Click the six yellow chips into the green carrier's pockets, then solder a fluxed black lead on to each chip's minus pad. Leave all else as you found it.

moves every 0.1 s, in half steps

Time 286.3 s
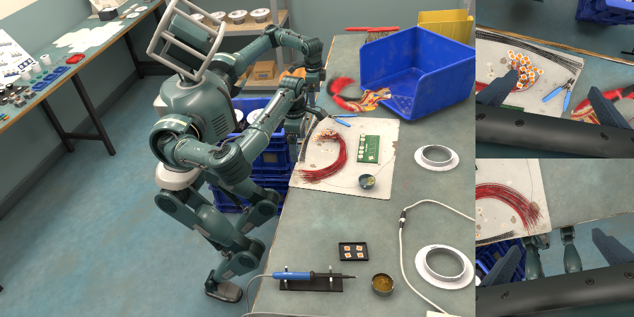C539 R508691492499600500469500405110e463649431 L534708586500600499531500595110e503664653

R500500500500500500487 L500500500500500500483
R495488488497506494500 L502488479500500497500
R487472471492514485477 L507470448499500493467
R482458457490518480500 L510458425496500490500
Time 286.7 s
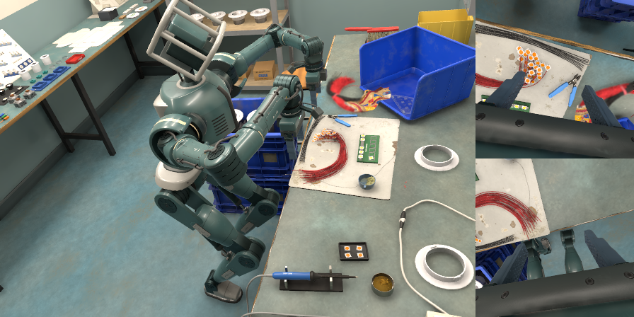C539 R506687488506600496463499407084e460647430 L535704579504600499531500595085e506662650

R481456455488520478482 L512456421496500490468
R482456457488520478500 L512456421496500490500
R482454457487520480483 L509456421496500487468
R481454455487520480500 L509456421496500487500e530464438
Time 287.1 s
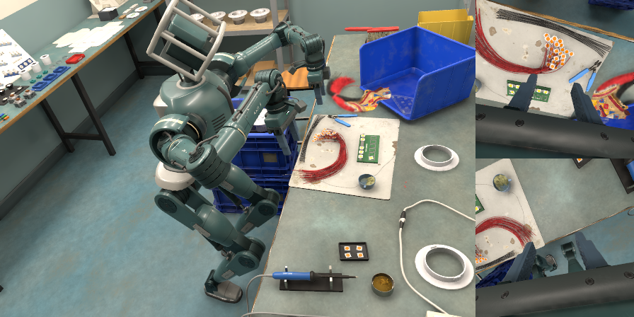C539 R502678478521597485450498414058e451643425 L538694562512599496531500595049e515657637

R479456457488520478483e451476485 L511456423495500488500
R479456454488520478500e445472488 L508468441496500493500
R479454454488520478500e444470492 L504484472499500496500
R486466467491516484500e456474497
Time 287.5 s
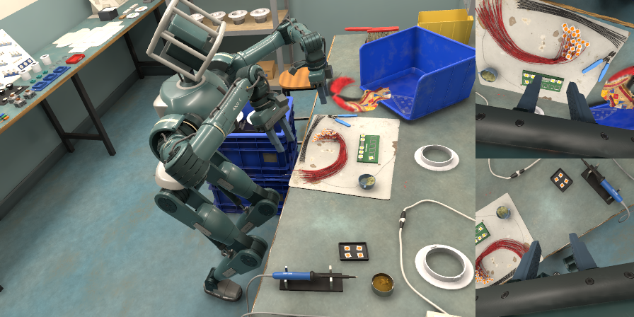C539 R498668468533591473437500422045e440637422 L539689552516599495531500595039e519651627

R495482486
R500496497
hold
hold
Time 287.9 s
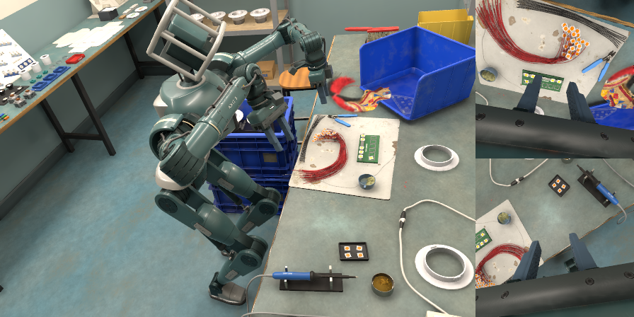C539 R498667467534590472436500423045e437636422 L539689552517598495531500595039e519651628

B505499502
B518495506
B533491511
B544488515
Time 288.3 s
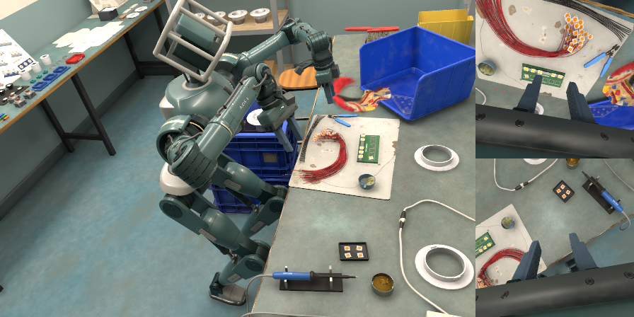C539 R507667464535590473438500422045e445636419 L547689550517598495529500596039e523651625

B547487517
B542488515
B529492510
hold
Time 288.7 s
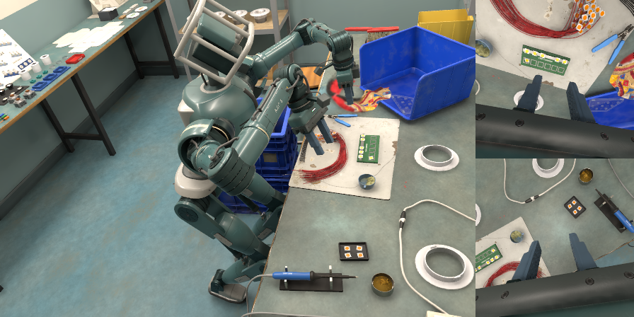C539 R525667458535590474441500419045e466636410 L561689546517599496525500597039e535651620

hold
hold
hold
R501502499
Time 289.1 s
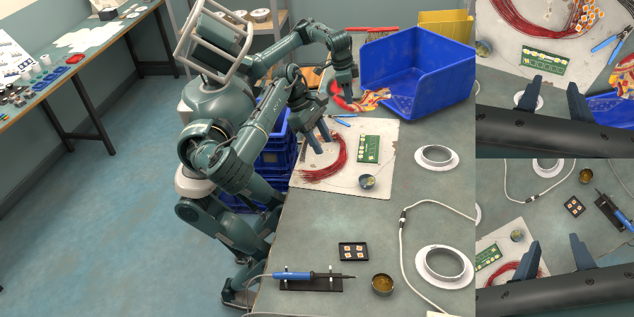C539 R524667459535590474441500420045e466636410 L560689546517598496526500597039e535651620

hold
hold
hold
L505536482498468504496
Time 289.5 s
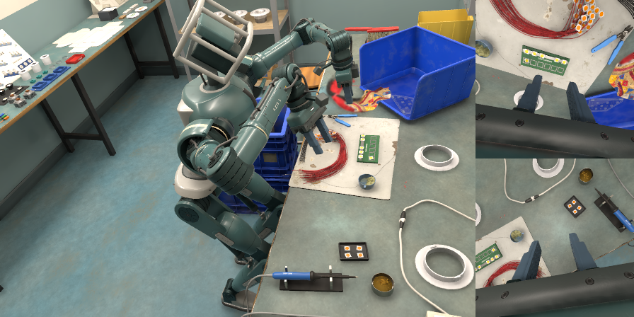C539 R523667459535590474441500420045e466636410 L560689546517598496523500597039e535651620

L507570464495434507492
L509588454497420508500
L509586457495418507495
L509586457494418508500e522530450
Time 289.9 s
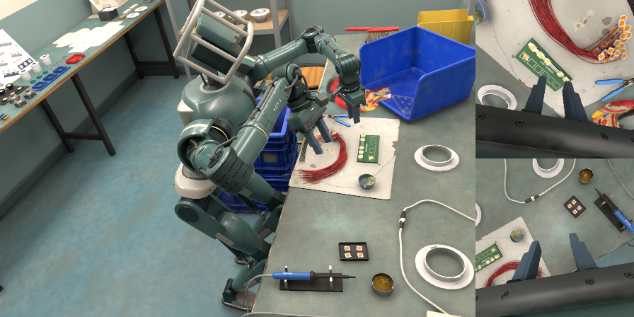C539 R523667459535590474441500420045e466636410 L562708537511599501466503594027e540657610

L508586455494420508496e519530450
L509584454494420508500e518536448
L509584454494418508496e515542451
L508584455494418508500e512544451
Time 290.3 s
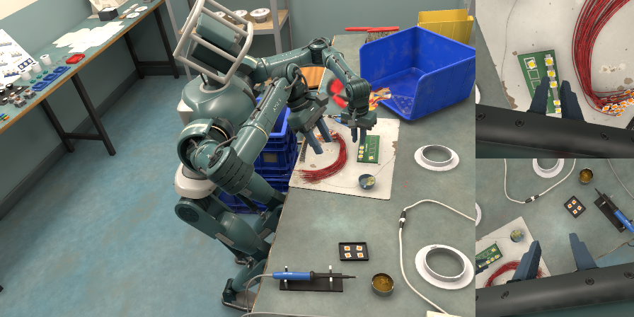C539 R523667459535590474441500420045e466635410 L564726527503600501419502559019e544664600

L508580458495426507500e509542454
L505550473497452503500
L502518490
hold
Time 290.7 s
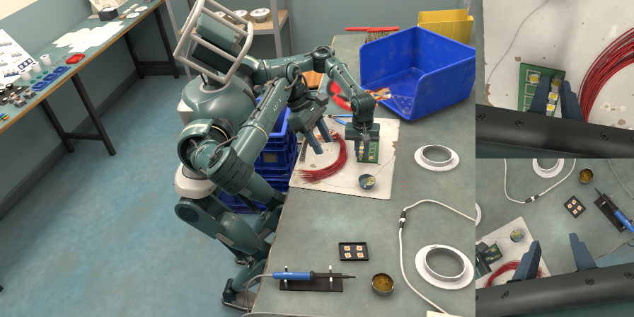C539 R523667459535590474441500420045e466636410 L565734522500600500406500533019e545670594

hold
L497502503499500501500
L496504504
L497508503500498500500
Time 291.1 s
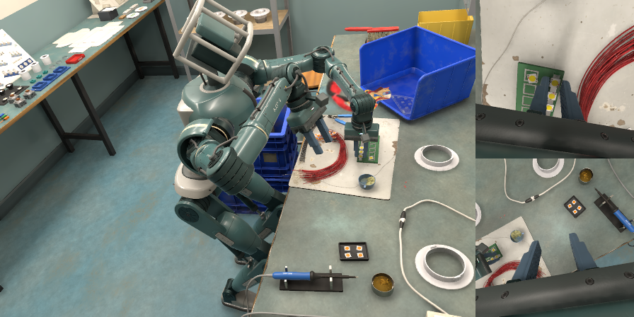C539 R523667459535590474441500420045e466636410 L564735523500600500406500533019e545671594

L499508499
L499506499
L500502500500502500493
hold
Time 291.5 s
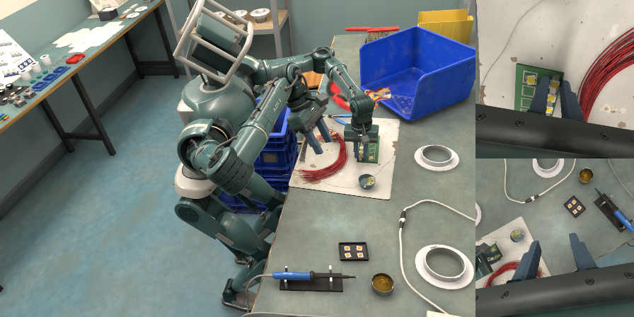C539 R523667459535590474441500420045e466636410 L564736522500600500406500533015e545671594

L500500500500500500500
hold
L501498501500502500500
L506492503500514500500
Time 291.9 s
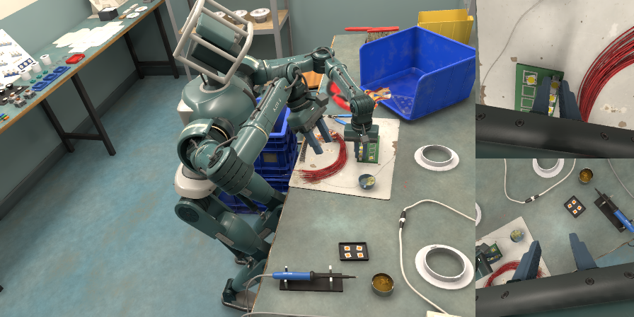C539 R523667459535590474441500420045e466636410 L564736523500600500406500534014e545671594

L510486505500530500500
L515490511500552500500
L519496515500568500500
L522500515500576500500
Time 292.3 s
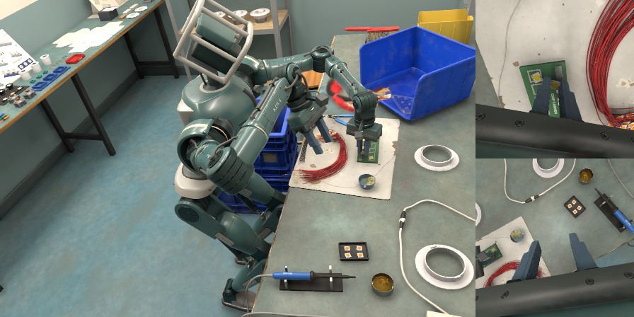C539 R523667459535590474441500420045e466636410 L568734525500600500427500569014e545671596

L522500515501578501500e500496506
L522500515501578501500e500492506
L522500515500578500500
L523502517500578500500
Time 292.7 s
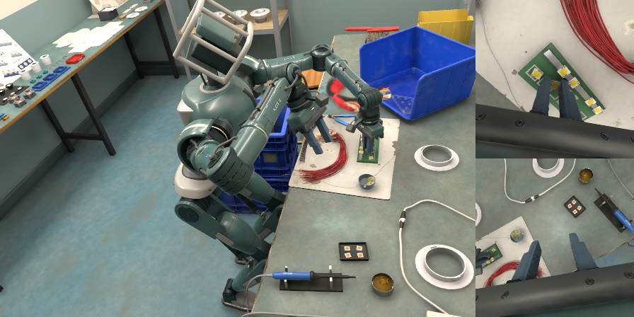C539 R523667459535590474441500420045e466636410 L572734528500600500476500597014e545670597

L523502517500578500500
L522500515500576500500
L519498515501572501500
L514500509501546501500
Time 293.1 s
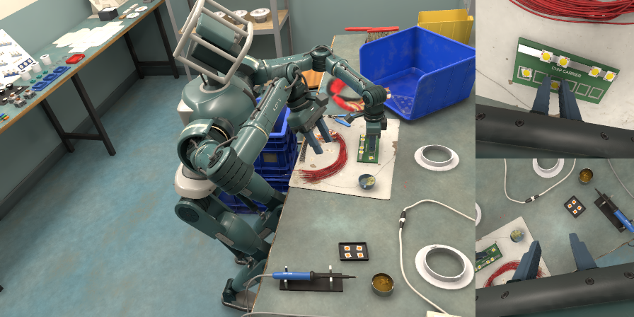C539 R523667459535590474441500420045e466636410 L577734531500600501528499596014e545671598

L506500503500518500500
hold
hold
L500508500
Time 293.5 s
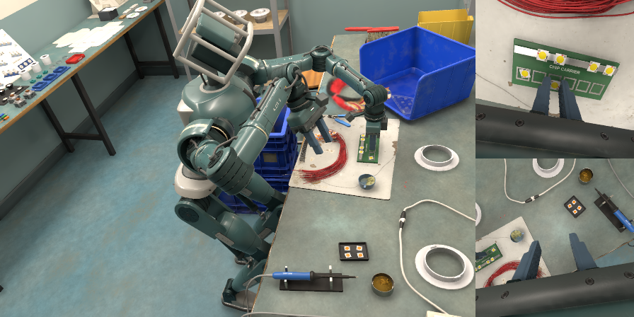C539 R523667459535590474441500420045e466636410 L577734531500600500531500595014e545671598

L501518499e500504497
L500518497e500500497
L499512499
hold
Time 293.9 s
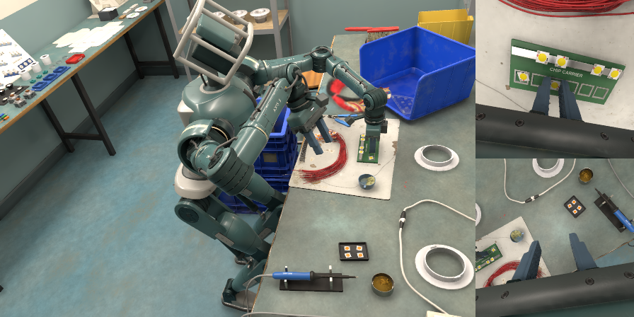C539 R523667459535590474441500420045e466636410 L577737531500600500531500595014e545672598

L500502500499500501504
hold
hold
L500498500
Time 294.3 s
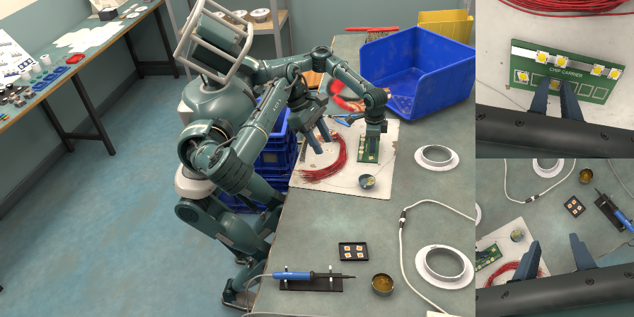C539 R523667459535590474441500420045e466636410 L577737531500600500531500595018e545672598

L500494500
L501492499
hold
hold
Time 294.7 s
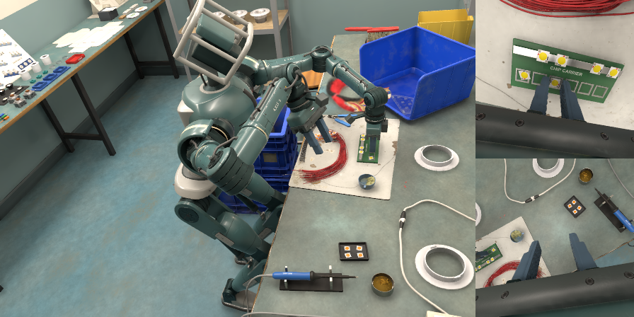C539 R523667459535590474441500420045e466636410 L577736531500600500531500595018e545672598

L501500501500500500482
hold
hold
hold
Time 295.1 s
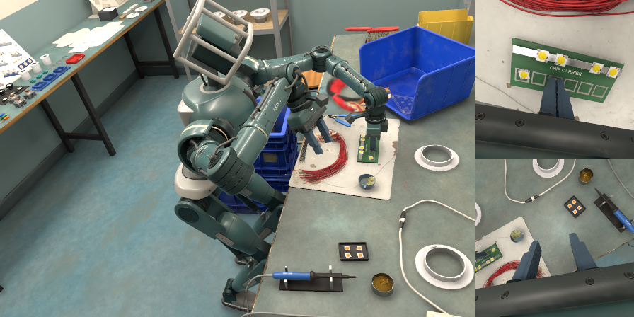C539 R523667459535590474441500420045e466636410 L577736531500600500531500595000e545672598

hold
hold
L500502500
L500510500
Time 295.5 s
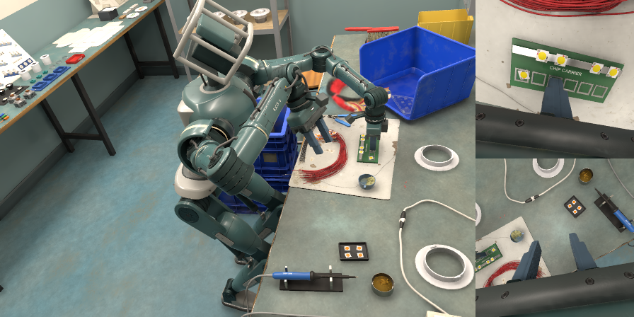C539 R523667459535590474441500420045e466636410 L577737531500600500531500595000e545672598

L500516500
L500520500
L500526500
L500528500
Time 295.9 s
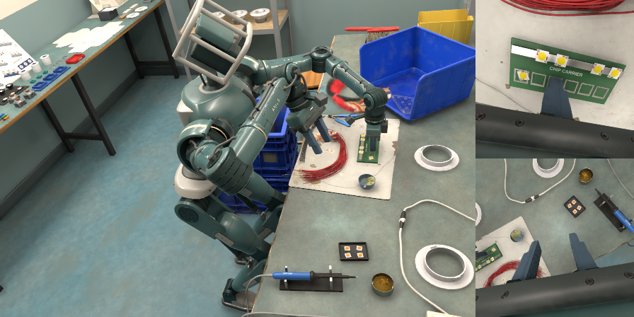C539 R523667459536590474441500419045e466636410 L578737531500600499531501595000e545672598

hold
hold
L499504499
L499482496501506501510
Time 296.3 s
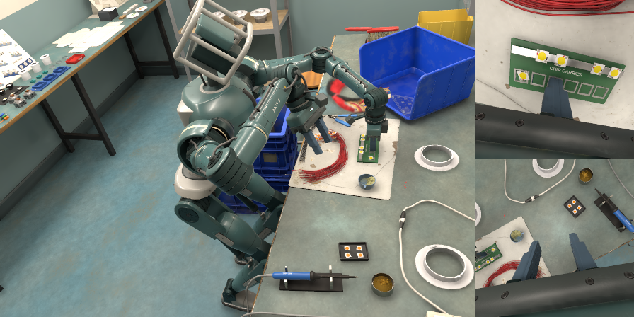C539 R523667459535590474441500420045e466636410 L578737531500600500531500595000e545673598

L495478488500534500507
L492484480499564499507
L490496474500580500500e502492482
L490500474500584500508
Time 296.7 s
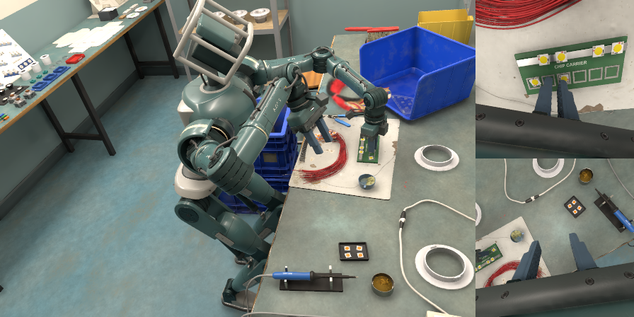C539 R524667459535590474441500420045e466636410 L576734527500600500570500571013e545671595

L490498474500584500500
L488500475500582500505
L490500474500582500500
L490500474500578500500e502498476
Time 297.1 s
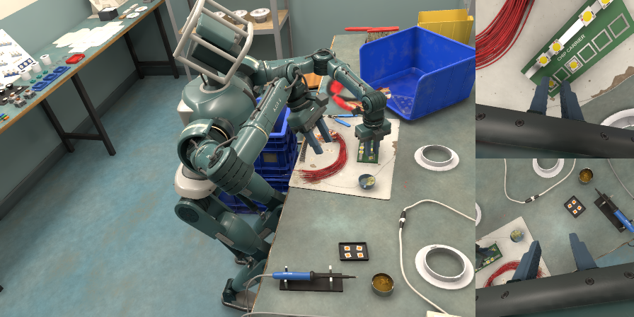C539 R523667459535590474441500420045e466636410 L574734521500600500598500518018e545672591

L494500484501550501500
hold
L501502501500502500500
hold
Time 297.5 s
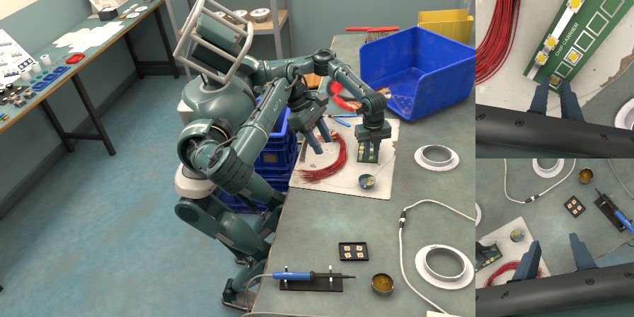C539 R523667459535590474441500420045e466636410 L573734520500600500600500503018e546671589

L500502500
L499508499
L499516499
L500518500
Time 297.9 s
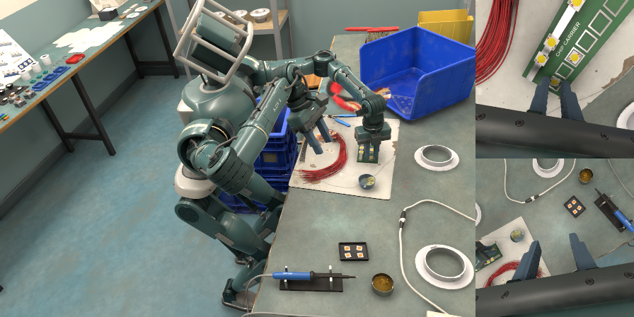C539 R523667459535590474441500420045e466636410 L573736520500600500600500504018e546672589

L500512500
L500506500
L500502500500500500494
hold
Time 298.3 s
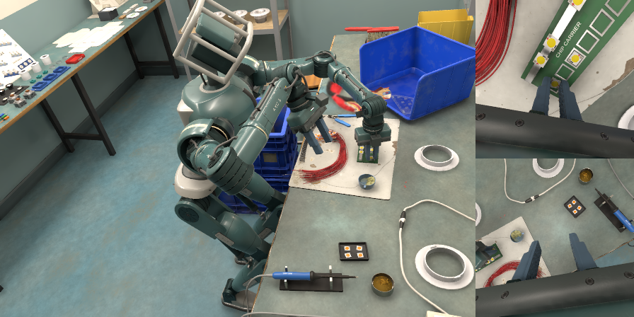C539 R523667459535590474441500420045e466636410 L573737520500600500600500504015e546673589

hold
hold
L500500500
L500490503500496500500
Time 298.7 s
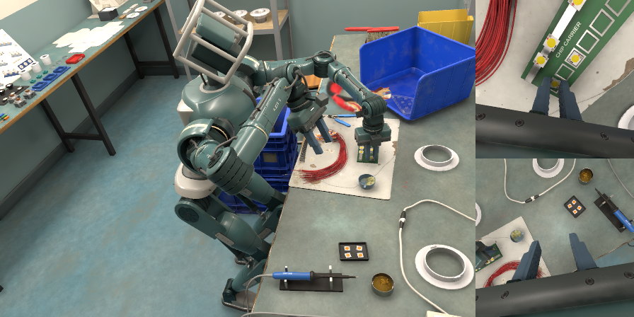C539 R523667459535590474441500420045e466636410 L573737520500600500600500504014e546673589

L503480506500488500500
L508482517500462500500
L511494530500436500500
L514500539500422500500e497494532
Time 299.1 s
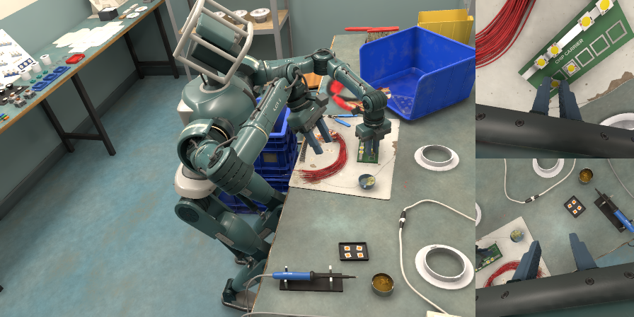C539 R523667459535590474441500420045e466636410 L575734525500600500593500536014e545672592

L514500542500418500500e497490532
L514500539500418500500
L514500539500418500500
L514500539500420500500
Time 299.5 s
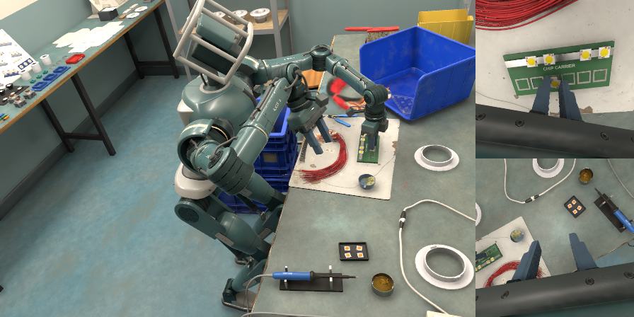C539 R523667459535590474441500420045e466636410 L578734533500600500556500583014e545671599

L514500536501424499500
L509500522501452499500
L502500509500482500500
hold
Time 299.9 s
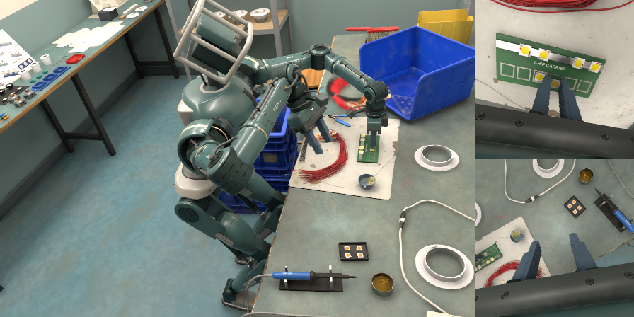C539 R523667459535590474441500420045e466636410 L579734537500600500530500595014e544671603

hold
L501508501
L501514501
L501516501
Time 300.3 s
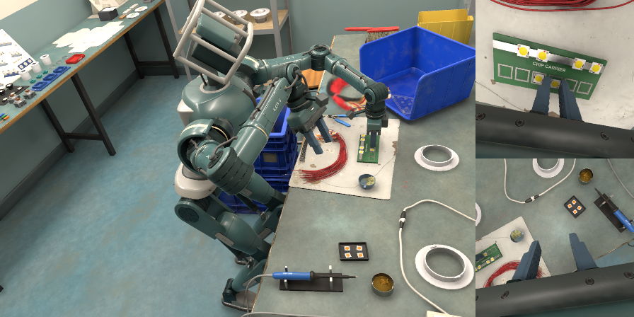C539 R523667459535590474441500420045e466636410 L579736537500600500530500595014e544672603

L501510499
L500506500
L500502500500500500504
hold
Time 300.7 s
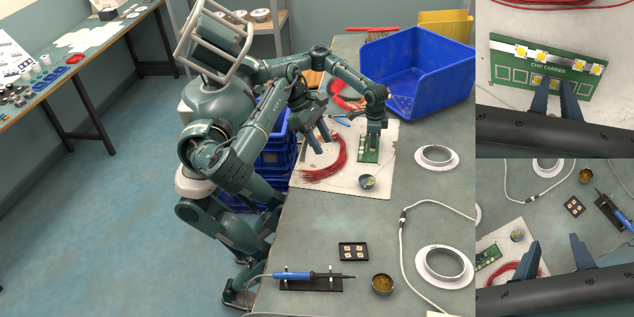C539 R523667459535590474441500420045e466636410 L579737537500600500530500595018e544673602

hold
L500496497
L500492497
L499494499
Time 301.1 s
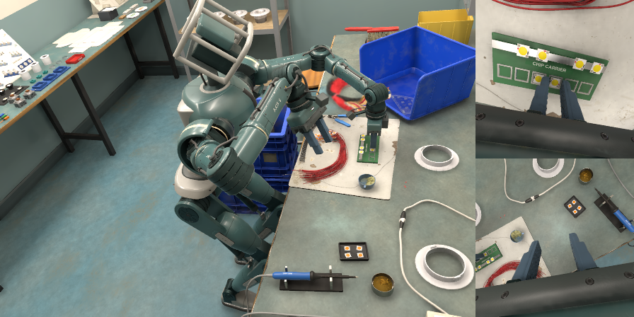C539 R523667459535590474441500420045e466636410 L579736537500600500531500595018e544673602

L499500501
hold
hold
L500500500500500500482
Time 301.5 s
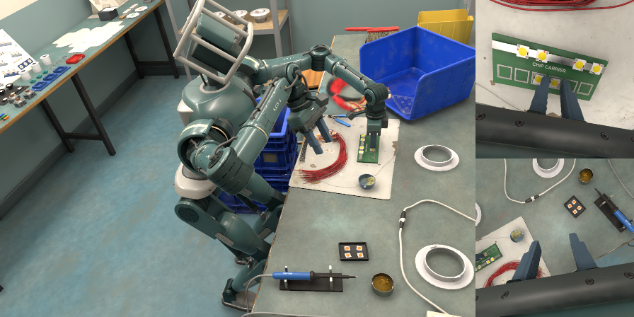C539 R523667459535590474441500420045e466636410 L579736537500600500531500595018e544673602

hold
hold
hold
hold
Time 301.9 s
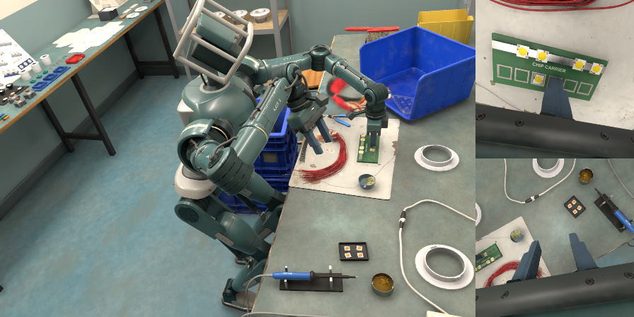C539 R523667459535590474441500420045e466636410 L579736537500600500531500595000e544673603

hold
L500504500
L500512500e500496500
L500520500
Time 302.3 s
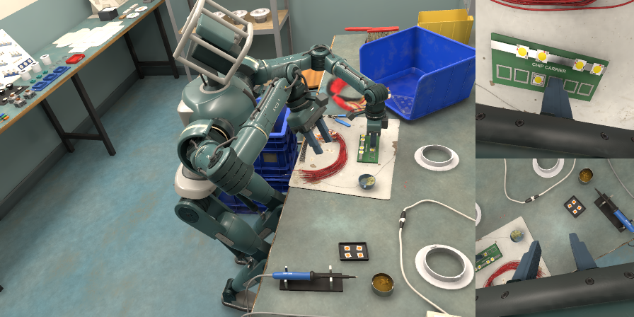C539 R523667459535590474441500420045e466636410 L579737537500600500530500595000e544672602

L500526500
L500530500
hold
hold
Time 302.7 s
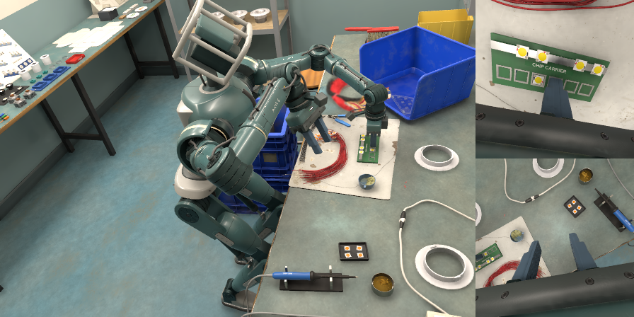C539 R523667459536590474441500419045e466636410 L579737537500600500530500595000e544672602

L499506501
L497484503500492500510
L494480508500464500507
L490484512500434500506
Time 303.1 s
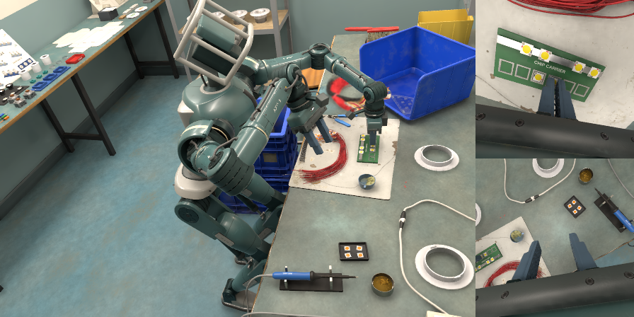C539 R523667459535590474441500420045e466636410 L578735538500600500514500599005e544671603

L488498516500418500500
L488500516501414499503e493492522
L486500518501414499500e495492518
L488498516500414500504e495494521
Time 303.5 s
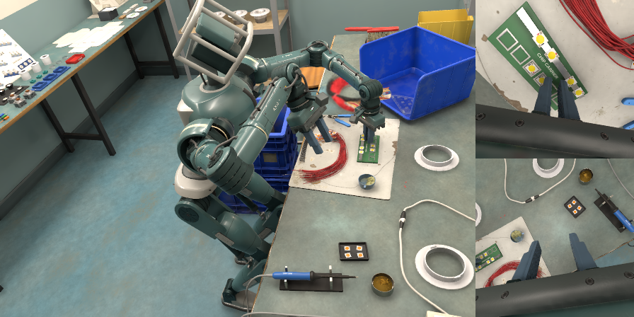C539 R523667459535590474441500420045e466635410 L576734542500600500453500588015e542670608

L485502516500416500500e493500520
L488500516500416500503e493498520
L487500515500414500500
L488500516500420500500
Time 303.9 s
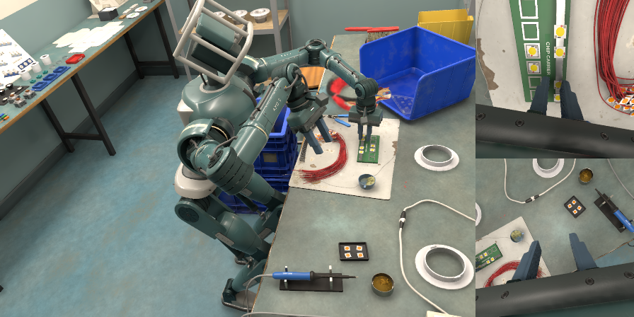C539 R523667459535590474441500420045e466636410 L573734545500600500411500545018e541670612

L491500511500450500500
L497500503500480500500
hold
hold
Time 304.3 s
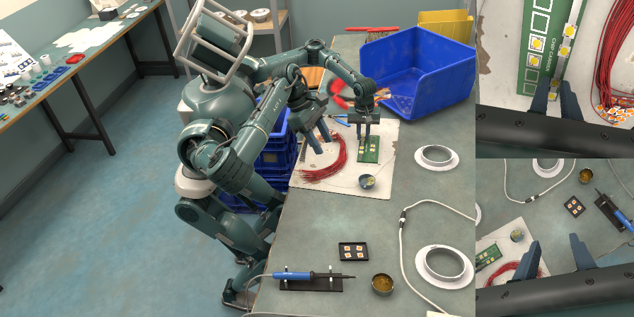C539 R523667459535590474441500420045e466636410 L572734546500600500405500530018e541670613

L499504501500506500500
L499506501500508500500
L499508501
L500508500
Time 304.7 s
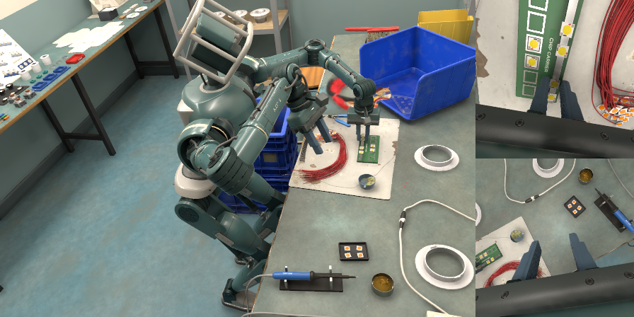C539 R523667459535590474441500420045e466636410 L572736546500600500406500534018e540671613

L500506500
L500502500500502500494
hold
hold
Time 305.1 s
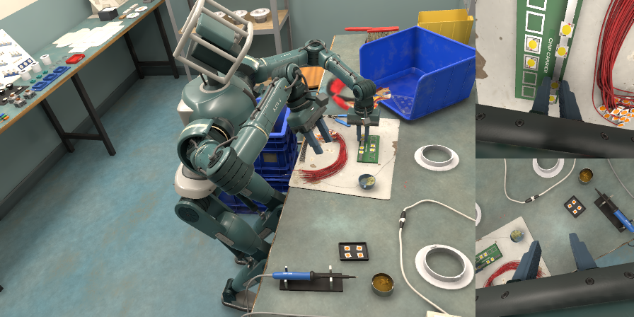C539 R523667459535590474441500420045e466636410 L572736546500600500406500535014e540671613

hold
L501500499500502500500
L502494496500516500500
L502488490500532500500
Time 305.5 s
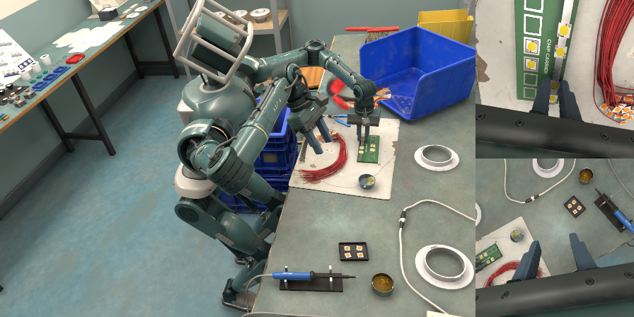C539 R523667459535590474441500420045e466636410 L572735545500600500409500542014e541671613

L501488483500554500500
L500496479500572500500e508492482
L500500476500580500500
L501500475500580500500
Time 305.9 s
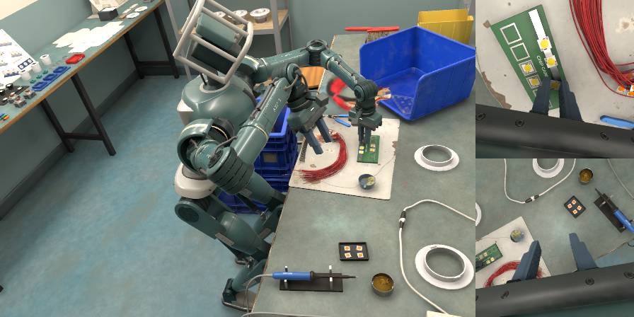C539 R523667459535590474441500420045e466635410 L572734541500600500442500581014e542670609

L501500475500580500500
L501500477500580500500
L501500477500582500500e507496480
L501500477499582501500
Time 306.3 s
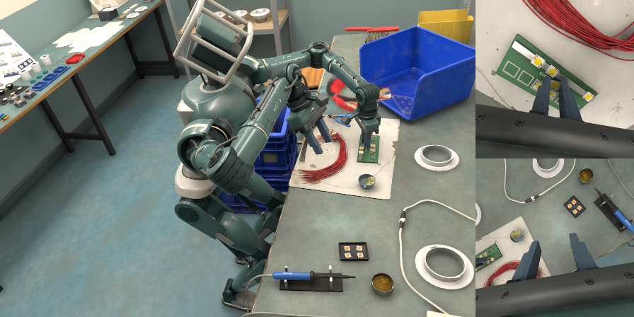C539 R523667459535590474441500420045e466636410 L572734536500600500497500600014e543670605

L501500475499580501500
L500502476500580500500
L502500476500580500500
L501498475500582500500e505494476
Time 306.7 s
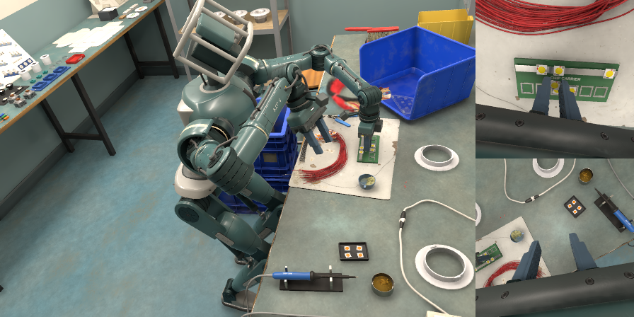C539 R523667459535590474441500420045e466636410 L573734531500600500553500585014e544671600

L500500476500582500500
L500500476500580500500
L501502477500580500500
L502500476500580500500
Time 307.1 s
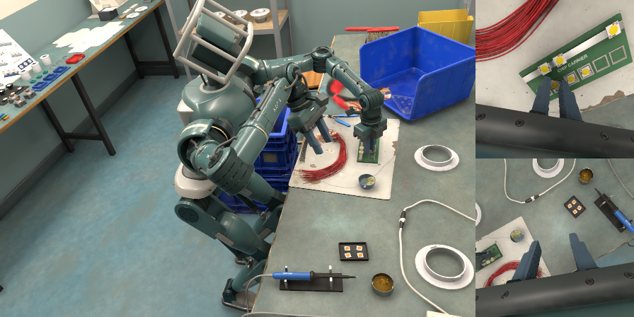C539 R523667459535590474441500420045e466636410 L573735526500600500591500541014e545671596

L501500477500582500500
L500500476500582500500e502496476
L500500476500580500500e502492476
L501498477500574500500
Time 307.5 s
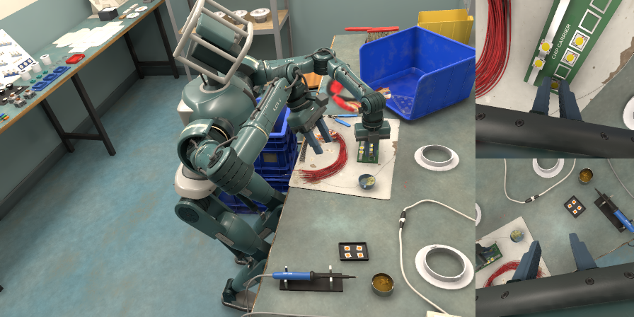C539 R523667459535590474441500420045e466636410 L573735521500600500599500483014e546671591

L502500487500548500500
L500500494
hold
L500500500500500500500
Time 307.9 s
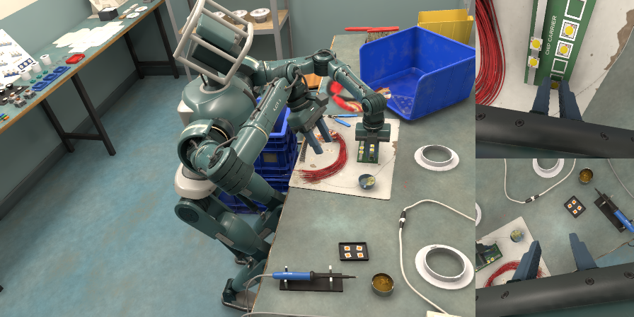C539 R523667459535590474441500420045e466636410 L573734519500600500595500469014e546671589

hold
hold
L503508500
L503516500
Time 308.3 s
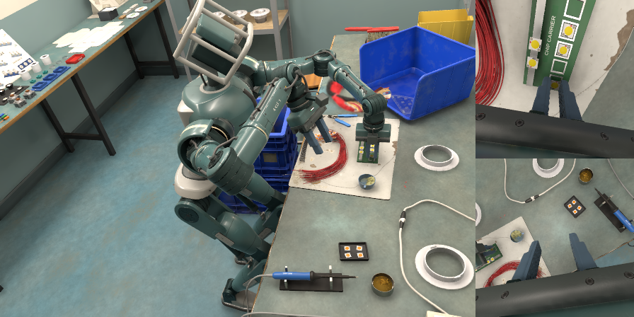C539 R523667459535590474441500420045e466636410 L573736519500600500595500469014e546672589

L503516500
L501510501
L500506500
L500504500500500500504
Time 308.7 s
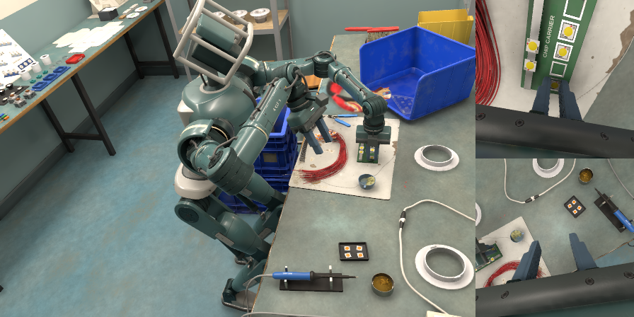C539 R523667459535590474441500420045e466636410 L574737520500600500595500469014e546673588

hold
L500502500
L500498500
L500494500
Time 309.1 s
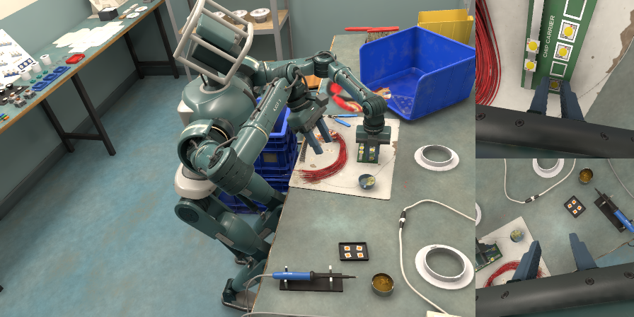C539 R523667459535590474441500420045e466636410 L574737519500600500595500469018e546673588

L500494497
hold
hold
L500500500500500500482
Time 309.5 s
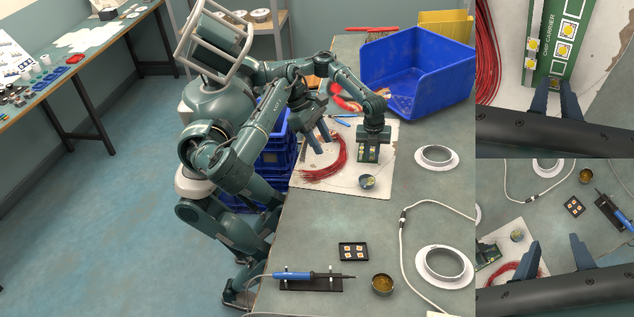C539 R523667459535590474441500420045e466636410 L574736519500600500595500469018e546672588

hold
hold
hold
hold
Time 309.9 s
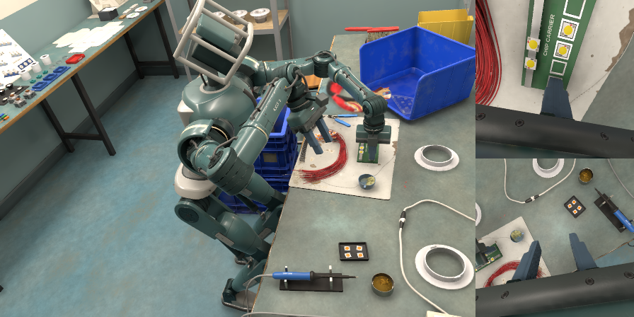C539 R523667459535590474441500420045e466636410 L574736519500600500595500469000e546672588

L500508500
L500516500
L500522500
L500530500
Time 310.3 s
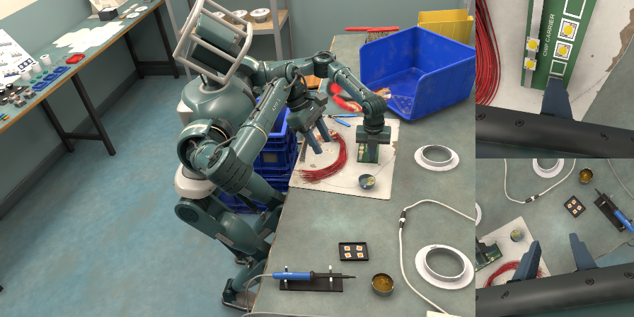C539 R523667459536590474441500419045e466636410 L574737519501600500595499469000e546673588

hold
hold
hold
L499528501
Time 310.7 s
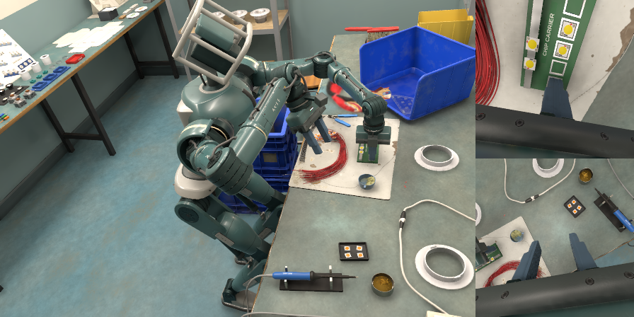C539 R523667459536590474441500420045e466636410 L574737519501600500595499469000e546673588

L499524501
L497504503
L492484510501500501518
L471480537
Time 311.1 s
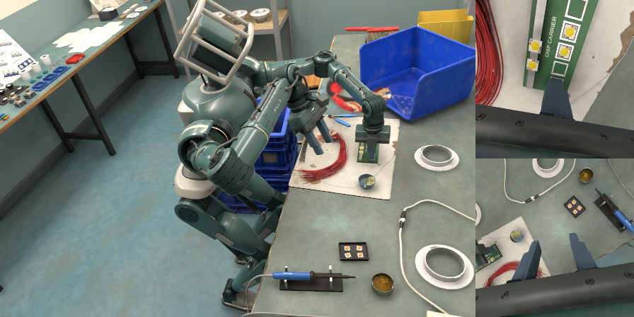C539 R524667459535590474441500420045e466636410 L572735520500600500595500469003e546673589

L453484559e492484575
L464496547e493488555
L486500518
hold
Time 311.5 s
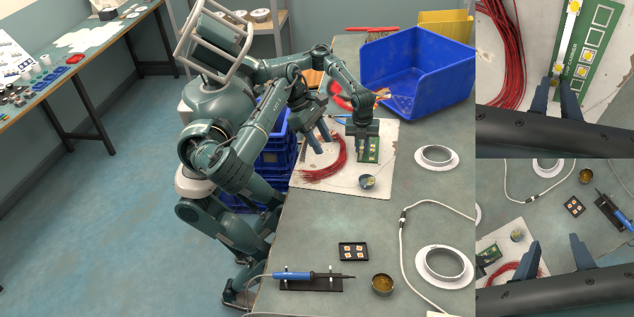C539 R523667459535590474441500420045e466636410 L566734528500600500595500469018e544671599

L500500500
hold
hold
L500502500
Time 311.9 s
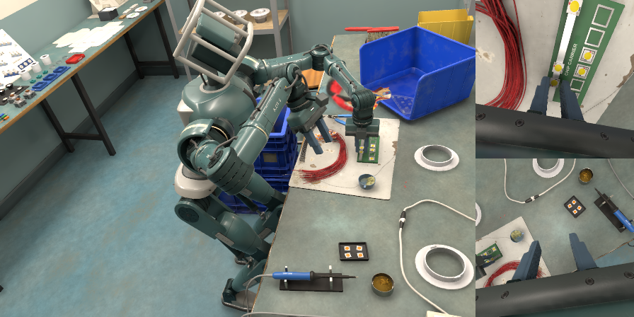C539 R523667459535590474441500420045e466636410 L566734528500600500595500469018e544671599

L500506500
L500508500
L500508500
L500506500
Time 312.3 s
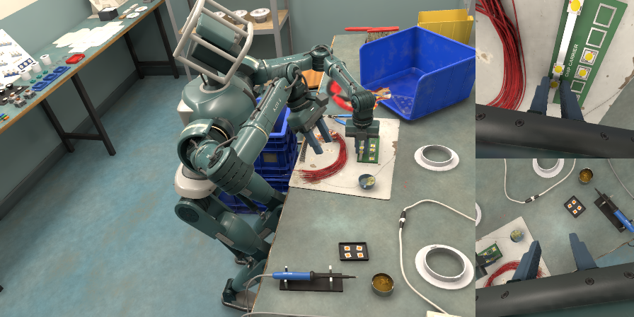C539 R523667459535590474441500420045e466636410 L566736528500600500595500469018e544671599

L500502500500500500494
L500500500
hold
hold
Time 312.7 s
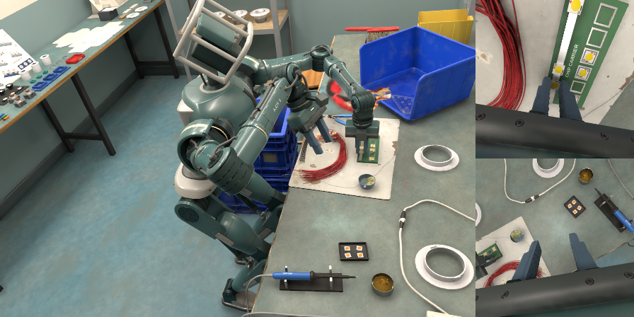C539 R523667459535590474441500420045e466636410 L566736528500600500595500469014e544671599

L500500500500498500500
L501494499500484500500
L504488499500464500500
L506490497500442500500
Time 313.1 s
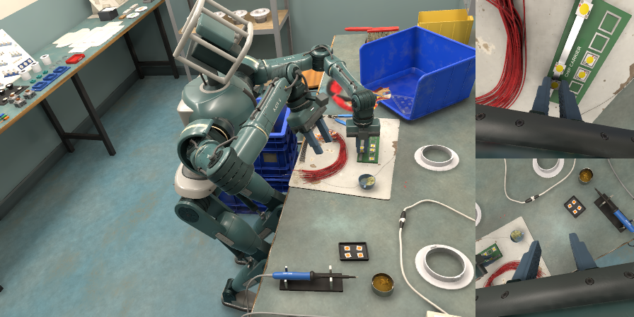C539 R523667459535590474441500420045e466636410 L567734528500600500599500487014e544671599

L506496497500428500500
L507500499500420500500e502494496
L509500498500418497500
L509498498500418497500
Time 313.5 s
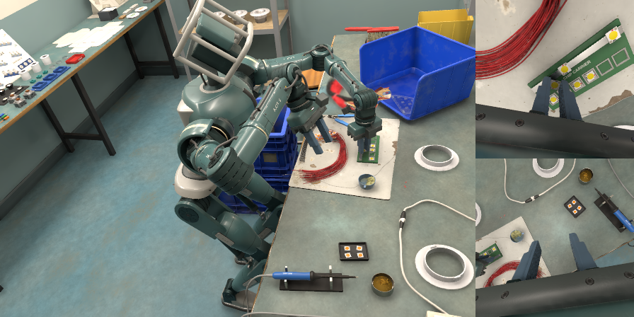C539 R523667459535590474441500420045e466636410 L568734527501600500590499543014e545670598

L507500496500420500500
L507502496500420500500
L507502496500418500500
L509500498500418500500e500498497
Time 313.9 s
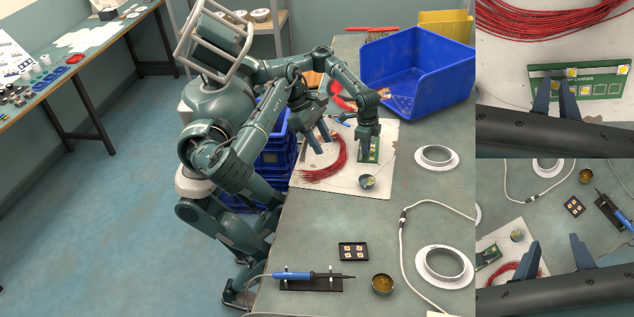C539 R523667459535590474441500420045e466636410 L570734527500600500550500586014e545671597

L509500498500418500500e500492497
L509500498499418499500
L507500499500420500500
L507500499500418500500
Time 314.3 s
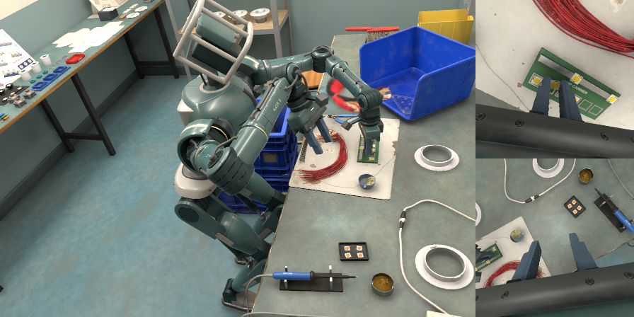C539 R523667459535590474441500420045e466636410 L572734526500600500493500600014e545671596

L507500496500418500500
L507500496501418499500e500498494
L509500498501420499500e500496494
L509498498499420499500e502492496
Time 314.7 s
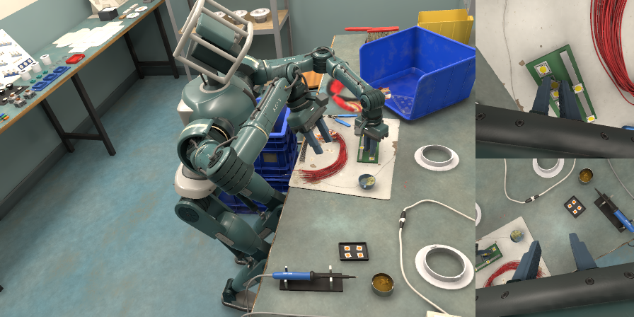C539 R523667459535590474441500420045e466636410 L574734526500600500438500579014e545671595

L509500498499418499500
L509500498500418500500
L507502496500424500500
L504500499500452500500
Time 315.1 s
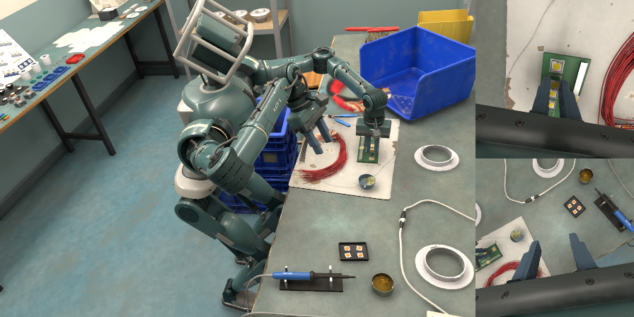C539 R523667459535590474441500420045e466636410 L575734525500600500406500534014e545671593

L500500500500482500500
hold
L500500500
hold
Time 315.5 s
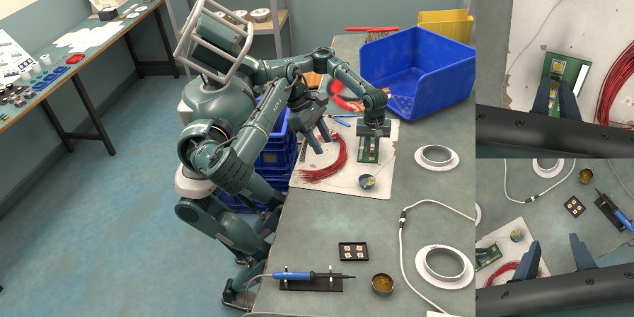C539 R523667459535590474441500420045e466636410 L575734525500600500405500531014e545671593

L501508501
L501516501
L500518500
L499512499
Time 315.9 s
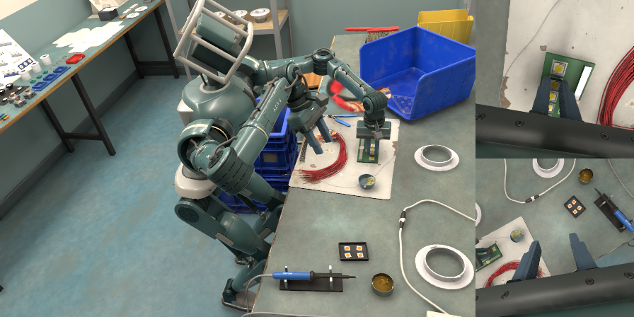C539 R523667459535590474441500420045e466636410 L575737525500600500405500531014e545672593

hold
L500502500500500500504
hold
hold
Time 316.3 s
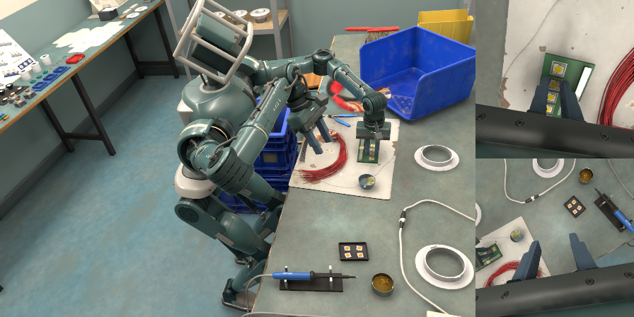C539 R523667459535590474441500420045e466636410 L575737525500600500405500531018e545673593

L500498500
L500494500
L501492501
hold
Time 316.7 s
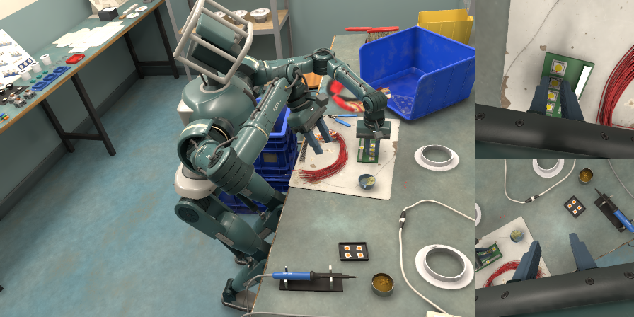C539 R523667459535590474441500420045e466636410 L575736525500600500405500531018e545672593

hold
L500500500500500500482
hold
hold
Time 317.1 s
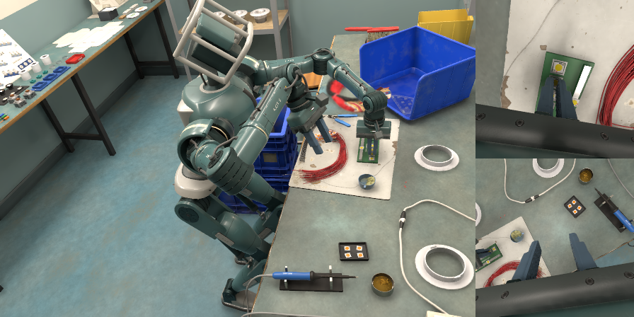C539 R523667459535590474441500420045e466636410 L575736525500600500405500531001e545672594

hold
L500502500
L500510500
L500518500
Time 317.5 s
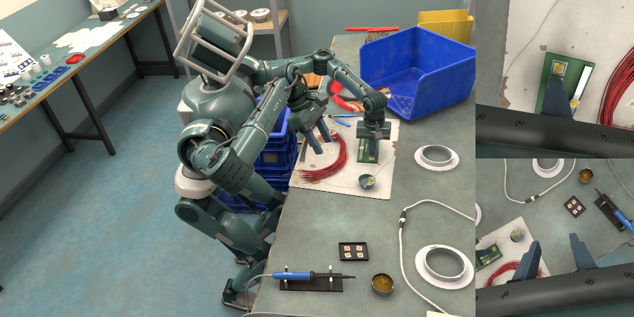C539 R523667459535590474441500420045e466636410 L575737525500600500405500531000e545673593

L500520500
L500528500
L499528501
hold
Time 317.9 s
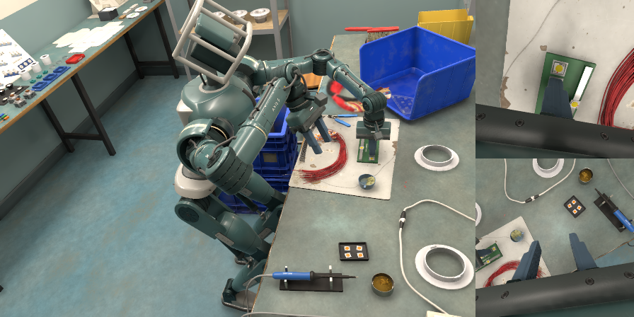C539 R523667459536590474441500420045e466636410 L575737525501600499405501531000e545673594

hold
L499504501e500492500
L492482510501500501518
L473478536
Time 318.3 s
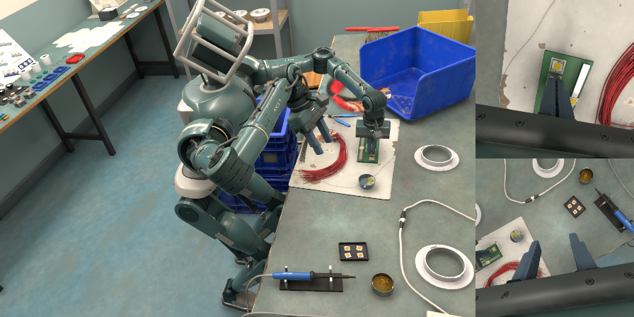C539 R524667459535590474441500420045e466635410 L574735527500600500405500531006e545671594

L453486559500502500500
L464496547
hold
hold
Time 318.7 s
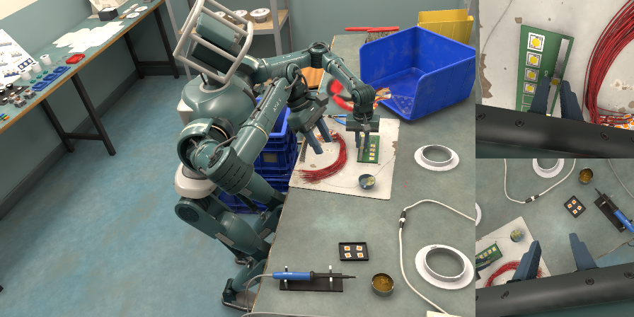C539 R523667459535590474441500420045e466635410 L568734534500600500405500532018e543670605

L500500500
hold
hold
hold
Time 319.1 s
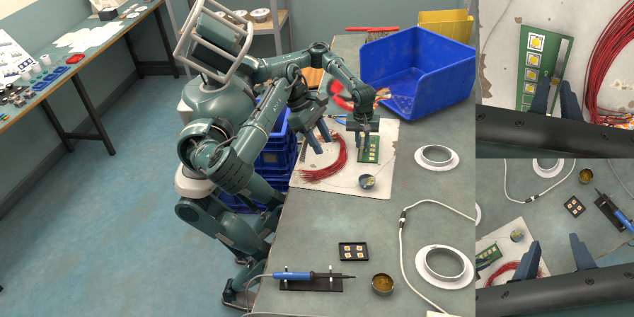C539 R523667459535590474441500420045e466635410 L568734534500600500405500532018e543670604

L500504500500496500500
L499506499500494500500
L499508499500494500500
L501508499
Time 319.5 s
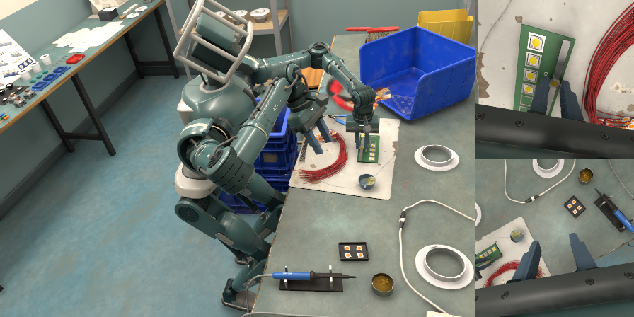C539 R523667459535590474441500420045e466635410 L568736534500600500404500528018e543671604

hold
L500502500500500500494
hold
hold
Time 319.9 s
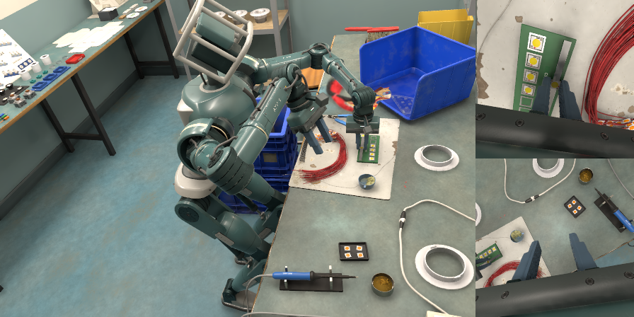C539 R523667459535590474441500420045e466635410 L568736534500600500404500528014e543671604

hold
L501500501500504500500
L505494506500518500500
L511488512500534500500
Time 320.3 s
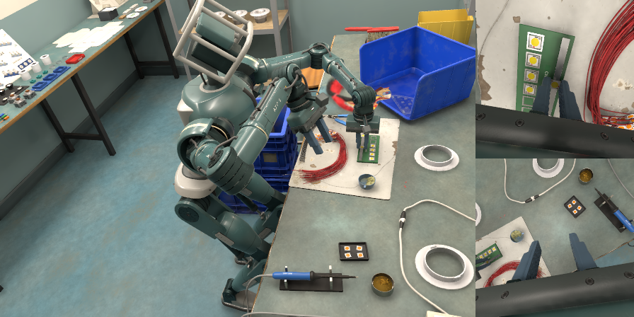C539 R523667459535590474441500420045e466635410 L569735535500600500407500537014e543671605

L519490518500554500500
L523496522500570500500e498494513
L526500525500578500500e497494514
L526500525500578500500e495498513
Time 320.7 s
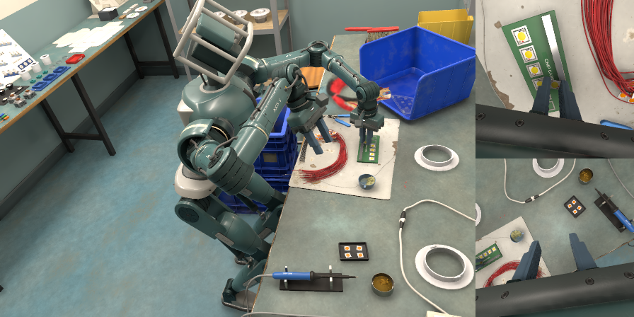C539 R523667459535590474441500420045e466636410 L574734540500600500436500577014e543670607

L524500527500578500500e498500513
L524500527501580501500e497500511
L526500525501580501500e497500508
L524500524500580500500e497502508
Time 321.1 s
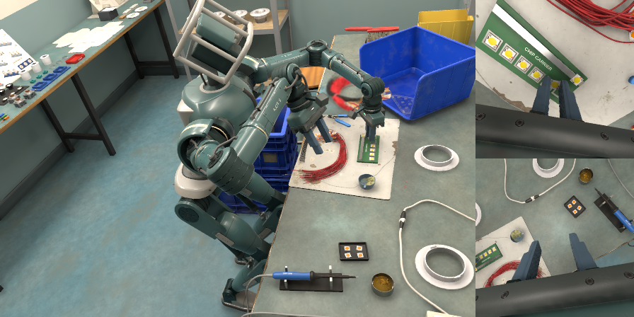C539 R523667459535590474441500420045e466636410 L579734545500600500489500599014e542670609

L526502525500578500500e498500510
L523502525500574500500
L515500516500548500500
hold
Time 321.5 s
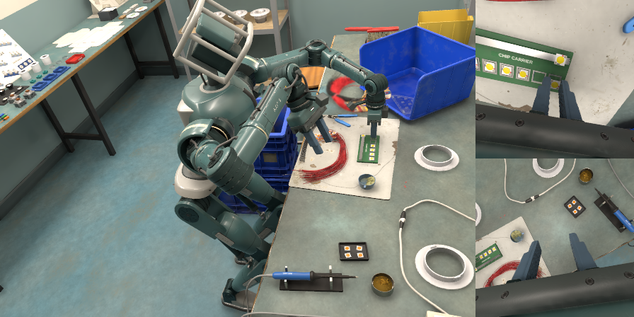C539 R523667459535590474441500420045e466636410 L583734549500600500531500595014e541670611

hold
hold
L500508497
L502516496
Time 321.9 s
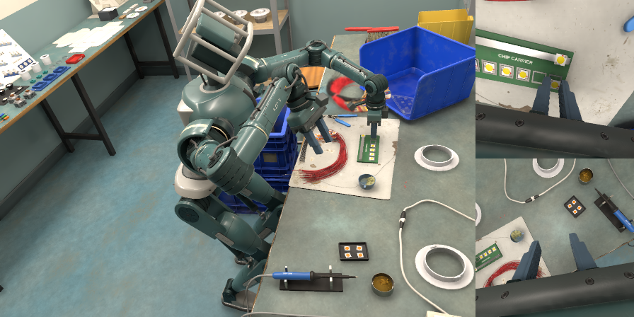C539 R523667459535590474441500420045e466636410 L583735549501600500531500595014e541671611

L503516497
L503510500
L500506500
L499502501500500500504
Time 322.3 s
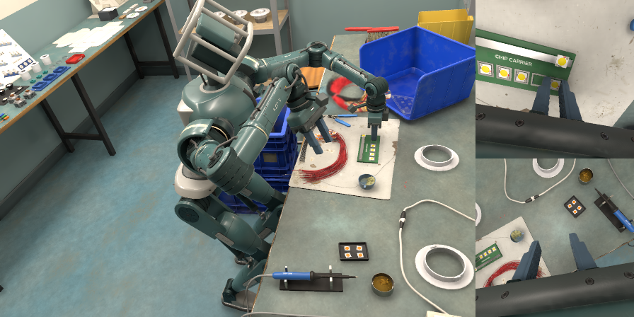C539 R523667459535590474441500420045e466636410 L583737549501600500531500595014e542672610

hold
hold
L500498500
L500494500
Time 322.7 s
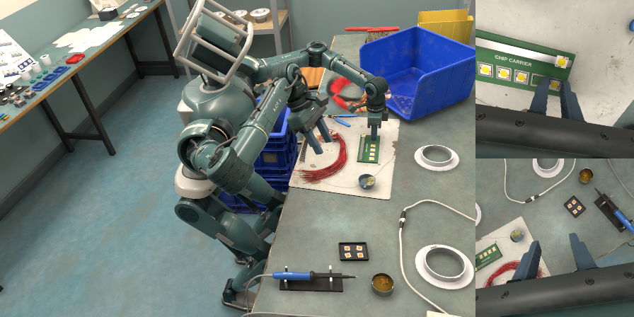C539 R523667459535590474441500420045e466636410 L583737549501600500531500595018e542672610

hold
hold
L500500500500500500482
hold
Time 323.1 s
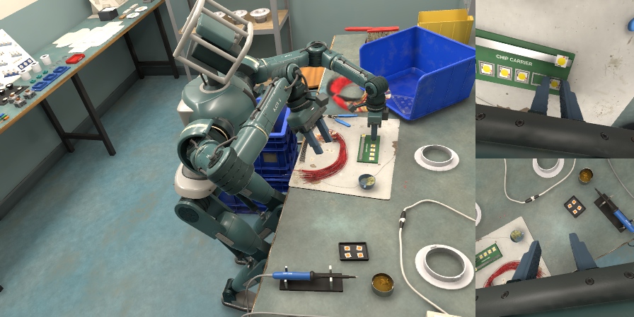C539 R523667459535590474441500420045e466636410 L583737549501600500531500595012e542672610

hold
hold
hold
L500508500
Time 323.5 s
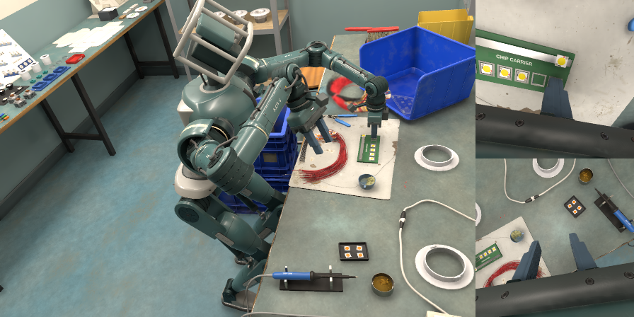C539 R523667459535590474441500420045e466636410 L583737549501600500531500595000e542672610

L500516500
L500522500
L500528500
L500528500
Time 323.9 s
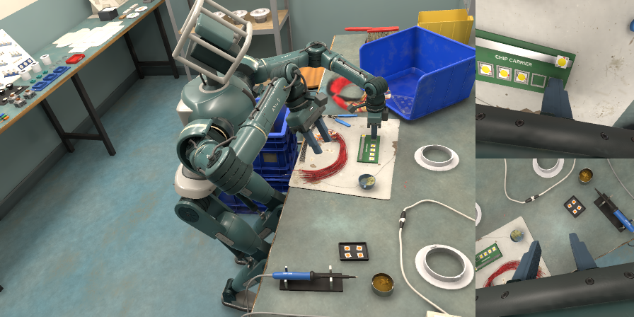C539 R523667459536590474441500419045e466636410 L583737549501600500531500595000e541672610

hold
L500528500
hold
R502506496 L500524500
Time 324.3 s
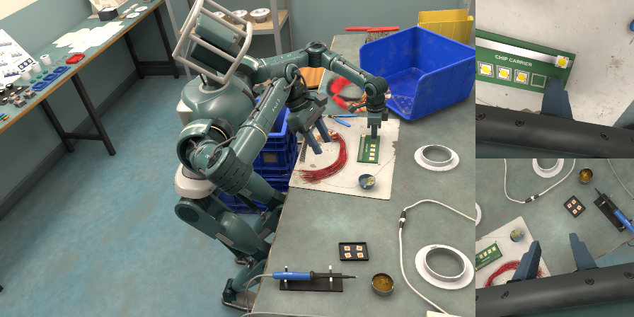C539 R523667459536590474441500420045e466636410 L583737549501600500531500595000e542672610

R484528471501492501500 L500506500
R464554446501484504500 L496488501500500503518
R451566431501482504500 L467482511500502500500
R448568431500482503500 L441482519e484484547
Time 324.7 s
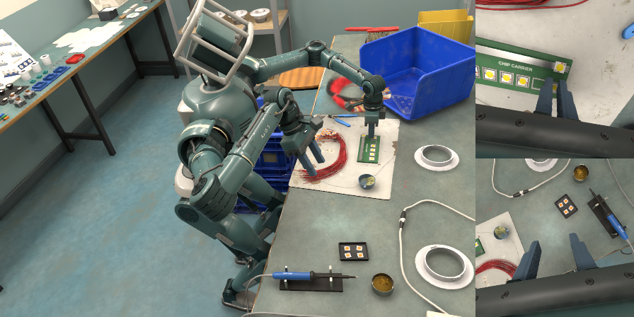C539 R516678447536591478449500414045e454646402 L579735550500600500532500595013e541672612

R449568433501480501500 L453492516500502500500
R451568431503480503500
R451568428501482504500
R449568430500482503500
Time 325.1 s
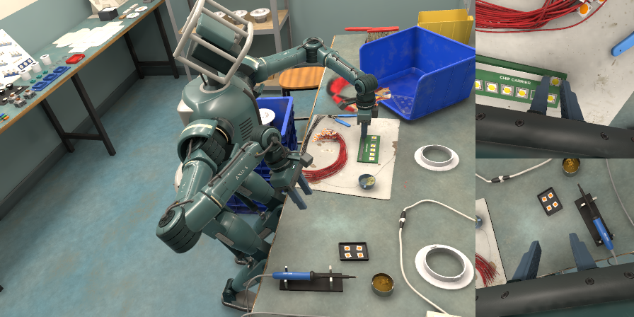C539 R505692432537592485462500408045e430664398 L575734552500600500532500595018e539670617

R451568431500482503500
R449568430501482504500
R449566430501482504500e403556542
R449568430500482503500e416554547
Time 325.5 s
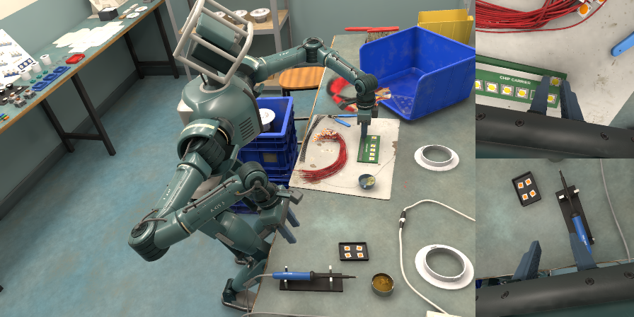C539 R495707417536593491475500403045e407677404 L575734552500600500532500595018e539670617

R451568431500482503500
R452564436500482503500
R469538460
R489514485499496501500
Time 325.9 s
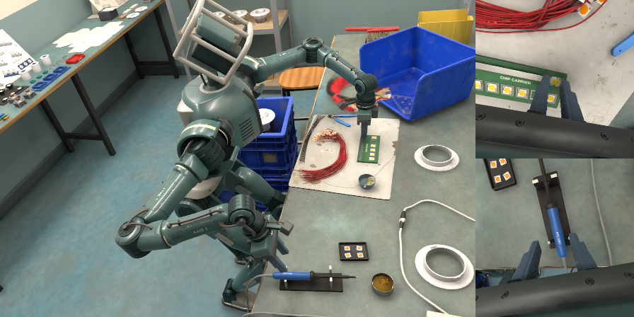C539 R487717406536593495484500401045e394684413 L575734551500600500532500595018e539670617

hold
R500500500
hold
L499502501500498500500
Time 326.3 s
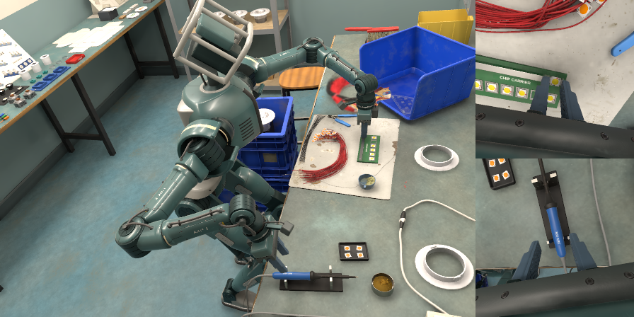C539 R487717406535593494485500401045e394684413 L575734552500600500532500595018e539670617

L499504501500494500500
L499508501
L500508500
L500506500
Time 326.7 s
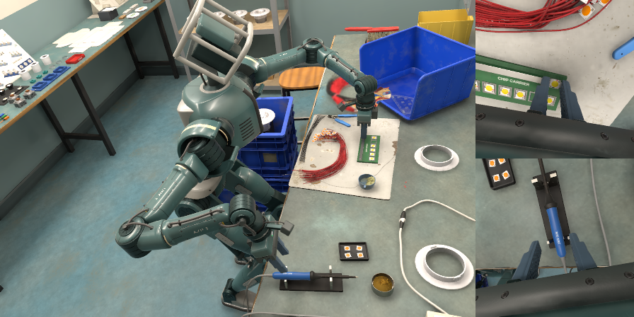C539 R487717406535593494484500401045e394684413 L574736552500600500530500596018e539671617

L500502500500500500494
hold
hold
hold
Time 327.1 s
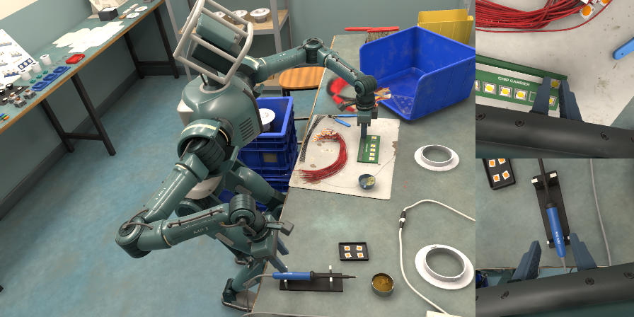C539 R487717406535593494484500401045e394684413 L574736552500600500530500596014e539671617

L500502500500502500500
L503496497500518500500
L506492495500536500500
L510492488500556500500
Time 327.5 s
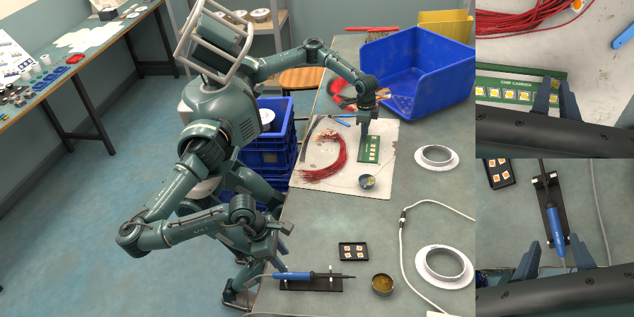C539 R487717406535593494484500401045e394684413 L575735551500600500546500589014e539671616

L511496485500570500500
L512500484500578500500e508496482
L512500484500578500500e508494479
L512498484500578500500e508496479
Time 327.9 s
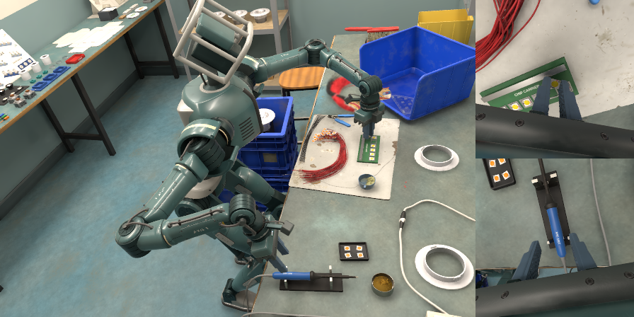C539 R487717406535593494484500401045e394683413 L578734547500600500586500551014e541670613

L511500485500578500500
L512500486500578500500
L512500486500578500500
L513500485500578500500
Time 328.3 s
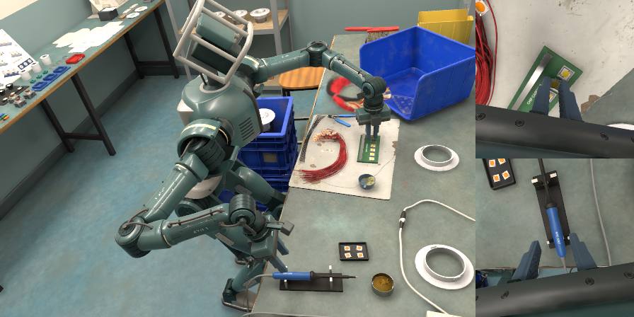C539 R487717406535593494484500401045e394683413 L580734544500600500600500496014e542671609

L511500485500574500500
L508500490500548500500e503498489
Le502494496
hold
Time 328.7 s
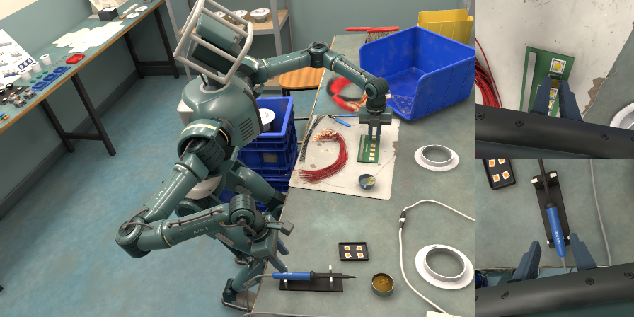C539 R487717406535593494484500401045e394684413 L582734543500600500595500468014e543671606

hold
L499508499
L497516497
L497516497
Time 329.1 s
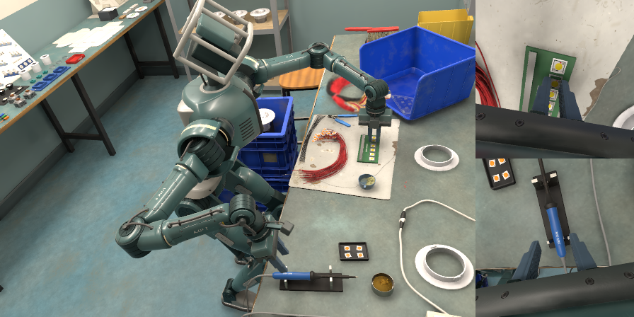C539 R487717406535593494484500401045e394684413 L581736542500600500595500468014e543672606

L499510499
L500506500
L500502500501500501503
hold
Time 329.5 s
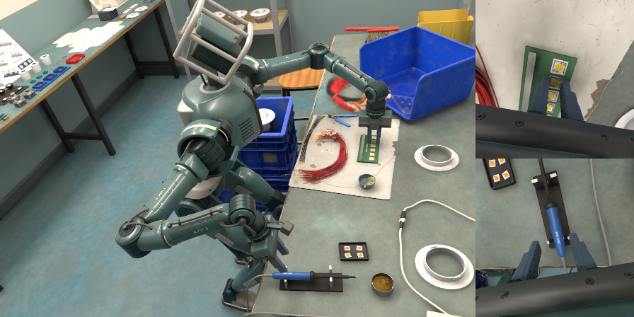C539 R487717406535593494484500401045e394684413 L581737542500600501595500468018e543672606

hold
L500496500
L500492500
L501494501
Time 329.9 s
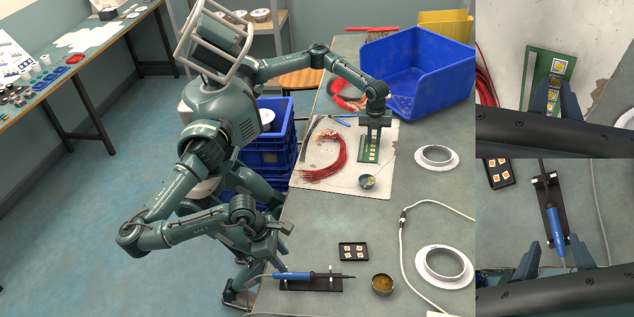C539 R487717406535593494484500401045e394684413 L581736542500600501595500468018e543672606

hold
hold
L500500500500500500497
L500500500500500500496
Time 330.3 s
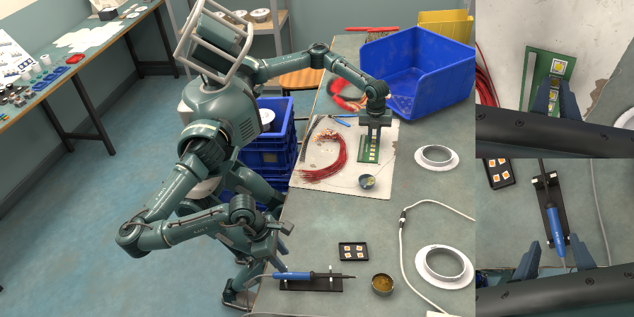C539 R487717406535593494484500401045e394684413 L581736542500600501595500468014e543672606

L500500500500500500497
hold
L500500500500500500497
hold
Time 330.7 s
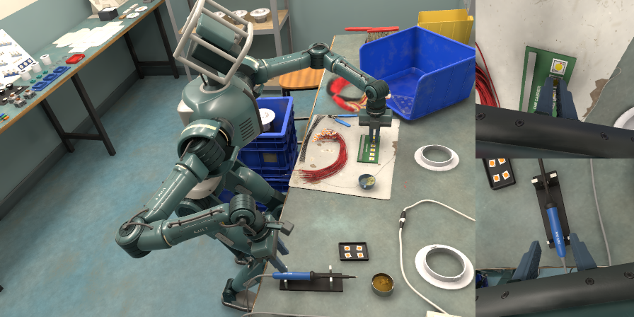C539 R487717406535593494484500401045e394684413 L581736542500600501595500468007e543672606

L500500500500500500497
hold
L500502500
L500510500
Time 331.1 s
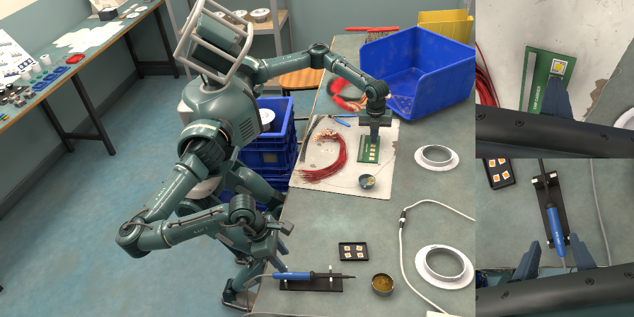C539 R487717406535593494484500401045e394684413 L581737542500600501595500468000e543672606

L500516500
L500522500
L499528501
L500528500
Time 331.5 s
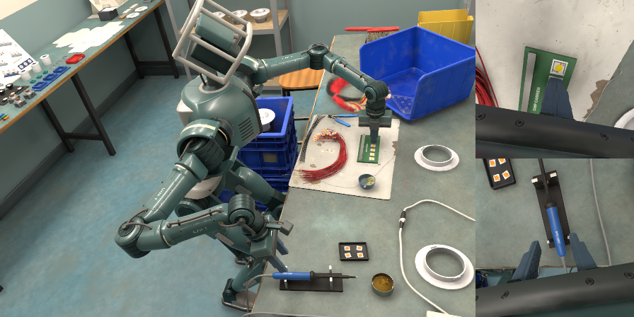C539 R487717406535593494484500401045e394684413 L581737542501600500595499469000e543673606

hold
hold
R516524496 L491506508499502501508
R527548494500498500500 L481484520499504501500
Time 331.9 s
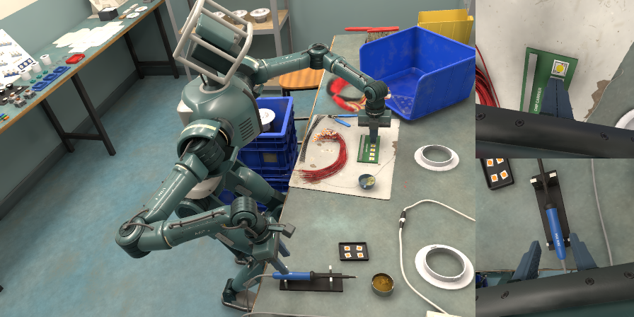C539 R489721406535593494485500401045e394683412 L580737543500600500595500468004e543673606

R529554493 L461472544500508500500
R523550493e516494488 L445466561500510500500e472476577
R520542495e517498489 L436472572500512500500
R516536496 L433476572501512501500
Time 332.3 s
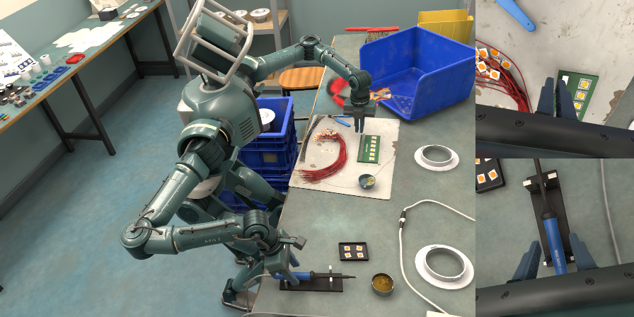C539 R494731405535593495485500401045e398682410 L569731556501600500592499461006e537669621

R513534499 L432480573501512501500
R510532499 L430486575500512503500
R507520499 L431496576499512501500
R503506500500500500460 L431502576500512500500
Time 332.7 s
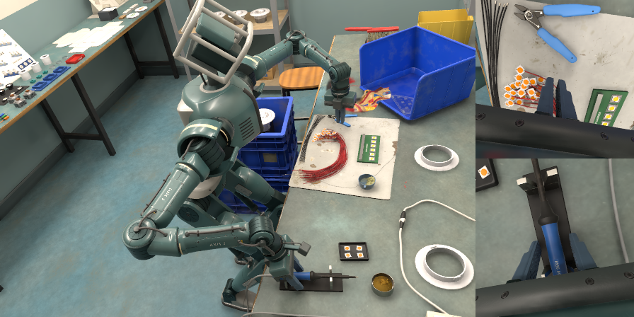C539 R496736404535593495485500401045e400680408 L554729572500600499588499453006e525668638

R500500500500500500460 L433508575501510501500
R500500500500500500460 L433514575501510501500
R500500500500500500466 L432518573501510501500
L436516569501510501500
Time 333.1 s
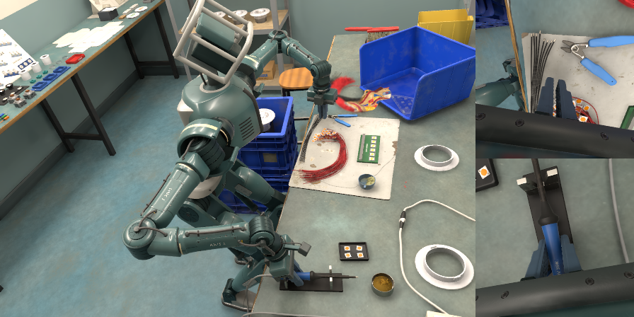C539 R496736405535593495485500401020e401680408 L540731587500600500584500446006e507670652

L460510542
L487504515
hold
R500496500
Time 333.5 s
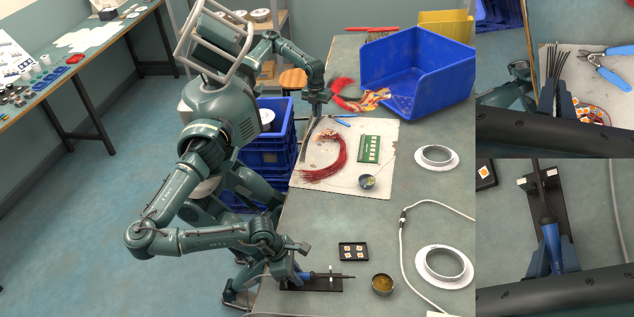C539 R496736404535593495485500401020e400680408 L536732591500600500583500445006e500670656

R500484500 L500500500
R500468500
R500452500
R500442500e500506500
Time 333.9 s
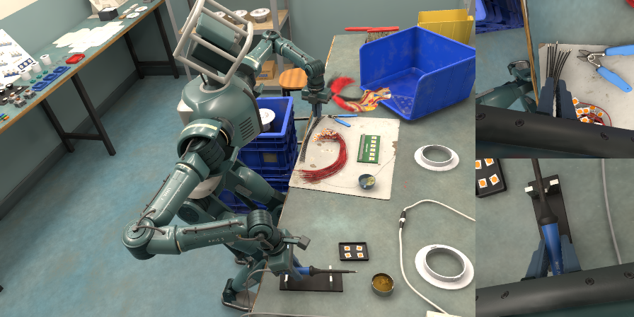C539 R496728405535593495485500401020e400680408 L536732591500600500583500445006e500670656

R501434499e503506497
R501436499e509502495
R500460500
R500486500
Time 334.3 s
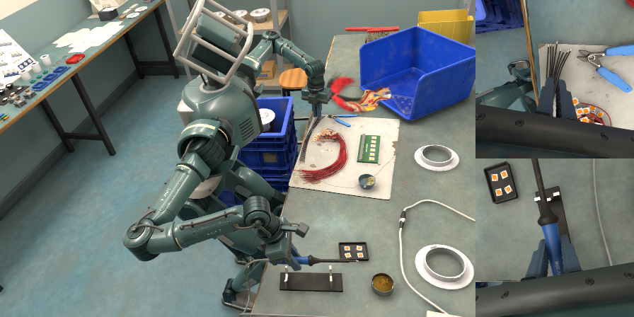C539 R495718405535593495485500401020e401681408 L536732591500600500584500445006e500671656

hold
hold
hold
R528488534501498504500 L497508511500496500500
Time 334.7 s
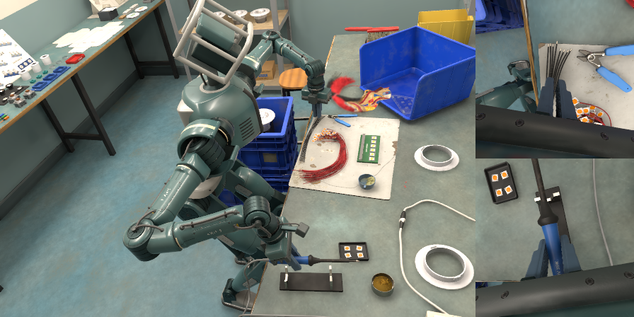C539 R496718405535593495485500401020e401681407 L536732591500600500584500445006e500671656

R556476568501496510500 L492514521500490500500
R571478584501496513500 L489520526500486500500
R570490585501496513500 L488518525500486500500
R570498585502496511500 L488518525500488500500
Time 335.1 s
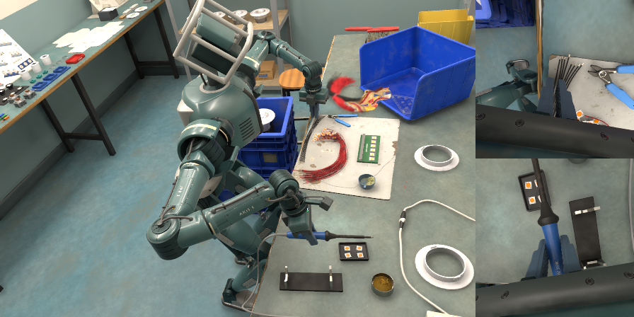C539 R510715423527596496488499401020e422671399 L534736596500600500588500453006e495671658

R570498585502494511500 L490518525500488500500
R570498585502494511500e629448499 L495514515
R570498585502496511500e631446513 L498508504
R571498584501496510500e629452526 L500506500
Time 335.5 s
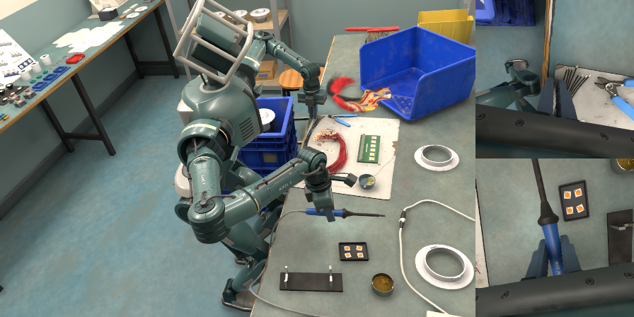C539 R525715441518598498492500400020e449660398 L533739599500600500590500457006e491671660

R571500584499496511500e624462535 L500508500
R571500584501496510500e621472546
R573500585502496511500e616480556
R573500585502496511500e606482563
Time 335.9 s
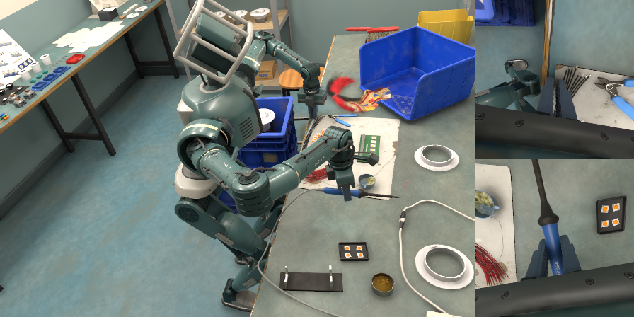C539 R540715460509600499495500400020e475653408 L533739599500600500590500457006e491671660

R571500587499496511500
R571500584499496511500
R571500584501494510500
R571500584501496510500
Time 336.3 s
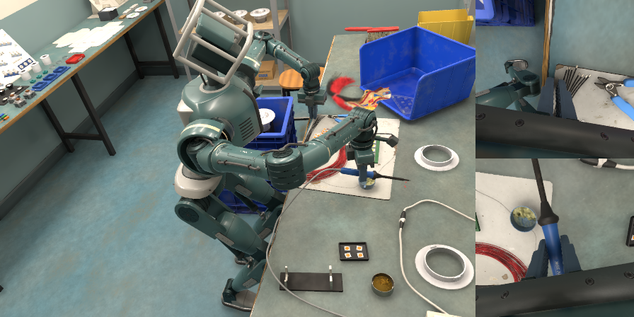C539 R554715478500600500498500400020e496652425 L533739599500600500590500457006e491671660

R567500579501496510500
R543500550e543506561
R516500518e513496523
hold
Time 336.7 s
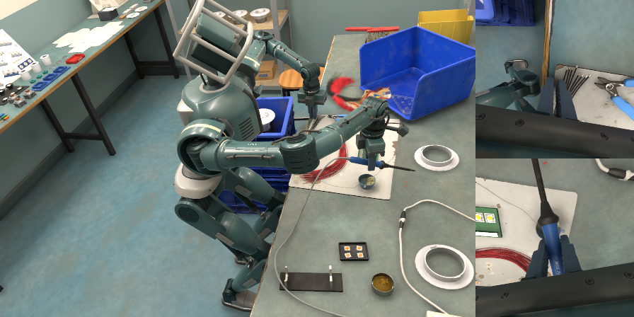C539 R561715487497600500499500400020e506653438 L533739599500600500590500457006e491671660

hold
R479510527500506497500
R458520558500514494500 L499504501
R446524571499516493500 L494504503
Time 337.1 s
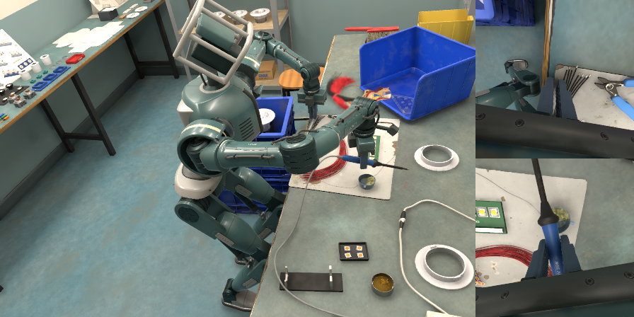C539 R556718495500600500493500400020e506653438 L533739599500600500590500457006e491671660

R446524571499516493500 L491504505
R447524570500516492500e509490522 L487504506
R449526568500514492500e510488526 L487504506
R453530562499514493500
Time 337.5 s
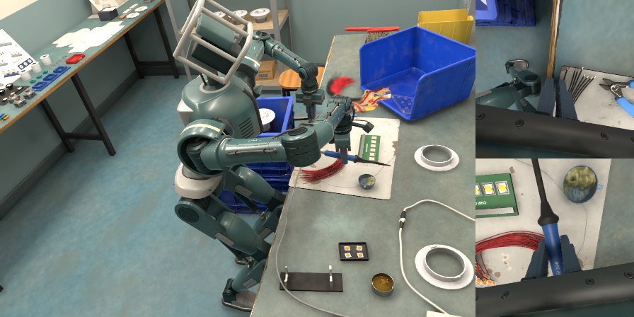C539 R544723509506600499483500401020e507651442 L531739600500600500590500457006e489671660

R461536549499512493500
R475542531499506493500 L499498499500498500500
R487544515500502494500 L500492497500496500500
R494530505 L508490490500490500500
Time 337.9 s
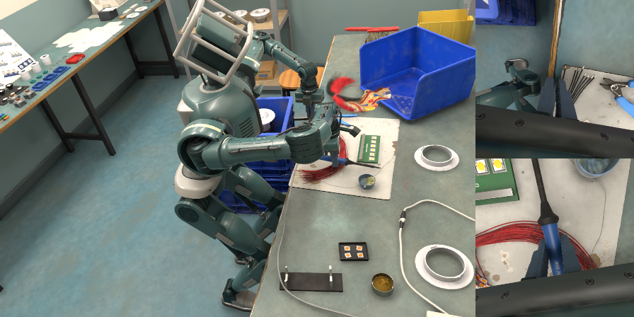C539 R539732514511599498479500402020e510654447 L531738599501600500591500459006e488671660

R500514500 L515490484500484500500
R500504500 L512494486500486500500
hold
hold
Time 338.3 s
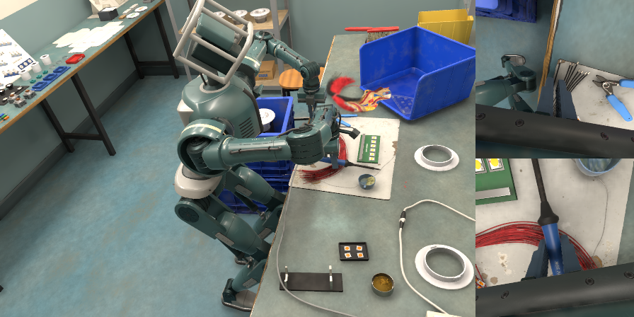C539 R539733514511599498479500402020e510655447 L533737597500600500594500466006e492671659

R499500501
R499494501
R496484498
R491458484501496504500
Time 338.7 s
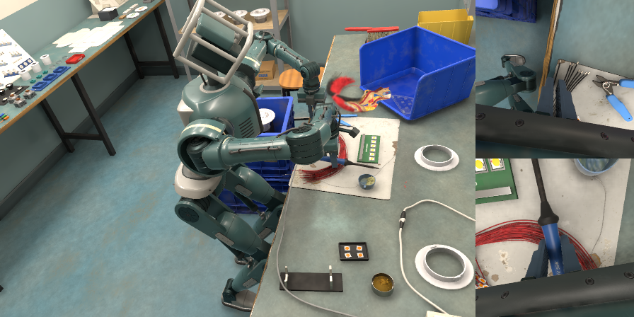C539 R539731514511599498479501402020e510654446 L533737597500600500594500466006e492671659

R482438465500488508500
R470440441500476508500e460468439
R457454423500464508500e448478423
R453464413500460508500e440488417
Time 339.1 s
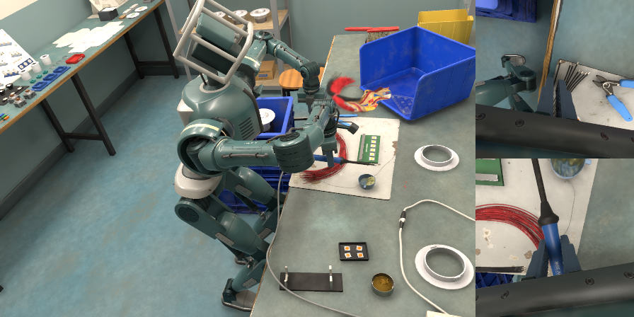C539 R532719501505600500499500400020e502649434 L533737597500600500594500466006e492671659

R453470413498460507500e436494421
R453478410498458507500e431500425
R450486407498456507500
R452496406498456507500
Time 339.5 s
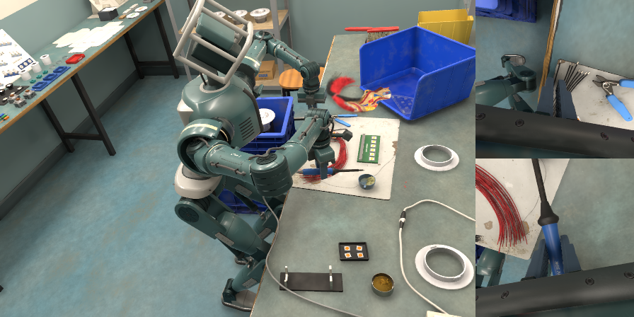C539 R522715481501600500530500405020e487649417 L533737597500600500594500466006e492671659

R450504407497456506500
R450508407497456506500
R456510413497460506500
R473506446498474504500
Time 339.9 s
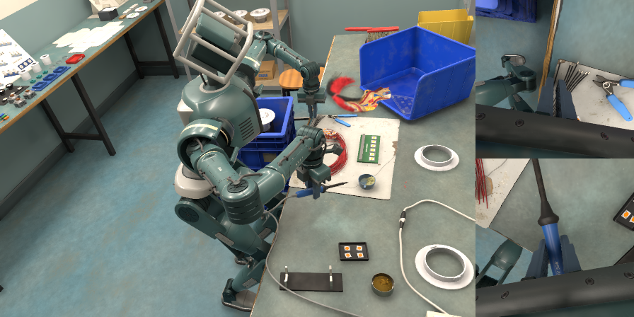C539 R513716462497600499556501417020e469654405 L533737597500600500594500466006e492671659

R491502481
hold
R500500500
R500500500
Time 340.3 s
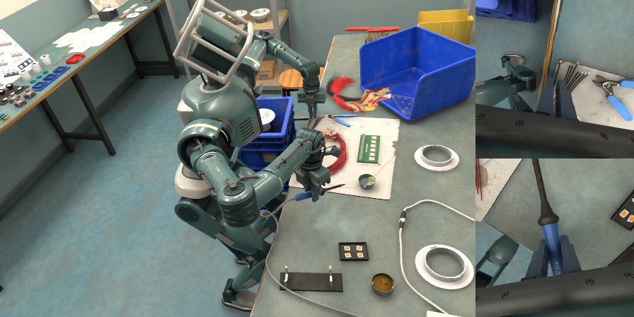C539 R512716461496600498558501419020e467655403 L533737597500600500594500466006e492671659

L501500501
L501506507
L502510511
L502510509
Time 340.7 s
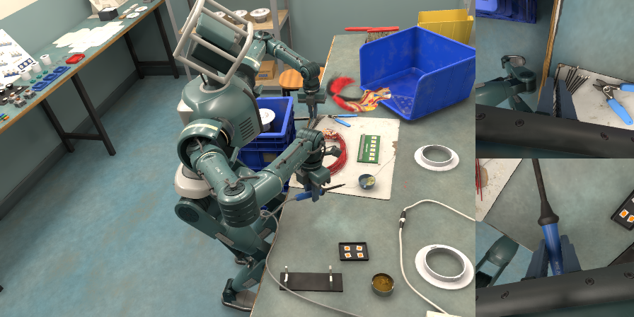C539 R513716461497600498558501419020e467655403 L533738599500600500594500466006e491671660

L501508504
L500508500
L500508500
hold
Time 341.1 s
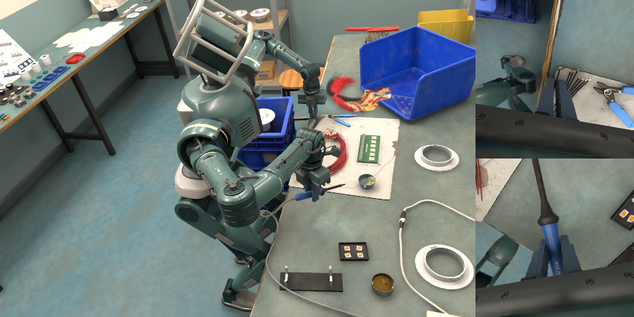C539 R513716461497600498558501419020e467655403 L533739599501600500594499466006e491671660

L500504500501500501497
hold
hold
hold
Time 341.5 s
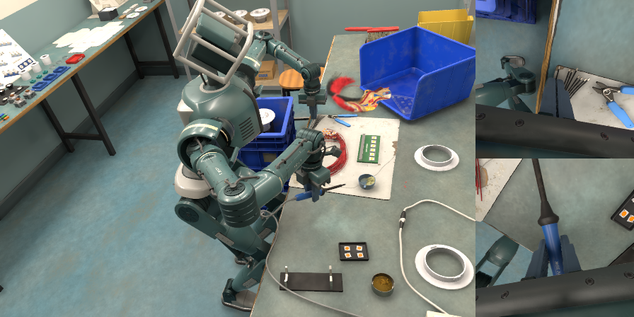C539 R513716461496600498558501419020e467655403 L534739599500600500594500466001e491671659

L499500501
L499480499
L502454493499502501500
L511430471497508500500
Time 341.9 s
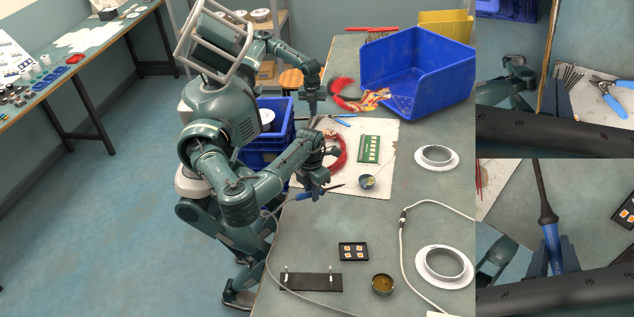C539 R513716461496600498558501419020e467655403 L534733598500600500594500465001e491671659

L524420449496516501500
Re500502500 L530424429496522504500e581482467
Re499492501 L533438418496526504500
L535456408494530505500
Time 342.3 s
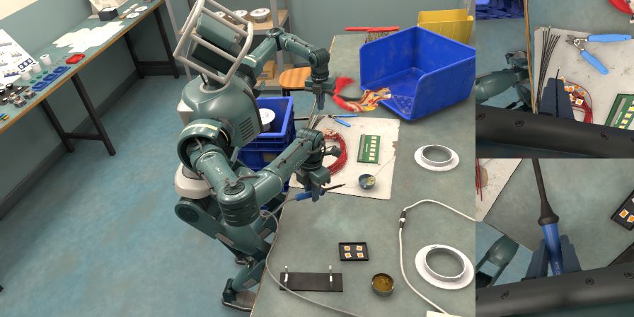C539 R513716461497600498558500419020e467655404 L540718582498600497586501450001e506667653

L536472400493534507500
L536478397493534504500
L536480397493534504500
L533484397493534504500e572482415
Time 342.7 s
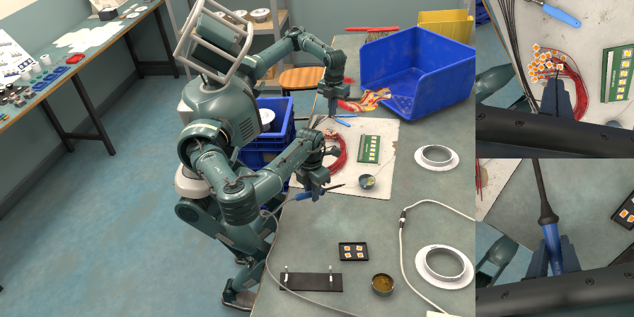C539 R513716461497600498558500419020e467654404 L548713561492599494571501430001e525664637

L532488395493534507500
L527492394493536507500
L523500395494538508500
L519508393495538507500
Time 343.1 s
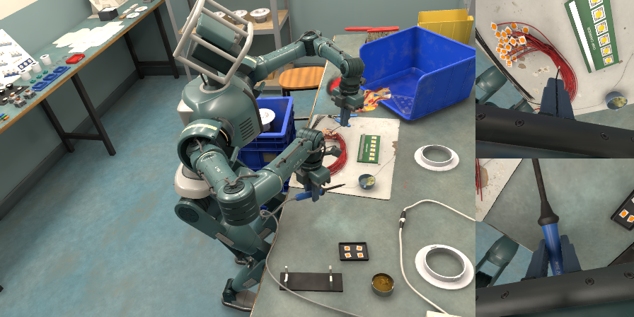C539 R513716461497600498558500419020e467654404 L554712538484598493549501413001e539663617

L516512393497540508500
L515514394495540510500e528508388
L513516396495540510500e518506383
L513518396495540507500
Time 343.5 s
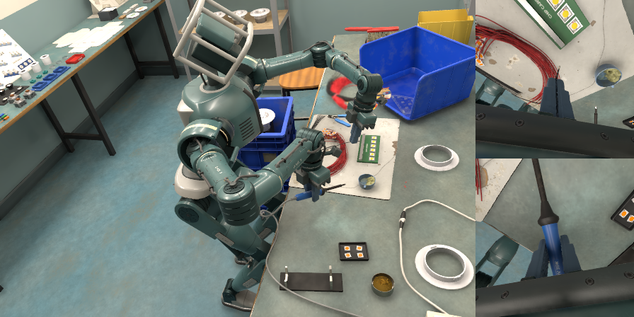C539 R513716461496600498558500419020e467654404 L557715516476597496522502402001e545664592

L512522397495538507500
L507528404497536508500
L502538414498534507500
L499546422500532506500
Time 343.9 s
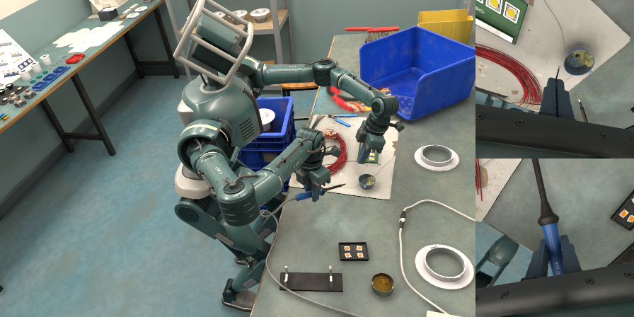C539 R513716461497600498558500419020e467654404 L558721496470595502495500400001e543669566

L497548432500528506500
L499534460500516503500
L502514487500506500500
hold
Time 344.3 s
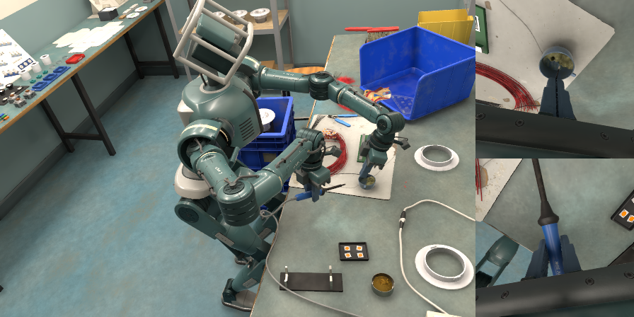C539 R513716461496600498558500419020e467654404 L558727488468594505485500401001e537673550

hold
L499512499
L497522497500502500500
L497524497
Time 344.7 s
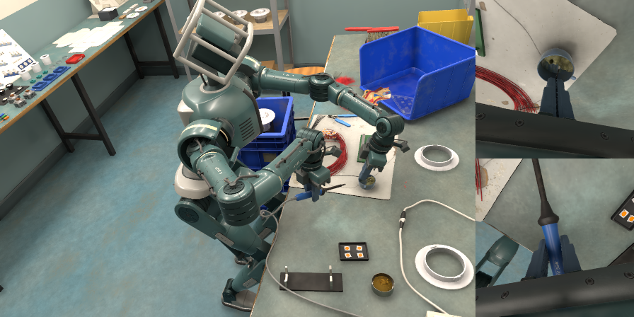C539 R513716461496600498558501419020e467654404 L557730488468594505484500401001e537674550

L501518499
hold
hold
hold
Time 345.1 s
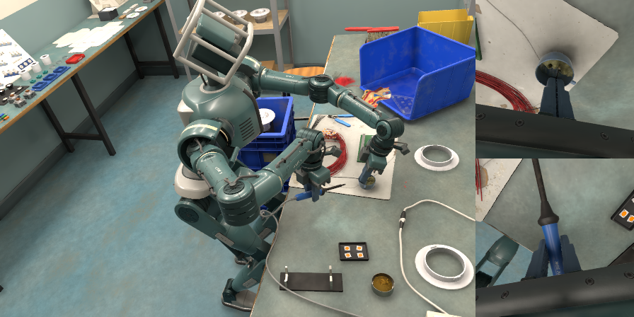C539 R513716461496600498558501419020e467654404 L558732488468595505484500401001e537676549

L500496503
L498480515e513482526
L500464533500502500500
L513474561500504500500
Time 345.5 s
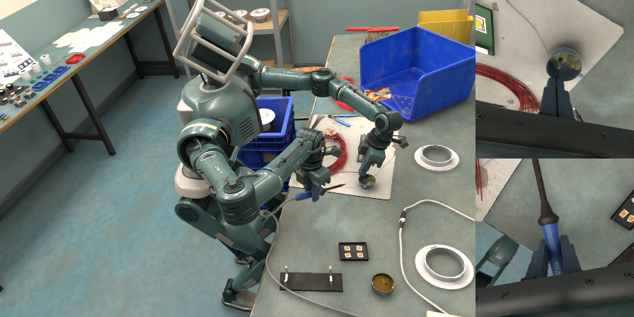C539 R513716461496600498558501419020e467654404 L558727493468595506483500402001e539673554

R504500507 L524494586501508501500
R524496535499500501500 L532504601500508503500
R544494568497500503500 L532504601499508501500e522498589
R556494587496500504500 L534506602500510500500e515494584
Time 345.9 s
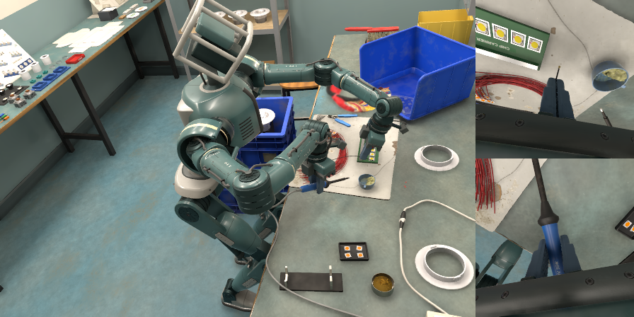C539 R519716471495600497558500419020e476652409 L564727514468595507477500403001e545673573

R558494590497500503500 L532506601501510501500e509496575
R557492589497500503500e587486578 L531506602501508501500e504498575
R557492586497500503500e578486583 L531504602501508501500e498498572
R558492588497500503500e571488587 L532504601501508501500e496498566
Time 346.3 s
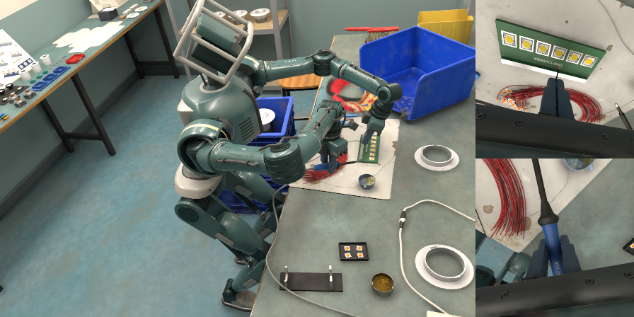C539 R530714490492599494558500419020e496649426 L571729535468594510471500404001e546672589

R556496587 L531510596501508501500e493502563
R556494587499500501500 L525518578500506500500e494506549
R556494585497500503500 L516526553500504500500e494510532
R554500580497500503500 L510520526
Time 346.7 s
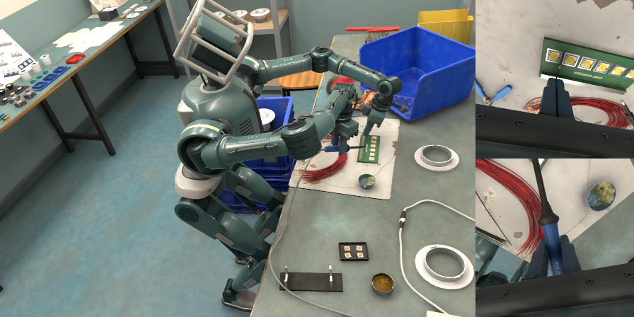C539 R542713509489599492558500419020e508649446 L575733550468594511467500406001e544673600

R549512574
R541526563 L500500500
R532532550
R520524528
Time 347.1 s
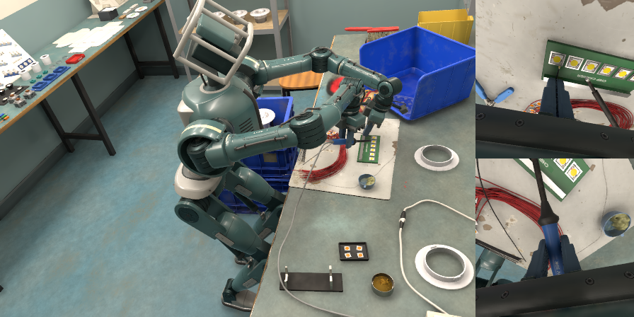C539 R549719522488599492558500419020e514654462 L575733550468594511467500406001e544673600

hold
R500500500
hold
R500498500499500501500
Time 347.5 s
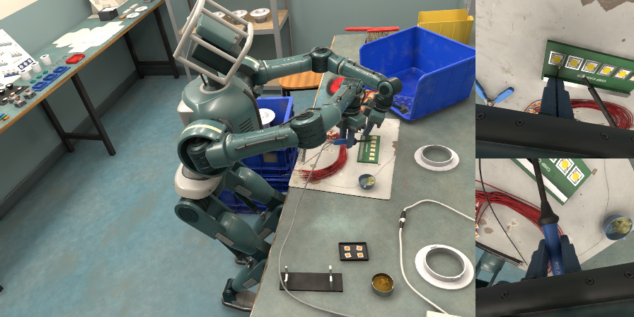C539 R550719522489599492558500419020e514655463 L575733550468594511467500406001e544673600

hold
R501500507e501494510
R504502516
R506502524
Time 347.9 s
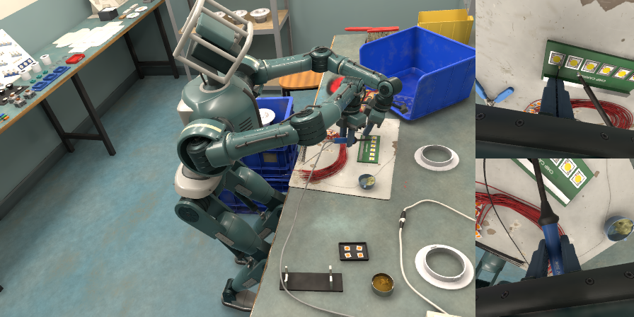C539 R550719524488599492558500419020e515654465 L575733550468594511467500406001e544673600

R506502527
R506500522
R502500511
hold
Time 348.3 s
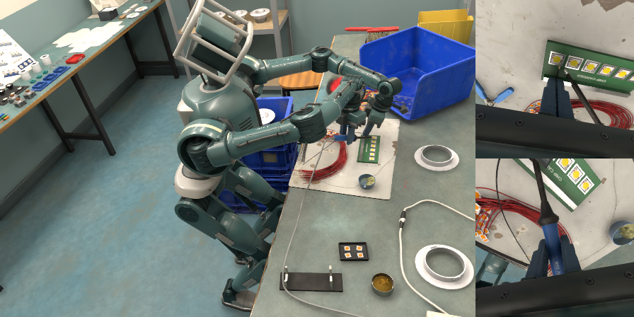C539 R551720528488599492558500419020e515656470 L575733550468594511467500406001e544673600

R500498500500500500500
hold
R501500501 L500502500
R505502506 L500506503
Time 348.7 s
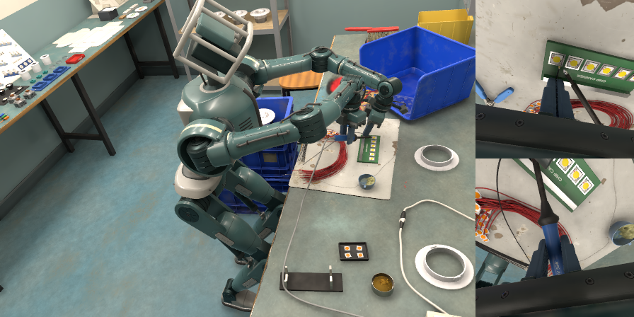C539 R551720528488599492558500419020e515656470 L575733550468594511467500406001e544673600

R507504507 L500508503500498500500
R507504507 L500506503
R505502506 L500504500
R503502503
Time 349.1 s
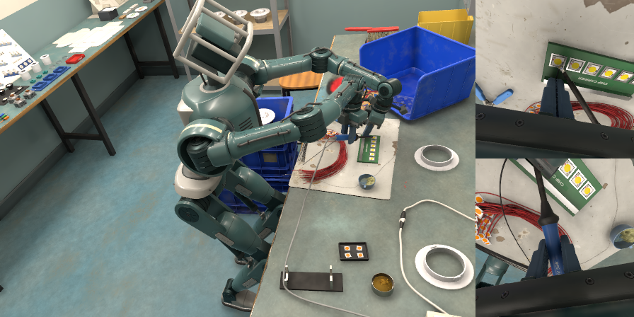C539 R552720530488599492558500419020e516657472 L575734550468594511468500405001e544674601

R501504501
R500504500
R500502500
R500502500
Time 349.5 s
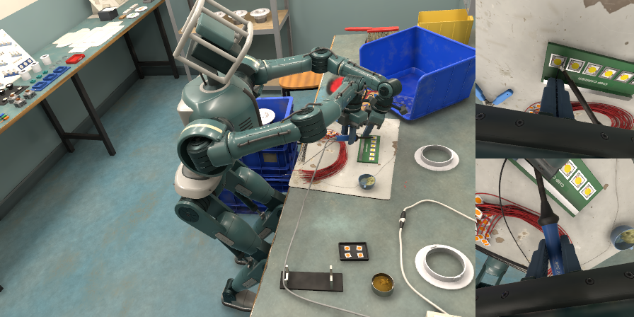C539 R552721529488599492558500419020e516657472 L575735550468594511468500405001e544674601

R500502500
R500502500
hold
hold
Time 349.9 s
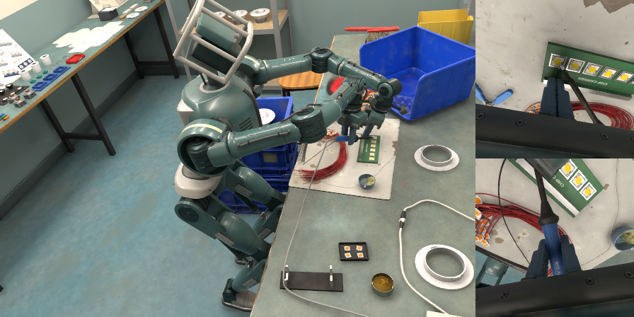C539 R552722529488599492558500419020e516657472 L575735550468594511468500405001e544674601

hold
hold
R499500501
hold
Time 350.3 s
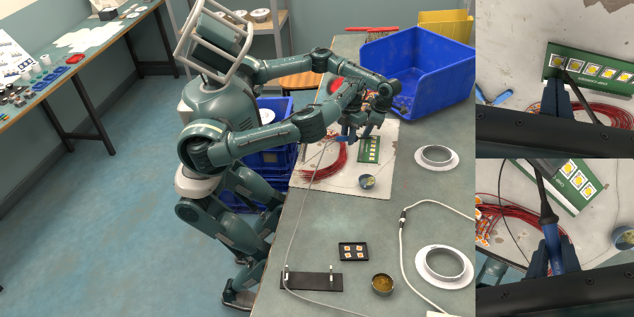C539 R552722530488599492558500419020e516657472 L575735550468594511468500405001e544674601

hold
R500500500
hold
hold
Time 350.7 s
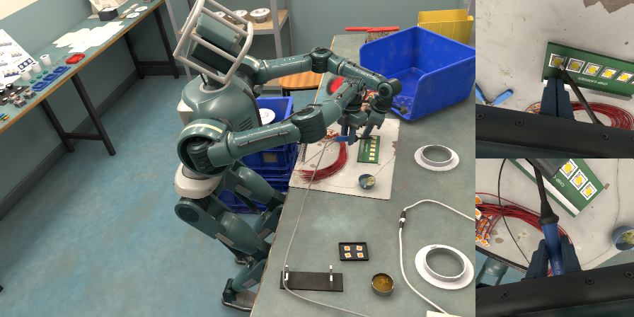C539 R552722530488599492558500419020e516657472 L575735550468594511468500405001e544674601

hold
R497500500
hold
R500500500
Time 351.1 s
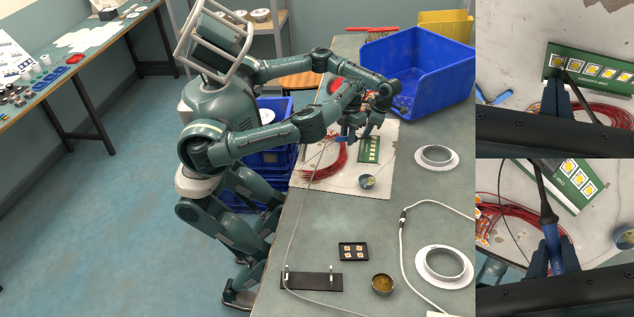C539 R552722529488599492558500419020e516657472 L575735550468594511468500405001e544674601

hold
R500500500500500500500
hold
hold
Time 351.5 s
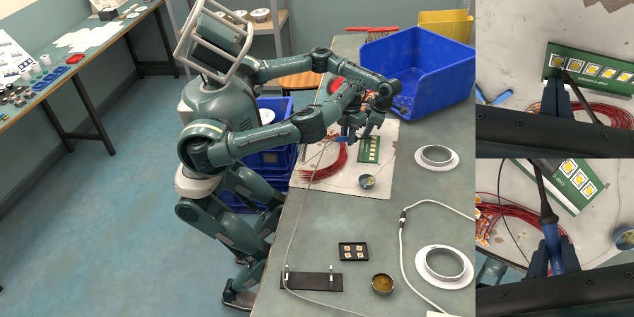C539 R552722529488599492558500419020e516657472 L575735550468594511468500405001e544674601

R499500501
hold
hold
R500500500
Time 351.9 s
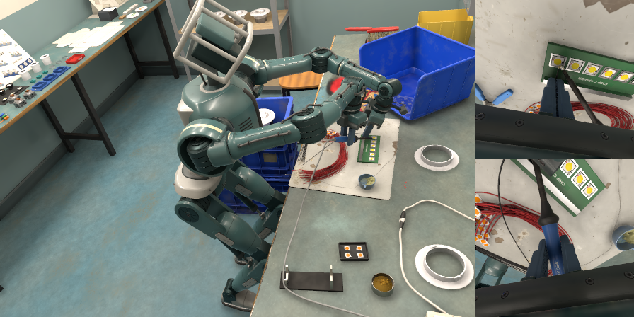C539 R552722530488599492558500419020e516657472 L575735550468594511468500405001e544674601

hold
hold
hold
L499500499
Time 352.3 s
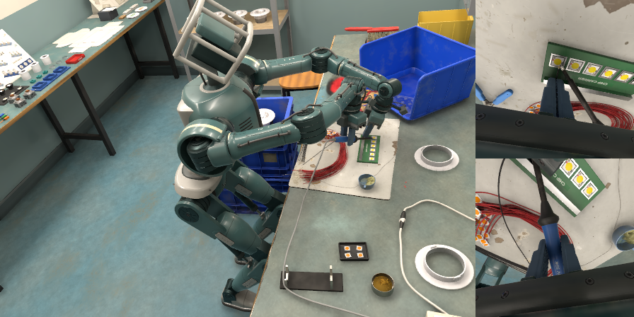C539 R552722529488599492558500419020e516657471 L575735550468594511468500405001e544674601

L499502499
R500500500
L500502500
hold
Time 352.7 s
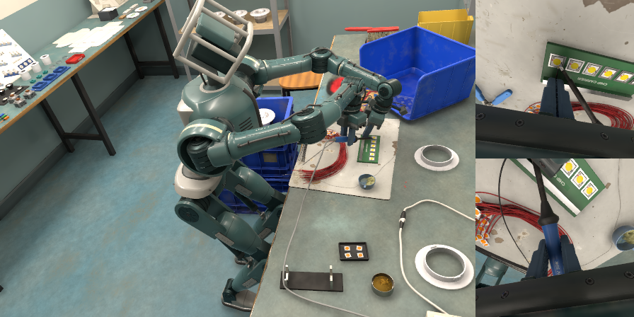C539 R552722529488599492558500419020e516657471 L575735550468594511468500405001e544674600

hold
hold
hold
hold
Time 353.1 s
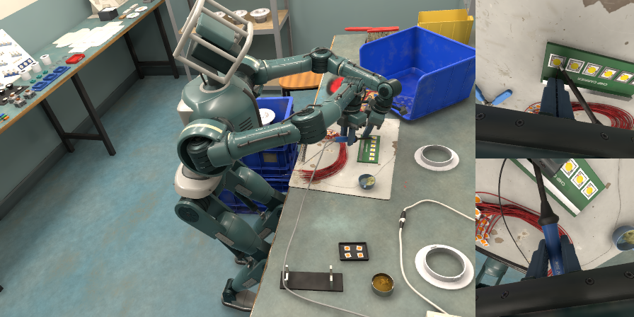C539 R552722529488599492558500419020e516657471 L575735550468594511468500405001e544674600

hold
hold
hold
hold
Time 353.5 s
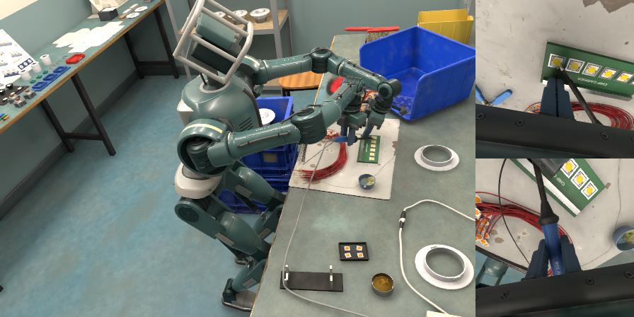C539 R552722529488599492558500419020e516657471 L575735550468594511468500405001e544674600

hold
R497500500
R493494495
R489488491
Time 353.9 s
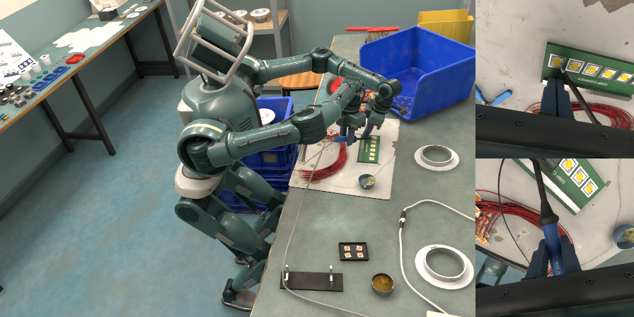C539 R551722529488599492558500419020e516657471 L575735550468594511468500405001e544674600

R490488492
R493494495
hold
hold
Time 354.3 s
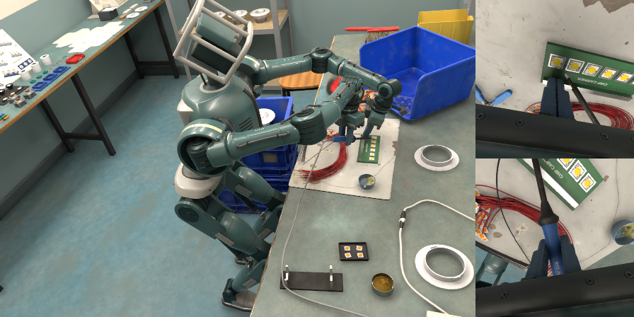C539 R550720528488599492558500419020e515656469 L575735550468594511468500405001e544674600

hold
hold
hold
L501498501
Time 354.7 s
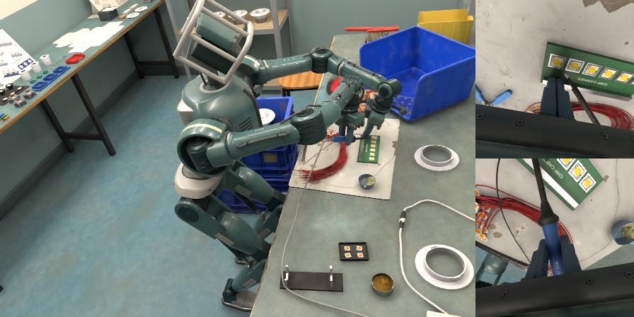C539 R550720528488599492558500419020e515656469 L575735550468594511468500405001e544674600

L503498503
L503498503
hold
hold
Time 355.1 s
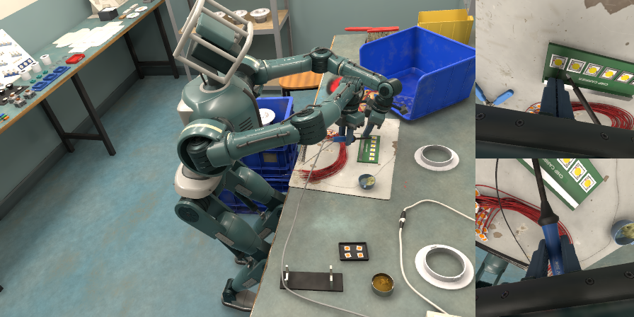C539 R550720528488599492558500419020e515656469 L576735551468594511468500405001e544674601

L500500500500500500507
hold
hold
hold
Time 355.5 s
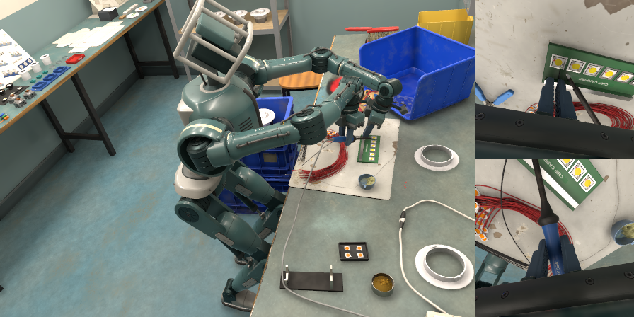C539 R550720528488599492558500419020e515656469 L576735551468594511468500405005e544674601

R497494497 L499496501
R483474478500502500500e490474468 L491478511501490499500
R465456459500508497500 L481462523500478494500
R466474460502528493500 L463466542499458487500
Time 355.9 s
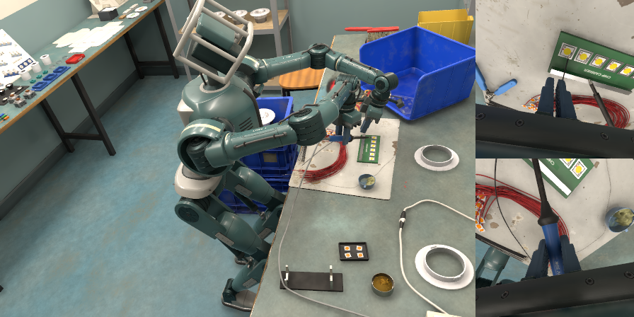C539 R545715522490599493555499416020e514652462 L573729554470595508478501402005e543672606

R476504473503548489500 L446480560501440483500
R485520484503558486500 L439492569502430482500
R487516485504560483500e485482465 L437494571501428480500
R487512485504560483500e484478471 L436498575502430482500
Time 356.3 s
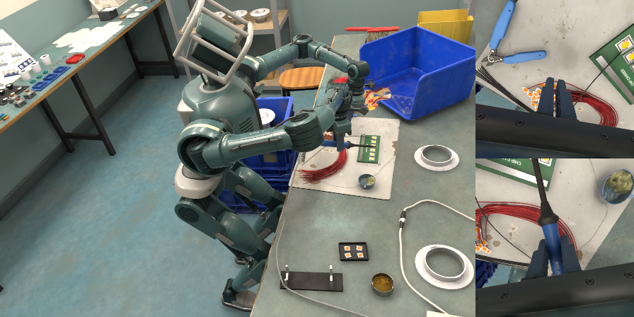C539 R542718518499600497516498401020e511649453 L560727568483598496528501404005e531670631

R488514484503558486500e486482475 L436504578505432485500
R488536484505554487500 L434512579509434486500
R488554484503544489500 L431518582510436488500
R492540491502526493500 L430522583510436488500
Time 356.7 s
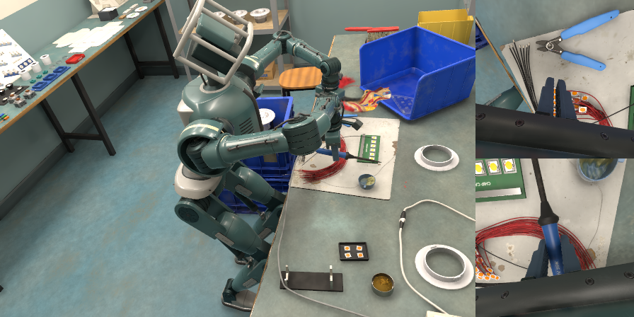C539 R540726515508600498481500402020e509648448 L545730585495600496570501428005e512671650

L436520578510440488500
L460512548507464493500
L485506516
L499502501501498501500
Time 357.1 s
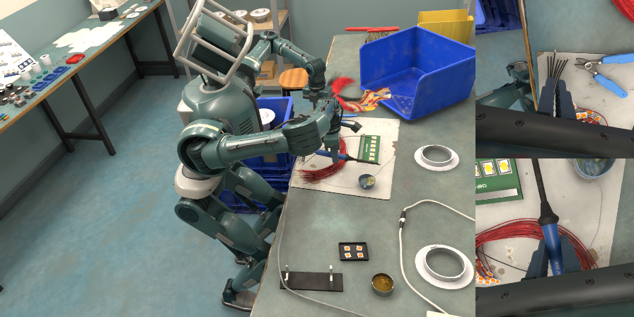C539 R540727515508600499479500402020e509648448 L538733593500600500584500445005e498671657

R500500500500502500500
hold
hold
R500510500499500499500 L494510508500490500500
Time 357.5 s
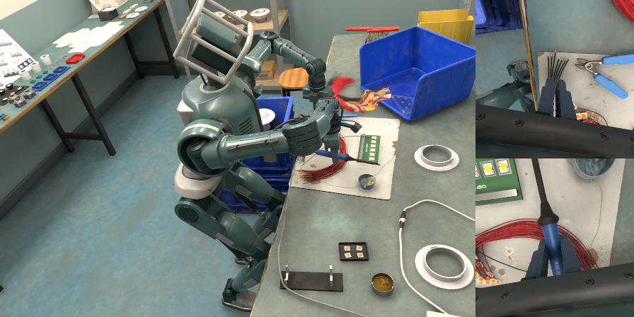C539 R540727515509600498478500402020e509648448 L538733594500600500584500446005e498671657

R500522500499500496500 L485522516500478500500
R499530501 L478528520500472500500
R499526501500500497500 L481526518500472500500
R500520500500500497500 L488518511500482500500
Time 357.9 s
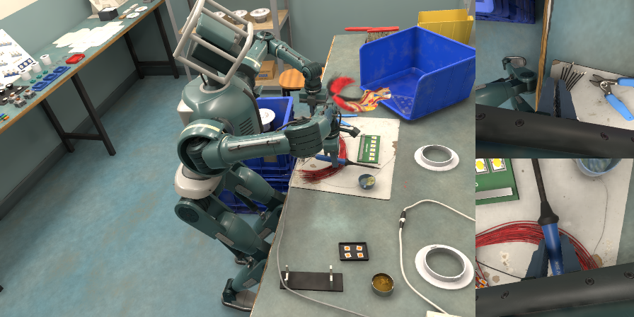C539 R539733515511599498479500402020e510650449 L534738597500600500593500464005e493671659

R500510500 L496510504
R500504500 L500504500
L500504500
hold
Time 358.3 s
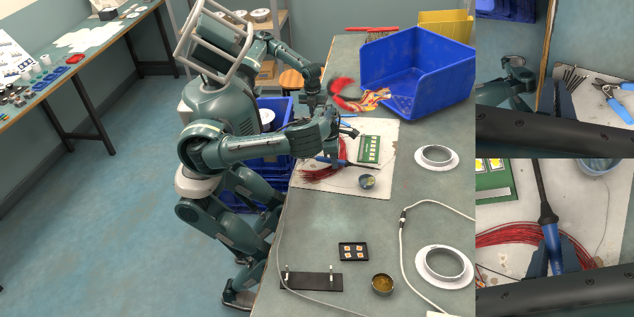C539 R539734515512599498479501402020e510651449 L534739598500600500594500465005e492671659

R497500500
R497494500 L494504503
R497484497 L488504505
R492458485500494506500e485474481 L486504505
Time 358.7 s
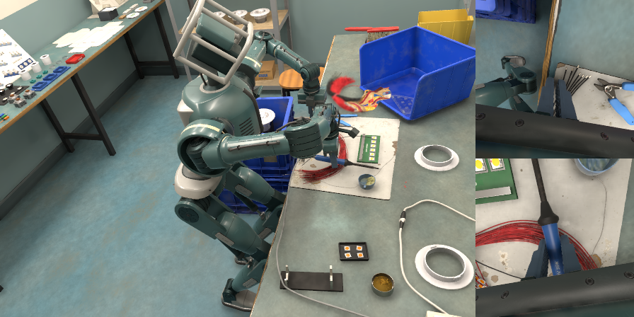C539 R539731514511599498479500402020e510650448 L533739598501600500594499465005e491671659

R482436468501486510500 L486504505
R469438442500476508500 L488504505
R457456423498466507500 L494504503
R454466414498460507500 L500498500501498501500
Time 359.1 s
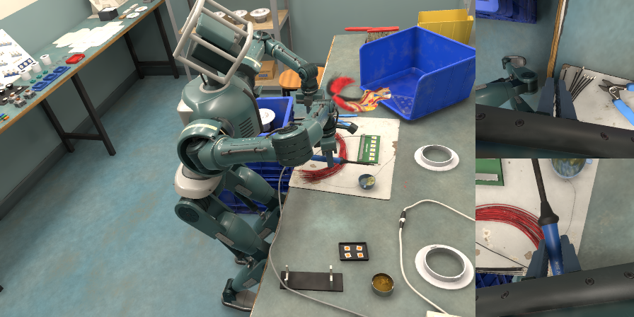C539 R532720501506600499499499400020e502645436 L531739599501600500594499465005e489671660

R454468412498460507500e434492419 L503492497501496501500
R453476410498458507500e428496422 L510490491500486500500
R450486407498458507500e424508423 L515490484500480500500
R450496407498456507500e424516431 L510494488500486500500
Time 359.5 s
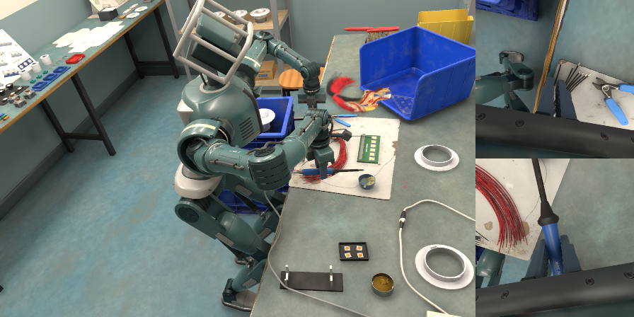C539 R522715481501600500530500404020e487645418 L533737596500600500597500474005e492671659

R452502409498456507500 L506498495500494500500
R452506409498456507500
R454508412497460506500
R471506445498474504500
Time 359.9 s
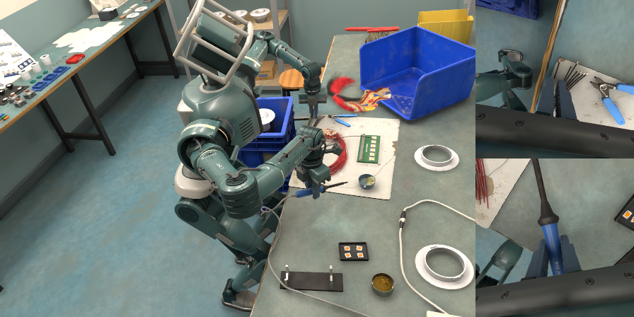C539 R513716463497600499556501417020e469651405 L534737596500600500597500476005e493671659

hold
R500500500
hold
R500500500499500499500
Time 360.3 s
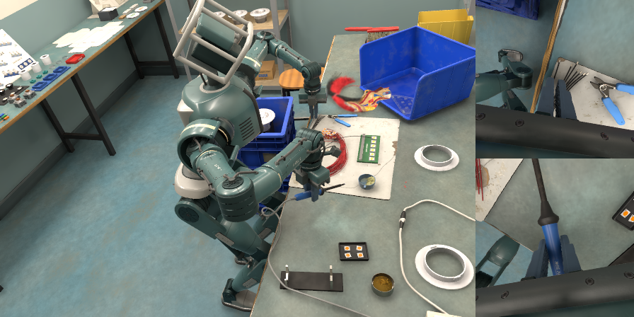C539 R512717462496600498558501419020e467652404 L534737596500600500597500476005e493671659

L499500501
L500506508500506500500
L501510513500510500500
L501510510
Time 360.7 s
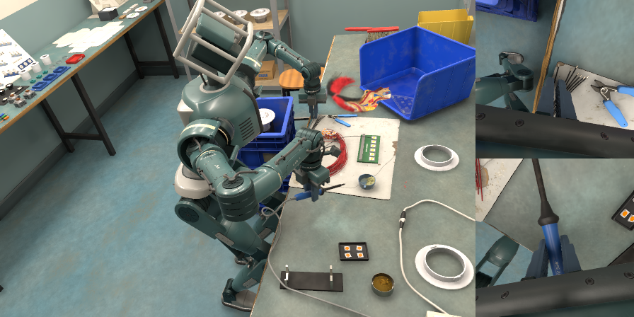C539 R512717462497600498558500419020e467652404 L534738598500600500596500472005e492671659

L500508503
L500508500
L500508500
hold
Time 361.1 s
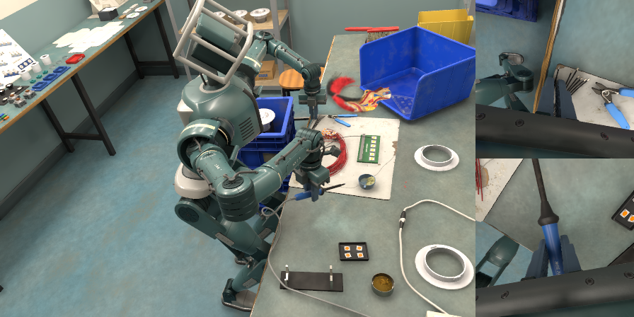C539 R512717462497600498558500419020e467651404 L534739598500600500596500471005e492671659

L500504500500500500497
hold
hold
hold
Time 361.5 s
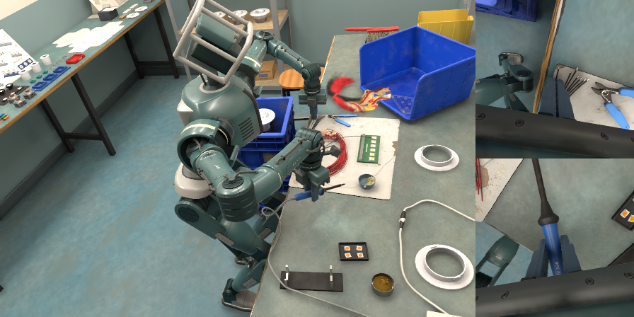C539 R512717462497600498558500419020e467652404 L534739598501600500596499471001e492671659

L499500499
L500480497
L503454492500502500500
L513430472499510501500
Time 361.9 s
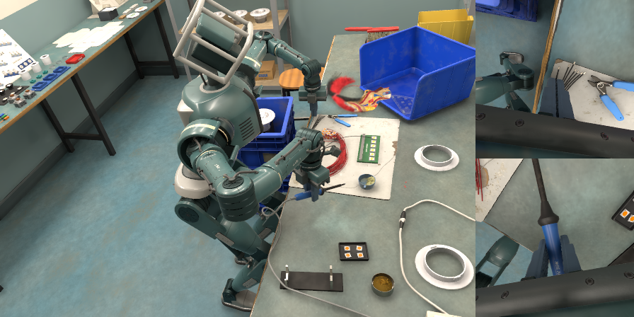C539 R512717462497600498558500419020e467652404 L534733597500600500595500470001e492671659

L524418449497516503500
Re501500501 L530424429496522504500e579484465
L532436416493528504500
L535454408493532504500
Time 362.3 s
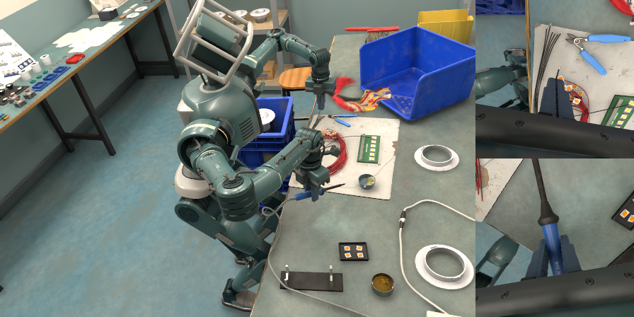C539 R512717462497600498558500419020e467651404 L541718582498600496589500454001e507668652

L534470401494534505500
L536480397494534505500
L534482395493534504500
L533484397491536505500
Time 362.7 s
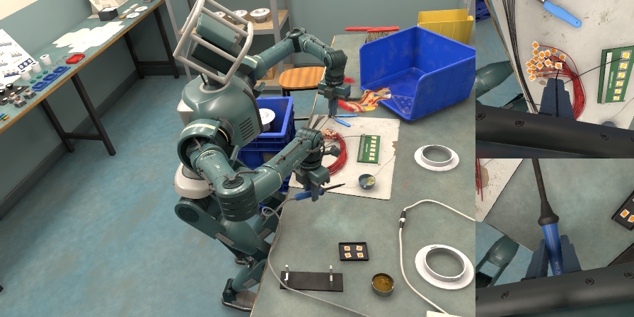C539 R512717462497600498558500419020e467651404 L548713560492599493574501433001e526666636

L532486395491536505500e564486409
L527492394493538507500
L522500393495540507500
L517508395495540507500
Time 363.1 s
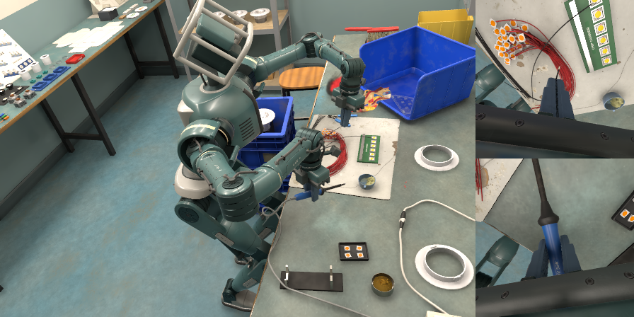C539 R512717462497600498558500419020e467652404 L554712537485599493552502414001e539664616

L515512394494540508500
L515514394495540510500
L515516394495542510500e518510380
L512518394495542507500e507508380
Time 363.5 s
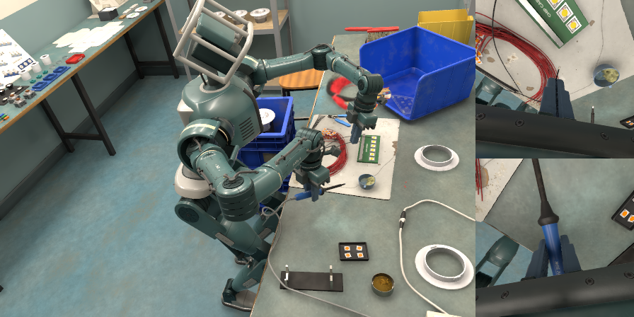C539 R512716462497600498558500419020e467651404 L557715515476597496523502403001e545667591

L510522399495540507500e497508375
L507530404497538508500
L504536412498536507500
L499546422498532507500
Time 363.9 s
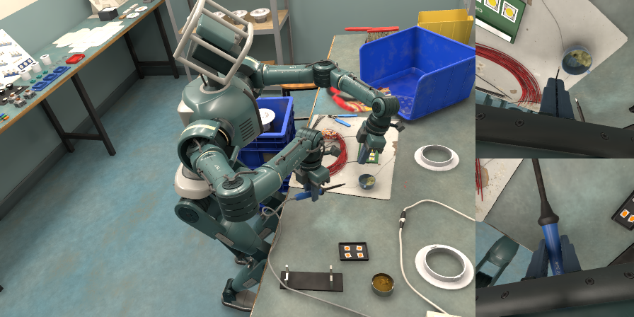C539 R512716462497600498558500419020e467652404 L558721495469595502496500400001e543670565

L497548432500528506500
L499534460500518503500
L499514487
hold
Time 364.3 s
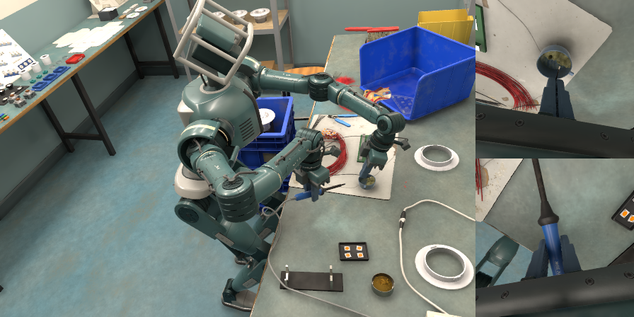C539 R512717462497600498558500419020e467652404 L557727488467594505485500401001e537673549

hold
hold
hold
L501512501
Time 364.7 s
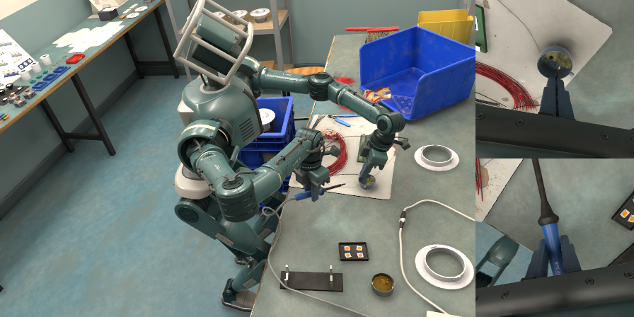C539 R512717462497600498558500419020e467652404 L558727488468595505485500401001e537673549

L501524501500498500500
L501526501
L501518501
hold
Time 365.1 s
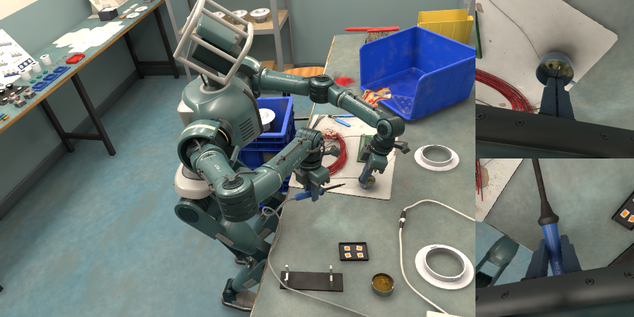C539 R512717462497600498558500419020e467652404 L558731488468594505486500401001e537676549

L500502500
hold
L500498503
L499480517
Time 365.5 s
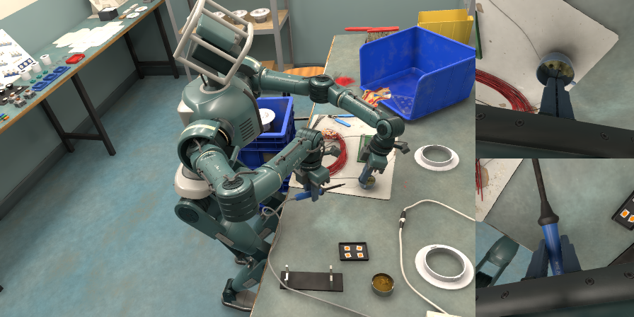C539 R512717462497600498558500419020e467652404 L558731488468595505486500401001e537676550

L503464538500502500500e525476551
L514472571500506500500
R504498504 L525494596501510501500
R523490534499500501500e541476525 L533506608500510503500
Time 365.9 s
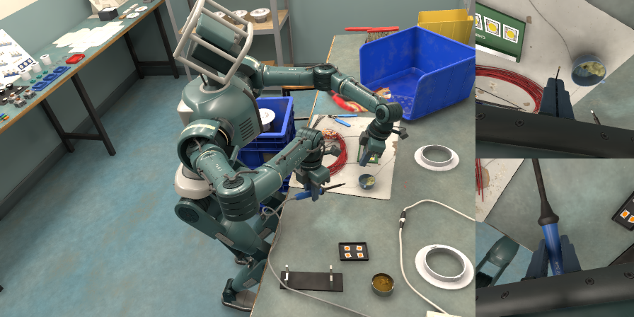C539 R513716463497600498558500419020e467652404 L561727504468594506481500402001e543673565

R542480567497500503500 L533506608500510503500
R554480586496500504500 L533506610501510501500
R554486589498500504500 L532508609501512501500e506496584
R553492587498500504500 L532506609501512501500e502492579
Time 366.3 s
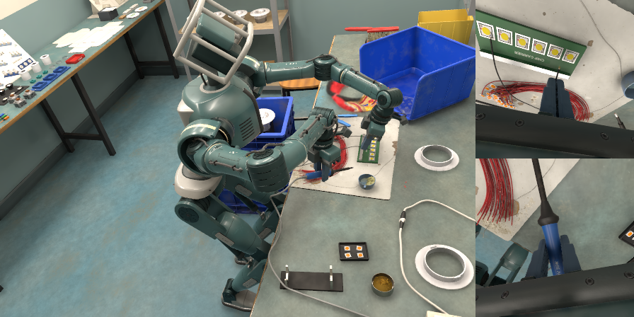C539 R524713481493600496558500418020e486645417 L568728528468594509473500404001e546674584

R556496587497500503500 L532508606501510501500
R556500587497498503500 L527518586500506500500
R556502587e565498589 L520528560500504500500
R554504586499500501500e558500593 L509520530
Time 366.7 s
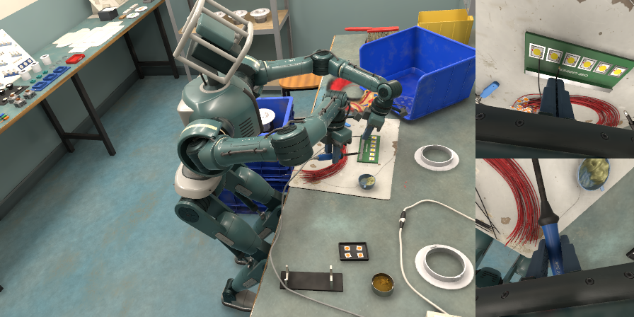C539 R535713500491599493559500419020e501644436 L573732544468594510469500405001e545675597

R554506586497500503500e552508596 L502508511
R550512582497500503500e545518594 L500502500
R546520571e536524584
R541530560e528530569
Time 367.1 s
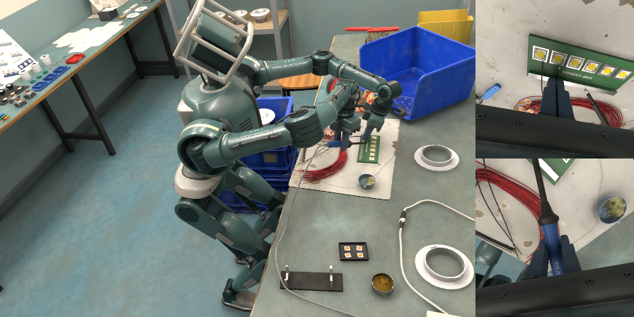C539 R545716517488599492558500419020e511648456 L573733544468594511469500405001e545675597

R532534547e520528555
R519522526e511516533
R507508510
R501500501500500500500
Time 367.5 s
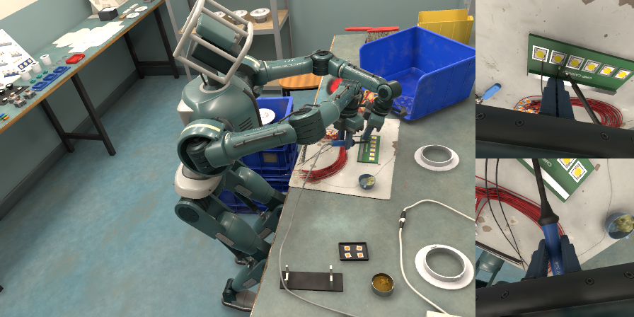C539 R548720522489599492558500419020e514651463 L573733544468594511469500405001e545675597

hold
hold
hold
R504502502 L500504500
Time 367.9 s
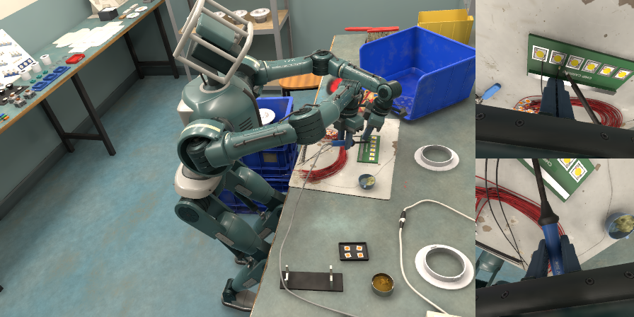C539 R548720522489599492558500419020e514652463 L573733544468594511469500405001e545675597

R507504505 L501508501
R508504506 L501510501
R508504506
R504504504 L500502500
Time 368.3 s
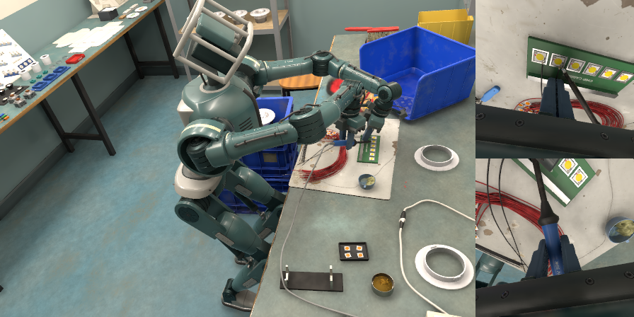C539 R549721523488599492558500419020e514653465 L573734545468594511469500405001e545676597

R501504501 L500502500
R500504500
R500504500
hold
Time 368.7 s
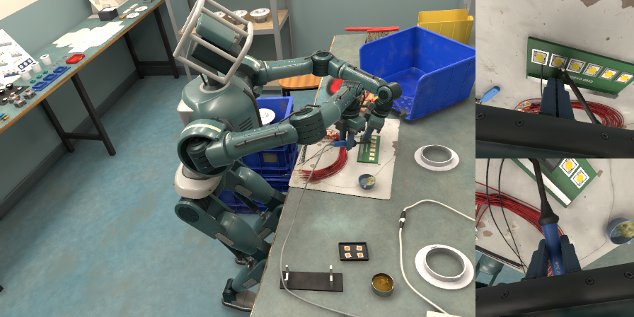C539 R549722523489599492558500419020e514653465 L573735545468594511469500405001e545676597

hold
L499500499
L499500496
L499502496
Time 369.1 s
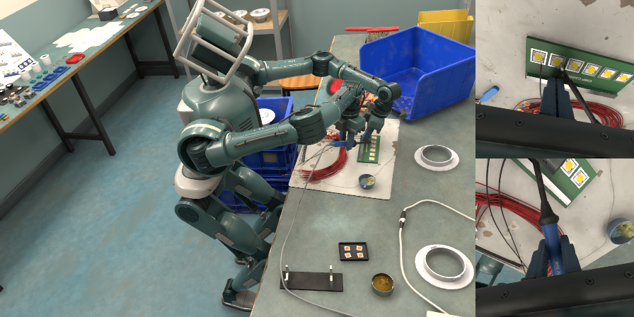C539 R549722523489599492558500419020e514653465 L573735544468594511469500405001e545676597

hold
R500500500
hold
hold
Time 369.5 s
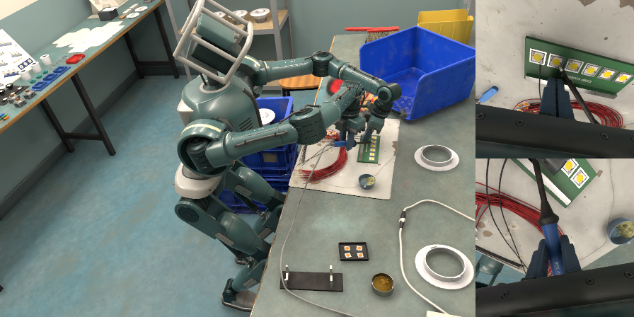C539 R549722523489599492558500419020e514653465 L573735544468594511469500405001e545676597

hold
hold
hold
hold
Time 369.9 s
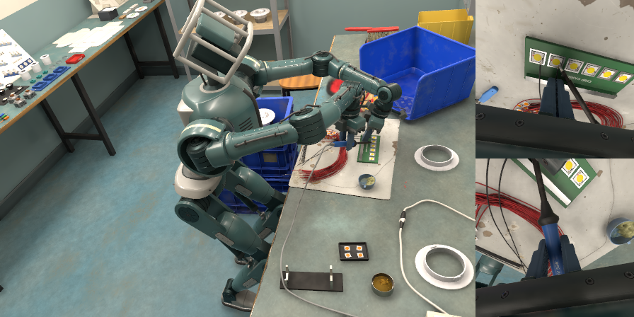C539 R549722523489599492558500419020e514653465 L573735544468594511469500405001e545676597

hold
hold
hold
hold
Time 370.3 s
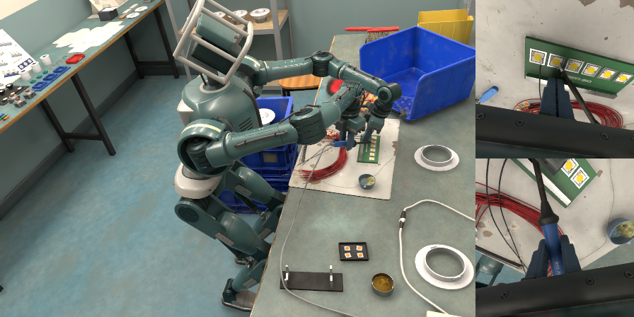C539 R549722523489599492558500419020e514653465 L573735544468594511469500405001e545676597

hold
R496494496
R490488492
R490488492
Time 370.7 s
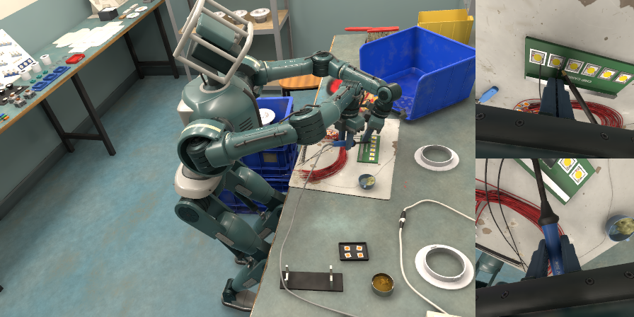C539 R548721522489599492558500419020e514653464 L573735544468594511469500405001e545676597

R495492494
hold
hold
hold
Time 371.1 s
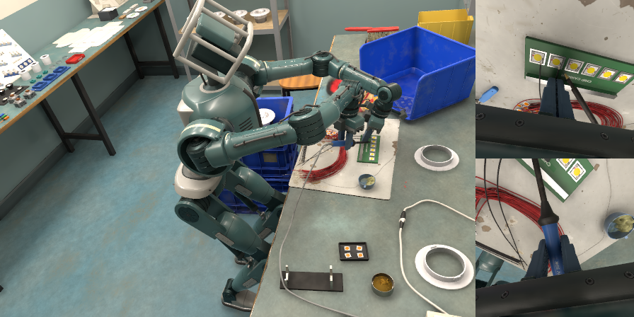C539 R548720522489599492558500419020e514652463 L573735544468594511469500405001e545676597

hold
hold
L500500503
L501498504
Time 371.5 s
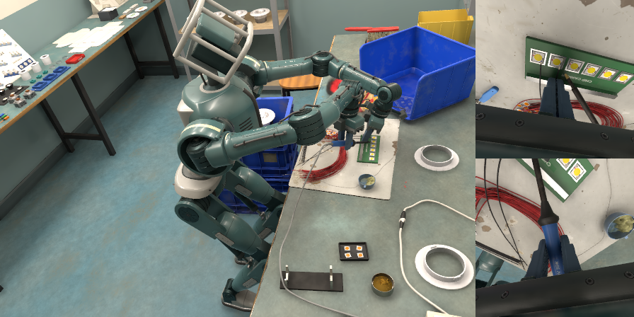C539 R548720522489599492558500419020e514652463 L573735544468594511469500405001e545676597

L503498503
L501498501
hold
hold
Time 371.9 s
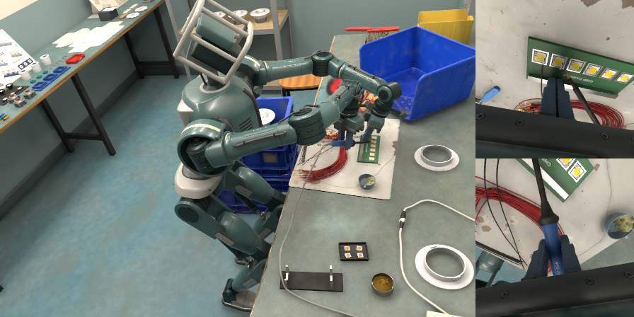C539 R548720522489599492558500419020e514652463 L573735545468594511469500405001e545676597

L500500500500500500507
hold
hold
hold
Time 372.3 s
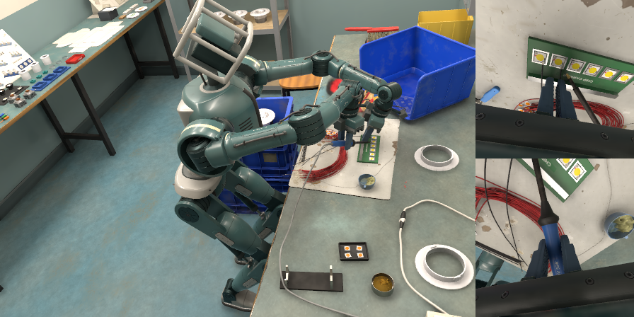C539 R548720522489599492558500419020e514652463 L573735545468594511469500405005e545676597

R496496496 L499496501500498500500
R480472472 L491480511500490497500
R464448446500502500500e475460437 L482462525500478494500
R460452420500508500500e464460416 L465464551501458489500
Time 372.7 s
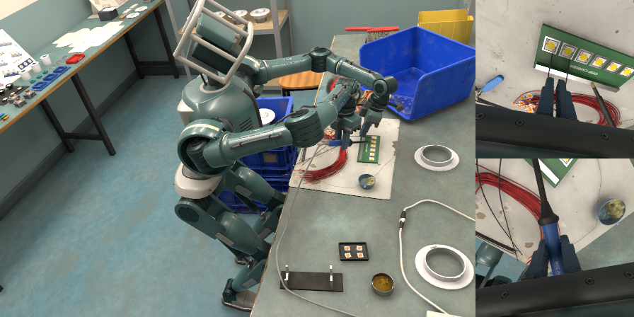C539 R543713514489599492558500418020e511648456 L571729548470595507480501402005e544674603

R463472406501512501500e459474408 L447480573501442483500
R469484398501514501500e455488406 L440492585501432480500
R469486395499514501500e447490410 L437494585501430480500
R469488395499514501500e442492415 L438500586504432483500
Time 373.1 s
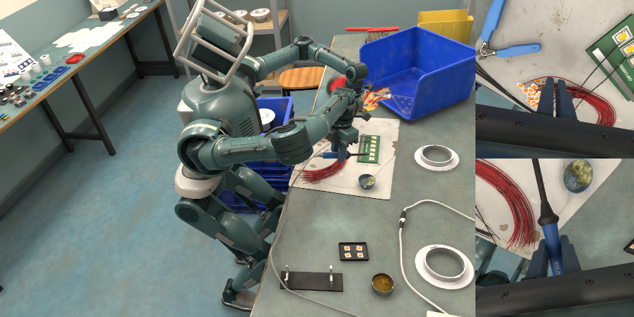C539 R537710492489599494549500413020e502644436 L558728566483598496529501404005e532672630

R469488398500514500500e437494419 L438506589505436485500
R469488398500514500500 L438512589509440486500
R469488398500512500500 L436516591510442488500
R471490397500512500500 L438520589510442488500
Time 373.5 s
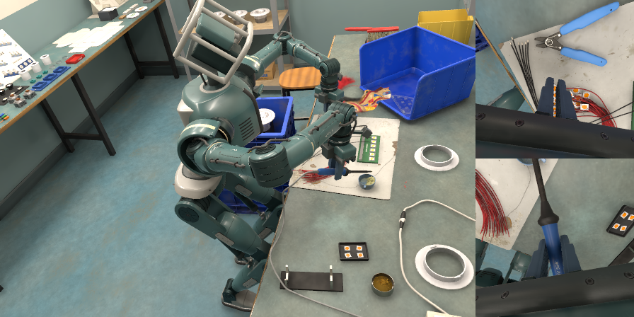C539 R531707470489599495541500409020e487644420 L544730584496600497567500426005e512671649

R471492397500514500500e425508441 L441520584509448489500
R471494397500514500500 L464512552507468493500
R471496397500514500500 L488504519504488499500
R471502397500514500500
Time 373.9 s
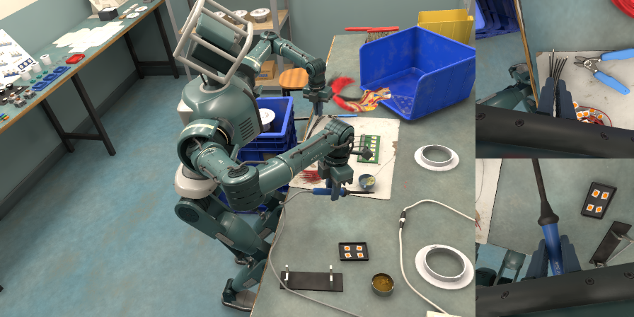C539 R525706448488599497531501405020e471647408 L538732593500600500581500441005e498671657

R469504398497512500500
R469506398497512500500e431522471 L500500500
R471508397500514500500e436522477
R471508397500514500500e436524480 L500500500
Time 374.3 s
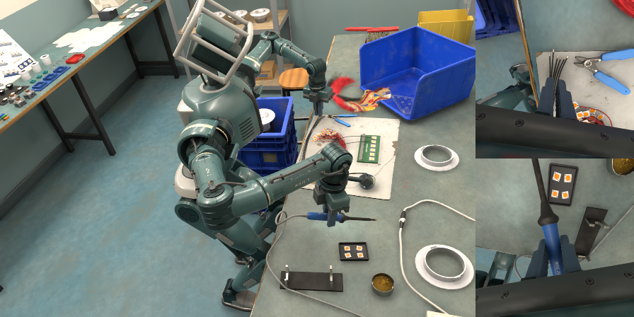C539 R519708426488599498521501402020e456653401 L538732593500600500581500441005e499671657

R471510397499514499500e443526485
R472508398499512499500e450522489
R471508397500512500500
R472512398500514500500
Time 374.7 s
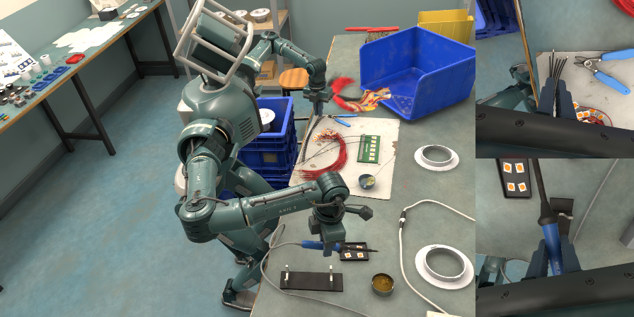C539 R513709404489599500512501401020e445658398 L538732593500600500581500441005e499671657

R476520405499514499500
R493536436497508500500
R510550469
R513544494
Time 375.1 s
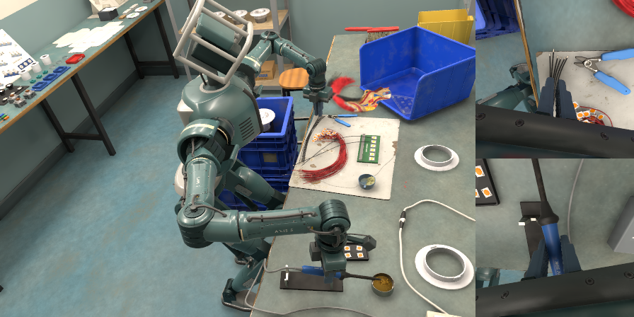C539 R513718393489599499506500400020e442661397 L538732593500600500581500441005e499671657

R504526499
R493510501
R484502501
R482500501
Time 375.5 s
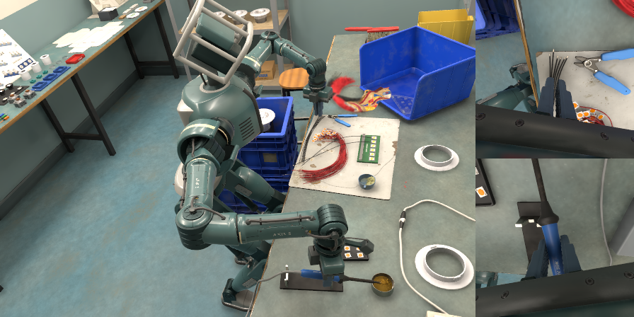C539 R511720393490599499506500400020e441662397 L538732593500600500580500441005e499671657

R483500499
R489500499
R494498500
R499482501
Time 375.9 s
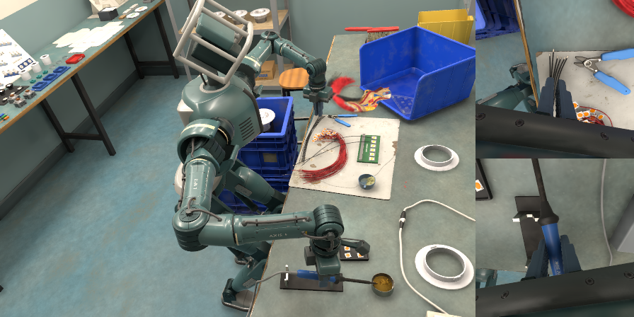C539 R509719393489599499506500400020e439663397 L538732593500600500580500441005e499671657

R499464501
R497454500
R497456500
R499472499
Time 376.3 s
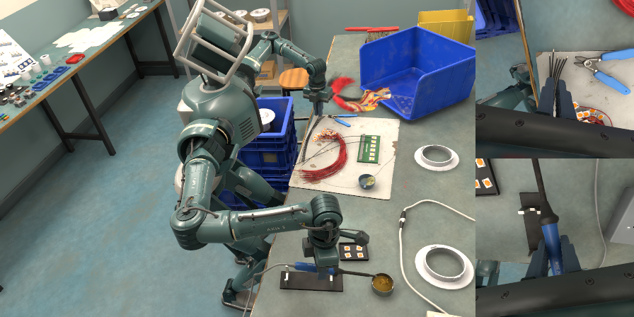C539 R508711393489599499506500400020e438662397 L538732593500600500580500441005e499671657

R500490500
hold
hold
hold
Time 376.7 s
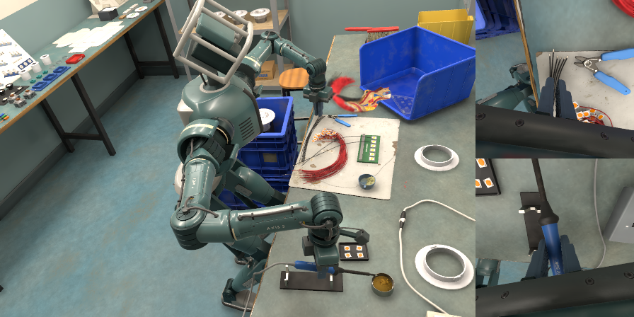C539 R508710393489599499506500400020e439662397 L538732593500600500580500441005e499671657

R512498543501504499500e504488502 L495512513500490500500
R523496585502506496500 L489522524500480500500
R529492603499506496500 L487528531500474500500
R528494605500506494500 L489526526499476499500
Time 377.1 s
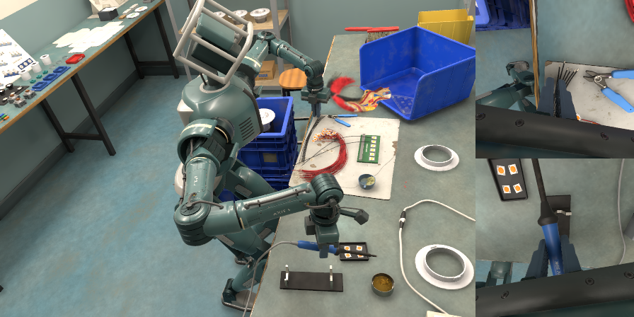C539 R513710409492600499502499400020e441660398 L536737598500600500588500453005e494671658

R529494603500506494500 L492518518500486500500
R528494605502508496500 L497510508
R529494603502508496500e550472511 L500506500
R528494602502506496500e553470514 L500504500500500500500
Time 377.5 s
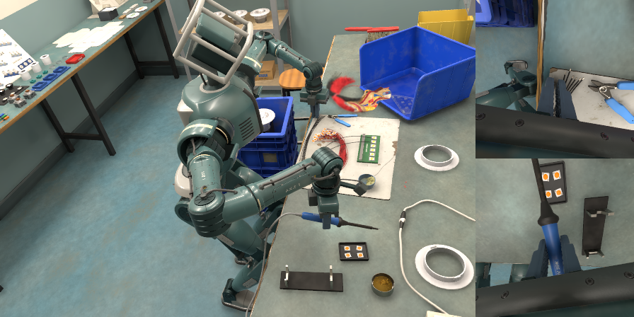C539 R518709431495600499497499400020e451655399 L535739600500600500590500456005e492671659

R528494602500506494500e559468520 L500506500
R529494603500508494500e565470524
R529494603502508496500e569472529 L494504503
R529494603502506496500e572472534 L487506506
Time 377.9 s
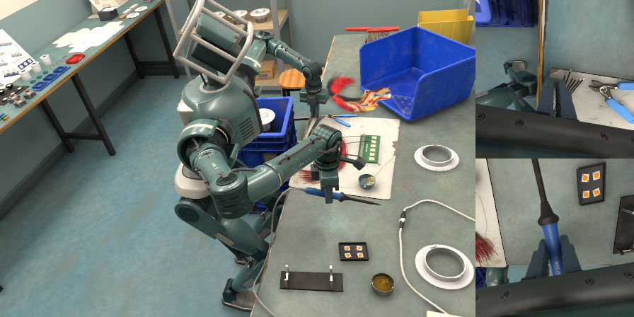C539 R524708453499600499492499400020e464649404 L535739600500600500590500456006e491671659

R528496602500506494500e572472540 L481506509
R527500603500506494500e573472547 L481504509
R527508600500506494500e573478553 L487504506
R528514596500508494500e572484558 L494504503
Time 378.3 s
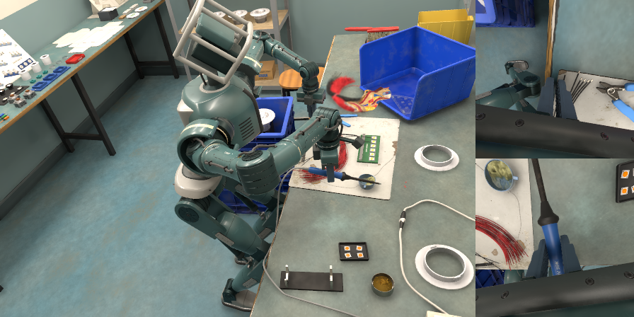C539 R529709475502600499488499401020e480643414 L532739601501600500590499456006e488670660

R527522592e571492560 L499498496501494501500
R526528590500506497500e568498563 L502492490501488501500
R524534586502506496500e562506562 L508490479500478500500
R523538585500506494500e559508568 L511490474500472500500
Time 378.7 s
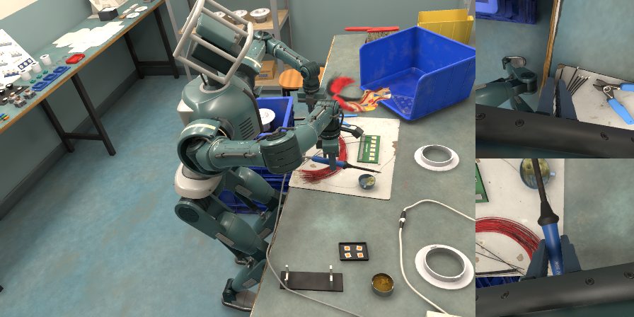C539 R534715494505600499483500401020e495642428 L533737598500600500595500467005e491671660

R525542583500506494500e556512570 L508494479500480500500
R523544582499506496500e553516573
R521546573500504494500e545520567
R516548562500504494500e536522557
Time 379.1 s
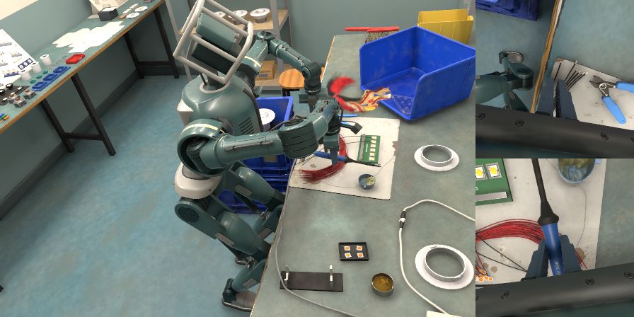C539 R538725511508600498480500402020e506645443 L534737596500600500596500473005e494671659

R510550540500502494500e524522538
R505546520499500493500
R503532506
R501514501
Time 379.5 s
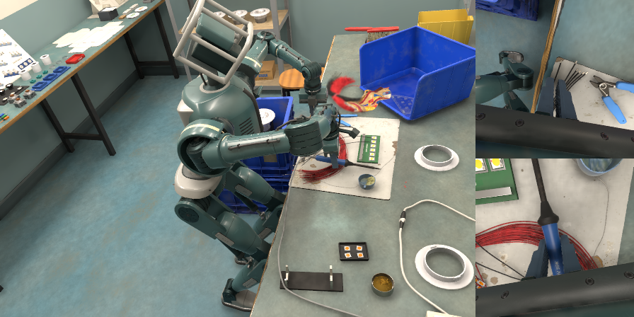C539 R539733515512599498479500402020e510650450 L534737596500600500596500473005e494671659

hold
R499502499
hold
R497500500
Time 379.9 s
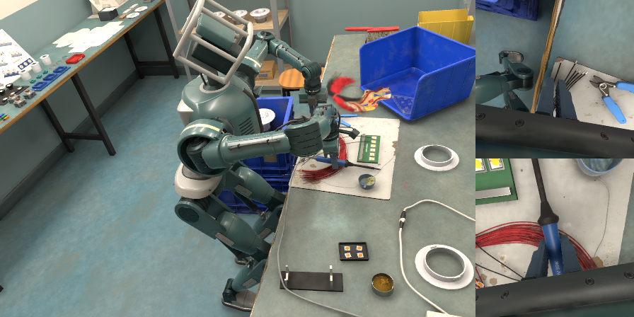C539 R539734515512599498479500402020e510650449 L534737596500600500596500473005e494671659

R497494500501502501500
R497484497
R491458484500494506500
R480436467501486510500
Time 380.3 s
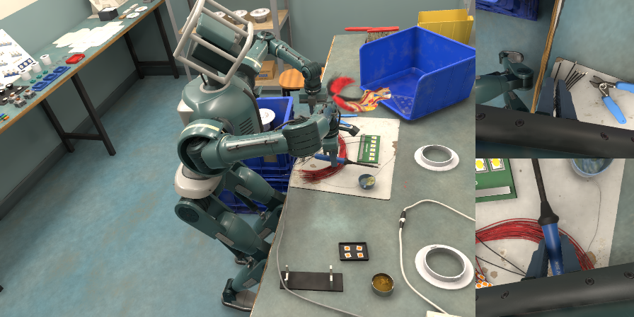C539 R538728512509600498482500402020e509648447 L534737596500600500596500473005e494671659

R469438442501476510500
R458454425500466508500e450478424
R454464414498460507500e440482419
R452468411497458506500
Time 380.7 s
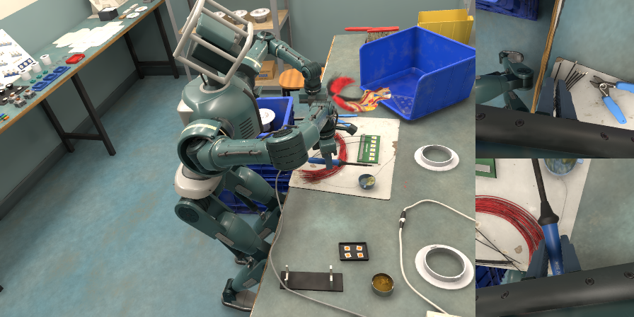C539 R530718496504600500507499400020e498644432 L534737596500600500596500473005e494671659

R450478410498458507500
R452486409498458507500
R453496407498456507500
R452502409498456507500e418518434
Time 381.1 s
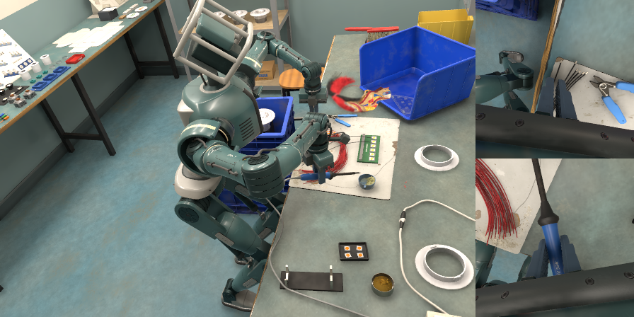C539 R520715476500600500538500407020e482646415 L534737596500600500596500473005e494671659

R450506407498456507500e413520441
R454506412497460506500e416524450
R471506445498474504500e446516471
R491502481499490501500e483508491
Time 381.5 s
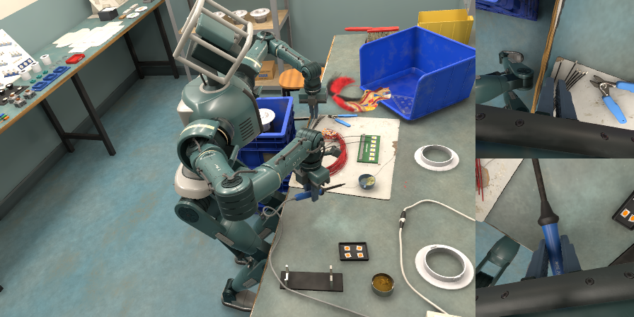C539 R512717461496600499558501419020e466651404 L534737596500600500596500473005e494671659

R500500500
hold
hold
L501506507500504500500
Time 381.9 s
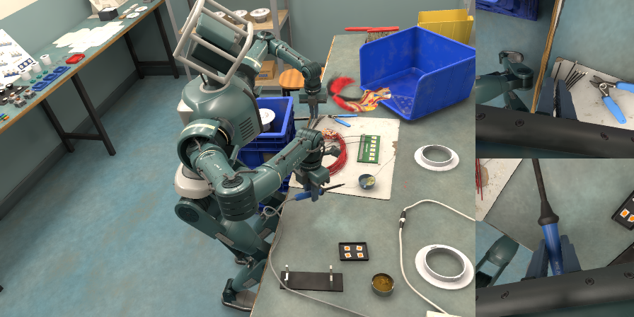C539 R512716462497600498558500419020e467651404 L534737596500600500596500473005e494671659

L502510511500508500500
L501510510
L498508504
L499508501
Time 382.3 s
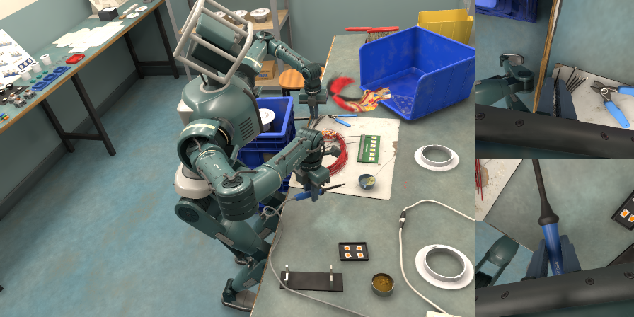C539 R512716462497600498558500419020e467651404 L534739598500600500595500470005e492671659

L500508500
hold
L501504499500502500497
hold
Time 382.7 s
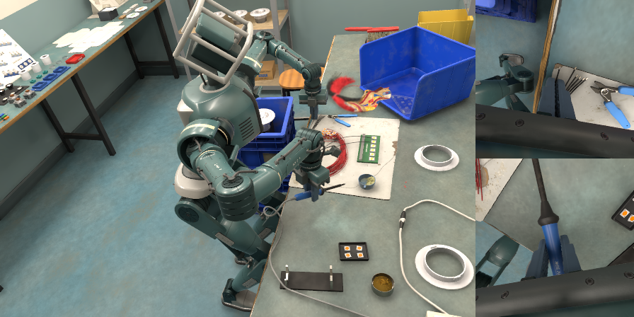C539 R512717462497600498558500419020e467651404 L534739598501600500595500469001e492671659

hold
hold
L497500500
L499480499
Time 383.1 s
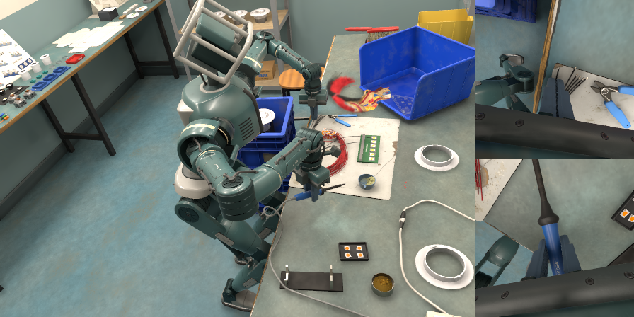C539 R512717462497600498558500419020e467651404 L534739598500600500595500469001e493671659

L503454492499502501500
L514430471499508501500
L524420449497516503500
L529424431494522503500
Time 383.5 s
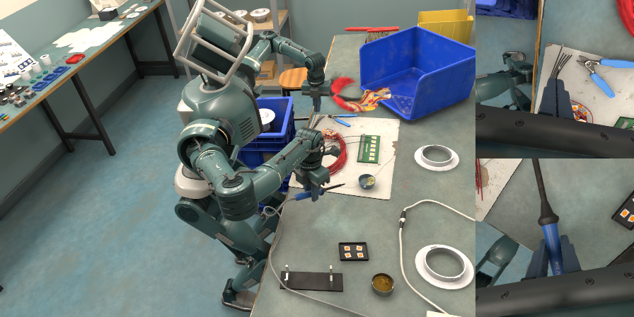C539 R512716462497600498558500419020e467651404 L538724590499600498592500461001e498670657

Re501500501 L531436418494526503500e586484454
L534456407494530505500
L537470401494534505500
L537478398493534504500
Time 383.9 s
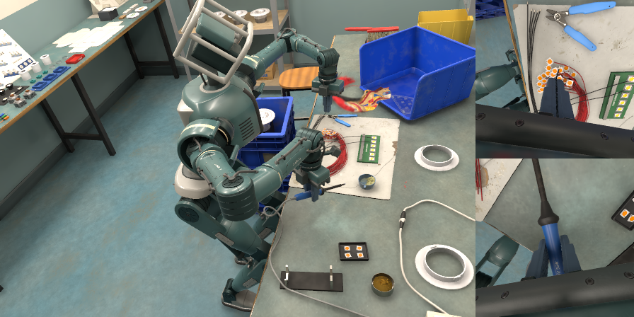C539 R512716462497600498558500419020e467651404 L545715571495600495581501441001e518668645

L536480397493534504500
L532484395491534505500
L530488394493536507500e565490408
L526494395493536507500
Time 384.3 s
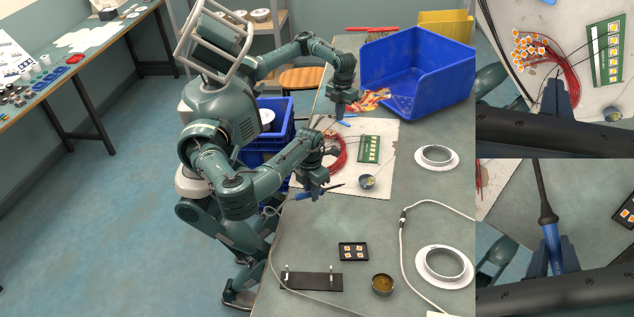C539 R512716462497600498558500419020e467651404 L552712549489599492563501422001e534666627

L523498395495538507500
L517506395495540507500
L515512394494540508500
L515516394495540510500e525508391
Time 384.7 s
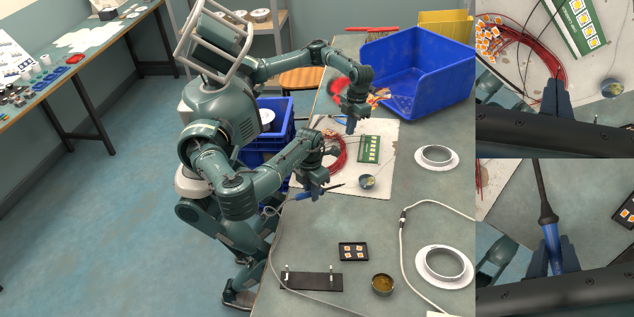C539 R512716462497600498558500419020e467651404 L556713526480598493538501407001e543667604

L513518396497540508500e517504382
L512518394495540507500
L510520396494540508500
L507526404497538508500
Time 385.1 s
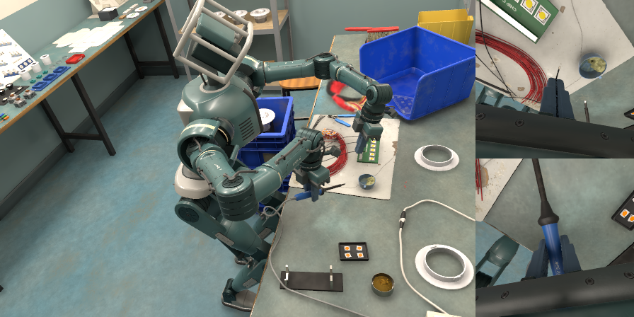C539 R512716462497600498558500419020e467651404 L558717504472596498509500400000e545669578

L502538414498536507500
L499546422500532506500
L497548432500528506500
L498532459500518503500
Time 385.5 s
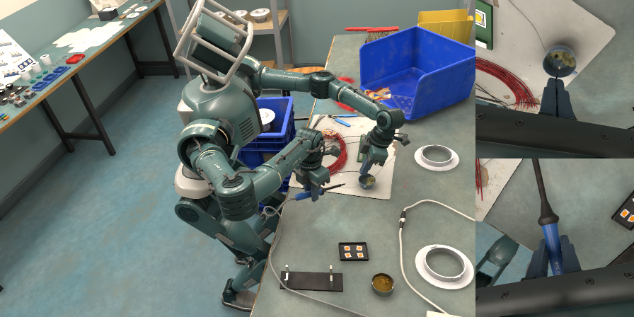C539 R512716462497600498558500419020e467651404 L558726488467594505486500401000e538673552

hold
hold
hold
hold
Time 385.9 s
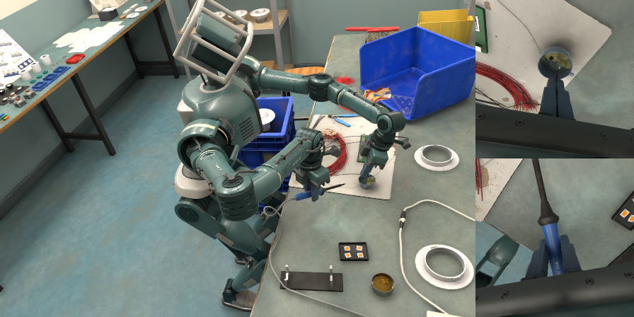C539 R512716462497600498558500419020e467651404 L558726488468595505485500401000e537674549

hold
L499514501
L497528500
L499528501
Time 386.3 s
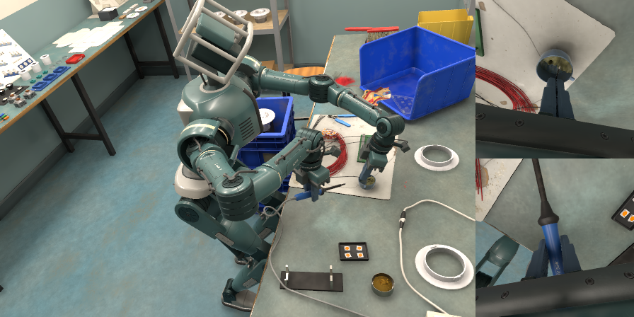C539 R512717462497600498558500419020e467651404 L558730488468595505485500401000e537676549

L500518500
hold
hold
hold
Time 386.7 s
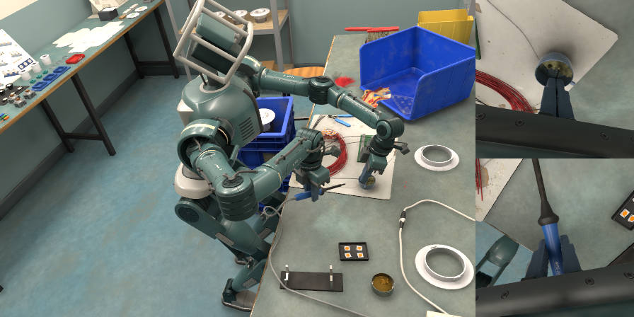C539 R512716462497600498558500419020e467651404 L558732488468595505485500401000e537677549

L500496503
L498480515
L500464533e525478542
L511474560500506503500e528480564
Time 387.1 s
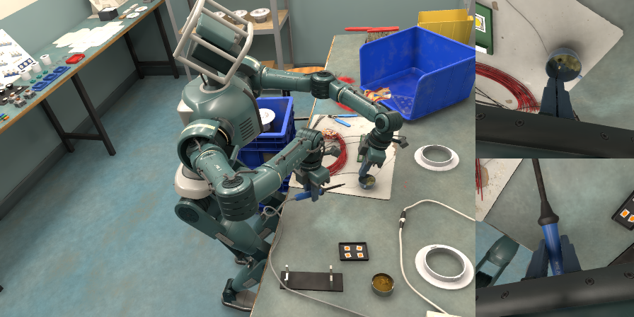C539 R512717462497600498558500419020e467651404 L558727492468595505485500401000e539675554

R505498506 L522494586500510503500
R527492538499500501500e548478526 L528506599501510501500
R549486572497500503500e591464555 L529506600501510501500
R560486589496500504500e606464574 L529506600500512503500
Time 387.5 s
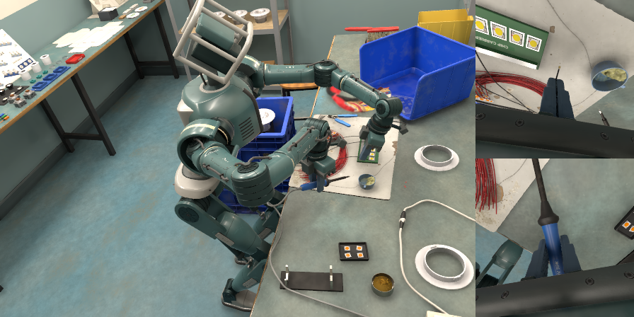C539 R519715472495600496558500419020e476647410 L563728513467594508477500403000e544674572

R560488592497500506500 L529508600500512503500
R561490593497500506500 L529508600501510501500
R561494593497500503500 L528508596501510501500
R560500592497500503500 L523518576500508500500
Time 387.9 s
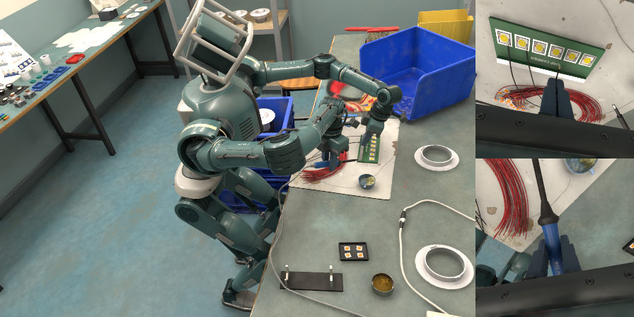C539 R531713492491599494558500419020e496644428 L569730534467594510470500405000e545675589

R560504592497500503500e565502598 L516526550
R557512586497500503500e558508599 L509520524
R553518579497500503500e548516594 L502508509
R547528566
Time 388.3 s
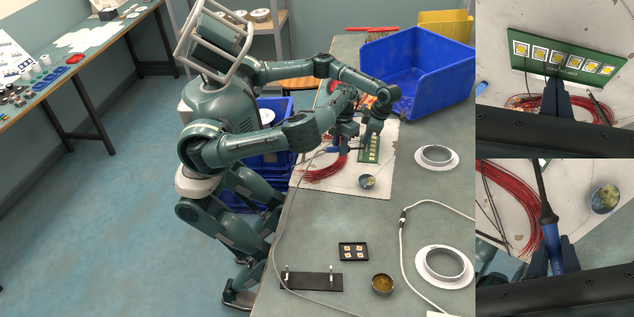C539 R542716510487599491558500419020e509647449 L571733538468594510469500405000e545677593

R537534553
R521524529
hold
R501500499
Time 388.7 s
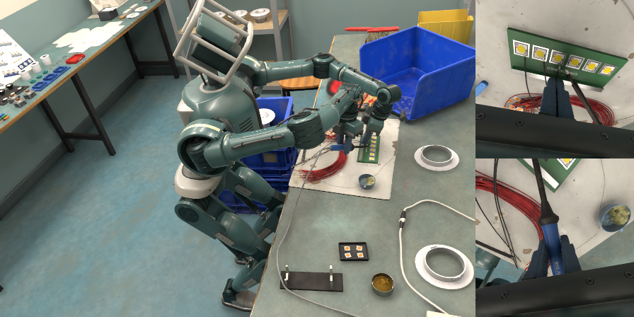C539 R546720516488599492558500419020e512651458 L571733538468594510469500405000e545677593

hold
hold
hold
R503502503 L501504501
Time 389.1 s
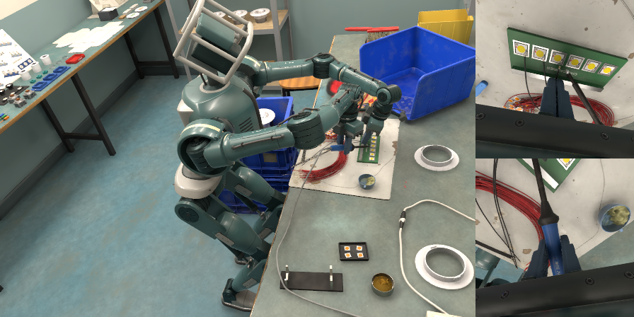C539 R546720516488599492558500419020e512651457 L571733538468594510469500405000e545677593

R507504507 L501508501
R508504509 L501510501
R507504505 L500506500500502500500
R504504502
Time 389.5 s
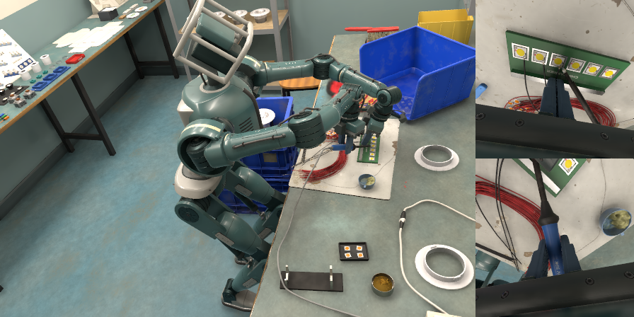C539 R547721517488599492558500419020e513652459 L571735539468594511468500405000e545677593

R501506501
R500506500
R500504500
R500502500
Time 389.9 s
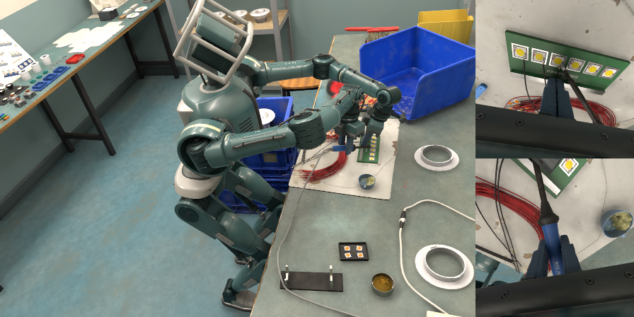C539 R547722517488599492558500419020e513652459 L571735539468594511468500405000e545677593

R500502500
hold
hold
L501502499
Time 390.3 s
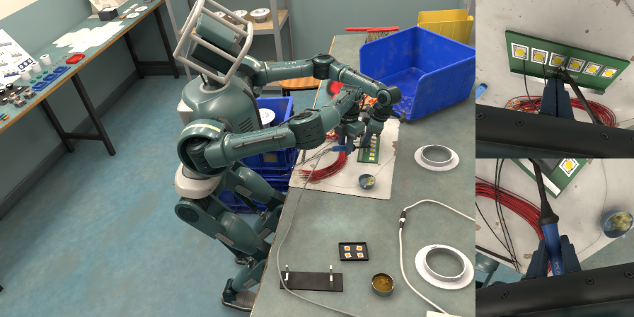C539 R548722517488599492558500419020e513652459 L571735539468594511468500405000e545677593

L502502496
L500504497
hold
hold
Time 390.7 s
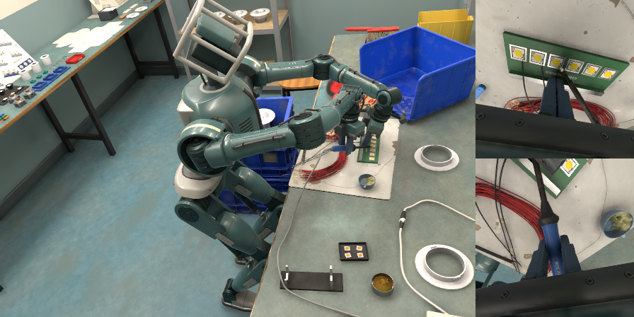C539 R548722517488599492558500419020e513652459 L571735538468594511468500405000e545678593

hold
hold
hold
hold
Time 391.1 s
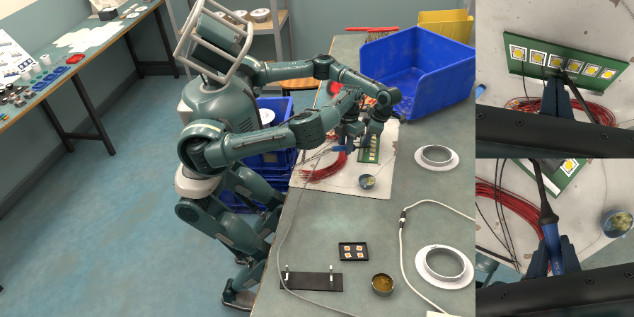C539 R548722517488599492558500419020e513652459 L571735538468594511468500405000e545678593

hold
hold
hold
hold
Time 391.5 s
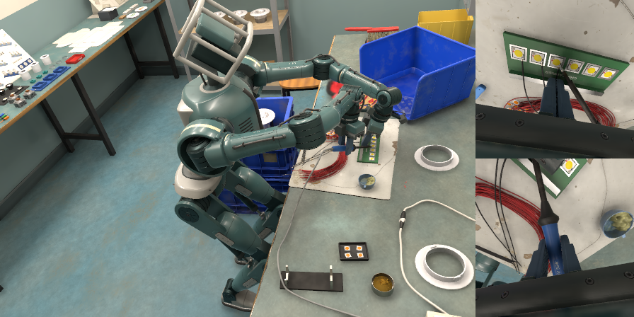C539 R548722517488599492558500419020e513652459 L571735538468594511468500405000e545678593

hold
hold
R499500499
R495494494
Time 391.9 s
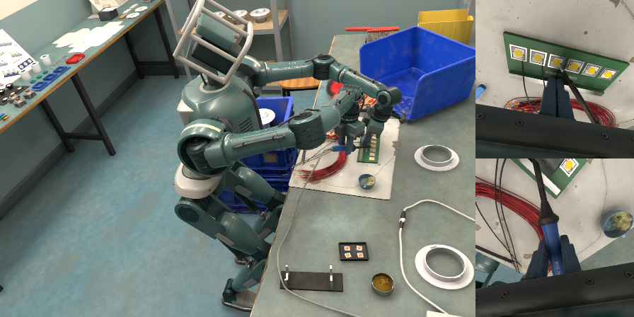C539 R547722517488599492558500419020e513652459 L571735538468594511468500405000e545678593

R490488492
R492488494
R496492496
hold
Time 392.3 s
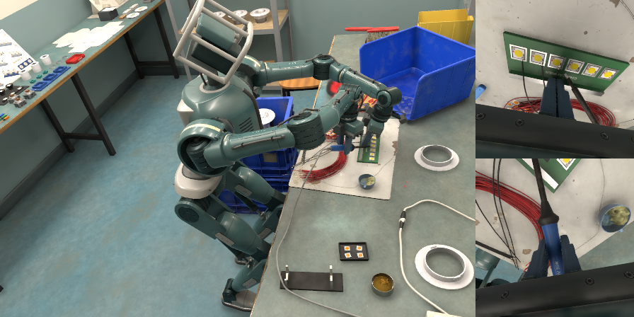C539 R546720516488599492558500419020e513651457 L571735538468594511468500405000e545678593

hold
hold
hold
hold
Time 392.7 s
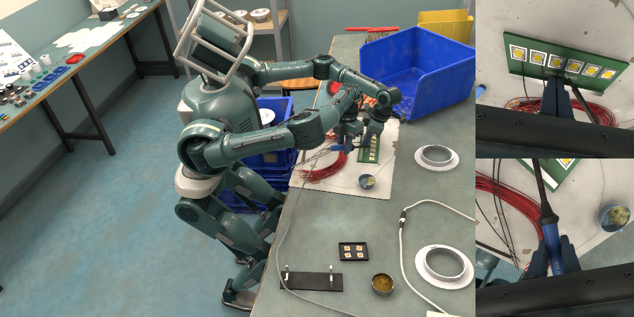C539 R546720516488599492558500419020e513651457 L571735538468594511468500405000e545678593

L501498501
L503498503
L503498503
hold
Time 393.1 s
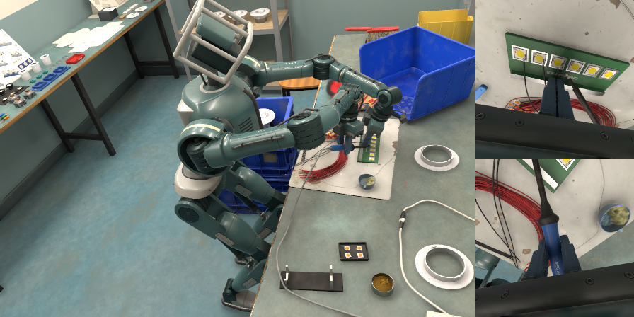C539 R546720516488599492558500419020e513651457 L572735539468594511468500405000e545677593

hold
L500500500500500500508
hold
hold
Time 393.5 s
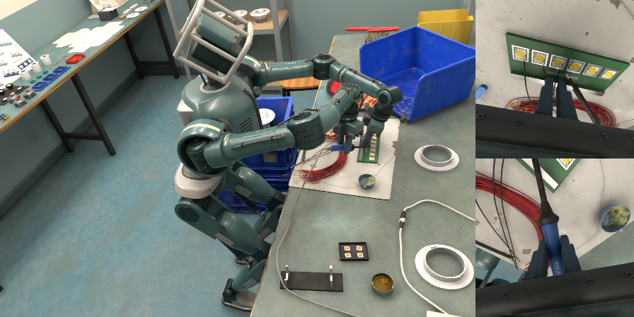C539 R546720516488599492558500419020e513651457 L572735539468594511468500405007e545677593

hold
R496496496 L499496501500498500500
R480472478 L495480510501492499500
R466452463500506497500e474460451 L488462522502484496500
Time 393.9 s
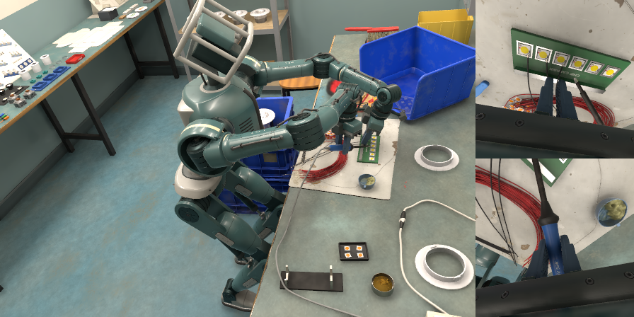C539 R544717513488599492558500418020e512650455 L571732540468594510472501404007e545677594

R473468476503528492500e475464458 L471466545499468490500
R486504499503548489500e485482478 L457482566499452484500
R495524513503558486500 L453492579501442483500e457490628
R495526513504560483500 L451492580501440483500e448484621
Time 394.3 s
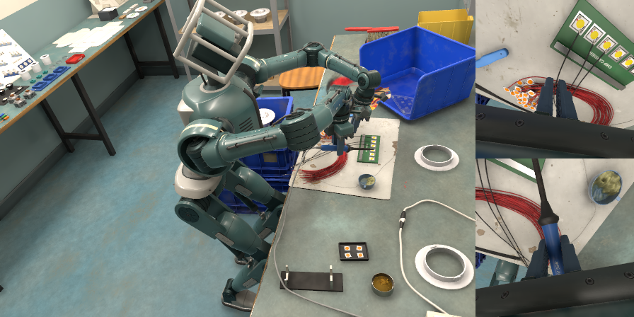C539 R541717512496600497527498404020e508644449 L562728554477597500507502400007e539674616

R495524513504562483500 L450496581501440483500
R497528511504560483500 L451502583502442485500
R497536511503552486500 L452506584505446487500
R495542507503542489500 L451508586506450489500
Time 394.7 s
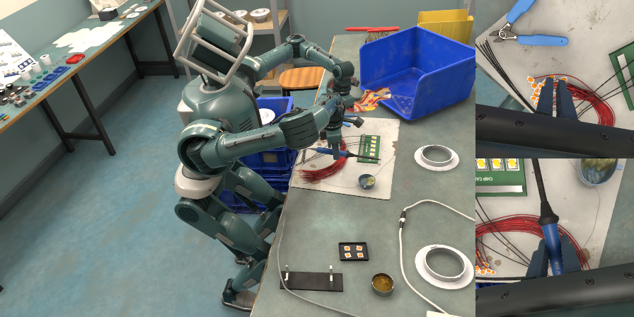C539 R540724514506600498486499401020e507643449 L551728571489599495547500412007e525672638

R498530504503526494500 L450512584508452490500
L450516584510452491500
R500500500500502500500 L452518584510452491500
L454518580508456490500
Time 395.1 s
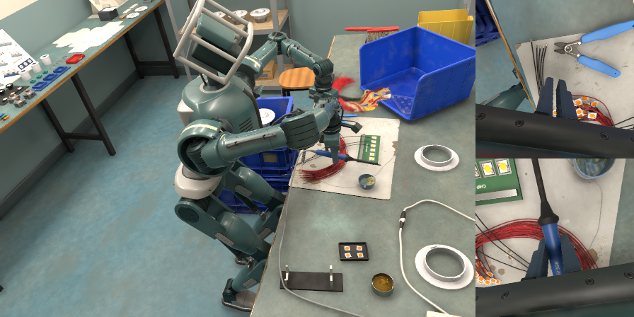C539 R540727515508600499479500402020e508644450 L541732589498600499574501433007e507672653

L469510550505472493500
L489504518
hold
hold
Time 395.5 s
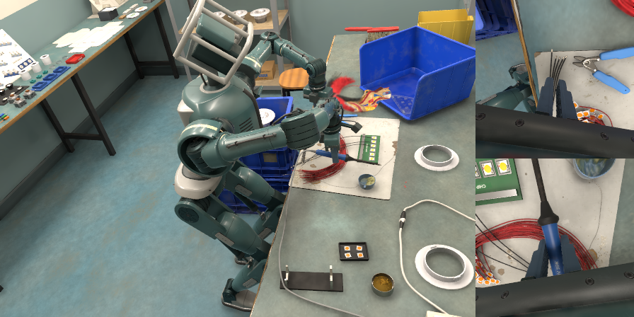C539 R540727515508600498479500402020e508644450 L538733593501600500580500440007e498672657

hold
R500512500499502499500 L495510510501492501500
R499524501499502496500e504500507 L492520521500482500500
R499528501499500496500e505504509 L490526528500478500500
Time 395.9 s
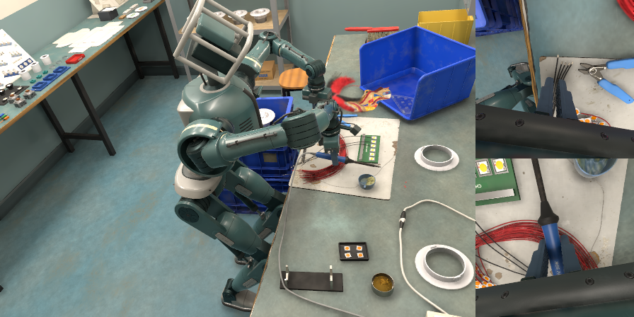C539 R539730515510599498479500402020e509645451 L537735596500600500584500447007e497671658

R499524501499500496500e504504507 L490524525500480500500
R500520500 L494518517500486500500
R500512500 L497510506
L499506501
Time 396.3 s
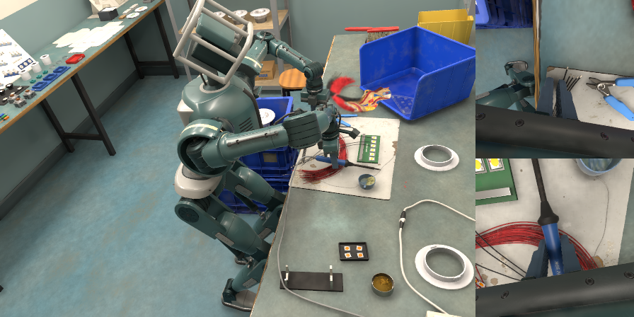C539 R539734515512599497478500402020e509646452 L536739599500600500589500454007e493671659

L500504500
L500504500
R499500501
R497494500 L496504501
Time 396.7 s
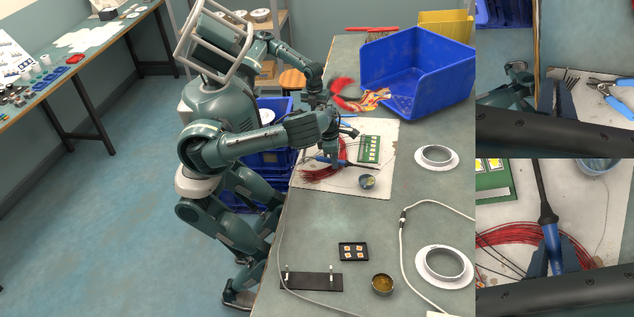C539 R539734515512599497479500402020e509646452 L536739599500600500589500453007e493671659

R496484498501500501500 L491504505
R491458484501494504500 L487504506
R480438467502486509500 L487504506
R469438442501476510500 L490504504
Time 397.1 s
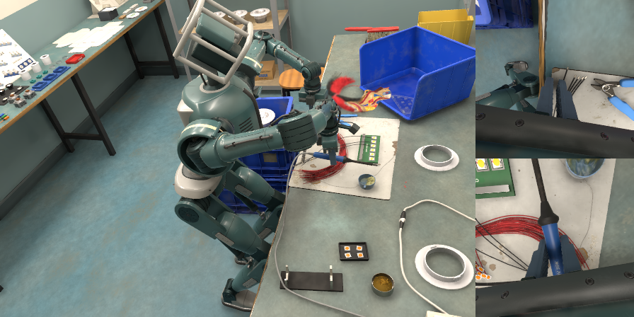C539 R536724510508600499486500401020e506642446 L534739600501600500589499454007e491671660

R460454423500466508500e448480420
R454464414498460507500e441484418 L497498500
R453470413497458506500e436492418 L500492497501496501500
R452478411498458507500e431504419 L509490489501488501500
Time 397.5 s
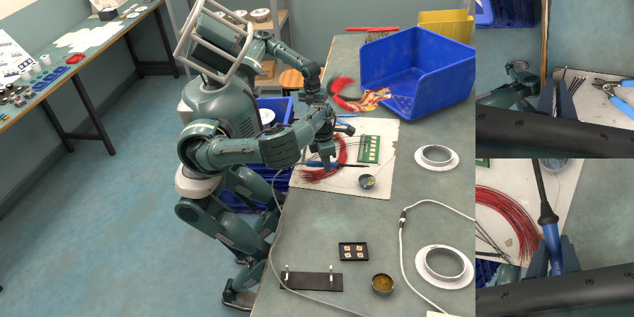C539 R527717491504600500515499401020e494639429 L534738599500600500590500456007e490671660

R452486409498458507500e427510423 L514490482500482500500
R450494407498456507500 L510494488500488500500
R450500407497456506500
R452506406497456506500
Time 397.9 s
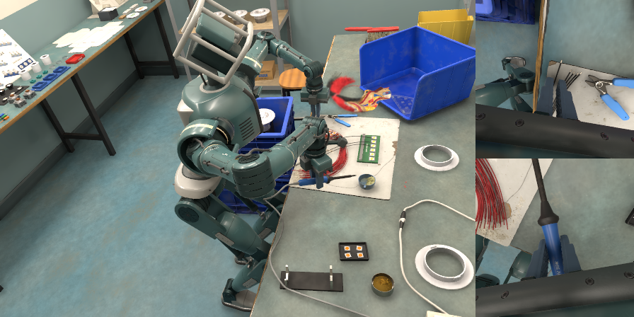C539 R517716471499600499545500411020e477643412 L536737597500600500592500462007e494671659

R456508413497460506500
R471506445498474504500
hold
R500500500499498501500 L500500500
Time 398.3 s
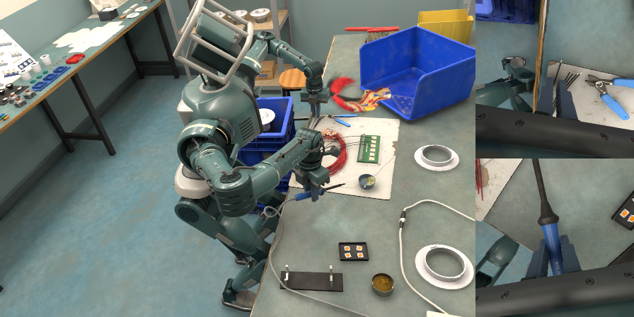C539 R512716462497600498558500419020e466648405 L536737597500600500592500462007e494671659

R501500501
hold
L501500501
L503506506500504500500
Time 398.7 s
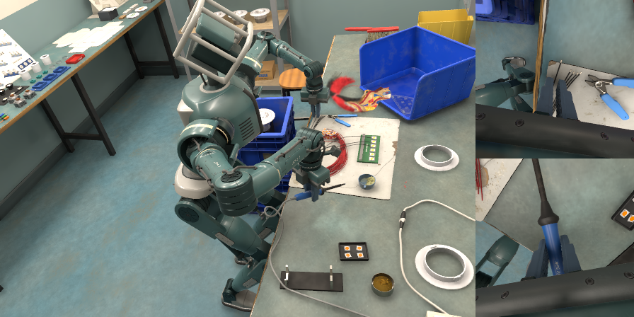C539 R512716462497600498558500419020e466648405 L536737598500600500592500462007e494671659

L504510510500508500500
L502510509
L501508504
L499508501
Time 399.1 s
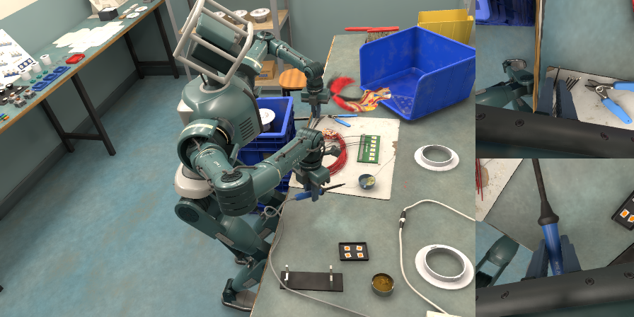C539 R512716462497600498558500419020e466648405 L537739599500600500591500459007e493671659

L500508500
hold
L499506501500502500497
hold
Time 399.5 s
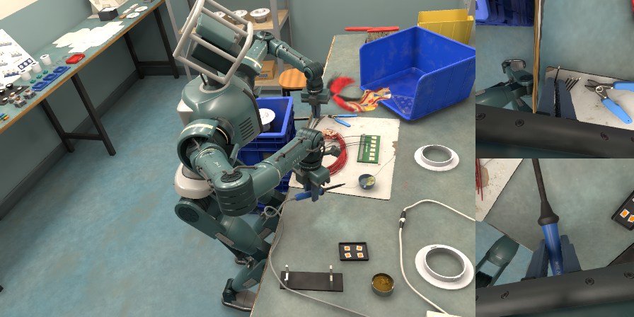C539 R512716462497600498558500419020e466648405 L537739599501600500591499458002e493671659

L497506500500500503500
hold
L497502500
R500500500 L499482499
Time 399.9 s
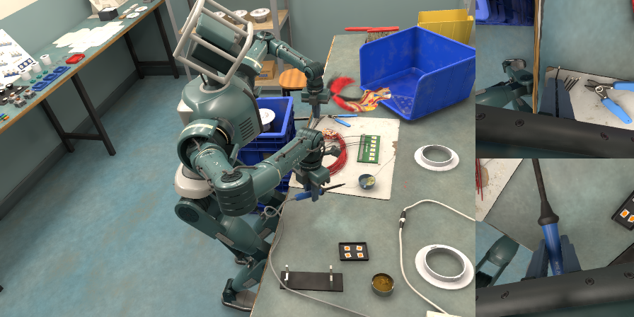C539 R512716462497600498558500419020e466648405 L537738599500600500591500458001e493671659

L500458492500502500500
L511430471499508501500
L522418447497516503500
L530424429496520504500
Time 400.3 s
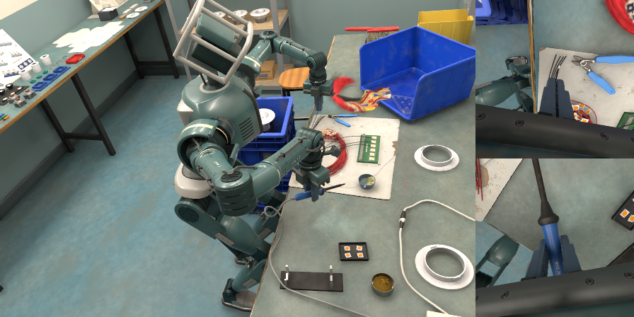C539 R512716462497600498558500419020e466648405 L540724591499600498587500451001e498671657

Re501500501 L532438416496524504500e590488453
L533456405494528505500
L534470401494532505500
L534478398493532507500
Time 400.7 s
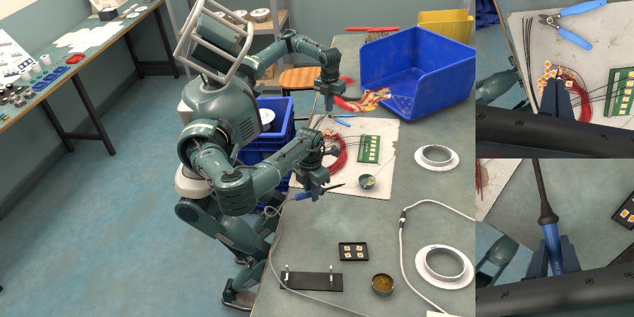C539 R512716462497600498558500419020e466648405 L547715572494600496575501434001e518669645

L534480395493532507500
L533484394493532504500
L529488395493532504500e562490411
Re499494501 L525494394494532505500
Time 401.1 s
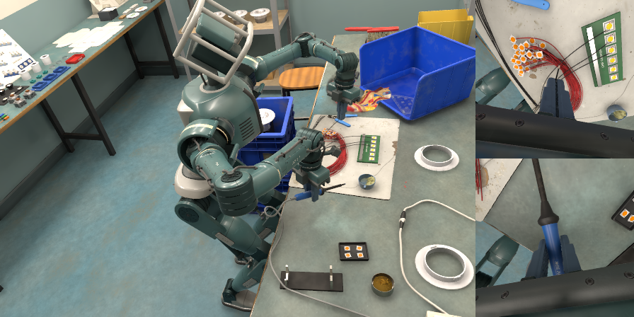C539 R512717462497600498558500419020e466648405 L554712549489599493557501418001e534668626

L520500392494534508500
L515508392495536510500
L512512394495538510500
L510514393497538508500
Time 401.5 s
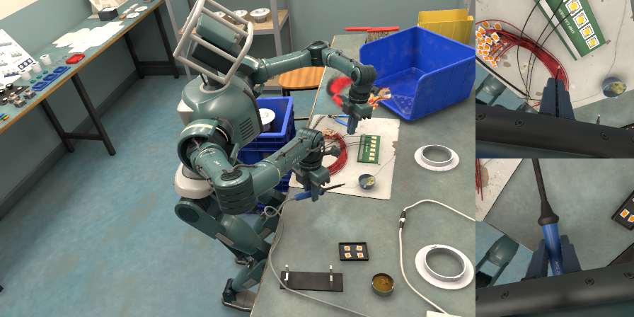C539 R512717462496600498558500419020e466647405 L557713527480598495533502406001e544668603

L510516393497536508500
L509518394497536508500e507508377
L509522397497536508500e494504378
L504528404495534507500e485508383
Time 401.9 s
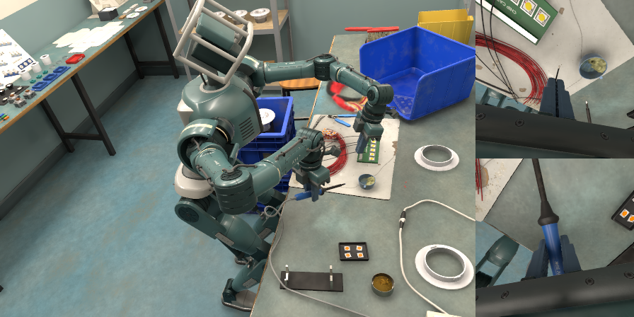C539 R512716462497600498558500419020e466647405 L559717504472596499507501400001e545670577

L501538412497532508500e474512386
L496546422498530507500e465518388
L495548432500526506500
L498532459500516503500
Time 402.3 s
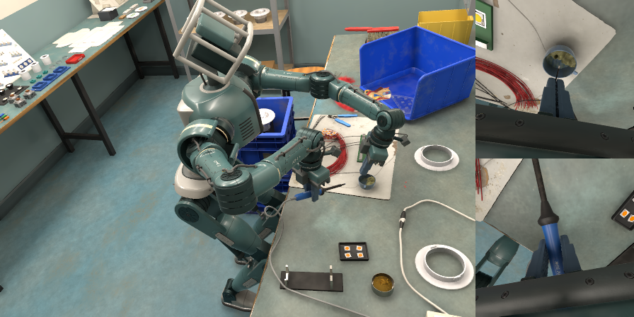C539 R512717462497600498558500419020e466647405 L558726488467594505486500401001e538673552

L501512486
hold
hold
hold
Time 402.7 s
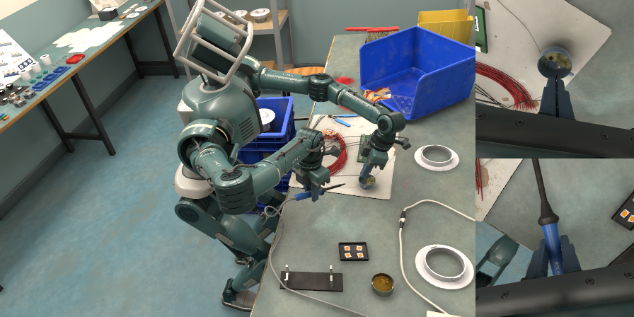C539 R512717462497600498558500419020e466647405 L558726488468595505485500401001e536674549

L499514501
L497526503500502500500
L497528503
L499518501
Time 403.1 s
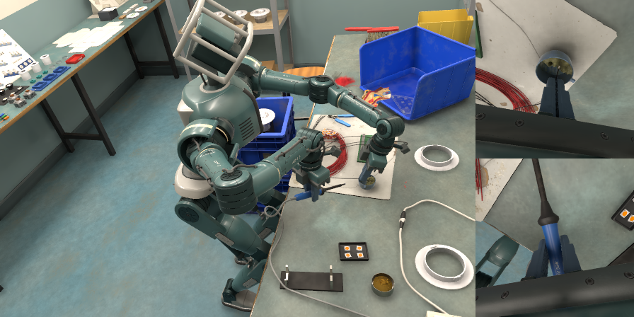C539 R512717462497600498558500419020e466647405 L558731488468594505484500401001e537676549

L500508500
hold
hold
L500496503
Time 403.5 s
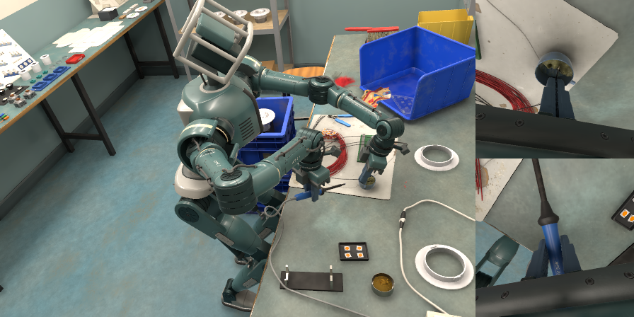C539 R512717462497600498558500419020e466647405 L558732488468595505484500401001e536677549

L499480517500502500500
L503464538500504500500
L512474570500508500500
R505498506 L524496595501512501500e530498592
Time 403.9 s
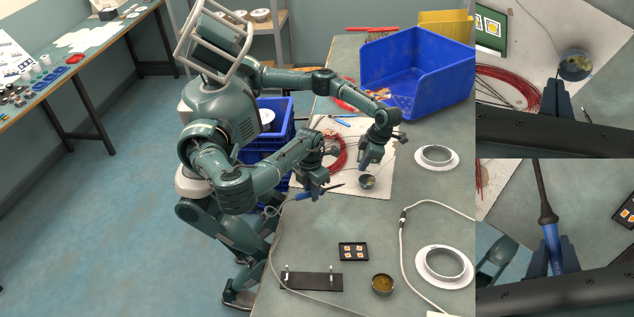C539 R512716462497600498558500419020e466647405 L559727499468595507480500402001e541675559

R525494534499500501500 L531508608500512503500e527500597
R545490564496500504500 L532508609500514503500
R556488582496500504500 L533508610500514503500
R557488583496500504500e590478572 L531510605501512501500
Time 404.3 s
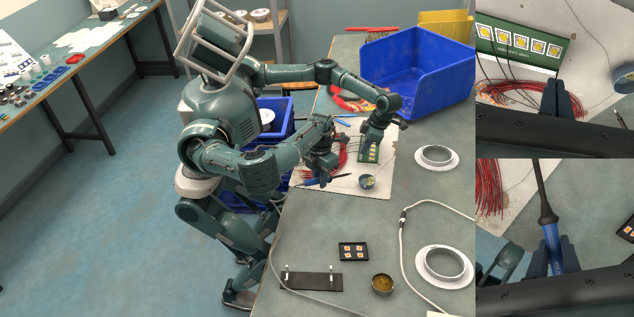C539 R522715475494600495558500419020e481643415 L566729522468594509471500404001e545676579

R559490582497500503500e583482579 L523520585501508501500
R559492582498500504500e576488583 L517528560501506501500
R559496582498500504500 L510522532
R557502580496500504500 L504508510
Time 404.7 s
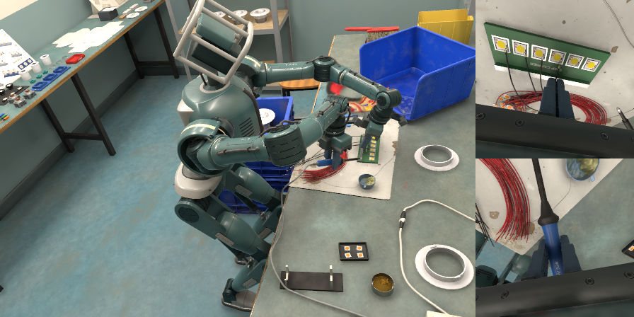C539 R533713493490599493558500419020e497641432 L569733533467594511467500406001e545678589

R553512576
R548522570499500501500e548520576
R540530558e537520564
R531532545e529522552
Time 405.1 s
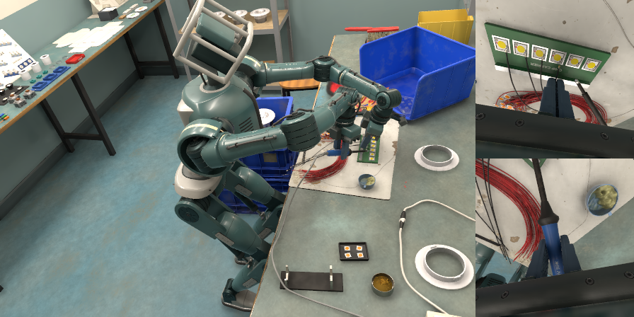C539 R542718508488599492558500419020e508645449 L569733533468594511467500405001e545677589

R519522526e516516529
Re505506512
hold
hold
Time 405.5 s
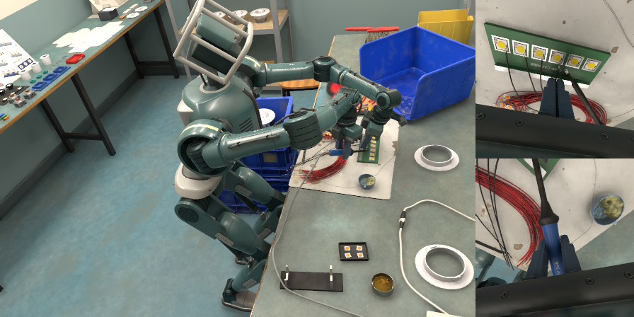C539 R544720510488599492558500419020e510647453 L569733532468594511467500405001e545678589

L500500500
hold
R501500501 L500502500
R507502505 L501506501
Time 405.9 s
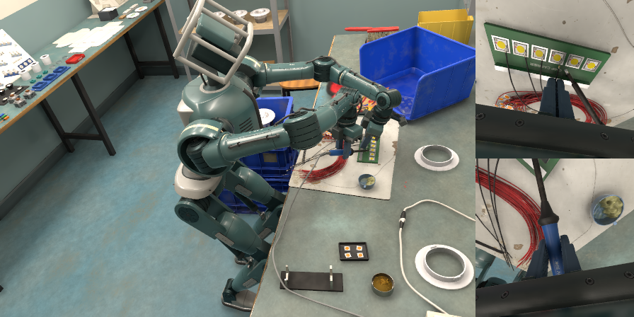C539 R544720510488599492558500419020e510647453 L569733533468594511467500405001e545678589

R510504508 L503510503
R507504507 L501508501
R504504504 L500504500
R503504503
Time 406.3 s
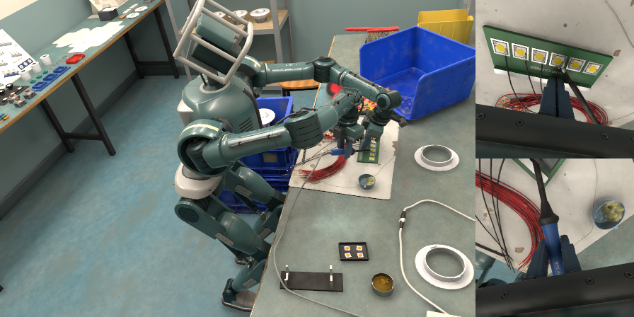C539 R546721511488599492558500419020e511648454 L569734533468594511467500405001e545678589

R501506501
R500506500
hold
hold
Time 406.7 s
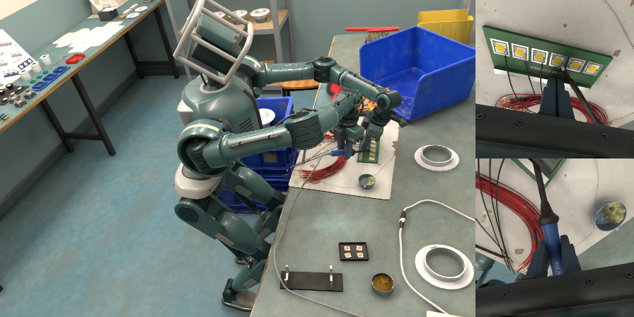C539 R546722512489599492558500419020e511648455 L569734533468594511467500405001e545678589

R500500500499500501500
hold
hold
hold
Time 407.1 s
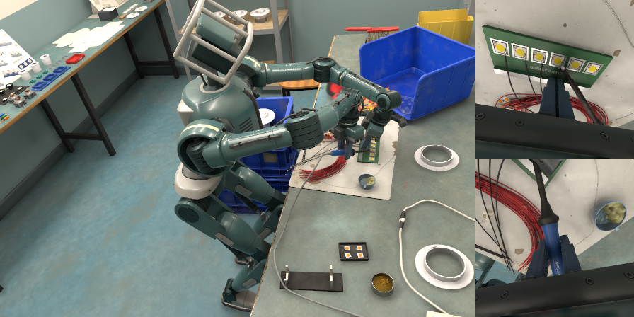C539 R546722512488599492558500419020e511648455 L569734533468594511467500405001e545678589

L499502499
L499502496
L499504496
hold
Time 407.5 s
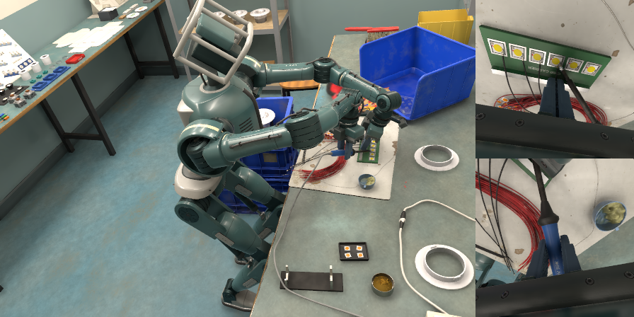C539 R546722512488599492558500419020e511648455 L569735532468594511467500405001e545679588

hold
hold
hold
hold
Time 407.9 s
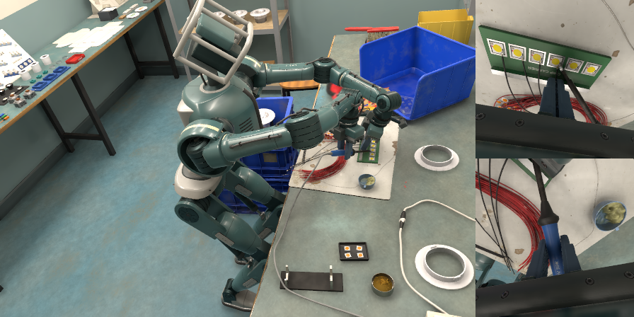C539 R546722512488599492558500419020e511648455 L569735532468594511467500405001e545679588

hold
hold
hold
hold
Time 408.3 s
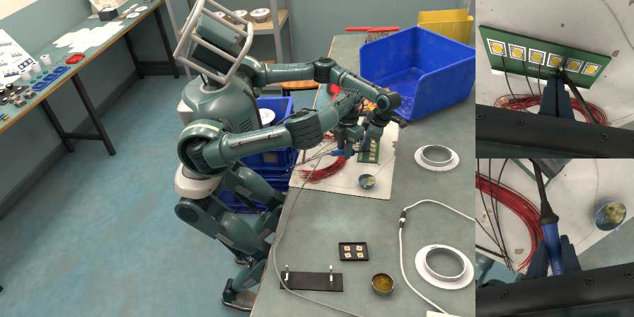C539 R546722512488599492558500419020e511648455 L569735532468594511467500405001e545679588

hold
hold
hold
R499500499
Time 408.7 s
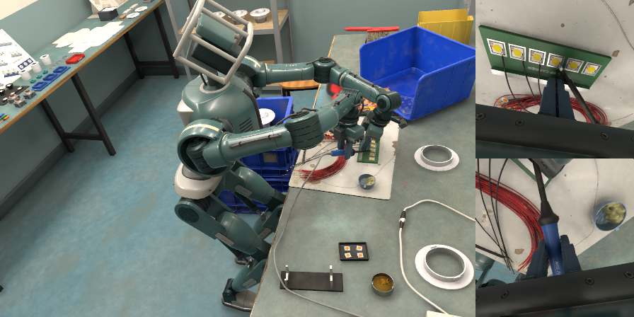C539 R546722512488599492558500419020e511648455 L569735532468594511467500405001e545679588

R496494496
R492488491
R490488492
R493494495
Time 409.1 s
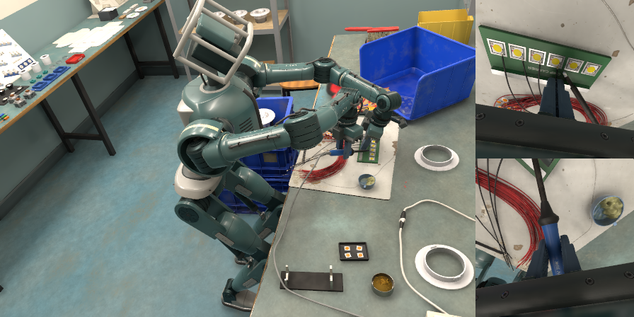C539 R544721510488599491558500419020e510647453 L569735532468594511467500405001e545679588

hold
hold
hold
hold
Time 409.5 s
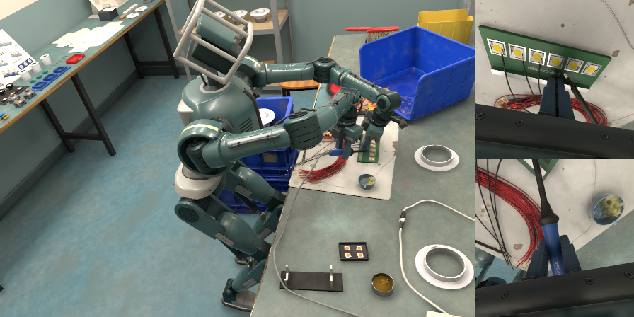C539 R544720510488599491558500419020e510647453 L569735532468594511467500405001e545679588

hold
hold
hold
hold
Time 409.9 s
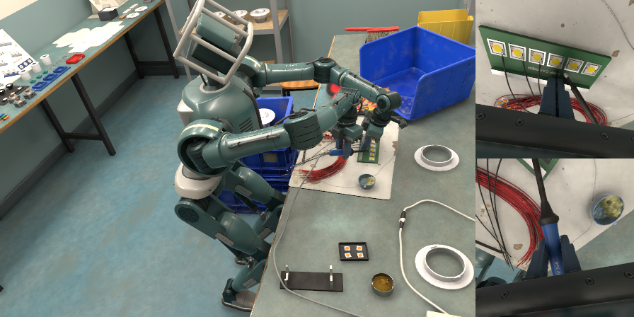C539 R544720510488599491558500419020e510647453 L569735532468594511467500405001e545679588

hold
hold
hold
hold
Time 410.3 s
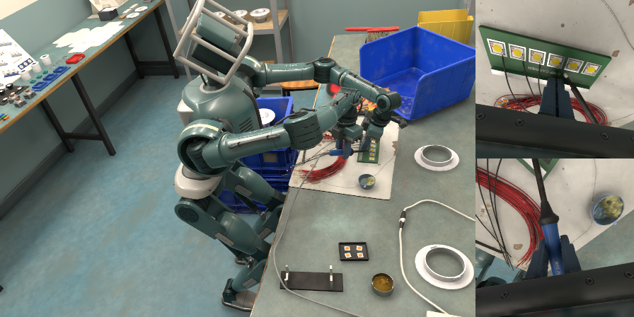C539 R544720510488599491558500419020e510647453 L569735532468594511467500405001e545679588

hold
hold
hold
hold
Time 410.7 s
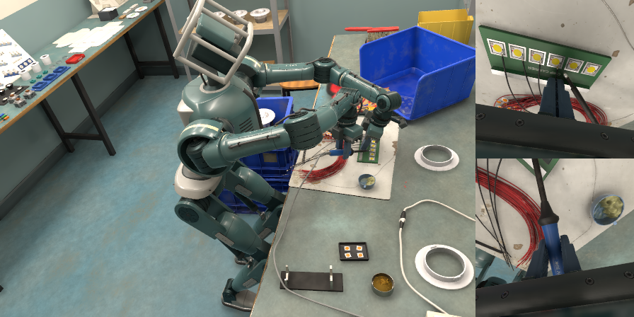C539 R544720510488599491558500419020e510647453 L569735532468594511467500405001e545679588

hold
hold
hold
hold
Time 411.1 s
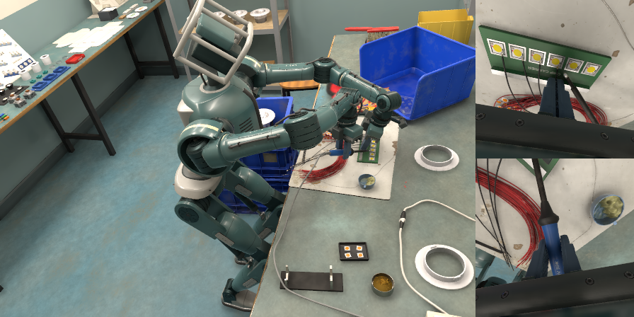C539 R544720510488599491558500419020e510647453 L569735532468594511467500405001e545679588

hold
hold
hold
hold
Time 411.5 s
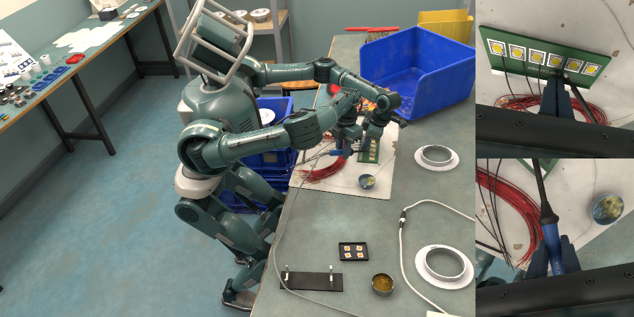C539 R544720510488599491558500419020e510647453 L569735532468594511467500405001e545679588

hold
hold
hold
hold
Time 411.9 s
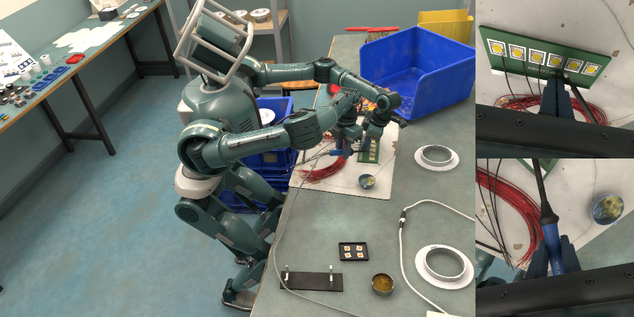C539 R544720510488599491558500419020e510647453 L569735532468594511467500405001e545679588

hold
hold
hold
hold
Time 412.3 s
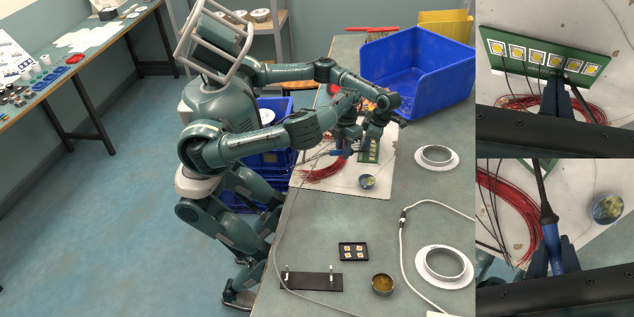C539 R544720510488599491558500419020e510647453 L569735532468594511467500405001e545679588

hold
hold
L503498503
L503498506
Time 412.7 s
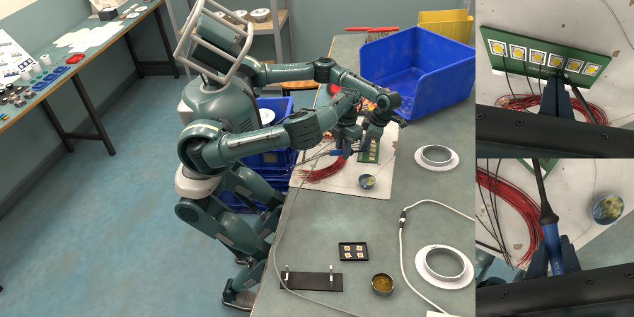C539 R544720510488599491558500419020e510647453 L569735533468594511467500405001e545679588

hold
L500498500
hold
hold
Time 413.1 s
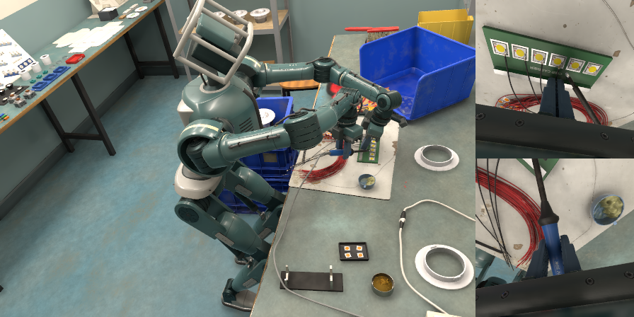C539 R544720510488599491558500419020e510647453 L569734533468594511467500405001e545679589

R482474481500504500500 L500484500
R467454467500510497500 L501470504
R474470483503530492500e475466466 L507470526e500480521
R488506514505548487500 L515482552e498484540
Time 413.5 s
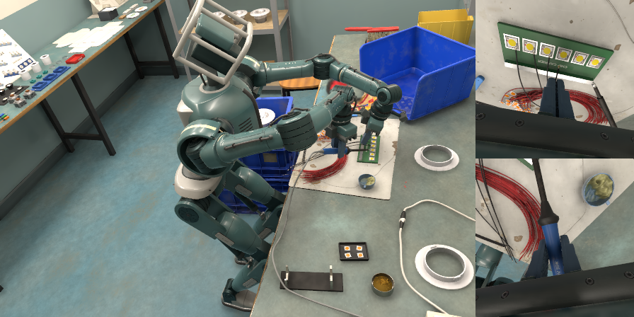C539 R539715506491599494545499411020e506642447 L570729536468594511467500405001e545676590

R499524528503558486500 L522492569e495490551
R500524530502560485500 L521496567
R500520527504560483500 L515496543
R500522527504558483500
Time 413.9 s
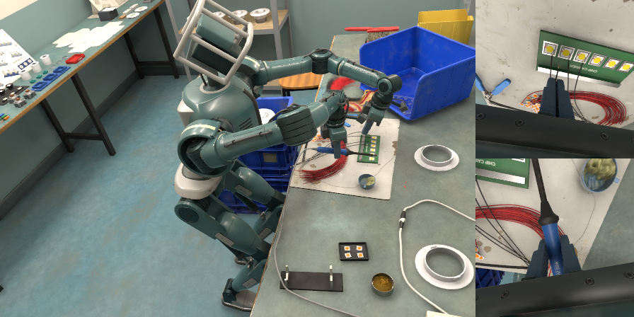C539 R539720512501600498503498400020e506640449 L574729548468594511467500405001e544675599

R499536523505550485500e506490524
R499550517503540486500
R500554506502524490500
R500550497500510494500
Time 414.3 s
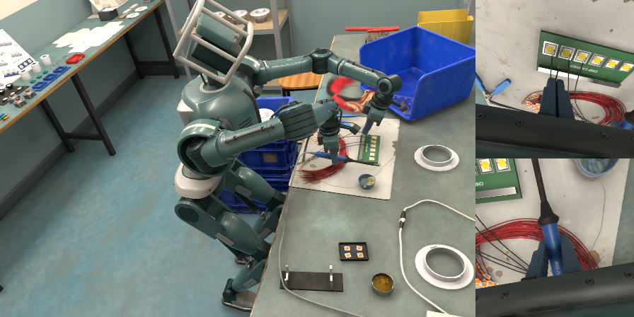C539 R539731515510600498479500402020e508640454 L574729547468594511467500405001e544674599

R502532496499502496500
R501516499
R500504500
R499500499
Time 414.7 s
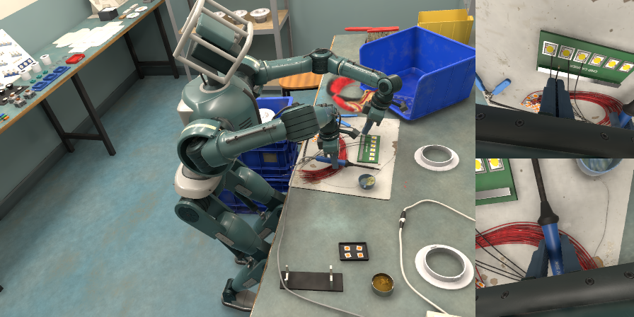C539 R539734515511599497479500402020e509642454 L574729547468594511467500405001e544674599

R497500500
hold
R499494501
R497484497501500501500
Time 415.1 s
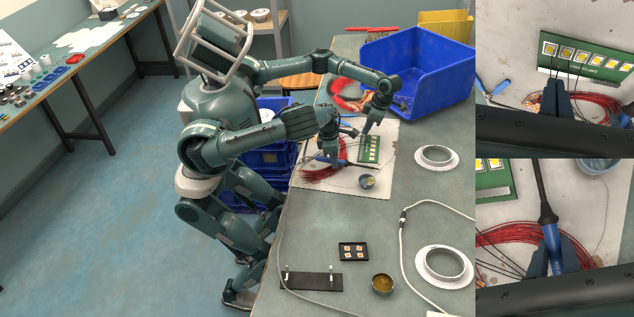C539 R539733515511599497479500402020e509642454 L574729547468594511467500405001e544674599

R489458483503494506500
R480436467501488510500
R469438442500476508500e458470436
R458456425500466508500e448476423
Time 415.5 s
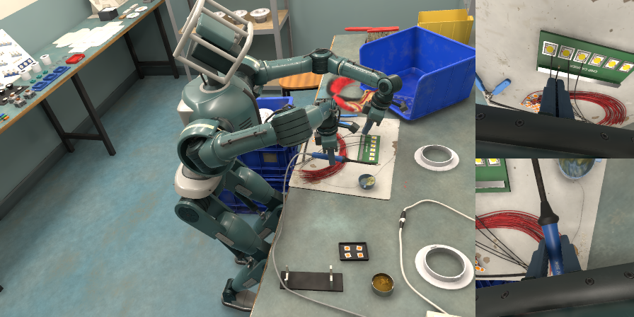C539 R534722505506600499492500400020e503637445 L574729547468594511467500405001e544675599

R453466413498460507500
R453470410498458507500 L500500500
R453476410498458507500
R452484409498458507500
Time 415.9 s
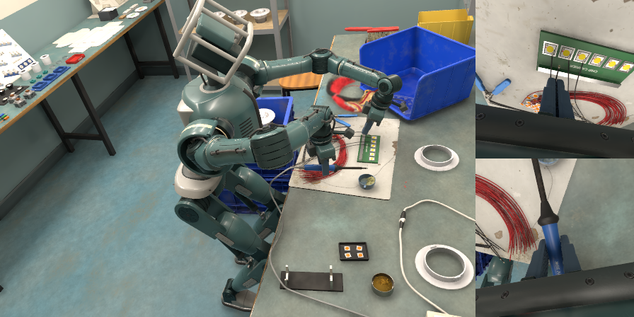C539 R525716486501600500522499402020e489636426 L574729547468594511467500405001e544675599

R450494407498456507500e425514427
R450502407497456506500
R450506407497456506500
R454508414498460507500
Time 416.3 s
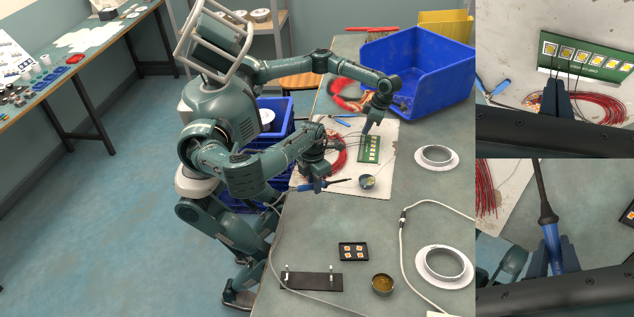C539 R514716466497600499552500414020e473641411 L574729547468594511467500405001e544674599

R473506446498474504500
R490502480
R500500497
hold
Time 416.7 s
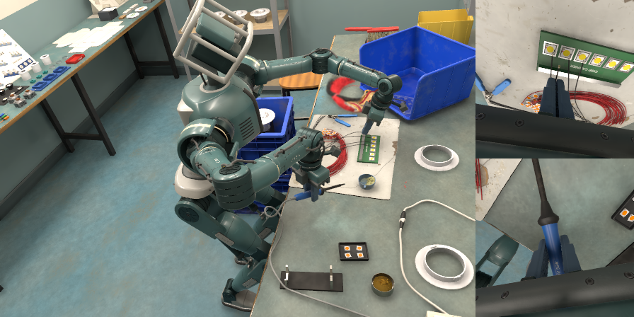C539 R512716461496600497558500419020e466644406 L574729547468594511467500405001e544674599

R505498506 L498500491
R525492534499500501500 L486502458
R548488564496500504500e582468555 L476506427
R559486582496500504500e596462575 L476518427
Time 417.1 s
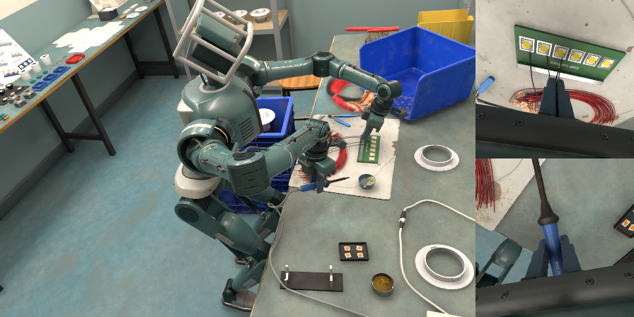C539 R519715471494600495558500419020e475641412 L571730537468594511467500406001e545675594

R560488583496500504500 L483528448
R559490582498500504500 L491522476
R559496582498500504500
R560500583497500503500e571500587 L500500500
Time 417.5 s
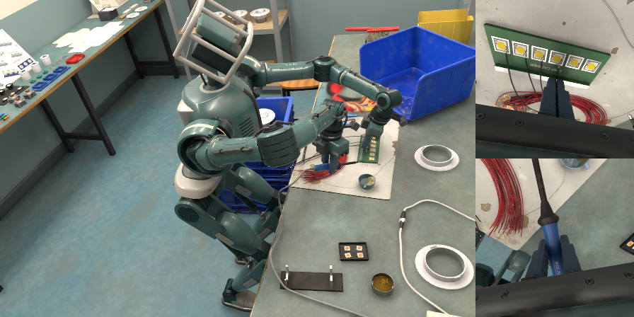C539 R530713489490599493558500419020e493638429 L569733532467594512467500405001e545677588

R557504583496500504500e565506589
R553512576e556514585
R548522567499500501500e546520574
R540530558e538524565
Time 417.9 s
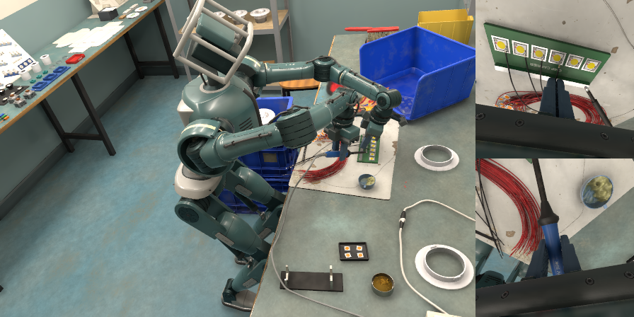C539 R541717505487599491558500419020e506640447 L569733532468594511467500405001e545677589

R533532548
R519522526
hold
R500500500
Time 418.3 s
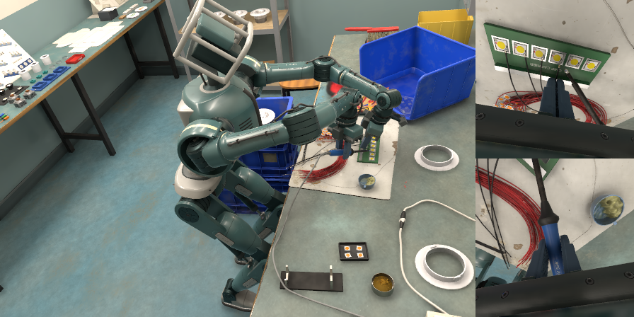C539 R544721510488599492558500419020e510644454 L569733532468594511467500405001e545677589

hold
R503500500
R506500503 L501504501
R507502507 L500508503
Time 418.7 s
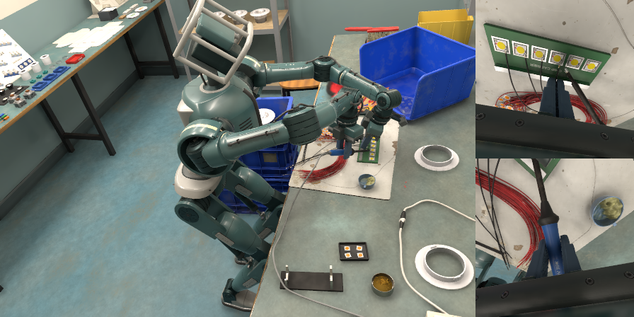C539 R545721510488599492558500419020e510644455 L569733533468594511467500405001e545678589

R507502507 L500508503
R507504507 L501506501
R504504504
R501506501
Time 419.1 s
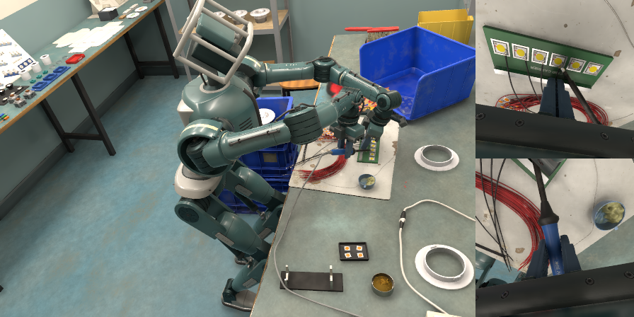C539 R546722512488599492558500419020e511646456 L569735533468594511467500405001e545678589

R500506500
hold
R500502500
hold
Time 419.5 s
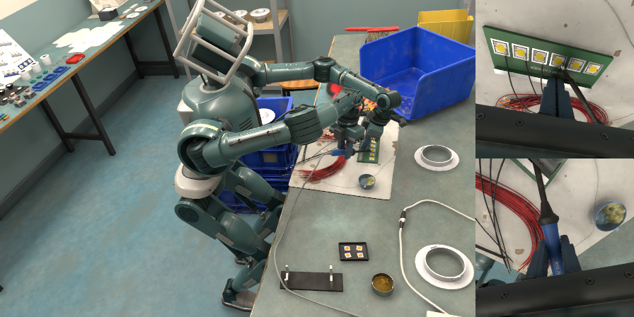C539 R546722512488599492558500419020e511646456 L569735533468594511467500405001e545678589

hold
R499500499499500501500 L499500499
L497500497
L497502497
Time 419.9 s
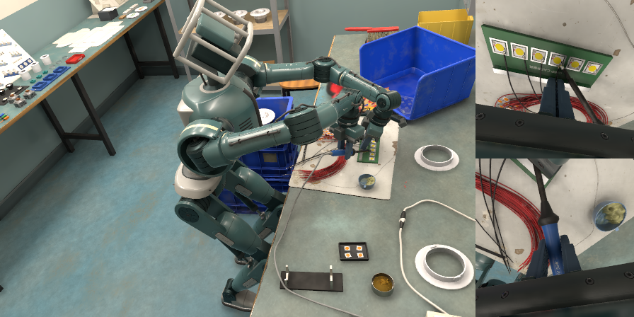C539 R546722512488599492558500419020e511646456 L569735533468594511467500405001e545678589

hold
L500502500
hold
hold
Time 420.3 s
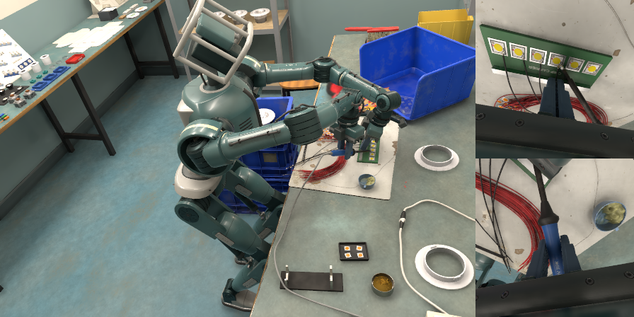C539 R546722512488599492558500419020e511646456 L569735532468594511467500405001e545678589

hold
hold
hold
hold
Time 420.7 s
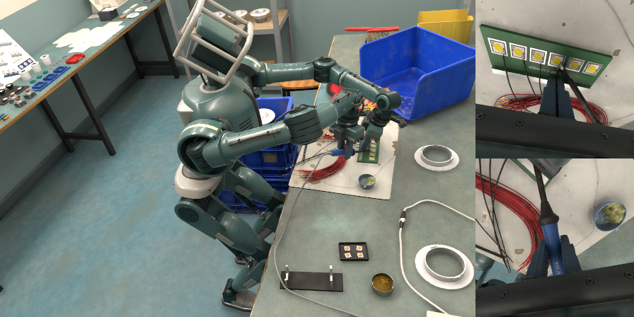C539 R546722512488599492558500419020e511646456 L569735532468594511467500405001e545678589

hold
hold
hold
hold
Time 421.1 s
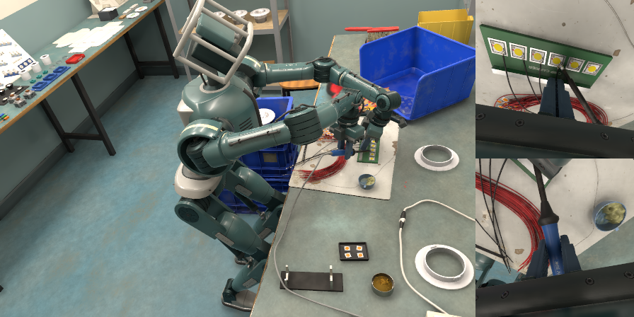C539 R546722512488599492558500419020e511646456 L569735532468594511467500405001e545678589

hold
R496494496
R490488492
R492488494
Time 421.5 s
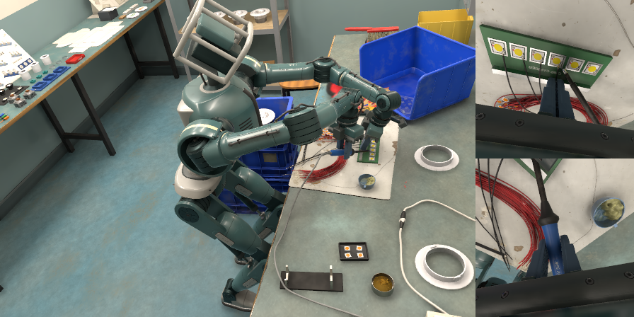C539 R544721510488599491558500419020e510645455 L569735532468594511467500405001e545678589

R496494496
hold
R499498499
hold
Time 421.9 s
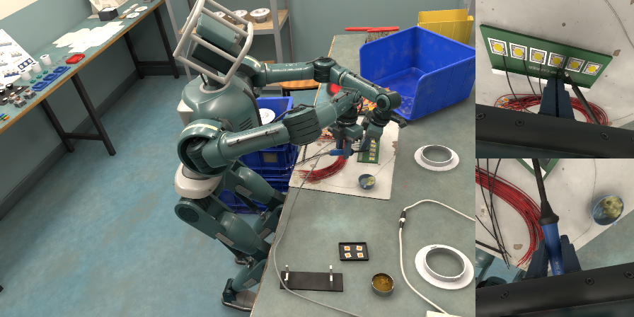C539 R544720510488599491558500419020e510645455 L569735532468594511467500405001e545678589

hold
hold
hold
hold
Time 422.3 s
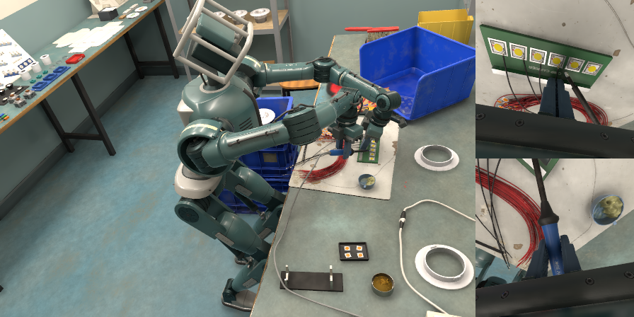C539 R544720510488599491558500419020e510645454 L569735532468594511467500405001e545678589

hold
hold
hold
hold
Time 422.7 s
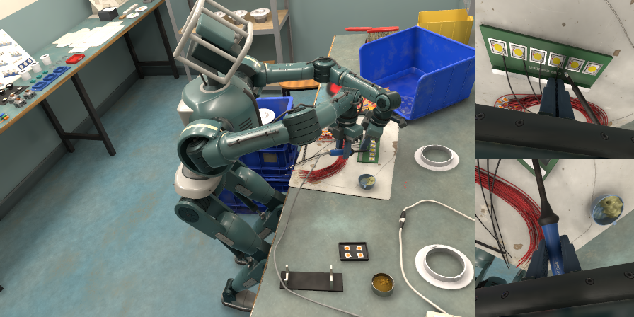C539 R544720510488599491558500419020e510645454 L569735532468594511467500405001e545678589

hold
hold
hold
hold
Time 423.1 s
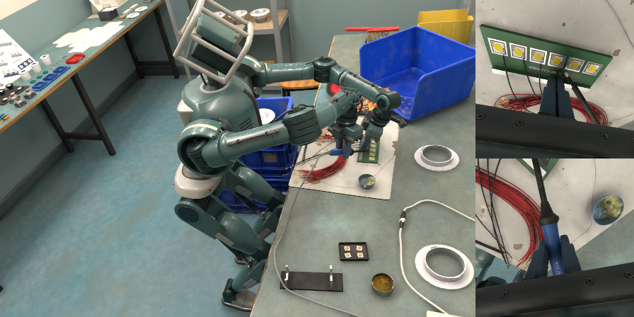C539 R544720510488599491558500419020e510645454 L569735532468594511467500405001e545678589

L503498503
L504496504
hold
hold
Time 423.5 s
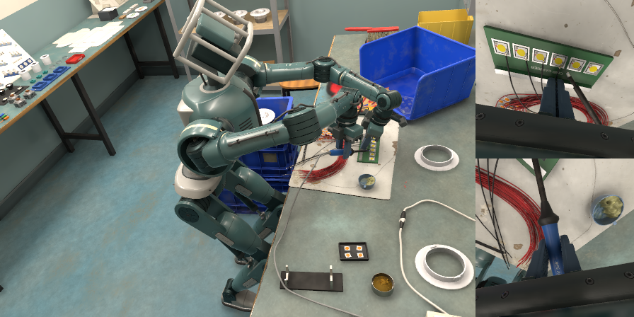C539 R544720510488599491558500419020e510645454 L569734533468594511467500405001e545678589

hold
R484474482501504499500 L499484499
R467454467502510496500 L500470503
R472472485503530492500e474464469 L507470526
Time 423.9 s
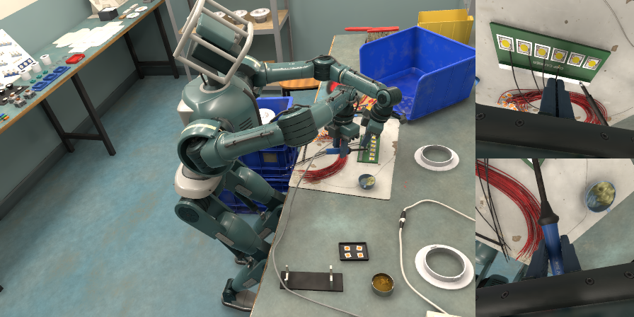C539 R540715506490599493553499415020e507641449 L569730534468594511467500406001e545677589

R487506512503548489500e489478497 L517482552
R499524528503558486500e498486513 L524494568
R502524528504560483500 L521496565
R500520527504560483500 L512498543
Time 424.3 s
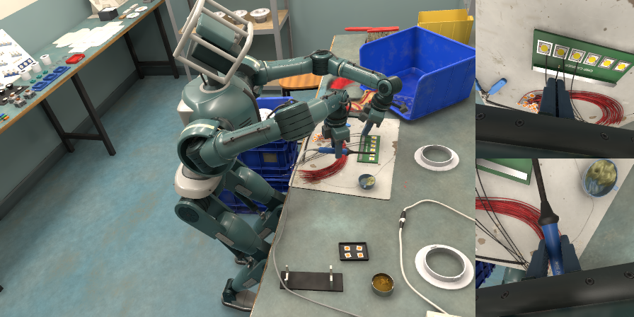C539 R539719511499600497514497401020e505637450 L574729547468594511467500405001e544675598

R500522527505558485500
R499536523503552486500
R499550517502540487500e507496531
R501554507501524489500 L500500500
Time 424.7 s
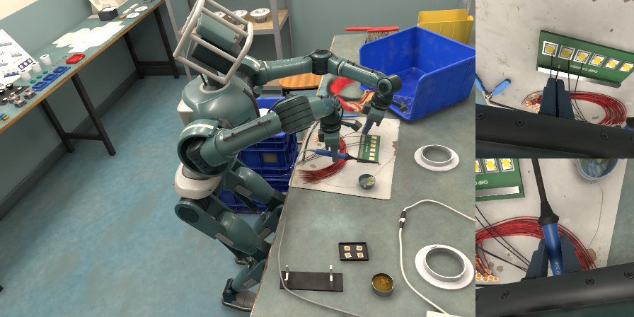C539 R539728515508600498481499402020e506636456 L574729547468594511467500405001e544675599

R500548497500508492500
R499532496
R501516499
R500504500500502500500
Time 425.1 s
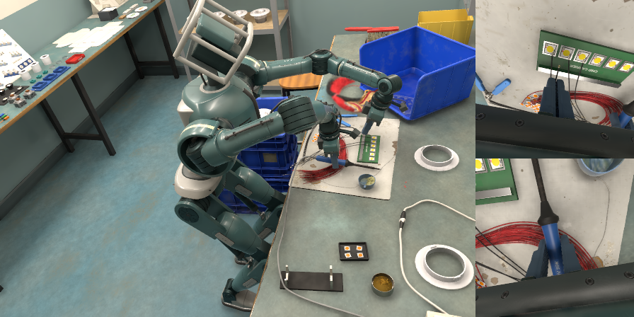C539 R539734515511599498479500402020e508638457 L574729547468594511467500405001e544675599

hold
hold
hold
R499494501
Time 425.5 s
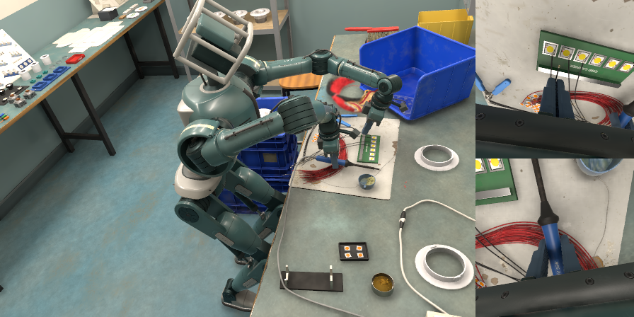C539 R539734515511599498479500402020e508638457 L574729547468594511467500405001e544675599

R496484498
R489460485500494506500
R480438467501486510500
R469438442501476510500e458472427
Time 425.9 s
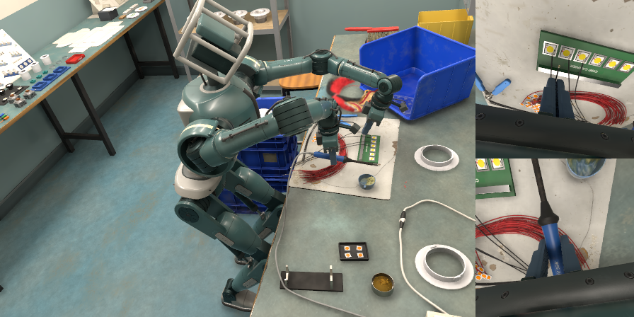C539 R536724510507600499486500401020e504635452 L574729547468594511467500405001e544675599

R458454422500466508500e449476417
R453466413498460507500
R452470411498458507500
R452476411498458507500
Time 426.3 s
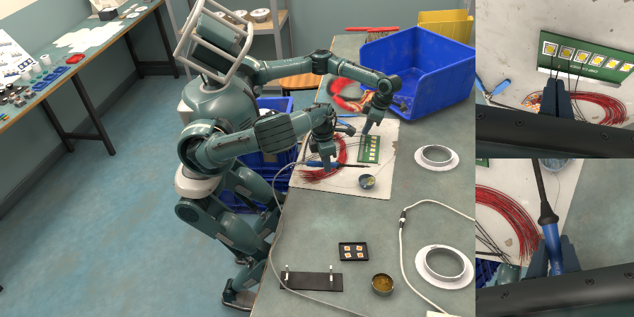C539 R527717491502600500515499401020e493632433 L574729547468594511467500405001e544675599

R452484409497458506500e430508420
R450496407497456506500e427514426
R452502406498456507500e424524429
R452506406498456507500e421532431
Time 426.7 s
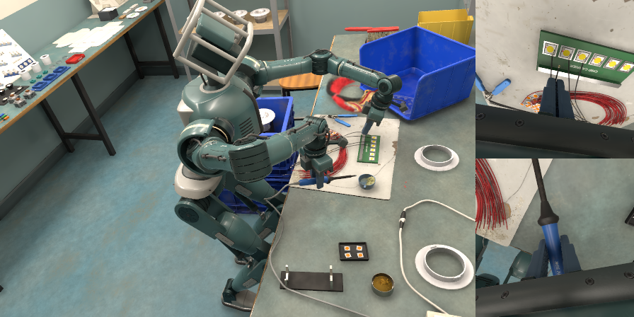C539 R517716471498600499545500411020e477635416 L574729547468594511467500405001e544675599

R454506414498460507500e425540439
R470506446498474504500e452532462
R490504480
hold
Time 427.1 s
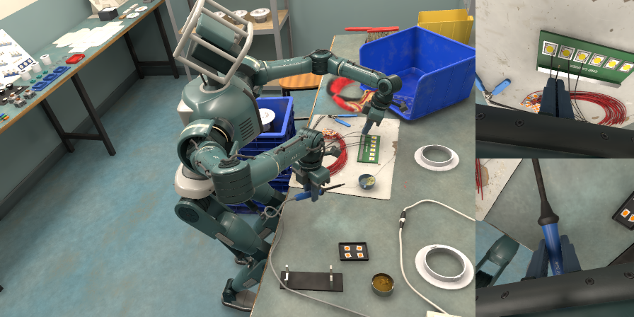C539 R512717462496600498558501419020e466641408 L574729547468594511467500405001e544675599

hold
hold
R525492534499500501500 L488500460e506496471
R549486566497500503500 L475504422e507498448
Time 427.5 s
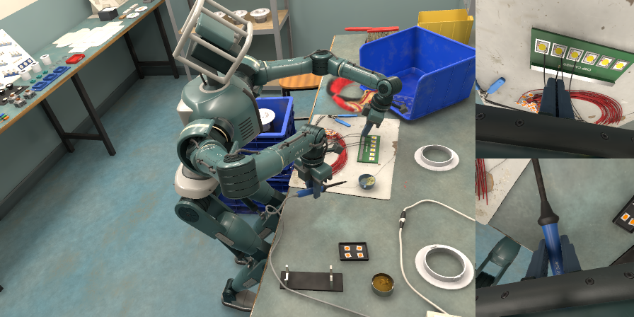C539 R515715466495600497558500419020e470640410 L572729542468594511467500406001e545675598

R560486583496500504500 L475518422
R560488583496500504500 L483530448
R558490585496500504500 L490520474
R559494582497500503500e576494583
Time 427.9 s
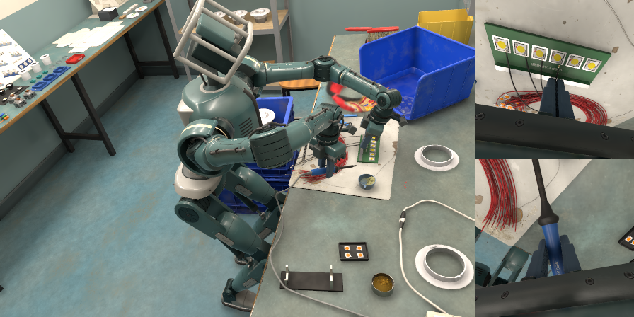C539 R528713484491599493558500419020e489636426 L569733533468594512467500405001e545677589

R559500582497500503500e568498587 L500500500
R559504582497500503500e564508588
R555512577497500503500e556518582
R548520567e546522574
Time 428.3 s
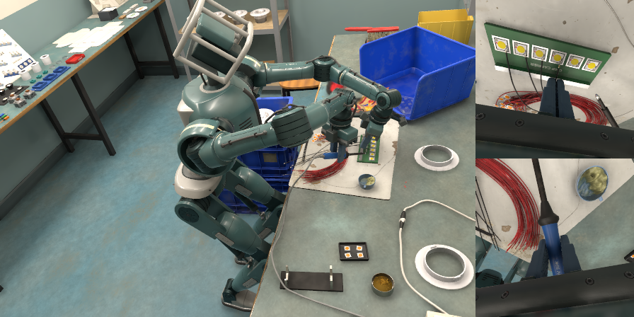C539 R539715502488599491558500419020e503637445 L569733533468594511467500405001e545677589

R540530558500498500500e538526563
R532532547e530528551
R519522526500500500500e517518530
R508508509
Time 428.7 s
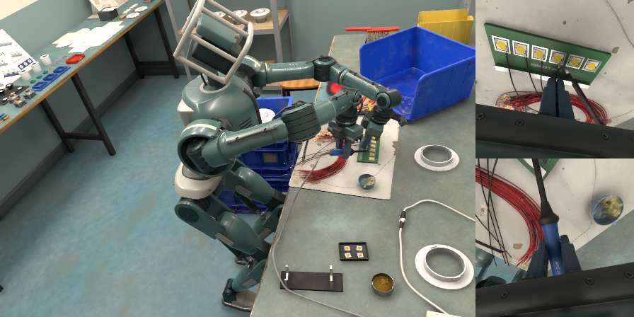C539 R544720510488599491558500419020e509642455 L569733533468594511467500405001e545677589

hold
hold
R503502503 L501504501
R505504506 L501508501500502500500
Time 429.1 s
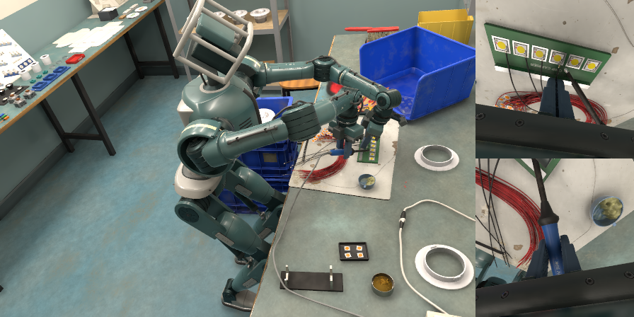C539 R545721510488599491558500419020e509643456 L569733533468594511467500406001e545677589

R505504509 L501510501
R505504506 L500506500500502500500
R503504503
R501504501
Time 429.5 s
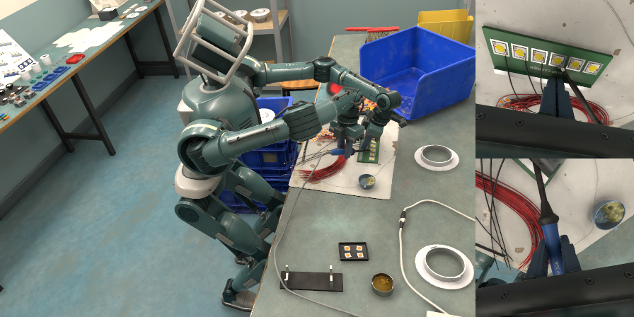C539 R545722512488599491558500419020e510644457 L569734533468594512466500406001e545678589

R500504500
R500504500
R500504500
hold
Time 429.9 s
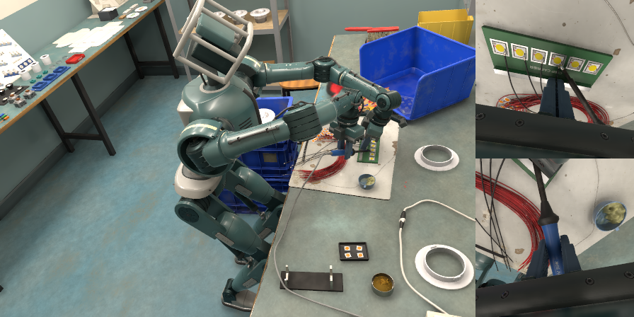C539 R546722512488599492558500419020e510644457 L569734533468594512466500406001e545678589

hold
hold
L500502500
L499502499
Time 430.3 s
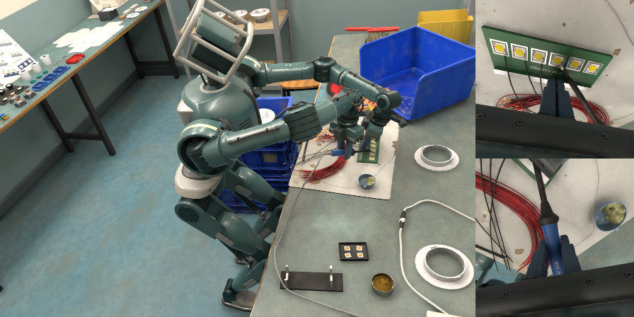C539 R546722512488599492558500419020e510644457 L569735533468594512466500406001e545678589

L499502499
L500502500
hold
L500502500
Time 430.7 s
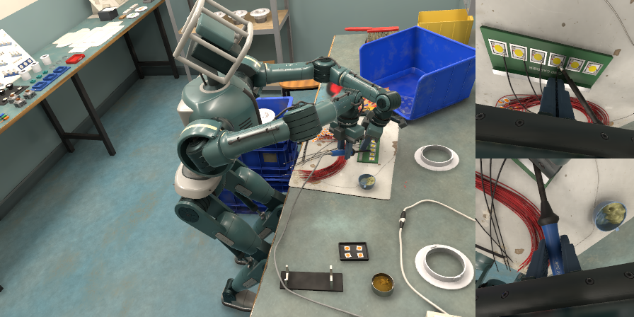C539 R546722512488599492558500419020e510644457 L569735533468594512466500406001e545678589

hold
hold
hold
hold
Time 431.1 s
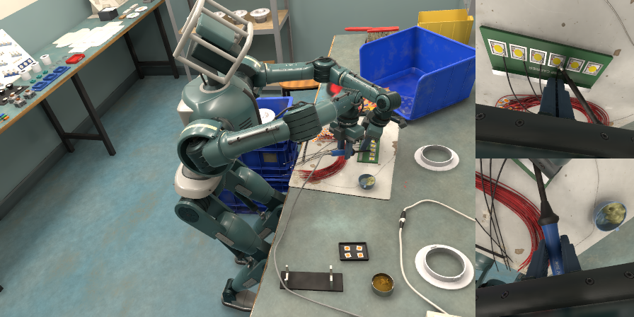C539 R546722512488599492558500419020e510644457 L569735533468594512466500406001e545678589

hold
hold
hold
hold
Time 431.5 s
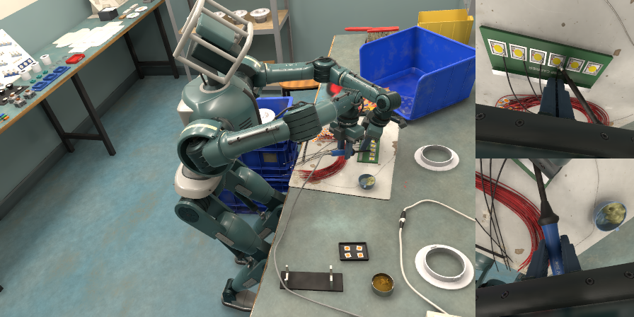C539 R546722512488599492558500419020e510644457 L569735533468594512466500406001e545678589

hold
R499498499
R495492494
R492488491
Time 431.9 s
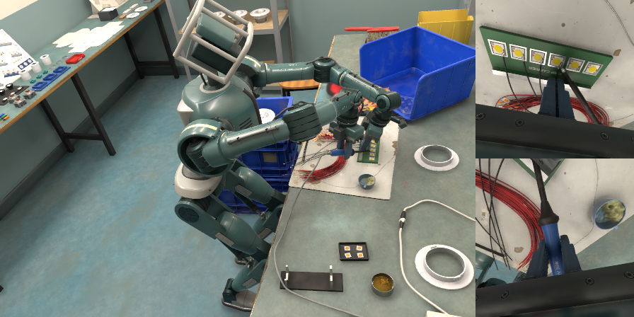C539 R545721511488599491558500419020e510644457 L569735533468594512466500406001e545678589

R493490493
R494494497
hold
hold
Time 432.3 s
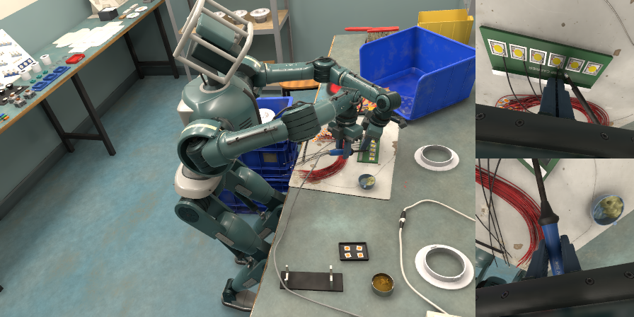C539 R544720510488599491558500419020e509643455 L569735533468594512466500406001e545678589

hold
hold
hold
hold
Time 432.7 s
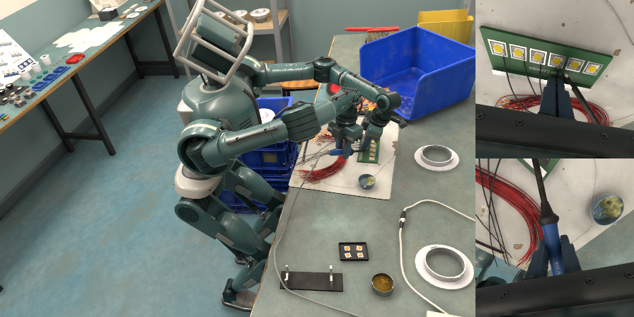C539 R544720510488599491558500419020e509643455 L569735533468594512466500406001e545678589

hold
hold
hold
hold
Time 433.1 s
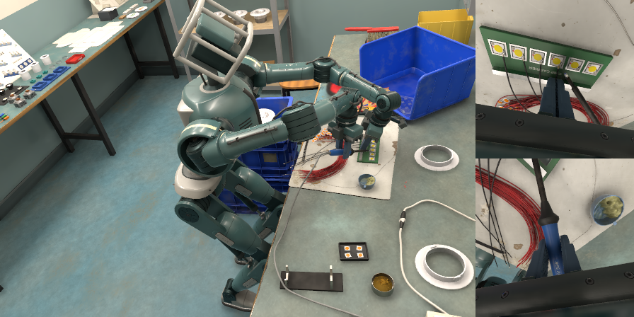C539 R544720510488599491558500419020e509643455 L569735533468594512466500406001e545678589

hold
hold
hold
hold
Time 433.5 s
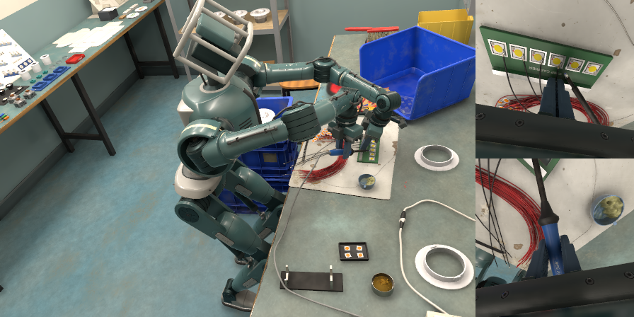C539 R544720510488599491558500419020e509643455 L569735533468594512466500406001e545678589

hold
L501498501
L503496503
hold
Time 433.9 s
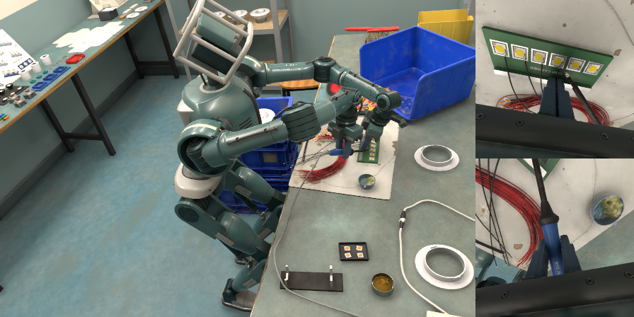C539 R544720510488599491558500419020e509643455 L569735533468594512466500406001e545678589

L501498501
L501500501
hold
L500500500
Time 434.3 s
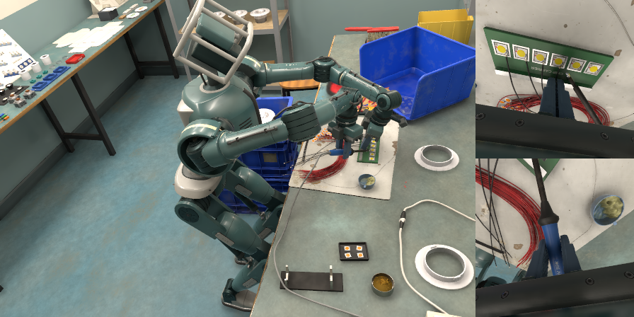C539 R544720510488599491558500419020e509643455 L569734533468594512466500406001e545678589

R504502502 L500496497
R507504505 L500492497
R507504507
R507504507
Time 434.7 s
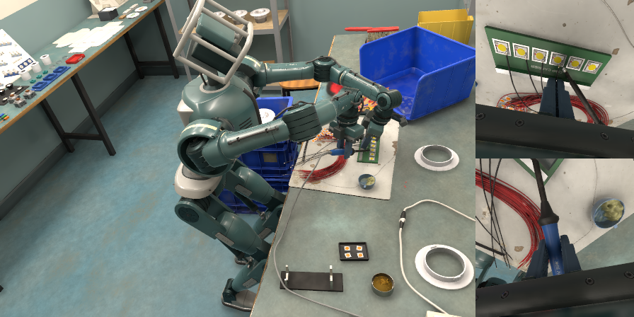C539 R545721511488599491558500419020e510644457 L569733533468594512466500406001e545678588

R504504504 L500502500
R501504501 L500504500
R500504500
R500504500
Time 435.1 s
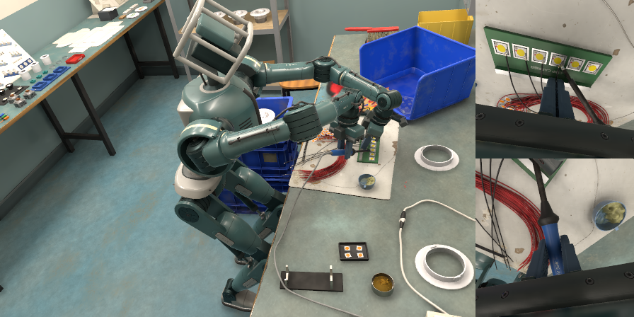C539 R546722512488599491558500419020e510644457 L569734533468594512466500406001e545678588

hold
hold
hold
L500500497
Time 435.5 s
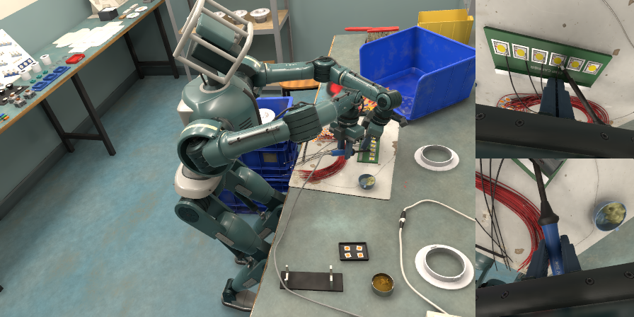C539 R546722512488599491558500419020e510644457 L569734533468594512466500406001e545678588

L500502497
hold
L499504499
hold
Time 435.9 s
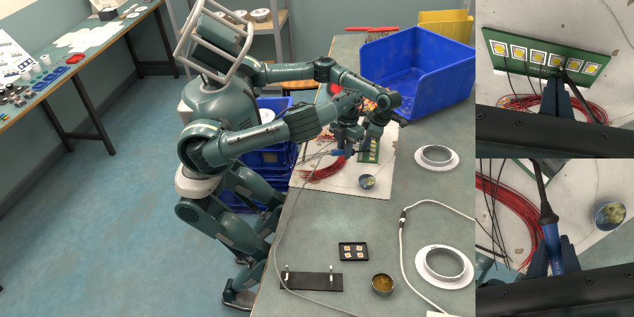C539 R546722512488599491558500419020e510644457 L569735532468594512466500406001e545678588

hold
hold
R500502500499500501500
hold
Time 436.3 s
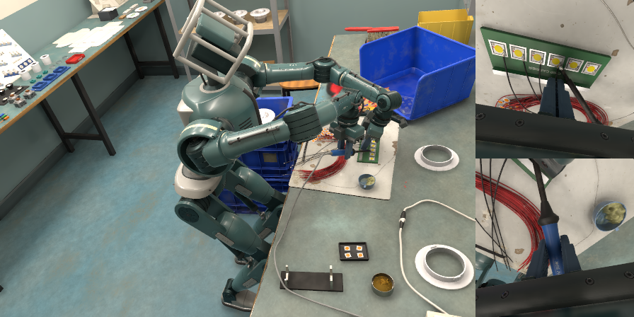C539 R546722512488599491558500419020e510644457 L569735532468594512466500406001e545678588

hold
hold
hold
hold
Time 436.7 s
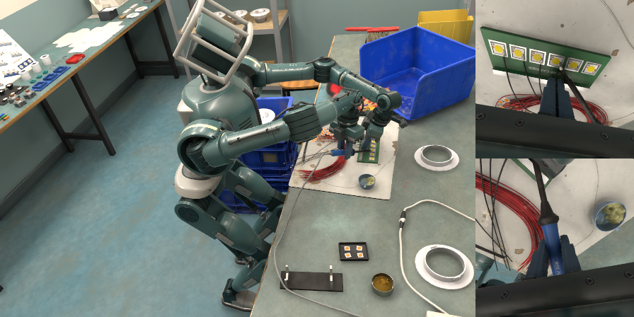C539 R546722512488599491558500419020e510644457 L569735532468594512466500406001e545678588

hold
hold
hold
hold
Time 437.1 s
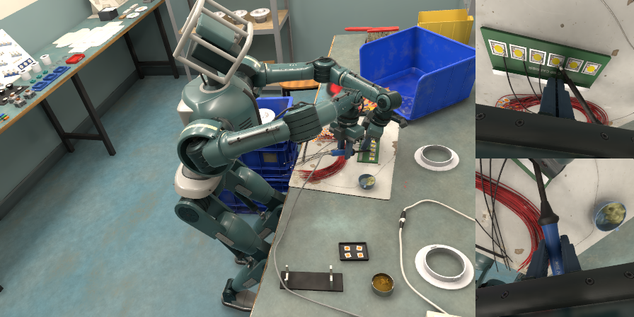C539 R546722512488599491558500419020e510644457 L569735532468594512466500406001e545678588

hold
R499500499
R495494494
R490488492
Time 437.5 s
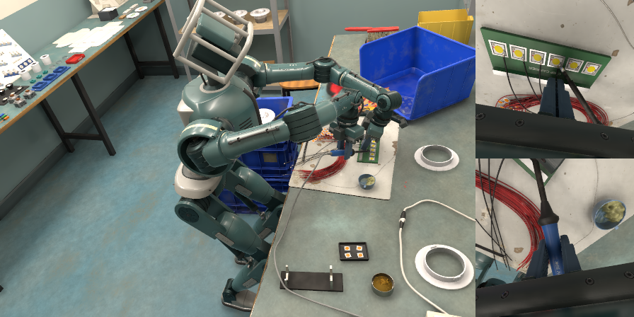C539 R545722511488599491559500419020e510644457 L569735532468594512466500406001e545678588

R492488494
R496492496
R497498497
hold
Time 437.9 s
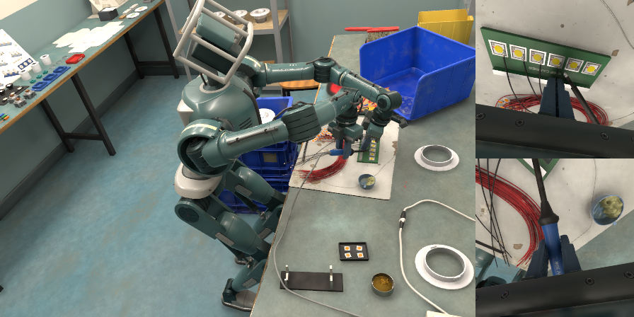C539 R544721510487599491558500419020e509643455 L569735532468594512466500406001e545678588

hold
hold
hold
L503498503
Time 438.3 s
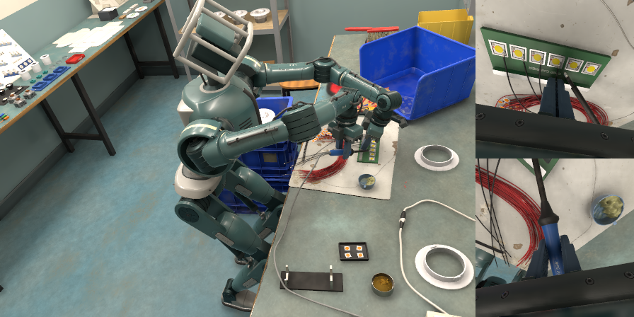C539 R544721510487599491558500419020e509643455 L569735532468594512466500406001e545678588

L504496504
hold
hold
hold
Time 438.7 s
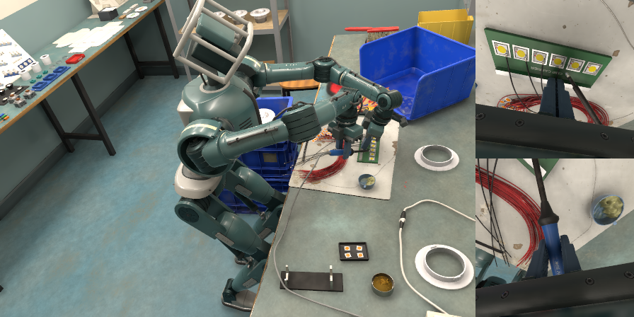C539 R544721510487599491558500419020e509643455 L570734533468594512466500406001e545678588

L500500500500500500507
hold
hold
hold
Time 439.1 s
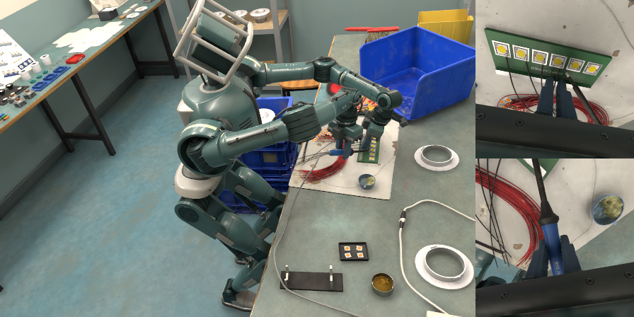C539 R544721510487599491558500419020e509643455 L570734533468594512466500406006e545678588

R491484490 L497490506499496499500
R473456468501502499500e473462465 L491470517500488497500
R470454470503516494500 L480462537500474492500
R480486496503540489500 L466474564501458486500
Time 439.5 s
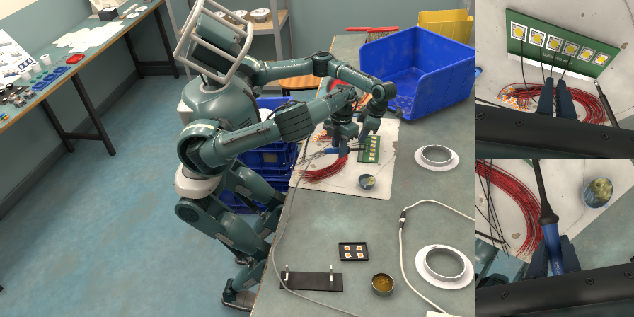C539 R539714505490599493551499414020e505637449 L567728538471595508479501402006e545676596

R495518521503556486500 L458490584499446484500e470488630
R502528528503560486500 L455496590499440484500
R500526527505560485500 L454496589499440484500
R500524527504560483500e498480524 L455500587502440485500
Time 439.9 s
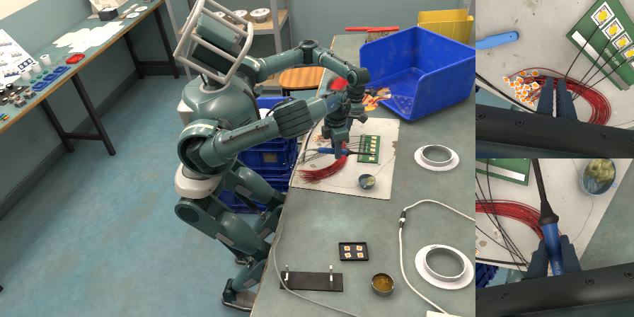C539 R539720511499600498510498401020e505635451 L557727557482598497522501402006e536674623

R500530524504556483500e500480530 L455504590503444486500
R500542521503550486500e506490533 L453508591506448489500
R501538513503534492500 L453512591508452490500
R501520507502516496500 L455516593509452489500
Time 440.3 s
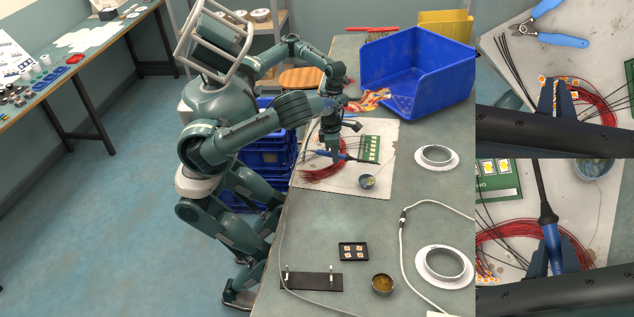C539 R539727514507600498480500402020e505633457 L547729576493600496557501418006e520673643

L455516593509452489500
L455518593509452489500
L464514571507464493500
L483506535503482497500
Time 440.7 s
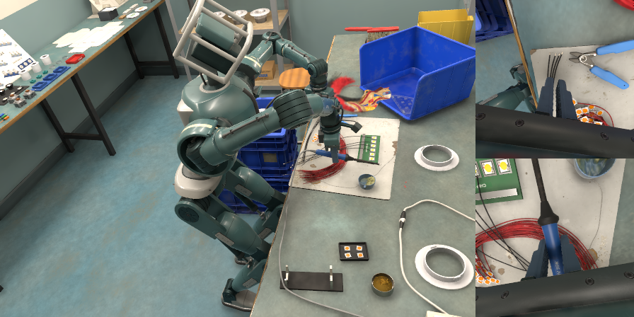C539 R539727515508600498479500402020e505633457 L539732592500600500578500438006e501672656

R500498500500502500500 L497502508
hold
hold
R500500500
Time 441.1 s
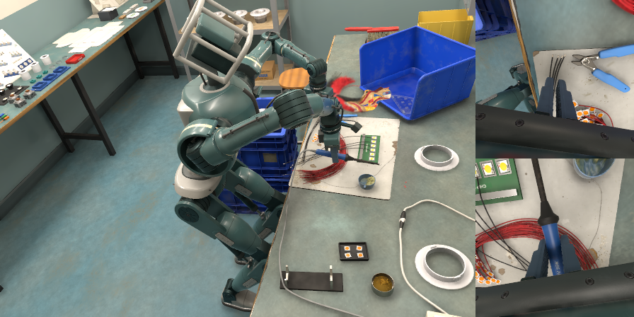C539 R539727515508600498479500402020e505633458 L539733593500600500579500439006e499672656

R500506500 L497506503500498500500
R500518500500500497500 L491516511501492499500
R499526501 L485524519501486499500
R497528500499500496500 L484526520500486500500
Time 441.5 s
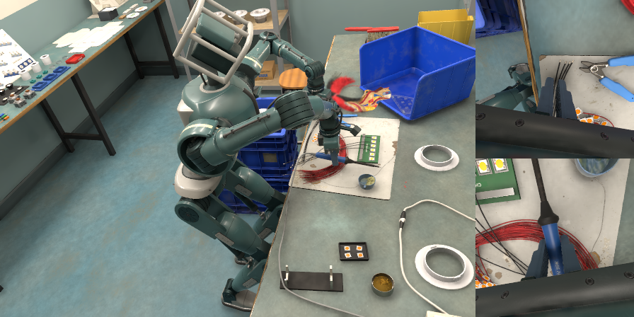C539 R539731515509600498479500402020e506634458 L537736595500600500583500444006e497672657

R500522500 L488520516500488500500
R500514500 L495512507
R501508499 L499508501
L500506500
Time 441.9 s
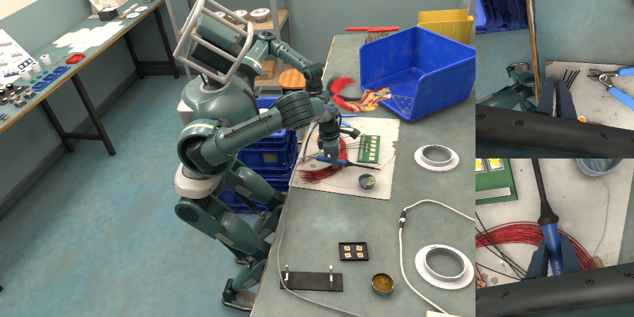C539 R539734515511599498479500402020e507635459 L535739597501600500585500447006e495672658

R499502501500502500500 L500504500
R499500501
R499496501 L499504501
R497492500 L494504505
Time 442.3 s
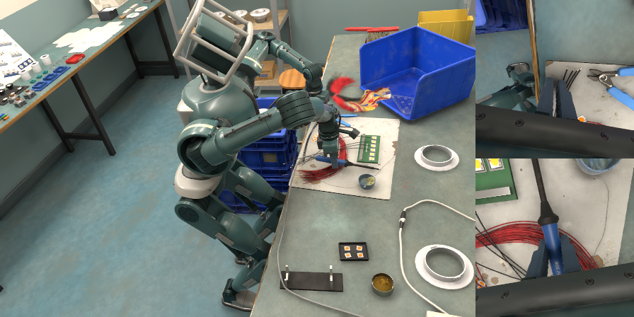C539 R539734515511599498478500402020e507635460 L535739597501600500585499447006e494671658

R495472491500496503500 L490504507
R486446475501490507500e475474463 L488504508
R475436455501482510500 L490504507
R463446433500470508500
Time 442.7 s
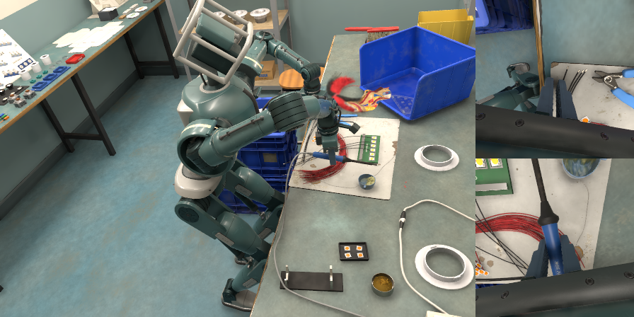C539 R535723508506600499488500401020e502631452 L534739598501600500585499447006e492671659

R456460419498462507500 L497502500
R452466411498460507500e440490411 L499496499
R453474410498458507500e437496414 L503490494500494503500
R452482409498458507500 L511488485500486500500
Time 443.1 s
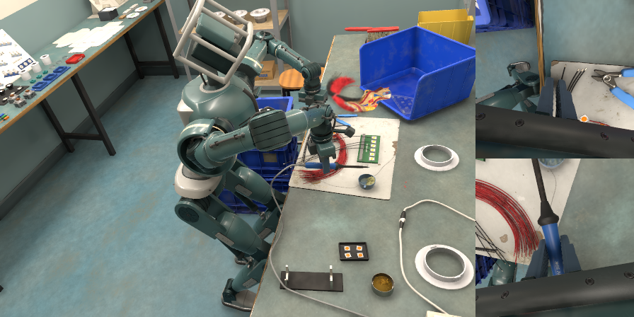C539 R526716489502600500518499402020e490629433 L534737597500600500587500450006e493671659

R452490409498458507500 L511492482500484500500
R450498407497456506500
R450504407497456506500
R450508407498456507500e421554426
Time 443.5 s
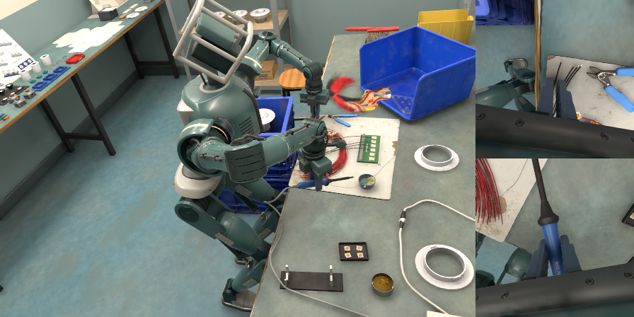C539 R516716469498600499548500412020e475634415 L535737595500600500589500455006e495671658

R462506426497466506500e436554442
R482504462497482503500e470532473
L501500501
hold
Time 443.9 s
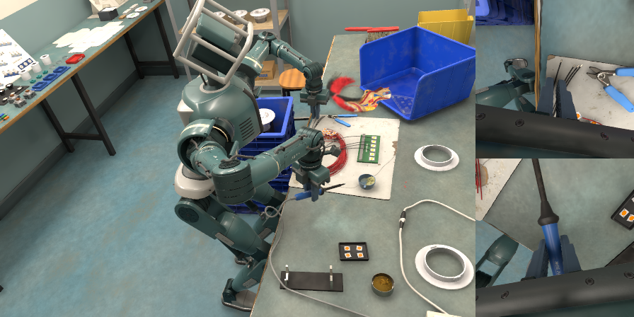C539 R512716462496600497558500419020e466642407 L535737595500600500589500455006e495672658

hold
hold
L503506506
L505510512
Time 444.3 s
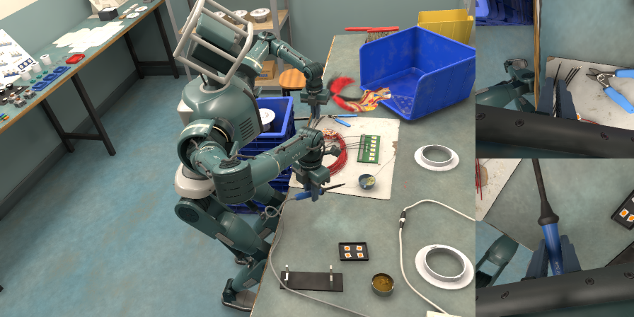C539 R512716462496600497558500419020e466642408 L536737596500600500589500455006e495672658

L504510510
L501508504
L500508500
L499508499
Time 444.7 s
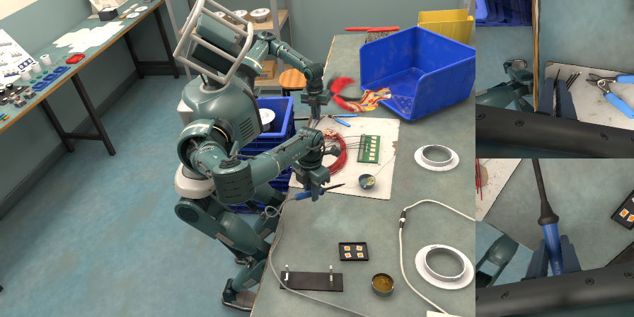C539 R512716462496600497558500419020e467642408 L536739597500600500589500455006e494672658

hold
L499506499501500501497
hold
hold
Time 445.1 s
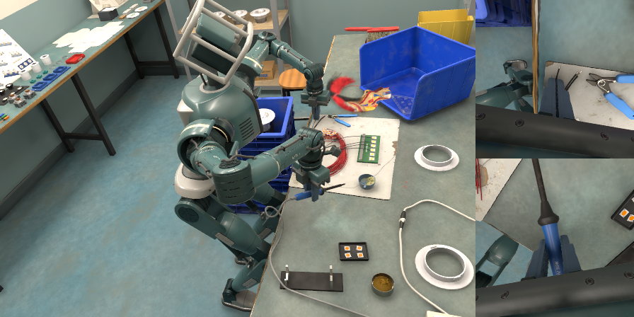C539 R512716462496600497558500419020e467642408 L536739597500600500589500455001e495672658

hold
L500500500
R500500500 L500480497500502500500
L503456492
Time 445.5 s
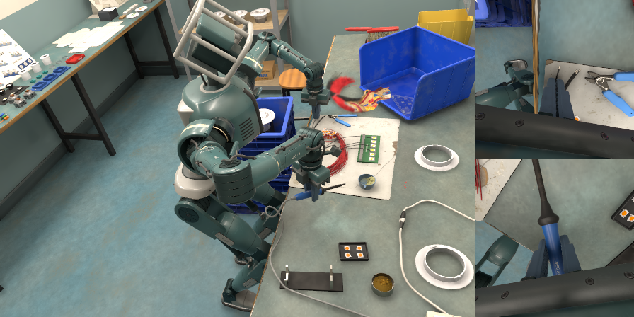C539 R512716462496600497558500419020e467642408 L536736596500600500589500454001e495672658

L511430474499508501500
L521420451496514504500
L529424431496520504500
Re499500499 L531436418496524504500e587488450
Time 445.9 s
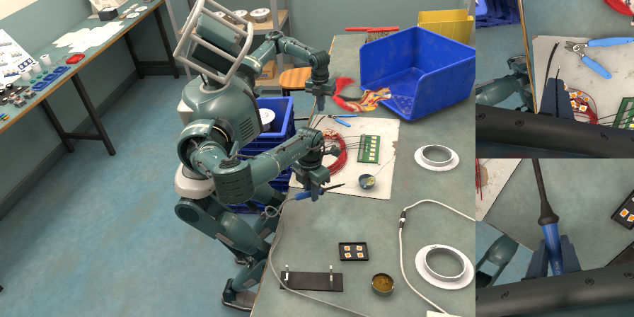C539 R512716462496600497558500419020e466642408 L541721585498600498583501445001e504671654

L534456407494526505500
L536470402494528505500
L534478398493530507500
L534480398493532507500
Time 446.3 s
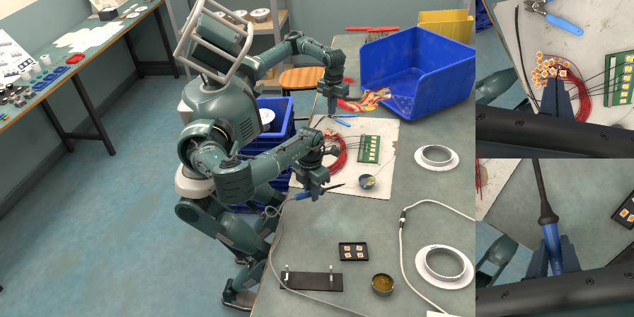C539 R512716462496600497558500419020e467642408 L548714565493600495570501428001e524669639

L533484397493532504500
L530488397494532505500e561490409
L524494396495532507500
L520500395494534508500
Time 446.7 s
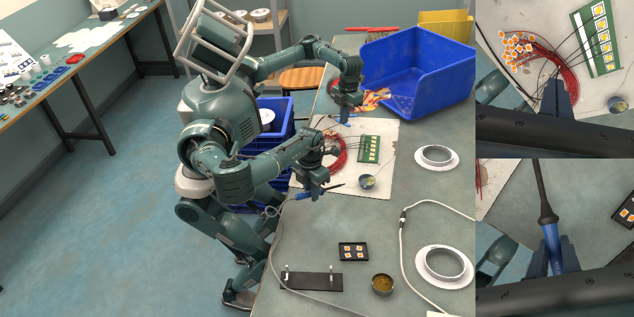C539 R512716462496600497558500419020e467642408 L554712543486599494550502414001e538668619

L515508394494534508500
L513512396497536508500
L512516394497536508500
L512518394495536510500
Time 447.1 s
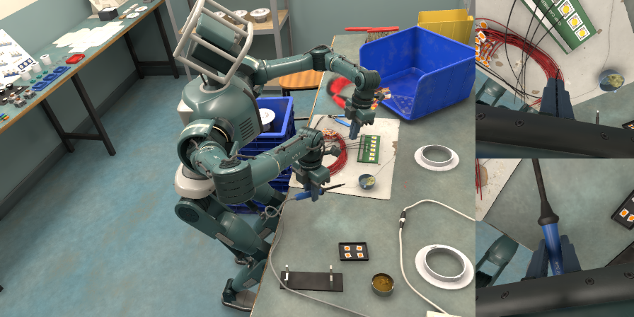C539 R512716462496600497558500419020e467642408 L557714520478597496526502403001e545670596

L510518396495536510500e504504383
L509520397497534508500e493502379
L506528405497532506500e486504380
L500538414498532507500
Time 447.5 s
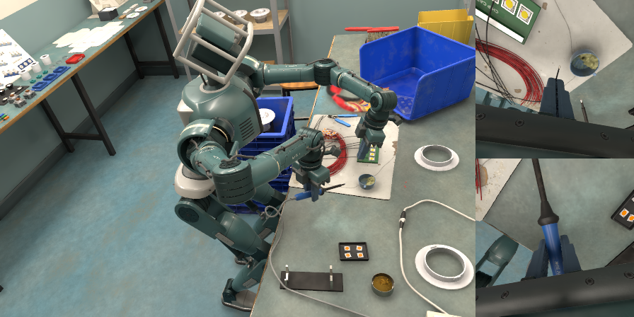C539 R512716462496600497558500419020e467642408 L559719499471596501501501400001e544671570

L496546422498528507500
L495548432500524506500
L498532459500516503500
hold
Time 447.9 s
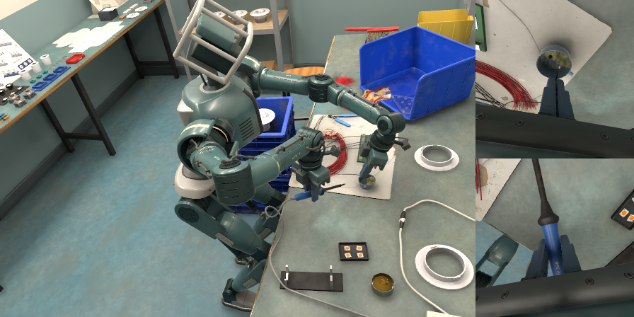C539 R512716461496600497558500419020e467642408 L558727487467594506485501401001e536674548

hold
hold
hold
hold
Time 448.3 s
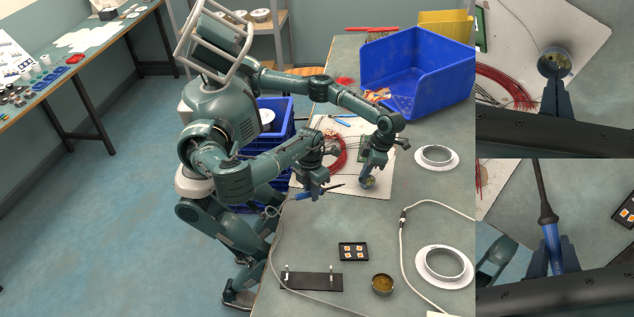C539 R512716462496600497558500419020e466642408 L558727487468595505485500401001e536675548

L500514503
L497526503500498500500
L497526503
L499516501
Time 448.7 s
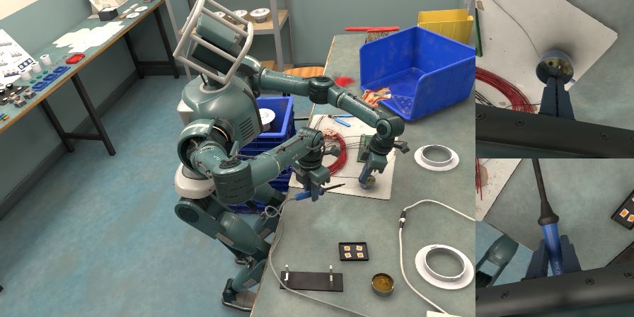C539 R512716462496600497558500419020e466642408 L558731488468595505486500401001e537677549

L500508500
hold
hold
L500496503
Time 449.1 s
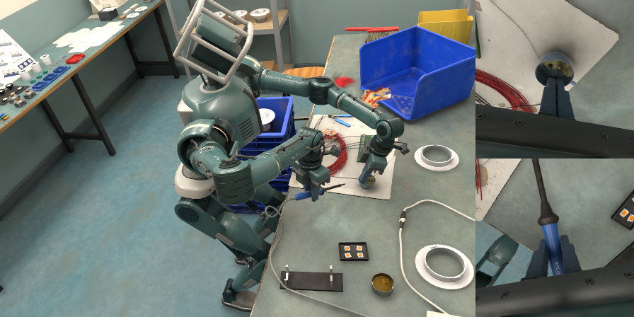C539 R512716462496600497558500419020e466642408 L558732488468595505486500401001e536677549

L499480514500502500500
L500464530
L509474557499508501500
R503498506 L519494583499512501500e532496582
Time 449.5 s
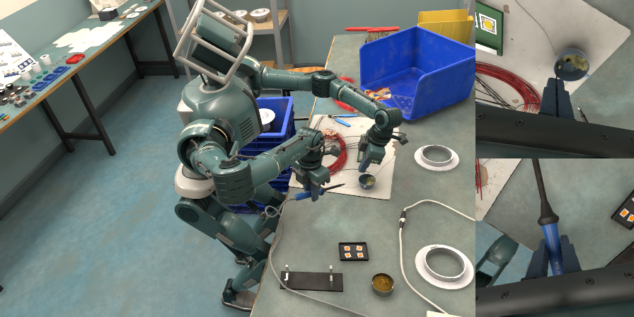C539 R512716462496600497558500419020e466642408 L559727497468595506482500402001e540676558

R524494529499500501500 L527508597500514503500
R544490557497500503500 L528508599501514501500
R555488572497500506500 L528510599501514501500
R556488573497500506500e585478572 L527512595501514501500
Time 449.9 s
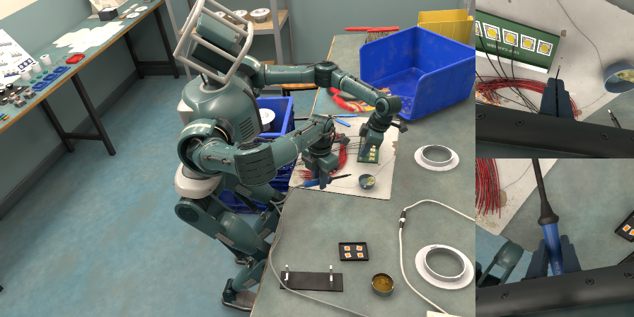C539 R521714474493600495558500419020e479638416 L564729518468594509472500404001e545677576

R556488573496500504500e577482576 L521520573500510503500
R556492573496500504500e570488577 L515526549
R556498573497500503500 L509520524
R555504569497500503500 L502508509
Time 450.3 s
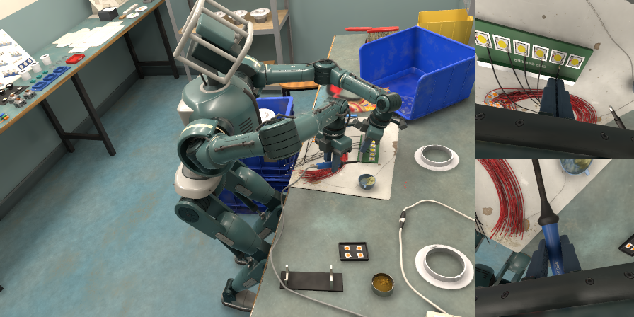C539 R532713490489599492558500419020e495636433 L567733527467594510469500405001e545679585

R550514563497500503500
R543524559
R535530550e537520555
R528530542e529518547
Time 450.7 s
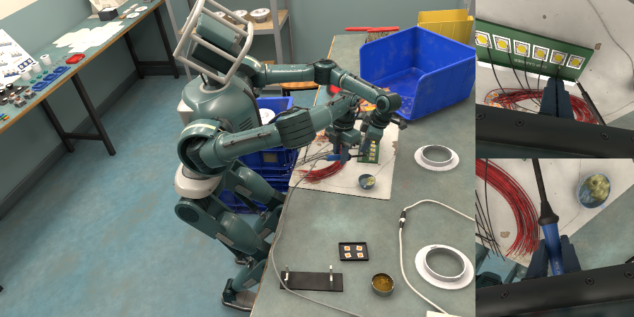C539 R541719502488599491558500419020e505640446 L567733527467594510469500405001e545679585

R517520525
R505508509500500500500
hold
hold
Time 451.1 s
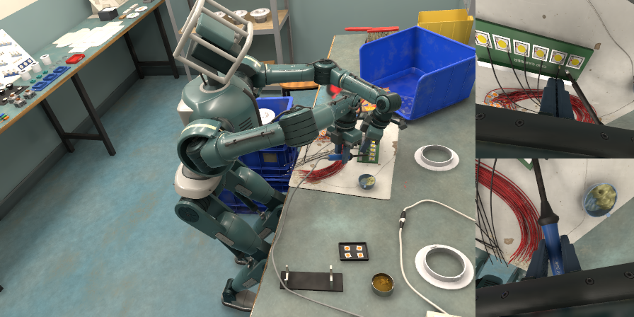C539 R542720504488599491558500419020e507642450 L567733527467594510469500405001e545679585

hold
R504502502 L500504500
R510502505 L501508501
R510504508 L501510501
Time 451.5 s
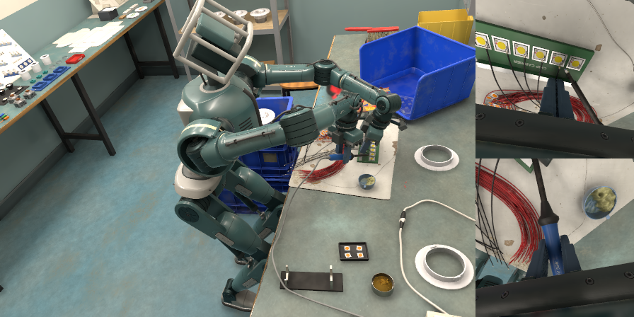C539 R543721505488599491558500419020e508642451 L567734527467594510469500405001e545679585

R507504507
R503506503 L501502499
R501506501
L500500500
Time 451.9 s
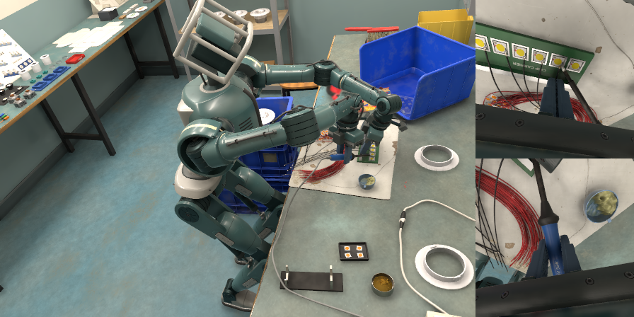C539 R544722506488599491558500419020e508643452 L567734527467594510469500405001e545680584

R500504500
hold
hold
hold
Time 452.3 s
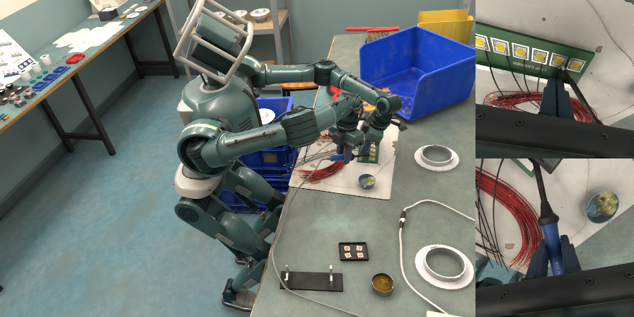C539 R544722506488599491558500419020e508644451 L567734527467594510469500405001e545680585

L500500497
L500502497
hold
L500504500
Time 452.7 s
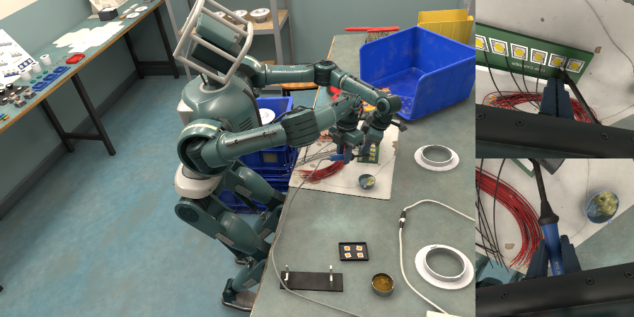C539 R544722506488599491558500419020e508644451 L567735526467594510469500405001e545680584

hold
hold
hold
hold
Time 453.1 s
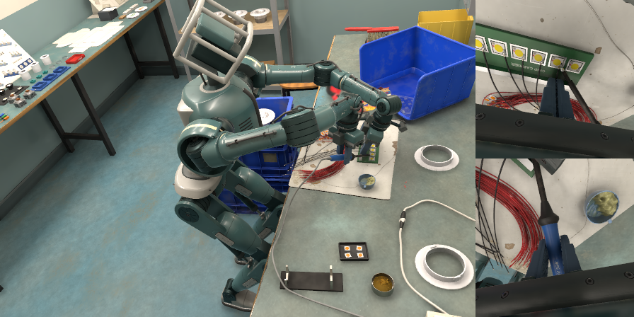C539 R544722506488599491558500419020e508644451 L567735526467594510469500405001e545680584

hold
hold
hold
hold
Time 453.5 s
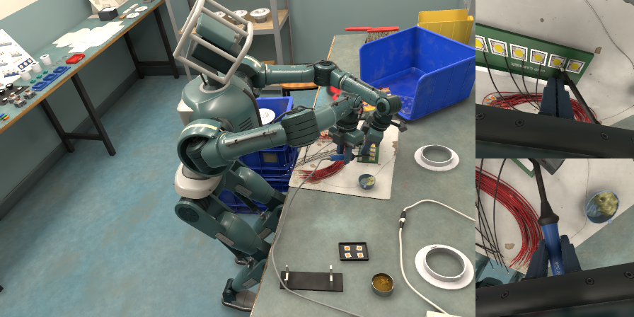C539 R544722506488599491558500419020e508644451 L567735526467594510469500405001e545680584

hold
hold
hold
R499500499
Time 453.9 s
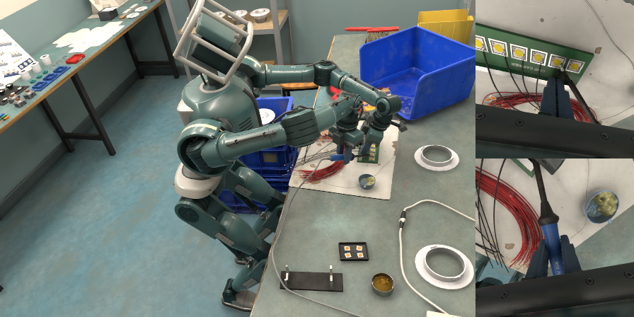C539 R544722506488599491558500419020e508644451 L567735526467594510469500405001e545680584

R496494496
R490486492
R492488494
R495494494
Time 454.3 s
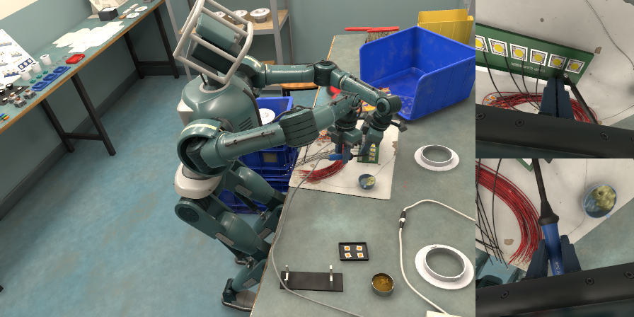C539 R542721504488599491558500419020e508642450 L567735526467594510469500405001e545680584

hold
hold
hold
hold
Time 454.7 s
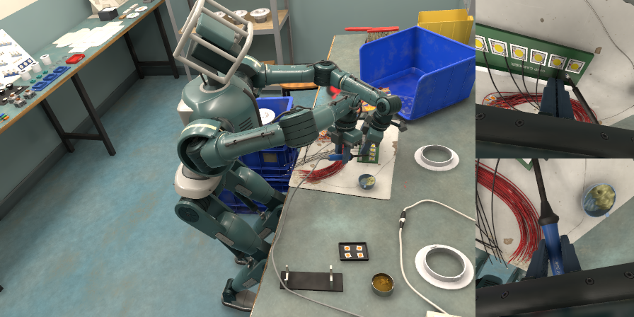C539 R542720504488599491558500419020e507642450 L567735526467594510469500405001e545680584

hold
L501498501
L503496503
hold
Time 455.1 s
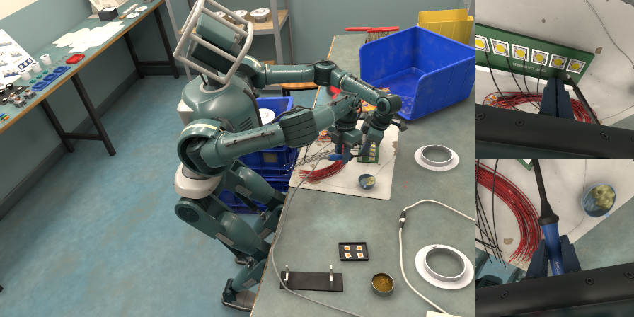C539 R542720504488599491558500419020e507642450 L568735527467594510469500405001e545680584

hold
hold
hold
L500500500501500499507
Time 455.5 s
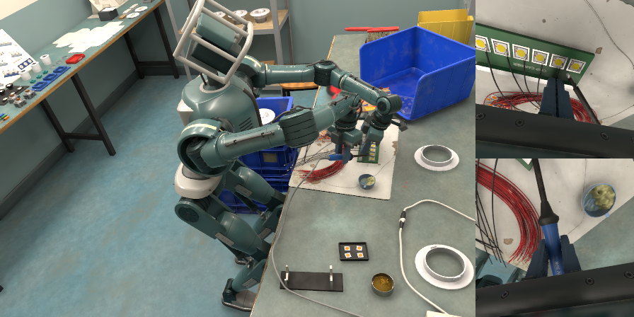C539 R542720504488599491558500419020e507642450 L568735527467594510469500405001e545680584

hold
L500500500500500500500
hold
R491484490 L497490508500496500500
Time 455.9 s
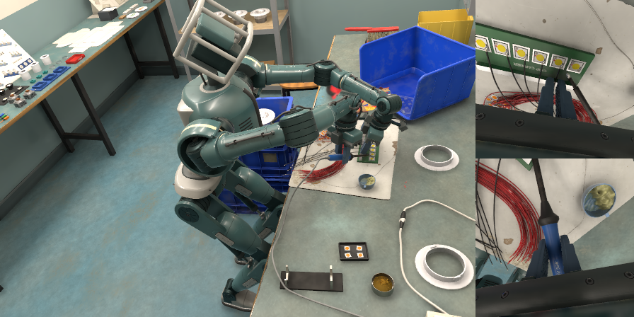C539 R542720504488599491558500419020e507642450 L567734527468594511470500405005e545680584

R472456469501502499500 L489470521500488497500e501480540
R469456475502516496500 L480462543500474492500
R484488506502538490500e483474494 L469474569501458486500
R501518537503554486500e501484518 L463488590499448484500
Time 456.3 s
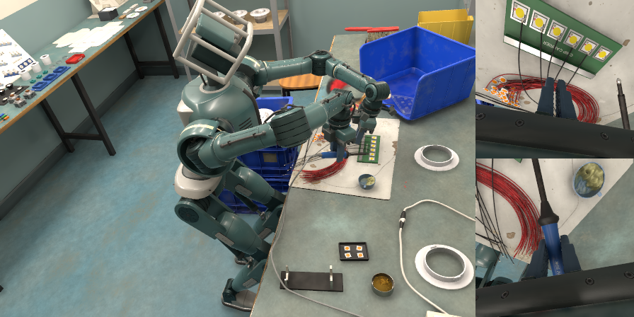C539 R538715502492599494542498409020e502637444 L562729538473596504492502400005e544676599

R506526546505560485500e506488527 L460492599499444484500
R505526541504560483500 L457494599502444485500
R507524540504562483500 L459500597502444485500
R505530538505558485500 L459504597503446486500
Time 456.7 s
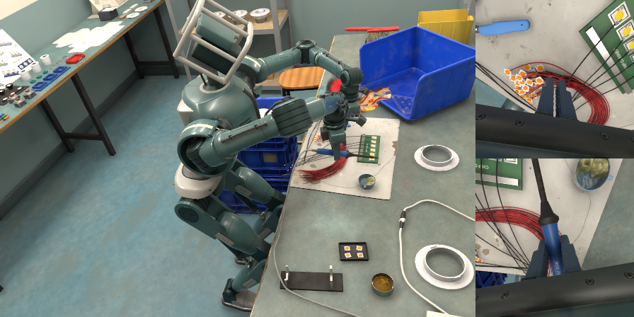C539 R539721511502600498499498400020e504634451 L554728559485599495533500406005e533675627

R506542533503548486500 L457506599505452487500
R503538521502534490500e510498534 L457510599508454488500
R501520510502518496500 L457516601509454489500
L457518601509456492500
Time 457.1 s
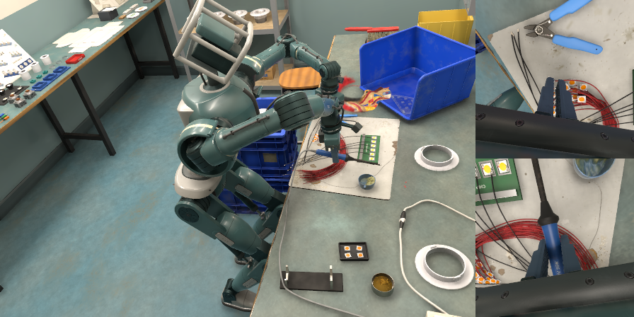C539 R539727515507600498478500402020e506634457 L544730580495600497563500422005e516674646

L459516600509456492500
L468512578506466492500
L484506539504482496500
hold
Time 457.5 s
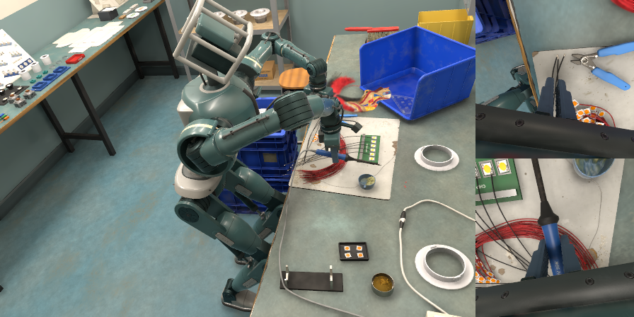C539 R539727515507600498478500402020e506634457 L539732593500600500577500437005e500672656

hold
hold
hold
R499512501500500497500 L497512508500498500500
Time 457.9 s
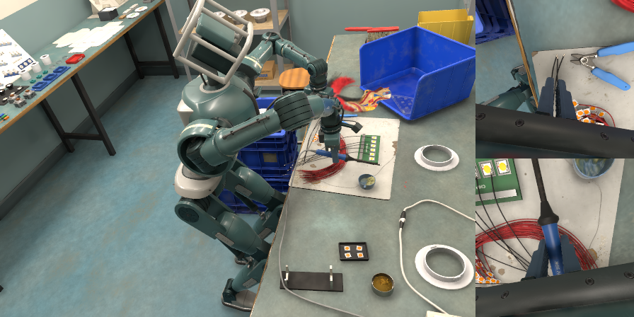C539 R539727515507600498479500402020e506634457 L539733592500600500577500436005e500672656

R499522501 L491522517500494500500
R499528501499500496500 L489528521500492500500
R500526500 L491526519500492500500
R500520500500502497500 L494518511
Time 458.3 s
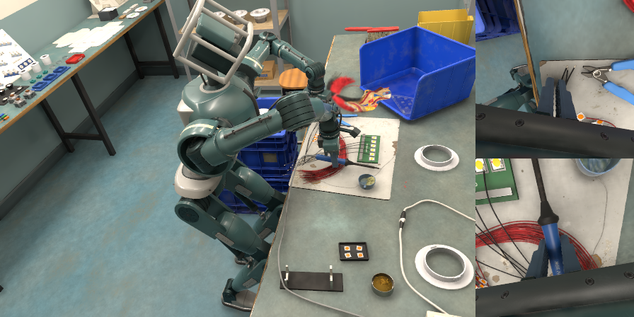C539 R539733515510599498479500402020e507636458 L537738597500600500581501441005e496672658

R503510500 L497508503
R500504500 L500506500
L500506500
hold
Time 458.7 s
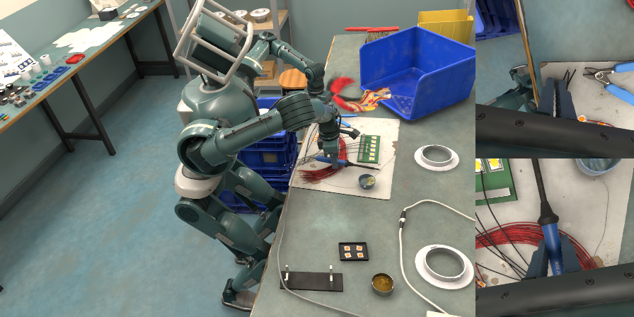C539 R539734515511599498478500402020e507636459 L537739596500600500581500441005e496672658

R499500501 L499504501500500500500
R499494501 L497504503
R496484498500498503500 L494504505
R491458484500494506500 L491504508
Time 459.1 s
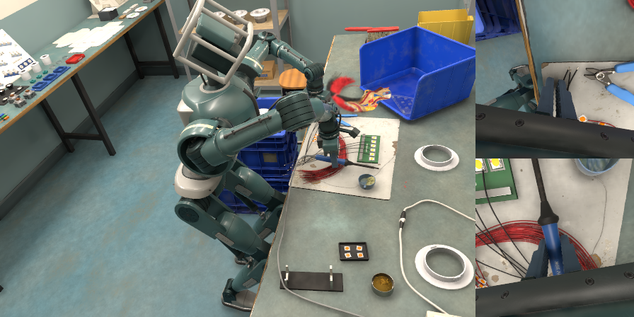C539 R539732514510600498479500402020e507636458 L536739597501600500581500441006e495672658

R480438467500488508500e470470452 L488504508
R469440442500476508500e458470430
R458454425500464508500e449480414
R453464413500460508500e443490408 L499498501
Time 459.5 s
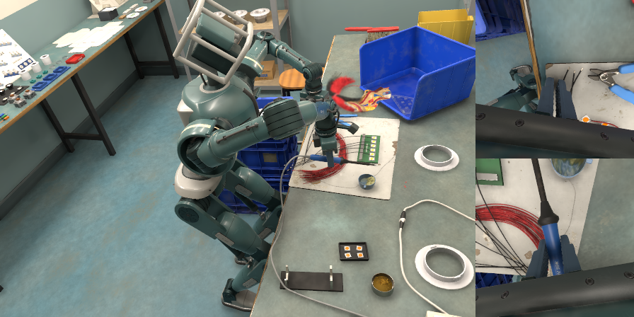C539 R532720501504600499500499400020e499630444 L535739598501600500581500441006e493671659

R452470411498460507500e439496409 L499492499501498501500
R453478410498458507500e436502415 L506490489500490500500
R452486409498456507500 L511490479500486500500
R450494407498456507500 L509494486500490500500
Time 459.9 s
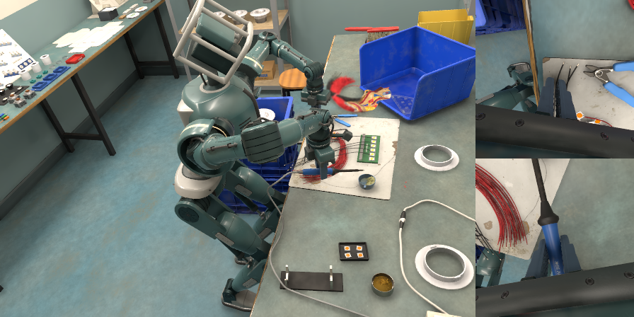C539 R522715481500600500530500405020e485631425 L536737595500600500584500446005e496672658

R450500407497456506500 L503498494
R450506407497456506500
R456508413497460506500e425550433
R471506445498474504500 L500500500
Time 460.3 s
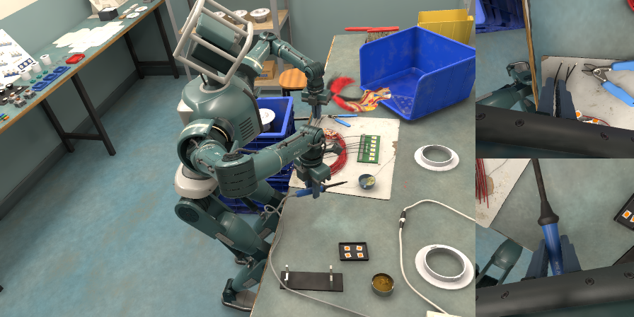C539 R513716463496600498557500418020e469639410 L537737595500600500585500447005e496672658

hold
hold
hold
hold
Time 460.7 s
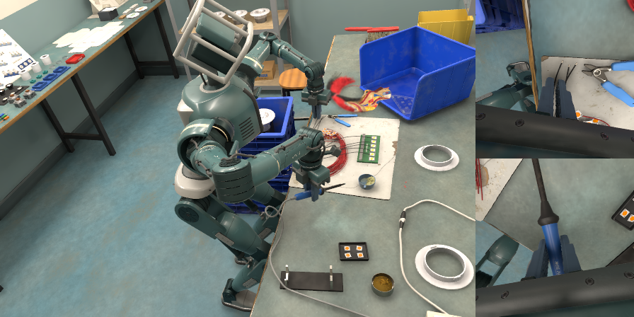C539 R512716462496600497558500419020e467641408 L537737595500600500585500447005e496672658

L504506504
R500500500 L507510510500502500500
L505510509
L503508503
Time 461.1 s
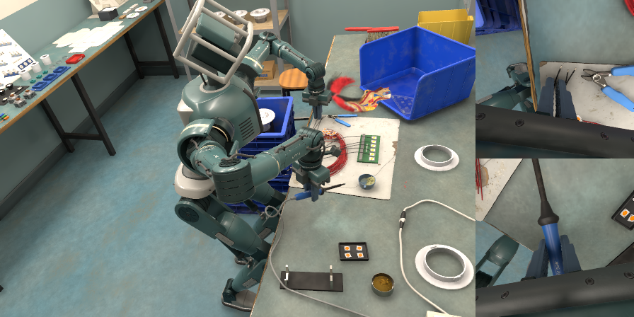C539 R512716462496600497558500419020e466641408 L538738596500600500584500446005e496672658

L500508500
L500506500
L500504500
L500504500500500500497
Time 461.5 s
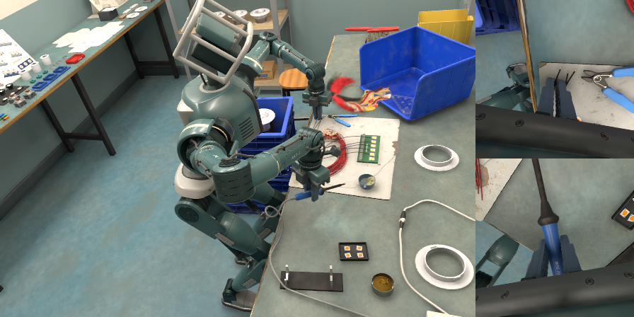C539 R512716462496600497558500419020e466641408 L538739596500600500584500446005e496672658

hold
hold
hold
L499500501
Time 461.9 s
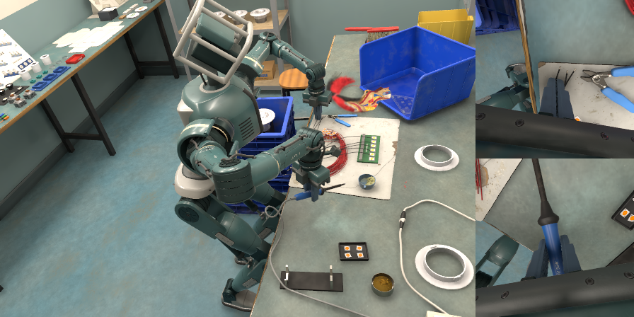C539 R512716462496600497558500419020e467641408 L538739596501600500584499446000e496672658

L499480499
L502456493501502501500
L513432472499506501500
L522420450497512503500
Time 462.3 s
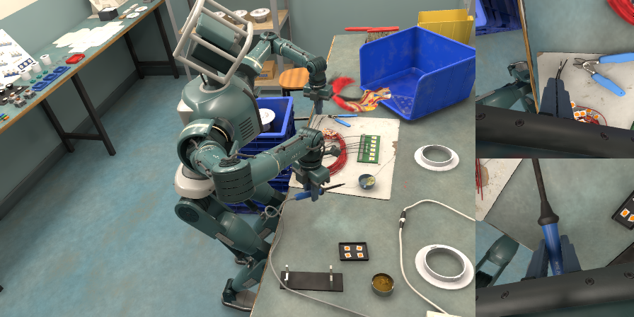C539 R512716462496600497558500419020e466641408 L539729592500600499583500444000e498672657

L527424432496518504500e575494464
L529436419494522505500e586490451
L534454409494526505500e591492439
L534470401494528505500e591496428
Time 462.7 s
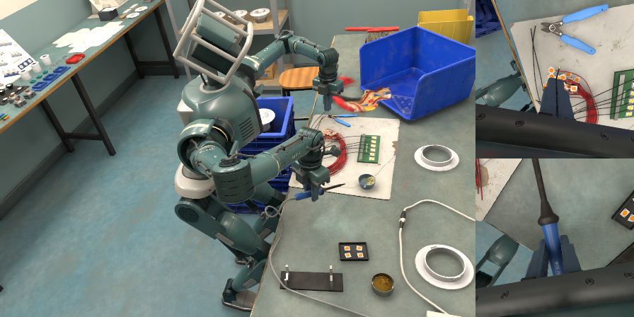C539 R512716462496600497558500419020e467641408 L546716575496600496572501430000e515670647

L533478400494528505500e586498419
L533480400494528505500e579498414
L531484398495528507500e571496411
L527488396493528507500e562496408
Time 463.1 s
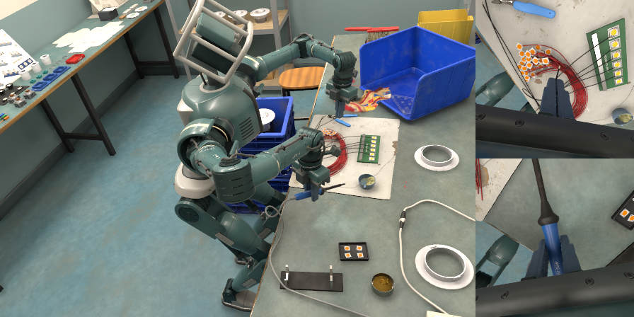C539 R512716462496600497558500419020e467641408 L553712554490599495556501417000e532670629

L523494395494530508500e554498405
L520500395495532507500e547502400
L515508394497534508500e540504393
L510512396497534508500e530506394
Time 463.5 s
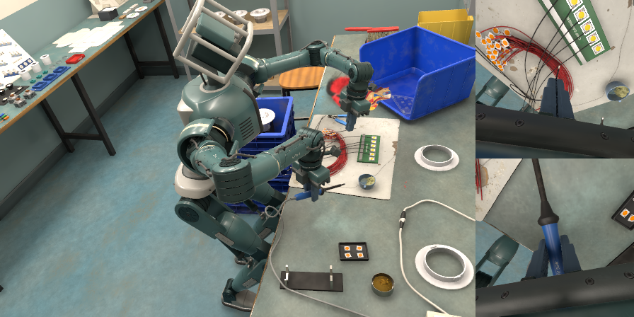C539 R512717462496600497558500419020e467641408 L557713531482598495534502406000e543670607

L509514397497532508500e520508392
L510516396497532508500e512506386
L509518397495532510500e504506383
L507522398497532508500e493506382
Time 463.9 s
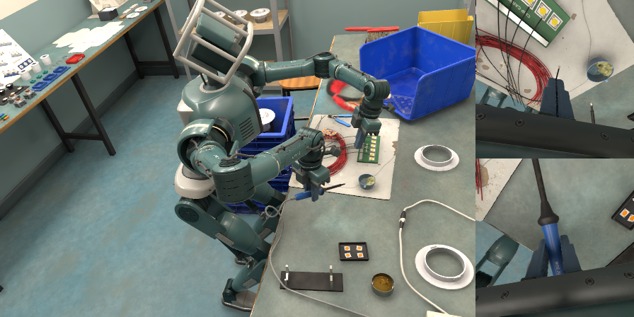C539 R512717462496600497558500419020e467641408 L559716509474596498511501401000e546671582

L503530405497532508500
L500536414498528507500
L495544423498526507500
L493546433500524506500
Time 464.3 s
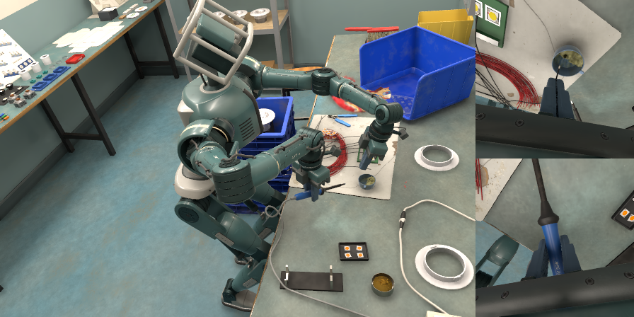C539 R512716462496600497558500419020e466641408 L558724491468595503490500401000e540674558

L495532459500514503500
hold
hold
hold
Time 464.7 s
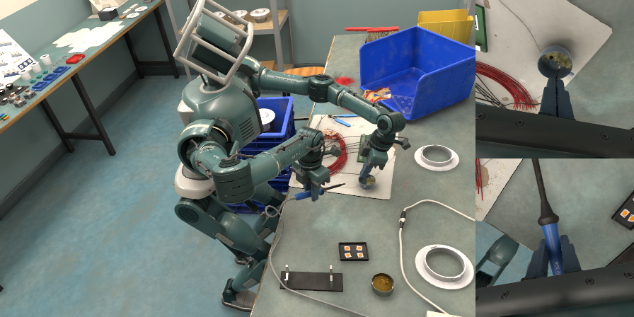C539 R512716462496600497558500419020e466641408 L558727488468594505486500401000e536675549

hold
hold
hold
L499514501
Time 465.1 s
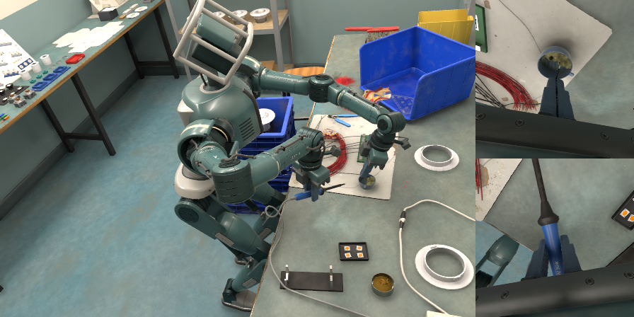C539 R512716462496600497558500419020e466641408 L558727488468595505486500401000e537675549

L497528503500502500500
L499528501
L500518500
L500508500
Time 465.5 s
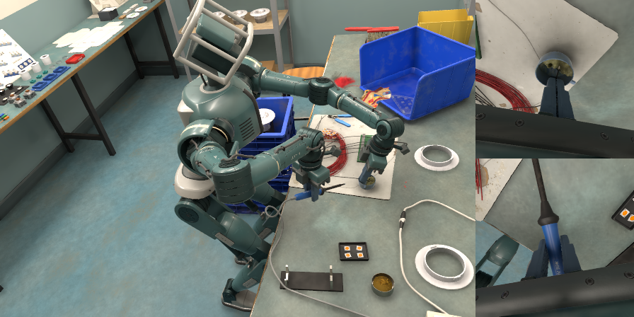C539 R512716462496600497558500419020e466641408 L558732488468595505485500401000e536678549

hold
L500500500
L500496503
L499480517500502500500
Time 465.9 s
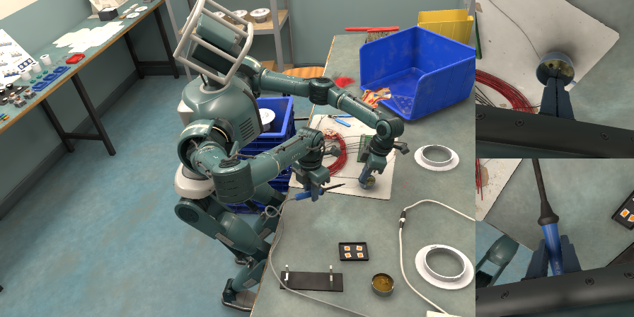C539 R512716462496600497558500419020e466641408 L558731489468595505485500401000e537678550

L501466537500506500500e523480546
L511476568500510500500
R504500504 L523498596501516501500
R527496530497500503500 L529510609501518504500
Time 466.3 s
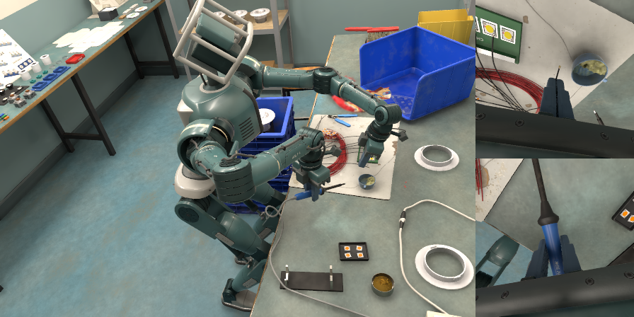C539 R513716463496600497558500419020e467641408 L560728504468594508476500403000e542676564

R553494558496500504500 L528514605501518504500
R565494574494500505500 L523522585500514503500e511508566
R566494575495500507500 L517530560e506508546
R565492574497500506500 L509520530
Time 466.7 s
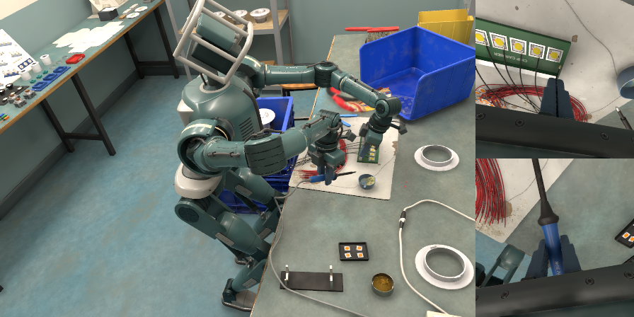C539 R526715478490599493558500419020e486637422 L565733520467594511468500405000e545678579

R562494574496500504500e573494580
R556504570496500504500e564500579
R551512565e555510572
R543526556e544520557
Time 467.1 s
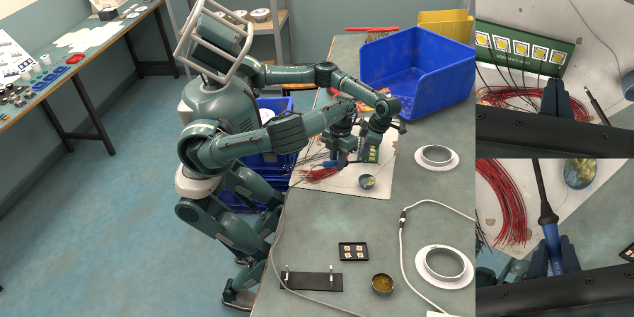C539 R537716493487599491558500419020e500638438 L565733521467594511468500405000e545679580

R533530545 L500500500
R519522526
hold
hold
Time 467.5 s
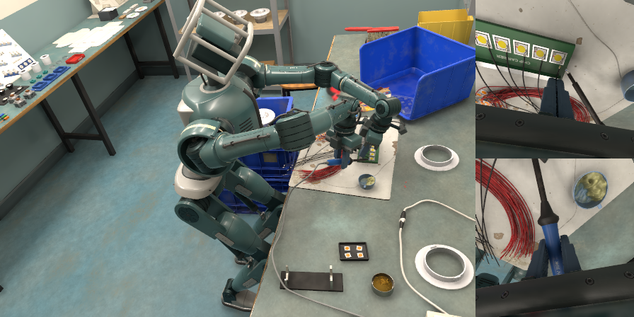C539 R540720498488599491558500419020e505641445 L565733521467594511469500405000e545679580

R499500499 L500500500500502500500
hold
hold
R503502503 L501504499500496500500
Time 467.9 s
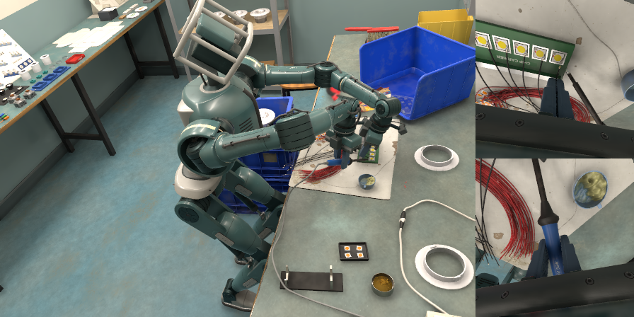C539 R540720498488599491558500419020e504641444 L565733521468594511468500405000e545679580

R508502506 L503508500
R510504508 L501508501500496500500
R507504507 L500506500
R504504504
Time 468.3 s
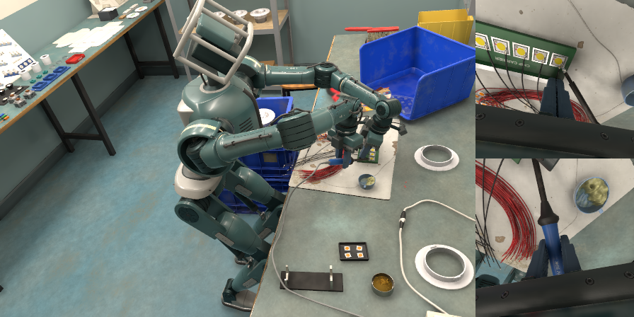C539 R542721500488599491558500419020e506642446 L565735521467594510470500404000e545680580

R501504501
R500506500
R500506500
hold
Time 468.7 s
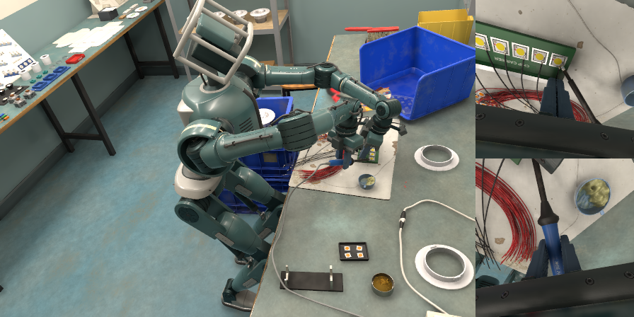C539 R542722500488599492558500419020e506642446 L565735521467594510470500405000e545680580

R500500500499500501500
hold
hold
R499502499
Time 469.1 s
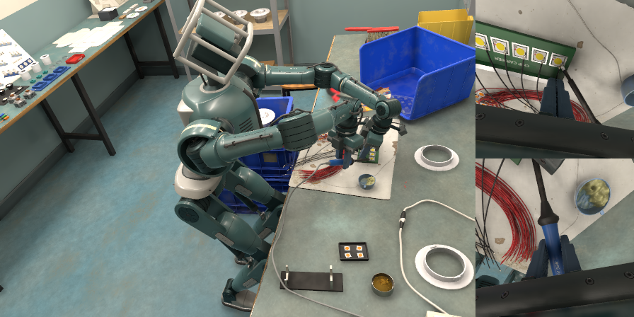C539 R542722500488599491558500419020e506642447 L565734521467594510470500405000e545680580

hold
L499502499
L499504499
hold
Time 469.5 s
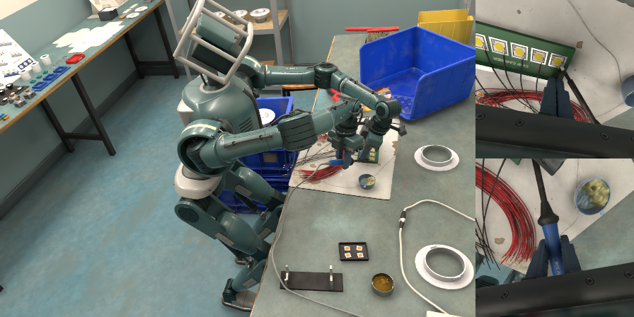C539 R542722500488599491558500419020e506642446 L565735521467594510470500405000e545680580

hold
hold
hold
hold
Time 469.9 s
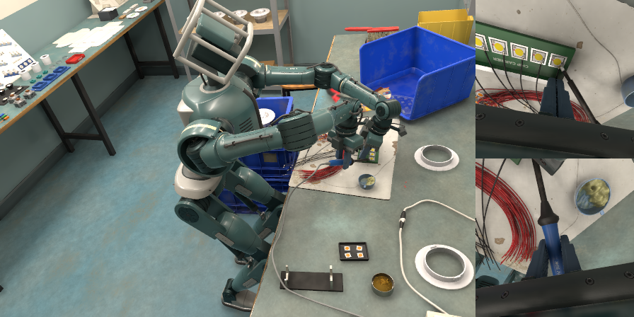C539 R542722500488599491558500419020e506642446 L565735521467594510470500405000e545680579

hold
hold
hold
hold
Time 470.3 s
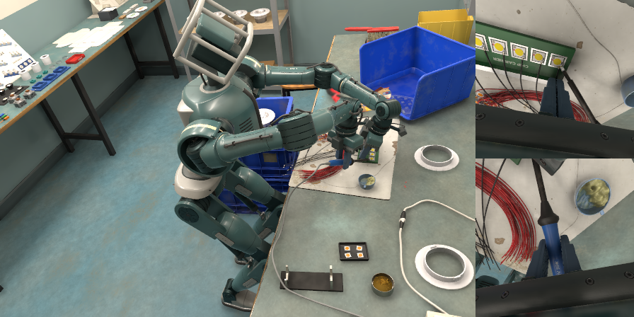C539 R542722500488599491558500419020e506642446 L565735521467594510470500405000e545680579

hold
hold
R499500499
R495492494
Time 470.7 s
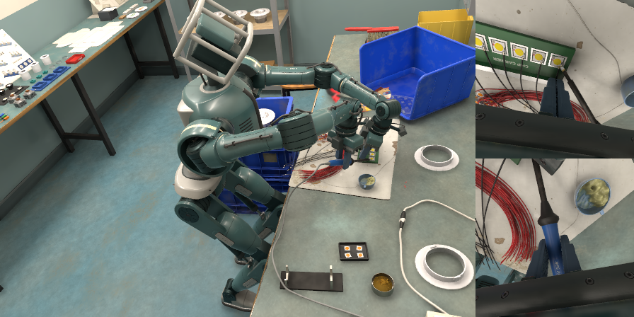C539 R542722499488599491558500419020e506642446 L565735521467594510470500405000e545680579

R490486492
R492488494
R494494497
R499498499
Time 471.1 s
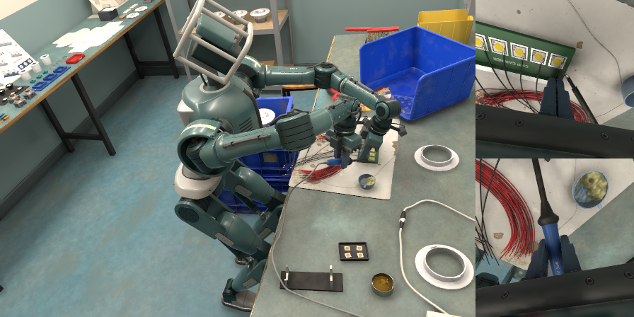C539 R540720498487599491558500419020e505641445 L565735521467594510470500405000e545680579

hold
hold
R500500500
hold
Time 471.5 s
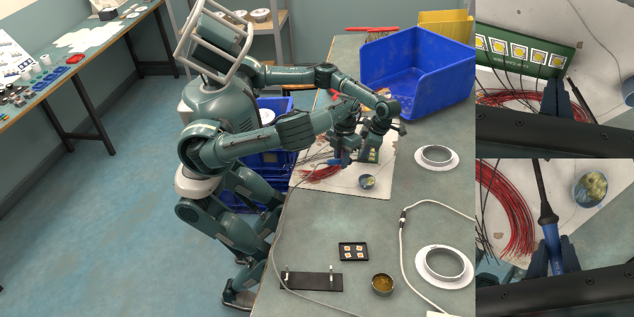C539 R540720498487599491558500419020e505641445 L565735521467594510470500405000e545680579

hold
L503498503
L504496504
hold
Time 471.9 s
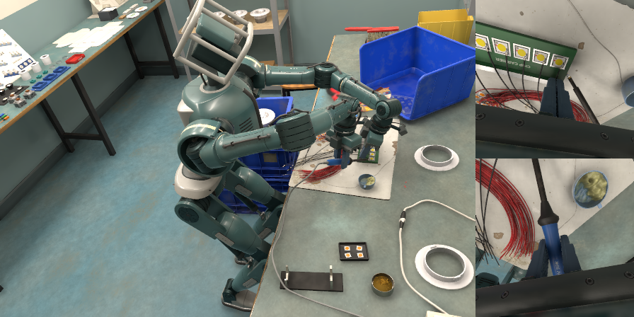C539 R540720498487599491558500419020e505641445 L566734521467594510470500405000e545680580

hold
hold
L500500500500500500508
hold
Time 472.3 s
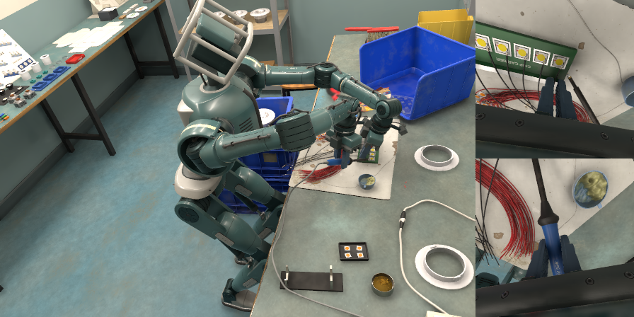C539 R540720498487599491558500419020e505641445 L566734521467594510470500405007e545680580

hold
hold
R489486485 L500486503
R471460462501500499500e465470459 L502460509500500497500
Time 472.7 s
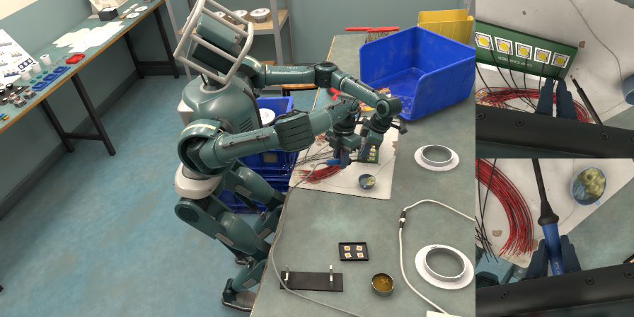C539 R539718496487599491558500419020e504641444 L566732522467594510470500405007e545679580

R456450437503506494500e442462434 L510444532498500489508
R451466423503514492500e429470419 L521446565494500478500
R450486416503520489500e422486414 L530452589491500476511
R451494414503522486500e415496415 L531454596491500473500
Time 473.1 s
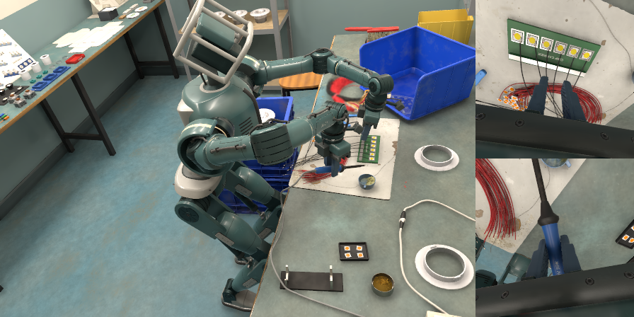C539 R529712479494600494549498413020e490634427 L570721536482598506470500405022e545673596

R453496413503522486500e406504418 L531454596491500473508
R452496411503522486500e399512425 L531454596490500471500
R453496413503522486500e393526427 L525464575494502478500
R453496413503522486500e391554429 L512482537
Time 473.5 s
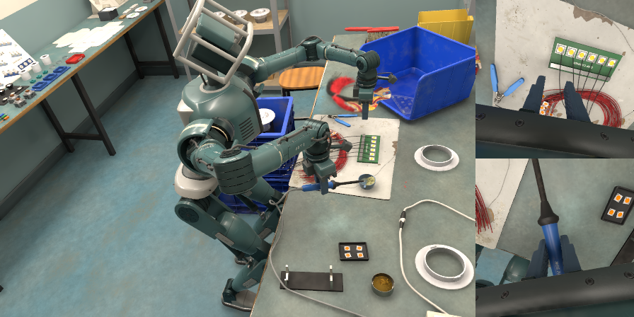C539 R519711460505600497534496406020e468637410 L576713553500600500470500405030e539669617

R453496410503522486500e384570435 L504496507500500497500
R453496410503522486500e378584446
R453496410503522486500
R455500409502524485500
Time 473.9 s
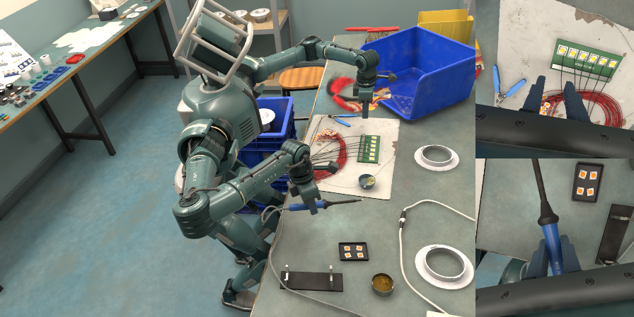C539 R510710441516599499517496402020e442655399 L576713553501600500470500405030e539669618

R456504410502524485500
R454508412502522487500
R455514409502522487500
R455520409503522486500
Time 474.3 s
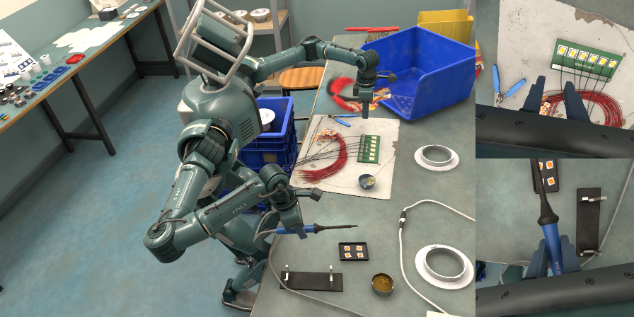C539 R500712422526597498500498400020e418675400 L576713553500600500470500405030e539669618

R456524410502522485500e416588544
R457528412501522486500e430576548
R468538432501518489500e447558543
R480552464e465532530
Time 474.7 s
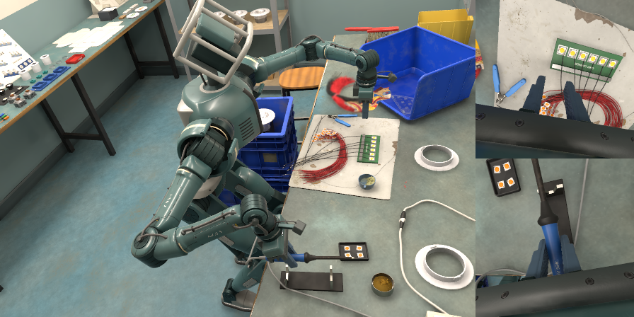C539 R492719406534594495486500401020e403691409 L576713553501600500470500405030e539668618

R494546487e484514515
R499524499
hold
hold
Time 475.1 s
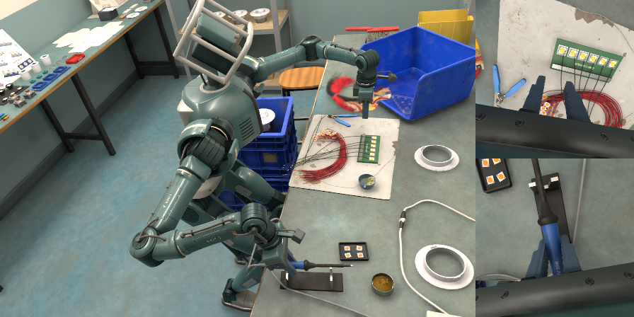C539 R492724405534594495486500401020e400693411 L576713553501600500470500405030e539668618

hold
hold
R510514499500502500500
R519530497500504500500
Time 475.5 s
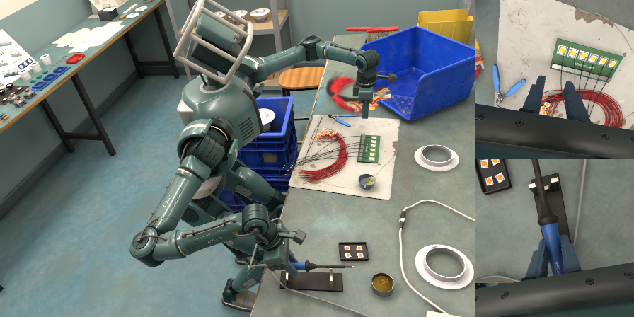C539 R493726405534594495485500401020e401692411 L576713553501600500470500405030e539668618

R516538496500504500500
R510536499500504497500e496478496
R504532499e494476497
R500526500e496482498
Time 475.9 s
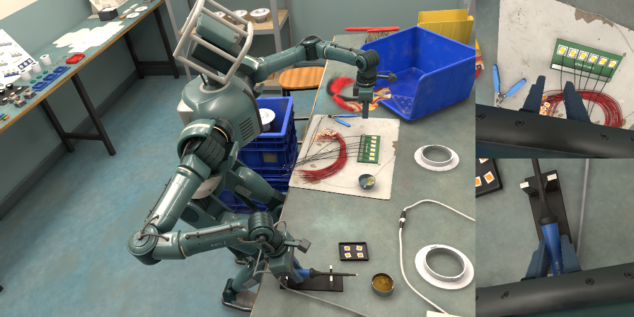C539 R495734405535594494483500401020e401688409 L576713553501600500470500405030e539668618

R500520500e499490499
R500514500e500488497
R500508500
R500502500499500501512 L500500500
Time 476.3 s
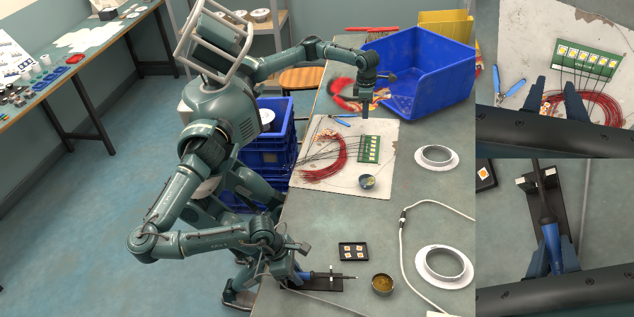C539 R496736405535594494483500401020e401686409 L576713553500600500470500405030e539669618

hold
R500500500500500500500
hold
R500500500
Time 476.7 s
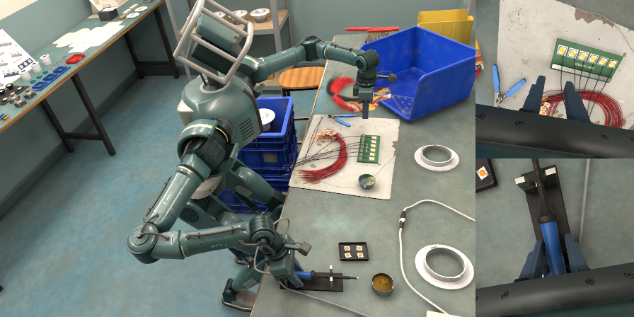C539 R496736405535594494483500401032e401686409 L576713553501600500470500405030e539669618

hold
R497498500500500500509
R493482501
R489464502500500500508
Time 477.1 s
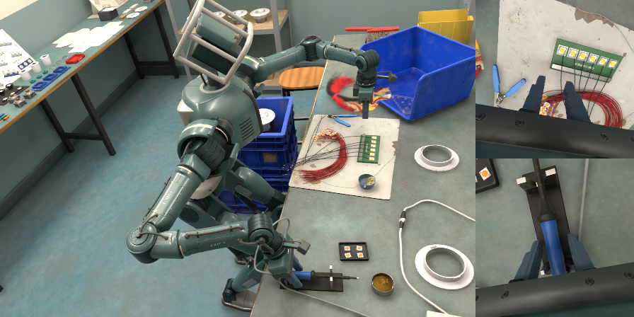C539 R495734405535594494483500401044e400686409 L576713553500600500470500405030e539669618

R484448504
R481438503e490514509
R479424503e495514507
R479414503e506508500
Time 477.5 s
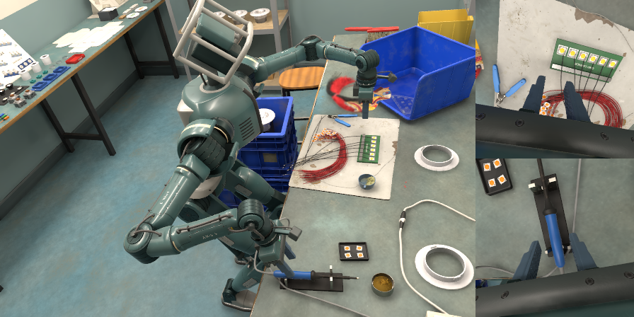C539 R490719405535594494483500401045e398688411 L576713553501600500470500405030e539668618

R479410503
R480418502
R487448501
R496482501
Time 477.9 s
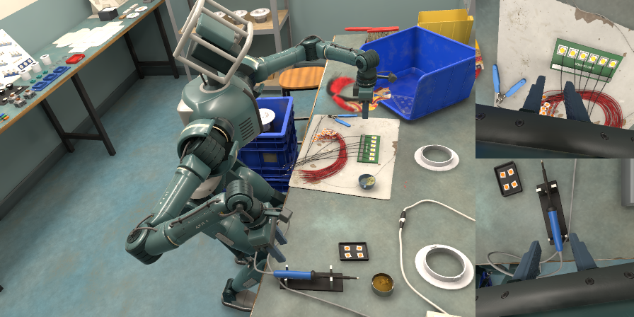C539 R487705406535594494483500401045e400688410 L576713553500600500470500405030e539668618

hold
hold
hold
hold
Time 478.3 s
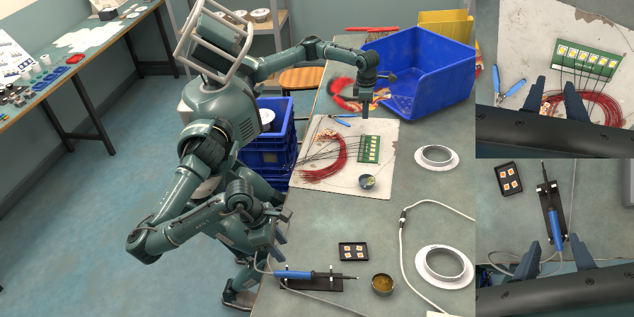C539 R487705406534594494483500401045e400687410 L576713553500600500470500405030e539668618

hold
hold
hold
hold
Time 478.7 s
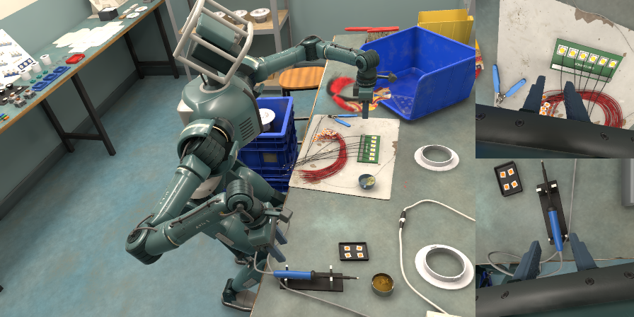C539 R487705406534594494483500401045e400687410 L576713553501600500470500405030e539668618

hold
hold
hold
hold
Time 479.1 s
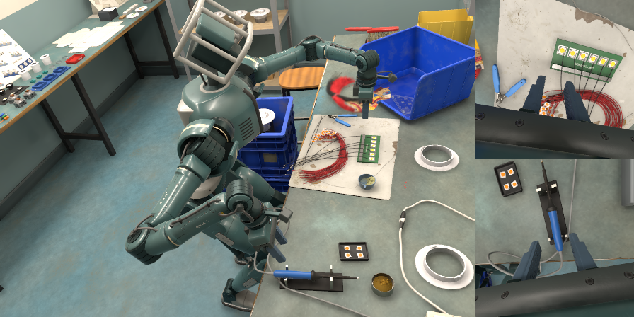C539 R487705406534594494483500401045e400687410 L576713553501600500470500405030e539668618

hold
hold
hold
hold
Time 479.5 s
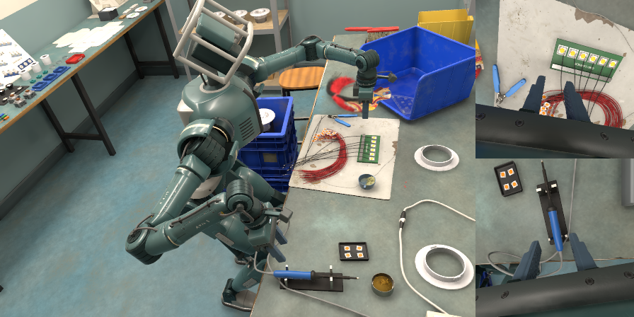C539 R487705406534594494483500401045e400687410 L576713553501600500470500405030e539668618

done
